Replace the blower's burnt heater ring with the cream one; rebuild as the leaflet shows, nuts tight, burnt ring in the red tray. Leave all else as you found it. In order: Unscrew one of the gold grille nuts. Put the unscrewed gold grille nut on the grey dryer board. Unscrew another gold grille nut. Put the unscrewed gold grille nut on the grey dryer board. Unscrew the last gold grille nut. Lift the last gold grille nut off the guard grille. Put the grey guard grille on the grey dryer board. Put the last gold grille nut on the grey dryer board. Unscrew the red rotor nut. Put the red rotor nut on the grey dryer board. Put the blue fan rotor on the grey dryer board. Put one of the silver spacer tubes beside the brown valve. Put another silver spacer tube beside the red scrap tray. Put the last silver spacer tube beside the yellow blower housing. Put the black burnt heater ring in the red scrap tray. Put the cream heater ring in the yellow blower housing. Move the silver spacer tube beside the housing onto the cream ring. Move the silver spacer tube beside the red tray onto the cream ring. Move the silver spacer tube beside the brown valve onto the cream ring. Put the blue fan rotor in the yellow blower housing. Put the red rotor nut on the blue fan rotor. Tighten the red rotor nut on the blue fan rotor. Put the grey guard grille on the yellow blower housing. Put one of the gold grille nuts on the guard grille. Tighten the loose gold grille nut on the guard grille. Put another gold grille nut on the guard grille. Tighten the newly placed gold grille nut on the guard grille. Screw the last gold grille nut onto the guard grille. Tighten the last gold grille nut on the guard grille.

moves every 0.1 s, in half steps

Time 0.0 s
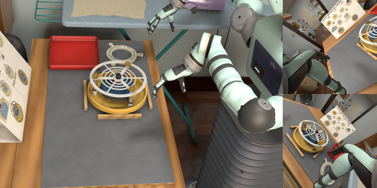C541 R540729617500600500404500471081t513490603i518589604m503590605e618647654 L541718509500600500596500529080t513510603i518411604m503410605e588678445

R504496498 L504498498
R504490498e497490497 L504490498e507476501
R504474500e497470493 L504472500e518432505
R505456502501500502500e498454495 L506454499501500502500e526408510
R504446500e497450499 L506448499e527410512
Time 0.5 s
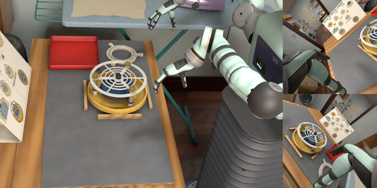C541 R540722617500600500404500471081t513490603i518589604m503590605e618641653 L541711509500600500596501529080t513510603i518411604m503410605e592665446

R504450500e495454502 L504452498e523420514
R502462499e489460505 L501462497e518434512
R499476498e482466504 L498478496e511450510
R499492498499500498500e485482500 L497494497e506474508
Re493498499
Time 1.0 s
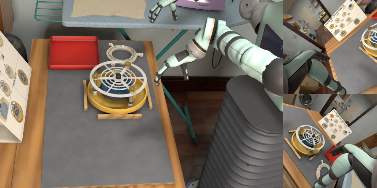C541 R540716618501600500404501471081t513490603i518589604m503590605e616631653 L540705509500600500596500529080t513510603i518411604m503410605e597649449

R501498497
L505494498500500500500
hold
L510500493
L523514477
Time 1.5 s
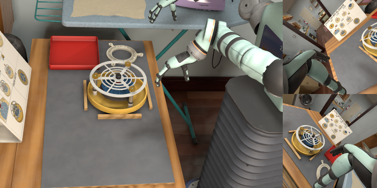C541 R540716617500600500404500471081t513490603i518589604m503590605e616631653 L542706508500600500596500529080t513510603i518411604m503410605e597649448

L535528461
L542534451
L544536446
L548540444
L551542443
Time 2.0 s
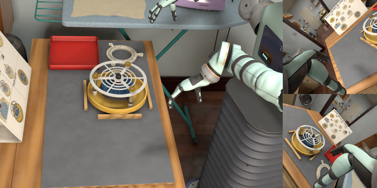C541 R540716617500600500404500471081t513490603i518589604m503590605e616631653 L553717494500600500596500529080t513510603i518411604m503410605e605654436

L553544442
L554544439
L555546437
L549540443
L536522462
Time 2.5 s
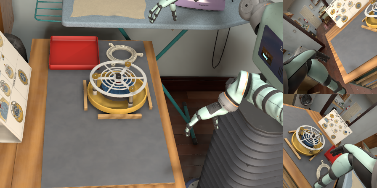C541 R540716617500600500404500471081t513490603i518589604m503590605e616631653 L567729478500600500596500529080t513510603i518411604m503410605e621662422

L523508477
L516504482
L515504485
L514508496500502500500e501454513
L515508489e491388545
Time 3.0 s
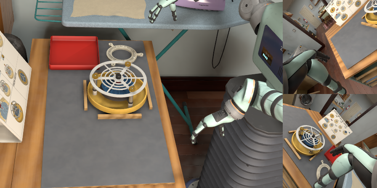C541 R540716617500600500404500471081t513490603i518589604m503590605e616631653 L571732475500600500596500528080t513510603i518411604m503410605e626660420

L520504480499500498500e491348574
L523496473498498496500e491356594
L516492476e498412564
L508494488e499470527
Le495494509
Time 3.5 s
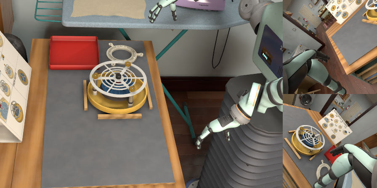C541 R540716618500600500404500471081t513490603i518589604m503590605e616631653 L574732470501600500596499528080t513510603i518411604m503410605e626633435

hold
hold
hold
hold
hold
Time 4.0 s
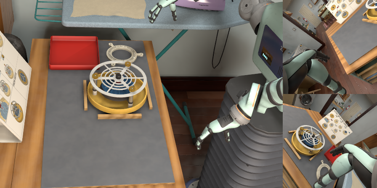C541 R540716617500600500404500471081t513490603i518589604m503590605e616631653 L574732470501600500596499528080t513510603i518411604m503410605e625632436

L502496499
hold
L502496499
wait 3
R503498497
R502504490502494499500
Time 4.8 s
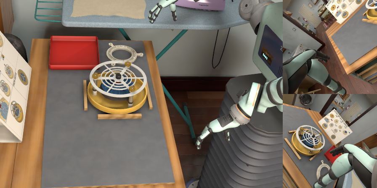C541 R540716617501600500404500471081t513490603i518589604m503590605e616631653 L574732470501600500596499528080t513510603i518411604m503410605e625632436

R503516477504486494500
R503528462505476491500e456540530
R504534450506468489500e447558538
R506536443506464489500e440576542
R509534440503460492500
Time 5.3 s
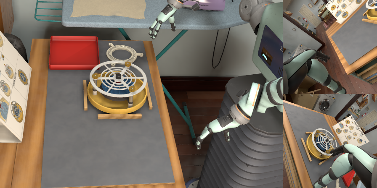C541 R541725604509599507417511446081t513490603i518589604m503590605e604644661 L574732470501600500596499528080t513510603i518411604m503410605e625632436

R509528440500458496500
R507518447497460499500e454628540
R505510461495464502500e467638530
R502506480493472503500e487644525
R499502498492480506500e505644515
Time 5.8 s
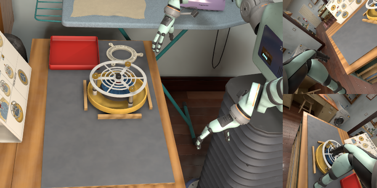C541 R541730594506600505439508421081t513490603i518589604m503590605e593679670 L574732470501600500596499528080t513510603i518411604m503410605e625632436

R497502514492486508500e518638505
R498504529494492507500e526622495
R499506538496496506500e534602492
R502508539497500503500e533580490
R504510533499502503500e526556489
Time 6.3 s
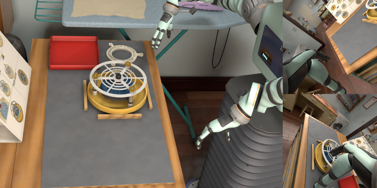C541 R540732603501600500443500418081t513490603i518589604m503590605e602710670 L574732470501600500596499528080t513510603i518411604m503410605e625632436

R503506523e518536492
R504500509
hold
hold
hold
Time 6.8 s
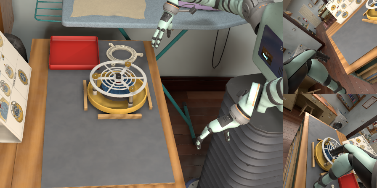C541 R540733605500600500442500418081t513490603i518589604m503590605e604715669 L574732470501600500596499528080t513510603i518411604m503410605e625632436

hold
R504496498
R504494498
R504494498
hold
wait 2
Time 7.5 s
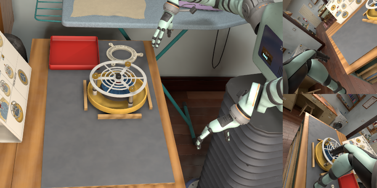C541 R541733605500600500442500418081t513490603i518589604m503590605e604714669 L574732470501600500596499528080t513510603i518411604m503410605e625632436

B503495508
B509484524
B515472540
L493496509499500498500 B520464552
B522462557
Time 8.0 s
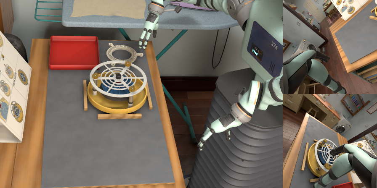C541 R523732600500600500454500411081t513490603i518589604m503590605e582714671 L575731470501600500591499541080t513510603i518411604m503410605e628632443

L495498504 B521464555
B518470545
B511481529
hold
hold
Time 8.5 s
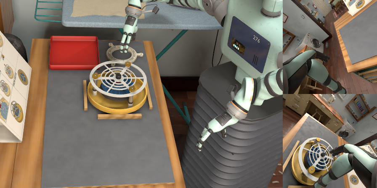C541 R508733593500600501465501406081t513490603i518589604m503590605e554714671 L574732470502600500586498551080t513510603i518411604m503410605e634632450

hold
hold
hold
hold
hold
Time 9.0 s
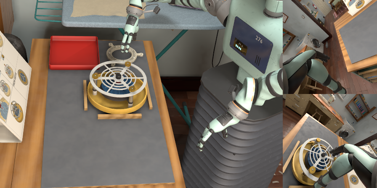C541 R508733594500600500464500407081t513490603i518589604m503590605e554714671 L574732471502600500586498551080t513510603i518411604m503410605e632632450

hold
hold
hold
E502504
E513523
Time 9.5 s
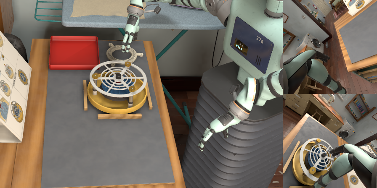C541 R509733593500600500464500407081t513490603i518589604m503590605e554714671 L575731470501600500586499551080t513510603i518411604m503410605e632632450

E529548
E540566
E538563
E524541
hold
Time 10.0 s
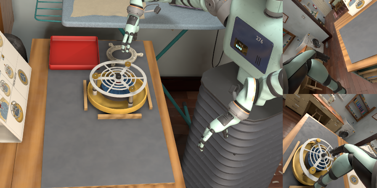C541 R509733593500600500464500407081t513490603i518589604m503590605e554714671 L575731470501600500586499551080t513510603i518411604m503410605e632632450

hold
hold
hold
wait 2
R502516498500502500500t500504501i500497501m500496500
R502536496500506500500t500509501i500491501m500490500
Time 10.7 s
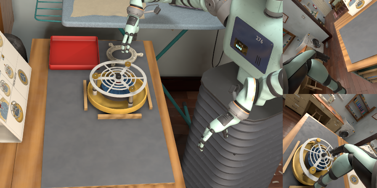C541 R508734593500600500464501407081t513490604i518589604m503589605e555715671 L575731470501600500586499551080t513510603i518411604m503410605e632632450

R504542498500508500500t500511501i500489501m500488500
R504542498498506502500t500513500i500488500m500488500
R502546500498504502500t500511500i500489500m500488500e522542486
R502546500500504500500t500511500i500489500m500488500e522540486
R502542500i500489500m500488500e518532486
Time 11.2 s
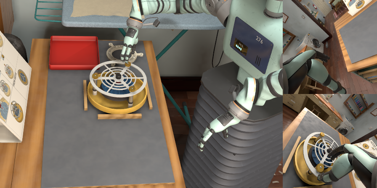C541 R508748593500600500459500409050t513507605i518570606m503570605e561725668 L575731470501600500586499551080t513510603i518411604m503410605e632632450

R502536500t500505500i500496500m500495500
R504528500t500504500i500495500m500496500
R504518500t500504500
Rt500504500
R502500500t500504499i500496499m500498499
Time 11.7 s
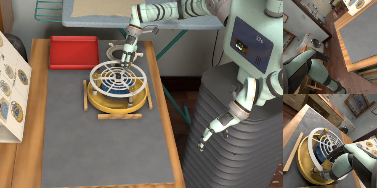C541 R509755593500600500459500409036t513514605i518563606m503563605e564730666 L575732470501600500586499551080t513510603i518411604m503410605e632632450

Rt501513498i500491498m500495499
Rt500501500i500501500m500499500
Rm500501501
R502496500t499494501
hold
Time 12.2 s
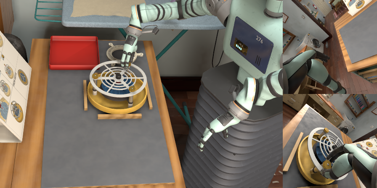C541 R509755593500600500459500409033t513517604i518562605m503562606e564730666 L575732470501600500586499551080t513510603i518411604m503410605e632632450

R500496500m500501500
hold
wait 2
Rt500506500i500495500m500494500
hold
Ri500495500
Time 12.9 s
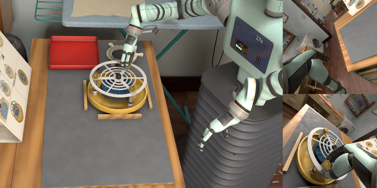C541 R508755593500600500459500409027t513520605i518559605m503559606e564730666 L575732470501600500586499551080t513510603i518411604m503410605e632632450

Rt500505500i500495500m500494500
Rt500504500i500495500
Rt500502499i500498499m500499499
Rt501511497i500494498m500497498
Rt502519493i499488496m500494497
Rt502523491i499486495m500492497
Rt501515495i499491497m500494498
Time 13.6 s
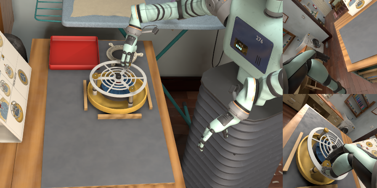C541 R508755593500600500459500409016t513525604i517554605m503555605e564730666 L575731470501600500586499551080t513510603i518411604m503410605e632632450

R502496500500484502500i500490497
R502496502500458502500e480492498
R502496502500442500500
R502496500500438500500t500515495i499489497m501494498
R502496500500436500500t500518494i499487496m501493498e458482485
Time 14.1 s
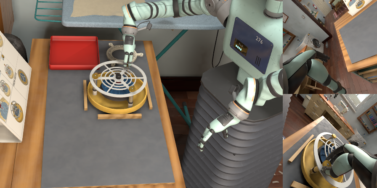C541 R508755593499600500496500400017t514525604i518554605m503554605e558727666 L574731470501600500586499551080t513510603i518411604m503410605e633632450

R502496502500436500500t500520492i499486495m501492497
R502496500502438500500t501521492i500485495
R502496500502438500500e452482477
R502496500500438500500t501518494i499488496m500493497
R502496500500438500500t501520493i499488496m500492497
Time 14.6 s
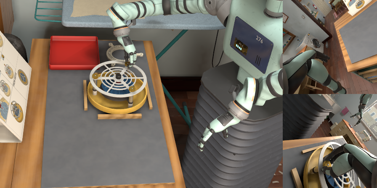C541 R508755593500600499554500416015t513525604i519552605m503554605e546722660 L575732470501600500586499551080t513510603i518411604m503410605e632632450

R500496500500452500500t501521492
R500496498502478500500m501492497
Rt500521492
R502496498500500500500
hold
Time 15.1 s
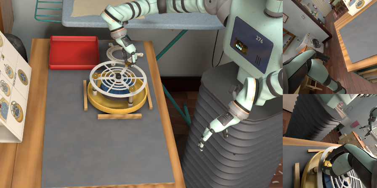C541 R508755594500600499572500430015t514526604i519552605m503554605e541719657 L575731470501600500586499551080t513510603i518411604m503410605e632632450

hold
R502496498500504502500t499511497i499494498m500496499
R502496498500514502500t500499500i500499500m500499500
R504496498502548500500i500501500m500501500e532520517
R502496498502582500500t500499500i500502500m500502500
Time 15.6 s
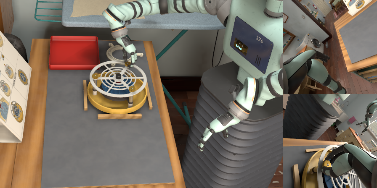C541 R508755593500600500559500419018t514523604i519554605m503555606e544721659 L574732470501600500586499551080t513510603i518411604m503410605e632632450

R502498500500600500500t500499500i500502500m500502500
R502498502498606500500t500498500i500502500m500503500e573530531
R504496500498606502500t500493500i499507500m500506500e572532523
R508496500500598502500t499493500i499508500
R530496505500560500500t499495500i498506500e554514517
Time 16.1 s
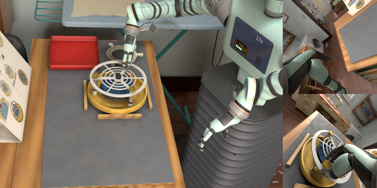C541 R509755593500600501468500405030t514518604i519561605m503561606e562727667 L575731470501600500586499551080t513510603i518411604m503410605e632632450

R548498501498522500500i499502500
R520498474
R481498456
R442498483
R426496523e466494487
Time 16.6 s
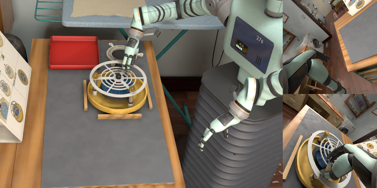C541 R508755589501600500459500409037t516514605i518563605m503563606e560729665 L575732470501600500586499551080t513510603i518411604m503410605e632632450

R459494553e506492510
R511496558t494508500e542490529
R562496523t498502500e554498527
R582496475t500501500e538508511
R549498445502498500500i501493500
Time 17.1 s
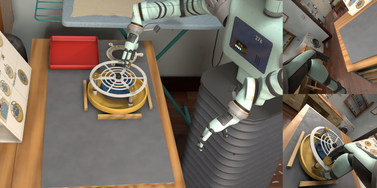C541 R512755595500600499458499409039t512516605i517567606m502569606e568728669 L574732471502600500586498551080t513510603i518411604m503410605e632632450

R495496442i501494500
R444496479i500498500
R424498525e468496485
R457498555i500501500
R509498558t492508500
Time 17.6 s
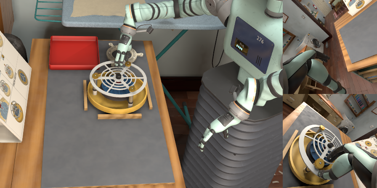C541 R503755594500600500459500409036t514514605i518562606m503563606e560728666 L575732470501600500586499551080t513510603i518411604m503410605e632632450

R560496521t498502500
R582496475
R549496445e492514486
R495496442i501495500e453516465
R444496479i500498500e447504471
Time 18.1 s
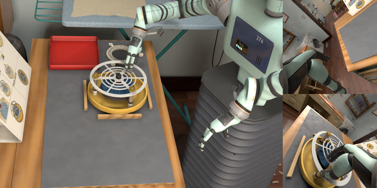C541 R512754589499600500459500409034t512516605i518563606m503563606e563729666 L575731470501600500586499551080t513510603i518411604m503410605e632632450

R424498525e466492487
R457498555e506488512
R509498558t493508499e541490531
R560496521e552498527
R582494475t500501500e538508513
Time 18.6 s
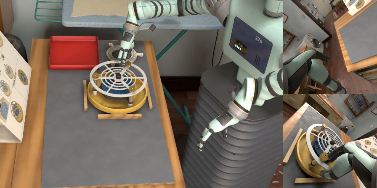C541 R507755598500600500459500409036t512516604i516568606m503563606e566727669 L574732471502600500586498551080t513510603i518411604m503410605e632632450

R549496445
R495496442i501495499
R444496479i500499499
R424498525e468494485
R457498555i500501500e508494510
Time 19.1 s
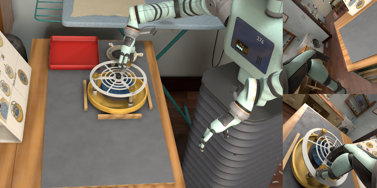C541 R504754591500600501459501409041t519509605i518562605m503563606e559728665 L575732470501600500586499551080t513510603i518411604m503410605e632632450

R509498558t492508499e544492529
R560496521t498503500e554498527
R584494475t500501500e538506513
R549496445e490512488
R495496442i500495500
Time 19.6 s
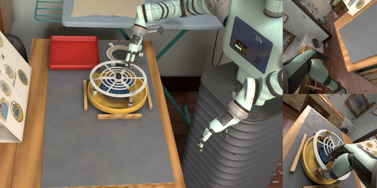C541 R513754592499600500459500409035t513516605i518564605m503565606e566728668 L575732470501600500586499551080t513510603i518411604m503410605e632632450

R444496479
R424498523
R457498553
R509498558t491508499e544496527
R560496523t497503500i500501500e554504525
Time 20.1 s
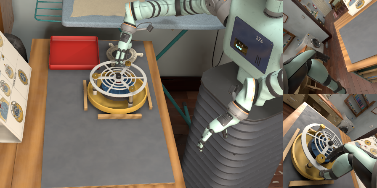C541 R504754597500600500459500409034t513515605i517562605m503563606e563726668 L574732470502600500586498551080t513510603i518411604m503410605e632632450

R582496475t499501500e536508511
R549496445t501500500i501495500e490512488
R495496442i501495500m502494499e451510469
R444496479e447502471
R424496523
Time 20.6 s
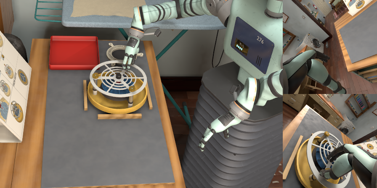C541 R508754588500600500459500409035t518514605i518562606m504563606e560728665 L575731470501600500586499551080t513510603i518411604m503410605e632632450

R457498553
R509498560t491509499
R560496523t497503500
R582494475t499501500e538510511
R551496445
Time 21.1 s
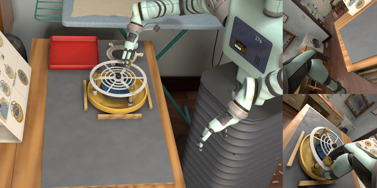C541 R511754595499600500459500409038t512516605i517566606m503568606e567727670 L574732471502600500586498551080t513510603i518411604m503410605e632632450

R497496442
R444496479
R424498523e466496485
R457498553e508494508
R507498558t492509499e544492529
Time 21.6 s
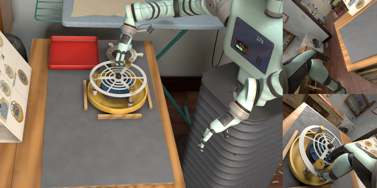C541 R503754594500600500459500409036t514514605i518562606m504562605e560727666 L575732470502600500586498551080t513510603i518411604m503410605e632632450

R560496523t498503500e554498527
R584496475t500501500
R549496445
R495496442
R444496479
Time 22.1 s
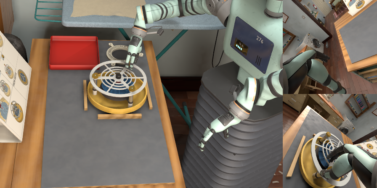C541 R512754589499600500459500409033t512517605i518562606m504563606e562728667 L575731470501600500586499551080t513510603i518411604m503410605e632632450

R426498519e468498483
R471498530
R526498520t491509499
R534496509
Rt499501500
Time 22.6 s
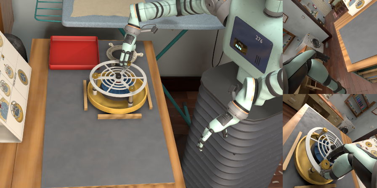C541 R507754593500600500459500409033t512516604i518562606m504562605e562727668 L574732470502600500586498551080t513510603i518411604m503410605e632632450

R506496500
Rt500499500
R500498504
R488498524
R487498540
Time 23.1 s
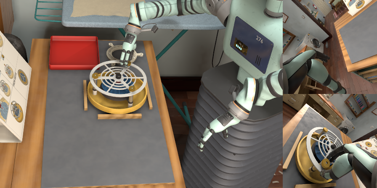C541 R507754595500600500459500409034t512516604i518562606m504562605e563726669 L574732470502600500586498551080t513510603i518411604m503410605e632632450

R530496515e528504510
R568496475
R545498447i501491499
R495496444
R446496479
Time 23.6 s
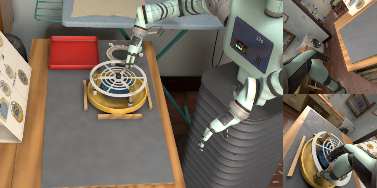C541 R512754589499600500459500409034t512516604i518562605m504563606e562727667 L575731470501600500586499551080t513510603i518411604m503410605e632632450

R426498523i500501500e468496485
R459498553t498502500e510496510
R511496558t496507500e544492529
R562494521t499502500e552498527
R584496475e536506511
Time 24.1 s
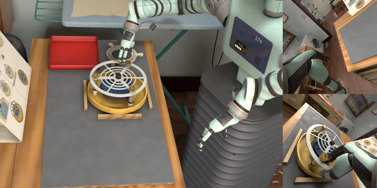C541 R508754598500600500459500409037t512516605i516569606m504562605e566726670 L574731471502600500586498551080t513510603i518411604m503410605e632632450

R549498445i501493500e490510488
R493496442i500495500e451510469
R444496479e447502471
R426498519
R473498530
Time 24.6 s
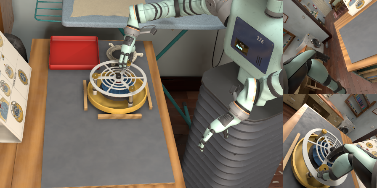C541 R504754591500600500459500409040t515510605i517562605m504562605e558727666 L575732470501600500586499551080t513510603i518411604m503410605e632632450

R530496519t497507500i500501500
R538496509t500503500
Rt500501500
hold
hold
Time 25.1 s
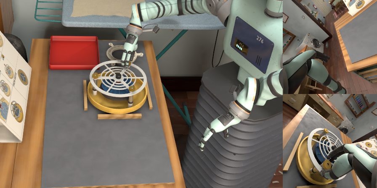C541 R509754593500600500459500409034t512516605i518563605m504562605e563726669 L575731470501600500586499551080t513510603i518411604m503410605e632632450

hold
R502496500
Rt500506500i500494500m500494500
Rt500511500i500488500m500488500
Rt500504499i500497499m500498499
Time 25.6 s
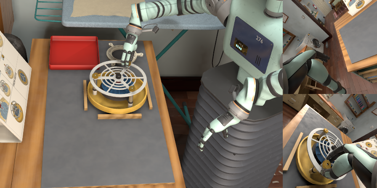C541 R508754593500600500459500409024t512521605i518558606m504557606e563726669 L575731470501600500586499551080t513510603i518411604m503410605e632632450

Rt501511497i500493498m500496498
Rt502517494i500490496m500495497
Rt502521493i500486496m500493498
Rt501512497i499492498m500495499
Ri499493498
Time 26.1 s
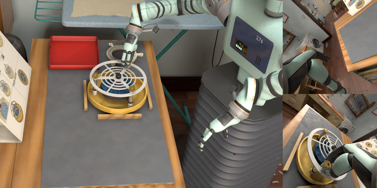C541 R509754593500600500459500409016t514526604i518553604m504556605e563726669 L575731470501600500586499551080t513510603i518411604m503410605e632632450

Rt500513496i499493498m500494498
R500494502t500511497i499494498m500495498
R500492502t500513496i499493498
R500494500500498500500t500515495i499492497m500494497
R500496500500476500500t500516494i500490497m500493497e488498496
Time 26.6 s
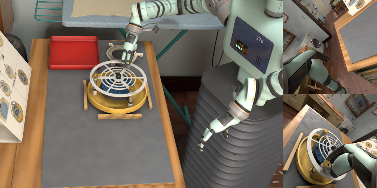C541 R508753593500600500460500409016t514526604i517554604m503555605e562725669 L575732470501600500586499551080t513510603i518411604m503410605e632632450

R500496502500436500500t500517494i500489497
R502496502500410500500t499518494m501492498e448480483
R500494502500402500500m501492497
R500484500498424500500
R500466498
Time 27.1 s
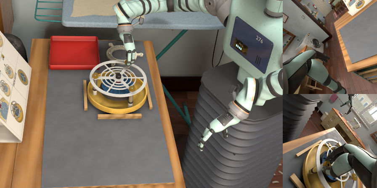C541 R508752594500600500529500404015t513526604i518552605m503555605e550720665 L574732470502600500586499551080t513510603i518411604m503410605e632632450

R506452484500498500500
R513446462502514500500t500514495i499496498e478482494
R519456436500520500500t500510497i499499500e472496480
R524480414498522500500t500511496i499498499e469510465
R524500404498524500500t501514496i499495499m501490496e467524455
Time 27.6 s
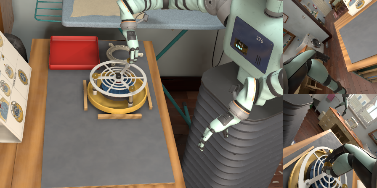C541 R512742580500600500519500402014t512527604i518551604m503556605e543717661 L575731470501600500586499551080t513510603i518411604m503410605e632632450

R524514404498524500500t501516495i500493498m501489496e471536445
R526522404498524500500t501517494e475542440
R528524404498524500500m501489495e479544432
R528528406498524502500e483548426
R526532408498524502500e489550422
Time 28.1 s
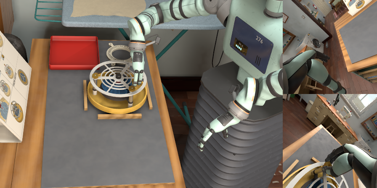C541 R518749554500600500496500400013t512527604i518550604m504556605e536727644 L575731470501600500586499551080t513510603i518411604m503410605e632632450

R526540410498524500500e499552420
R523546414498524500500e511552420
R521558424500524502500
R519572440500524502500
R515578462498518502500
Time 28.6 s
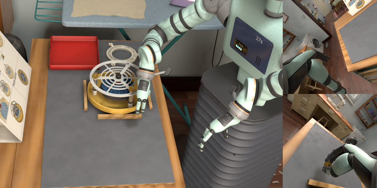C541 R523764532501600501473501404013t512527604i518550604m504556605e540741624 L575732470501600500586499551080t513510603i518411604m503410605e632632450

R508576484498510502500
R504562498
R502540502
R502520502t501514495i499497498
Rt500510496i499499499m500490496
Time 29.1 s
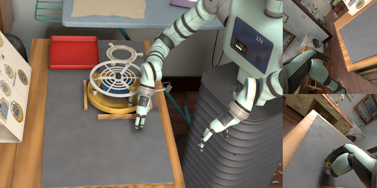C541 R524779530500600500469500405014t512527604i518550604m504556605e546746623 L575732470501600500586499551080t513510603i518411604m503410605e632632450

R502500502
hold
hold
hold
hold
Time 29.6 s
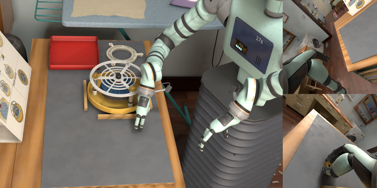C541 R524779530500600500469500405014t512526603i518551604m503556605e546746623 L575732470501600500586499551080t513510603i518411604m503410605e632632450

R500500502
hold
hold
R502498502500502500500t500508498i500499500m501493497
R502498502500504500500t500503499m500497499
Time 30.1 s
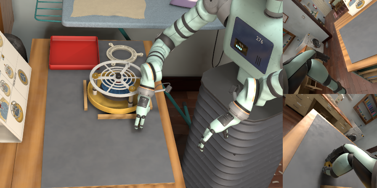C541 R524779530500600500468500405015t512526603i518551604m503556605e547746623 L575732470501600500586499551080t513510603i518411604m503410605e632632450

R502498500500504500500t500499500i500501500m500501500
R502494500500504500500t500499500i500501500m500501500
R502474502t500498500i500502500m500502500
R500450504500504500500t500498500i500503500m500502500
R490428508500510500500t500494500i500506500m500505500
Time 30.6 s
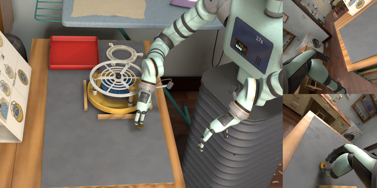C541 R523772531500600500464500407020t512523604i518554604m503559605e545746623 L575732470501600500586499551080t513510603i518411604m503410605e632632450

R480416516500518500500t500494501i500507501e476482494
R467418531500524500500t501494501i500507501e476480504
R453424543500526500500
R441434551502526500500
R437444555502526500500t500499500
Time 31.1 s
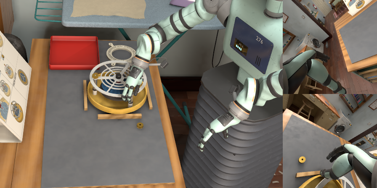C541 R511752541500600500444500417033t513517605i518561605m503563605e538739626 L575732470501600500586499551080t513510603i518411604m503410605e632632450

R433452557500526500500i500501500
R431456559500526500500
R431460561500526500500e488472528
R431464563502526502500e492476524
R429472563502526502500
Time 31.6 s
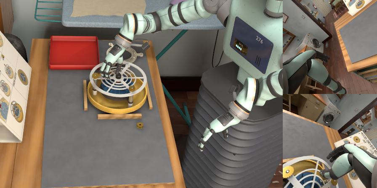C541 R491741558500600500425500434033t513516605i518562605m503563605e533730635 L575732470501600500586499551080t513510603i518411604m503410605e632632450

R429484561500526500500
R437506557500524500500
R447528547502522502500
R469550529502518502500
R490562512500512502500
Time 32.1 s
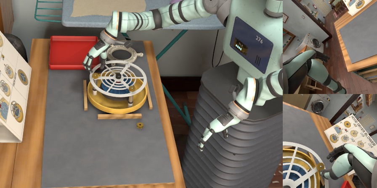C541 R477749570501600500413501450033t513516605i518562605m503563605e535729639 L574732470501600500586499551080t513510603i518411604m503410605e632632450

R500550502e522530492
R504530500
R504512498
R502502500
hold
hold
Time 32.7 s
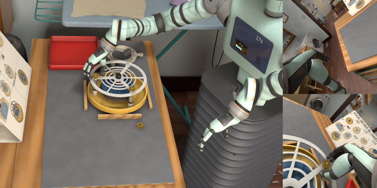C541 R477755570500600500413500451033t513516605i518562605m503563605e539734639 L575732470501600500586499551080t513510603i518411604m503410605e632632450

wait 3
R504496498
hold
R502496500
hold
hold
Rt500505500i500495500m500495500
Ri500490500m500490500
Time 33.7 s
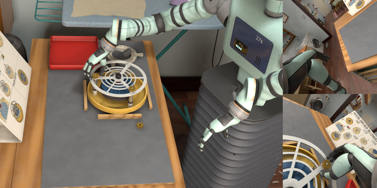C541 R477755570500600500413500451032t513517605i518562605m503562605e539733639 L575732470501600500586499551080t513510603i518411604m503410605e632632450

Rt500505500i500495500
Rt500504500i500495500m500496500
Rt500504500i500501500m500498500
Rt500504500m500501500
Rt500507498i500494498m500497499
Rt501516495i499488497m501494498
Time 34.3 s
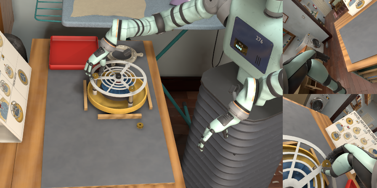C541 R477755570500600500413500451018t513524604i518556605m503554605e539733639 L575731470501600500586499551080t513510603i518411604m503410605e632632450

Rt502522491i499484494m501491496
Rt502521492i499485495
R502496500500492500500t502522492i499484495m500491497
R502496500500480500500i499485495
R502496500500472500500
R502496500500468500500
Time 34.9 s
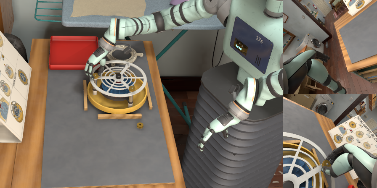C541 R477755570500600500420500440016t514525604i518554605m503552605e538732640 L575732470501600500586499551080t513510603i518411604m503410605e632632450

R504496500500460500500t501520492i499486495m501493497
R504496500500448500500t500519493i499487496
R504496500500440500500t500517494i499488496e488488498
R504496500500438500500i500488496m501494497
R504496500500436500500
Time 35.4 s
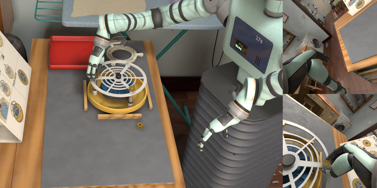C541 R477755570500600500458500409016t513525604i517554605m503553605e535728641 L574732470501600500586499551080t513510603i518411604m503410605e632632450

R502496500500436500500
R502496500500436500500t501518494m500492497
R504496500500436500500t502519493i499487496e473488464
R504496500500452500500t502520492
R502496500500478500500t502520493
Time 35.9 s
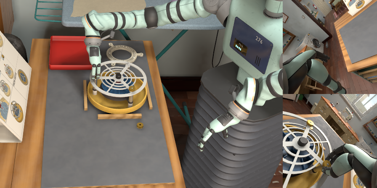C541 R477755570500600499514499401016t512525604i519553605m503553605e529725634 L574732470501600500586499551080t513510603i518411604m503410605e633632450

hold
R504496500
Rt502518494i498488496
R504496500500502500500t501510497i499494498m501496499
R504496500500504500500t500501500i501500500m500499500
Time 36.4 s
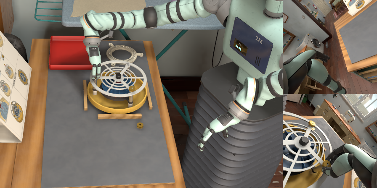C541 R477755570500600500516499401016t513524604i518554605m503553605e529724634 L574731470501600500586499551080t513510603i518411604m503410605e633632450

R502496500502528500500t500499500i501501500m500501500
R502496500502566500500t500499500i500502500m500502500
R504496502500592502500t500499500i500502500m500502500e537522539
R504496502500602502500t501498500i500503500m500503500
R502496500500606502500t501493500i500507500m500508500e526522512
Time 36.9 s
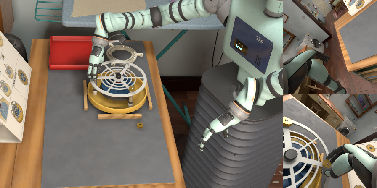C541 R477755570501600501454501411022t512522604i519557606m503556606e535727642 L575731470501600500586499551080t513510603i518411604m503410605e632632450

R502498498500608502500t500494500i499507500m501508499
R514496490498582502500
R538496479498540502500i499501500m501501500
R527496470
R479496470
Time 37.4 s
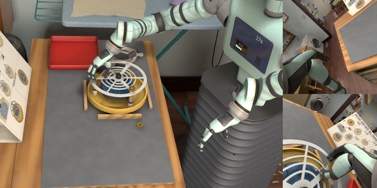C541 R482755566500600500412500452035t513516604i518563606m504564605e538733639 L575732470502600500586499551080t513510603i518411604m503410605e632632450

R446496497
R443498547
R477496570
R523496564e531500553
R554498517t496505500e528512526
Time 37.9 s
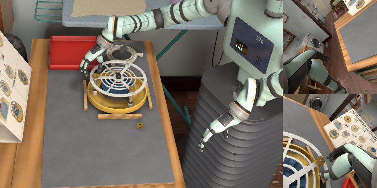C541 R475755575500600500413500451036t513514605i518563606m504563605e538730644 L575732470501600500586499551080t513510603i518411604m503410605e632632450

R559496455t499502500e504518482
R529496427
R485496436i501490499
R452494483i500497500m500495499
R447496545m500499500
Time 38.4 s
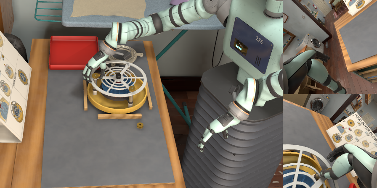C541 R476755564500600500413501451033t512516605i517562605m504563605e535732636 L575732470501600501586498551080t513510603i518411604m503410605e632632450

R477498574
R521498568
R552498519t495505499
R559498453t499501500
R529496425
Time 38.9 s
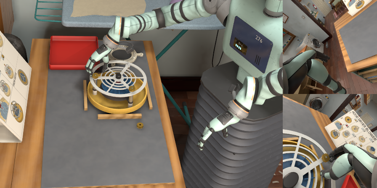C541 R480755572500600500412500452039t512516604i516571606m503565606e539731643 L574731471502600500586499551080t513510603i518411604m503410605e632632450

R485496434i501491499
R454494485i501497499m501496499
R447494547
R475496574i500501500e513492540
R521498566t493506499
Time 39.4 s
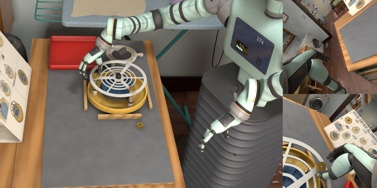C541 R473754572500600500413500451038t515512605i518562605m504563605e536730641 L575732470501600501586499551080t513510603i518411604m503410605e633632450

R552498517t497505499
R559496453t499502500
R529496425
R485496434i502491500m500498500
R454494485m500496499
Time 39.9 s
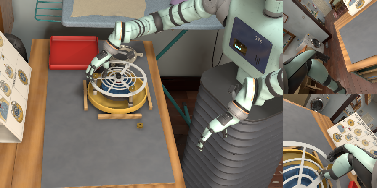C541 R479755564500600500413500452034t512516605i517564605m504563605e535732637 L574732470502600500586498551080t513510603i518411604m503410605e633632450

R447496547m500499500
R475496574t501500500
R521496566t492506499
R552500517
R559498453t499501500e506520478
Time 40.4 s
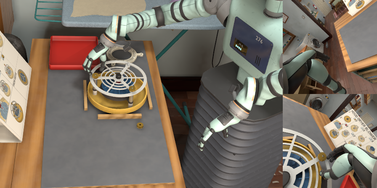C541 R478755575500600500413500451034t513516604i517562605m504563605e539729646 L574731471501600500586499551080t513510603i518411604m503410605e633632450

R529496425
R485496434
R454494483
R447494545
R475496574
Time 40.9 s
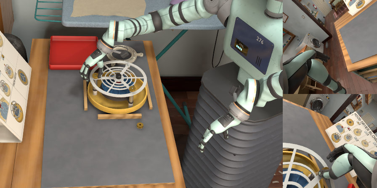C541 R473754567501600500413501451040t520510605i517562605m504563605e535730638 L575732469501600501586499551080t513510603i518411604m503410605e632632450

R521498568
R552500517t497505499
R559498453
R529496425t500501500
R485496434
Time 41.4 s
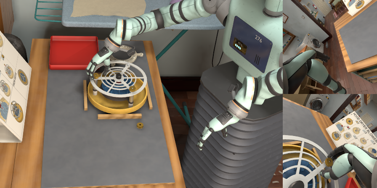C541 R481755567500600500412500452036t513517604i517565606m503566606e537731640 L574731471502600500586498551080t513510603i518411604m503410605e632632450

R454494485
R447494547
R475496574
R521498566t491507499e529500551
R552500517
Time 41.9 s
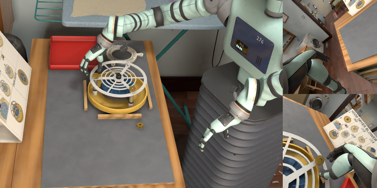C541 R475754575500600500413500451035t513515605i517562605m504563605e538728645 L575731470501600500586499551080t513510603i518411604m503410605e633632450

R559498453t499501500
R529494425
R485496434
R454494483
R447494547
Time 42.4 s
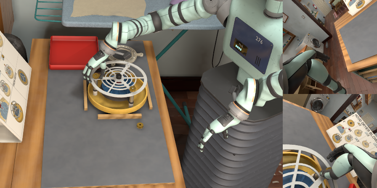C541 R476754564500600500413501451034t512516605i517562605m504563605e534730637 L575732470501600501586498551080t513510603i518411604m503410605e633632450

R475496574
R519498566t492507499
R552500517
R561498453t500501500e504520480
R531496425e485520448
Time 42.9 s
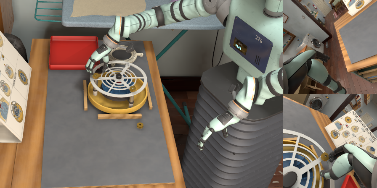C541 R480754572500600500412500452038t512516604i515571606m504563605e538730644 L574731471502600500586499551080t513510603i518411604m503410605e632632450

R483496434i502491499e471506439
R452494483
R447494545i500499500
R475496560
R516498524t492508499
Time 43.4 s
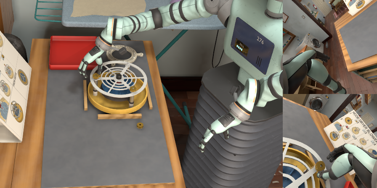C541 R473754571500600500413500451038t515512605i517562605m504563605e535728641 L575732470501600501586499551080t513510603i518411604m503410605e633632450

R534498493
R522498490t499502500
R510496494
hold
hold
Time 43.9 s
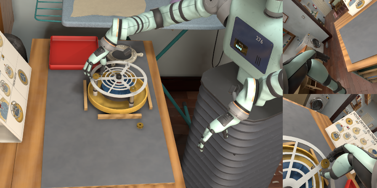C541 R477754569500600500413500451033t512516605i517562605m504563605e536729642 L575732470501600500586498551080t513510603i518411604m503410605e632632450

R506496524
R513498536
R532498491
R541498437
R507498430
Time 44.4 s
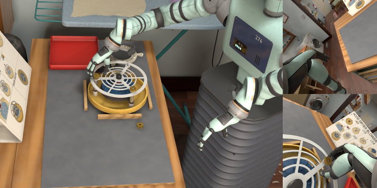C541 R481754568500600500412500452038t512517605i517566606m502569606e537730642 L574731471502600500586499551080t513510603i518411604m503410605e632632450

R465496455m501493499
R448494513
R455496563
R499498572e523496548
R539496549t491507499
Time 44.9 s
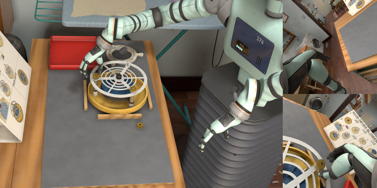C541 R474754572500600500413500451036t514514605i517562605m503562605e536728643 L575732470501600501586499551080t513510603i518411604m503410605e633632450

R556498487t498503499m500501500
R549496433
R509496422t501500500
R467496451i501494499m502494499
R450494515i501499500
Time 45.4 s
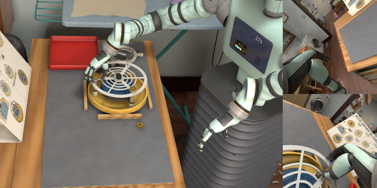C541 R478754562500600500413501451034t513516604i517562605m503564605e534730636 L575732470501600501586498551080t513510603i518411604m503410605e633632450

R457496567
R499498572
R539498547t491507499
R556498485t497503500
R549496433t499501500e493522458
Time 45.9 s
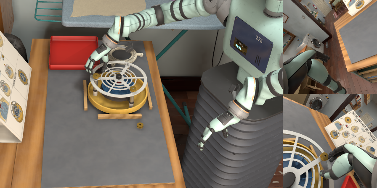C541 R480754573500600500412500452037t512516604i517569606m504563605e537728645 L574731471502600500586499551080t513510603i518411604m503410605e632632450

R509496426
R465496455i500495499
R448496515i500499500
R457496565
R499496572
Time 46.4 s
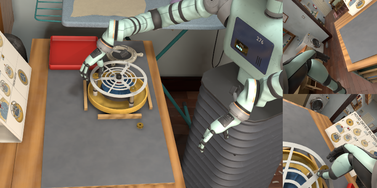C541 R473754569500600500413501451040t516510605i518563605m504563605e534728640 L575732470501600501586499551080t513510603i518411604m503410605e632632450

R539498545t495507499
R558498483t499502500
R551496431
R509496426
R465496457i500495499
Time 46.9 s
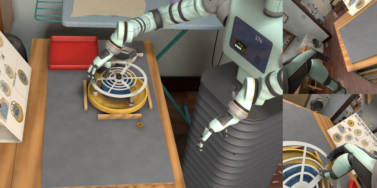C541 R481754564500600500413500451035t512516605i518564606m504564606e535729639 L574732470502600500586498551080t513510603i518411604m503410605e632632450

R446496517i500499500
R455496559
R495496544
R532498503t495508499
R532498487t499503499e508514496
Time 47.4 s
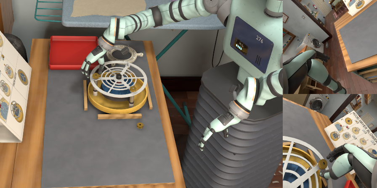C541 R476754569500600500413500451035t513515605i518563606m504563605e535727642 L575731471501600500586499551080t513510603i518411604m503410605e632632450

R514496490
hold
Rt500499500
Rt500502500i500496500m500497500
Rt500507500i500491500m500492500
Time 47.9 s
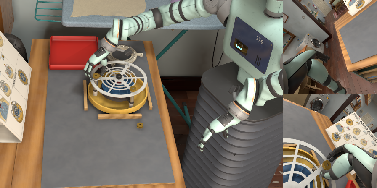C541 R478754568500600500413500451033t512517604i518562606m504562605e535728641 L575732470501600500586499551080t513510603i518411604m503410605e632632450

Rt500511500i500489500m500489500
Rt501503500i500497499m500499500
Rt501509498i499493498m500498499
Rt502516495i499489496m500496498
Rt502520493i499487495m500493497
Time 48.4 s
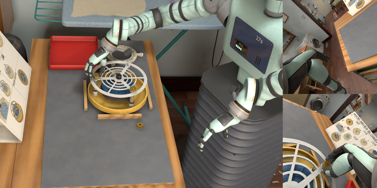C541 R478754568500600500413500451018t513524604i518554605m504556605e535728641 L575732470501600500586499551080t513510603i518411604m503410605e632632450

Rt501512496i500492497m500496498
Rt501512496i500491497m500495498
R502494502
R502492502500498500500
hold
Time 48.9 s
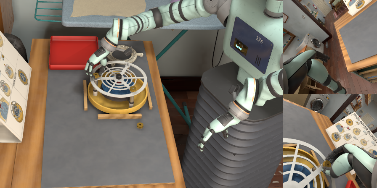C541 R478753568500600500413500451017t513525604i518554605m504555605e535728641 L575732470501600500586499551080t513510603i518411604m503410605e632632450

R502494500500492502500
R502496500500456500500
R502496502502420500500t500513496m500494498e494480516
R502496504500404500500t500515496i499492498
R500492502498408500500t500517494i499490497m500493497
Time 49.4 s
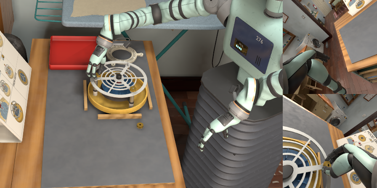C541 R478753568500600501448501414015t513526603i518552604m503555605e534724644 L575732470501600500586499551080t513510603i518411604m503410605e632632450

R500474500498444500500t500518494m501492497
R504456494
R517454468500502500500
R529464440500506500500t500511497i499496499m500493498e483498468
R537486421500508500500t501512496e485514452
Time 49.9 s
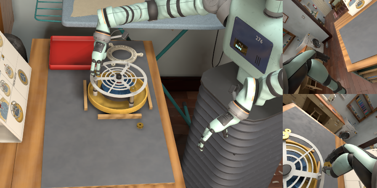C541 R481745561500600500468500405014t512526604i518550604m503556605e529720640 L575731470502600500586499551080t513510603i518411604m503410605e632632450

R542508409500510500500t501514495i499494498m500492497
R542524407498510500500t501512496i500494498
R542532411498508500500t501514495i500493497
R542540415498508500500t501516494i499492497m501491496
R537552423500508502500t501517494i499492497m501490496
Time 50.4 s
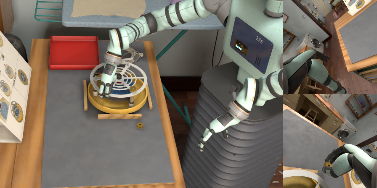C541 R492753537501600500460500408014t512527603i518550604m503556605e527727623 L574732470502600500586499551080t513510603i518411604m503410605e632632450

R529570441500508502500
R521584460498508500500
R512586482e534544479
R504576498500502502500
R502556504
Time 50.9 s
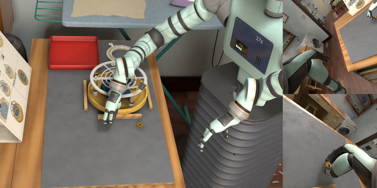C541 R496774527500600500455500411014t512526604i518550604m503556605e534738615 L575732470501600500586499551080t513510603i518411604m503410605e632632450

R502532504
R502514502
hold
hold
hold
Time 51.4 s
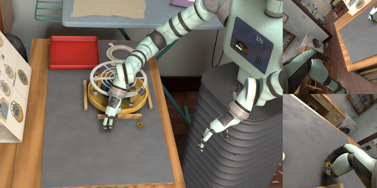C541 R496779527500600500455500411014t512526604i518550604m503556605e536739615 L575732470501600500586499551080t513510603i518411604m503410605e632632450

hold
hold
R500498502
hold
R500498502t500514495i499495498m501491496
R500498502t499511496i500497499m501492497
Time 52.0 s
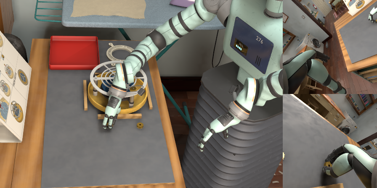C541 R496779527500600500455500411014t512526604i518550604m503556605e536739615 L575732470501600500586499551080t513510603i518411604m503410605e632632450

hold
Rt499509497i500497499m501494498
R502498502500502500500t500503500i500499500m500498500
R502496502500504500500t501500500i499500500m500501500
R502496500500504500500t501499500i499501500
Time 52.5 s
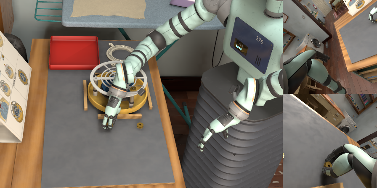C541 R496779527500600500453500412017t512524604i518551605m503557605e536739615 L575732470501600500586499551080t513510603i518411604m503410605e632632450

R502492500500504500500t501499500i500502500m500502500
R502470502t500498500i500503500m500502500
R502444504t500494500i500507500m500506500
R508420512t500493500i500508500m500505500
R518404524500502500500i500507501m500503500
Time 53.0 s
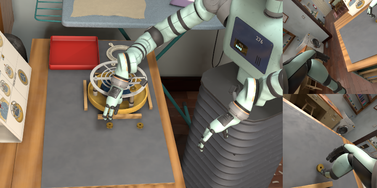C541 R497765529499600500452500412029t512518604i518559605m503562605e533736616 L575732470501600500586499551080t513510603i518411604m503410605e632632450

R529404541i500505501
R537410555
R545420565500500498500
R549434571
R551458573e511480568
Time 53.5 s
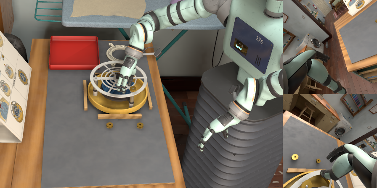C541 R508744545499600499451499413033t512517604i518562605m503563605e530728632 L575732470501600500586499551080t513510603i518411604m503410605e632632450

R547486569
R533526549502502498500
R518556524
R508554510t500499501
R504536504
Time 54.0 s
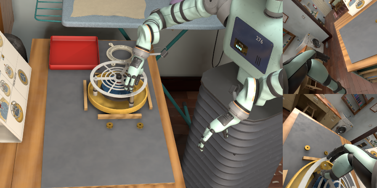C541 R514754554500600500450500413034t512516604i518562605m503563605e539731643 L575732470501600500586499551080t513510603i518411604m503410605e632632450

R502516500
R502502500
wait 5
R502496500
hold
hold
Rt500504500i500497500m500497500
Rt500507500i500494500m500495500
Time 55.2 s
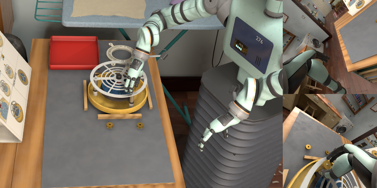C541 R514755554500600500450500413031t512517605i518561606m503561605e540732643 L575732470501600500586499551080t513510603i518411604m503410605e632632450

Rm500495500
Rt500506500i500494500m500495500
Rt500505500i500495500m500495500
Rt500501500i500499500m501500500
Rt501509497i500495498m500499499
Rt502517494i500490496m500497498
R502498500500498500500t502521493i500487496m500495498
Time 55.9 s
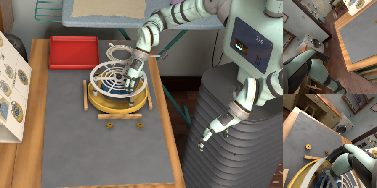C541 R514755554500600500450500413018t513524604i518554605m503555604e540732643 L575732470501600500586499551080t513510603i518411604m503410605e632632450

R502496500498486500500t502521492i499487495m500495498
R502496500498474500500t502522492i499486495m500495498e500496502
R502496500500470500500t502523491i499485494m500493498
R502496500500466500500
R502496500500454500500
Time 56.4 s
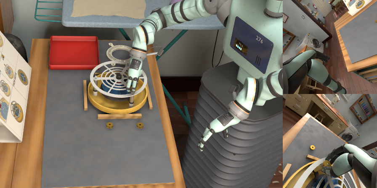C541 R514755554500600500471500404016t513525604i519553605m503554604e539730645 L575732470501600500586499551080t513510603i518411604m503410605e632632450

R502496500500442500500e482486494
R502496500500438500500
R502496500500436500500
R502496500500436500500
R502496500500436500500e475490468
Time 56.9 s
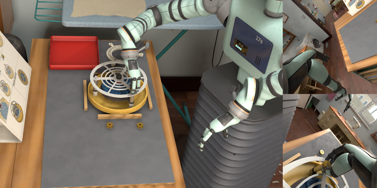C541 R514755555500600500529500404016t513525604i519553605m503554604e533726641 L574731470501600500586499551080t513510603i518411604m503410605e632632450

R502496500500436500500
R502496500500440500500
R502496498500462500500
hold
R504496500t501522492i498486495
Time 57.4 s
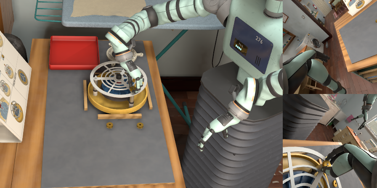C541 R514755555500600499565499424015t513525604i519553605m503553604e528723635 L574732470501600500586499551080t513510603i518411604m503410605e632632450

hold
Rt501516495i499490497m501496499
R504496498500502500500t500506498i500496499m500499499
R504496498500512500500t501500500i501500500m500501500
R504498500502546500500t500499500i501501500
R502498500502582500500t500499500i500502500m500502500e535520543
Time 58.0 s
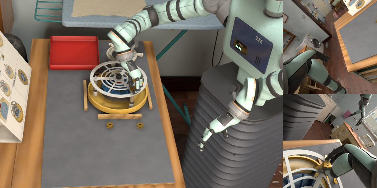C541 R514755554500600500551500414019t513522605i519554605m503554605e530724637 L574732470502600500586498551080t513510603i518411604m503410605e633632450

R502496502500600502500t500499500i500503500m500503500
R502496502500604502500t501495500i500506500m500506500e537520537
R502498500498606500500t500494500i500508500m500507500
R506498500498600500500i499506500e526530500
R530496501498562502500i499502501
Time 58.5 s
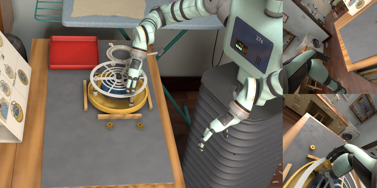C541 R514755555501600500459500409032t513517605i519562605m503562605e539730645 L575732470501600500586499551080t513510603i518411604m503410605e632632450

R548496497i499500500m501501501
R518498476
R475498460m501498500
R440496487m500499500
R429496529500500500500
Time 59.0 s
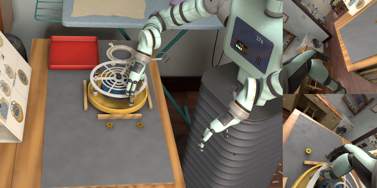C541 R513755550500600500451500413036t517514605i518562605m504563605e537732640 L575732470501600500586499551080t513510603i518411604m503410605e632632450

R465496559
R513496560t492509499e529490555
R560498517t498503499e524510520
R579498469e504524476
R543498441e483524446
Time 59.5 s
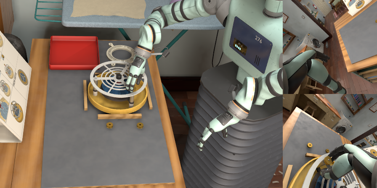C541 R517755556499600499450499413039t512516604i517567605m502569606e541731646 L574731471502600500586498551080t513510603i518411604m503410605e633632450

R491496442i501495500e473512440
R446494485
R429496533
R463498561t496501500
R511498560t491508500
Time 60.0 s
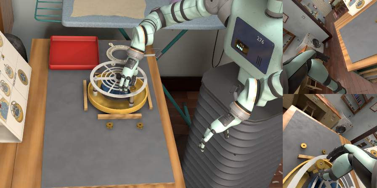C541 R509754556500600500450500413036t514513604i518562605m503563605e539729645 L575732470501600500586499551080t513510603i518411604m503410605e632632450

R558498517t498503500
R579496467e504526474
R547496439t501500500e485530442
R493496442
R446496483
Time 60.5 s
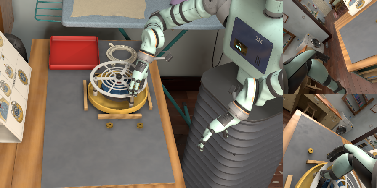C541 R517755550500600500450500413034t512516604i518562605m503563606e538733640 L575732470501600500586499551080t513510603i518411604m503410605e633632450

R427496531
R461496561
R511498560t491508500
R560498517e524508520
R579496467t499501500e506528474
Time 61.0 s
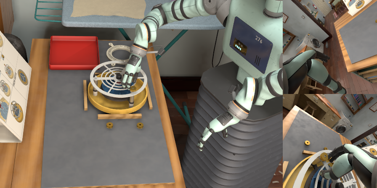C541 R513754559499600499450499413037t512516605i517568606m503563605e541729649 L574731471502600500586498551080t513510603i518411604m503410605e632632450

R545496439
R493496442t501500500
R446496485
R427496533
R461496559
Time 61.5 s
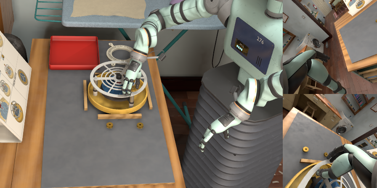C541 R510754552500600500450500413041t520509605i518562605m503563605e537730642 L575732470501600501586499551080t513510603i518411604m503410605e632632450

R511498560t491508499
R560498517t497503500e524510520
R579496467t499501500e506528474
R547496439
R493496442
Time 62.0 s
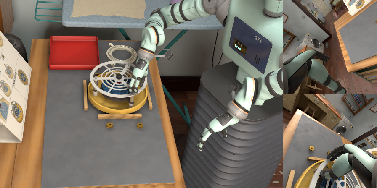C541 R518754553500600500450500413035t512516605i518563606m503565606e540732643 L574732470502600500586498551080t513510603i518411604m503410605e632632450

R446496483
R427496533
R461496561
R511498560t491508499e529490553
R560498517t498503500e524510520
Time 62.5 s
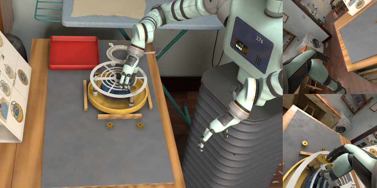C541 R510754559500600499450499413034t512515605i518562605m503563605e540728648 L574732470502600500586498551080t513510603i518411604m503410605e632632450

R579496467t500501500e502524476
R547496439t501500500e483524444
R495496440
R446496483
R427496533
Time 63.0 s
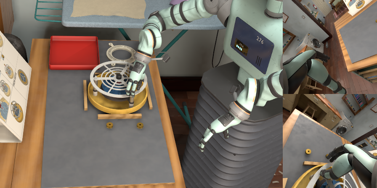C541 R514754549500600500451500413035t516515605i518562605m503563606e537731640 L575732470501600501586499551080t513510603i518411604m503410605e632632450

R461496561
R509498560t491508499
R558498517t498503500e522508520
R579496467e504528474
R547496439
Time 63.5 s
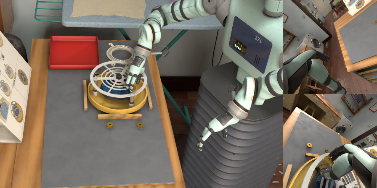C541 R517754556499600499450499413039t512516605i518567606m502569606e541731646 L574732471502600500586498551080t513510603i518411604m503410605e632632450

R493494442
R446496483
R429498533t500499500
R461498561
R509498560t491508499e529490555
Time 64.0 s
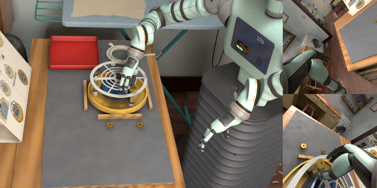C541 R509754556500600500450500413036t515513605i518562605m503563605e538728646 L575732470501600501586499551080t513510603i518411604m503410605e633632450

R558498517t498503500e524508520
R579496467t500501500e502522476
R545496439e483524444
R493494442
R446494485
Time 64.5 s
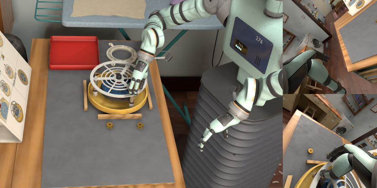C541 R517754549500600500450500413034t513516605i518562605m503563606e538732640 L575731470501600500586499551080t513510603i518411604m503410605e632632450

R431498529
R473498536
R524498520t491508499
R532498507
R518496500t499501500
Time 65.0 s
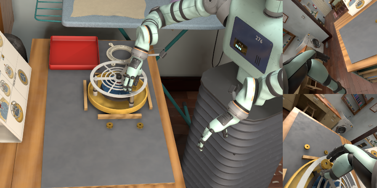C541 R513754555500600499450499413034t512516604i518562605m503563605e538729645 L574732471502600500586498551080t513510603i518411604m503410605e632632450

hold
hold
R490498526
R487498542e515490534
R528496510e512506508
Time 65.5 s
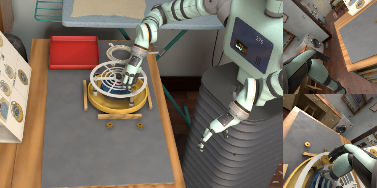C541 R512754559500600500451500413035t512516605i518565606m503563605e540728649 L574732470501600500586499551080t513510603i518411604m503410605e632632450

R565496467e499524470
R541496443i500491499
R491496444
R444496485i500499500
R427498531
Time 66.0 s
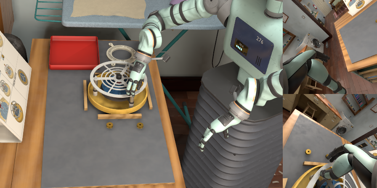C541 R514754549500600500451500413035t516515605i518561605m503563606e537731640 L575732470501600500586499551080t513510603i518411604m503410605e632632450

R463496559
R513496560t495508499i500501500e531490555
R560498517500500500500
R579498467t500501500
R543498441i501493500
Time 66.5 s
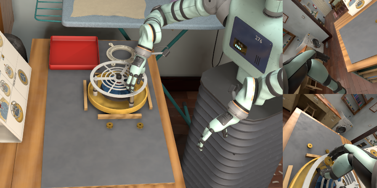C541 R518754556500600499450499413038t512516604i518566606m502569606e540730646 L574732471502600500586498551080t513510603i518411604m503410605e632632450

R489496444i500495500
R444496485i500499500
R431496529
R475496536e510494524
R528498518t494509499
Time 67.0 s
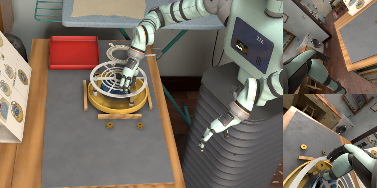C541 R510754554500600500450500413037t514513605i518563605m503563605e537729643 L575731470501600500586499551080t513510603i518411604m503410605e632632450

R534498505t498503499
R516496500t500501500
hold
R504498500
Rt500503500i500497500m500497500
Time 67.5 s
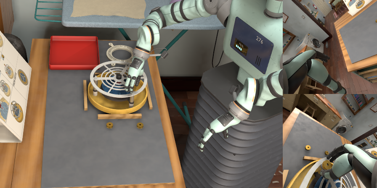C541 R514754554500600500450500413034t513516605i518563605m503563605e539730644 L575732470501600500586499551080t513510603i518411604m503410605e632632450

Rt500505500i500491500m500495500
Rt500506500i500495500m500494500
Rt500505500i500494500m500494500
Rt500505500i500496500m500494500
Rt500505500
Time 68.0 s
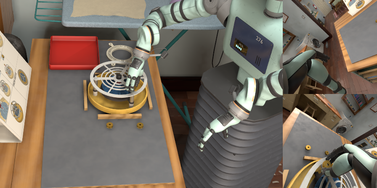C541 R514754554500600500450500413020t513522605i518555606m503555606e539730644 L575732470501600500586499551080t513510603i518411604m503410605e632632450

Rt501507498i500495499m500498499
Rt501514496i499491497m500496498
Rt502517494i499489496m500495497
Rt501517494i499489496
Rt500512496i500492497
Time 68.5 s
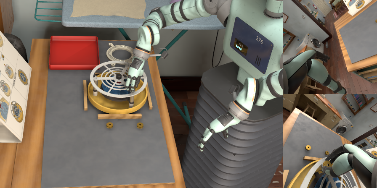C541 R514754554500600500451500413016t514526604i518553605m503555605e539730644 L575732470501600500586499551080t513510603i518411604m503410605e632632450

R500494500t499513496i500491497m501494498
Rt499511496i499493497m501495498
R500494502500498500500t499512496i499493498
R500494502500492500500t499514495i499492497
R502494502500456500500t500516495i499490497m500494498
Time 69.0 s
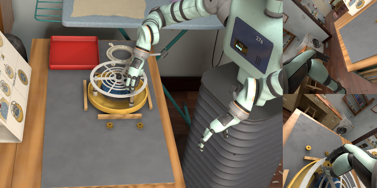C541 R514753554500600500453500412016t514525604i518553605m503555605e538729644 L575732470501600500586499551080t513510603i518411604m503410605e632632450

R502496502500420500500t500518493i499489496m500493497e484476504
R500496502500404500500t501518494
R500492502498410500500e470480477
R498472498498448500500t500517494m501492497
R498456492500490500500
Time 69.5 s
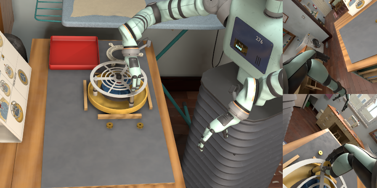C541 R514751554500600500521500402014t514526604i517550604m503555605e532723643 L574732470501600500586499551080t513510603i518411604m503410605e632632450

R496458474500514500500t500518493i500490497m501490496
R495472452500526500500t499512496i500495499m501491497
R493502436500532500500i500496499
R491532428498536500500t501512496i499495498m500494498
R489552432498538502500t500491504i500507502m500504502e511550440
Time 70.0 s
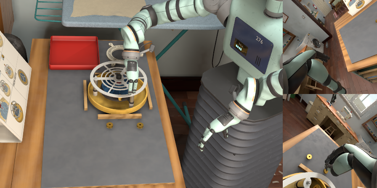C541 R512749541501600500498500400000t512537600i517546603m504547603e527724632 L575732470501600500586499551080t513510603i518411604m503410605e632632450

R491560442500536502500e521552444
R499540466500522502500m500504502e517534466
R502512490498508502500t500495501
hold
hold
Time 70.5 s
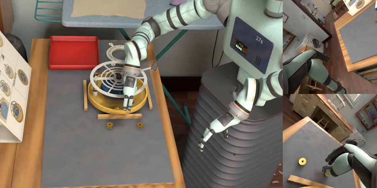C541 R510758532500600500480500402013t512527604i517552605m504552605e530731625 L575732470501600500586499551080t513510603i518411604m503410605e632632450

R502498500500500500500
R502490502500502500500t500496500i500504500m500505500
R500470506500506500500t500491500i500509500m500510500
R498452516500512500500
R491442540500518500500
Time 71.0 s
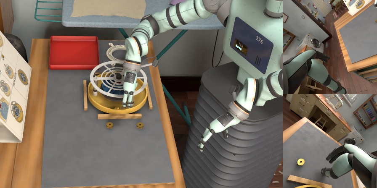C541 R510753534500600500475500403027t512520604i517559605m504560605e529728626 L575732470501600500586499551080t513510603i518411604m503410605e632632450

R487440566500522500500
R483448582500524500500
R478462590500526500500e515466574
R476474596502526500500e525470578
R478490596502526500500e535474579
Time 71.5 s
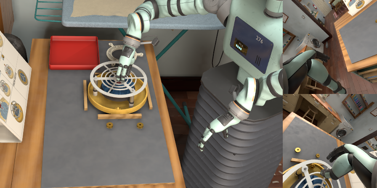C541 R504741556500600500454499411031t512518604i517561605m504562605e531718646 L575732470501600500586499551080t513510603i518411604m503410605e632632450

R480512586500524498500e543486569
R483532572500522498500e543500551
R489552546502520500500e538522527
R498558520502514502500e530536507
R502546506
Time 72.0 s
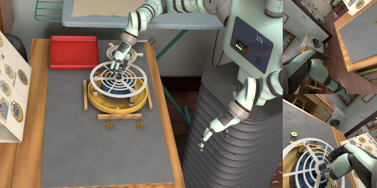C541 R500751572500600500438500422031t512518604i517561605m504562605e542720657 L575731470501600500586499551080t513510603i518411604m503410605e632632450

R502528500502502500500
R502510500
hold
hold
R500496500t500501500m500499500
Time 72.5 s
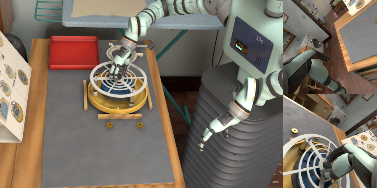C541 R500755572500600500437500422031t512518604i517561605m504562605e543722657 L575731470501600500586499551080t513510603i518411604m503410605e632632450

Rt500507500i500495500m500494500
Rt500510500i500489500m500489500
Rt501504500i500498500m500499500
Ri501500500m500499500
Rt500501500i500499500m500499500
Rt501507498i500494499m500495499
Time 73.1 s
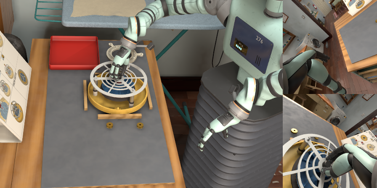C541 R500755572500600500437500422020t513523604i518556605m504556605e543722657 L575732470501600500586499551080t513510603i518411604m503410605e632632450

R502494500t501512497i499491498m500494499
R502480500t501512496i500491497m500495498
R502462498t501512497
R502446496498498502500t500510497i500493498
R502438490498496500500t500508498i499495499m500497499
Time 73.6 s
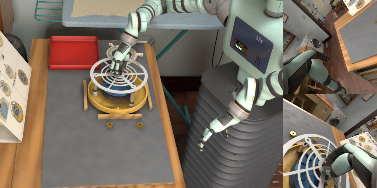C541 R500748571500600500437500422015t513525604i518553605m503554605e541718657 L574732470501600500586499551080t513510603i518411604m503410605e632632450

R507448460500492500500t501510497i499494499m500496499
R509466426500488500500t501511497i499493498e451506437
R510488404500486500500m500495498e454526415
R512508394500486500500t501512496i500491497m501494498e462534405
R514518394500486500500e472534403
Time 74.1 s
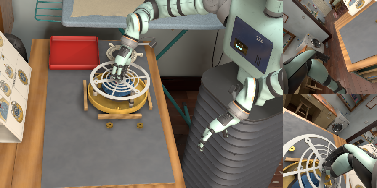C541 R502743551500600500446500416015t513525604i518553605m503554605e529720640 L574732470502600500586499551080t513510603i518411604m503410605e632632450

R516522394498484502500
R516524394498484502500
R516526396498484500500
R514528396498484500500
R512530396498486502500
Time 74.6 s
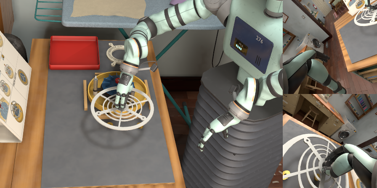C541 R505750522501600500460501409015t513525604i519553605m504553605e525726613 L575732470501600500586499551080t513510603i518411604m503410605e632632450

R514534398498486502500
R514542402498484502500
R512554410498484502500
R511566422498486502500
R507574446498488500500
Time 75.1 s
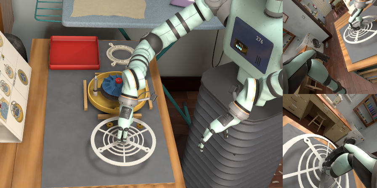C541 R508765496500600501473501404015t513525604i519553605m504553605e530728589 L575732470501600500586499551080t513510603i518411604m503410605e632632450

R504574472498490502500
R502556490
R502534502
R502516506498500500500
hold
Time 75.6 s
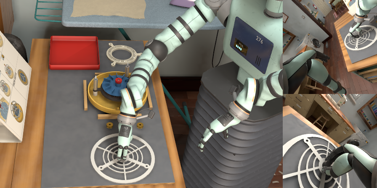C541 R508778491500600500478500402015t513525604i519553605m504553605e534731584 L575732470501600500586499551080t513510603i518411604m503410605e632632450

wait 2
Rt502513497i499493498
R500498502t501506499i499496499m500497499
R500498502500502500500t499500500i500499500m500499500
R500498502500504500500t500499500i500501500m500501500
R500498502500506500500t500499500i500502500m500502500
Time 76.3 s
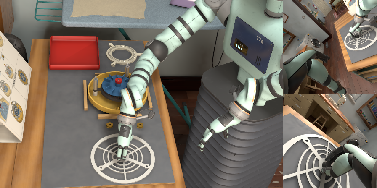C541 R508778491500600500476500403017t513524604i519553605m504554606e534731584 L575732470501600500586499551080t513510603i518411604m503410605e632632450

R502490502t500498500i500502500m500503500
R502476502t500498500i500503500m500503500
R502466502t500494500i500506500m500506500
R502462502t500495500
R502468502i499504500
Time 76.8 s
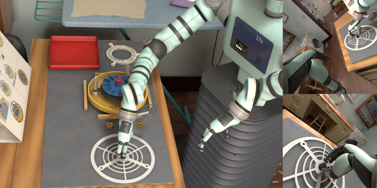C541 R508772491500600500475500403028t513519604i519559605m504560605e532730585 L575732470501600500586499551080t513510603i518411604m503410605e632632450

R500482502
hold
hold
hold
Rt500499500i500502500
Rt500493501i499509501m500492496
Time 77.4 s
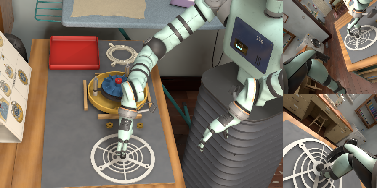C541 R508770491500600500475500403032t512517604i518562605m504561605e532729585 L575732470501600500586499551080t513510603i518411604m503410605e632632450

Rt500483501i497518501m500479481
Rt500476499i496523499m501478468
Rt500478498i496519498m503484465
Rm502495475
Rm500498490
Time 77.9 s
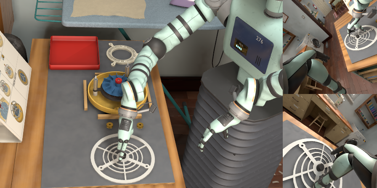C541 R508770491500600500475500403059t512490603i513588604m505537565e532729585 L575732470501600500586499551080t513510603i518411604m503410605e632632450

Rm500500495
hold
hold
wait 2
R502476508500512502500t501506502i500498501
R500454516502524502500t501512501i500492501
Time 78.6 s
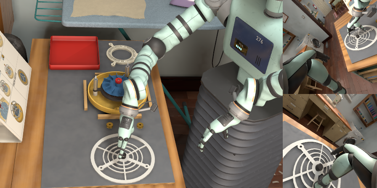C541 R508767492499600500469500405057t513492604i513586605m505537562e532729586 L575732470501600500586499551080t513510603i518411604m503410605e632632450

R497452532504530502500t500515501i500488501
R497458546504534502500t500512500i500488500
R495468556504536504500t500509500i500490500
R493478560506536504500t500511500i500490500
R493484562506536502500t500511500i500489500
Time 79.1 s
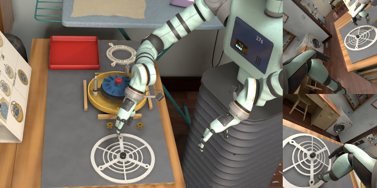C541 R506759506497600504440502420029t513510605i513568606m505537562e530731594 L575732470501600500586499551080t513510603i518411604m503410605e632632450

R493486562506536502500t500503500i500498500
R493490564506536502500t500498500i500498500
R493492564506536502500t500502500i500497500
R493492564506536504500
R493492566506536504500t500505500
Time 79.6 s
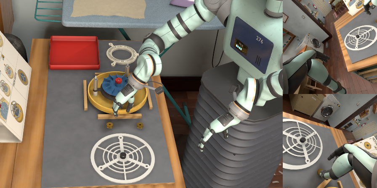C541 R504756523497600509416502446022t513515605i513562606m505537562e533735602 L575732470501600500586499551080t513510603i518411604m503410605e632632450

R493496566506536502500t500505499i500494499
R493498564506538502500t500502500i500500499
R493502564506538504500i500501500
R493508562506536504500
R495520558508536502500
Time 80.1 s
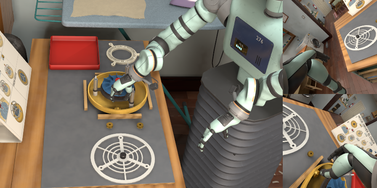C541 R501757541498599514402501478019t513517605i513562605m505537562e539742607 L575732470501600500586499551080t513510603i518411604m503410605e632632450

R497532548506536502500
R497540532506528502500
R500540514504518502500
R502524504
R502506502
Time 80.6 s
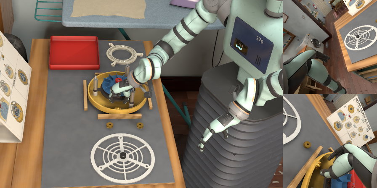C541 R501766546500599517400500496019t513517605i513562606m505537562e544746608 L575732470501600500586499551080t513510603i518411604m503410605e632632450

hold
hold
R502498502500502500500
hold
R500504502496502500500
R500516502488508500500
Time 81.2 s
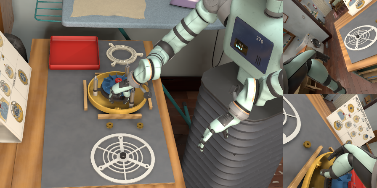C541 R501767546500599516400500498019t513517605i513562606m505537562e545746608 L575732470501600500586499551080t513510603i518411604m503410605e632632450

R500522502486510500500
R502524502490506500500
R502520502
R502516502
R502512502
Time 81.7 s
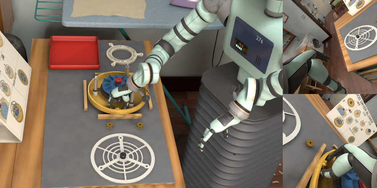C541 R501773546501600509400500503019t513517605i513562606m505537562e545747612 L575732470501600500586499551080t513510603i518411604m503410605e632632450

R502510502
R500508502
hold
R502498500
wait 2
Rt500506500i500494500
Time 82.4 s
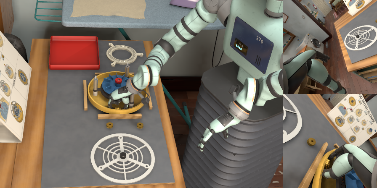C541 R501776546501600509400500502019t513517605i513562606m505537562e545747612 L575732470501600500586499551080t513510603i518411604m503410605e632632450

Ri500489500
Rt500506500i500494500
Rt500505500i500493500
Rt500504499i500495499
Rt500509497i501490497m500500498
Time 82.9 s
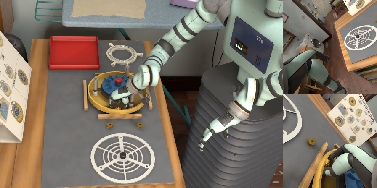C541 R501776546501600509400500502011t513522605i512555606m505537562e545747612 L575732470501600500586499551080t513510603i518411604m503410605e632632450

Rt501514496i502486495m500500497
Rt501515496i502486495
Rt501515496i502487496m500500497
R502496502t500508498i501493498m500500497e492496504
R502494502t500499500i500501501
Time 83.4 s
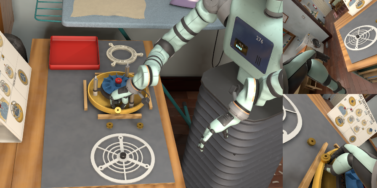C541 R501776546501600509400500503000t513534602i514543603m506537558e545747613 L575732470501600500586499551080t513510603i518411604m503410605e632632450

R500492504t500499500i500500501m500500497
R500484504t500495502i499506502m500500505
R502480504i499507502
hold
hold
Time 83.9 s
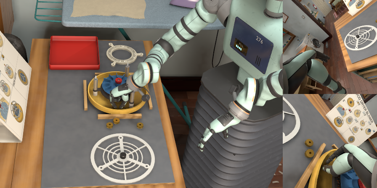C541 R501773547501600509400501502002t513529604i513550605m506537562e545747613 L575732470501600500586499551080t513510603i518411604m503410605e632632450

R502472502t500498500i500502500
R502448502498498500500t500493500i500507500
R500444506490492498500t500487500i500512500
R500446512480484494500t500487500i499513500
R500450522474480492500e483482558
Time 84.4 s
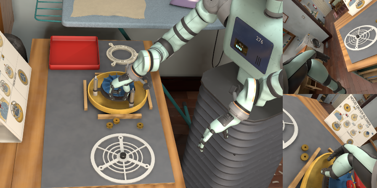C541 R501762548503600501400503496018t513518604i513561605m506537562e545746614 L575732470501600501586499551080t513510603i518411604m503410605e632632450

R497456532472478492500
R497462540472476492500
R497466544472476494500
R499472546472478492500
R499478550472478492500
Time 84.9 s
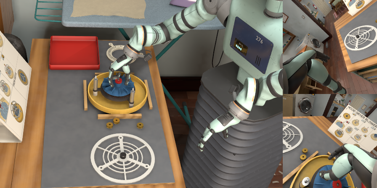C541 R500752557513596476404506473025t513514604i512565605m506537562e545741635 L575732470501600500586499551080t513510603i518411604m503410605e632632450

R497484552472478492500
R497490552472478492500
R497504550472478492500e547508541
R497518544472478494500
R497534530474480494500
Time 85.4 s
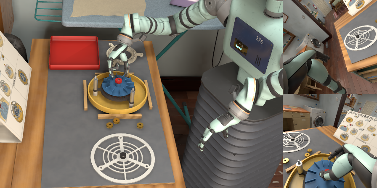C541 R500752570527586456413503452025t513514604i512565605m506537562e557741650 L575732470501600500586499551080t513510603i518411604m503410605e633632450

R500544516478482496500
R502540506488490498500
R502530502
R502514500500500500500
hold
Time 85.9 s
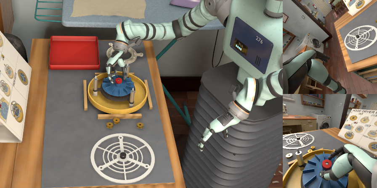C541 R499761572533580450417499444025t513514604i512565605m506537562e562745648 L575732470501600500586499551080t513510603i518411604m503410605e632632450

hold
Rt500503500i500498500
R502498502t500505500i500495500
hold
Rt500504500i500495500
Rt500504500i500495500
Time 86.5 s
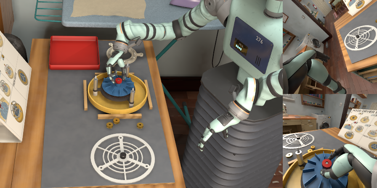C541 R499761573533580450417500444017t513519604i513560605m506537562e562745648 L575732470501600500586499551080t513510603i518411604m503410605e632632450

hold
Rt500503500
R502496500500496500500t499503500i500501500
R500496498500484500500t499504500
R500498498500470500500t500504500
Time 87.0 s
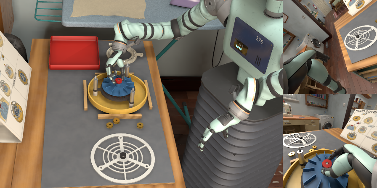C541 R499761572537580453422500437013t512522605i512559605m506537562e560744648 L575731470501600500586499551080t513510603i518411604m503410605e632632450

R498498498500464500500t501509498i502489498e460484489
R498496498500464500500t503530487i505469487m500500498
R498496498500464500500t507545470i509456470m500500497
R498496498500464500500t508548464i510454464
R500494498500464500500i510454464m500500497
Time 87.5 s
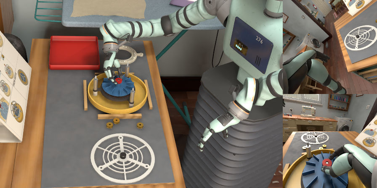C541 R499762572551580468448500415008t516526604i513556604m506537560e550739645 L575732470501600500586499551080t513510603i518411604m503410605e632632450

R500494496500464500500t506547464
R498494494500464500500m500500497
R500494494502464500500
R500492494502462500500
R502492494500462500500t503545465m500500498
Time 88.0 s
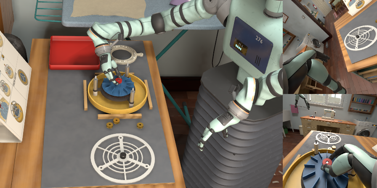C541 R499762572559580488480499402007t517527604i512557604m506537556e539734639 L574731470502600500586499551080t513510603i518411604m503410605e632632450

R502492494500464500500
R502492494502466500500
R502492494502478500500i511452464m500500498
hold
hold
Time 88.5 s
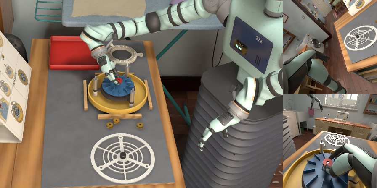C541 R499762573560580499500499400007t514528603i513558604m506537554e533730634 L574731471501600500586499551080t513510603i518411604m503410605e632632450

R502496498
hold
Rt506544466i511451463m500501499
hold
Rt504541473i509455471
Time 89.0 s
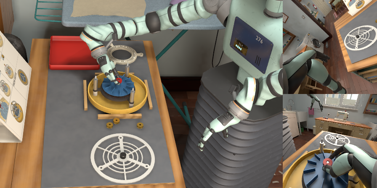C541 R499762573560580499500499400007t514528603i513559604m506538553e532730634 L575731470501600500586499551080t513510603i518411604m503410605e632632450

R502494496500502500500t501519492i503478493
R502494494500504500500t501500500i500500501m500499501
R500494494t501499500i500502500
R502494496500504500500t501500499i500503500
R502484498t500501499i500503500
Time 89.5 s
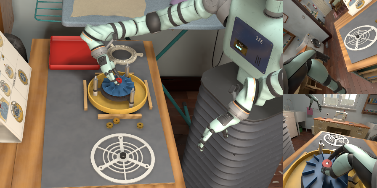C541 R499761572560580498497499400013t514523604i512560604m506537553e533730634 L574732470502600500586499551080t513510603i518411604m503410605e632632450

R502472500t500499499i500505500
R504476498t500491500i500506501m500499504
Rm500500505
R502496500t499493501i500501501m500500505
Rt499498501i500498500m500500505
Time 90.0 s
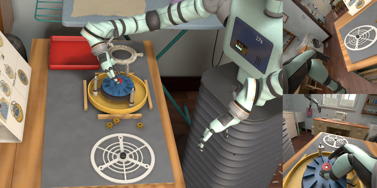C541 R499758572560580498497499400024t513515604i512566605m506537558e532728635 L575732470501600500586499551080t513510603i518411604m503410605e632632450

hold
Rt500499501i501501501m499500505
Rt500492501i501510501m499502516
Rt500483500i503518500m498518535
Rt500478499i505521499m498538539
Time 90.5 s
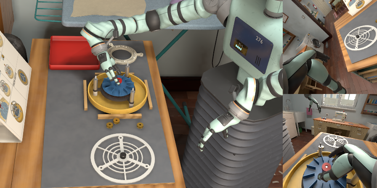C541 R499758572560580498497499400043t513504605i514577606m504543587e532728635 L575732470501600500586499551080t513510603i518411604m503410605e632632450

Rt500482498i504516498m499547529
Rt500489498m500537511
Rm500522501
hold
R502496500502502502500t500501500i500495501m500500499
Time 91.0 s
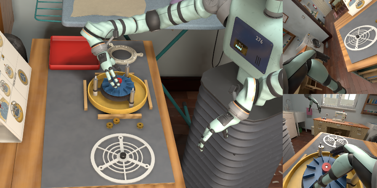C541 R499758572560580498497500400081t513490603i517589604m503589605e532728635 L575732470501600500586499551080t513510603i518411604m503410605e632632450

R504496502504510508500t500507501i500490501m500491500
R504496502508522514500t500512501i500485501m500488500
R506496502510528518500t500515501i500488500m500488500
R506496500510528518500t500513500i500488500m500488500
R506496500510528518500t500512500i500489500m500488500
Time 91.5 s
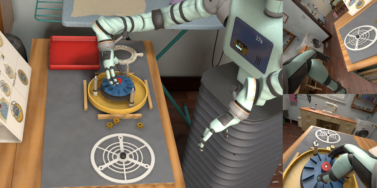C541 R499758572547588493475506403052t513506605i517570605m503572605e538731642 L575731470501600500586499551080t513510603i518411604m503410605e633632450

R506498500510526520500t500506500i500495500m500490500
R504498500510526520500t500505500i500495500m500495500e526514516
R504496500510528518500t500504500m500497500
R506496500510528518500
R506498500510528520500t500507499i500495499m500496499
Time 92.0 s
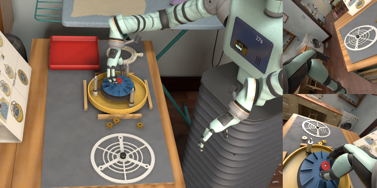C541 R499758572527596492449508414038t513514605i517564605m503564605e545733648 L575732470501600500586499551080t513510603i518411604m503410605e632632450

R506498500510528520500t500501500i501500500m500499500
R506498498510528518500i500501500
R506496498510526518500t500499500e514516498
R506496500512526520500m500501500
R506498500512528520500
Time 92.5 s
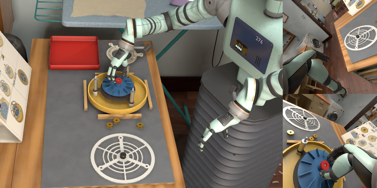C541 R500758572507600497427504432036t513515604i517564605m503563605e549737649 L575732470501600500586499551080t513510603i518411604m503410605e632632450

R506498498510528518500
R504502498506518512500
R502508502
R502508524
R501504546
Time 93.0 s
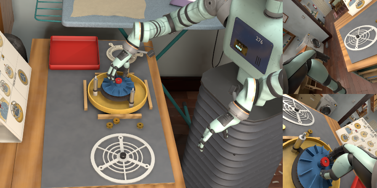C541 R500760575500600500420500440036t513515604i517564605m503564605e552739649 L574732470501600500586498551080t513510603i518411604m503410605e632632450

R524500510
R549498453e501524466
R523498430i501494500
R477498444i501492500m502494499
R448496495i501498500
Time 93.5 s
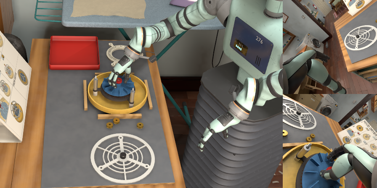C541 R500760566500600501420501440036t513515604i517563605m504564605e550741643 L575732470501600500586499551080t513510603i518411604m503410605e632632450

R443494551m500499500
R479496570i500501500
R525498560t491508500
R556498505
R563496445t499501500e505528466
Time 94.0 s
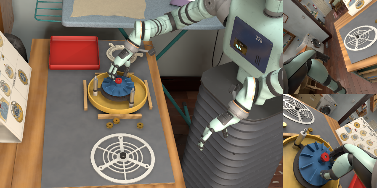C541 R502760575500600500420500441040t512515604i516571606m503564605e554738652 L574731471502600500586499551080t513510603i518411604m503410605e632632450

R527496426
R479496442i501493499
R448496497i500498500
R443496553t501500500
R479496572
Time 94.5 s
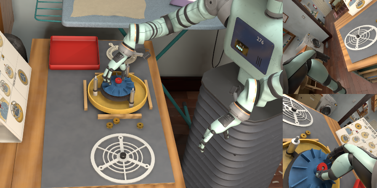C541 R495760573500600501420501440042t517509605i517563605m503564605e549738646 L575732470501600501586499551080t513510603i518411604m503410605e632632450

R525498560500500502500t491508500
R556500505t497504500
R563496445t499501500e505528466
R527496426
R479496442i501492499
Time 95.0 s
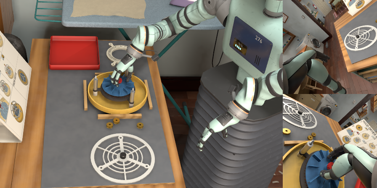C541 R503760567500600501420500440037t512515605i517564606m503565605e552741646 L574732470502600500586498551080t513510603i518411604m503410605e632632450

R448494497i501498500
R443496553
R479496572i500501500
R525496560t492508499
R556498505t498504500
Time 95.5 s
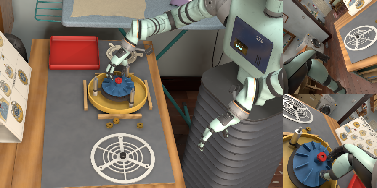C541 R499760578500600500420500440036t512515604i518564605m503564605e553737652 L574731471502600500586499551080t513510603i518411604m503410605e632632450

R563498445t500501500e505528468
R527496426e479528444
R479496442i501492500
R448494497i501498500
R443496553
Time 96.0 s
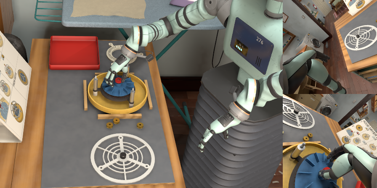C541 R497760568500600501420501440039t519512605i518563605m503564605e548740644 L575732470501600501586499551080t513510603i518411604m503410605e632632450

R479498572
R525498560t491508499
R556498505
R563496445t499501500e505528468
R527496426
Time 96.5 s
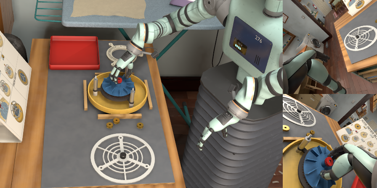C541 R504760571500600500420500440040t512515604i518567605m502569606e553739649 L574731471502600500586498551080t513510603i518411604m503410605e632632450

R479496442i500493499
R448494497t501500500i500498500
R443496553
R479498572t498501500
R525498560t491508500
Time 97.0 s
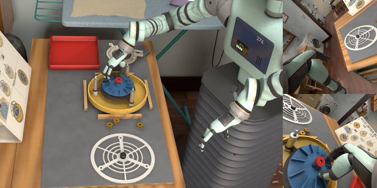C541 R496760576500600501420500440038t514513605i518563605m503564605e550737650 L575731470501600500586499551080t513510603i518411604m503410605e633632450

R556498505t497504500
R563496445e505528466
R527496426e479528444
R479496442t501500500i501493500
R448494497i500498500
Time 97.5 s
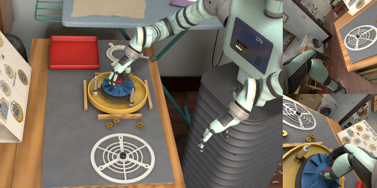C541 R500760566500600501420501440036t512515605i518563605m503564605e549740644 L575732470501600501586499551080t513510603i518411604m503410605e633632450

R443496551
R481498550i500501500
R526498516
R534498495t495505499
Rt498502500
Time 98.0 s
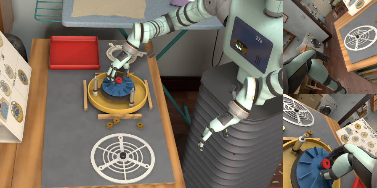C541 R499760572500600500420500440036t512515604i518564605m503564605e550738649 L574731471502600500586499551080t513510603i518411604m503410605e632632450

R506496496
Rt501500500
hold
hold
hold
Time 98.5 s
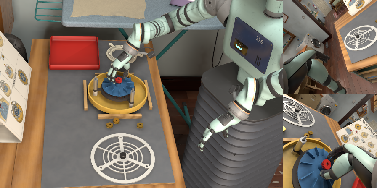C541 R500760572500600501420500440036t513516604i518564605m503564605e551738649 L575731470501600500586499551080t513510603i518411604m503410605e632632450

R502498502
hold
hold
R502496528
R505496544
R532498499
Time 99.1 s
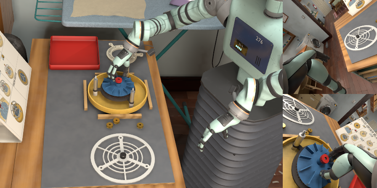C541 R500760577500600500420500440037t513515604i518567606m503564605e553736653 L575732470501600500586498551080t513510603i518411604m503410605e633632450

R547498447i499497500e497528460
R515496432i500490499
R471496451i500494499m502492499
R444496507i500499500m501497500
R447496557
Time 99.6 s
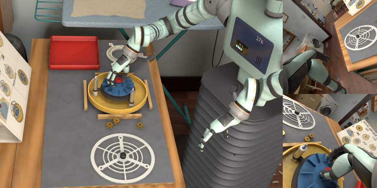C541 R498760568500600501420501440036t516514605i517563605m504563605e548739645 L575732470501600501586499551080t513510603i518411604m503410605e632632450

R489496570
R533498551t492507500
R560498493t498502500
R559496439e499530460
R519496426
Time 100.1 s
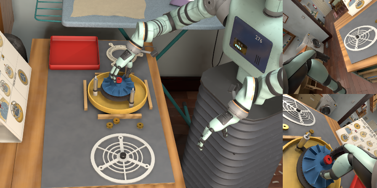C541 R504760572499600500419500441042t512515605i517569606m502570607e553739649 L574731471502600500586498551080t513510603i518411604m503410605e632632450

R473496450i501493500
R444494509i501498500m500498499
R447496559
R489498572i500501500
R533498551t493507499
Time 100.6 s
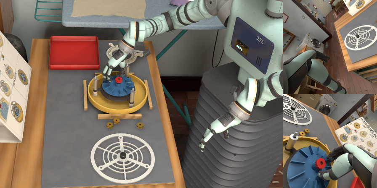C541 R496759575500600501420500440038t514513605i518563606m503564605e550736651 L575732470501600500586499551080t513510603i518411604m503410605e632632450

R558498491t498502499
R559496439t500501500e497530460
R519496426i501494499
R471496449i501493499
R444494507i500498500
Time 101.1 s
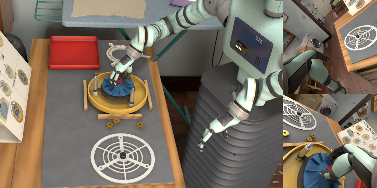C541 R501760566500600501420500440036t513515605i517564605m503564605e548739644 L575732470501600501586499551080t513510603i518411604m503410605e633632450

R447496559
R489498572i500501500
R535498549t496507499
R562498491t499502500
R559496439e499530460
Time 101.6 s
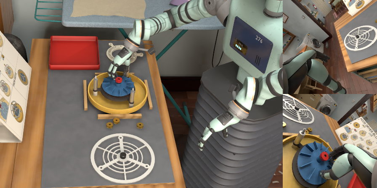C541 R501759576499600500420500440039t512515604i516570605m503564605e553736653 L574731471502600500586499551080t513510603i518411604m503410605e632632450

R517496428i501493500
R469496451i501494500m501493499
R444496509i500498500
R447498555
R489498542
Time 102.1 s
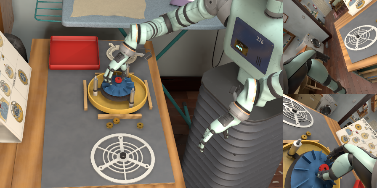C541 R495759571500600501420501440042t515509605i518563605m503564605e548737648 L575732470501600501586499551080t513510603i518411604m503410605e632632450

R534498505t497507499
R534496491t499502499
Rt500501500
hold
hold
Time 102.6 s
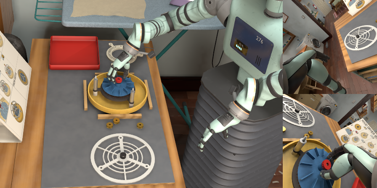C541 R500759572500600501420500440035t512515605i517563605m503564605e550737649 L575732470501600500586498551080t513510603i518411604m503410605e632632450

R502498502t500503500i500498500m500498500
Rt500505500i500495500m500492500
Rt500505500m500495500
Rt500505500i500495500m500495500
Rt500505500i500495500m500496500
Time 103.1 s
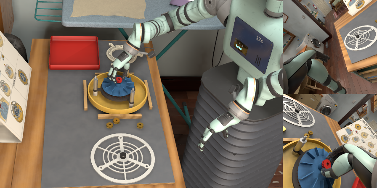C541 R500759572500600501420500440025t513520605i517558605m503558605e550737649 L575732470501600500586499551080t513510603i518411604m503410605e632632450

Rt500501500i500499500m500500501
Rt501505498i500497499m500499499
Rt501511497i500494498m500498499
Rt502516495i500490497m500495498
Rt501514496
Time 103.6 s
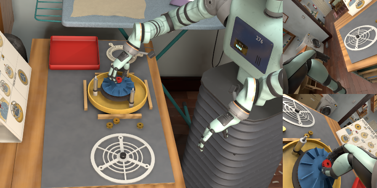C541 R500759572500600501420500440020t513524604i518557605m503556605e550737649 L575732470501600500586499551080t513510603i518411604m503410605e632632450

Rt501514496i499489497m500495498
R502496500
R502494500498496500500
R502494500498484500500
R502494500500472500500
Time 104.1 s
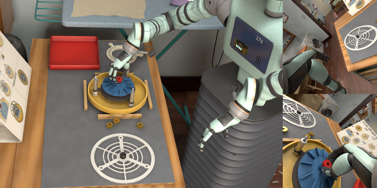C541 R500759572500600500423500436019t513524604i517556605m503555604e550736650 L575732470501600500586499551080t513510603i518411604m503410605e632632450

R502494502500468500500
R502496502500464500500e494488510
R502498500500452500500
R502496500500442500500
R502494502500436500500e480480500
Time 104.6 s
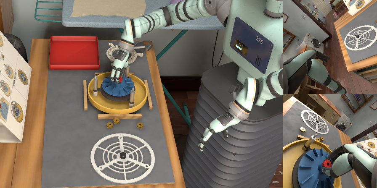C541 R500759572500600500456500410019t513524604i517556605m503555604e547731653 L575731470501600500586499551080t513510603i518411604m503410605e632632450

R502496502500440500500
R500496500498464500500
R502496500498488500500
R504496500500498500500
hold
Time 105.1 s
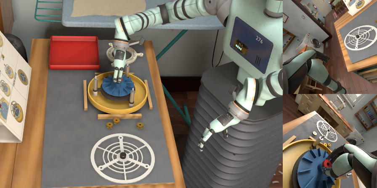C541 R500759572500600500484500401019t513524604i517556605m503555604e544729652 L575732470501600500586499551080t513510603i518411604m503410605e632632450

hold
hold
R498472498500506500500t500513496i500490497m501496499
R492448496500512500500
R468442491500520500500
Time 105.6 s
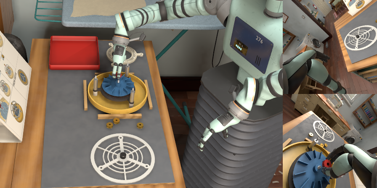C541 R498752571500600500478500403019t512524604i518556605m503555605e542726653 L575731470501600500586499551080t513510603i518411604m503410605e632632450

R440448481500526500500
R416470473500530500500e455490449
R405496470500532500500e459504437
R403514468500534502500e465510431
R405524468500534502500e471512427
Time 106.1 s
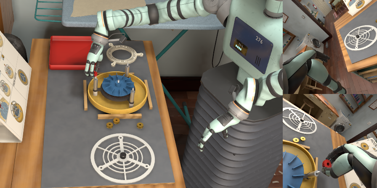C541 R473749564501600500450501413019t512524604i518556605m503556605e531723639 L574732470502600500586499551080t513510603i518411604m503410605e632632450

R411536470500534502500
R418550475500534504500
R438570481500532504500
R460588485502528504500
R482588494502518504500
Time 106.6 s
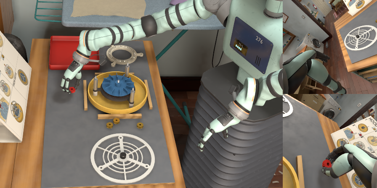C541 R455768558501600500428501431019t512524604i518556605m503556605e527727622 L575732470501600500586499551080t513510603i518411604m503410605e632632450

R498580500
R504558502
R504534500
R502514500
Rt502512497i499491498
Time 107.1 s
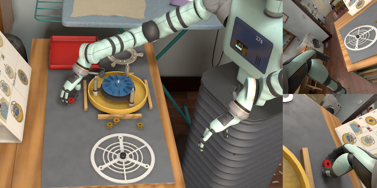C541 R455779558500600500427500432019t512524604i518556605m503556605e529731619 L575731470501600500586499551080t513510603i518411604m503410605e633632450

R504498500
hold
Rt501510498i500493498m500497499
R502498502500502500500t500503499i500498499m500499499
R502498502500504500500t499500500i500501500m500501500
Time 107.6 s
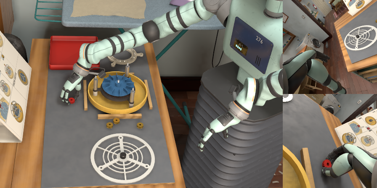C541 R455779558500600500426500433020t512523604i518556605m503556604e530732619 L575732470501600500586499551080t513510603i518411604m503410605e632632450

R502498500500504500500t500499500i500501500m500502500
R502492500500504500500t500498500i500502500m500502500
R502472500t500498500i500502500m500503500
R502450500t500497500i500504500m500504500
R504424502t500497500i500502500
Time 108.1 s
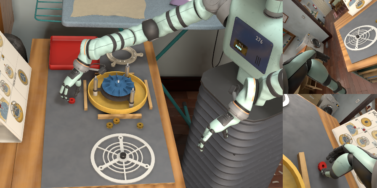C541 R455772558500600500425500434027t512520604i518560605m503560605e529731620 L574732470501600500586499551080t513510603i518411604m503410605e632632450

R510406504500498500500t500497500i500502500
R532406509500494500500
R554416517500492500500
R574432523500492498500
R586444528500492498500t501499500
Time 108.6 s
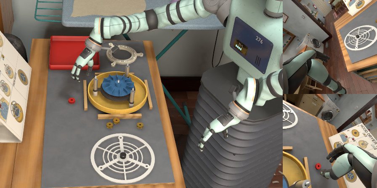C541 R468750562499600500428499430031t512518604i518561605m503561605e529726632 L575732470501600500586499551080t513510603i518411604m503410605e633632450

R591456530500490498500
R595468530500490498500e529496561
R599480530500492498500
R597496530500492496500
R582524525500492496500
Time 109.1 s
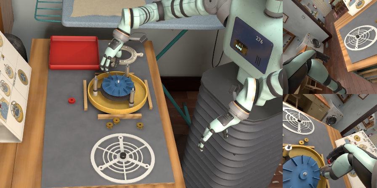C541 R494746570499600500434499425032t513517604i518561605m503561605e538724650 L575731470501600500586499551080t513510603i518411604m503410605e633632450

R562550519500492498500
R536566511500494498500e546542509
R514570502
R504556500
R502534500
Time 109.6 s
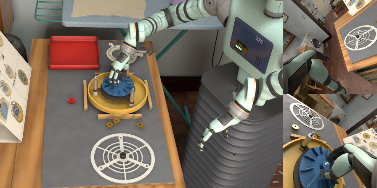C541 R500763572500600500436500423032t513517604i518561605m503561605e549733653 L574732470501600500586499551080t513510603i518411604m503410605e633632450

R502512500
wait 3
R502498500
hold
R502496500
hold
hold
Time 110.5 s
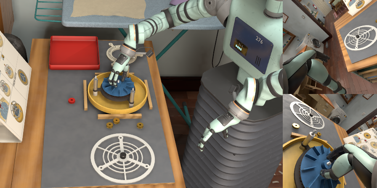C541 R500763572500600500436500423032t513517604i518561605m503561605e550734653 L575732470501600500586499551080t513510603i518411604m503410605e633632450

hold
Rt500505500i500495500m500496500
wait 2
Rt500504500i500495500m500496500
Rt500503500m500496500
Rt500503500
R502498500m500501500
Rt500506498i499495498m500500499
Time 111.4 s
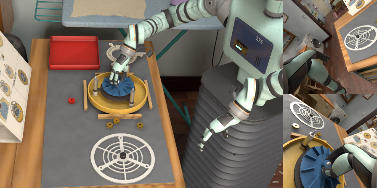C541 R500763572500600500436500423019t513523604i518555606m503555605e550734653 L575732470501600500586499551080t513510603i518411604m503410605e633632450

Rt501510497i499493498m500498499
Rt500508497i500494498m500498499
Rt500506499i500495499m500499500
R502496500t500507498i500494498m500499500
R502486500t501509498i499493498m500498500
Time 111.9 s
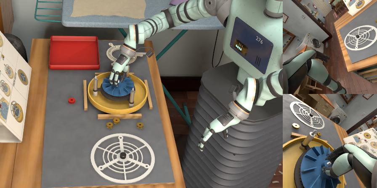C541 R500764572500600500436500423017t513525604i518554605m503555605e550734653 L575732470501600500586499551080t513510603i518411604m503410605e633632450

R502472500
R502450500t501510497i499492498m500496499
R500428500
R492424490500498500500t501512497i500490498m501496499e460464491
R478432472t501514496i500490497m501496499e451472469
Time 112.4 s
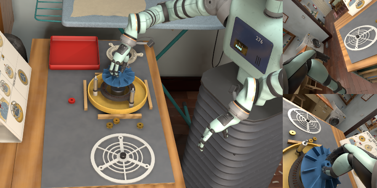C541 R499750571500600500437500423016t513525604i517554605m503554605e543727653 L575731470501600500586499551080t513510603i518411604m503410605e632632450

R461454449500496500500t502515495i500489496m501495498
R447484433m500495498
R441506425t502516495i499488496m500494498
R441520425498498502500
R443530427498496502500e478520412
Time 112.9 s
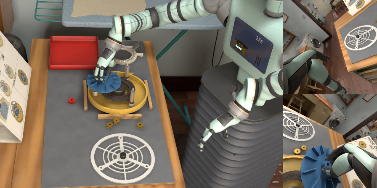C541 R484747553501600500439501421015t513525604i518553605m503554605e530726634 L574732470502600500586498551080t513510603i518411604m503410605e632632450

R445536429500496502500
R447542429
R447548431498498504500
R451556435498496502500
R455564443
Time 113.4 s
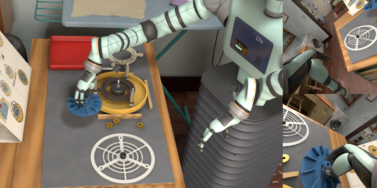C541 R469760534501600500442501419015t513525604i518553605m503554605e526727610 L575732470501600500586499551080t513510603i518411604m503410605e632632450

R467568455500498504500
R480568474500498504500
R490558488
R498538496
R502520502
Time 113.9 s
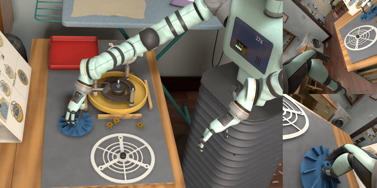C541 R463776527501600500443501418015t513525604i518552605m503554605e527728598 L575732470501600500586499551080t513510603i518411604m503410605e633632450

hold
hold
hold
R502498500t501509498i500495499m500497499
R502498500500502500500t500501500i500500501m500499500
R502496500500504500500t500499500i500501500m500501500
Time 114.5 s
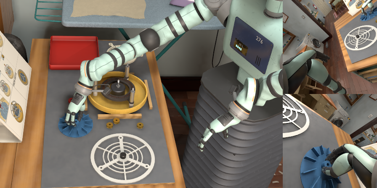C541 R463778527500600500442500418017t512524604i518553606m503554605e527728598 L575732470501600500586499551080t513510603i518411604m503410605e633632450

R502494502500506500500t500499500i500502500m500502500
R502474502t500498500i500502499m500503500
R506448502t500498500i500503500m500503500
R524430512500496500500t500496500i500506500m500504500
R544424525500492500500
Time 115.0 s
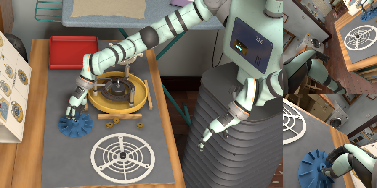C541 R465768528500600500441500419024t512521604i518557606m503558605e526728602 L575732470501600500586498551080t513510603i518411604m503410605e633632450

R563430535500492500500m500503500
R575438541500492500500t500498500
R579444545500492498500
R581448545500492496500
R581448543500490496500
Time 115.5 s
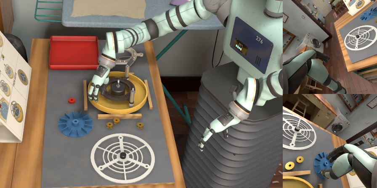C541 R485751538499600499447499415030t512518604i518561606m503561605e529730621 L575732470501600500586499551080t513510603i518411604m503410605e633632450

R583450543502490498500
R585454546502492498500e509488556
R585464546500492498500e513490554
R581484543500492496500e519496552
R573510539502492496500e527506546
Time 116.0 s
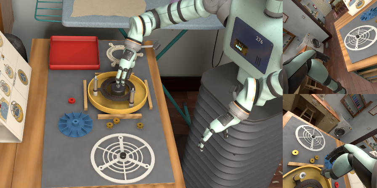C541 R507742550499600499453499412030t512518604i518561606m503561605e533727638 L575732470501600500586499551080t513510603i518411604m503410605e633632450

R548544527502494498500e539528531
R524574512500496498500
R510584504
R504578502
R504556500502498500500
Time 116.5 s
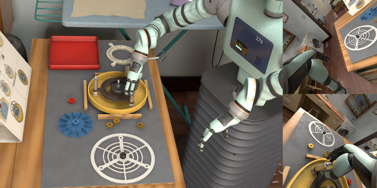C541 R514760554500600499456499410030t512518604i518561606m503561605e545737643 L575732470501600500586499551080t513510603i518411604m503410605e633632450

R504532500
R502514502
hold
hold
hold
Rt501506500i500494500m500495500
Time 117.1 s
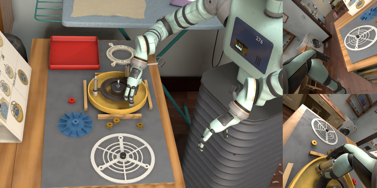C541 R514765554500600500457500410030t512518604i518560606m503561605e547739643 L575732470501600500586499551080t513510603i518411604m503410605e632632450

Rt501512500i500488500m500489500
Rt500509500i500491500m500491500
Rt500505499i499496499m500499500
Rt500499500i500497500m500498500
Rt500501500i500497500m500499500
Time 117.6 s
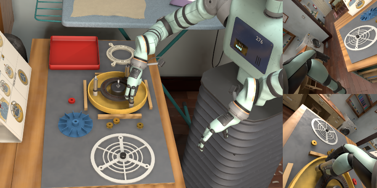C541 R514765554500600500457500410013t513526604i518551606m503553605e547739643 L575732470501600500586499551080t513510603i518411604m503410605e632632450

Rt501506498i500494498m500497499
Rt501506498
Rt500506498i499495498m500498499
hold
R500488500t500506499i499495499m500498500
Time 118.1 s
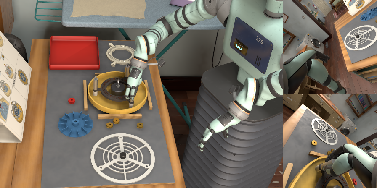C541 R514765554500600500457500410009t513528604i518549605m503550604e547739643 L575732470501600500586499551080t513510603i518411604m503410605e633632450

R500472500t500508498i500494498
R502456500e484488496
R502440500t500509498i500494498m500497499
R500430500500502500500t501508498
R500428502t501509497
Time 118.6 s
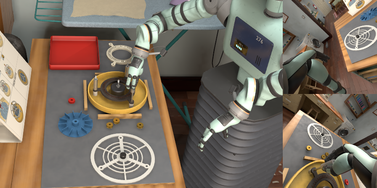C541 R514751554500600500456500410008t512529604i518548605m503550605e541734642 L575732470501600500586499551080t513510603i518411604m503410605e632632450

R488428508500506500500t501510497i499493498
R466432515500512500500t501511496m501497498
R442450525500516500500t501508498i499494498e478468506
R421476535500518500500t501506498i499495498m501497499e492484506
R409498538500518500500t501507498e500496506
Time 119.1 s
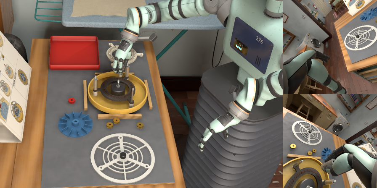C541 R499739560500600500445500417008t512528604i518548605m504550605e533724644 L575732470501600500586499551080t513510603i518411604m503410605e632632450

R407514540500520500500t501509497i500494498m500497499
R407524540500520502500t501511497i500493498
R409528538500520502500m500496498
R409530538500520502500
R411532538500520502500i499493497
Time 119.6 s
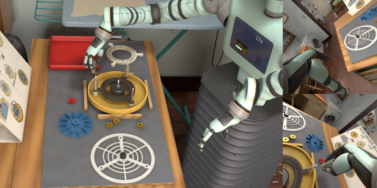C541 R473746571501600499430500428007t513529604i518548605m503550605e533724642 L575732470501600500586499551080t513510603i518411604m503410605e632632450

R413538536500520502500e492514472
R415544535502520504500e493514466
R425558533502520504500
R440572527502518504500
R462580517502516502500
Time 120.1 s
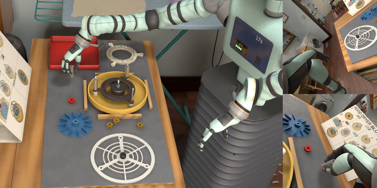C541 R452763580501600500419501442007t512529604i518548605m503550605e531727634 L574732470501600500586499551080t513510603i518411604m503410605e632632450

R484578508
R498564502500504504500
R504544500
R504522500t501509497i499495498
Rt501507498i499496499m500497499
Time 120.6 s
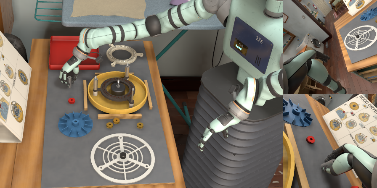C541 R451776580500600499417499444008t512529604i518548605m503550605e533732631 L575731470501600500586499551080t513510603i518411604m503410605e632632450

hold
hold
R502498500500502500500t500504499i500497499m500499499
R502498500500504500500t499500500i500500499m501500500
R502498500500504500500t500499500i500501500m500501500
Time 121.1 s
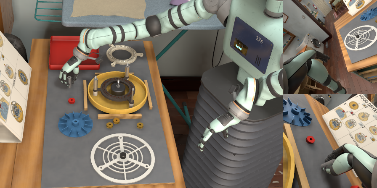C541 R451776580500600500416499446010t512528605i518549605m503551605e533732631 L575732470501600500586499551080t513510603i518411604m503410605e632632450

R502492500500504500500t500498500i500502500m500502500
R502470500t500498500i500502500m500502500
R504446500t500497500i500503500m500503500
R510420496500496500500t500494500i500507500m500506500
R518402494500490500500m500505500
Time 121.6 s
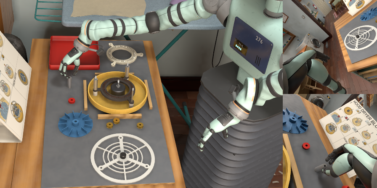C541 R452763579499600500416499445020t512523605i518555605m503556605e532729633 L574732470501600500586499551080t513510603i518411604m503410605e632632450

R536402485500484500500t501496500
R556408475500482498500
R573420469500482498500
R581434467500482498500
R579462467500482498500e506500512
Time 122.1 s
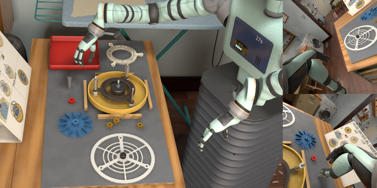C541 R469742572499600500426499432025t513520605i518558605m503558605e531723640 L575731470501600500586499551080t513510603i518411604m503410605e632632450

R571494469500484498500
R548538479500486498500
R524574490500488498500
R510586496
R506582500
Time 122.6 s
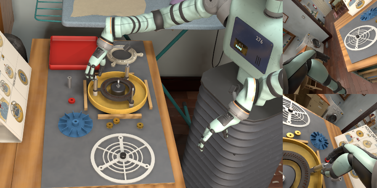C541 R478758568500600500433500426025t513520605i518558605m503558605e537731641 L575732470501600500586499551080t513510603i518411604m503410605e632632450

R504560500
R502534500e516522490
R502514500
hold
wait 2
Rt500506500i500495500m500496500
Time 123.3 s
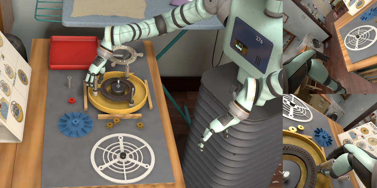C541 R478765568500600500433500426025t513520605i518558605m503558605e541736639 L575732470501600500586499551080t513510603i518411604m503410605e632632450

hold
Ri500495500m500496500
Rt500505500i500495500m500495500
Rt500504500i500495500
Rt500504500m500496500
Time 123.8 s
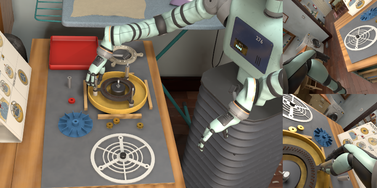C541 R478765568500600500433500426011t513527605i518551606m503551605e541736639 L575732470501600500586499551080t513510603i518411604m503410605e632632450

Rt500503499i500498499m500501500
Rt500506497i500496498m500500499
hold
Rt501508498i500494498m500497499
R502488500
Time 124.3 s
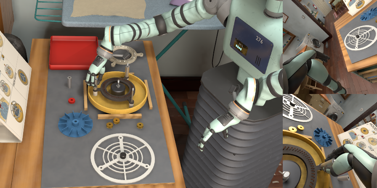C541 R478765568500600500433500426009t513529604i518550605m503551604e541736639 L575732470501600500586499551080t513510603i518411604m503410605e632632450

R502470502
R502452502t501509498i499493499
R502436500i499493498
R502426500t501509497
R502424502t501510497i499491497m501497499
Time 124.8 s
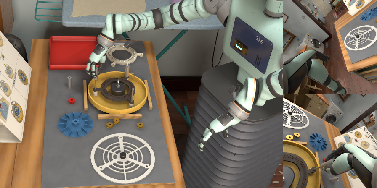C541 R478750569500600500433500426008t513530604i518550606m503550605e536729641 L575732470501600500586499551080t513510603i518411604m503410605e632632450

R490436512500504500500t502511496
R469462529500510500500
R449492547500516500500t502509497i499493497e496494502
R437520561500520500500e504506500
R431540567500520500500i499492497e506510498
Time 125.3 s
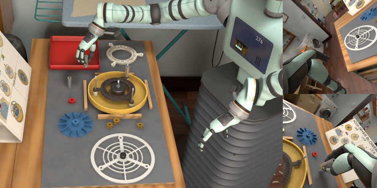C541 R465747580500600500424500435008t513530604i518550605m504550605e533725643 L575732470501600500586499551080t513510603i518411604m503410605e632632450

R431550567500520502500t502511496i499491497e504512494
R439562561500522502500t502512496e504516488
R445572555502522502500m500497499
R457578541502520502500
R478582524502516502500
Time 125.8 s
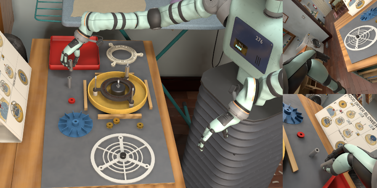C541 R450766594501600500413501450007t513530604i518550605m503550605e534728639 L574732470501600500586499551080t513510603i518411604m503410605e633632450

R492570512502510502500
R500546504
R504524500
Rt500508498i500495499
Rt500505499i500497499
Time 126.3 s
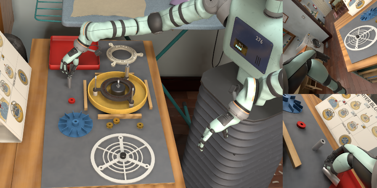C541 R449776595500600500412500453000t514536603i517545604m504547604e536732637 L575731470501600500586499551080t513510603i518411604m503410605e633632450

Rt499494502i500504501m500501501
hold
Ri500503501
Rt499496501i500502501m500502501
R502486500498502500500t500492500i500507500m500507500
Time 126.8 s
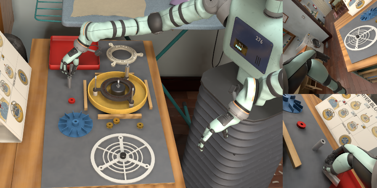C541 R449776595500600500412500453006t513530604i517549606m504549605e536732637 L575732470501600500586499551080t513510603i518411604m503410605e633632450

R502474502494506498500t500488500i500511500m500511500
R502472508488514498500t500490500
R502476512484520496500
R504482518482522496500
R504488522480522496500
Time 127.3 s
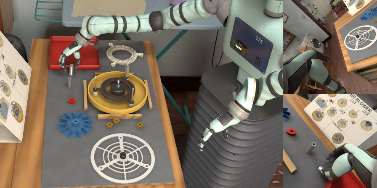C541 R449770598503599487405498468027t513520604i517560605m504559605e537732640 L575732470501600500586499551080t513510603i518411604m503410605e633632450

R504492524480522496500
R504494526480524496500
R502496524480524496500
R504498522482522496500
R504498516488514496500
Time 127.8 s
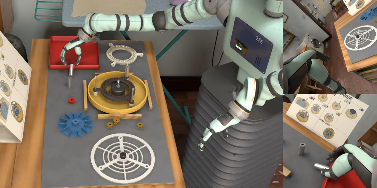C541 R450770604502595468401499489028t513519604i517560605m504559605e541734643 L575731470501600500586499551080t513510603i518411604m503410605e633632450

hold
R502496500500502500500
hold
hold
R502506496498502500500
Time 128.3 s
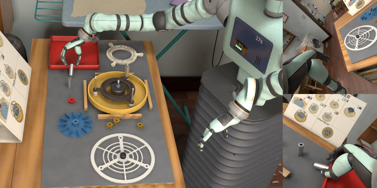C541 R449770604502594467400499491028t513519604i517560605m504559605e542734644 L574732470501600500586499551080t513510603i518411604m503410605e632632450

R502518492496506500500
R504522490494508500500
R504520488494506500500
R502516492496504500500
R502510494498504500500
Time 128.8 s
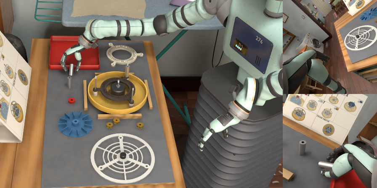C541 R449776602501593463400500496028t513519604i517560605m504559605e543737641 L575732470501600500586499551080t513510603i518411604m503410605e632632450

hold
hold
hold
Rt500506500i500494500m500495500
Rt500511500i500489500m500489500
Rt500504499i500497499m500499500
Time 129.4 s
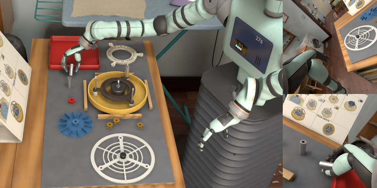C541 R450777601501593463400500497015t513526605i517553606m504553605e543737641 L575731470501600500586499551080t513510603i518411604m503410605e632632450

Rt500508498i500495498m500498499
Rt500503500i500496500m500497500
Rt500502501i500497501m500496501
Rt500496501i500503501m500496501
Rt500502499i500498499m500501499
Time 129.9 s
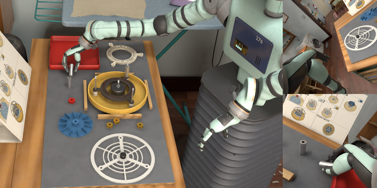C541 R450776601501593463400500497013t513526605i518553606m504551606e543737641 L575731470501600500586499551080t513510603i518411604m503410605e632632450

Rt501508497i500495498m500500499
Rt501511496i500492497m500499498
Rt501507498i500495498m500498499
Ri500495498
R502494500504498500500
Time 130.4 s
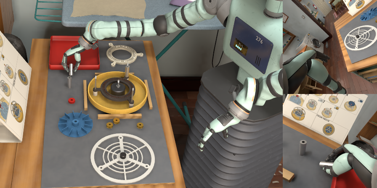C541 R450776601501593463400500497010t513529604i518550605m503552605e543737641 L575731470501600500586499551080t513510603i518411604m503410605e632632450

R502488498510492502500
R502484494518486504500i499496499
R502486490522482504500
R502490490524480504500
R502492488524480504500
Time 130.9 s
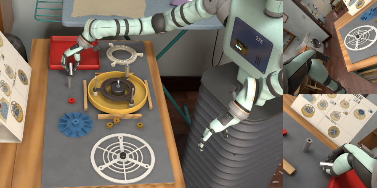C541 R449774600502598481402498481009t513529604i517550605m503552605e540735641 L574732470501600500586499551080t513510603i518411604m503410605e632632450

R502492488524482504500
R502494488524482506500
R502494486524480506500
R502494486524480504500
R502494490520486502500
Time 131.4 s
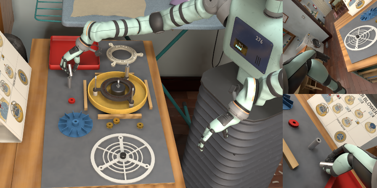C541 R449774597498600504407500464009t513529604i517550605m503552605e537732639 L575731470501600500586499551080t513510603i518411604m503410605e632632450

R502496496510494502500
hold
hold
hold
R504496496510496506500
R504498492522490512500
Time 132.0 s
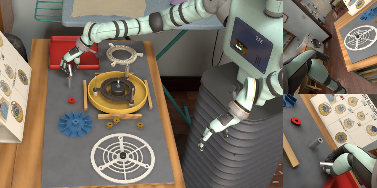C541 R449774597495599510408500461009t513529604i517550605m503552605e537732638 L575731470501600500586499551080t513510603i518411604m503410605e633632450

R504498492526488514500
R504498492526488514500
R504500492526490514500
R504500492526490514500
R506500494526488514500
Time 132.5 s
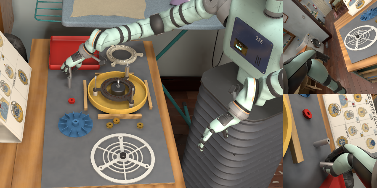C541 R449775595480592532413498451009t513529604i517550605m503552605e537734637 L575732470501600500586499551080t513510603i518411604m503410605e632632450

R506500494524490514500t500506499m500497499
R504504496514494508500
R502508498
R502504500
hold
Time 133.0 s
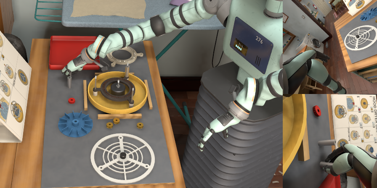C541 R450776595472587541415499447009t513529604i517550605m503551605e538735636 L575732470501600500586499551080t513510603i518411604m503410605e633632450

hold
R502496500500502500500t500505498i500497499
R502496500500504500500t500502500i500499500m500499500
R502496500500504502500t500499500i500501500m500501500
R502492500500504502500t500499500i500502500m500502500
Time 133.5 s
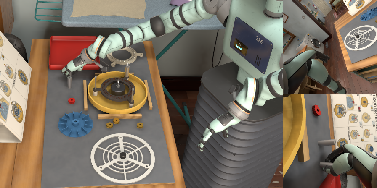C541 R450776595473587542414498448010t513528605i517550605m503552605e538735636 L575732470501600500586499551080t513510603i518411604m503410605e633632450

R502472500t500498500i500502500m500502500
R502446500500500498500t500498500i500503500m500503500
R506422500498494496500t500494500i500505500m500505500
R516406500494490492500i500505500m500504500
R538404503490484488500
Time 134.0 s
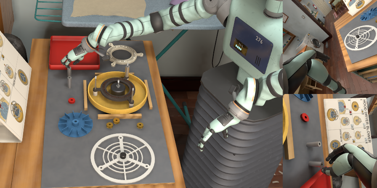C541 R451761595474588539416499446021t512523604i517555605m503557605e536731639 L574732470501600500586499551080t513510603i518411604m503410605e633632450

R560414501486478486500t500498500
R578426499486474484500i500501500
R588438500486474482500t500499500
R594448500486476482500
R596456498486476482500
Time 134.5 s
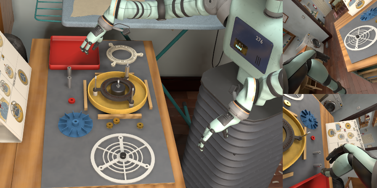C541 R472742594480595522431502428024t512521604i517557605m503558605e541724654 L575731470501600500586499551080t513510603i518411604m503410605e633632450

R598462498486474480500
R602466498486474480500e533480545
R604474498486476482500e539490539
R602488498486476482500e543498535
R584516499486476482500e546518521
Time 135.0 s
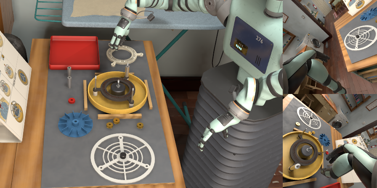C541 R500735593491599506450501413024t512521604i517558605m503558605e552720666 L575732470501600500586499551080t513510603i518411604m503410605e632632450

R562546499488480484500e548538507
R534574499492488488500e548554491
R512590498496494494500e546562477
R504590500e544560473
R504580500e538550473
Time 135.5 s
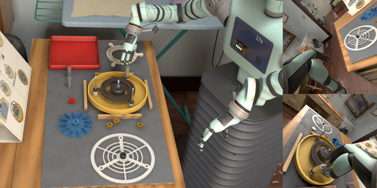C541 R508756593500600499460499409024t512521604i517558605m503558605e565735663 L574732470501600500586499551080t513510603i518411604m503410605e632632450

R504556500
R502532500
R502514500
R502502500
hold
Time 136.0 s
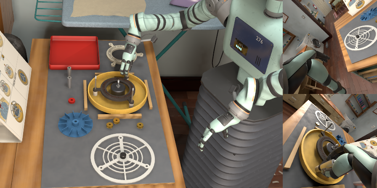C541 R508765593500600500459499409024t512521604i517558605m503558605e569739660 L575732470501600500586499551080t513510603i518411604m503410605e632632450

hold
Rt500503500i500499500m500498500
Rt500505500i500493500m500496500
Ri500491500
Rt500504500i500497500m500496500
Rt500504500i500496500m500496500
Rt500504500m500496500
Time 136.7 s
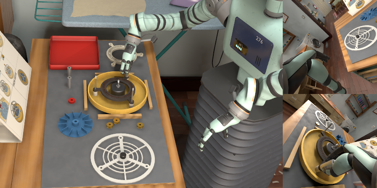C541 R508765593500600500459499409013t513526604i517551605m503552605e569739660 L575732470501600500586499551080t513510603i518411604m503410605e632632450

Rt500501500i501500500m500501500
Rt501504499i500499499m500501500
Rt501508497i500496498m500499499
hold
Rt500508498i500495499m500497500
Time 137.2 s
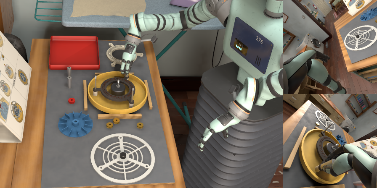C541 R508765593500600500459500409009t513529604i518550604m503551605e569739660 L575731470501600500586499551080t513510603i518411604m503410605e632632450

Rm500498500
R502494500
R502480500t500508498i499495499m501497499
R502464500
R502446500
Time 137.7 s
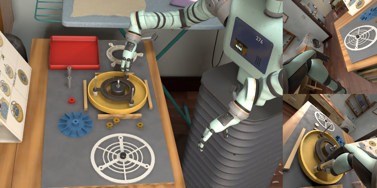C541 R508761593499600500459499409008t513529604i518549605m504551605e568737662 L575732470501600500586499551080t513510603i518411604m503410605e632632450

R502434500e468466515
R500430500e468464513
R502436500t501509497i500494498m500496499e470464513
R502462500t501511496i500493497m500496498
R502486500t501509497i500494498
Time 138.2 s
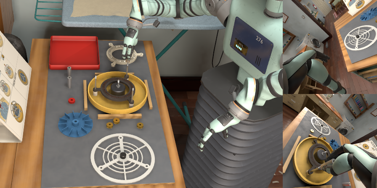C541 R508746593499600500459500409008t513529604i518549605m504551605e561729666 L575732470502600500586499551080t513510603i518411604m503410605e632632450

Rt500507498i499495498
Rm500497499
R500496500500502500500
R492480500500508500500t501508498
R478468502500514500500
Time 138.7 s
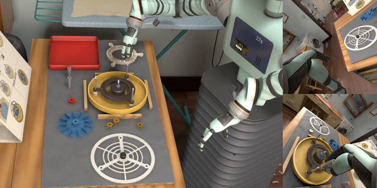C541 R507744593500600500457500410008t512529604i518549605m503551605e559727666 L575731470501600500586499551080t513510603i518411604m503410605e632632450

R448484505500522500500
R422510509500528500500e470508473
R412530508500532500500e473524462
R412544508500534502500t501509497m500496498e477530458
R412552508502536502500t501511496i500494498e479532454
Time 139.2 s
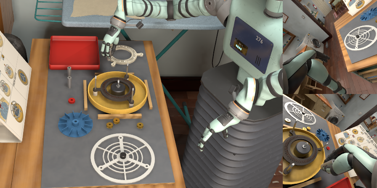C541 R487749595501600499435500424008t513529604i518549605m503551605e551729659 L574732470502600500586499551080t513510603i518411604m503410605e632632450

R416556509502536502500i500493498e479532450
R422562507500534504500e483534448
R432570505500534504500e487534448
R452572503502530502500i499493497e497532454
R474568502502524502500
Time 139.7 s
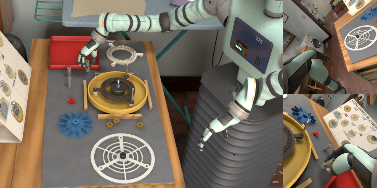C541 R466767596501600500415501448007t513530604i518548605m503551605e547737646 L574731470501600500586499551080t513510603i518411604m503410605e633632450

R492552500
R502532500
R502512502t501508497i499495498
R502502500500502502500t500506498i499496499m501497499
hold
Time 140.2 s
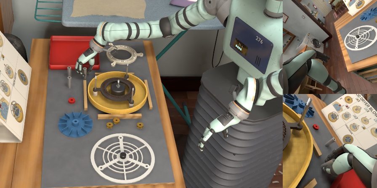C541 R465776597500600500412500453008t513529604i518549605m503550605e549740643 L575731470501600500586499551080t513510603i518411604m503410605e633632450

hold
R502496500500502500500t500505499i500497499m500498499
R502496500500504500500t500502500i500499500m500499500
R502496500500504500500t500499500i500501500m500501500
R502492500500504500500i500502500
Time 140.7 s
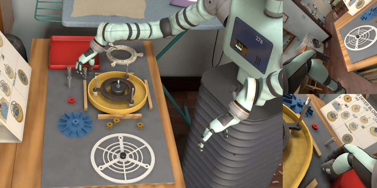C541 R465775597500600500410500455010t513528604i518549605m503551605e549741643 L575732470501600500586499551080t513510603i518411604m503410605e633632450

R502472500t500498500i500502500m500502500
R502446498t500498500i500503500m500503500
R504420496500494500500t500494500i500507500m500506500
R510406492500486500500m500505500
R527412470500476500500
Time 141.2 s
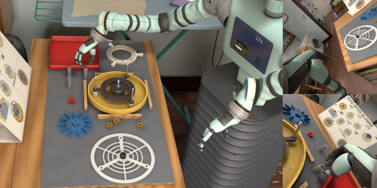C541 R466760596500600500412500452021t512523604i518556605m503557605e545735646 L575731470501600500586499551080t513510603i518411604m503410605e633632450

R543426449500468500500
R555452431500464498500i500501500e484490490
R563476419500464498500e488504480
R568492415500464498500e492510476
R567506417500462498500e494516472
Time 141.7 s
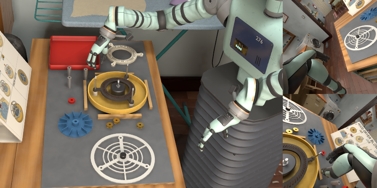C541 R480749577500600501432500427024t512521604i518558605m503558605e541734644 L575732470502600500586498551080t513510603i518411604m503410605e632632450

R565520419498462498500e501522468
R561536425498464500500e509528466
R549556441498466500500e517532468
R535572461500468498500e522534472
R518564480500478498500
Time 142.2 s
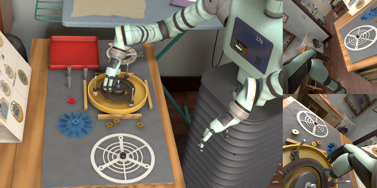C541 R494762559500600501460501409024t512521604i518558605m503558605e544741635 L575732470501600500586499551080t513510603i518411604m503410605e633632450

R508548494
R504534500
R502522500
hold
R502500502t500499500
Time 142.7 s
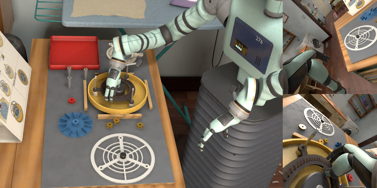C541 R495771558500600500463501407023t513522604i518558605m503558605e547744634 L575732470501600500586499551080t513510603i518411604m503410605e633632450

Rt500498500
hold
Rt500501501i500497500m500497500
Rt500503501i500495500m500495500
Rm500495500
Rt500505500i499500500m500499500
Rt501510497i499494498m500497499
Rt502519493i499488496m500494497
Rt503526489i500482494m501490496
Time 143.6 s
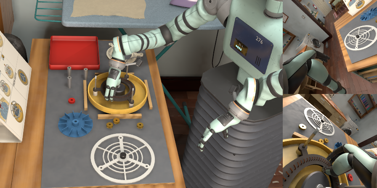C541 R495771559500600500463501407016t512526604i517555605m503555605e548744634 L575732470501600500586499551080t513510603i518411604m503410605e633632450

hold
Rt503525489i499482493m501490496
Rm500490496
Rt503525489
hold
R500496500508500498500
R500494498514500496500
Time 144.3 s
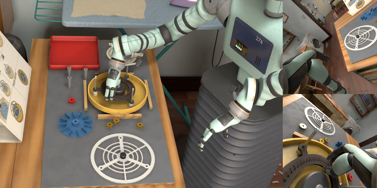C541 R495771558501600504463504407015t512526604i518554605m503554605e547744634 L575731470501600500586499551080t513510603i518411604m503410605e633632450

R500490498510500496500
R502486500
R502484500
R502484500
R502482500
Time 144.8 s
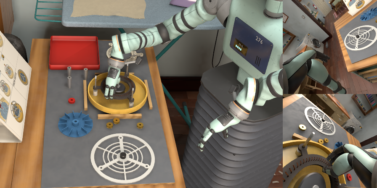C541 R495769558503600507463507407015t512526604i518553605m503554605e544742633 L575731470501600500586499551080t513510603i518411604m503410605e633632450

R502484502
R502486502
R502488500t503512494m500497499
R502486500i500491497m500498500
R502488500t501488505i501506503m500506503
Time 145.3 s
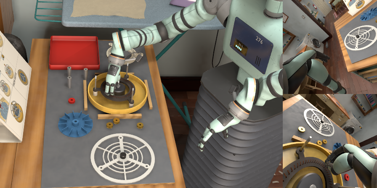C541 R495765558503600507463508407000t513540600i518546603m504546602e542740633 L575732470501600500586499551080t513510603i518411604m503410605e633632450

Rt501498502i500500501m500502502
Rt500490505i500503502m500503503
R502496500t500492502i500504501m500503501
R502480500t500487502i500510501m500508501
R502458502t500484500i500514500m500513500
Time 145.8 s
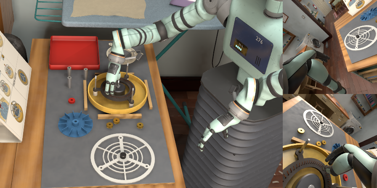C541 R495763558503600507463508407015t513526604i518554605m504554605e541739634 L575732470501600500586499551080t513510603i518411604m503410605e633632450

R504436506498502502500t500482500i500517500m500516500
R506420512496506502500t500481500i500518500m500518500
R513430532496510502500t500483500i500516500m500517500e493474534
R523458554496510502500m500511500e519490550
R525500558494510502500
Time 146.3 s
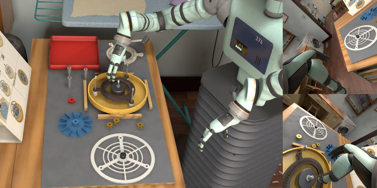C541 R498748567500600503456503410061t513503605i518577605m504577605e540733642 L575732470501600500586498551080t513510603i518411604m503410605e633632450

R521540548494510502500
R513560530496508500500
R506564512498504500500
R502552502500502500500e534532489
R502534500
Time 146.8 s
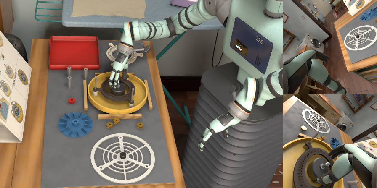C541 R500763572501600500452500412063t513501604i518577605m504577605e553742646 L575732470501600500586499551080t513510603i518411604m503410605e633632450

R502518500
hold
hold
R502508500
R502518498500500502500
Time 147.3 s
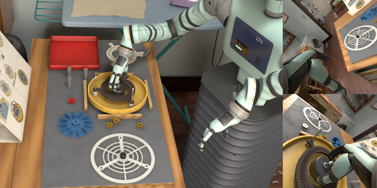C541 R500767572500600500452500412063t513501604i518577605m504577605e555743646 L575731470501600500586499551080t513510603i518411604m503410605e633632450

R502518500
R502516500
R502516500
R502514500
R502508500
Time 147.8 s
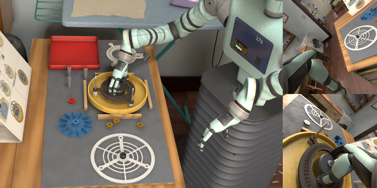C541 R500771572500600500452500412062t513502604i518577605m504576605e557745645 L575731470501600500586499551080t513510603i518411604m503410605e633632450

hold
Rm500502500
Rt500499500
Rt500497500i500502500m500505500
Rt500491500i500507500m500511500
Rt500490499m499512500
Rt500488498m499514499
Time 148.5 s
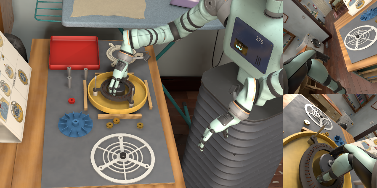C541 R500771572499600500452500412064t513502606i518581606m504577606e558745645 L575731470501600500586499551080t513510603i518411604m503410605e632632450

Rt500487497i500505499m499515499
Rt500485496i500505499m499516498
Rt500483496i500506499m499517498
Rt500482495m499518497
Rt500480495i501507498m499519497
Rt500479494m499520497
Rt500477493m499521496
Rt501476493i501508498m499523496
Rt501474491i501509497m499524495
Rt501473491m499525495
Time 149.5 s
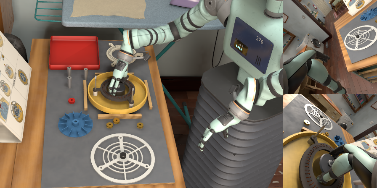C541 R500771572499600500452499413064t513503606i517581606m504578606e558745645 L575731470501600500586499551080t513510603i518411604m503410605e632632450

Rt501472490i501510497m499526494
Rt501471489i501511497m498527493
R502498500t501470489m498528493
R502494500t501468488i501511497m498529493
R502490498t501467487i501511496m498529492
R502488498t501465487i501512497m498529492
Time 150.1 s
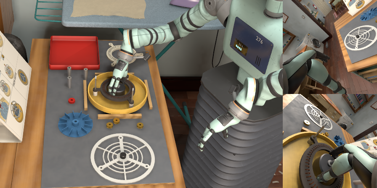C541 R500771572499600500451499413066t513503606i517582606m504581605e558745645 L574732470501600500586499551080t513510603i518411604m503410605e632632450

R502486498t501465486m498529492
R502484500i502512497
R502484500500500500500i502512496m498530491
R502484498t502464486i502512496m498530491
Rm498531491
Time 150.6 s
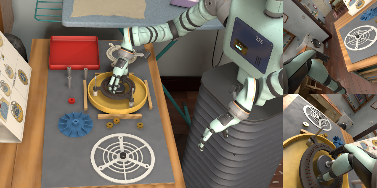C541 R500768572500600500451500413066t513503606i517583606m504581605e556744646 L575731470501600500586499551080t513510603i518411604m503410605e633632450

Ri503513495m497531490
Rt502463486m497532490
Rt502463485
Rt502462484i503513494m497532489
R502494500498500506500t502461484i503513494m497533489
R504490502498500510500i503514494
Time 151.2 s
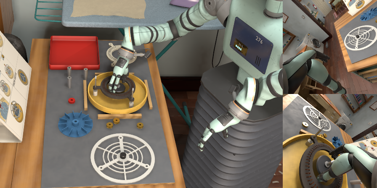C541 R500767572497600499451498413066t513503606i517583606m504582605e557744646 L575732470501600500586499551080t513510603i518411604m503410605e633632450

R504488502t503461483i503514493m497534488
R502486500m496534488
R502486500t503460483i503513492m496534488
R502486500m496535488e498502496
R502486500t504459482i503513495m496535487
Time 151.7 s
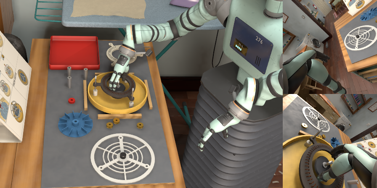C541 R500765572496600499451497413067t513504606i518585602m504582605e557744646 L575732470501600500586499551080t513510603i518411604m503410605e633632450

R502486500t504458481i503512497
R502486500i502512498m495535487
R502484500i502511499
R502482498
R506504504i500499502m500502499
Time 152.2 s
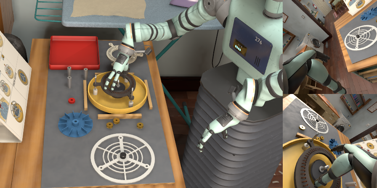C541 R499763570495600498451496413081t513492604i520596601m500615594e556743646 L574732470502600501586498551080t513510603i518411604m503410605e633632450

Ri498490504m503476509
Rt504471484i498489504m504472510
Ri498492502m502481505
Rt504471485i499494502m501491502
Rt504471485i499495501m500493501
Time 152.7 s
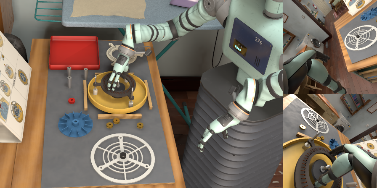C541 R499763571495600498452495413081t513493604i518586605m503590604e557744646 L574732470502600501586498551080t513510603i518411604m503410605e633632450

Rt501491497i500493501m500497501
R508500512t500506500i500489500
R508502512502500498500t500512500i500487500m501497501
Rt500511500i500487500m501499501
Rt500511500i500488500
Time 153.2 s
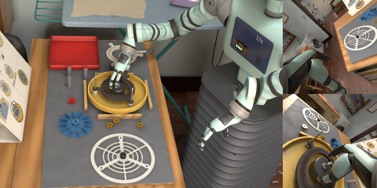C541 R501764573495600498452496413063t513504605i517571605m504588605e557744647 L575731471501600500586499551080t513510603i518411604m503410605e633632450

R498496496t500512500i500488500m500501500
R500486496t500512500i500488500
R502466500t500511500i500495500
R502448502t500503500i500499500
R502440498498498500500t501508498i500494498m500494500
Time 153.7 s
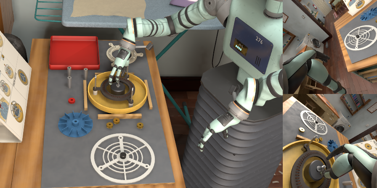C541 R500756572495600499452496412045t513517605i517560605m504589605e553741648 L575732470501600500586499551080t513510603i518411604m503410605e633632450

R498438492496494500500t500501500i500498500m500497500e466476497
R490444478496492500500t500502500m500492500e460482483
R485460464494492500500t500501501m500489500
R479484454494492500500m500488500
R479508454494494502500m500488500
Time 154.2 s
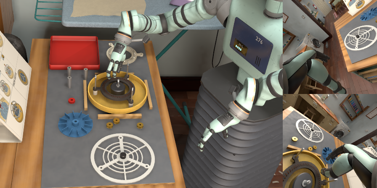C541 R496747563496600494458492410033t513521605i517558605m504574605e543736643 L574732470501600500586499551080t513510603i518411604m503410605e633632450

R489534468494494502500m500488500
R496552482494494500500m500488500
R500560494496496500500m500488500
R502558500t500510497i500493498m500499499e532530487
R502546500500500502500t499500500i501500500m500502500e526524486
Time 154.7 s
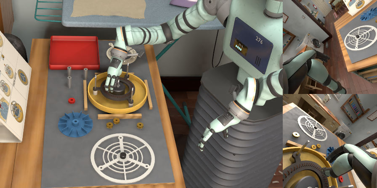C541 R495762559496599490461490408020t513525604i517555604m504561605e548744637 L575731470501600500586499551080t513510603i518411604m503410605e633632450

R502530500t500498500i500501500m500498500e516514492
R502514500t500495501m500495500e506506496
Re502502498
hold
hold
R502506502
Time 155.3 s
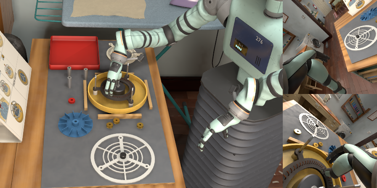C541 R494765559496599490461489408024t513521605i517557605m504558605e551745636 L575732470501600500586499551080t513510603i518411604m503410605e633632450

R502518502
R502518502
R502514502
R502512500
R502510500
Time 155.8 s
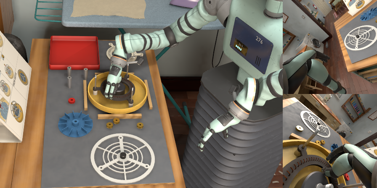C541 R494770559496599490461490408023t513522604i517557605m504558605e553747636 L575732470501600500586499551080t513510603i518411604m503410605e633632450

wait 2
R502500502t500497500
Rt500496500
R502496502
R502486502t499495501
R502470502500498500500t499494501
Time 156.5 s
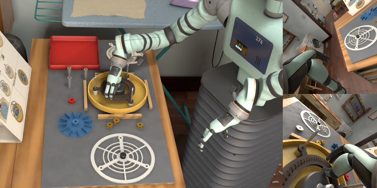C541 R494769559496599491462490408024t513521604i517557605m504558605e553747636 L575732470501600500586499551080t513510603i518411604m503410605e633632450

R502446504500492500500e474482506
R502430508502484500500t500500501e462470509
R504428524504476500500t500502500
R507436546506472498500
R509458566506468498500
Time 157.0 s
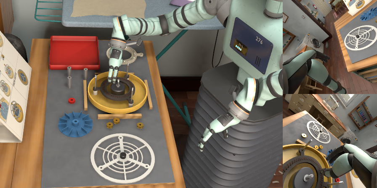C541 R495753567497600494480493402024t512520605i517557605m504558605e544737642 L575732470501600500586499551080t513510603i518411604m503410605e633632450

R509482578506468498500
R511504580508468498500e511478540
R511522576508468498500
R509542558506468498500
R505556536506472498500
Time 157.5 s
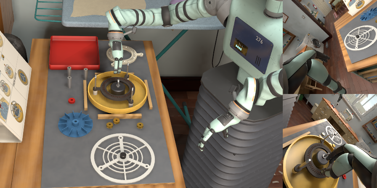C541 R497759586499600499510499401024t512521605i517557605m504558605e547732653 L575731470501600500586499551080t513510603i518411604m503410605e633632450

R504548518506482498500
R504532506504492500500
R502514500
R502502500
hold
hold
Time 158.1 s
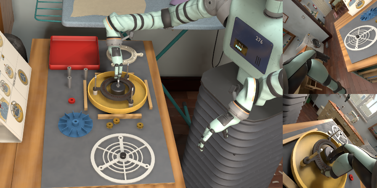C541 R498765587500600501516501401024t512521605i517557605m504558605e548734652 L575731470501600500586499551080t513510603i518411604m503410605e633632450

R502506500
R502516498
R502516498
R502512500e504514488
R502512500500498500500
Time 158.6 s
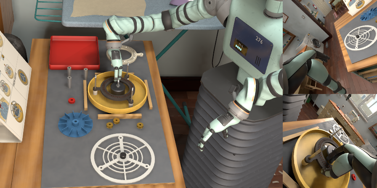C541 R497769587500600501516501401024t512521605i517557605m504557605e550736650 L574732470501600500586499551080t513510603i518411604m503410605e633632450

R502512500
Rm500502501
Rm500503502
Rm500504502
Rm500505502
Rt500497500i500503500m499508502
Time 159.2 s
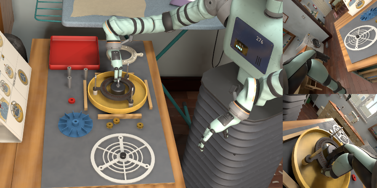C541 R497770587499600500517500401023t512521605i517557605m504555604e550737649 L575732470501600500586499551080t513510603i518411604m503410605e632632450

R502496500t500492500i500509500m499516502
R502482500t500489500i500512501m499522502
R502456498i500509500m500523501
R504432498500502500500
R504416494498510500500m501501500
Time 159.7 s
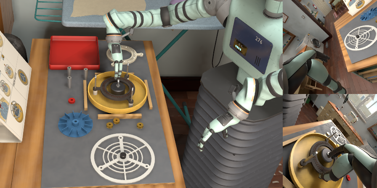C541 R497759587500600500515500401051t512510605i517569605m503579606e547732652 L574732470502600500586498551080t513510603i518411604m503410605e633632450

R502412484498518500500m500493500e478466512
R497428462496524500500m500492500e474482492
R491454438494528500500m500495499e473498472
R489482420494530500500e475514456
R490504410494532500500m500499500e483528444
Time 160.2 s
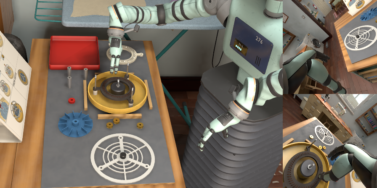C541 R495747571500600497490497401048t512509605i517569605m503570605e540729649 L574732470502600500586499551080t513510603i518411604m503410605e633632450

R491528416494532502500e497542440
R493548428494532502500e513552442
R497560450492530502500
R500564472494524502500
R502552488496516502500
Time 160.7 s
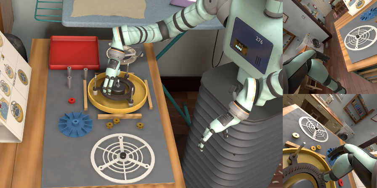C541 R493761557498600492464492407048t512509605i517569605m503570605e544740636 L575732470501600500586499551080t513510603i518411604m503410605e633632450

R502536498498508502500
R502518500
hold
hold
hold
R502510502500502502500
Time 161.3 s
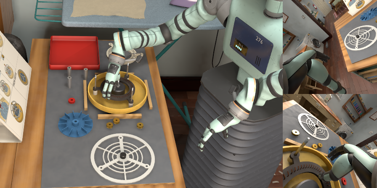C541 R493765556497600492462491408048t512509605i517569605m503570605e547743635 L575732470501600500586499551080t513510603i518411604m503410605e633632450

R502520502502502502500
R502518502
R502514500
R502514500
R502512500
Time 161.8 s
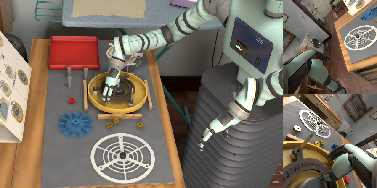C541 R493770557497600492462492408048t512509605i517569605m503570605e549745635 L575732470501600500586499551080t513510603i518411604m503410605e633632450

R502506500
Rt500499500
hold
Rt501498500
Rt501499500i500494500m500494500
Ri501490502m500487501
Ri501480496m500481495
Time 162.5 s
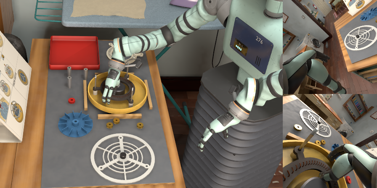C541 R493771556496600493462492408042t512510605i518565606m503565606e549745634 L575732470501600500586499551080t513510603i518411604m503410605e633632450

R502498502t501503500i501481495m501481493
Rt502513500i499481494m501482492
Rt502513500i498483491m501484490
Ri498484490m500485489
Ri499484489m501486488
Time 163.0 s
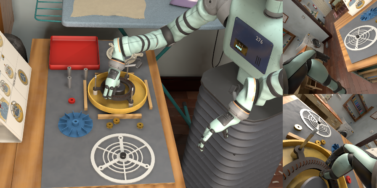C541 R493771556496600493462492408017t513512606i516542599m503542597e549745634 L575731470501600500586499551080t513510603i518411604m503410605e633632450

Rt502513499i500487492m501487488
Ri499490495
Rt502515498i499490494
hold
hold
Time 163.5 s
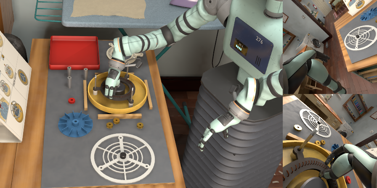C541 R493771556496600493462492408010t513512606i517540599m504529585e549745634 L575731470501600500586499551080t513510603i518411604m503410605e633632450

Rt500496500i501506504m500507509
Rt500493499i501513503m500514512
Rt499491499m500514512
Rt500494500i500512502m500516511
Ri500514501m500517509
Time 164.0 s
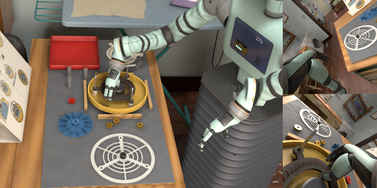C541 R493771556496600493462492408026t513508605i518553602m504542597e549745634 L575732470501600500586499551080t513510603i518411604m503410605e633632450

Ri500512501m499518508
Rt500498500i500508500m499517504
Rt500499500m499510502
Rt500499500m500504500
hold
Rm500499500
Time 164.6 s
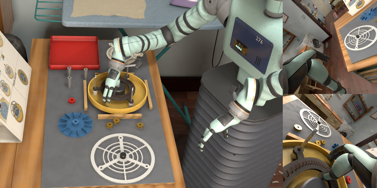C541 R493771556496600493462492408042t513509606i518564602m503563605e549745634 L575732470501600500586499551080t513510603i518411604m503410605e633632450

Rt500499500
Rt500494499i500500503
R502498504500500500500t500499499i500499503
R504498506502500498500t500503499m500501500
R504498508504500498500t500497499i500500501
R504496508504500498500t500506499i500492499m500492499
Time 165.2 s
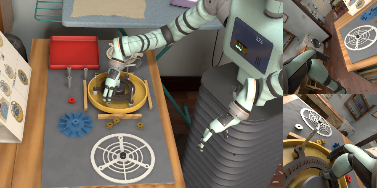C541 R493772557498600495461495408036t513514605i518564605m503563605e549745635 L575732470501600500586499551080t513510603i518411604m503410605e633632450

Rt499502500i500499500m500500499
R504496502502500500500t499501500m500501500
hold
Ri500502500
Ri500493500m500493500
Ri500488500m500486499
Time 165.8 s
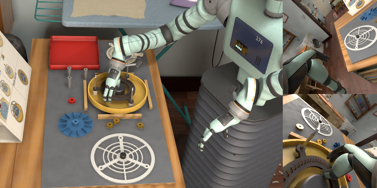C541 R494771558498600496461496408032t512517605i518562605m503562605e548744635 L575732470501600500586499551080t513510603i518411604m503410605e633632450

Rt501510500i500484497m500484495
Rt502515500i500483495m501484494
Ri499485494m501486494
Rt501512499i499483492m501485492
Ri498483490m501484489
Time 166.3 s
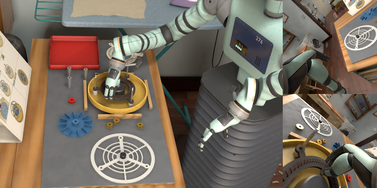C541 R494771558498600496461496408016t512518606i516547603m504546603e548744635 L575732470501600500586499551080t513510603i518411604m503410605e633632450

R502498502t502514498i500483490m501486490
Rt503516498
Ri499486492m501489492
Rm502490493
hold
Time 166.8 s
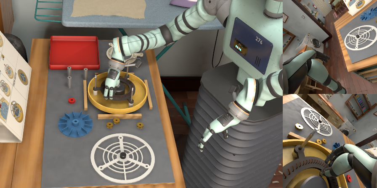C541 R493771557498600497461496408016t513516607i519544602m504544601e548744635 L574732470501600500586498551080t513510603i518411604m503410605e633632450

hold
Rt505536489
Rt505537488
hold
hold
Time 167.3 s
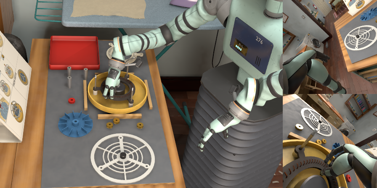C541 R494771557498600496461496408014t512518607i520544602m502545601e548744635 L575732470501600500586499551080t513510603i518411604m503410605e633632450

Rt506534489
hold
Rm503488492
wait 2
Rt503518497i498493497m501494497
Rt499500500i499500500m499500500
Rt500499500i500501500m500501500
Rt500499499i500502500m500502500
Rt501499499i501503500m500503500
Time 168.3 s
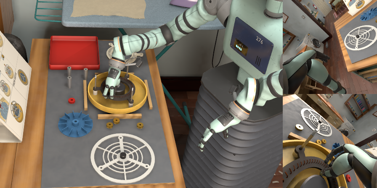C541 R494771558498600496461496408016t512516607i520544601m502546601e548744635 L575732470501600500586499551080t513510603i518411604m503410605e633632450

Rt501498500i501504501m499503501
Rt501494499i502514504m499512503
Rt500497499i501521505m500514504
Rt500501499i498520504m501511503
Rt500502498i497508501m502505501
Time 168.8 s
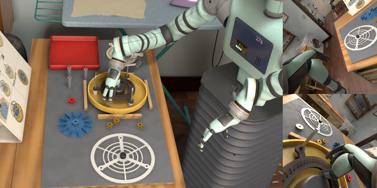C541 R494771557498600496461496408034t513514605i521563605m501559604e548744635 L575732470501600500586499551080t513510603i518411604m503410605e633632450

Rt500502499i497499500m502502501
Rt500502499
Ri499497500
hold
Rt499501500
hold
R502498502
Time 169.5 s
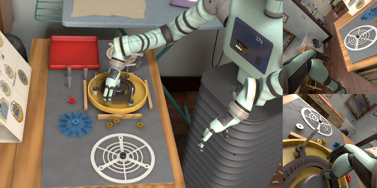C541 R494771558498600496461496408032t513517604i518562605m503562605e548744635 L575732470501600500586499551080t513510603i518411604m503410605e633632450

Re504506496
R502498502
hold
Rt500499501
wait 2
Rt500505500i500495500m500495500
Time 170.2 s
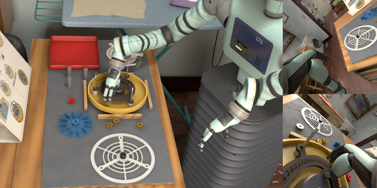C541 R494772558498600496461496408031t512518605i518561605m503561605e549745635 L575732470501600500586499551080t513510603i518411604m503410605e633632450

Rt500506500
R502496502t500504500i500495500m500495500
Rt500500499i500495500m500494500
Rt500499499i500495500m500495500
Ri500495500m500494500
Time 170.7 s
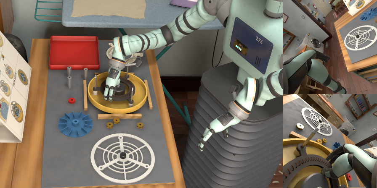C541 R494772558498600496461496408021t512520604i518553605m503553606e549745635 L575732470501600500586499551080t513510603i518411604m503410605e633632450

Ri500495500m500494500
Ri500495500m500494500
Rt501507499i500495499m501497499
Rt503525492i499486494m501494496
Rt505539483i498478488m501489493
Rt506542478i498475485m501486492
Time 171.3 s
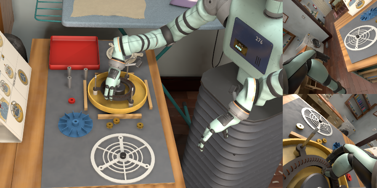C541 R494772558498600496461496408015t512522604i518549605m504549605e549745635 L575732470501600500586499551080t513510603i518411604m503410605e633632450

Rt506542478i498473485m501484492
hold
Rt506541477
hold
hold
hold
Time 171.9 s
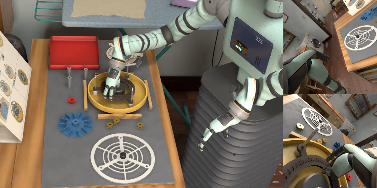C541 R494772558498600496461496408014t512522604i518549605m500548605e549745635 L575731470501600500586499551080t513510603i518411604m503410605e633632450

R502494500504500498500
R502492498
R502490498
R502486500
R502486502
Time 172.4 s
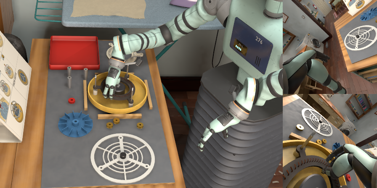C541 R494770558499600498462498408014t512522604i518549605m500548605e548744635 L575732470501600500586499551080t513510603i518411604m503410605e633632450

R502486500
R502488500
R502490500
hold
hold
hold
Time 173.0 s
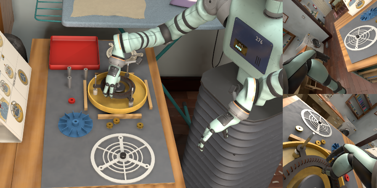C541 R494768558499600498462498408014t512522604i518549605m500548605e547743635 L575732470501600500586499551080t513510603i518411604m503410605e633632450

R502496500502500498500
R502494500504500496500
R502490500
R502486500502502498500
R502484502
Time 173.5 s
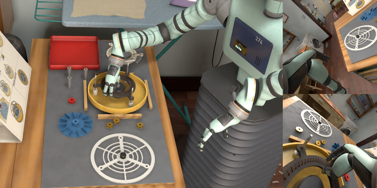C541 R494767558501600500461500408014t512522604i518549605m500548605e545742635 L574732470501600500586499551080t513510603i518411604m503410605e633632450

R502484502500500500500t506541477i499473484m504484491
R502484500
R502484500
R502484500m501485492
R502484500
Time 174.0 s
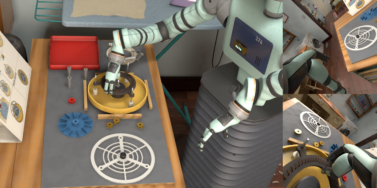C541 R494764558501600499461500408014t511522604i517549605m501548605e544741635 L574732470501600500586499551080t513510603i518411604m503410605e633632450

R502484500
R502484500m505484491
R502486500
R502486502
R502486502
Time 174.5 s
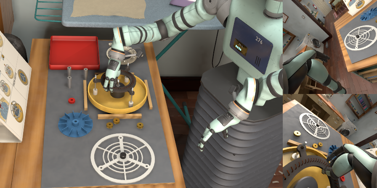C541 R494761558501600499461500408014t511522604i517549605m501548605e542739636 L575732470501600500586499551080t513510603i518411604m503410605e633632450

hold
hold
hold
R502496500502500500500
R502494500
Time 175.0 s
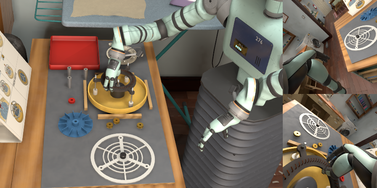C541 R494760558501600500461500408014t511522604i517549605m501548605e542739636 L575732470501600500586499551080t513510603i518411604m503410605e633632450

R502490500502500500500
R502486500
R502486500
R502486500
R502484500e496500494
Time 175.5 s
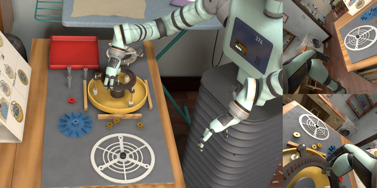C541 R494758558501600501462501408014t511522604i517549605m501548605e541738636 L575732470501600500586499551080t513510603i518411604m503410605e633632450

R502484500
R502486500
R502486500
R502486500
R502488502
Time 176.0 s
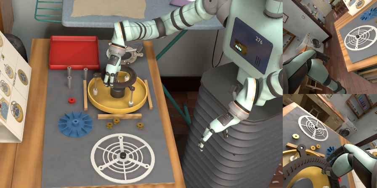C541 R494755558501600501462501408014t511522604i517549605m501548605e539737636 L575732470501600500586499551080t513510603i518411604m503410605e633632450

R502488502
R504486500
R504484500
R502486500
R502486500
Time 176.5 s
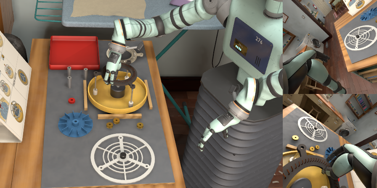C541 R494752558501600501462501408014t511522604i517549605m501548605e538735636 L575732470501600500586499551080t513510603i518411604m503410605e633632450

R502486500
R502488500
hold
hold
hold
R500476504502504500500
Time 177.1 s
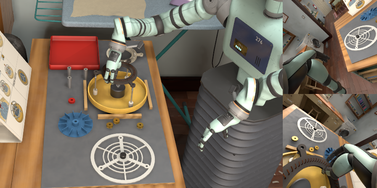C541 R494751558501600501461501408014t511522604i517549605m501548605e537735636 L575732470501600500586499551080t513510603i518411604m503410605e633632450

R496458510502510500500
R482454528500518498500
R463458547500526500500e494478522
R451474561500530500500
R447490569500532500500
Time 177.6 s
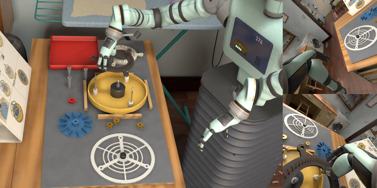C541 R486741568502600500445501417014t511522604i517549605m501548605e535728641 L575732470501600500586499551080t513510603i518411604m503410605e633632450

R445500573502532500500
R445504573502532500500e512498518
R445508573502532500500
R445508571502532500500t505542477i499473485
R445508571502532502500
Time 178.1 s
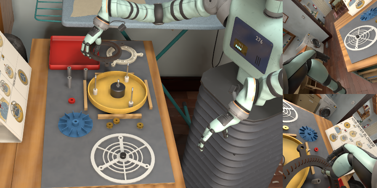C541 R470744588503600500422502438014t511522604i517549605m501548605e538727647 L575732470501600500586499551080t513510603i518411604m503410605e633632450

R445508573502532502500
R447508573502532500500e498500500
R445508571502532500500
R445508571502532502500
R445508571502532502500
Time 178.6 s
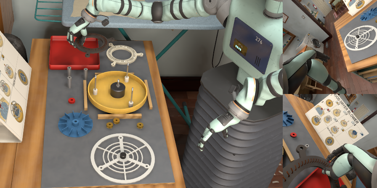C541 R454747608503600499407502464014t511522604i518548605m501548605e537725648 L574731470501600500586499551080t513510603i518411604m503410605e633632450

R447510571502532500500
R447512571502534500500
R447520569502534502500
R449526565502532502500
R453538559502532502500
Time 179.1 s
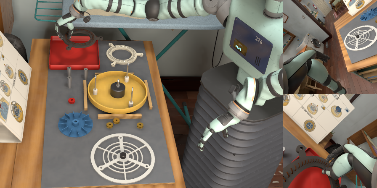C541 R438753628503600498400503494014t510522604i518548605m501548605e531721644 L574731470501600500586499551080t513510603i518411604m503410605e633632450

R459552553502532502500
R473566536502528502500
R490576516504520502500
R498570504502512500500
R502556500502504500500
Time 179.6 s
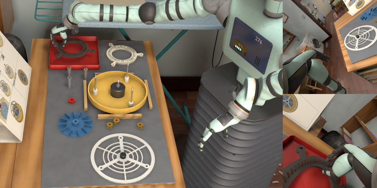C541 R431772636503600498401503516014t510522604i518548605m501548605e527721636 L574732470501600500586499551080t513510603i518411604m503410605e633632450

R504538498m504483491
R504522496
R504508496
hold
hold
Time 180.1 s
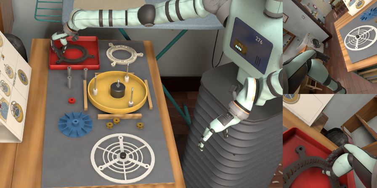C541 R431778636502600499401502516014t510522604i518548605m501548605e526721633 L575731470501600500586499551080t513510603i518411604m503410605e633632450

hold
R502496500
hold
hold
hold
Rt507542476
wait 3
Rt505532486i499480490m503488494
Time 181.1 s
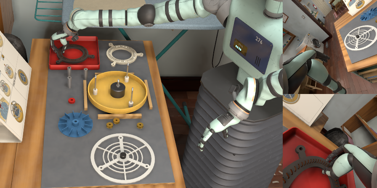C541 R431778636502600499401502516014t510522604i518548605m502548605e526721633 L575731470501600500586499551080t513510603i518411604m503410605e633632450

Rt501510498i499494498m501496499
R504498498498500500500t500499500i500501500m499500500
Ri501502500m498501500
Rt500500499i501502500m499503500
Rt500500499i500503500m499503500
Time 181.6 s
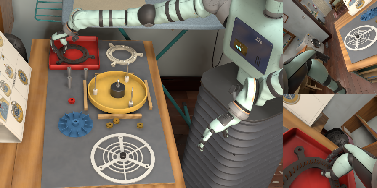C541 R431778636502600499401502516019t510518604i518550605m502549605e526721633 L575732470501600500586499551080t513510603i518411604m503410605e633632450

Rt501497499i500507500m499510500
R502498500t502494500i500513500m500515500
Rt502496500i500515500m501515500
Rt501500501i500513500m502512500
Ri500509500m502508500
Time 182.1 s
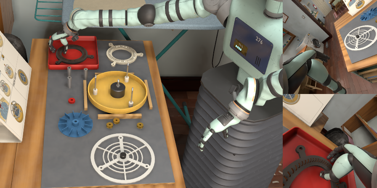C541 R431778636502600499401502516037t512514604i518564605m502564604e526721633 L575731470501600500586499551080t513510603i518411604m503410605e633632450

Rt501503500m503505500
Ri500502501m503502501
Rm502500501
R502494500i499499501m501499501
R502482500i499498500m500498501 L500498500
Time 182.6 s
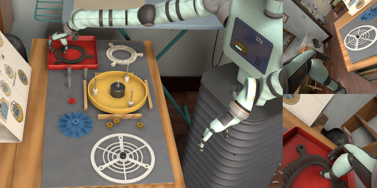C541 R431778636502600499401502516037t513517604i518567605m505567605e526721633 L575732470501600500586499551080t513510603i518411604m503410605e633632450

R502466500i500497500m499497500
R504456500i500496500m498496500
R506456498i501496500
R506472500
Rm500499500
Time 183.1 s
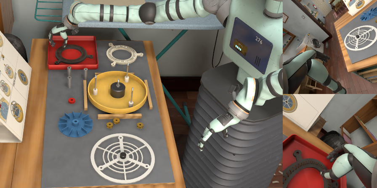C541 R431770636502600499401502516033t513517604i518562605m503563605e527721636 L574731470501600500586499551080t513510603i518411604m503410605e633632450

Rm500499500
hold
R502496498
Rt500496501i499505501m500495498
Rt500488502i498514502m500483487
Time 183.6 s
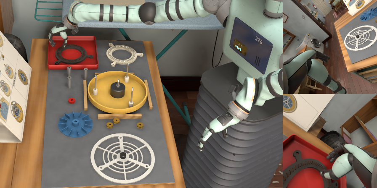C541 R431770636502600499401502516033t513516604i518562606m503561605e527721636 L574732470502600500586499551080t513510603i518411604m503410605e633632450

Rt500479501i496522500m501478473
Rt500477498i496522497m502481463
Rm502490473
Rt500491498i498506498m501497487
Rm500499495
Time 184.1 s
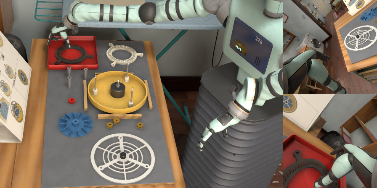C541 R431770636502600499401502516058t513491604i513587605m505536566e527721636 L574732470501600500586499551080t513510603i518411604m503410605e633632450

Rm500500496
hold
R506490500t500503501i500497501
R512470502500494500500t500508501i500492500
R526452504500486502500t500511497i500488495
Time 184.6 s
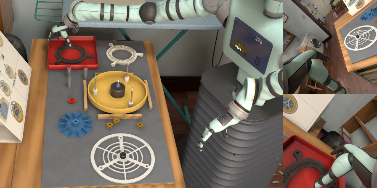C541 R432767636502600499401502515056t513492604i513585605m505536563e528721638 L574732470502600500586498551080t513510603i518411604m503410605e633632450

R558452511500480502500t500512493i500488491
R588460516500474500500t500511487i500489487
R604476520500472500500t500510489i500490491
R610488520500472500500t501511492i501490495
R610496520498470498500t500505499i500499499
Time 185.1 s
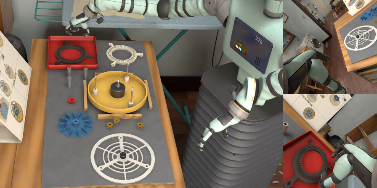C541 R454759641500600500400500492028t513511592i513566592m505536563e548726660 L574731471501600500586499551080t513510603i518411604m503410605e633632450

R610500520498470498500t501512497i502488496m500500498
R608500520498470498500t500504499i500499499m500501500 L502498498
R610500520500470498500t500510497i501490497m500500499e593500542
R610500520500472498500t500497500i500503502m500500501e595500534
R610502520498472498500t500500499i500497500e596496528
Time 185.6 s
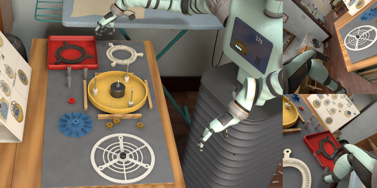C541 R484760646500600500407500464014t513521590i514557590m505536562e575727673 L574731470501600500586499551080t513510603i518411604m503410605e633632450

R608506520498470498500t500496501i499504502e596496520
R606512520500470500500
R598530520500472500500
R582544515500474498500
R548548509500482498500i500501500
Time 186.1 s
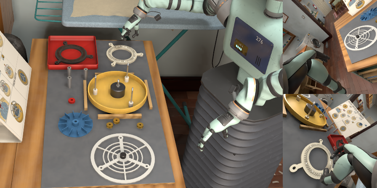C541 R510767652499600501419500441019t513517590i514561592m505536562e600727675 L575732470501600500586499551080t513510603i518411604m503410605e632632450

R520542504498490498500
R506522500
hold
hold
hold
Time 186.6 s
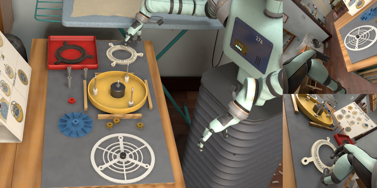C541 R513773652500600500422500437019t513517590i514562592m505536562e602729673 L574732470501600500586499551080t513510603i518411604m503410605e632632450

hold
R502502500e500508494
R500522500e500520486
R500542500e500526480
R502542502e500524480
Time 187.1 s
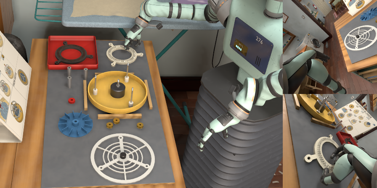C541 R512779652500600500422500437019t513517590i514562592m505536562e601733671 L574732470501600500586499551080t513510603i518411604m503410605e632632450

R502532500
R502518500
R502502500
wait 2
Rt500503500i500497500
Rt501505500i501495500
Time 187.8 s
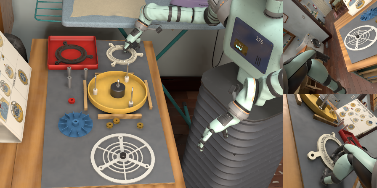C541 R513783652500600500422500437019t513517591i514562591m505536562e601735668 L574732470501600500586499551080t513510603i518411604m503410605e632632450

hold
Ri501495500
Rt500502500i500495500
Ri500495500
Rt500497500i500498500
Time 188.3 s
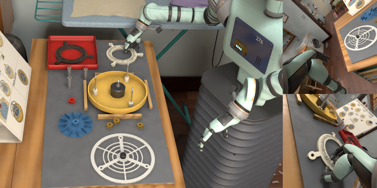C541 R513783652500600500422500437012t514521591i515554592m505536562e601735668 L574732470501600500586499551080t513510603i518411604m503410605e632632450

Rt500503498i501496498m500500499
Rt501510496i502491495m500500497
Rt502515494i503487493
R502494500t501513495m500500497
R502486500t501515494i502485493m500500497
R502476498i501485492
R502466498m500500497
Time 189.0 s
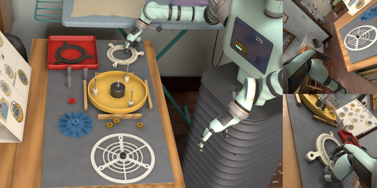C541 R513781652500600500422500438009t514523590i517554592m505536558e602734669 L574732470501600500586499551080t513510603i518411604m503410605e632632450

R502462500t502514494
R502474500
R502488500i503484490m500500498
hold
hold
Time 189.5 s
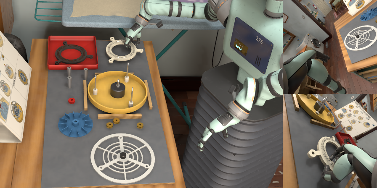C541 R513776652500600500422500437009t515524590i514554592m505537555e601731672 L574732470501600500586499551080t513510603i518411604m503410605e632632450

R502476498500498502500m500501498
R502454496500496502500
R500438490498486500500
R496428478498474500500e472464528
R491428460496468502500
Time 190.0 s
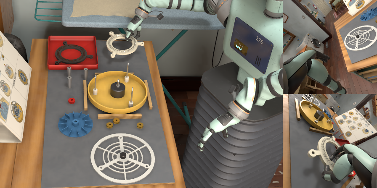C541 R512764650500600500429500429009t515524590i514554592m505538553e598725677 L574731470501600500586499551080t513510603i518411604m503410605e632632450

R489434442496466500500
R485442432496464500500
R483450426496464500500
R485458424496466500500
R485462422494466500500
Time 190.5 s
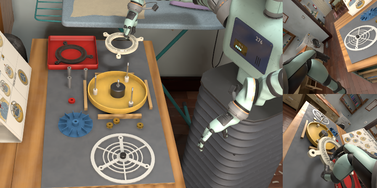C541 R508750631501600497456498410009t515523590i515554592m505538553e582716680 L574732470502600500586499551080t513510603i518411604m503410605e633632450

R483466420494464502500
R481468418496464502500e420492481
R483470416496466500500e418492475
R483472416494466500500e419490469
R481478416494466500500e419494461
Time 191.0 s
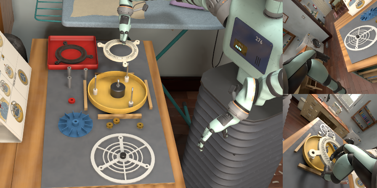C541 R502743609503600494488495401009t515523590i515554592m505538553e560713675 L574732470502600500586499551080t513510603i518411604m503410605e632632450

R481484416496464502500e419500453
R483498416496464502500e425512445
R483514422494468500500t499514494
R489530442494472500500
R495540466496476502500
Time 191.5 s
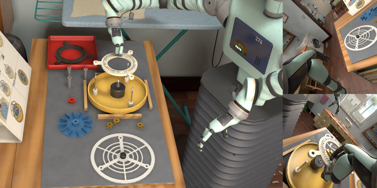C541 R497746588506600493519492402009t515524590i515554592m505538553e542716661 L574732470502600500586499551080t513510603i518411604m503410605e633632450

R500534484498484502500
R502522496498494502500
R504510500
hold
hold
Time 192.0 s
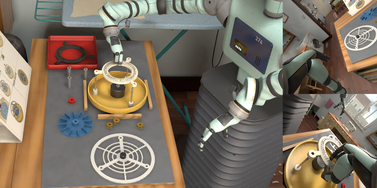C541 R497752586505600492526491404009t515524591i515554592m505538553e541720657 L574731470501600500586499551080t513510603i518411604m503410605e633632450

hold
R500498500500502498500
R500502502500506496500
R500504502
R502502500
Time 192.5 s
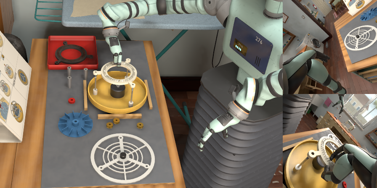C541 R497754587507599492524491403009t515524591i515554592m505538553e541720657 L574732470501600500586499551080t513510603i518411604m503410605e633632450

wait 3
R502496500
hold
R504498500
R504498500500500502500
R502500500
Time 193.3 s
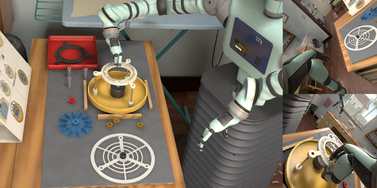C541 R497754587506600492524491403009t515524591i515554592m505538553e542721657 L574732470501600500586499551080t513510603i518411604m503410605e633632450

R502504500
R502504500i504484489
R504504500
R504504498
R502504498
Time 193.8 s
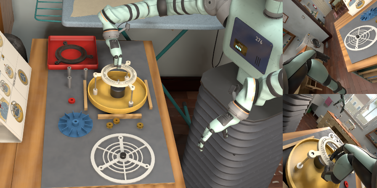C541 R497757586506600492524491403009t514524591i514554592m505538553e542722657 L574732470501600500586499551080t513510603i518411604m503410605e633632450

hold
hold
hold
R504496500
R504498502
R504500502
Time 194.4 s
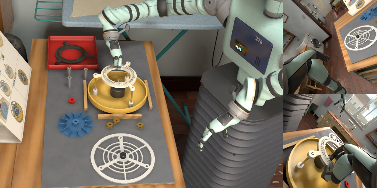C541 R497758587506600492524491403009t514524591i514554592m505538553e542723657 L574732470501600500586499551080t513510603i518411604m503410605e633632450

R504502500
R502506500
R502508500
R502506498
R502506500
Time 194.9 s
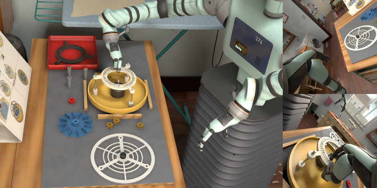C541 R497760587506600492524491403009t514524591i514554592m505538553e543724656 L574732470501600500586499551080t513510603i518411604m503410605e633632450

R504506500
R504506500
R502506500
R502508500
R504506500
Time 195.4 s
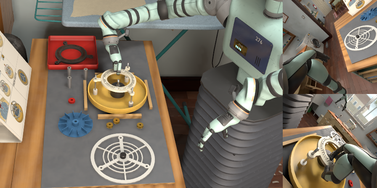C541 R497764587506600492524491403009t514524591i514554592m505538553e544725656 L574732470501600500586499551080t513510603i518411604m503410605e633632450

R504506500
R502506500t500513495
R502506500
R504506500
R504506500
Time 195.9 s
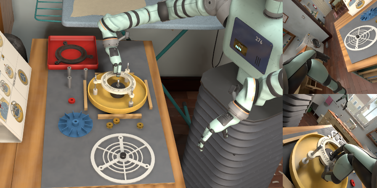C541 R497766587506600492524491403009t514523591i514554592m505538553e544727655 L574732470501600500586499551080t513510603i518411604m503410605e633632450

R502508500
R502508500
R504506500
R504506500
R502506500
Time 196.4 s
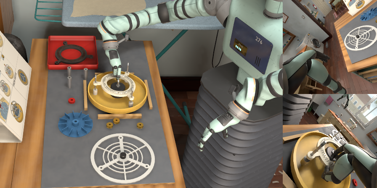C541 R497770586506600492524491403010t514523591i515553592m505538553e545728654 L574732470501600500586499551080t513510603i518411604m503410605e633632450

R504506500
R504506500
R502508500
hold
R504498500
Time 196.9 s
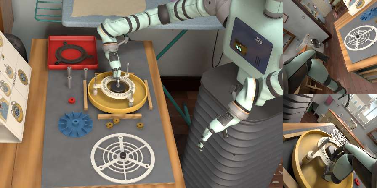C541 R497772587506600492524491403010t514523591i515553592m505538553e545730653 L574732470501600500586499551080t513510603i518411604m503410605e633632450

hold
hold
R502496500500502500500t500507497i502491495
R502496500500504500500t500501500i500499500
R502496500500504500500t500499500i500501500e504508496
R502490500500504500500t500498500i500502500
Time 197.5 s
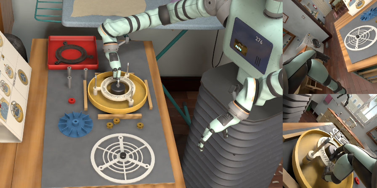C541 R497772587506600493521491403010t514523591i515554592m505538553e546730653 L574732470501600500586499551080t513510603i518411604m503410605e633632450

R502468500t500497500i500503500
R502444500t499493500i499508499m500499504
R504428500t500495500m500500505
R504428500m500500506
R502454500i500501500m500500505
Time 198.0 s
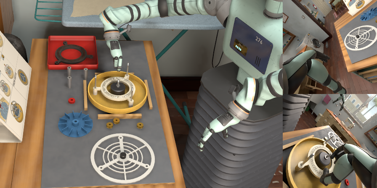C541 R497757587505600493520492402020t513517591i514562591m505537558e543723657 L574731470501600500586499551080t513510603i518411604m503410605e633632450

Rm500500504
Rm500500503
Rm500500502
hold
Rt500499503i500503505m500500504
Rt501492510i500512512m499503519
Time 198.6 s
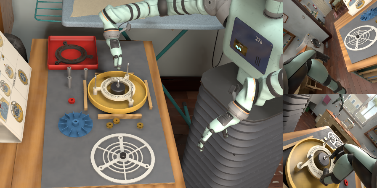C541 R497756587506600493520492402020t514516591i514562593m505537563e543722658 L574732470501600500586499551080t513510603i518411604m503410605e633632450

Rt501481513i502521513m498521536
Rt501477509i504523507m498541537
Rt499481503m499549524
Rt498490500m500533508
Rt498495499m500518501
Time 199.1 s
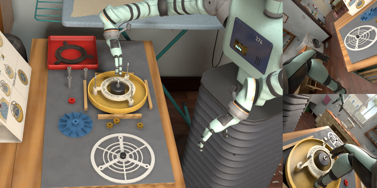C541 R497756587506600493520492402081t514491604i517589604m503583605e543722658 L574732470501600500586499551080t513510603i518411604m503410605e633632450

hold
hold
R500478500500512500500t500507501i500498501m500497500
R494462502502526500500t500513501i500492501m500490500
R486462506502532500500t500516501i500488501m500488500
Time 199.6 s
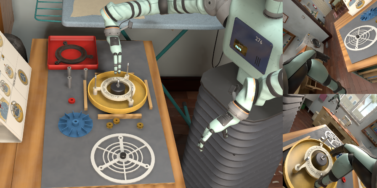C541 R496753587505600493511492401077t513496604i517586605m503585605e543720660 L574732470502600500586499551080t513510603i518411604m503410605e633632450

R476466508502534500500t500513500i500488500m500488500
R470476511502536500500t500513500i500489500m500488500
R464486513502536502500t500514500i500489500m500488500e500496502
R462492513504536502500t500508500i500488500m500488500e498500498
R462496511504536500500t500506500i500489500m500488500
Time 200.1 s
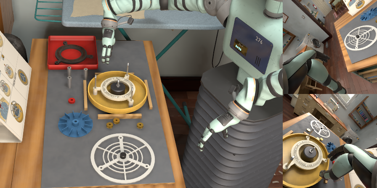C541 R487748590503600494477495403038t513516604i517567606m503566605e543717662 L574732470501600500586499551080t513510603i518411604m503410605e633632450

R462500513502536500500t500503500i500495500m500495500
R462502513502536502500i500495500m500495500
R464504511504536502500t500503500m500498500
R464506511504536500500t501505499i500494499m500497499
R464508513502536502500t500501500i500499500m500499500
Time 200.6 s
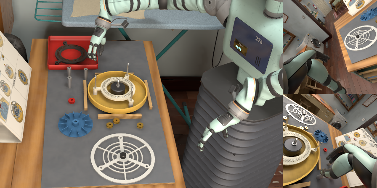C541 R475749594502600496445498417026t513520604i517558605m503558605e542716661 L574731470501600500586499551080t513510603i518411604m503410605e633632450

R464512511504536502500t500501500
R468518511504536500500
R470522509504536502500
R476528508504536502500
R484532506502534502500e500528482
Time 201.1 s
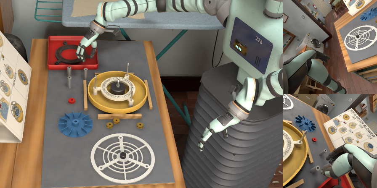C541 R466756597501600499420500440025t513521604i517558606m503558605e540718658 L574732470501600500586499551080t513510603i518411604m503410605e633632450

R492534502502528502500
R500532500502520500500
R502518500502510500500
hold
hold
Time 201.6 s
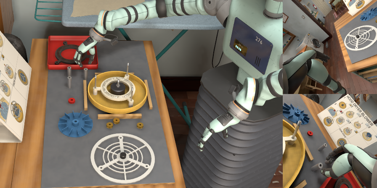C541 R464763597500600500411500454025t513521604i517558606m503558605e541723656 L574731470501600500586499551080t513510603i518411604m503410605e633632450

hold
R506512494
R508530490500498502500
R506542494
R504548498
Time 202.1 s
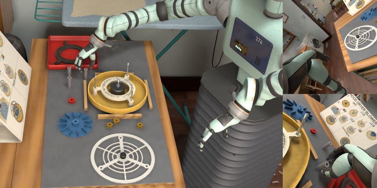C541 R465771596500600500412500453025t513521604i517558606m503558605e543726654 L574732470501600500586499551080t513510603i518411604m503410605e633632450

R504540498
R502522500
R502508500500500500500
R502500500
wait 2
Rt500504500i500494500m500494500
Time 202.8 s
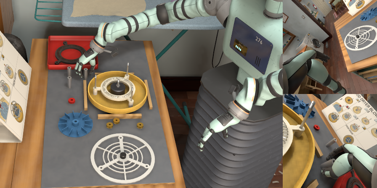C541 R465776596500600500412500453025t513521604i517558606m503558605e544729652 L574732470501600500586499551080t513510603i518411604m503410605e633632450

hold
Rt500504500i500494500m500494500
Rt500504500i500494500m500495500
hold
Rt500504500
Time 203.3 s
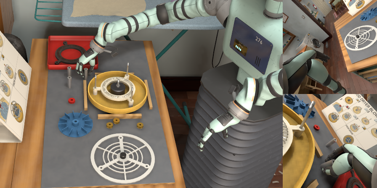C541 R465776596500600500412500453012t513526604i517550606m503550606e544729652 L574732470501600500586499551080t513510603i518411604m503410605e633632450

Rt500501500i500498499
Rt500505498i500495498m500498498
Rt500509497i500493497m500496498
Rt501511496i500493497
Rt501510497
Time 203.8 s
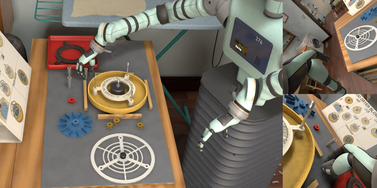C541 R465776596500600500412500453008t513527604i518548605m503549605e544729652 L574732470501600500586499551080t513510603i518411604m503410605e633632450

hold
R502486500i499493498m501496498
R502468500t501510497
R508446500500494500500
R518424498500484500500
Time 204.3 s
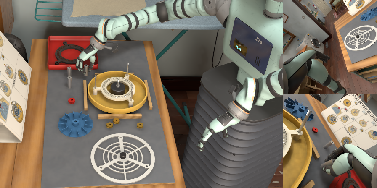C541 R466770596500600500413500451008t513528604i518548605m504548605e543726655 L574732470502600500586499551080t513510603i518411604m503410605e633632450

R532416499500476500500
R552418497500470500500
R568424495500468498500e515456540
R578432495500470498500
R584442495500470498500
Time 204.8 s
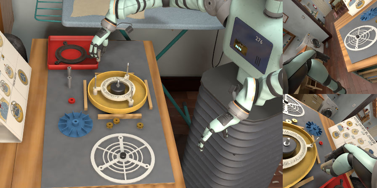C541 R480749595499600500428499430008t513528604i518548605m504548605e546713666 L574731470501600500586499551080t513510603i518411604m503410605e633632450

R590450494500468498500
R592458494500468498500
R592470494500470498500e532482527
R582490493500472498500e532502519
R562518497500476498500
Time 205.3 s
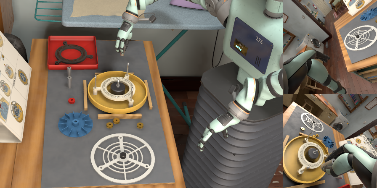C541 R504741594499600501451500413008t513528604i518548605m504548605e555707674 L574732470501600500586498551080t513510603i518411604m503410605e632632450

R538530499500482498500
R516528498
R506518498500496498500
R504506500t502511497m500497499
hold
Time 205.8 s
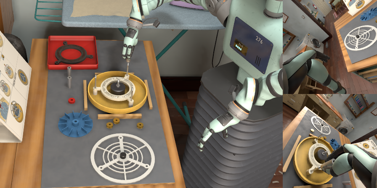C541 R508747593500600500459500409008t513528604i518548605m504548605e558711674 L574732470502600500586498551080t513510603i518411604m503410605e632632450

hold
hold
R502498498496500500500
R502500498494500498500
hold
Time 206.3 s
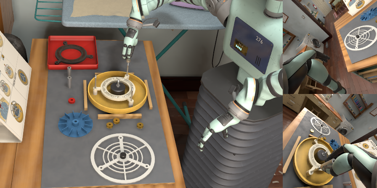C541 R508747593501600498459498409008t513528604i518548605m503549605e559712674 L574732470501600500586499551080t513510603i518411604m503410605e632632450

R502498500
R502504500
R504512500
R504528500
R502542500
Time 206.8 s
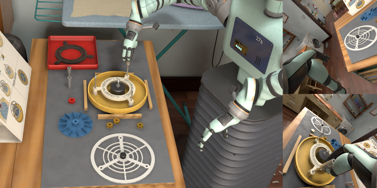C541 R508751593501600498459498409008t513528604i518548605m503549605e560714674 L574732470501600500586499551080t513510603i518411604m503410605e632632450

R502552500e516544486
R502556500
R502546498
R502530500
R504514500
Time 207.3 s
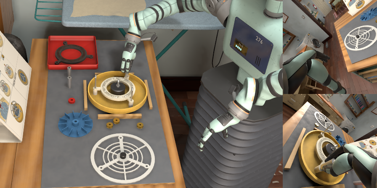C541 R508765593501600498459498409008t513528604i518548605m503549605e564724671 L574731470501600500586499551080t513510603i518411604m503410605e632632450

hold
R502496500
hold
Rt501508498i500494498m500498499
R502496500500502500500t500503499i500498499m500499499
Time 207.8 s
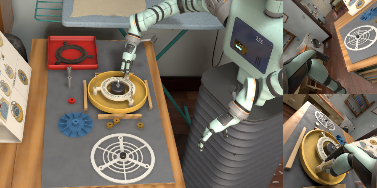C541 R508765593501600498459498409008t513528604i518548605m503549605e564724671 L574732470501600500586499551080t513510603i518411604m503410605e632632450

R502496500500504500500t500499500i500501500m500501500
R502496500500506502500t500499500i500501500m500501500
R502492500t500498500i500502500m500502500
R502474500500502500500t500498500i500502500m500503500
R502450500t500494500i499508500m500508500
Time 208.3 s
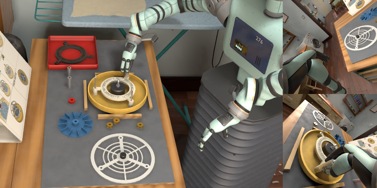C541 R508763593500600498455498411013t513525604i518551605m503551605e564723671 L574732470501600500586499551080t513510603i518411604m503410605e632632450

R502426500500502500500t500494500i500507500
R496414500500504500500t500496500e474452514
R474424500500512500500t500499500
R448444501500520500500
R422470503500524500500
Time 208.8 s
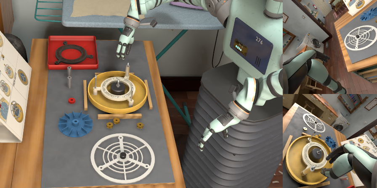C541 R502744593500600498447498415025t513521604i518558605m503558605e555711673 L574731470501600500586499551080t513510603i518411604m503410605e633632450

R406492504500524500500
R402506504500526500500e453512461
R402512504502526502500e455520457
R404514504502526502500e455520453
R404516504500528502500e457522449
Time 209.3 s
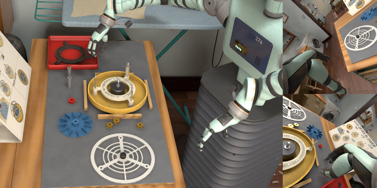C541 R475746595501600498428500430025t513521604i518558605m503558605e542712663 L574732470502600500586499551080t513510603i518411604m503410605e633632450

R404520504502528502500e457524443
R408530504502526502500
R420544503502526502500
R436554501502524504500
R464552501502516504500
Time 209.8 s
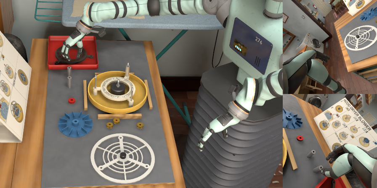C541 R451757596501600499413501450025t513521604i518558605m503558605e532719647 L574732470501600500586499551080t513510603i518411604m503410605e633632450

R488542500502510502500
R500524500
hold
hold
hold
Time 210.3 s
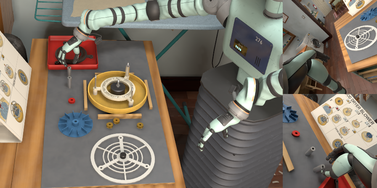C541 R449763596501600499411500454025t513521604i518558605m503558605e532721645 L574731470501600500586499551080t513510603i518411604m503410605e633632450

R500514500
R498532502502500502500
R500542502
R502546500
R502538500
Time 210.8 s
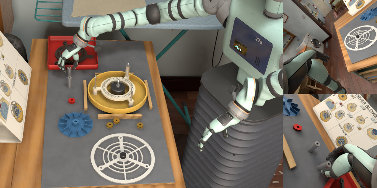C541 R448772596500600500411500454025t513521604i518558605m503558605e533725642 L574732470501600500586499551080t513510603i518411604m503410605e633632450

R504522500
R504508502
R502500500
hold
hold
Rt500503500i500497500m500497500
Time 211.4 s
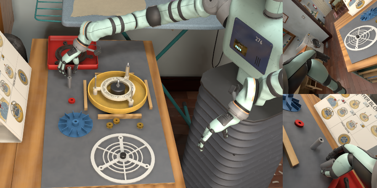C541 R448776596500600500411500454025t513521604i518558605m503558605e533726641 L574731470501600500586499551080t513510603i518411604m503410605e633632450

Rt500505500i500495500m500495500
Ri500495500
Rt500504500i500494500m500495500
Rt500504500i500495500m500495500
hold
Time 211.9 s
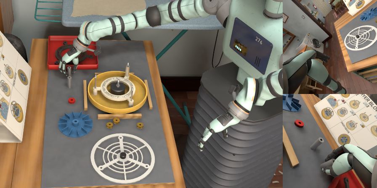C541 R448776596500600500411500454012t513526604i518551606m503552605e533726641 L574732470501600500586499551080t513510603i518411604m503410605e633632450

Ri500499500m500499500
Rt500503499i500496499
Rt500507498i499494498m500498499
Rt500508498
Rt501509498i499493498m500496499
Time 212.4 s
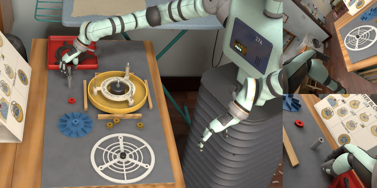C541 R448776596500600500411500454009t512528604i518549605m503550605e533726641 L574732470501600500586499551080t513510603i518411604m503410605e633632450

hold
R502492500
R502474500t501509497
R504452498
R516430490500494500500
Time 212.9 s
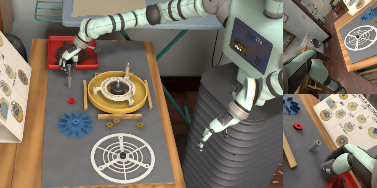C541 R448771596500600500411500454008t513528604i517549606m503549605e533725643 L574732470502600500586499551080t513510603i518411604m503410605e633632450

R528416476500486500500
R543416463500484500500t501510497i500492497m501497498
R557420451500482500500t502511496i500491496m501496498
R563428443500482498500
R567436439498482498500i499492497
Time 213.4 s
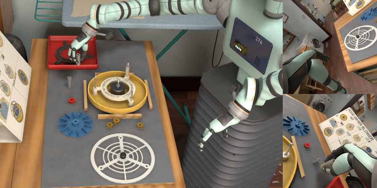C541 R460750585499600500419499441007t513528604i518548605m504549605e532717649 L574731470501600500586499551080t513510603i518411604m503410605e633632450

R569446437498482498500
R569456439500482498500
R559482447500484498500e494506486
R547510461500488498500
R526524478500492498500
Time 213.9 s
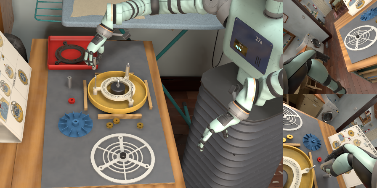C541 R476743571500600500428500430008t513529604i518548605m504549605e531716648 L574732470501600500586499551080t513510603i518411604m503410605e633632450

R510524494
R504514498498498500500
R502502500
hold
hold
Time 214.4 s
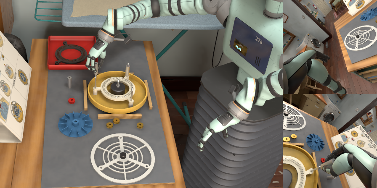C541 R477747570500600500430500429008t513529604i518548605m504549605e532719647 L574731470501600500586499551080t513510603i518411604m503410605e633632450

R504498498498500504500
R504498498496500506500
R504498500
hold
R502504500
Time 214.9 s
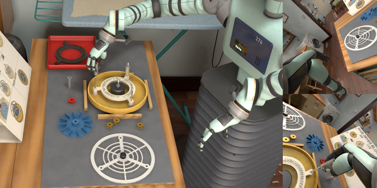C541 R478747569497600498430497429008t513529604i518548605m504549605e533720648 L574731470501600500586499551080t513510603i518411604m503410605e633632450

R502512500
R504526500
R504542500
R502552500
R502556500
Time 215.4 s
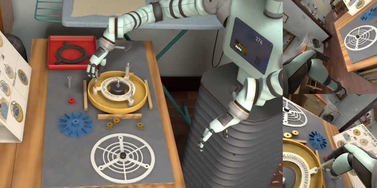C541 R478757569498600498430497429008t513529604i518548605m504549605e536725647 L574732470501600500586499551080t513510603i518411604m503410605e633632450

R502546500
R502530500
R502514500
hold
hold
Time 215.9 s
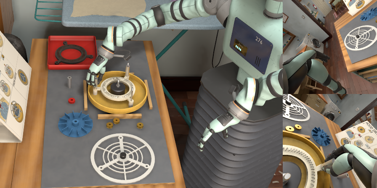C541 R478765569497600498430497429008t513529604i518548605m504549605e538728646 L574732470501600500586499551080t513510603i518411604m503410605e633632450

hold
R504496500500502500500t501506499i500496499m500498500
R502496500500504500500t499500500i500499500m500499500
R502496500500504502500t500499500i500501500m500501500
R502492500500504502500t500499500i500502500m500502500
R502474500t500498500i500502500m500503500
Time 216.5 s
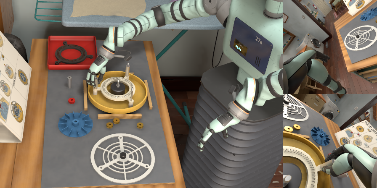C541 R478765569497600498428496431011t513527604i518550606m504551606e538729646 L574732470501600500586499551080t513510603i518411604m503410605e633632450

R502450500t500498500i500503500m500503500
R502426500t500494500i500507500m500506500e482472504
R498412502500502498500
R484420508500506498500m500504500
R464436515500508498500i499502500
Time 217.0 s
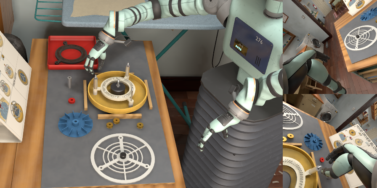C541 R476747570497600498426497433023t512521604i518557606m503557606e533720647 L574732470501600500586499551080t513510603i518411604m503410605e633632450

R440466525502508498500
R421496533502510498500
R419522535500512498500
R425542533502510500500
R444562525502510500500
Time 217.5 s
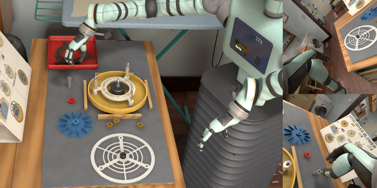C541 R456748578500600499420500440025t512521604i517558606m503558606e528717641 L574732470501600500586499551080t513510603i518411604m503410605e633632450

R464572515502510502500
R484562508502508502500
R498546502
R504524500
hold
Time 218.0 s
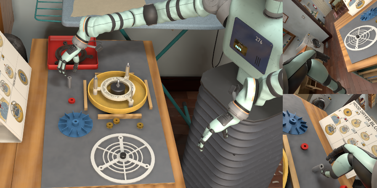C541 R450763581500600500417500444025t512520604i517558606m503558606e529722637 L574732470501600500586499551080t513510603i518411604m503410605e633632450

hold
hold
R502514498
R502534498
R502544500
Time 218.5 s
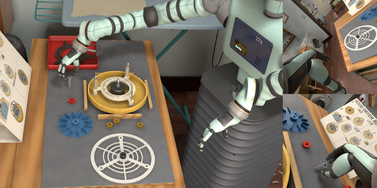C541 R450768580500600500417500444025t512520604i517558606m503558606e529724636 L574732470501600500586499551080t513510603i518411604m503410605e633632450

R502546500
R504536500
R504522500
R502508500
R502500500
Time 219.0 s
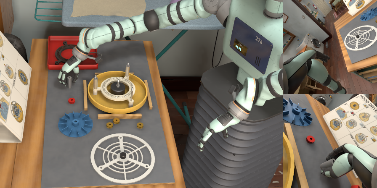C541 R450776580500600500417500444025t512520604i517558606m503558606e531727634 L574731470501600500586499551080t513510603i518411604m503410605e633632450

hold
hold
Rt500503500i500496500m500497500
Rt500505500i500494500m500494500
Rt500505500i500493500
Rt500504500i500494499m500494499
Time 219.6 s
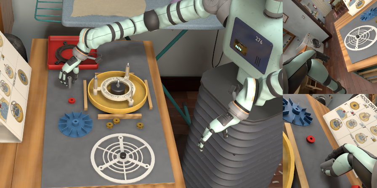C541 R450776580500600500417500444015t513525604i517552606m503552606e531727634 L574732470501600500586499551080t513510603i518411604m503410605e633632450

Rt500504500
Rt500504500m500497500
Rt500501500m500501500
Rt500504498i500497499m500499499
Rt501508497i500494498m500497498
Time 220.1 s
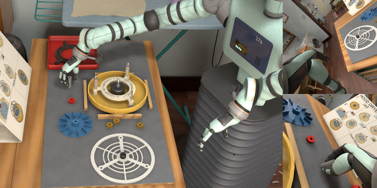C541 R450776580500600500417500444010t513527604i517550605m503550605e531727634 L574732470501600500586499551080t513510603i518411604m503410605e633632450

Rt501510497i500493498
hold
Ri499493498
R502492500t501509497m500497499
R502476500i499492497m500496499
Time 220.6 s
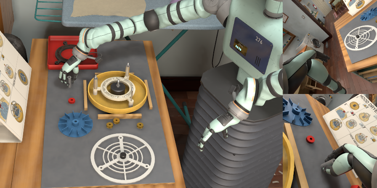C541 R450775580500600500417500444008t513528604i517549605m503549604e531727634 L574732470501600500586499551080t513510603i518411604m503410605e633632450

R506456498t501510497
R516434494500494500500
R530420489500488500500
R548420481500484500500
R564426475500482500500e504484526
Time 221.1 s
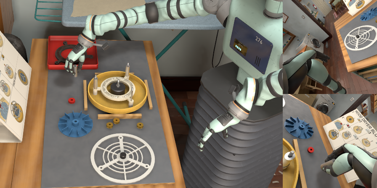C541 R458757577499600500423500437008t513528604i517548605m503549605e530722640 L574732470501600500586499551080t513510603i518411604m503410605e633632450

R575434469500482498500
R583444467500484498500
R585450465498484498500
R587456466498482498500
R591460464500482498500
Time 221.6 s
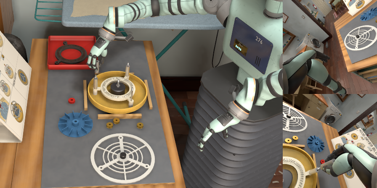C541 R481744568499600500434499425008t512528604i517548605m503549605e532718647 L574732470502600500586499551080t513510603i518411604m503410605e633632450

R591462464500484498500
R591466462500484498500e494492498
R593470462500482498500e492496492
R593484462500482498500e492502488
R589500466500484498500e496512484
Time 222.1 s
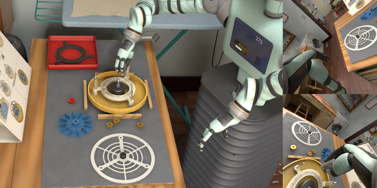C541 R505738558499600501446500416008t512528604i517548605m503549605e530716647 L574732470502600500586499551080t513510603i518411604m503410605e633632450

R568524473500486498500
R544542483498488498500
R522540492498492498500
R508528498500496500500
R504512500500498500500
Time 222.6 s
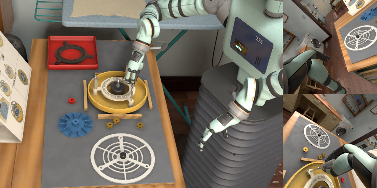C541 R514747554500600500453500412008t512528604i517548605m503549605e534723645 L574732470501600500586499551080t513510603i518411604m503410605e632632450

hold
hold
R502498500500500502500
R502502500498500504500
R502506500
R502512502
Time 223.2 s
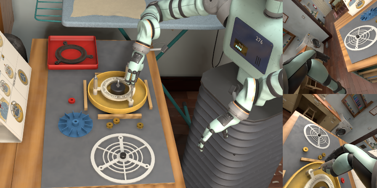C541 R513748554498600499453498412008t512528604i517548605m503549605e535724646 L574732470501600500586499551080t513510603i518411604m503410605e632632450

R502528502
R502544500
R502554500
R502556500
R502548500
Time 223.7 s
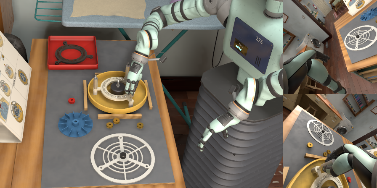C541 R513761554498600499453498412008t512528604i517548605m503549605e540731646 L574732470501600500586499551080t513510603i518411604m503410605e632632450

R502532502
R502514502e510514496
hold
hold
hold
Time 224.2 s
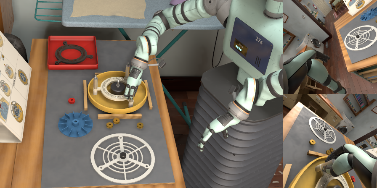C541 R513766555498600499453498412008t512528604i517548605m503549605e543734646 L574732470501600500586499551080t513510603i518411604m503410605e633632450

R502496500500502500500t501508498i500494498m501498499
R502496500500504500500t500503500i500498500m500499500
R502496500500504500500t500499500i500501500m500501500
R502494500500504500500t500499500i500501500m500501500
R502474500t500498500i500502500m500502500
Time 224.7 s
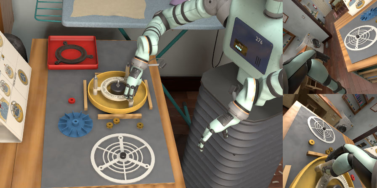C541 R514765554498600499450499413011t512526604i518550605m503550605e543734646 L574732470501600500586499551080t513510603i518411604m503410605e633632450

R502448500t500498500i500503500m500503500
R502426500t500494500i500507500m500507500
R496412498t500491500i500510500m500510500
R476424488500502500500t501493500
R450446473e459476459
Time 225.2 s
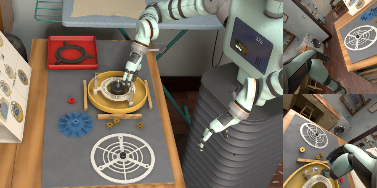C541 R509746552498600499449498414029t513518604i518560605m503560605e533724644 L575731470501600500586499551080t513510603i518411604m503410605e633632450

R429472461500504498500i500502500m500502500e465492445
R417494455i500501500e469500437
R413508452500504500500e475504434
R415516452e479504432
R415522452500504502500e483504430
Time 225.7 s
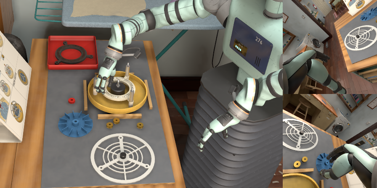C541 R486747539500600500447500415032t513517604i518561605m503561605e525723627 L574732470501600500586499551080t513510603i518411604m503410605e633632450

R415528454500504502500e487502426
R419536457500504502500
R425546459500504502500
R437560467500504502500
R452570475500504504500
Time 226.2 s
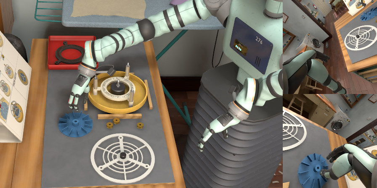C541 R465760528502600500444501417032t513517604i518561605m503561605e522722606 L574732470501600500586499551080t513510603i518411604m503410605e633632450

R474562488
R492546498
R502526502
hold
hold
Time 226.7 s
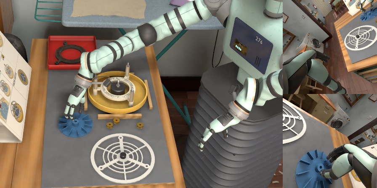C541 R463769527500600500443500418032t513517604i518561605m503561605e524725602 L575731470501600500586499551080t513510603i518411604m503410605e633632450

hold
R500518500500502500500
R500538502
R500538502
R502528502
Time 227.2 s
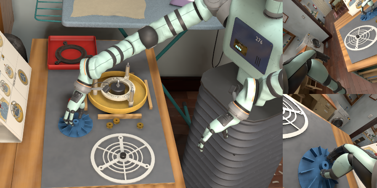C541 R463776527500600500443500418032t513517604i518561605m503561605e525726600 L574732470501600500586499551080t513510603i518411604m503410605e633632450

R502514502
hold
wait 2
Rt500505500i500495500m500495500
hold
Rt500505500i500495500
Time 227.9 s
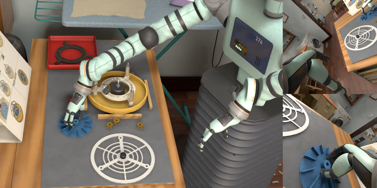C541 R463778527500600500443500418025t513520604i518558605m503558605e526727599 L574732470501600500586499551080t513510603i518411604m503410605e633632450

Rt500504500i500495500m500495500
Rt500504500i500496500
Rt499500500i500499500m501500500
Rt500505499i500497499m500500499
Rt500509497i500494498m500499499
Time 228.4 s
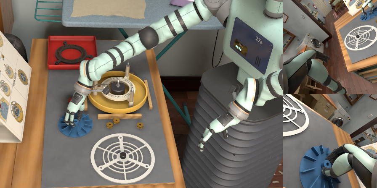C541 R463778527500600500443500418019t513523604i518555605m503555605e526727599 L574732470501600500586499551080t513510603i518411604m503410605e633632450

hold
Rt501509497i500493498m500497499
R504486502t501510498i499492498m500496499
R504468502t501511497
R508446508498502500500i499492497
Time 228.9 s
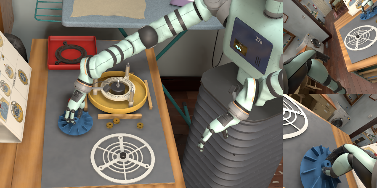C541 R463773527500600500442500418017t513525604i518554605m503554605e525726600 L574732470501600500586499551080t513510603i518411604m503410605e633632450

R518426522498504500500t502512497i500491497m501496499
R531422539500504500500t502513496
R543426551t502515496i500490497m501495499
R551436561500504498500t502516495i499489497m500495498
R555444567500504498500
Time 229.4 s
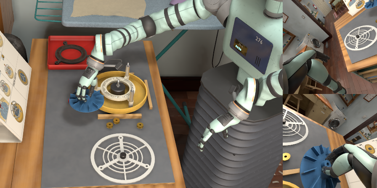C541 R473755540499600499439499421016t513525604i518553605m504554605e525726618 L574732470501600500586499551080t513510603i518411604m503410605e633632450

R559452571500504498500
R561458571500504498500
R561462573500504498500
R563468575502504498500
R565480575502504496500
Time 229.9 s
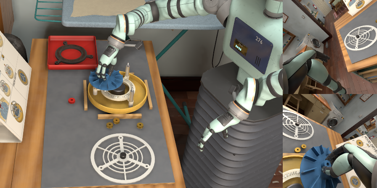C541 R490745560499600499436499424016t513525604i518553605m503553605e531721642 L574732470501600500586499551080t513510603i518411604m503410605e633632450

R563494575500504496500e545486579
R553514565500504498500
R537536545
R522544524502502498500
R510536508
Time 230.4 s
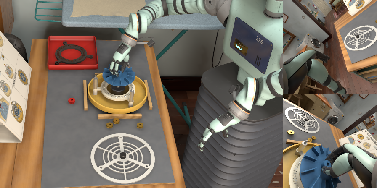C541 R500753573500600499433500425016t513525604i518553605m503553605e543722657 L574731470501600500586499551080t513510603i518411604m503410605e633632450

R504520500
R502506500
hold
hold
hold
R502498500498500498500
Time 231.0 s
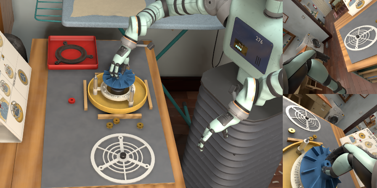C541 R500755573501600500433500425016t513525604i518553605m503553605e544723657 L574731470501600500586499551080t513510603i518411604m503410605e632632450

R502500498496500498500
R502504498
R502510500
R502522500
R502530500
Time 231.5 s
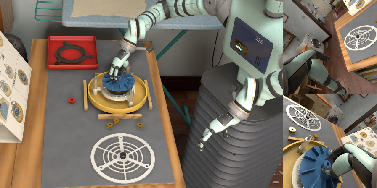C541 R500759572501600498433500425016t513525604i518553605m503553605e545725657 L574732470501600500586499551080t513510603i518411604m503410605e632632450

R502528500
R502522500
R502510500e508514496
hold
R502498500500500500500
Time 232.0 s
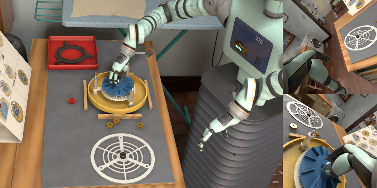C541 R500764572501600498433500425016t513525604i518553605m503553605e547729656 L574732470501600500586499551080t513510603i518411604m503410605e633632450

hold
Rt501512496i499491497
R502496502500502500500t500504499i500497499m500499499
R502496502500504500500t500499500i500501500m500501500
R502496500500504500500t500499500i500502500m500502500
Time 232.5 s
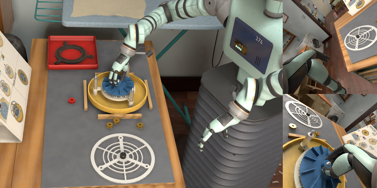C541 R500764573502600498432500427019t513523604i518555606m503554605e548729656 L574732470501600500586499551080t513510603i518411604m503410605e633632450

R502492500500504500500t500499500i500502500m500502500
R504474500t500498500i500502500m500503500
R502452498t500494500i500506500m500505500
R490430496500502500500t500493500i500508500m500507500
R476422492
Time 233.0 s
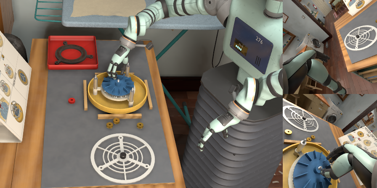C541 R498752572502600498430500428031t513518604i518562606m503561605e543724656 L574731470501600500586499551080t513510603i518411604m503410605e633632450

R450438483500502500500
R426460475i500501500e451488451
R413484470502502502500m500501501e457504439
R409502470502504502500e461510435
R411514470
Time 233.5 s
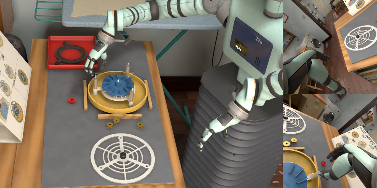C541 R476747565502600499429501430035t513516604i518564606m503564606e531720644 L574732470501600500586499551080t513510603i518411604m503410605e633632450

R415526471500502504500
R418538473500502504500
R428554477500504504500
R448568483
R468576489502502504500
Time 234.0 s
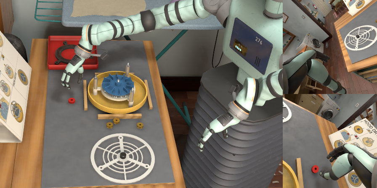C541 R456761558501600499427500431035t513516604i518564606m503564606e525724626 L574732470501600500586499551080t513510603i518411604m503410605e633632450

R486566496
R500546500
R504524500
hold
hold
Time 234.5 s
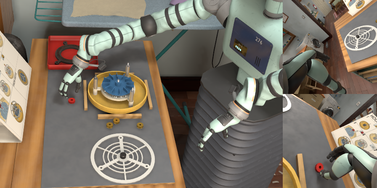C541 R455770558500600500427500431035t513516604i518564606m503564606e527727623 L574731470501600500586499551080t513510603i518411604m503410605e633632450

R502498502
R502502502
R504520500
R504536500
R504536500
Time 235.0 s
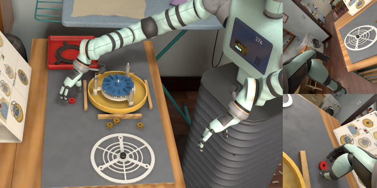C541 R455776558500600500427500432035t513516604i518564606m503564606e528729622 L574732470501600500586499551080t513510603i518411604m503410605e633632450

R504528500
R502512500
R502500500
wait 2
Rt500502501i500496500m500496500
Rt500504501i500494500m500494500
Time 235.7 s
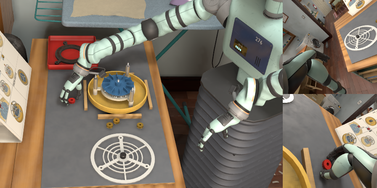C541 R456779558500600500427500432033t513516605i518562606m503562606e528730621 L574732470501600500586499551080t513510603i518411604m503410605e633632450

Rt500505500i500494500
Rt500506500i500494500m500494500
Rt500503499i500498499m500499499
Rt500506499i500496499m500498499
Rt500512497i499493498m500496498
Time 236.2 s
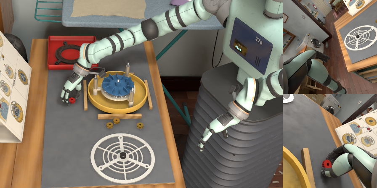C541 R456779558500600500427500432021t513522604i518556605m503556605e528730621 L574732470501600500586499551080t513510603i518411604m503410605e633632450

Rt500511497
hold
Rt501509498
R502492500i500493498
R502474500
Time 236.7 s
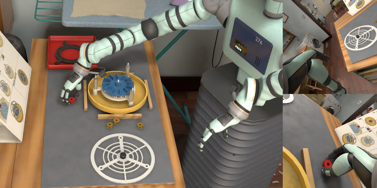C541 R456778558500600500427500431019t513523604i518556605m503556605e528730621 L574732470501600500586499551080t513510603i518411604m503410605e633632450

R502452502
R502432502500496500500
R504422500500490500500
R514426504500480500500t501511497i500493498
R524434508500468500500t501512497i500492498m501496499
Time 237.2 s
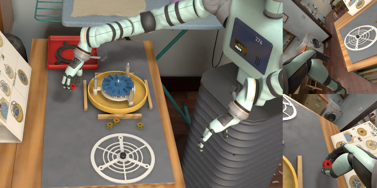C541 R457760558499600500435499424019t513523604i518555605m503555605e525725626 L574732470501600500586499551080t513510603i518411604m503410605e633632450

R536444513500462498500t501513496i499491498
R546452515500462498500
R554460517500462498500t501514496m500495498
R558466519500462498500i500490497
R560470519500462498500
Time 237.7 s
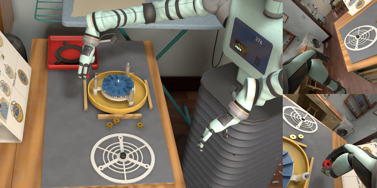C541 R471749563499600500467500406019t513524604i518555605m503555605e526720635 L574732470501600500586499551080t513510603i518411604m503410605e633632450

R560476521500462498500
R562480521500464498500
R564482519500462498500e514498526
R564488521500462498500e516500524
R564494521500462498500e516498524
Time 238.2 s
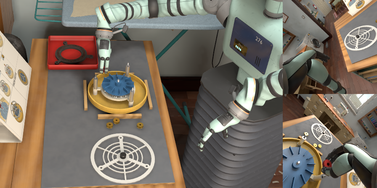C541 R487745569499600500501500400018t513524604i518555605m503555605e530718645 L574731470501600500586499551080t513510603i518411604m503410605e633632450

R564504521500462498500e516502522
R560516519500462498500
R548534515500462498500
R534546511500464498500
R520544504502476498500
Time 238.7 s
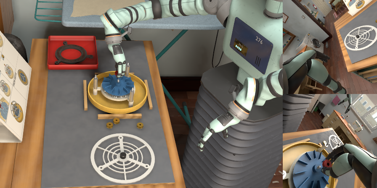C541 R500753573500600500535500406018t513524604i518555605m503555605e534721649 L574732470501600500586499551080t513510603i518411604m503410605e633632450

R508532502502488500500
R502514500
R502502500
R502498500500500500500
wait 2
R504498500
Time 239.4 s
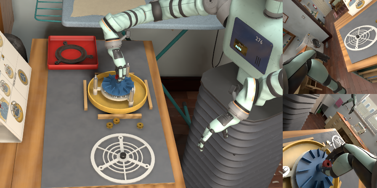C541 R500757573500600500538500407018t513524604i518555605m503555605e535723647 L574732470501600500586499551080t513510603i518411604m503410605e633632450

R504500502
R502504502
R502506500
R504508500
R502508500500506500500
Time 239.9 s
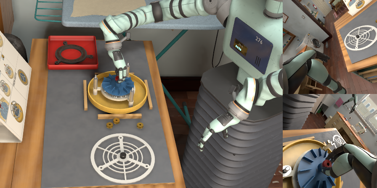C541 R500759573500600500537500407018t513524604i518555605m503555605e536724647 L574732470501600500586499551080t513510603i518411604m503410605e633632450

R502504500500540500500e524518514
R502500500500578500500
R502498500500594502500
R502498500500594502500t503513496e540520525
R502498500498594500500
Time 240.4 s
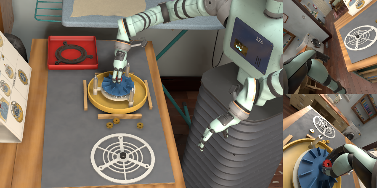C541 R500760573500600501464501407019t513524604i519555605m503555605e545728654 L575732470501600500586499551080t513510603i518411604m503410605e633632450

R502498498498596500500e528532495
R502498500500596502500
R500498500500590502500e513542462
R500496500500556502500
R502496500500520502500
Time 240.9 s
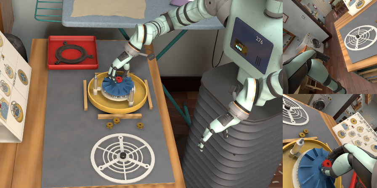C541 R500760572500600500412500452019t514524604i519555605m503555604e549737649 L574732470501600500586499551080t513510603i518411604m503410605e632632450

hold
hold
R502498500500496500500t501510497i499493498m500496499
R502498500500488500500t500504499i500498499m500499499
R502498500502460500500t500499500i500501500m500501500
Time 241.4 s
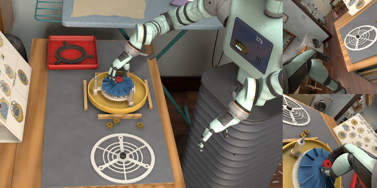C541 R500760572500600500416500445020t514523604i519555605m503555604e549737649 L574732470501600500586499551080t513510603i518411604m503410605e632632450

R502498502502428500500t500499500i500501500m500502500e487462532
R502496502500412500500t500498500i500502500m500502500
R502496500498406500500t500498500i500502500m500502500e476464514
R500496500498406498500t499494500i500506500m500506500e470474493
R504494498500412498500t499494500
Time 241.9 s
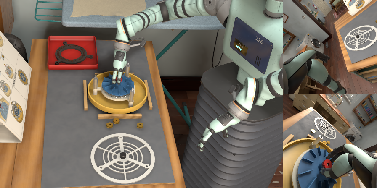C541 R500760572500600501485501401029t514519604i519560605m503560604e544727654 L574731470501600500586499551080t513510603i518411604m503410605e633632450

R524494482498444500500
R540494475i499502500m500502501
R536494513t499499500
R511494552
R459498543500500498500e498494506
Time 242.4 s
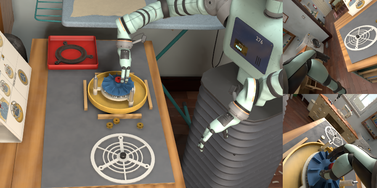C541 R504759576500600500501500400036t513515604i518563605m503565606e545724657 L575731470501600500586499551080t513510603i518411604m503410605e633632450

R420500509e465502463
R435500469e457506447
R479498444m500496499
R541496459
R582494491
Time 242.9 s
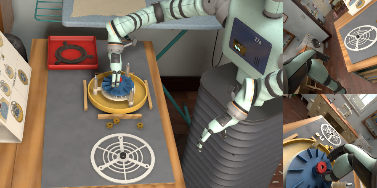C541 R499760569500600500501500400041t505510604i518564605m503563605e538726649 L573732470502600500586498551080t513510603i518411604m503410605e632632450

R571494531
R529494556t509508501m500501500
R461498541t503503500e502494506
R418500507t501501500e467502463
R433500469t499500500m499494499
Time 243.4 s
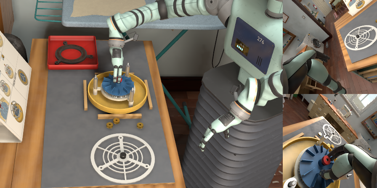C541 R496759575501600500501500400038t513515604i518567605m503566605e541724654 L575732470501600501586499551080t513510603i518411604m503410605e633632450

R479500446
R541496459
R582494493
R569494533
R529494554t509508500e535492543
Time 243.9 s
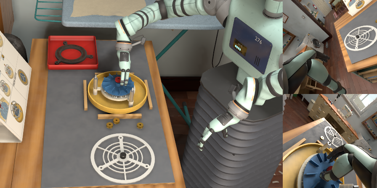C541 R506759573500600500501500400037t511513605i518564605m504564605e542725655 L575731471501600500586499551080t513510603i518411604m503410605e633632450

R461498539t503503500e502494506
R418500509t501501500e467498465
R433500469
R479500446
R541498461
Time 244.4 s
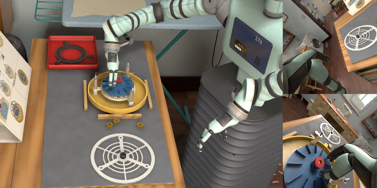C541 R495760568501600500501500400036t513515604i518564605m504564605e537725648 L574732470502600500586498551080t513510603i518411604m503410605e632632450

R584494493
R571492531
R527494554t508508500
R461498541t502503500
R416500509t500501500e467502465
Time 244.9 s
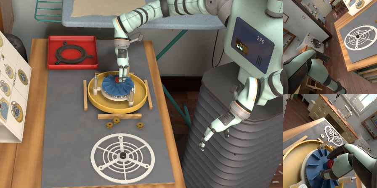C541 R501759576501600499501499400040t514515604i518566605m505570606e543723657 L575731470501600500586499551080t513510603i518411604m503410605e633632450

R431500469
R479500446
R543496461
R584494491
R569494531
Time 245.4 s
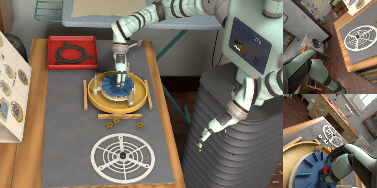C541 R504760570500600500501500400040t509511604i518564605m504564605e540725652 L574731471502600500586498551080t513510603i518411604m503410605e633632450

R527494554t508508500
R463498541t502503500e502494506
R418500509t501501500e469502465
R433500469e457506447
R479500446
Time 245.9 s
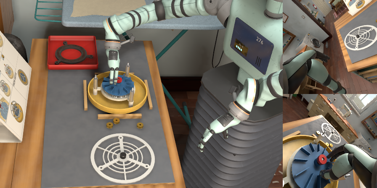C541 R494760571501600500501500400036t513515604i518564605m504564605e539724651 L574732470502600501586498551080t513510603i518411604m503410605e632632450

R541496461
R582494493
R569494531
R529494554t508508500
R463498541t502502500
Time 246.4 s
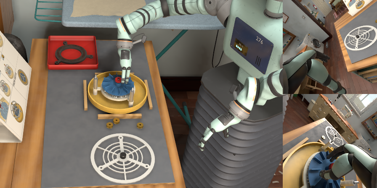C541 R505760576500600500501500400036t513515604i518564605m504564605e544723658 L575731471501600500586499551080t513510603i518411604m503410605e633632450

R418500509e467502463
R431500469t499500500
R479500446
R541496459
R584492491
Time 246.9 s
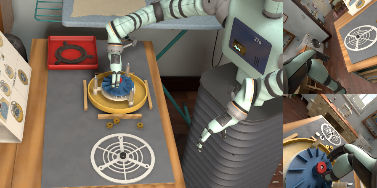C541 R499760568500600500501500400041t504510604i518564605m504564605e538725650 L573732470502600500586498551080t513510603i518411604m503410605e633632450

R571494533
R529494556t509508500
R461498539t503503500e502494506
R416500507t501501500e469504463
R431500469
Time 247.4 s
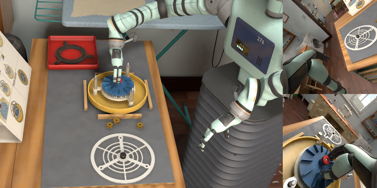C541 R496760575501600500501500400038t513515604i518567605m504565605e541723654 L575732470501600501586499551080t513510603i518411604m503410605e633632450

R479500446
R543496461
R584494493
R571494531
R527494554t508508500
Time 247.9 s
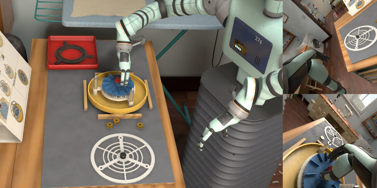C541 R506760573500600500501500400037t512514604i518564605m504564605e542724656 L575731471501600500586499551080t513510603i518411604m503410605e633632450

R461498541t502503500
R422500511t500501500e471502469
R454500487
R510500476
R526496482i500497500
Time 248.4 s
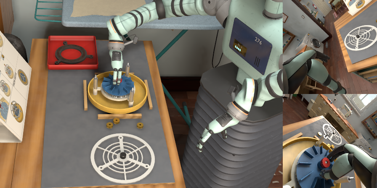C541 R499761573501600500501500400036t513515604i518564605m504564605e540723654 L574732470502600500586498551080t513510603i518411604m503410605e633632450

Ri500499500
hold
hold
hold
hold
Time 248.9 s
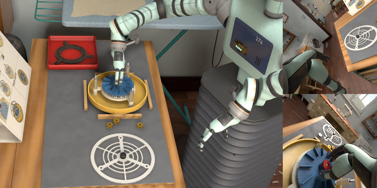C541 R500760572501600500501500400035t513515604i518563605m504564605e540723654 L574732470501600500586499551080t513510603i518411604m503410605e633632450

R502498500
R502498500
hold
hold
hold
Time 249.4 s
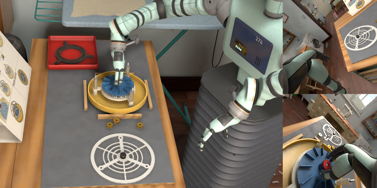C541 R500760572500600500501500400035t513515604i518563605m504564605e540724653 L574731470501600500586499551080t513510603i518411604m503410605e633632450

R478498484
R469498469
R516496476
R570496497
R565496533e541498547
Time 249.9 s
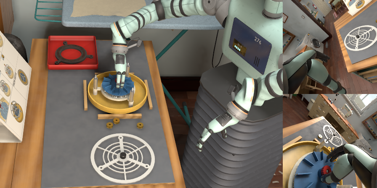C541 R503761570500600500501500400041t508510604i518563605m504564605e539724652 L574732470502600500586498551080t513510603i518411604m503410605e633632450

R529494557t510509501e537492545
R465496541t503503500
R420500509
R433500469
R479500446
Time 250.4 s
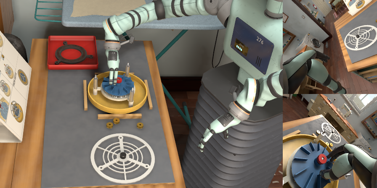C541 R494761571501600500501500400036t513515604i518564605m504564605e538723651 L574732470502600501586498551080t513510603i518411604m503410605e632632450

R543496461
R584492493
R569492533t504501500e539500545
R529494554t510507501
R463498539t503503500
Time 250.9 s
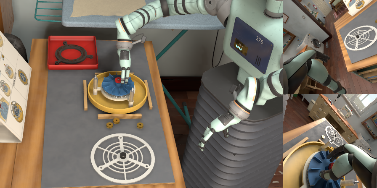C541 R505760576500600500501500400037t513515605i518563605m504565605e544723658 L575731471501600500586499551080t513510603i518411604m503410605e633632450

R422500511t500501500
R454500487
R510500476
R526496484
hold
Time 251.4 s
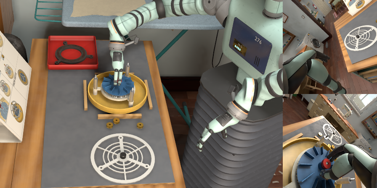C541 R499761573501600500501500400036t513515604i518564605m504564605e540723654 L574732470502600500586498551080t513510603i518411604m503410605e632632450

hold
R502496498
hold
hold
Rt500505500i500495500m500495500
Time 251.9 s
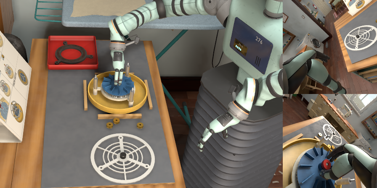C541 R499761572501600500501500400035t513515604i518563605m504563605e540723654 L574732470502600500586498551080t513510603i518411604m503410605e632632450

hold
Ri500495500
Rt500504500i500495500m500495500
Rt500504500i500495500
Rt500504500i500495500m500495500
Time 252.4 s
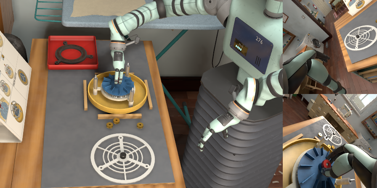C541 R499760572501600500501500400022t513521605i518556606m504555605e540723654 L574732470501600500586499551080t513510603i518411604m503410605e633632450

Rt500499500i500500499m500495500
Rt500499500i500501500m500495500
Rt500509498i500493498m500499499
Rt502523493i499484496m500494497
Rt502525491i499483494m500493496
Rt503526490i499482493m500492496
Rt503527489i499481493m501491496
Rt504528488i499480492
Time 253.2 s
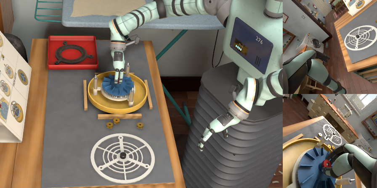C541 R500761573501600500501500400018t512524604i519554605m503554605e540723654 L574731470501600500586499551080t513510603i518411604m503410605e633632450

hold
hold
R502496500500512500500t504528488m500490496
R502498498500536500500
R502498498500552500500t504529487i495480492e520510512
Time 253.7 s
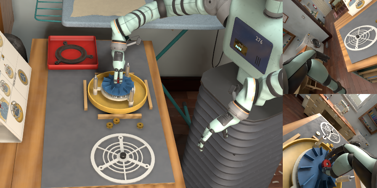C541 R500761573501600500488500401017t511524604i522553605m504554605e541723655 L574732470501600500586499551080t513510603i518411604m503410605e633632450

R502496500500556502500t507532485i495480491m500489495
R500498500500556502500t510535482i496478489m500487494
R498498500500556500500t511536481i499475488m501486494
R500498500500556500500m501488495e512524492
R502498500500558500500t514536481
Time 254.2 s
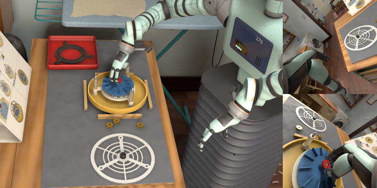C541 R499761572500600500439500420015t505525603i520552605m504552604e546727656 L574732470502600500586499551080t513510603i518411604m503410605e632632450

R502496500500558500500
R502496500500558500500
R502496500500544500500t519535481
R502496500500520500500
Rt521535480i496477488
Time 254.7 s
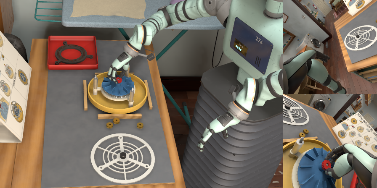C541 R499761572500600499413500451013t503526603i521551605m504553605e547732652 L574732470501600500586499551080t513510603i518411604m503410605e633632450

R502496500502502500500
Rt523535480i496476487
hold
R504496498500500500500i499474487m500493497
hold
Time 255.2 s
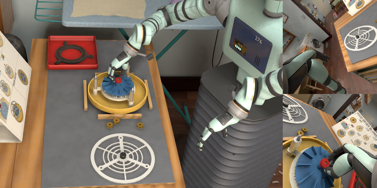C541 R498761574500600500412500452010t510527603i517554605m504545602e547732653 L574731471502600500586499551080t513510603i518411604m503410605e633632450

Rt507533483i500475489m500498499
hold
Rt506528486i500477490
R510496488t507505498i500490497
R518496492500502498500t504484505i499505500m500497499
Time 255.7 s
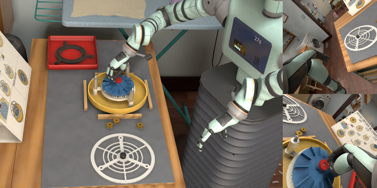C541 R497761573500600500412500453000t506544597i518548604m504548602e546732652 L574732470502600500586498551080t513510603i518411604m503410605e633632450

R520494494498504498500t504482505i499507501m500497499
R520494494498504498500t505481505i499507501m500499499
R516482494t506482505i500505501m500500499
R512464490500496500500t508483505i500505500m500502499
R506450474500488500500t506485503i501508500m500509500
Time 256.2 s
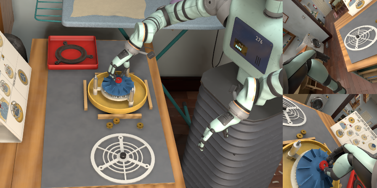C541 R500756572500600499411500454016t510525601i516557605m503549602e545731651 L575731470501600500586499551080t513510603i518411604m503410605e633632450

R505448452500480500500t503491502i501506500m500511502
R507462428500474500500t501495502i501502500m500510503
R512482410500472498500t500500501
R514496402500472500500t500501501m500502501
R514504400498470500500e477520418
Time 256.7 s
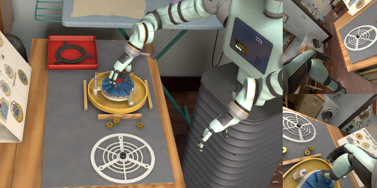C541 R501749552500600500424501435032t512517604i517562605m503561605e533730636 L574732470502600500586499551080t513510603i518411604m503410605e632632450

R514508400498470500500e483518418
R514510402498470500500m500501500e485512418
R514510402498470500500
R514510402498470502500
R512510402498470502500
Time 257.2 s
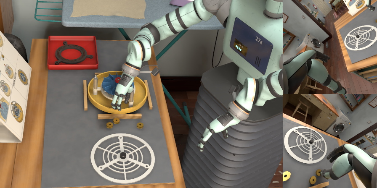C541 R504753524501600501446501416032t513517604i517562605m503562605e529732613 L574732470501600500586499551080t513510603i518411604m503410605e633632450

R514512402498470500500
R514516402498470500500
R512520404498470502500
R512532414498472502500
R509548428498472500500
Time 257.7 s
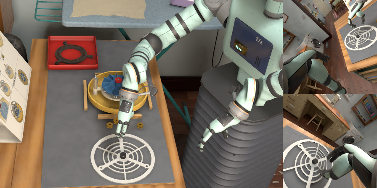C541 R507759498500600501472501404032t513517604i517562605m503562605e529729590 L574732470501600500586499551080t513510603i518411604m503410605e633632450

R507552454498478500500
R504546482498488502500
R502528500
R500510504
R500500504498500500500
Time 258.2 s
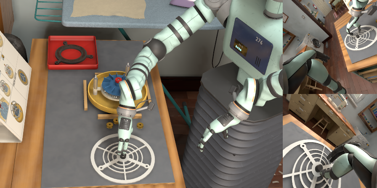C541 R508769491500600501482501402032t513517604i517562605m503562605e532730584 L575732470501600500586499551080t513510603i518411604m503410605e633632450

hold
hold
R502514502
R502534504
R502540504
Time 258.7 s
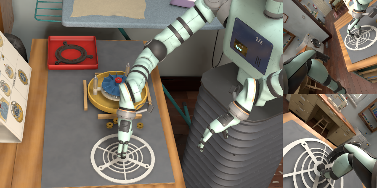C541 R508773491500600500482500402032t513517604i517562605m503562605e533731584 L575732470501600500586499551080t513510603i518411604m503410605e633632450

R502532502
R502518502
hold
R500498502
hold
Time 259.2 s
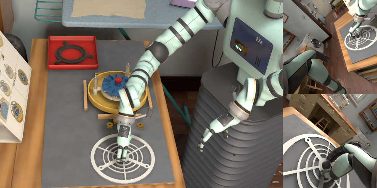C541 R508778491500600500482500402032t513517604i517562605m503562605e535733584 L575732470501600500586499551080t513510603i518411604m503410605e633632450

hold
R502496502
hold
R504494504
hold
R502496504
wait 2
R500498502t500503500i500498500m500497500
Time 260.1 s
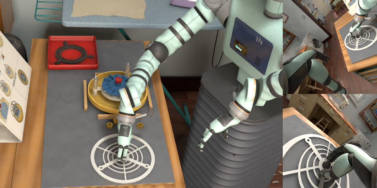C541 R508778492500600500482500402032t513517604i517562605m503562605e534733584 L575732470501600500586499551080t513510603i518411604m503410605e633632450

Rt500509500i500492500m500492500
R500496500t500511500i500489500m500489500
Rt500504499i500499500m500499500
Rt500499500i500501500m500499500
Rt500503499i500498499m500499499
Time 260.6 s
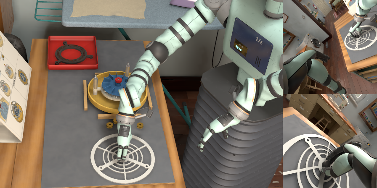C541 R508778492500600500482500402020t513523604i518556605m503556605e534733584 L575732470501600500586499551080t513510603i518411604m503410605e633632450

Rt501509498i500493499m500496499
R500494504t501514497i500490498m500495499
R502484504m500495499
R502468504t501512496
R500446512500506500500t501513496i499491497m500495498
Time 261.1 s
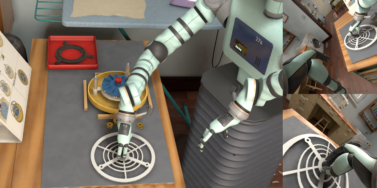C541 R508775492500600500482500402015t513526604i518554605m503553605e534732585 L574732470501600500586499551080t513510603i518411604m503410605e633632450

R500428526500510500500
R497422550500512500500t501512496
R493426570500516500500
R493434584500516498500
R492444592500516498500
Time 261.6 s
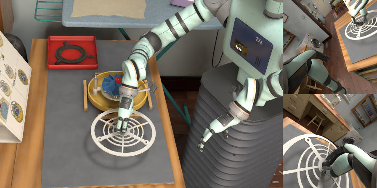C541 R507756506500600499470499405015t513526604i517554605m503553605e528730599 L575732470501600501586499551080t513510603i518411604m503410605e633632450

R490452596500516498500e491496578
R490458598502514498500e495494580
R490460600502514500500
R490462600502516500500
R490462600502516498500
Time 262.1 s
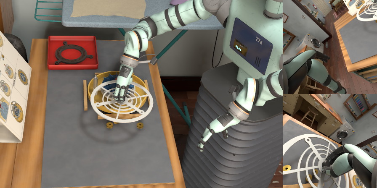C541 R504745533499600499456499410015t513526604i517554605m503553605e527727622 L574732470501600501586499551080t513510603i518411604m503410605e633632450

R492464600502516498500
R492468602502516498500e516472586
R490472602500516498500e526474586
R490484602500516500500e534474587
R492500600502514500500e545482583
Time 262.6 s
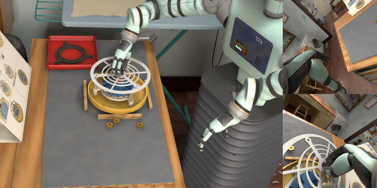C541 R501738561500600499443499418015t513526604i517554605m503553605e533720647 L574732470501600500586499551080t513510603i518411604m503410605e633632450

R495524578502514500500
R495544550502512500500
R498542524502508498500
R502528508
R502514502
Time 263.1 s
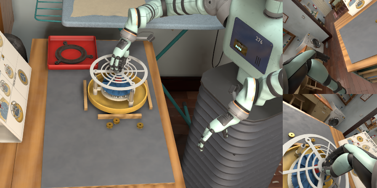C541 R500747573501600499436500423015t513526604i517554605m503553605e542723656 L574732470501600500586499551080t513510603i518411604m503410605e633632450

hold
R504496500
hold
hold
hold
R502496498
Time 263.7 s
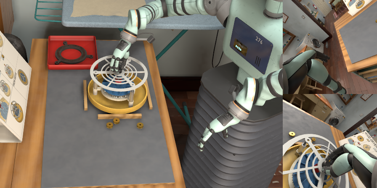C541 R500748573501600500436500423015t513526604i517554605m503553605e542723656 L574732470501600500586499551080t513510603i518411604m503410605e633632450

hold
hold
R502496500
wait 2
R504498500500498504500
R504502500498498504500
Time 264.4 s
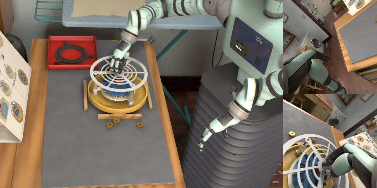C541 R500749573499600499437499422015t513526604i517554605m503553605e543723656 L574732470501600500586499551080t513510603i518411604m503410605e633632450

hold
R504498500500500502500
R504498500
hold
hold
R502496500
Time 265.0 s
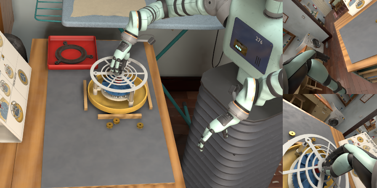C541 R500749573498600499437498422015t513526604i517554605m503553605e544724656 L574732470501600500586499551080t513510603i518411604m503410605e633632450

Rt500513496
R502498500
R502500500500500498500
R502502500
R502504500
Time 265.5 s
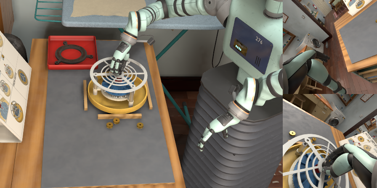C541 R500750573499600499437499422015t512526604i517554605m503553605e544725656 L574732470501600500586499551080t513510603i518411604m503410605e633632450

R504504500
R504504500
R502506500
R502506500
R502504500
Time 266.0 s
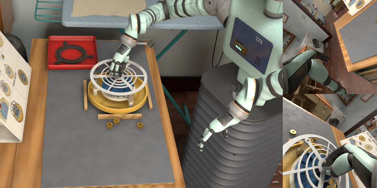C541 R500753573499600499437499422015t512526604i517554605m503553605e545726656 L574732470501600500586499551080t513510603i518411604m503410605e633632450

R502504500
R502506500
R502506500
hold
hold
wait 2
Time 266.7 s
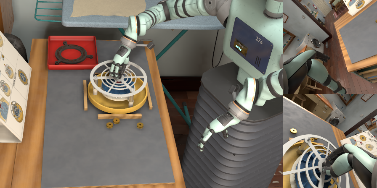C541 R500755572499600499437499422015t512526604i517554605m503553605e545727656 L574732470501600500586499551080t513510603i518411604m503410605e633632450

R502500500e504510496
hold
hold
hold
hold
R504502502500502500500
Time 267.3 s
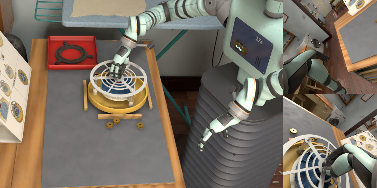C541 R500755572499600499437499423015t512526604i517554605m503553605e546728655 L574732470501600500586499551080t513510603i518411604m503410605e633632450

hold
hold
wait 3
R502502500500502500500
R502504500
hold
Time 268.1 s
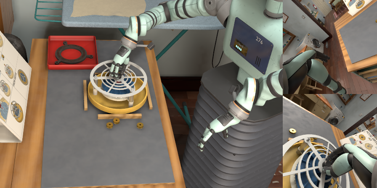C541 R500755572499600499435499424015t512526604i517554605m503553605e546729655 L575732470501600500586499551080t513510603i518411604m503410605e633632450

hold
hold
R502496500
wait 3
R502496500
Rt502512497m501496499
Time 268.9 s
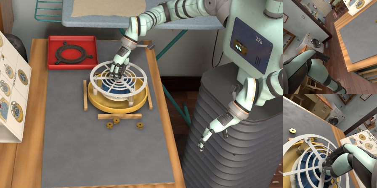C541 R500755572499600499435499424015t512525604i517554605m503553605e546728655 L574732470501600500586499551080t513510603i518411604m503410605e633632450

hold
hold
R504500500500502500500t501509498i500494498m500497499
R504502502500504500500t500503499i500498499m500499499
R502502502500504500500t500499500i500501500m500501500
R502496500500504500500t500498500i500501500m500501500
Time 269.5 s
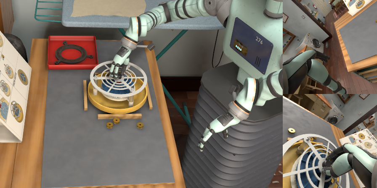C541 R500755573499600499433499425018t512524604i518555605m503554605e546729655 L575732470501600500586499551080t513510603i518411604m503410605e633632450

R504474500t500498500i500502500m500502500
R506450496500498500500t500498500i500502500m500503500
R514442476502492500500t500494500i500506500m500507500
R529450451502486500500t501493500i500506500m500507500
R541476427500480500500e461508445
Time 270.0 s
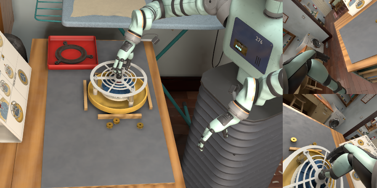C541 R504744565499600500439499421030t512518604i518561605m503561605e539723653 L574731470501600500586499551080t513510603i518411604m503410605e633632450

R550504411500478500500e469530429
R552520407500478500500e477536422
R552528409500478500500e487540422
R550540413498478498500
R545550419498478498500
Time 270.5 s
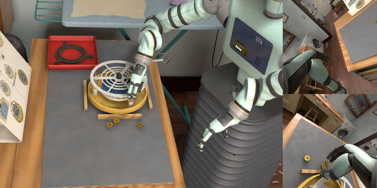C541 R517753540500600500457500410033t513516604i518562605m503562605e534733632 L574732470501600500586499551080t513510603i518411604m503410605e633632450

R539564431500480500500
R531574447500482500500
R519568470498486500500
R508552492498490500500
R502528502
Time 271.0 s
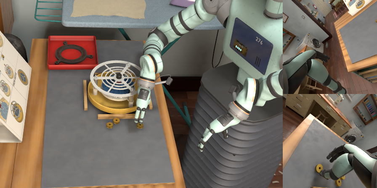C541 R523770530500600501470501405034t513516604i518562605m503562605e539741623 L574732470501600500586499551080t513510603i518411604m503410605e633632450

hold
hold
hold
R502520502
R502540504
R502538504
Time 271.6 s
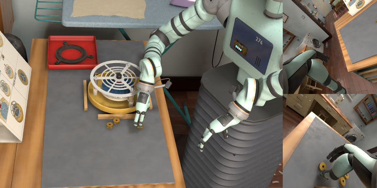C541 R523775530500600500470500405034t513516604i518562605m503562605e541743624 L574732470501600500586499551080t513510603i518411604m503410605e633632450

R500528502
R500514500
hold
hold
R502496502t500503500i500499500m500498500
Rt500506500i500493500m500495500
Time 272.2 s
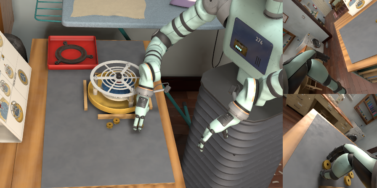C541 R523779530500600500470500405033t513516604i518562605m503562605e543744624 L574732470501600500586499551080t513510603i518411604m503410605e633632450

Ri500491500
R502496500500502500500t500505500i500496500m500495500
Rt500504500i500496500m500495500
Rt500499500i500501500m501500500
Rt500504499i500497500m500500499
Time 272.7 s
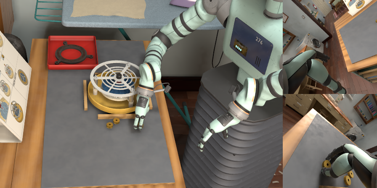C541 R523779530500600500469500405021t513522605i518556605m503555605e543744624 L574732470501600500586499551080t513510603i518411604m503410605e633632450

Rt501509497i499494498m500499499
Rt501509498
Rt500506499i500495499
R500494502t500506499i500494499m500498500
R500476502t500507499
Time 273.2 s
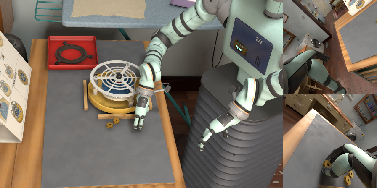C541 R523779530500600500469500405018t513524604i518554605m503555605e543744624 L574732470501600500586499551080t513510603i518411604m503410605e633632450

R502454502t501508498i500493498m500497499
R502430502t501509498m500496499e478484494
R500414502500498500500
R498416512500484500500t501511497i499492498
R496426526500472500500t501512497m501496499
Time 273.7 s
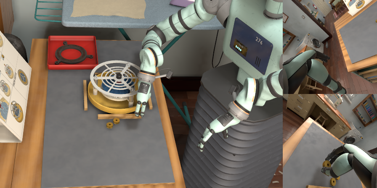C541 R523761531500600500474500404017t513524604i518553605m503554605e535738624 L574732470501600500586499551080t513510603i518411604m503410605e633632450

R493438542500466500500t501513497i499491498
R489452558500464500500t501513496
R487462566500464500500m500495498e493462554
R485470570502464498500e499466552
R485476572502464498500
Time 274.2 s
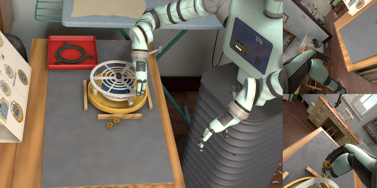C541 R519749547499600500506500400017t513525604i518553606m503554605e531726637 L574731470501600500586499551080t513510603i518411604m503410605e633632450

R485480574500464500500
R485482574500464500500
R485484574502464498500
R485484574502464498500e507472534
R485484574502464500500e507474530
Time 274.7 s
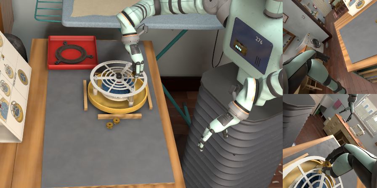C541 R515744567500600500540500408017t513524604i518553606m503554605e533717651 L574732470501600500586499551080t513510603i518411604m503410605e633632450

R485484574502464500500
R485486574502464500500
R485494574500462500500
R485502574500462500500
R487520564502466500500
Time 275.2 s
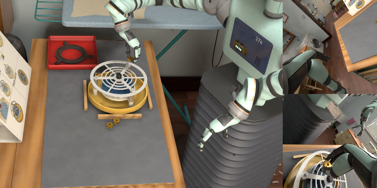C541 R510742587499600499569500427017t513524604i518553606m503554605e536709658 L574732470501600500586499551080t513510603i518411604m503410605e633632450

R491536548502468500500
R496536528502478500500
R500528510502490500500
R502514502502496500500t501510497i499492497
R504502500t501508498i499493498m501497499
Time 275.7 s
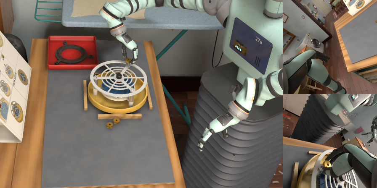C541 R508751594499600500580500440017t512524604i518553606m503554605e537711658 L574732470501600500586499551080t513510603i518411604m503410605e633632450

hold
Ri500494498
hold
R502498502
hold
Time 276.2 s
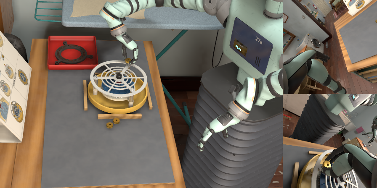C541 R508751594499600500580500440017t513524604i518553605m504554605e537711658 L574732470501600500586499551080t513510603i518411604m503410605e633632450

R504498502
hold
R502502500
R502508500
R502510500e502516494
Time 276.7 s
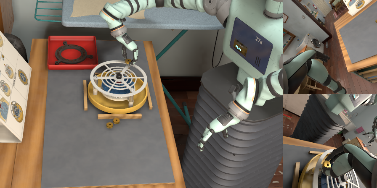C541 R509752594499600500580500440017t513524604i518553605m504554605e537712658 L574732470501600500586499551080t513510603i518411604m503410605e633632450

R502510500500502500500
R502504498500514500500
R502500500500526500500
R504498500500530500500
R504498500500532500500
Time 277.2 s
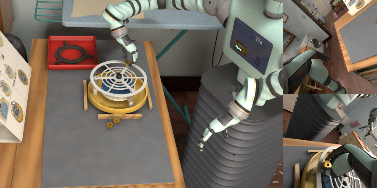C541 R509754594500600500569500428018t512523604i518553605m504554605e540715660 L574731470501600500586499551080t513510603i518411604m503410605e633632450

R502498500500532500500t502511497i499494498
R502496498500532500500m500496498
R502496498500532502500t503512497i499493498
R502498500500532502500e522512510
R502498500500530500500t502512497m500496499
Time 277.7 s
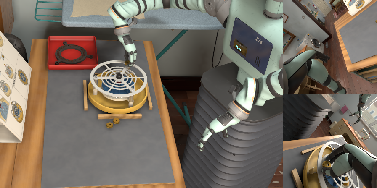C541 R509754594499600500544501410017t513524604i518553605m504554604e546716665 L574732470501600500586499551080t513510603i518411604m503410605e633632450

R502496500500530500500
R502496500498532500500
R502498498498532500500
R502498498500532500500
R502496500500532500500
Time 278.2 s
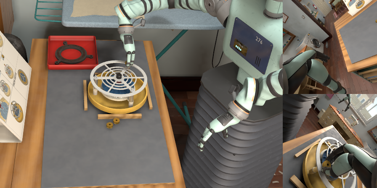C541 R509754593500600500515500401017t513524604i518553605m503554605e552718668 L574731470501600500586499551080t513510603i518411604m503410605e633632450

R502498500500530500500t500509498i500494498m500497499
R502498500500530500500e518508506
R502498500500532500500
R502498500500532500500t501509498
R502496500500532500500
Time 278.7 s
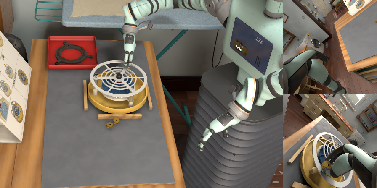C541 R509754593500600500485500401017t512524604i518553605m503554605e557719671 L574732470501600500586499551080t513510603i518411604m503410605e633632450

R500498500500532500500
R500498500500530500500
R502496500500530502500e514510500
R500498500500532502500
R500498500500530500500
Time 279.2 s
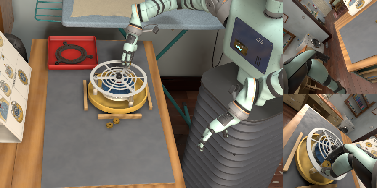C541 R508754593500600500456500410017t513524605i518553605m503554605e561720672 L574731470501600500586499551080t513510603i518411604m503410605e632632450

R502496500500518500500
hold
hold
hold
R502498500500496500500t501508498i499495499
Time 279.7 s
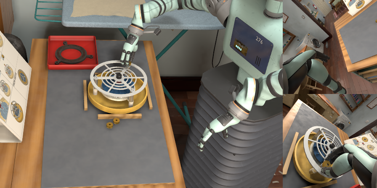C541 R508754593500600500449500414017t513523605i518553605m503554605e562720672 L574732470501600500586499551080t513510603i518411604m503410605e632632450

R502498500500488500500t500503500i500498500m500499500
R502498500500460500500t500499500i500501500m500501500e484492496
R502498500500428500500t500499500i500501500m500502500
R500498500500412500500t500498500i500502500m500502500e454488481
R500496500500406500500t500498500i500502500m500503500
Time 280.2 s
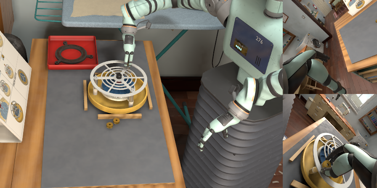C541 R508754593500600500503500400022t514521605i518555606m503556605e555718670 L574732470501600500586499551080t513510603i518411604m503410605e632632450

R502496500500406500500t499494500i500507500m500506500
R508494498500412500500m500506500e443490463
R530494497500444500500
R548496503502482498500
R525498530502498498500
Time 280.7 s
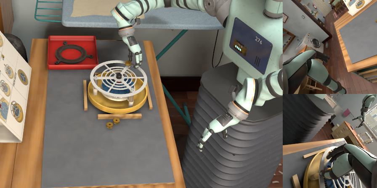C541 R514754594500600500552500415034t513516605i518562606m503562605e547715666 L574732470502600500586499551080t513510603i518411604m503410605e633632450

R483498548
R444498513
R427498465
R459498439
R511498442i498494499e484520474
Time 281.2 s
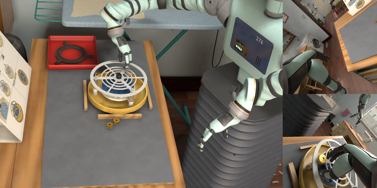C541 R504754590501600501552500415035t513516605i518563606m503563605e540715660 L574732470502600500586498551080t513510603i518411604m503410605e632632450

R558496485m500499500
R577494535
R545494561t504502499
R495496560t507508499
R446498513t502503499
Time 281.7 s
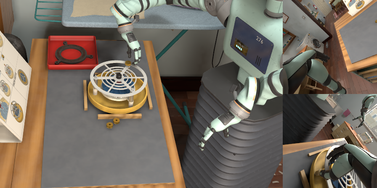C541 R511754599500600500552500415034t513516604i518562605m503563605e548713668 L575731471501600500586499551080t513510603i518411604m503410605e633632450

R423500463t500501500
R457498439e453520447
R511498442
R558496487
R577494535
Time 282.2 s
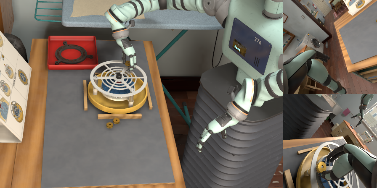C541 R510754590500600501552501415039t506511604i518562605m503563605e542716661 L574732470502600500586498551080t513510603i518411604m503410605e633632450

R545496561
R495496560t507507500
R446498513t502502500
R425500463e441516443
R457498439
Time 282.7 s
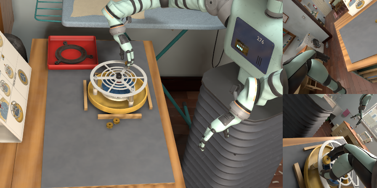C541 R504754593501600500553500415036t513516604i519566605m503564605e542714662 L575732470501600500586499551080t513510603i518411604m503410605e632632450

R511498442
R558496485
R577494535
R545496561
R495496560t507508500
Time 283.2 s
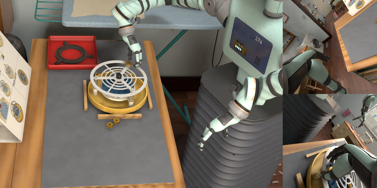C541 R513754597500600500552500415035t512515604i518562605m503563605e548713667 L575731471501600500586499551080t513510603i518411604m503410605e633632450

R446498515t502503500e474504478
R425500463t500501500
R457498437
R511498442
R558496487
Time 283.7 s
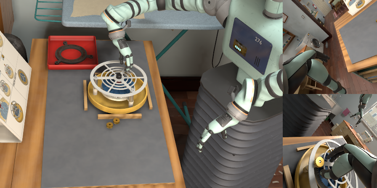C541 R506755588501600501552500415033t513516604i518563605m503563605e540716659 L573732470502600501586498551080t513510603i518411604m503410605e632632450

R579494535
R545494561
R495496558t508508500
R446498513t502502500e474504478
R423500463e441518443
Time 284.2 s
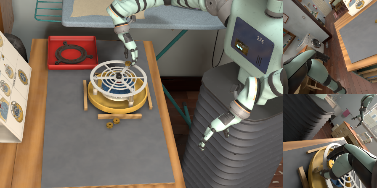C541 R507754597501600500553499415038t513516604i519564605m504569606e546713666 L575731471501600500586499551080t513510603i518411604m503410605e633632450

R457500439
R511498442
R558494487
R579494535
R545496563
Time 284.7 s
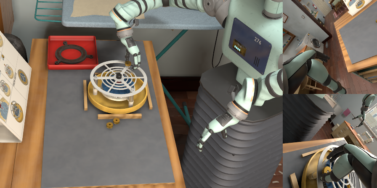C541 R513755594500600500552500415038t510512604i518562605m503563605e545714665 L574731470502600500586499551080t513510603i518411604m503410605e633632450

R495496560t507508500
R446498513t502503500e474504478
R423500463t500501500e441518443
R457498439e453518449
R511498442
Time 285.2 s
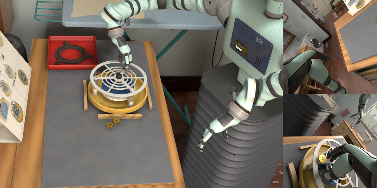C541 R504755590501600501552500415034t513516604i518563605m503563605e540715660 L574732470502600501586498551080t513510603i518411604m503410605e633632450

R558496487
R577494535
R545494561
R495496560t508508500
R446498515t502503500
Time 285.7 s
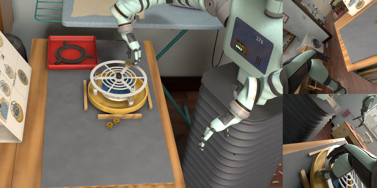C541 R511754599500600500552500415034t513516604i518562605m504563605e548712668 L575731471501600500586499551080t513510603i518411604m503410605e633632450

R425500463t501501500
R457500437e453522447
R511498442e484520474
R558496487e524506518
R577494535
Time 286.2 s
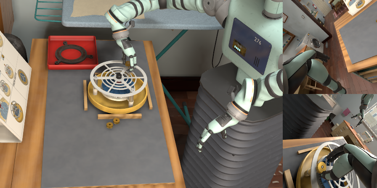C541 R510755590500600501552501415039t505511604i518562605m503563605e542715661 L573732470502600500586498551080t513510603i518411604m503410605e633632450

R545496561
R495496560t507508500
R446498515t502502500
R425498467
R467498463
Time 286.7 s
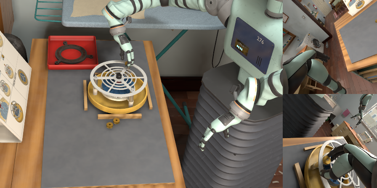C541 R504755594501600500553500415037t513516604i519567605m503564605e542713663 L575732470501600500586499551080t513510603i518411604m503410605e633632450

R522498484t499500500
R534496499
R520494504
hold
hold
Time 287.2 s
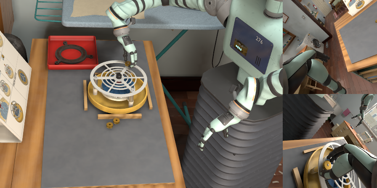C541 R509755594500600500552500415034t512516604i518562605m503563605e544713664 L575731471501600500586499551080t513510603i518411604m503410605e633632450

hold
hold
R502498500
R502498500
hold
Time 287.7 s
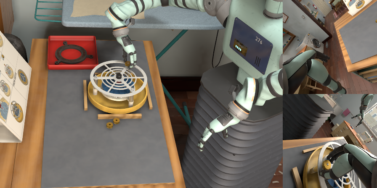C541 R508755593500600500552500415034t512516604i518562605m503563605e543713664 L574731470501600500586499551080t513510603i518411604m503410605e633632450

hold
hold
R490496472
R489496454
R526498488e508510502
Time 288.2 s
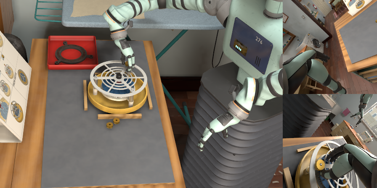C541 R507755588500600500552500415034t512516604i518562605m503563605e540714660 L574732470502600500586498551080t513510603i518411604m503410605e633632450

R561496533e547496543
R539496561t505502500
R495496562t510508500
R448498515t503503500
R427498463
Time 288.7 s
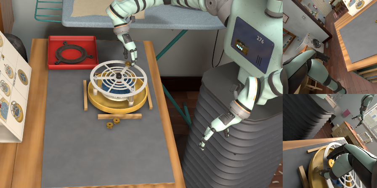C541 R507755597501600500553499415038t514516604i519565605m504569606e545712666 L575731471501600500586499551080t513510603i518411604m503410605e633632450

R457498439t499500500
R509498442
R558496485
R579494535e553494553
R545494563
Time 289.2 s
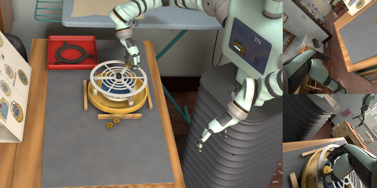C541 R513755593500600500552500415038t509512604i518562605m503563605e545713665 L574732470502600500586498551080t513510603i518411604m503410605e633632450

R495496560t508507500
R446498513t502503500
R425498467
R467498465
R522498486
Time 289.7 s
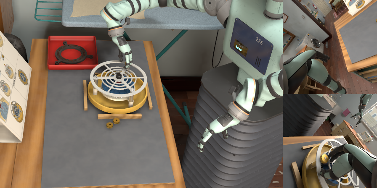C541 R505755593501600501552500415034t513516604i518563605m503563605e541713662 L574732470502600501586498551080t513510603i518411604m503410605e633632450

R536496501
hold
hold
hold
hold
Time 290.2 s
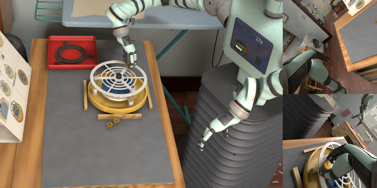C541 R508755594500600500552500415033t513517604i518562605m503563605e543713664 L575731470501600500586499551080t513510603i518411604m503410605e633632450

hold
Rt500505500i500495500m500495500
Rt500511500i500490500m500489500
Rt500511500i500489500m500488500
Rt500503500i500499500m500499500
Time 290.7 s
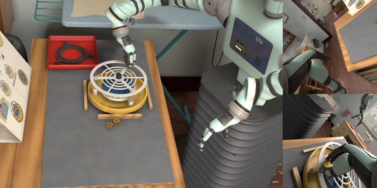C541 R508755594500600500552500415019t513523605i518556606m503554606e543713664 L574731470501600500586499551080t513510603i518411604m503410605e633632450

Rt501508497i499495498m500500499
Rt502517494i499490496m500498497
Rt502520492i499487495m500495497
hold
Rt502520493i500485495m501494498
hold
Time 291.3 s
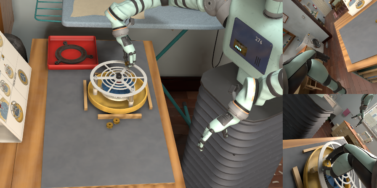C541 R508755594500600500552500415016t513526604i518555605m503554604e543713664 L574731470501600500586499551080t513510603i518411604m503410605e633632450

R502494498500512500500
R502496498500534500500
R502496498500550502500e532508521
R502496500500554502500
R504496498500554500500t505518493i498488496m500496499
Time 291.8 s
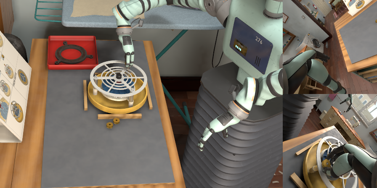C541 R508755594500600500517500401015t509526604i519554605m504553604e549713668 L574731470501600500586499551080t513510603i518411604m503410605e633632450

R504496498500554500500t506514496i498490497m500498500
R502496498500554500500t508515495
R502496498500554500500t508518494i498489496m500497499e530502519
R502496498498542502500t509520493i498487496m500496499
R502496498500520502500t507522492m500495498
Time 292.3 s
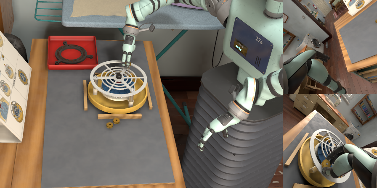C541 R508755593500600500472500404016t511525604i518554605m504553604e557713673 L574731470501600500586499551080t513510603i518411604m503410605e633632450

R502496498500506500500
Ri499486495
hold
Rt504511497i499493498m500499500
R504496498502502500500t499500500i499500500m500501500
R504496498502504500500t500499500i500501500
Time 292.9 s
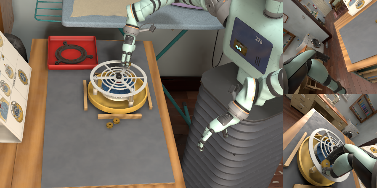C541 R508755593500600500470500405018t510523604i518555605m503552604e557713673 L574731470501600500586499551080t513510603i518411604m503410605e633632450

R504496498500504500500t500499500i500502500m500502500
R504484498500504500500t501499500i500502500m500503500
R502458498500506500500t501498500i500503500m500503500
R498446484500514500500t502494500i500506500m500507501
R495448458500526500500m500507501
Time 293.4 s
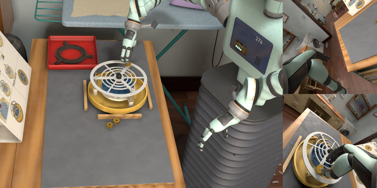C541 R507747590501600500460501408027t511519604i518560605m503558605e555708674 L574731470501600500586499551080t513510603i518411604m503410605e633632450

R489464436500534500500m500506501e443488467
R485484424500536500500e437512451
R483498418500538500500e435532437
R483506418500538502500
R485512420498536502500
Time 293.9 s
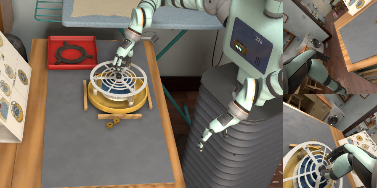C541 R502745569501600501431501428034t512516604i518562605m503562605e538711659 L574732470502600500586499551080t513510603i518411604m503410605e632632450

R487512420498536502500
R487512418500538502500
R485514416500538502500
R485518418500536500500
R487522420500536500500
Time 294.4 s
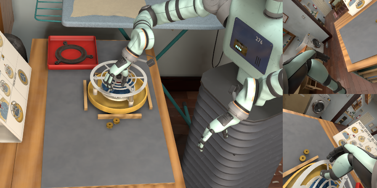C541 R498750547502600500410501457034t512516604i518562605m503562605e527722633 L574732470501600500586499551080t513510603i518411604m503410605e633632450

R487530422500536502500
R487536426500536502500
R491546436500536502500
R493558446500536502500
R497560462500532502500
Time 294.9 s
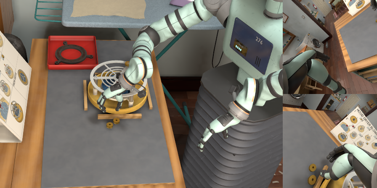C541 R494763529501600500400501490034t512516604i518562605m503562605e528731607 L574732470501600500586499551080t513510603i518411604m503410605e633632450

R500554482500522502500
R502538496500512500500
R502516502
hold
hold
hold
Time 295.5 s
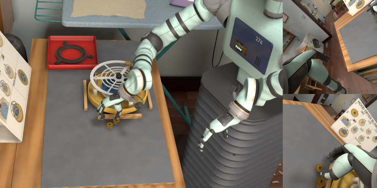C541 R494770528501600500400501498034t512516604i518562605m503562605e530734602 L575732470501600500586499551080t513510603i518411604m503410605e633632450

R502498500
R502502500
R504518500
R506536500500500502500
R504538502
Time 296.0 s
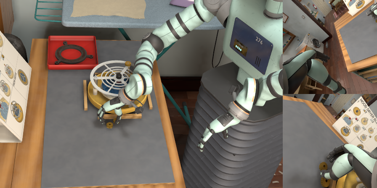C541 R494776527500600500400500498034t512516604i518562605m503562605e531735602 L574732470501600500586499551080t513510603i518411604m503410605e633632450

R502528502
R502512502500500500500
R502502502
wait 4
R502496502
R502496504
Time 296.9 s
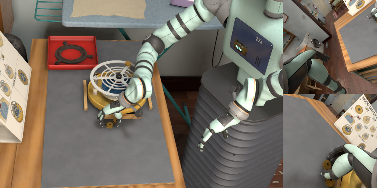C541 R494779527500600500400500498034t512516604i518562605m503562605e532736602 L574732470501600500586499551080t513510603i518411604m503410605e633632450

R502496504
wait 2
Rt501503500i500498500m500497500
Rt501505500i500492500m500495500
Ri500496500m500495500
Rt500504500i500496500m500495500
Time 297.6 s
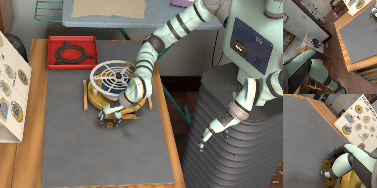C541 R495779528500600500400500498025t513520604i518557605m503558605e532736602 L574732470501600500586499551080t513510603i518411604m503410605e633632450

Rt500504500i500496500m500495500
hold
Rt500504500
Rt500503499
Rt501508498i499496499m500498499
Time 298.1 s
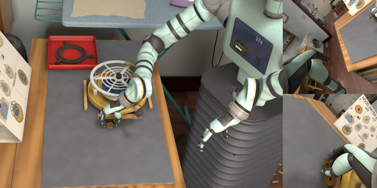C541 R495779528500600500400500498020t513522604i518555606m503554605e532736602 L574732470501600500586499551080t513510603i518411604m503410605e633632450

Rt501513496i499492497m500496498
hold
Rt501513496i500491497m500495498
R502492502t501512497
R502476502
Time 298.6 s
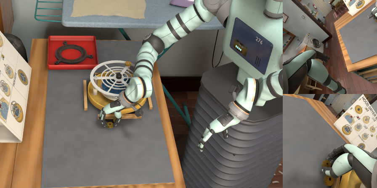C541 R495778528500600500400500498017t513524604i518555605m503553605e532736602 L574732470501600500586499551080t513510603i518411604m503410605e633632450

R502458502t500510497i499492498m500496499e490488500
R500450502500490500500t500508498i499494498m500498499
R500450504500480500500
R500452508500472500500
R498454512500466500500i500494499
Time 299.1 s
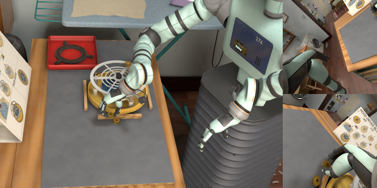C541 R494766529500600500402500481018t513523604i518555605m503553605e528732606 L574732470501600500586499551080t513510603i518411604m503410605e633632450

R496456516500464500500t501510498i500493499m501497500
R494460520500466500500
R492462522500466500500t501511497i499492498m501496499
R492464524500464498500t501509498i499493498
R490466528500464498500t501511497i499492497
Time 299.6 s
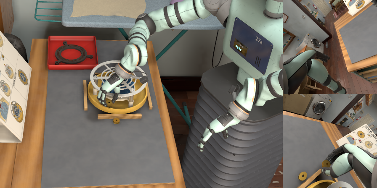C541 R492756534500600500414500449018t513524604i518555605m504553605e524724618 L574732470501600500586499551080t513510603i518411604m503410605e633632450

R489468532500466500500t501509498i500493498m500497499
R489470532500466500500t501511497i500492498
R487472534500464498500t501509498i500493498
R487472534500464498500t501511497
R487474534500466500500t501512496i499492497m500496498
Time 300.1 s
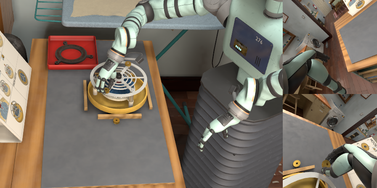C541 R488748543500600500436500423018t513523604i518554605m504553605e522716631 L574732470501600500586499551080t513510603i518411604m503410605e633632450

R487476534500466500500t501513496i499491497
R487476536500464500500t501511497i499492498
R487478536500464500500t501513497i500491498
R487478536502466500500
R487480536502466500500
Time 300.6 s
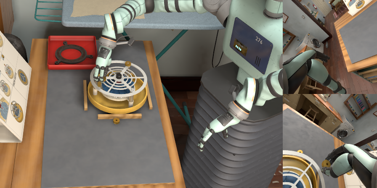C541 R484743553500600501465501406017t513524604i518554606m503553605e523709639 L574732470501600500586499551080t513510603i518411604m503410605e633632450

R487482538500464500500i499491497
R487482538500464500500
R487486538500464500500
R485492538500464500500
R487498540502466500500
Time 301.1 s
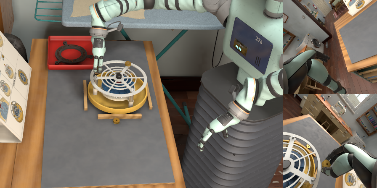C541 R480740564500600500498500400017t513524604i518554605m503553605e524707642 L574732470501600500586499551080t513510603i518411604m503410605e633632450

R487506536502466500500
R489516530500464500500
R494528522500464500500
R498534514502468500500
R500530506502478500500
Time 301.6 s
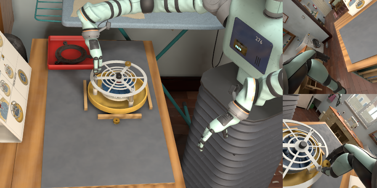C541 R477748570500600500530500405017t513524604i518554605m503553605e523709639 L574732470501600500586499551080t513510603i518411604m503410605e633632450

R502524502502488500500
R504512500t501511497i499492498m500497500
Rt501509498i499494498m500498500
R502496500500500502500
R502496500t501508498
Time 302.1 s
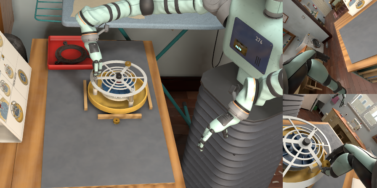C541 R477750570499600500533500406018t513524605i517555605m503553606e523711637 L574731470501600500586499551080t513510603i518411604m503410605e633632450

Ri500494498
hold
R502498498498500504500
R502498496494500508500
hold
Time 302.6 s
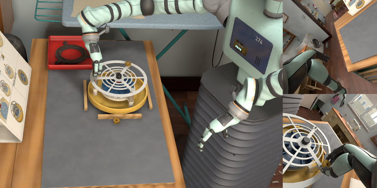C541 R477751570496600498534499406018t513524604i518555605m503553606e523712638 L574732470501600500586499551080t513510603i518411604m503410605e633632450

R504498500
R502502500
R502508500
R502510500
R502510500500502500500
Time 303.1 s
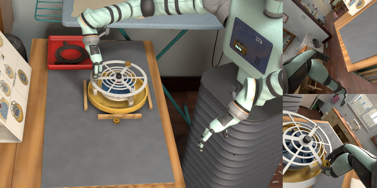C541 R477753570496600498533499406018t513524604i518555605m503553606e524713638 L574732470501600500586499551080t513510603i518411604m503410605e633632450

R504506500500514500500
R504500500500526502500
R502496500500530502500
R502496500500530500500
R502496500500532500500
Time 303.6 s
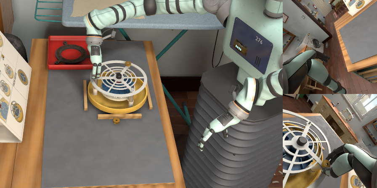C541 R477754570495600499509499400018t512524604i518555605m503553606e527714642 L574731470501600500586499551080t513510603i518411604m503410605e633632450

R502496500500532500500
R502496500498532500500
R502496500498532500500
R502496500500530500500
R502496500500530500500
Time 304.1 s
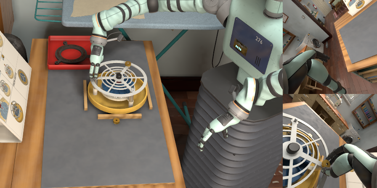C541 R477754570496600500478499402017t512524604i518555605m503553606e529713647 L574731470501600500586499551080t513510603i518411604m503410605e633632450

R502496500500532500500
R502496500500532500500
R502496500500530500500
R502496500500532500500
R502496500500532500500
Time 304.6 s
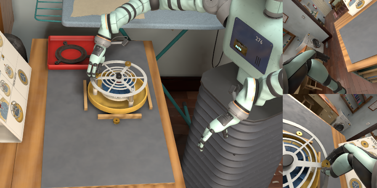C541 R477754570496600501450499414017t512524604i518555605m503553606e530711650 L574732470501600500586499551080t513510603i518411604m503410605e633632450

R502496500500532502500
R502496500500532502500
R502496500500530500500
R502496500500530500500
R502496500500532500500
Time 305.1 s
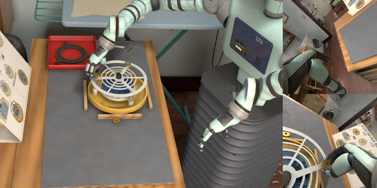C541 R477754570496600503426499432017t512523604i518555605m503553605e531712650 L574732470501600500586499551080t513510603i518411604m503410605e633632450

R502496500500532500500
R502496500500532500500
R502496500500532500500
R502496500500528500500
R502496500500518500500
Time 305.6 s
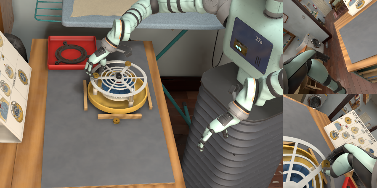C541 R477754570498600503410499456017t512523604i518555605m503552605e530714647 L574732470501600500586499551080t513510603i518411604m503410605e633632450

Rt502509498
hold
hold
R502498500502498500500t501505499i500497499m500499499
R502498500502490500500t499500500i500499500m500499500
R502496500502458498500t500499500i500501500m500501500
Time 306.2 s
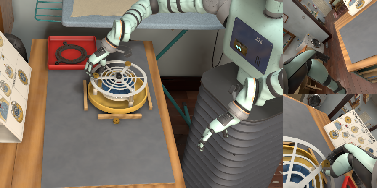C541 R477754570498600504411500454018t512523605i518555605m503552605e529714647 L574732470501600500586499551080t513510603i518411604m503410605e633632450

R502496502502426496500t500498500i500502500m500502500e504484518
R502498502502412496500t500498500i500502500m500503500
R502496502500408496500t500497500i500502500m500503500
R502494500500406496500t500494500i500507500m500509500
R506496496500412496500i500507500
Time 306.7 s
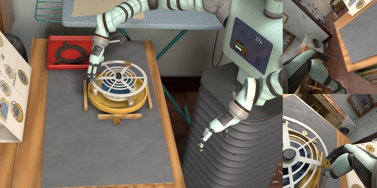C541 R477754570498600505472504404026t512519605i518560605m503557606e528710648 L574731470501600500586499551080t513510603i518411604m503410605e633632450

R524496478496444496500t501497500m500505500
R543496471492480494500i499500500
R538496509
R513496550i500498500e521500534
R461498545
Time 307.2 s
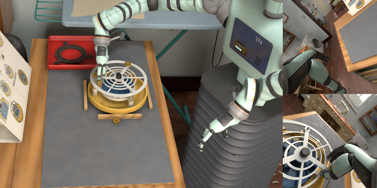C541 R483754571500600501497501400034t513516605i517563605m503562605e530711649 L574732470501600500586499551080t513510603i518411604m503410605e633632450

R420500515
R434500473
R479500446
R539496457
R582492489
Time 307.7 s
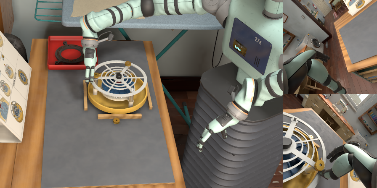C541 R475755565500600501497501400035t509515604i518563605m503563606e525713640 L574732470502600500586498551080t513510603i518411604m503410605e633632450

R572494529
R531494555t509508500
R465496543t502503500
R418500511t500501500
R431502471t499500500
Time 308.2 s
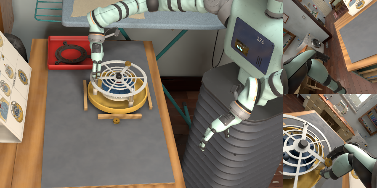C541 R476754573500600500497500400038t513516605i519568606m503566606e527712644 L575731470501600500586499551080t513510603i518411604m503410605e633632450

R475500448m500496499
R539496459i499498500
R584494489
R572494529t504501500
R531492555t509508500
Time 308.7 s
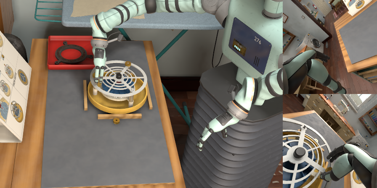C541 R483754568500600501497501400036t511514605i517562605m503562605e528712647 L574731471501600500586499551080t513510603i518411604m503410605e633632450

R465496541t503503500
R418500511t501501500
R430502473
R477502448t499500500
R539496459
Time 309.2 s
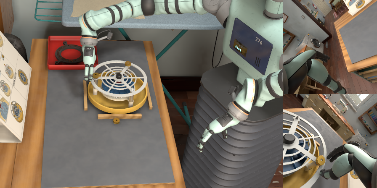C541 R472755567501600501497501400034t513516604i517563606m504563605e524712639 L574732470502600500586498551080t513510603i518411604m503410605e633632450

R582492489
R572492529
R531494553t508508500
R465498541t503502500
R418500511t501501500
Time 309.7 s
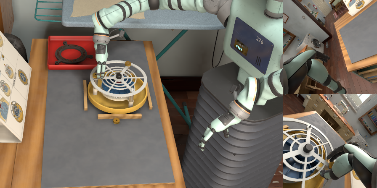C541 R481754573500600500497500400036t513516604i517562606m505568606e529711648 L575731470501600500586499551080t513510603i518411604m503410605e633632450

R430500473
R477500448
R541496459
R584494489
R572494529t504502500
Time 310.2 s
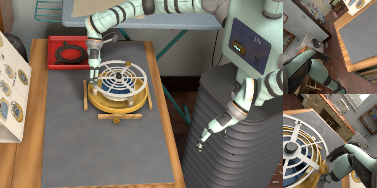C541 R479755566500600501496501400040t507509604i517562606m504562605e526712644 L574732470502600500586498551080t513510603i518411604m503410605e633632450

R529494552t507508500
R463498541t502502500
R418500513
R432500473
R479500446
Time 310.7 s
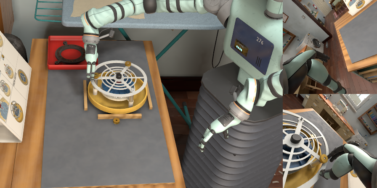C541 R472755570501600500497500400035t513516604i518564606m504563605e525712641 L574732470501600501586498551080t513510603i518411604m503410605e633632450

R541496459
R582492489
R572494529t504501500
R531494555t508508500
R465498541t502503500
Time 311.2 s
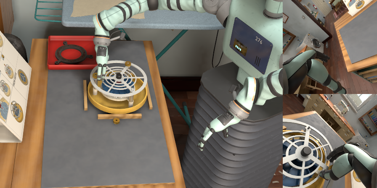C541 R483754572499600500496500400035t513515604i517562606m504562605e529710650 L575731471501600500586499551080t513510603i518411604m503410605e633632450

R418500511
R430502473
R479500448t499500500
R541496459
R582492489
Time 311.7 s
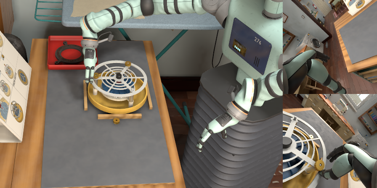C541 R475755565500600501496501400035t509515604i517562606m504562605e525712640 L573732470502600500586498551080t513510603i518411604m503410605e633632450

R572494529
R531494553t508508500
R465498541t503503500
R418500513t501501500
R430502473
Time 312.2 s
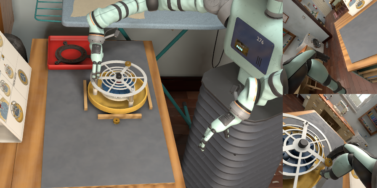C541 R475754573500600500497500400037t513517604i518568606m504566606e527711645 L575731470501600500586499551080t513510603i518411604m503410605e633632450

R479500446
R541496459
R582492489
R572494529t504501500
R531494555t508508500
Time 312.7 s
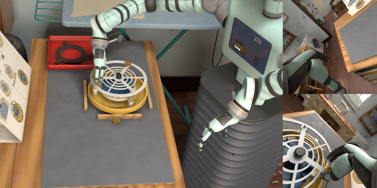C541 R483755568500600501496501400036t511514605i517562606m504562605e528711647 L574731471501600500586499551080t513510603i518411604m503410605e633632450

R465498541t502503500
R422500513t500501500
R454500489
R510500476500502500500
R526496484
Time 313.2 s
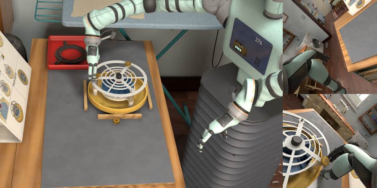C541 R476755570501600500496500400034t513517604i517563606m504563605e526711644 L574732470502600501586498551080t513510603i518411604m503410605e633632450

hold
hold
hold
R500498496
hold
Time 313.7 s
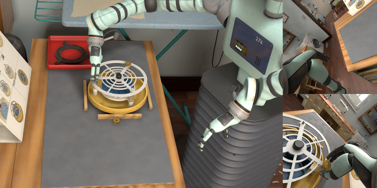C541 R477755569500600500496500400033t513517604i517562606m504562605e527711645 L574732470501600500586499551080t513510603i518411604m503410605e633632450

R490498492
R468496477
R488494472
R548496483
R572496511
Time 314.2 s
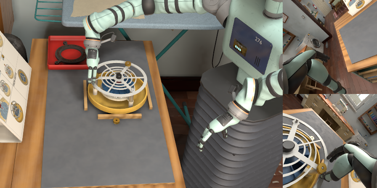C541 R477755565500600501496501400040t505509604i517562606m504562605e525712642 L574732470502600500586498551080t513510603i518411604m503410605e633632450

R551496545t509507500
R497496552
R437496531t501501500
R422498493
R451500455
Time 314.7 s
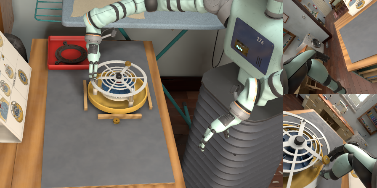C541 R473755572501600500497500400036t513516604i518565606m504564605e526711643 L575731470501600500586499551080t513510603i518411604m503410605e633632450

R509500448
R568496473
R582492511
R557494547
R497496552t504504500
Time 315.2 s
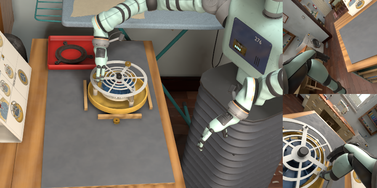C541 R483755570500600500496500400035t512514604i517562606m504562605e529710649 L575731471501600500586499551080t513510603i518411604m503410605e633632450

R433498529t501502500
R418500493
R451502455m499492499
R509500448m500498500
R568494473
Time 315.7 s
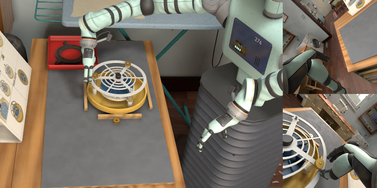C541 R473755566501600500496500400034t512516604i517562606m504562605e524712639 L573732470502600500586498551080t513510603i518411604m503410605e633632450

R582494511m500501500
R557494547t507504500i501499500
R499496552t504504500
R433498529t501501500
R418500491
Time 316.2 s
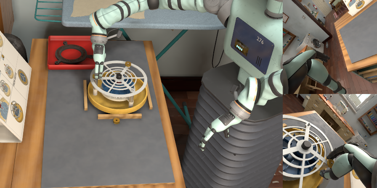C541 R478755573500600500497500400039t513516604i519566606m505570607e527710646 L576731470501600500586499551080t513510603i518411604m503410605e633632450

R451500457m499491498
R509498450m500498499
R568494473
R582494509
R557494545t509506501
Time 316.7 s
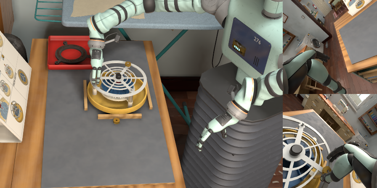C541 R481755567500600500496500400038t509512605i517563606m504563605e527711646 L574732471502600500586498551080t513510603i518411604m503410605e633632450

R497494552t504505500
R433498529t501502500
R434502499
R486502480m499493500
R524498478i499495499m499498500
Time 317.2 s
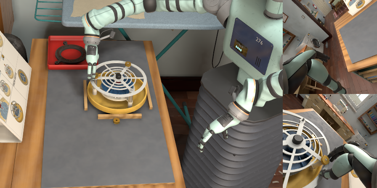C541 R475755571501600500496500400034t513516605i518563606m504563605e526711644 L574732470502600501586498551080t513510603i518411604m503410605e633632450

R522494490i500499500
hold
hold
hold
hold
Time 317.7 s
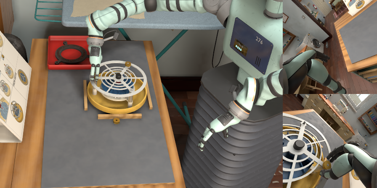C541 R477755570500600500496500400033t513516605i518562606m503562605e526711645 L575731470501600500586499551080t513510603i518411604m503410605e633632450

hold
R502496500
hold
hold
hold
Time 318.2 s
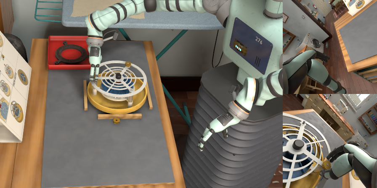C541 R477755569500600500496500400033t513516605i518562606m503562605e526711644 L574731470501600500586499551080t513510603i518411604m503410605e633632450

R502498498
Rt500503500i500496500m500498500
R502496502t500509500i500490500m500492500
R500496504t500512500i500488500m500488500
Rt500508500i500493500
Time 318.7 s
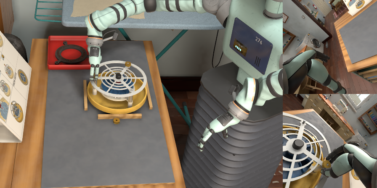C541 R477755570500600500496500400020t513522605i518555606m503556605e526711644 L574732470501600500586499551080t513510603i518411604m503410605e633632450

Rt500499499i500498499
Rt500506498i500493498m501500499
Rt501515495i499488496m501497498
Rt501520494i499486496m501496498
R502496500500504500500
R502496500500522500500
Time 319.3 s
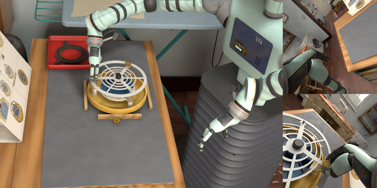C541 R477755570501600500495500400016t513524604i518553606m504553605e526711645 L574732470501600500586499551080t513510603i518411604m503410605e633632450

R502496500500544500500t501519494i499486495m500495498
R502496500500554500500e514496522
R502496500500554502500t504521493
R500496500500554502500i499486495m500494498
R500496500500554500500t506522493
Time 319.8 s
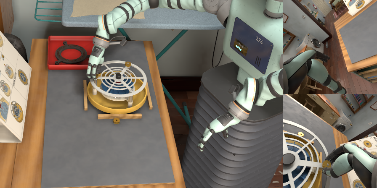C541 R477755569500600500450500413016t510524604i518552606m503553605e529709650 L575732470501600500586499551080t513510603i518411604m503410605e633632450

R500496500500554500500t507523492i498485494m500493497
R500496502500552500500t508524491i498484494
R500496502500532500500
hold
R502496502500502500500
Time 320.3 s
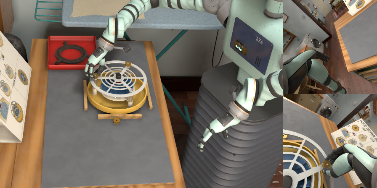C541 R477755569501600500424500435016t510524604i519552606m503553605e529709650 L574732470501600500586499551080t513510603i518411604m503410605e633632450

hold
hold
R500496502500502500500t507518494i498488496m500494498
R500496502500504500500t502506499i499496499m500498500
R502496502500506500500t500499500i500501500m500501500
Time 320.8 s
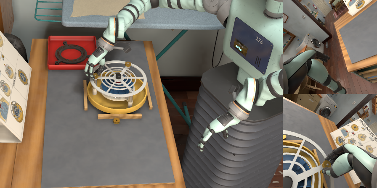C541 R477755569500600500422500437017t510523605i519553606m503554606e529709650 L574732470501600500586499551080t513510603i518411604m503410605e633632450

R502492502500506500500t500499500i500501500m500501500
R502472500t500499500i500502500m500502500
R506450494500504500500t500498500i500502500m500502500
R520444474500510500500t501495500i500506500m500506500
R535452451500516500500t502493500i499508500m500507500
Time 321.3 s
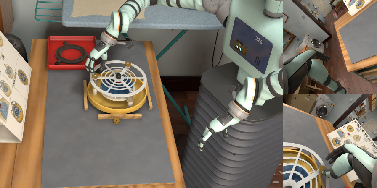C541 R479746566500600500418500443026t510520605i519558606m503558605e527705649 L574731470501600500586499551080t513510603i518411604m503410605e633632450

R547472429500518498500t502495500i499506499
R558496415500520498500m501503500
R560512413500520500500
R560524415500520500500t501500500
R555540421500520500500
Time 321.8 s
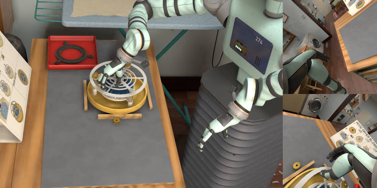C541 R494748543501600500408501460034t512516605i518562605m504562606e521712629 L574732470502600500586499551080t513510603i518411604m503410605e633632450

R549554431500520500500
R533572455500516500500
R518584476500512500500
R508574492
R504550502
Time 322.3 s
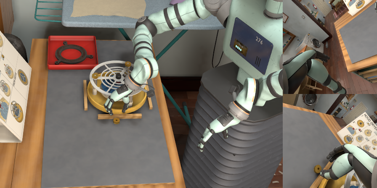C541 R500768533501600500404501470034t513516605i518563605m504562606e524725616 L574732470501600500586499551080t513510603i518411604m503410605e633632450

R502526504
hold
hold
hold
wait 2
R502496504
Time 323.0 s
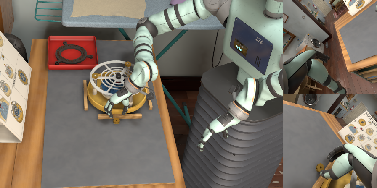C541 R500770534501600500405501470034t513516605i518563605m504562606e525727616 L574732470501600500586499551080t513510603i518411604m503410605e633632450

hold
hold
hold
R500500502
R502504502
R502506500500502502500
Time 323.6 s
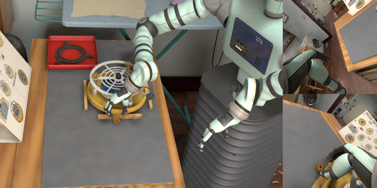C541 R500771534501600500405501470034t513516605i518563605m504562606e525727616 L574732470501600500586499551080t513510603i518411604m503410605e633632450

R502508500
R502508500
R502508500
R502508502
R502508502
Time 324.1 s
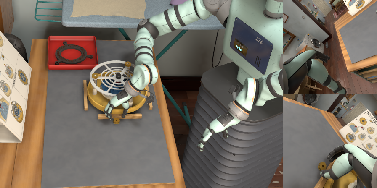C541 R500774534500600500404500471034t513516605i518563605m504562606e526728616 L574732470501600500586499551080t513510603i518411604m503410605e633632450

R502508502
R502508500
R502508500
R502508502
R502508502
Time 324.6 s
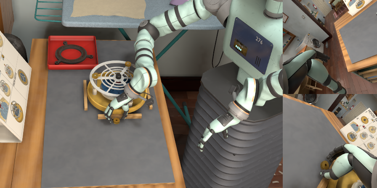C541 R501777534500600500404500471034t513516605i518563605m504562606e527729616 L574732470501600500586499551080t513510603i518411604m503410605e633632450

R500508502
R500506502
hold
R502498500
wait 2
R502496500t500505500i500495500m500494500
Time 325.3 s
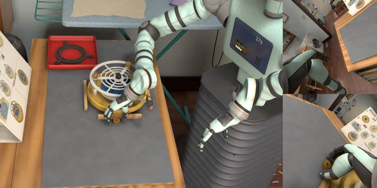C541 R500779534500600500404500471034t513516605i518563605m504562606e528730616 L574732470501600500586499551080t513510603i518411604m503410605e633632450

R504496500
Rt500505500i500495500m500494500
R502498500t500505500i500495500m500495500
Rt500504500i500495500
Rt500501500i500499500m500499500
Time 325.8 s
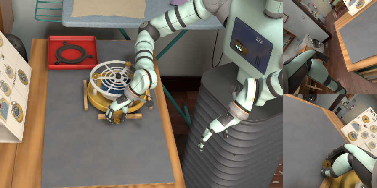C541 R501779534500600500404500471020t513522605i518555605m504555606e528730616 L574732470501600500586499551080t513510603i518411604m503410605e633632450

Rt500506499i499497499m500498499
R502492502t501511497i499495498m500496498
R502474502t501513496i499493498m500495498
R502454500
R502432500t501513496i500492498m500494498e482476500
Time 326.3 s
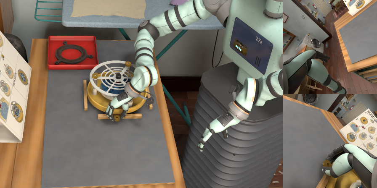C541 R501774534500600500404500471017t513524604i517555605m504555605e527729616 L574732470501600500586499551080t513510603i518411604m503410605e633632450

R500418502500498500500e478468500
R500430502500492500500e482472502
R500448502500486500500e486474508
R502464502500476500500
R502470502500468500500
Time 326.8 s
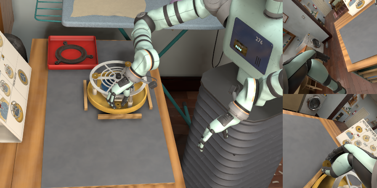C541 R501758534500600500408500460017t513525604i518554605m503554605e522721618 L574732470501600500586499551080t513510603i518411604m503410605e633632450

R504474504500464500500
R506476506500462500500
R506478508500464500500
R506478510500464500500
R508478512500464500500
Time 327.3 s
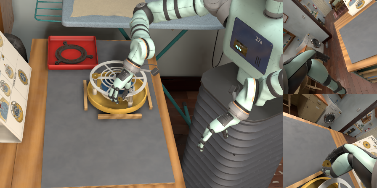C541 R502753535499600500428500431017t513525604i518554605m503554605e521715626 L574732470501600500586499551080t513510603i518411604m503410605e633632450

R508480512500464500500
R508480512500464500500t500512497
R510482514500464500500
R510484516500464498500
R510484516500464498500
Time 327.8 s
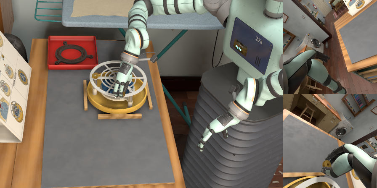C541 R504748539499600500456500410017t512524604i518554605m503554605e521710634 L574732470501600500586499551080t513510603i518411604m503410605e633632450

R512486516500464500500
R512488518500464500500
R512488518500464500500
R512488518502464500500
R512490518502464500500
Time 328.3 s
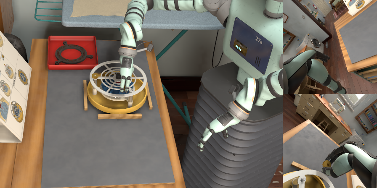C541 R506745544499600500489500401017t512524604i518554605m503554605e522705639 L574732470501600500586499551080t513510603i518411604m503410605e633632450

R512490518500462500500
R514492518500462500500
R512492518500464500500
R512492518502464500500
R514494518502464500500
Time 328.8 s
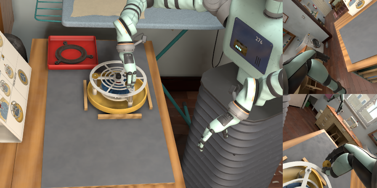C541 R509744549499600500525500403017t512524604i518554605m503554605e522704640 L574732470501600500586499551080t513510603i518411604m503410605e633632450

R514498518500464498500
R514500518500464498500
R512504518502464500500
R510510514502464500500
R508514510500464500500
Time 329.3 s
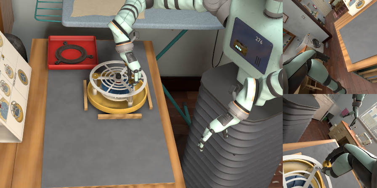C541 R512745553499600500556500417017t512524604i518554605m503554605e522705639 L574731470501600500586499551080t513510603i518411604m503410605e633632450

R506516506500466500500
R504518504502476500500
R504518502502486500500
R504510500
R502502502500498502500
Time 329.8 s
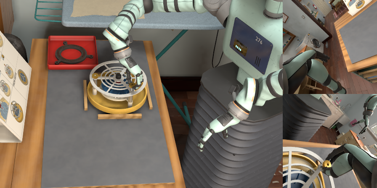C541 R513750554500600500572500430017t512524604i518554605m503554605e521708636 L574732470501600500586499551080t513510603i518411604m503410605e633632450

hold
hold
R502498500
R500500500
R500504500
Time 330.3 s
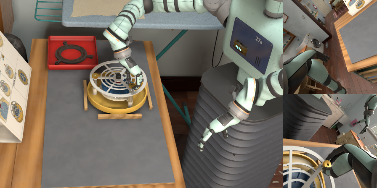C541 R513751554499600500572501430017t512524604i518554605m503554605e521708636 L574732470501600500586499551080t513510603i518411604m503410605e633632450

R502508502
R504512502
R504512500500506500500
R502506498500542500500
R502500500500578500500e525506548
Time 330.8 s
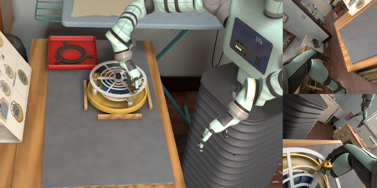C541 R513754554499600501555501416017t512524604i518554605m503553605e523710638 L574732470501600500586498551080t513510603i518411604m503410605e633632450

R502496500498592500500t502513496
R502498500498594500500
R500498500498596502500e519496534
R500498500498596502500
R502498500498596500500
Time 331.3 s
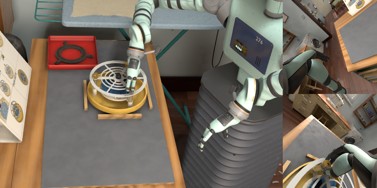C541 R513754554500600501468501405017t512525604i518554605m503554605e529709649 L575732470501600500586499551080t513510603i518411604m503410605e633632450

R500498498498588500500
R500496498498556502500
R500496500
hold
R500496500500500500500
Rt501510497i499494498m500497499
R500498500500498500500t500503500i500498500m500499500
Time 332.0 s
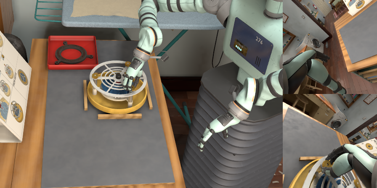C541 R513754554499600500438499422017t512524604i518554605m503553605e529713647 L574732470501600500586499551080t513510603i518411604m503410605e633632450

R500498500502488500500t500499500i500501500m500501500
R502498502502458500500t500499500i500502500m500502500
R502498502502428500500t500499500i500502500m500502500e498474514
R502496500500412500500t500498500i500502500m500503500
R500496500500406498500t500495500i500505500m500506500
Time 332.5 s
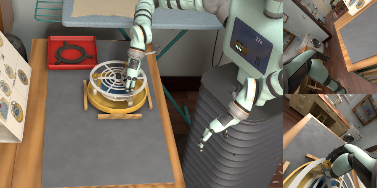C541 R513754554499600501481501402022t513521605i518556605m503556605e528708649 L574732470501600500586499551080t513510603i518411604m503410605e633632450

R500496500500406498500t500495500i500506500m500507500e482498474
R506494498498412498500
R530494493498444498500
R548496493500480498500
R528496524
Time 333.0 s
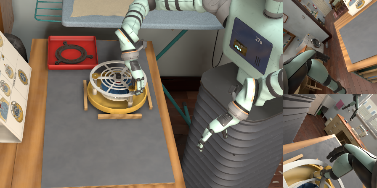C541 R518754553500600500540500408033t512516605i518562605m503563605e525709644 L574732470502600500586498551080t513510603i518411604m503410605e633632450

R489496550
R446496523
R422498479
R453500445m499493499
R505500440i498493499m500496499
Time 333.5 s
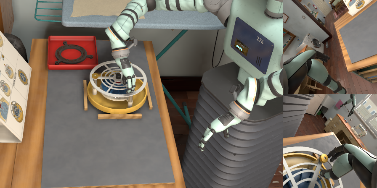C541 R508754553501600500540500409035t512516605i519564605m503564605e523709640 L575732470501600500586499551080t513510603i518411604m503410605e633632450

R554496477i499498500
R580494523
R553494557
R505494562t510508500
R450498523t503503500m500501500
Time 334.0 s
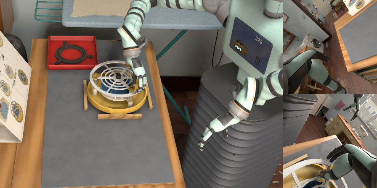C541 R517754559500600500540500408034t512515605i518562605m503562605e527706648 L575731471501600500586499551080t513510603i518411604m503410605e633632450

R420502475
R447502443t499500500m499495499
R501500440
R554496479
R582492525
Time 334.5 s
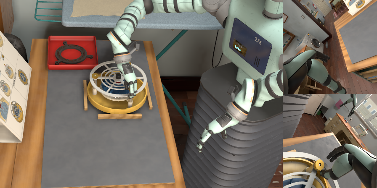C541 R512755549500600501540501408035t509515604i518563605m504563605e523709639 L573732470502600501586498551080t513510603i518411604m503410605e633632450

R553494557
R505494562t510508500
R450498523t503503500
R420500475
R447502443
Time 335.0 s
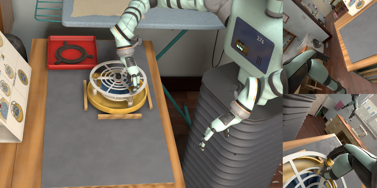C541 R510754556501600500541500409038t513516604i519568606m504566606e524707643 L575731470501600500586499551080t513510603i518411604m503410605e633632450

R501500440
R556496479
R582494527
R553494557
R505494560t508508500
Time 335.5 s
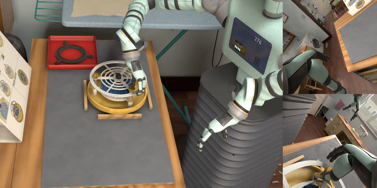C541 R518754555500600500540500408036t511514605i518562605m504563605e526707646 L574731470501600500586499551080t513510603i518411604m503410605e633632450

R448498521t502503500
R418502475t500501500
R449500445
R503500442m499496500
R556496479
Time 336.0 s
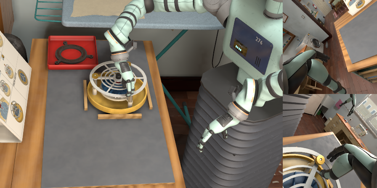C541 R508755549501600501540500408034t513516604i518563605m504563605e522709638 L574732470502600501586498551080t513510603i518411604m503410605e632632450

R584494525
R553494557
R505494562t509508500
R448498523t503503500
R420502475t501501500m500501500
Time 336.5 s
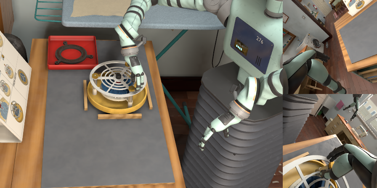C541 R514754559500600500541500409036t513516604i518562605m505568606e526706647 L575731471501600500586499551080t513510603i518411604m503410605e633632450

R447500443m499494499
R501500440
R556496479m500499500
R582494525
R553494557
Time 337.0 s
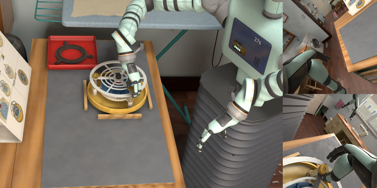C541 R516755552500600501540501408041t505509604i518562605m503562606e524708642 L574732470502600500586498551080t513510603i518411604m503410605e633632450

R505494562t509508500
R448498523t502503500
R420500475
R449500443
R501500440m500496499
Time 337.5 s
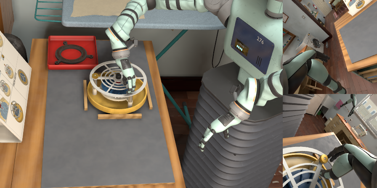C541 R508755553501600500541500409035t513516605i518564606m503564606e523708640 L575732470501600500586499551080t513510603i518411604m503410605e632632450

R554498479
R582494527
R553494557
R505494562t510508500
R448498523t503503500
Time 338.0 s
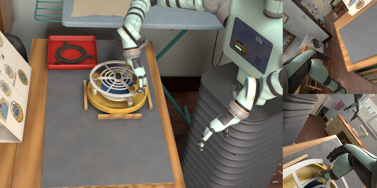C541 R517754559500600500540500408034t512516605i518562605m504563605e527705648 L575731471501600500586499551080t513510603i518411604m503410605e633632450

R418500473t500501500
R449500443t499500500
R503500442m499496499
R556496479
R582494525
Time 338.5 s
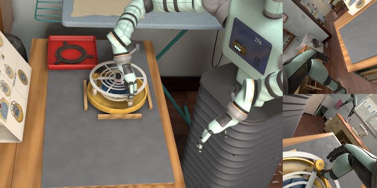C541 R512755549500600501540501408035t509515604i518563605m504562605e522708639 L573732470502600501586498551080t513510603i518411604m503410605e633632450

R553494557
R503494562t509508500e523490546
R448498521t503503500
R422502479t501501500
R463500469t499500500
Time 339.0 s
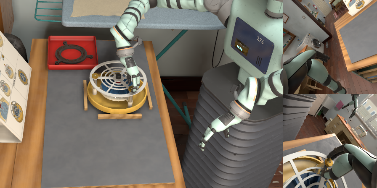C541 R510755557501600500541500409038t514516604i519568606m504566606e525707643 L575731470501600500586499551080t513510603i518411604m503410605e633632450

R518500482
R532496495
hold
hold
hold
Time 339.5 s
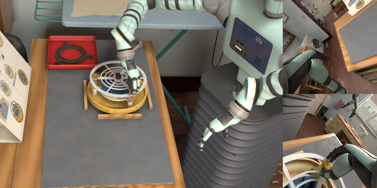C541 R513755555500600500540500408033t513516604i518562605m503562605e524707643 L575731471501600500586499551080t513510603i518411604m503410605e633632450

hold
hold
R502498500
R502498498
hold
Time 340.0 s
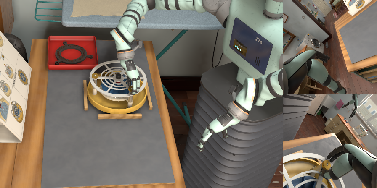C541 R512755554500600500540500408033t513516604i518562605m503562605e524708643 L574732470501600500586499551080t513510603i518411604m503410605e633632450

hold
hold
R488498476
R483498460
R524496484
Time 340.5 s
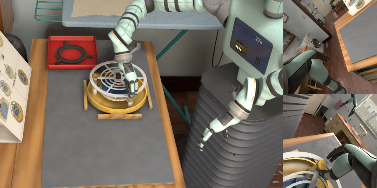C541 R510755549501600500540500408034t513516604i518562605m503562605e522709638 L574731470501600500586499551080t513510603i518411604m503410605e633632450

R566496525
R547496557
R505494562t510509501
R452496523t503504500
R422500475t501501500
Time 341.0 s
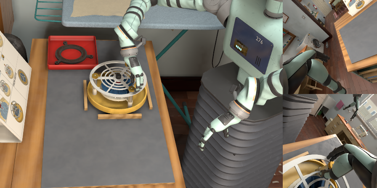C541 R514755559500600500540500409036t513516605i518562605m504568606e526706646 L575731471501600500586499551080t513510603i518411604m503410605e633632450

R449500445
R503500442
R554496479
R582494525
R553494557
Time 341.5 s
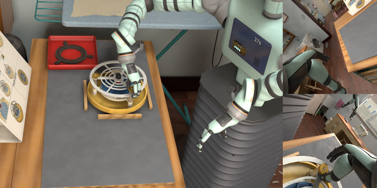C541 R516755552500600501540501408041t506509604i518562605m503562605e524708642 L574732470502600500586498551080t513510603i518411604m503410605e633632450

R505494562t508508500
R448498523t502503500
R422500477
R463500469
R518500482
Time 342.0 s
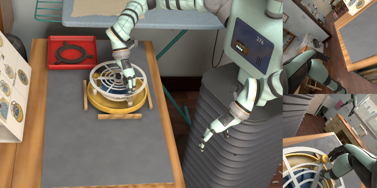C541 R509755555501600500540500409035t513516605i518564606m503563605e524707642 L575732470501600501586498551080t513510603i518411604m503410605e633632450

R532496495
R520494502
hold
hold
Rt500503500i500497500m500498500
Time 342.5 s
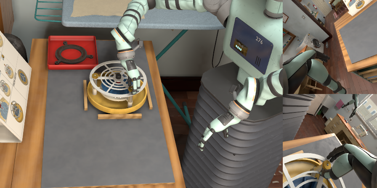C541 R513755554500600500540500408034t513516605i518562605m503562605e524707643 L575731470501600500586499551080t513510603i518411604m503410605e633632450

Rt500508500i500491500m500492500
Rt500512500i500488500m500489500
Rt500504500i500496500m500496500
Rt500506498i500497498
Rt501514495i500491496m500499498
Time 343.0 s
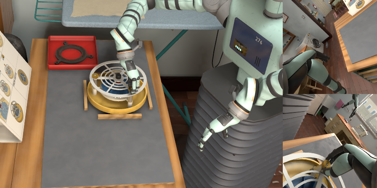C541 R512755554500600500540500408020t513522605i518555606m503555605e524707643 L574731470501600500586499551080t513510603i518411604m503410605e633632450

Rt502522492i499486495m500495498
Rm500495498
Rt503521492i499485495m500495498
hold
R502496498500504500500
R502496498500524500500
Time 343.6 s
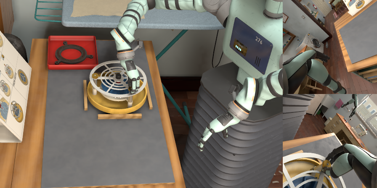C541 R512755554501600500537500407016t512525604i518554605m503554604e524707643 L574731470501600500586499551080t513510603i518411604m503410605e633632450

R502496498500544500500
R502496498500552500500
R502496498500554500500
R502496500500554500500t507521492m501497499
R504496500500554502500
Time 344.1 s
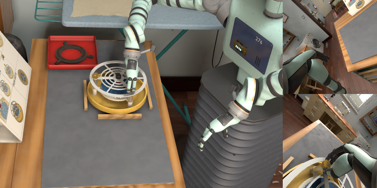C541 R512755554501600501488501401016t509525603i519554605m503553604e526705648 L574731470501600500586499551080t513510603i518411604m503410605e633632450

R504496498500556502500t508515496i498490497m500499500
R502496498500552500500t509517495i498489497m500498500
R502496498500532500500t510519494i498487496m500497499
Rt506522492i499486495m500495498
hold
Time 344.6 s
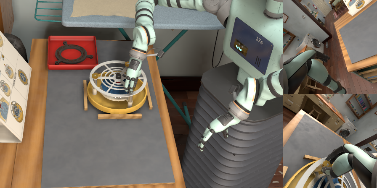C541 R513755554501600500459500409016t513524604i518553605m503554604e527706649 L575731470501600500586499551080t513510603i518411604m503410605e633632450

hold
R500496500500502500500t502511497i499493498m500498499
R500496500500504500500t499500500i499500500m500501500
R500496500500504500500t500499500i500501500
R500492502500504500500t501499500i500502500m500502500
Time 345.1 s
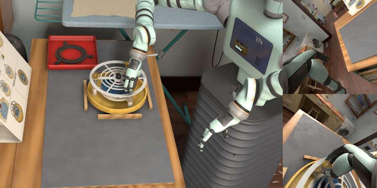C541 R513755554501600500456500410020t512522604i518555605m503554604e527707649 L574732470501600500586499551080t513510603i518411604m503410605e633632450

R498472504500506500500t501499500i500502500m500503500
R494452512500508500500t501498500i500502500
R479444534500518500500t500492500i500508500m500509501
R463444551500530500500t500489500i500511500m500511501
R453454565502536500500
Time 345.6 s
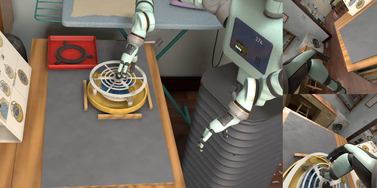C541 R506742562501600499441500419037t513514605i518564605m503565605e528696654 L574732470501600500586499551080t513510603i518411604m503410605e633632450

R449464571502538500500
R447472573500536500500i500502500
R447478573500536500500
R447482573502536502500
R445482575502534502500
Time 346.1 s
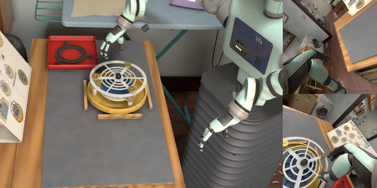C541 R490736583501600499417500445044t513511604i518567605m503567605e536681664 L574732470501600500586499551080t513510603i518411604m503410605e633632450

R443484579502524500500
R441486581
R438486585500504500500
R441488583500502502500
R449490573
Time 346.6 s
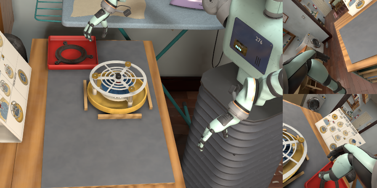C541 R473734605501600499412501452044t513511604i518567605m503567605e543669667 L574731470501600500586499551080t513510603i518411604m503410605e633632450

R461492557
R479494532
hold
hold
hold
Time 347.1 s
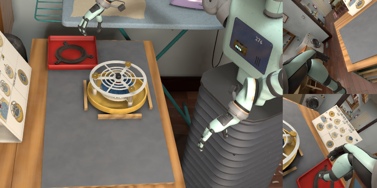C541 R469733611501600500412500452044t513511604i518567605m503567605e544668667 L574732470501600500586499551080t513510603i518411604m503410605e633632450

hold
hold
R506496500
hold
hold
hold
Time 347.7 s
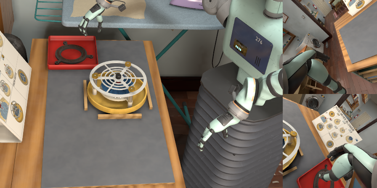C541 R469733611501600500412500452044t513511604i518567605m503567605e544667667 L574731470501600500586499551080t513510603i518411604m503410605e633632450

hold
hold
hold
hold
hold
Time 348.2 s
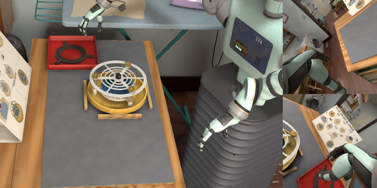C541 R469733611501600500412500452044t513511604i518567605m503567605e544667667 L574732470501600500586499551080t513510603i518411604m503410605e633632450

done
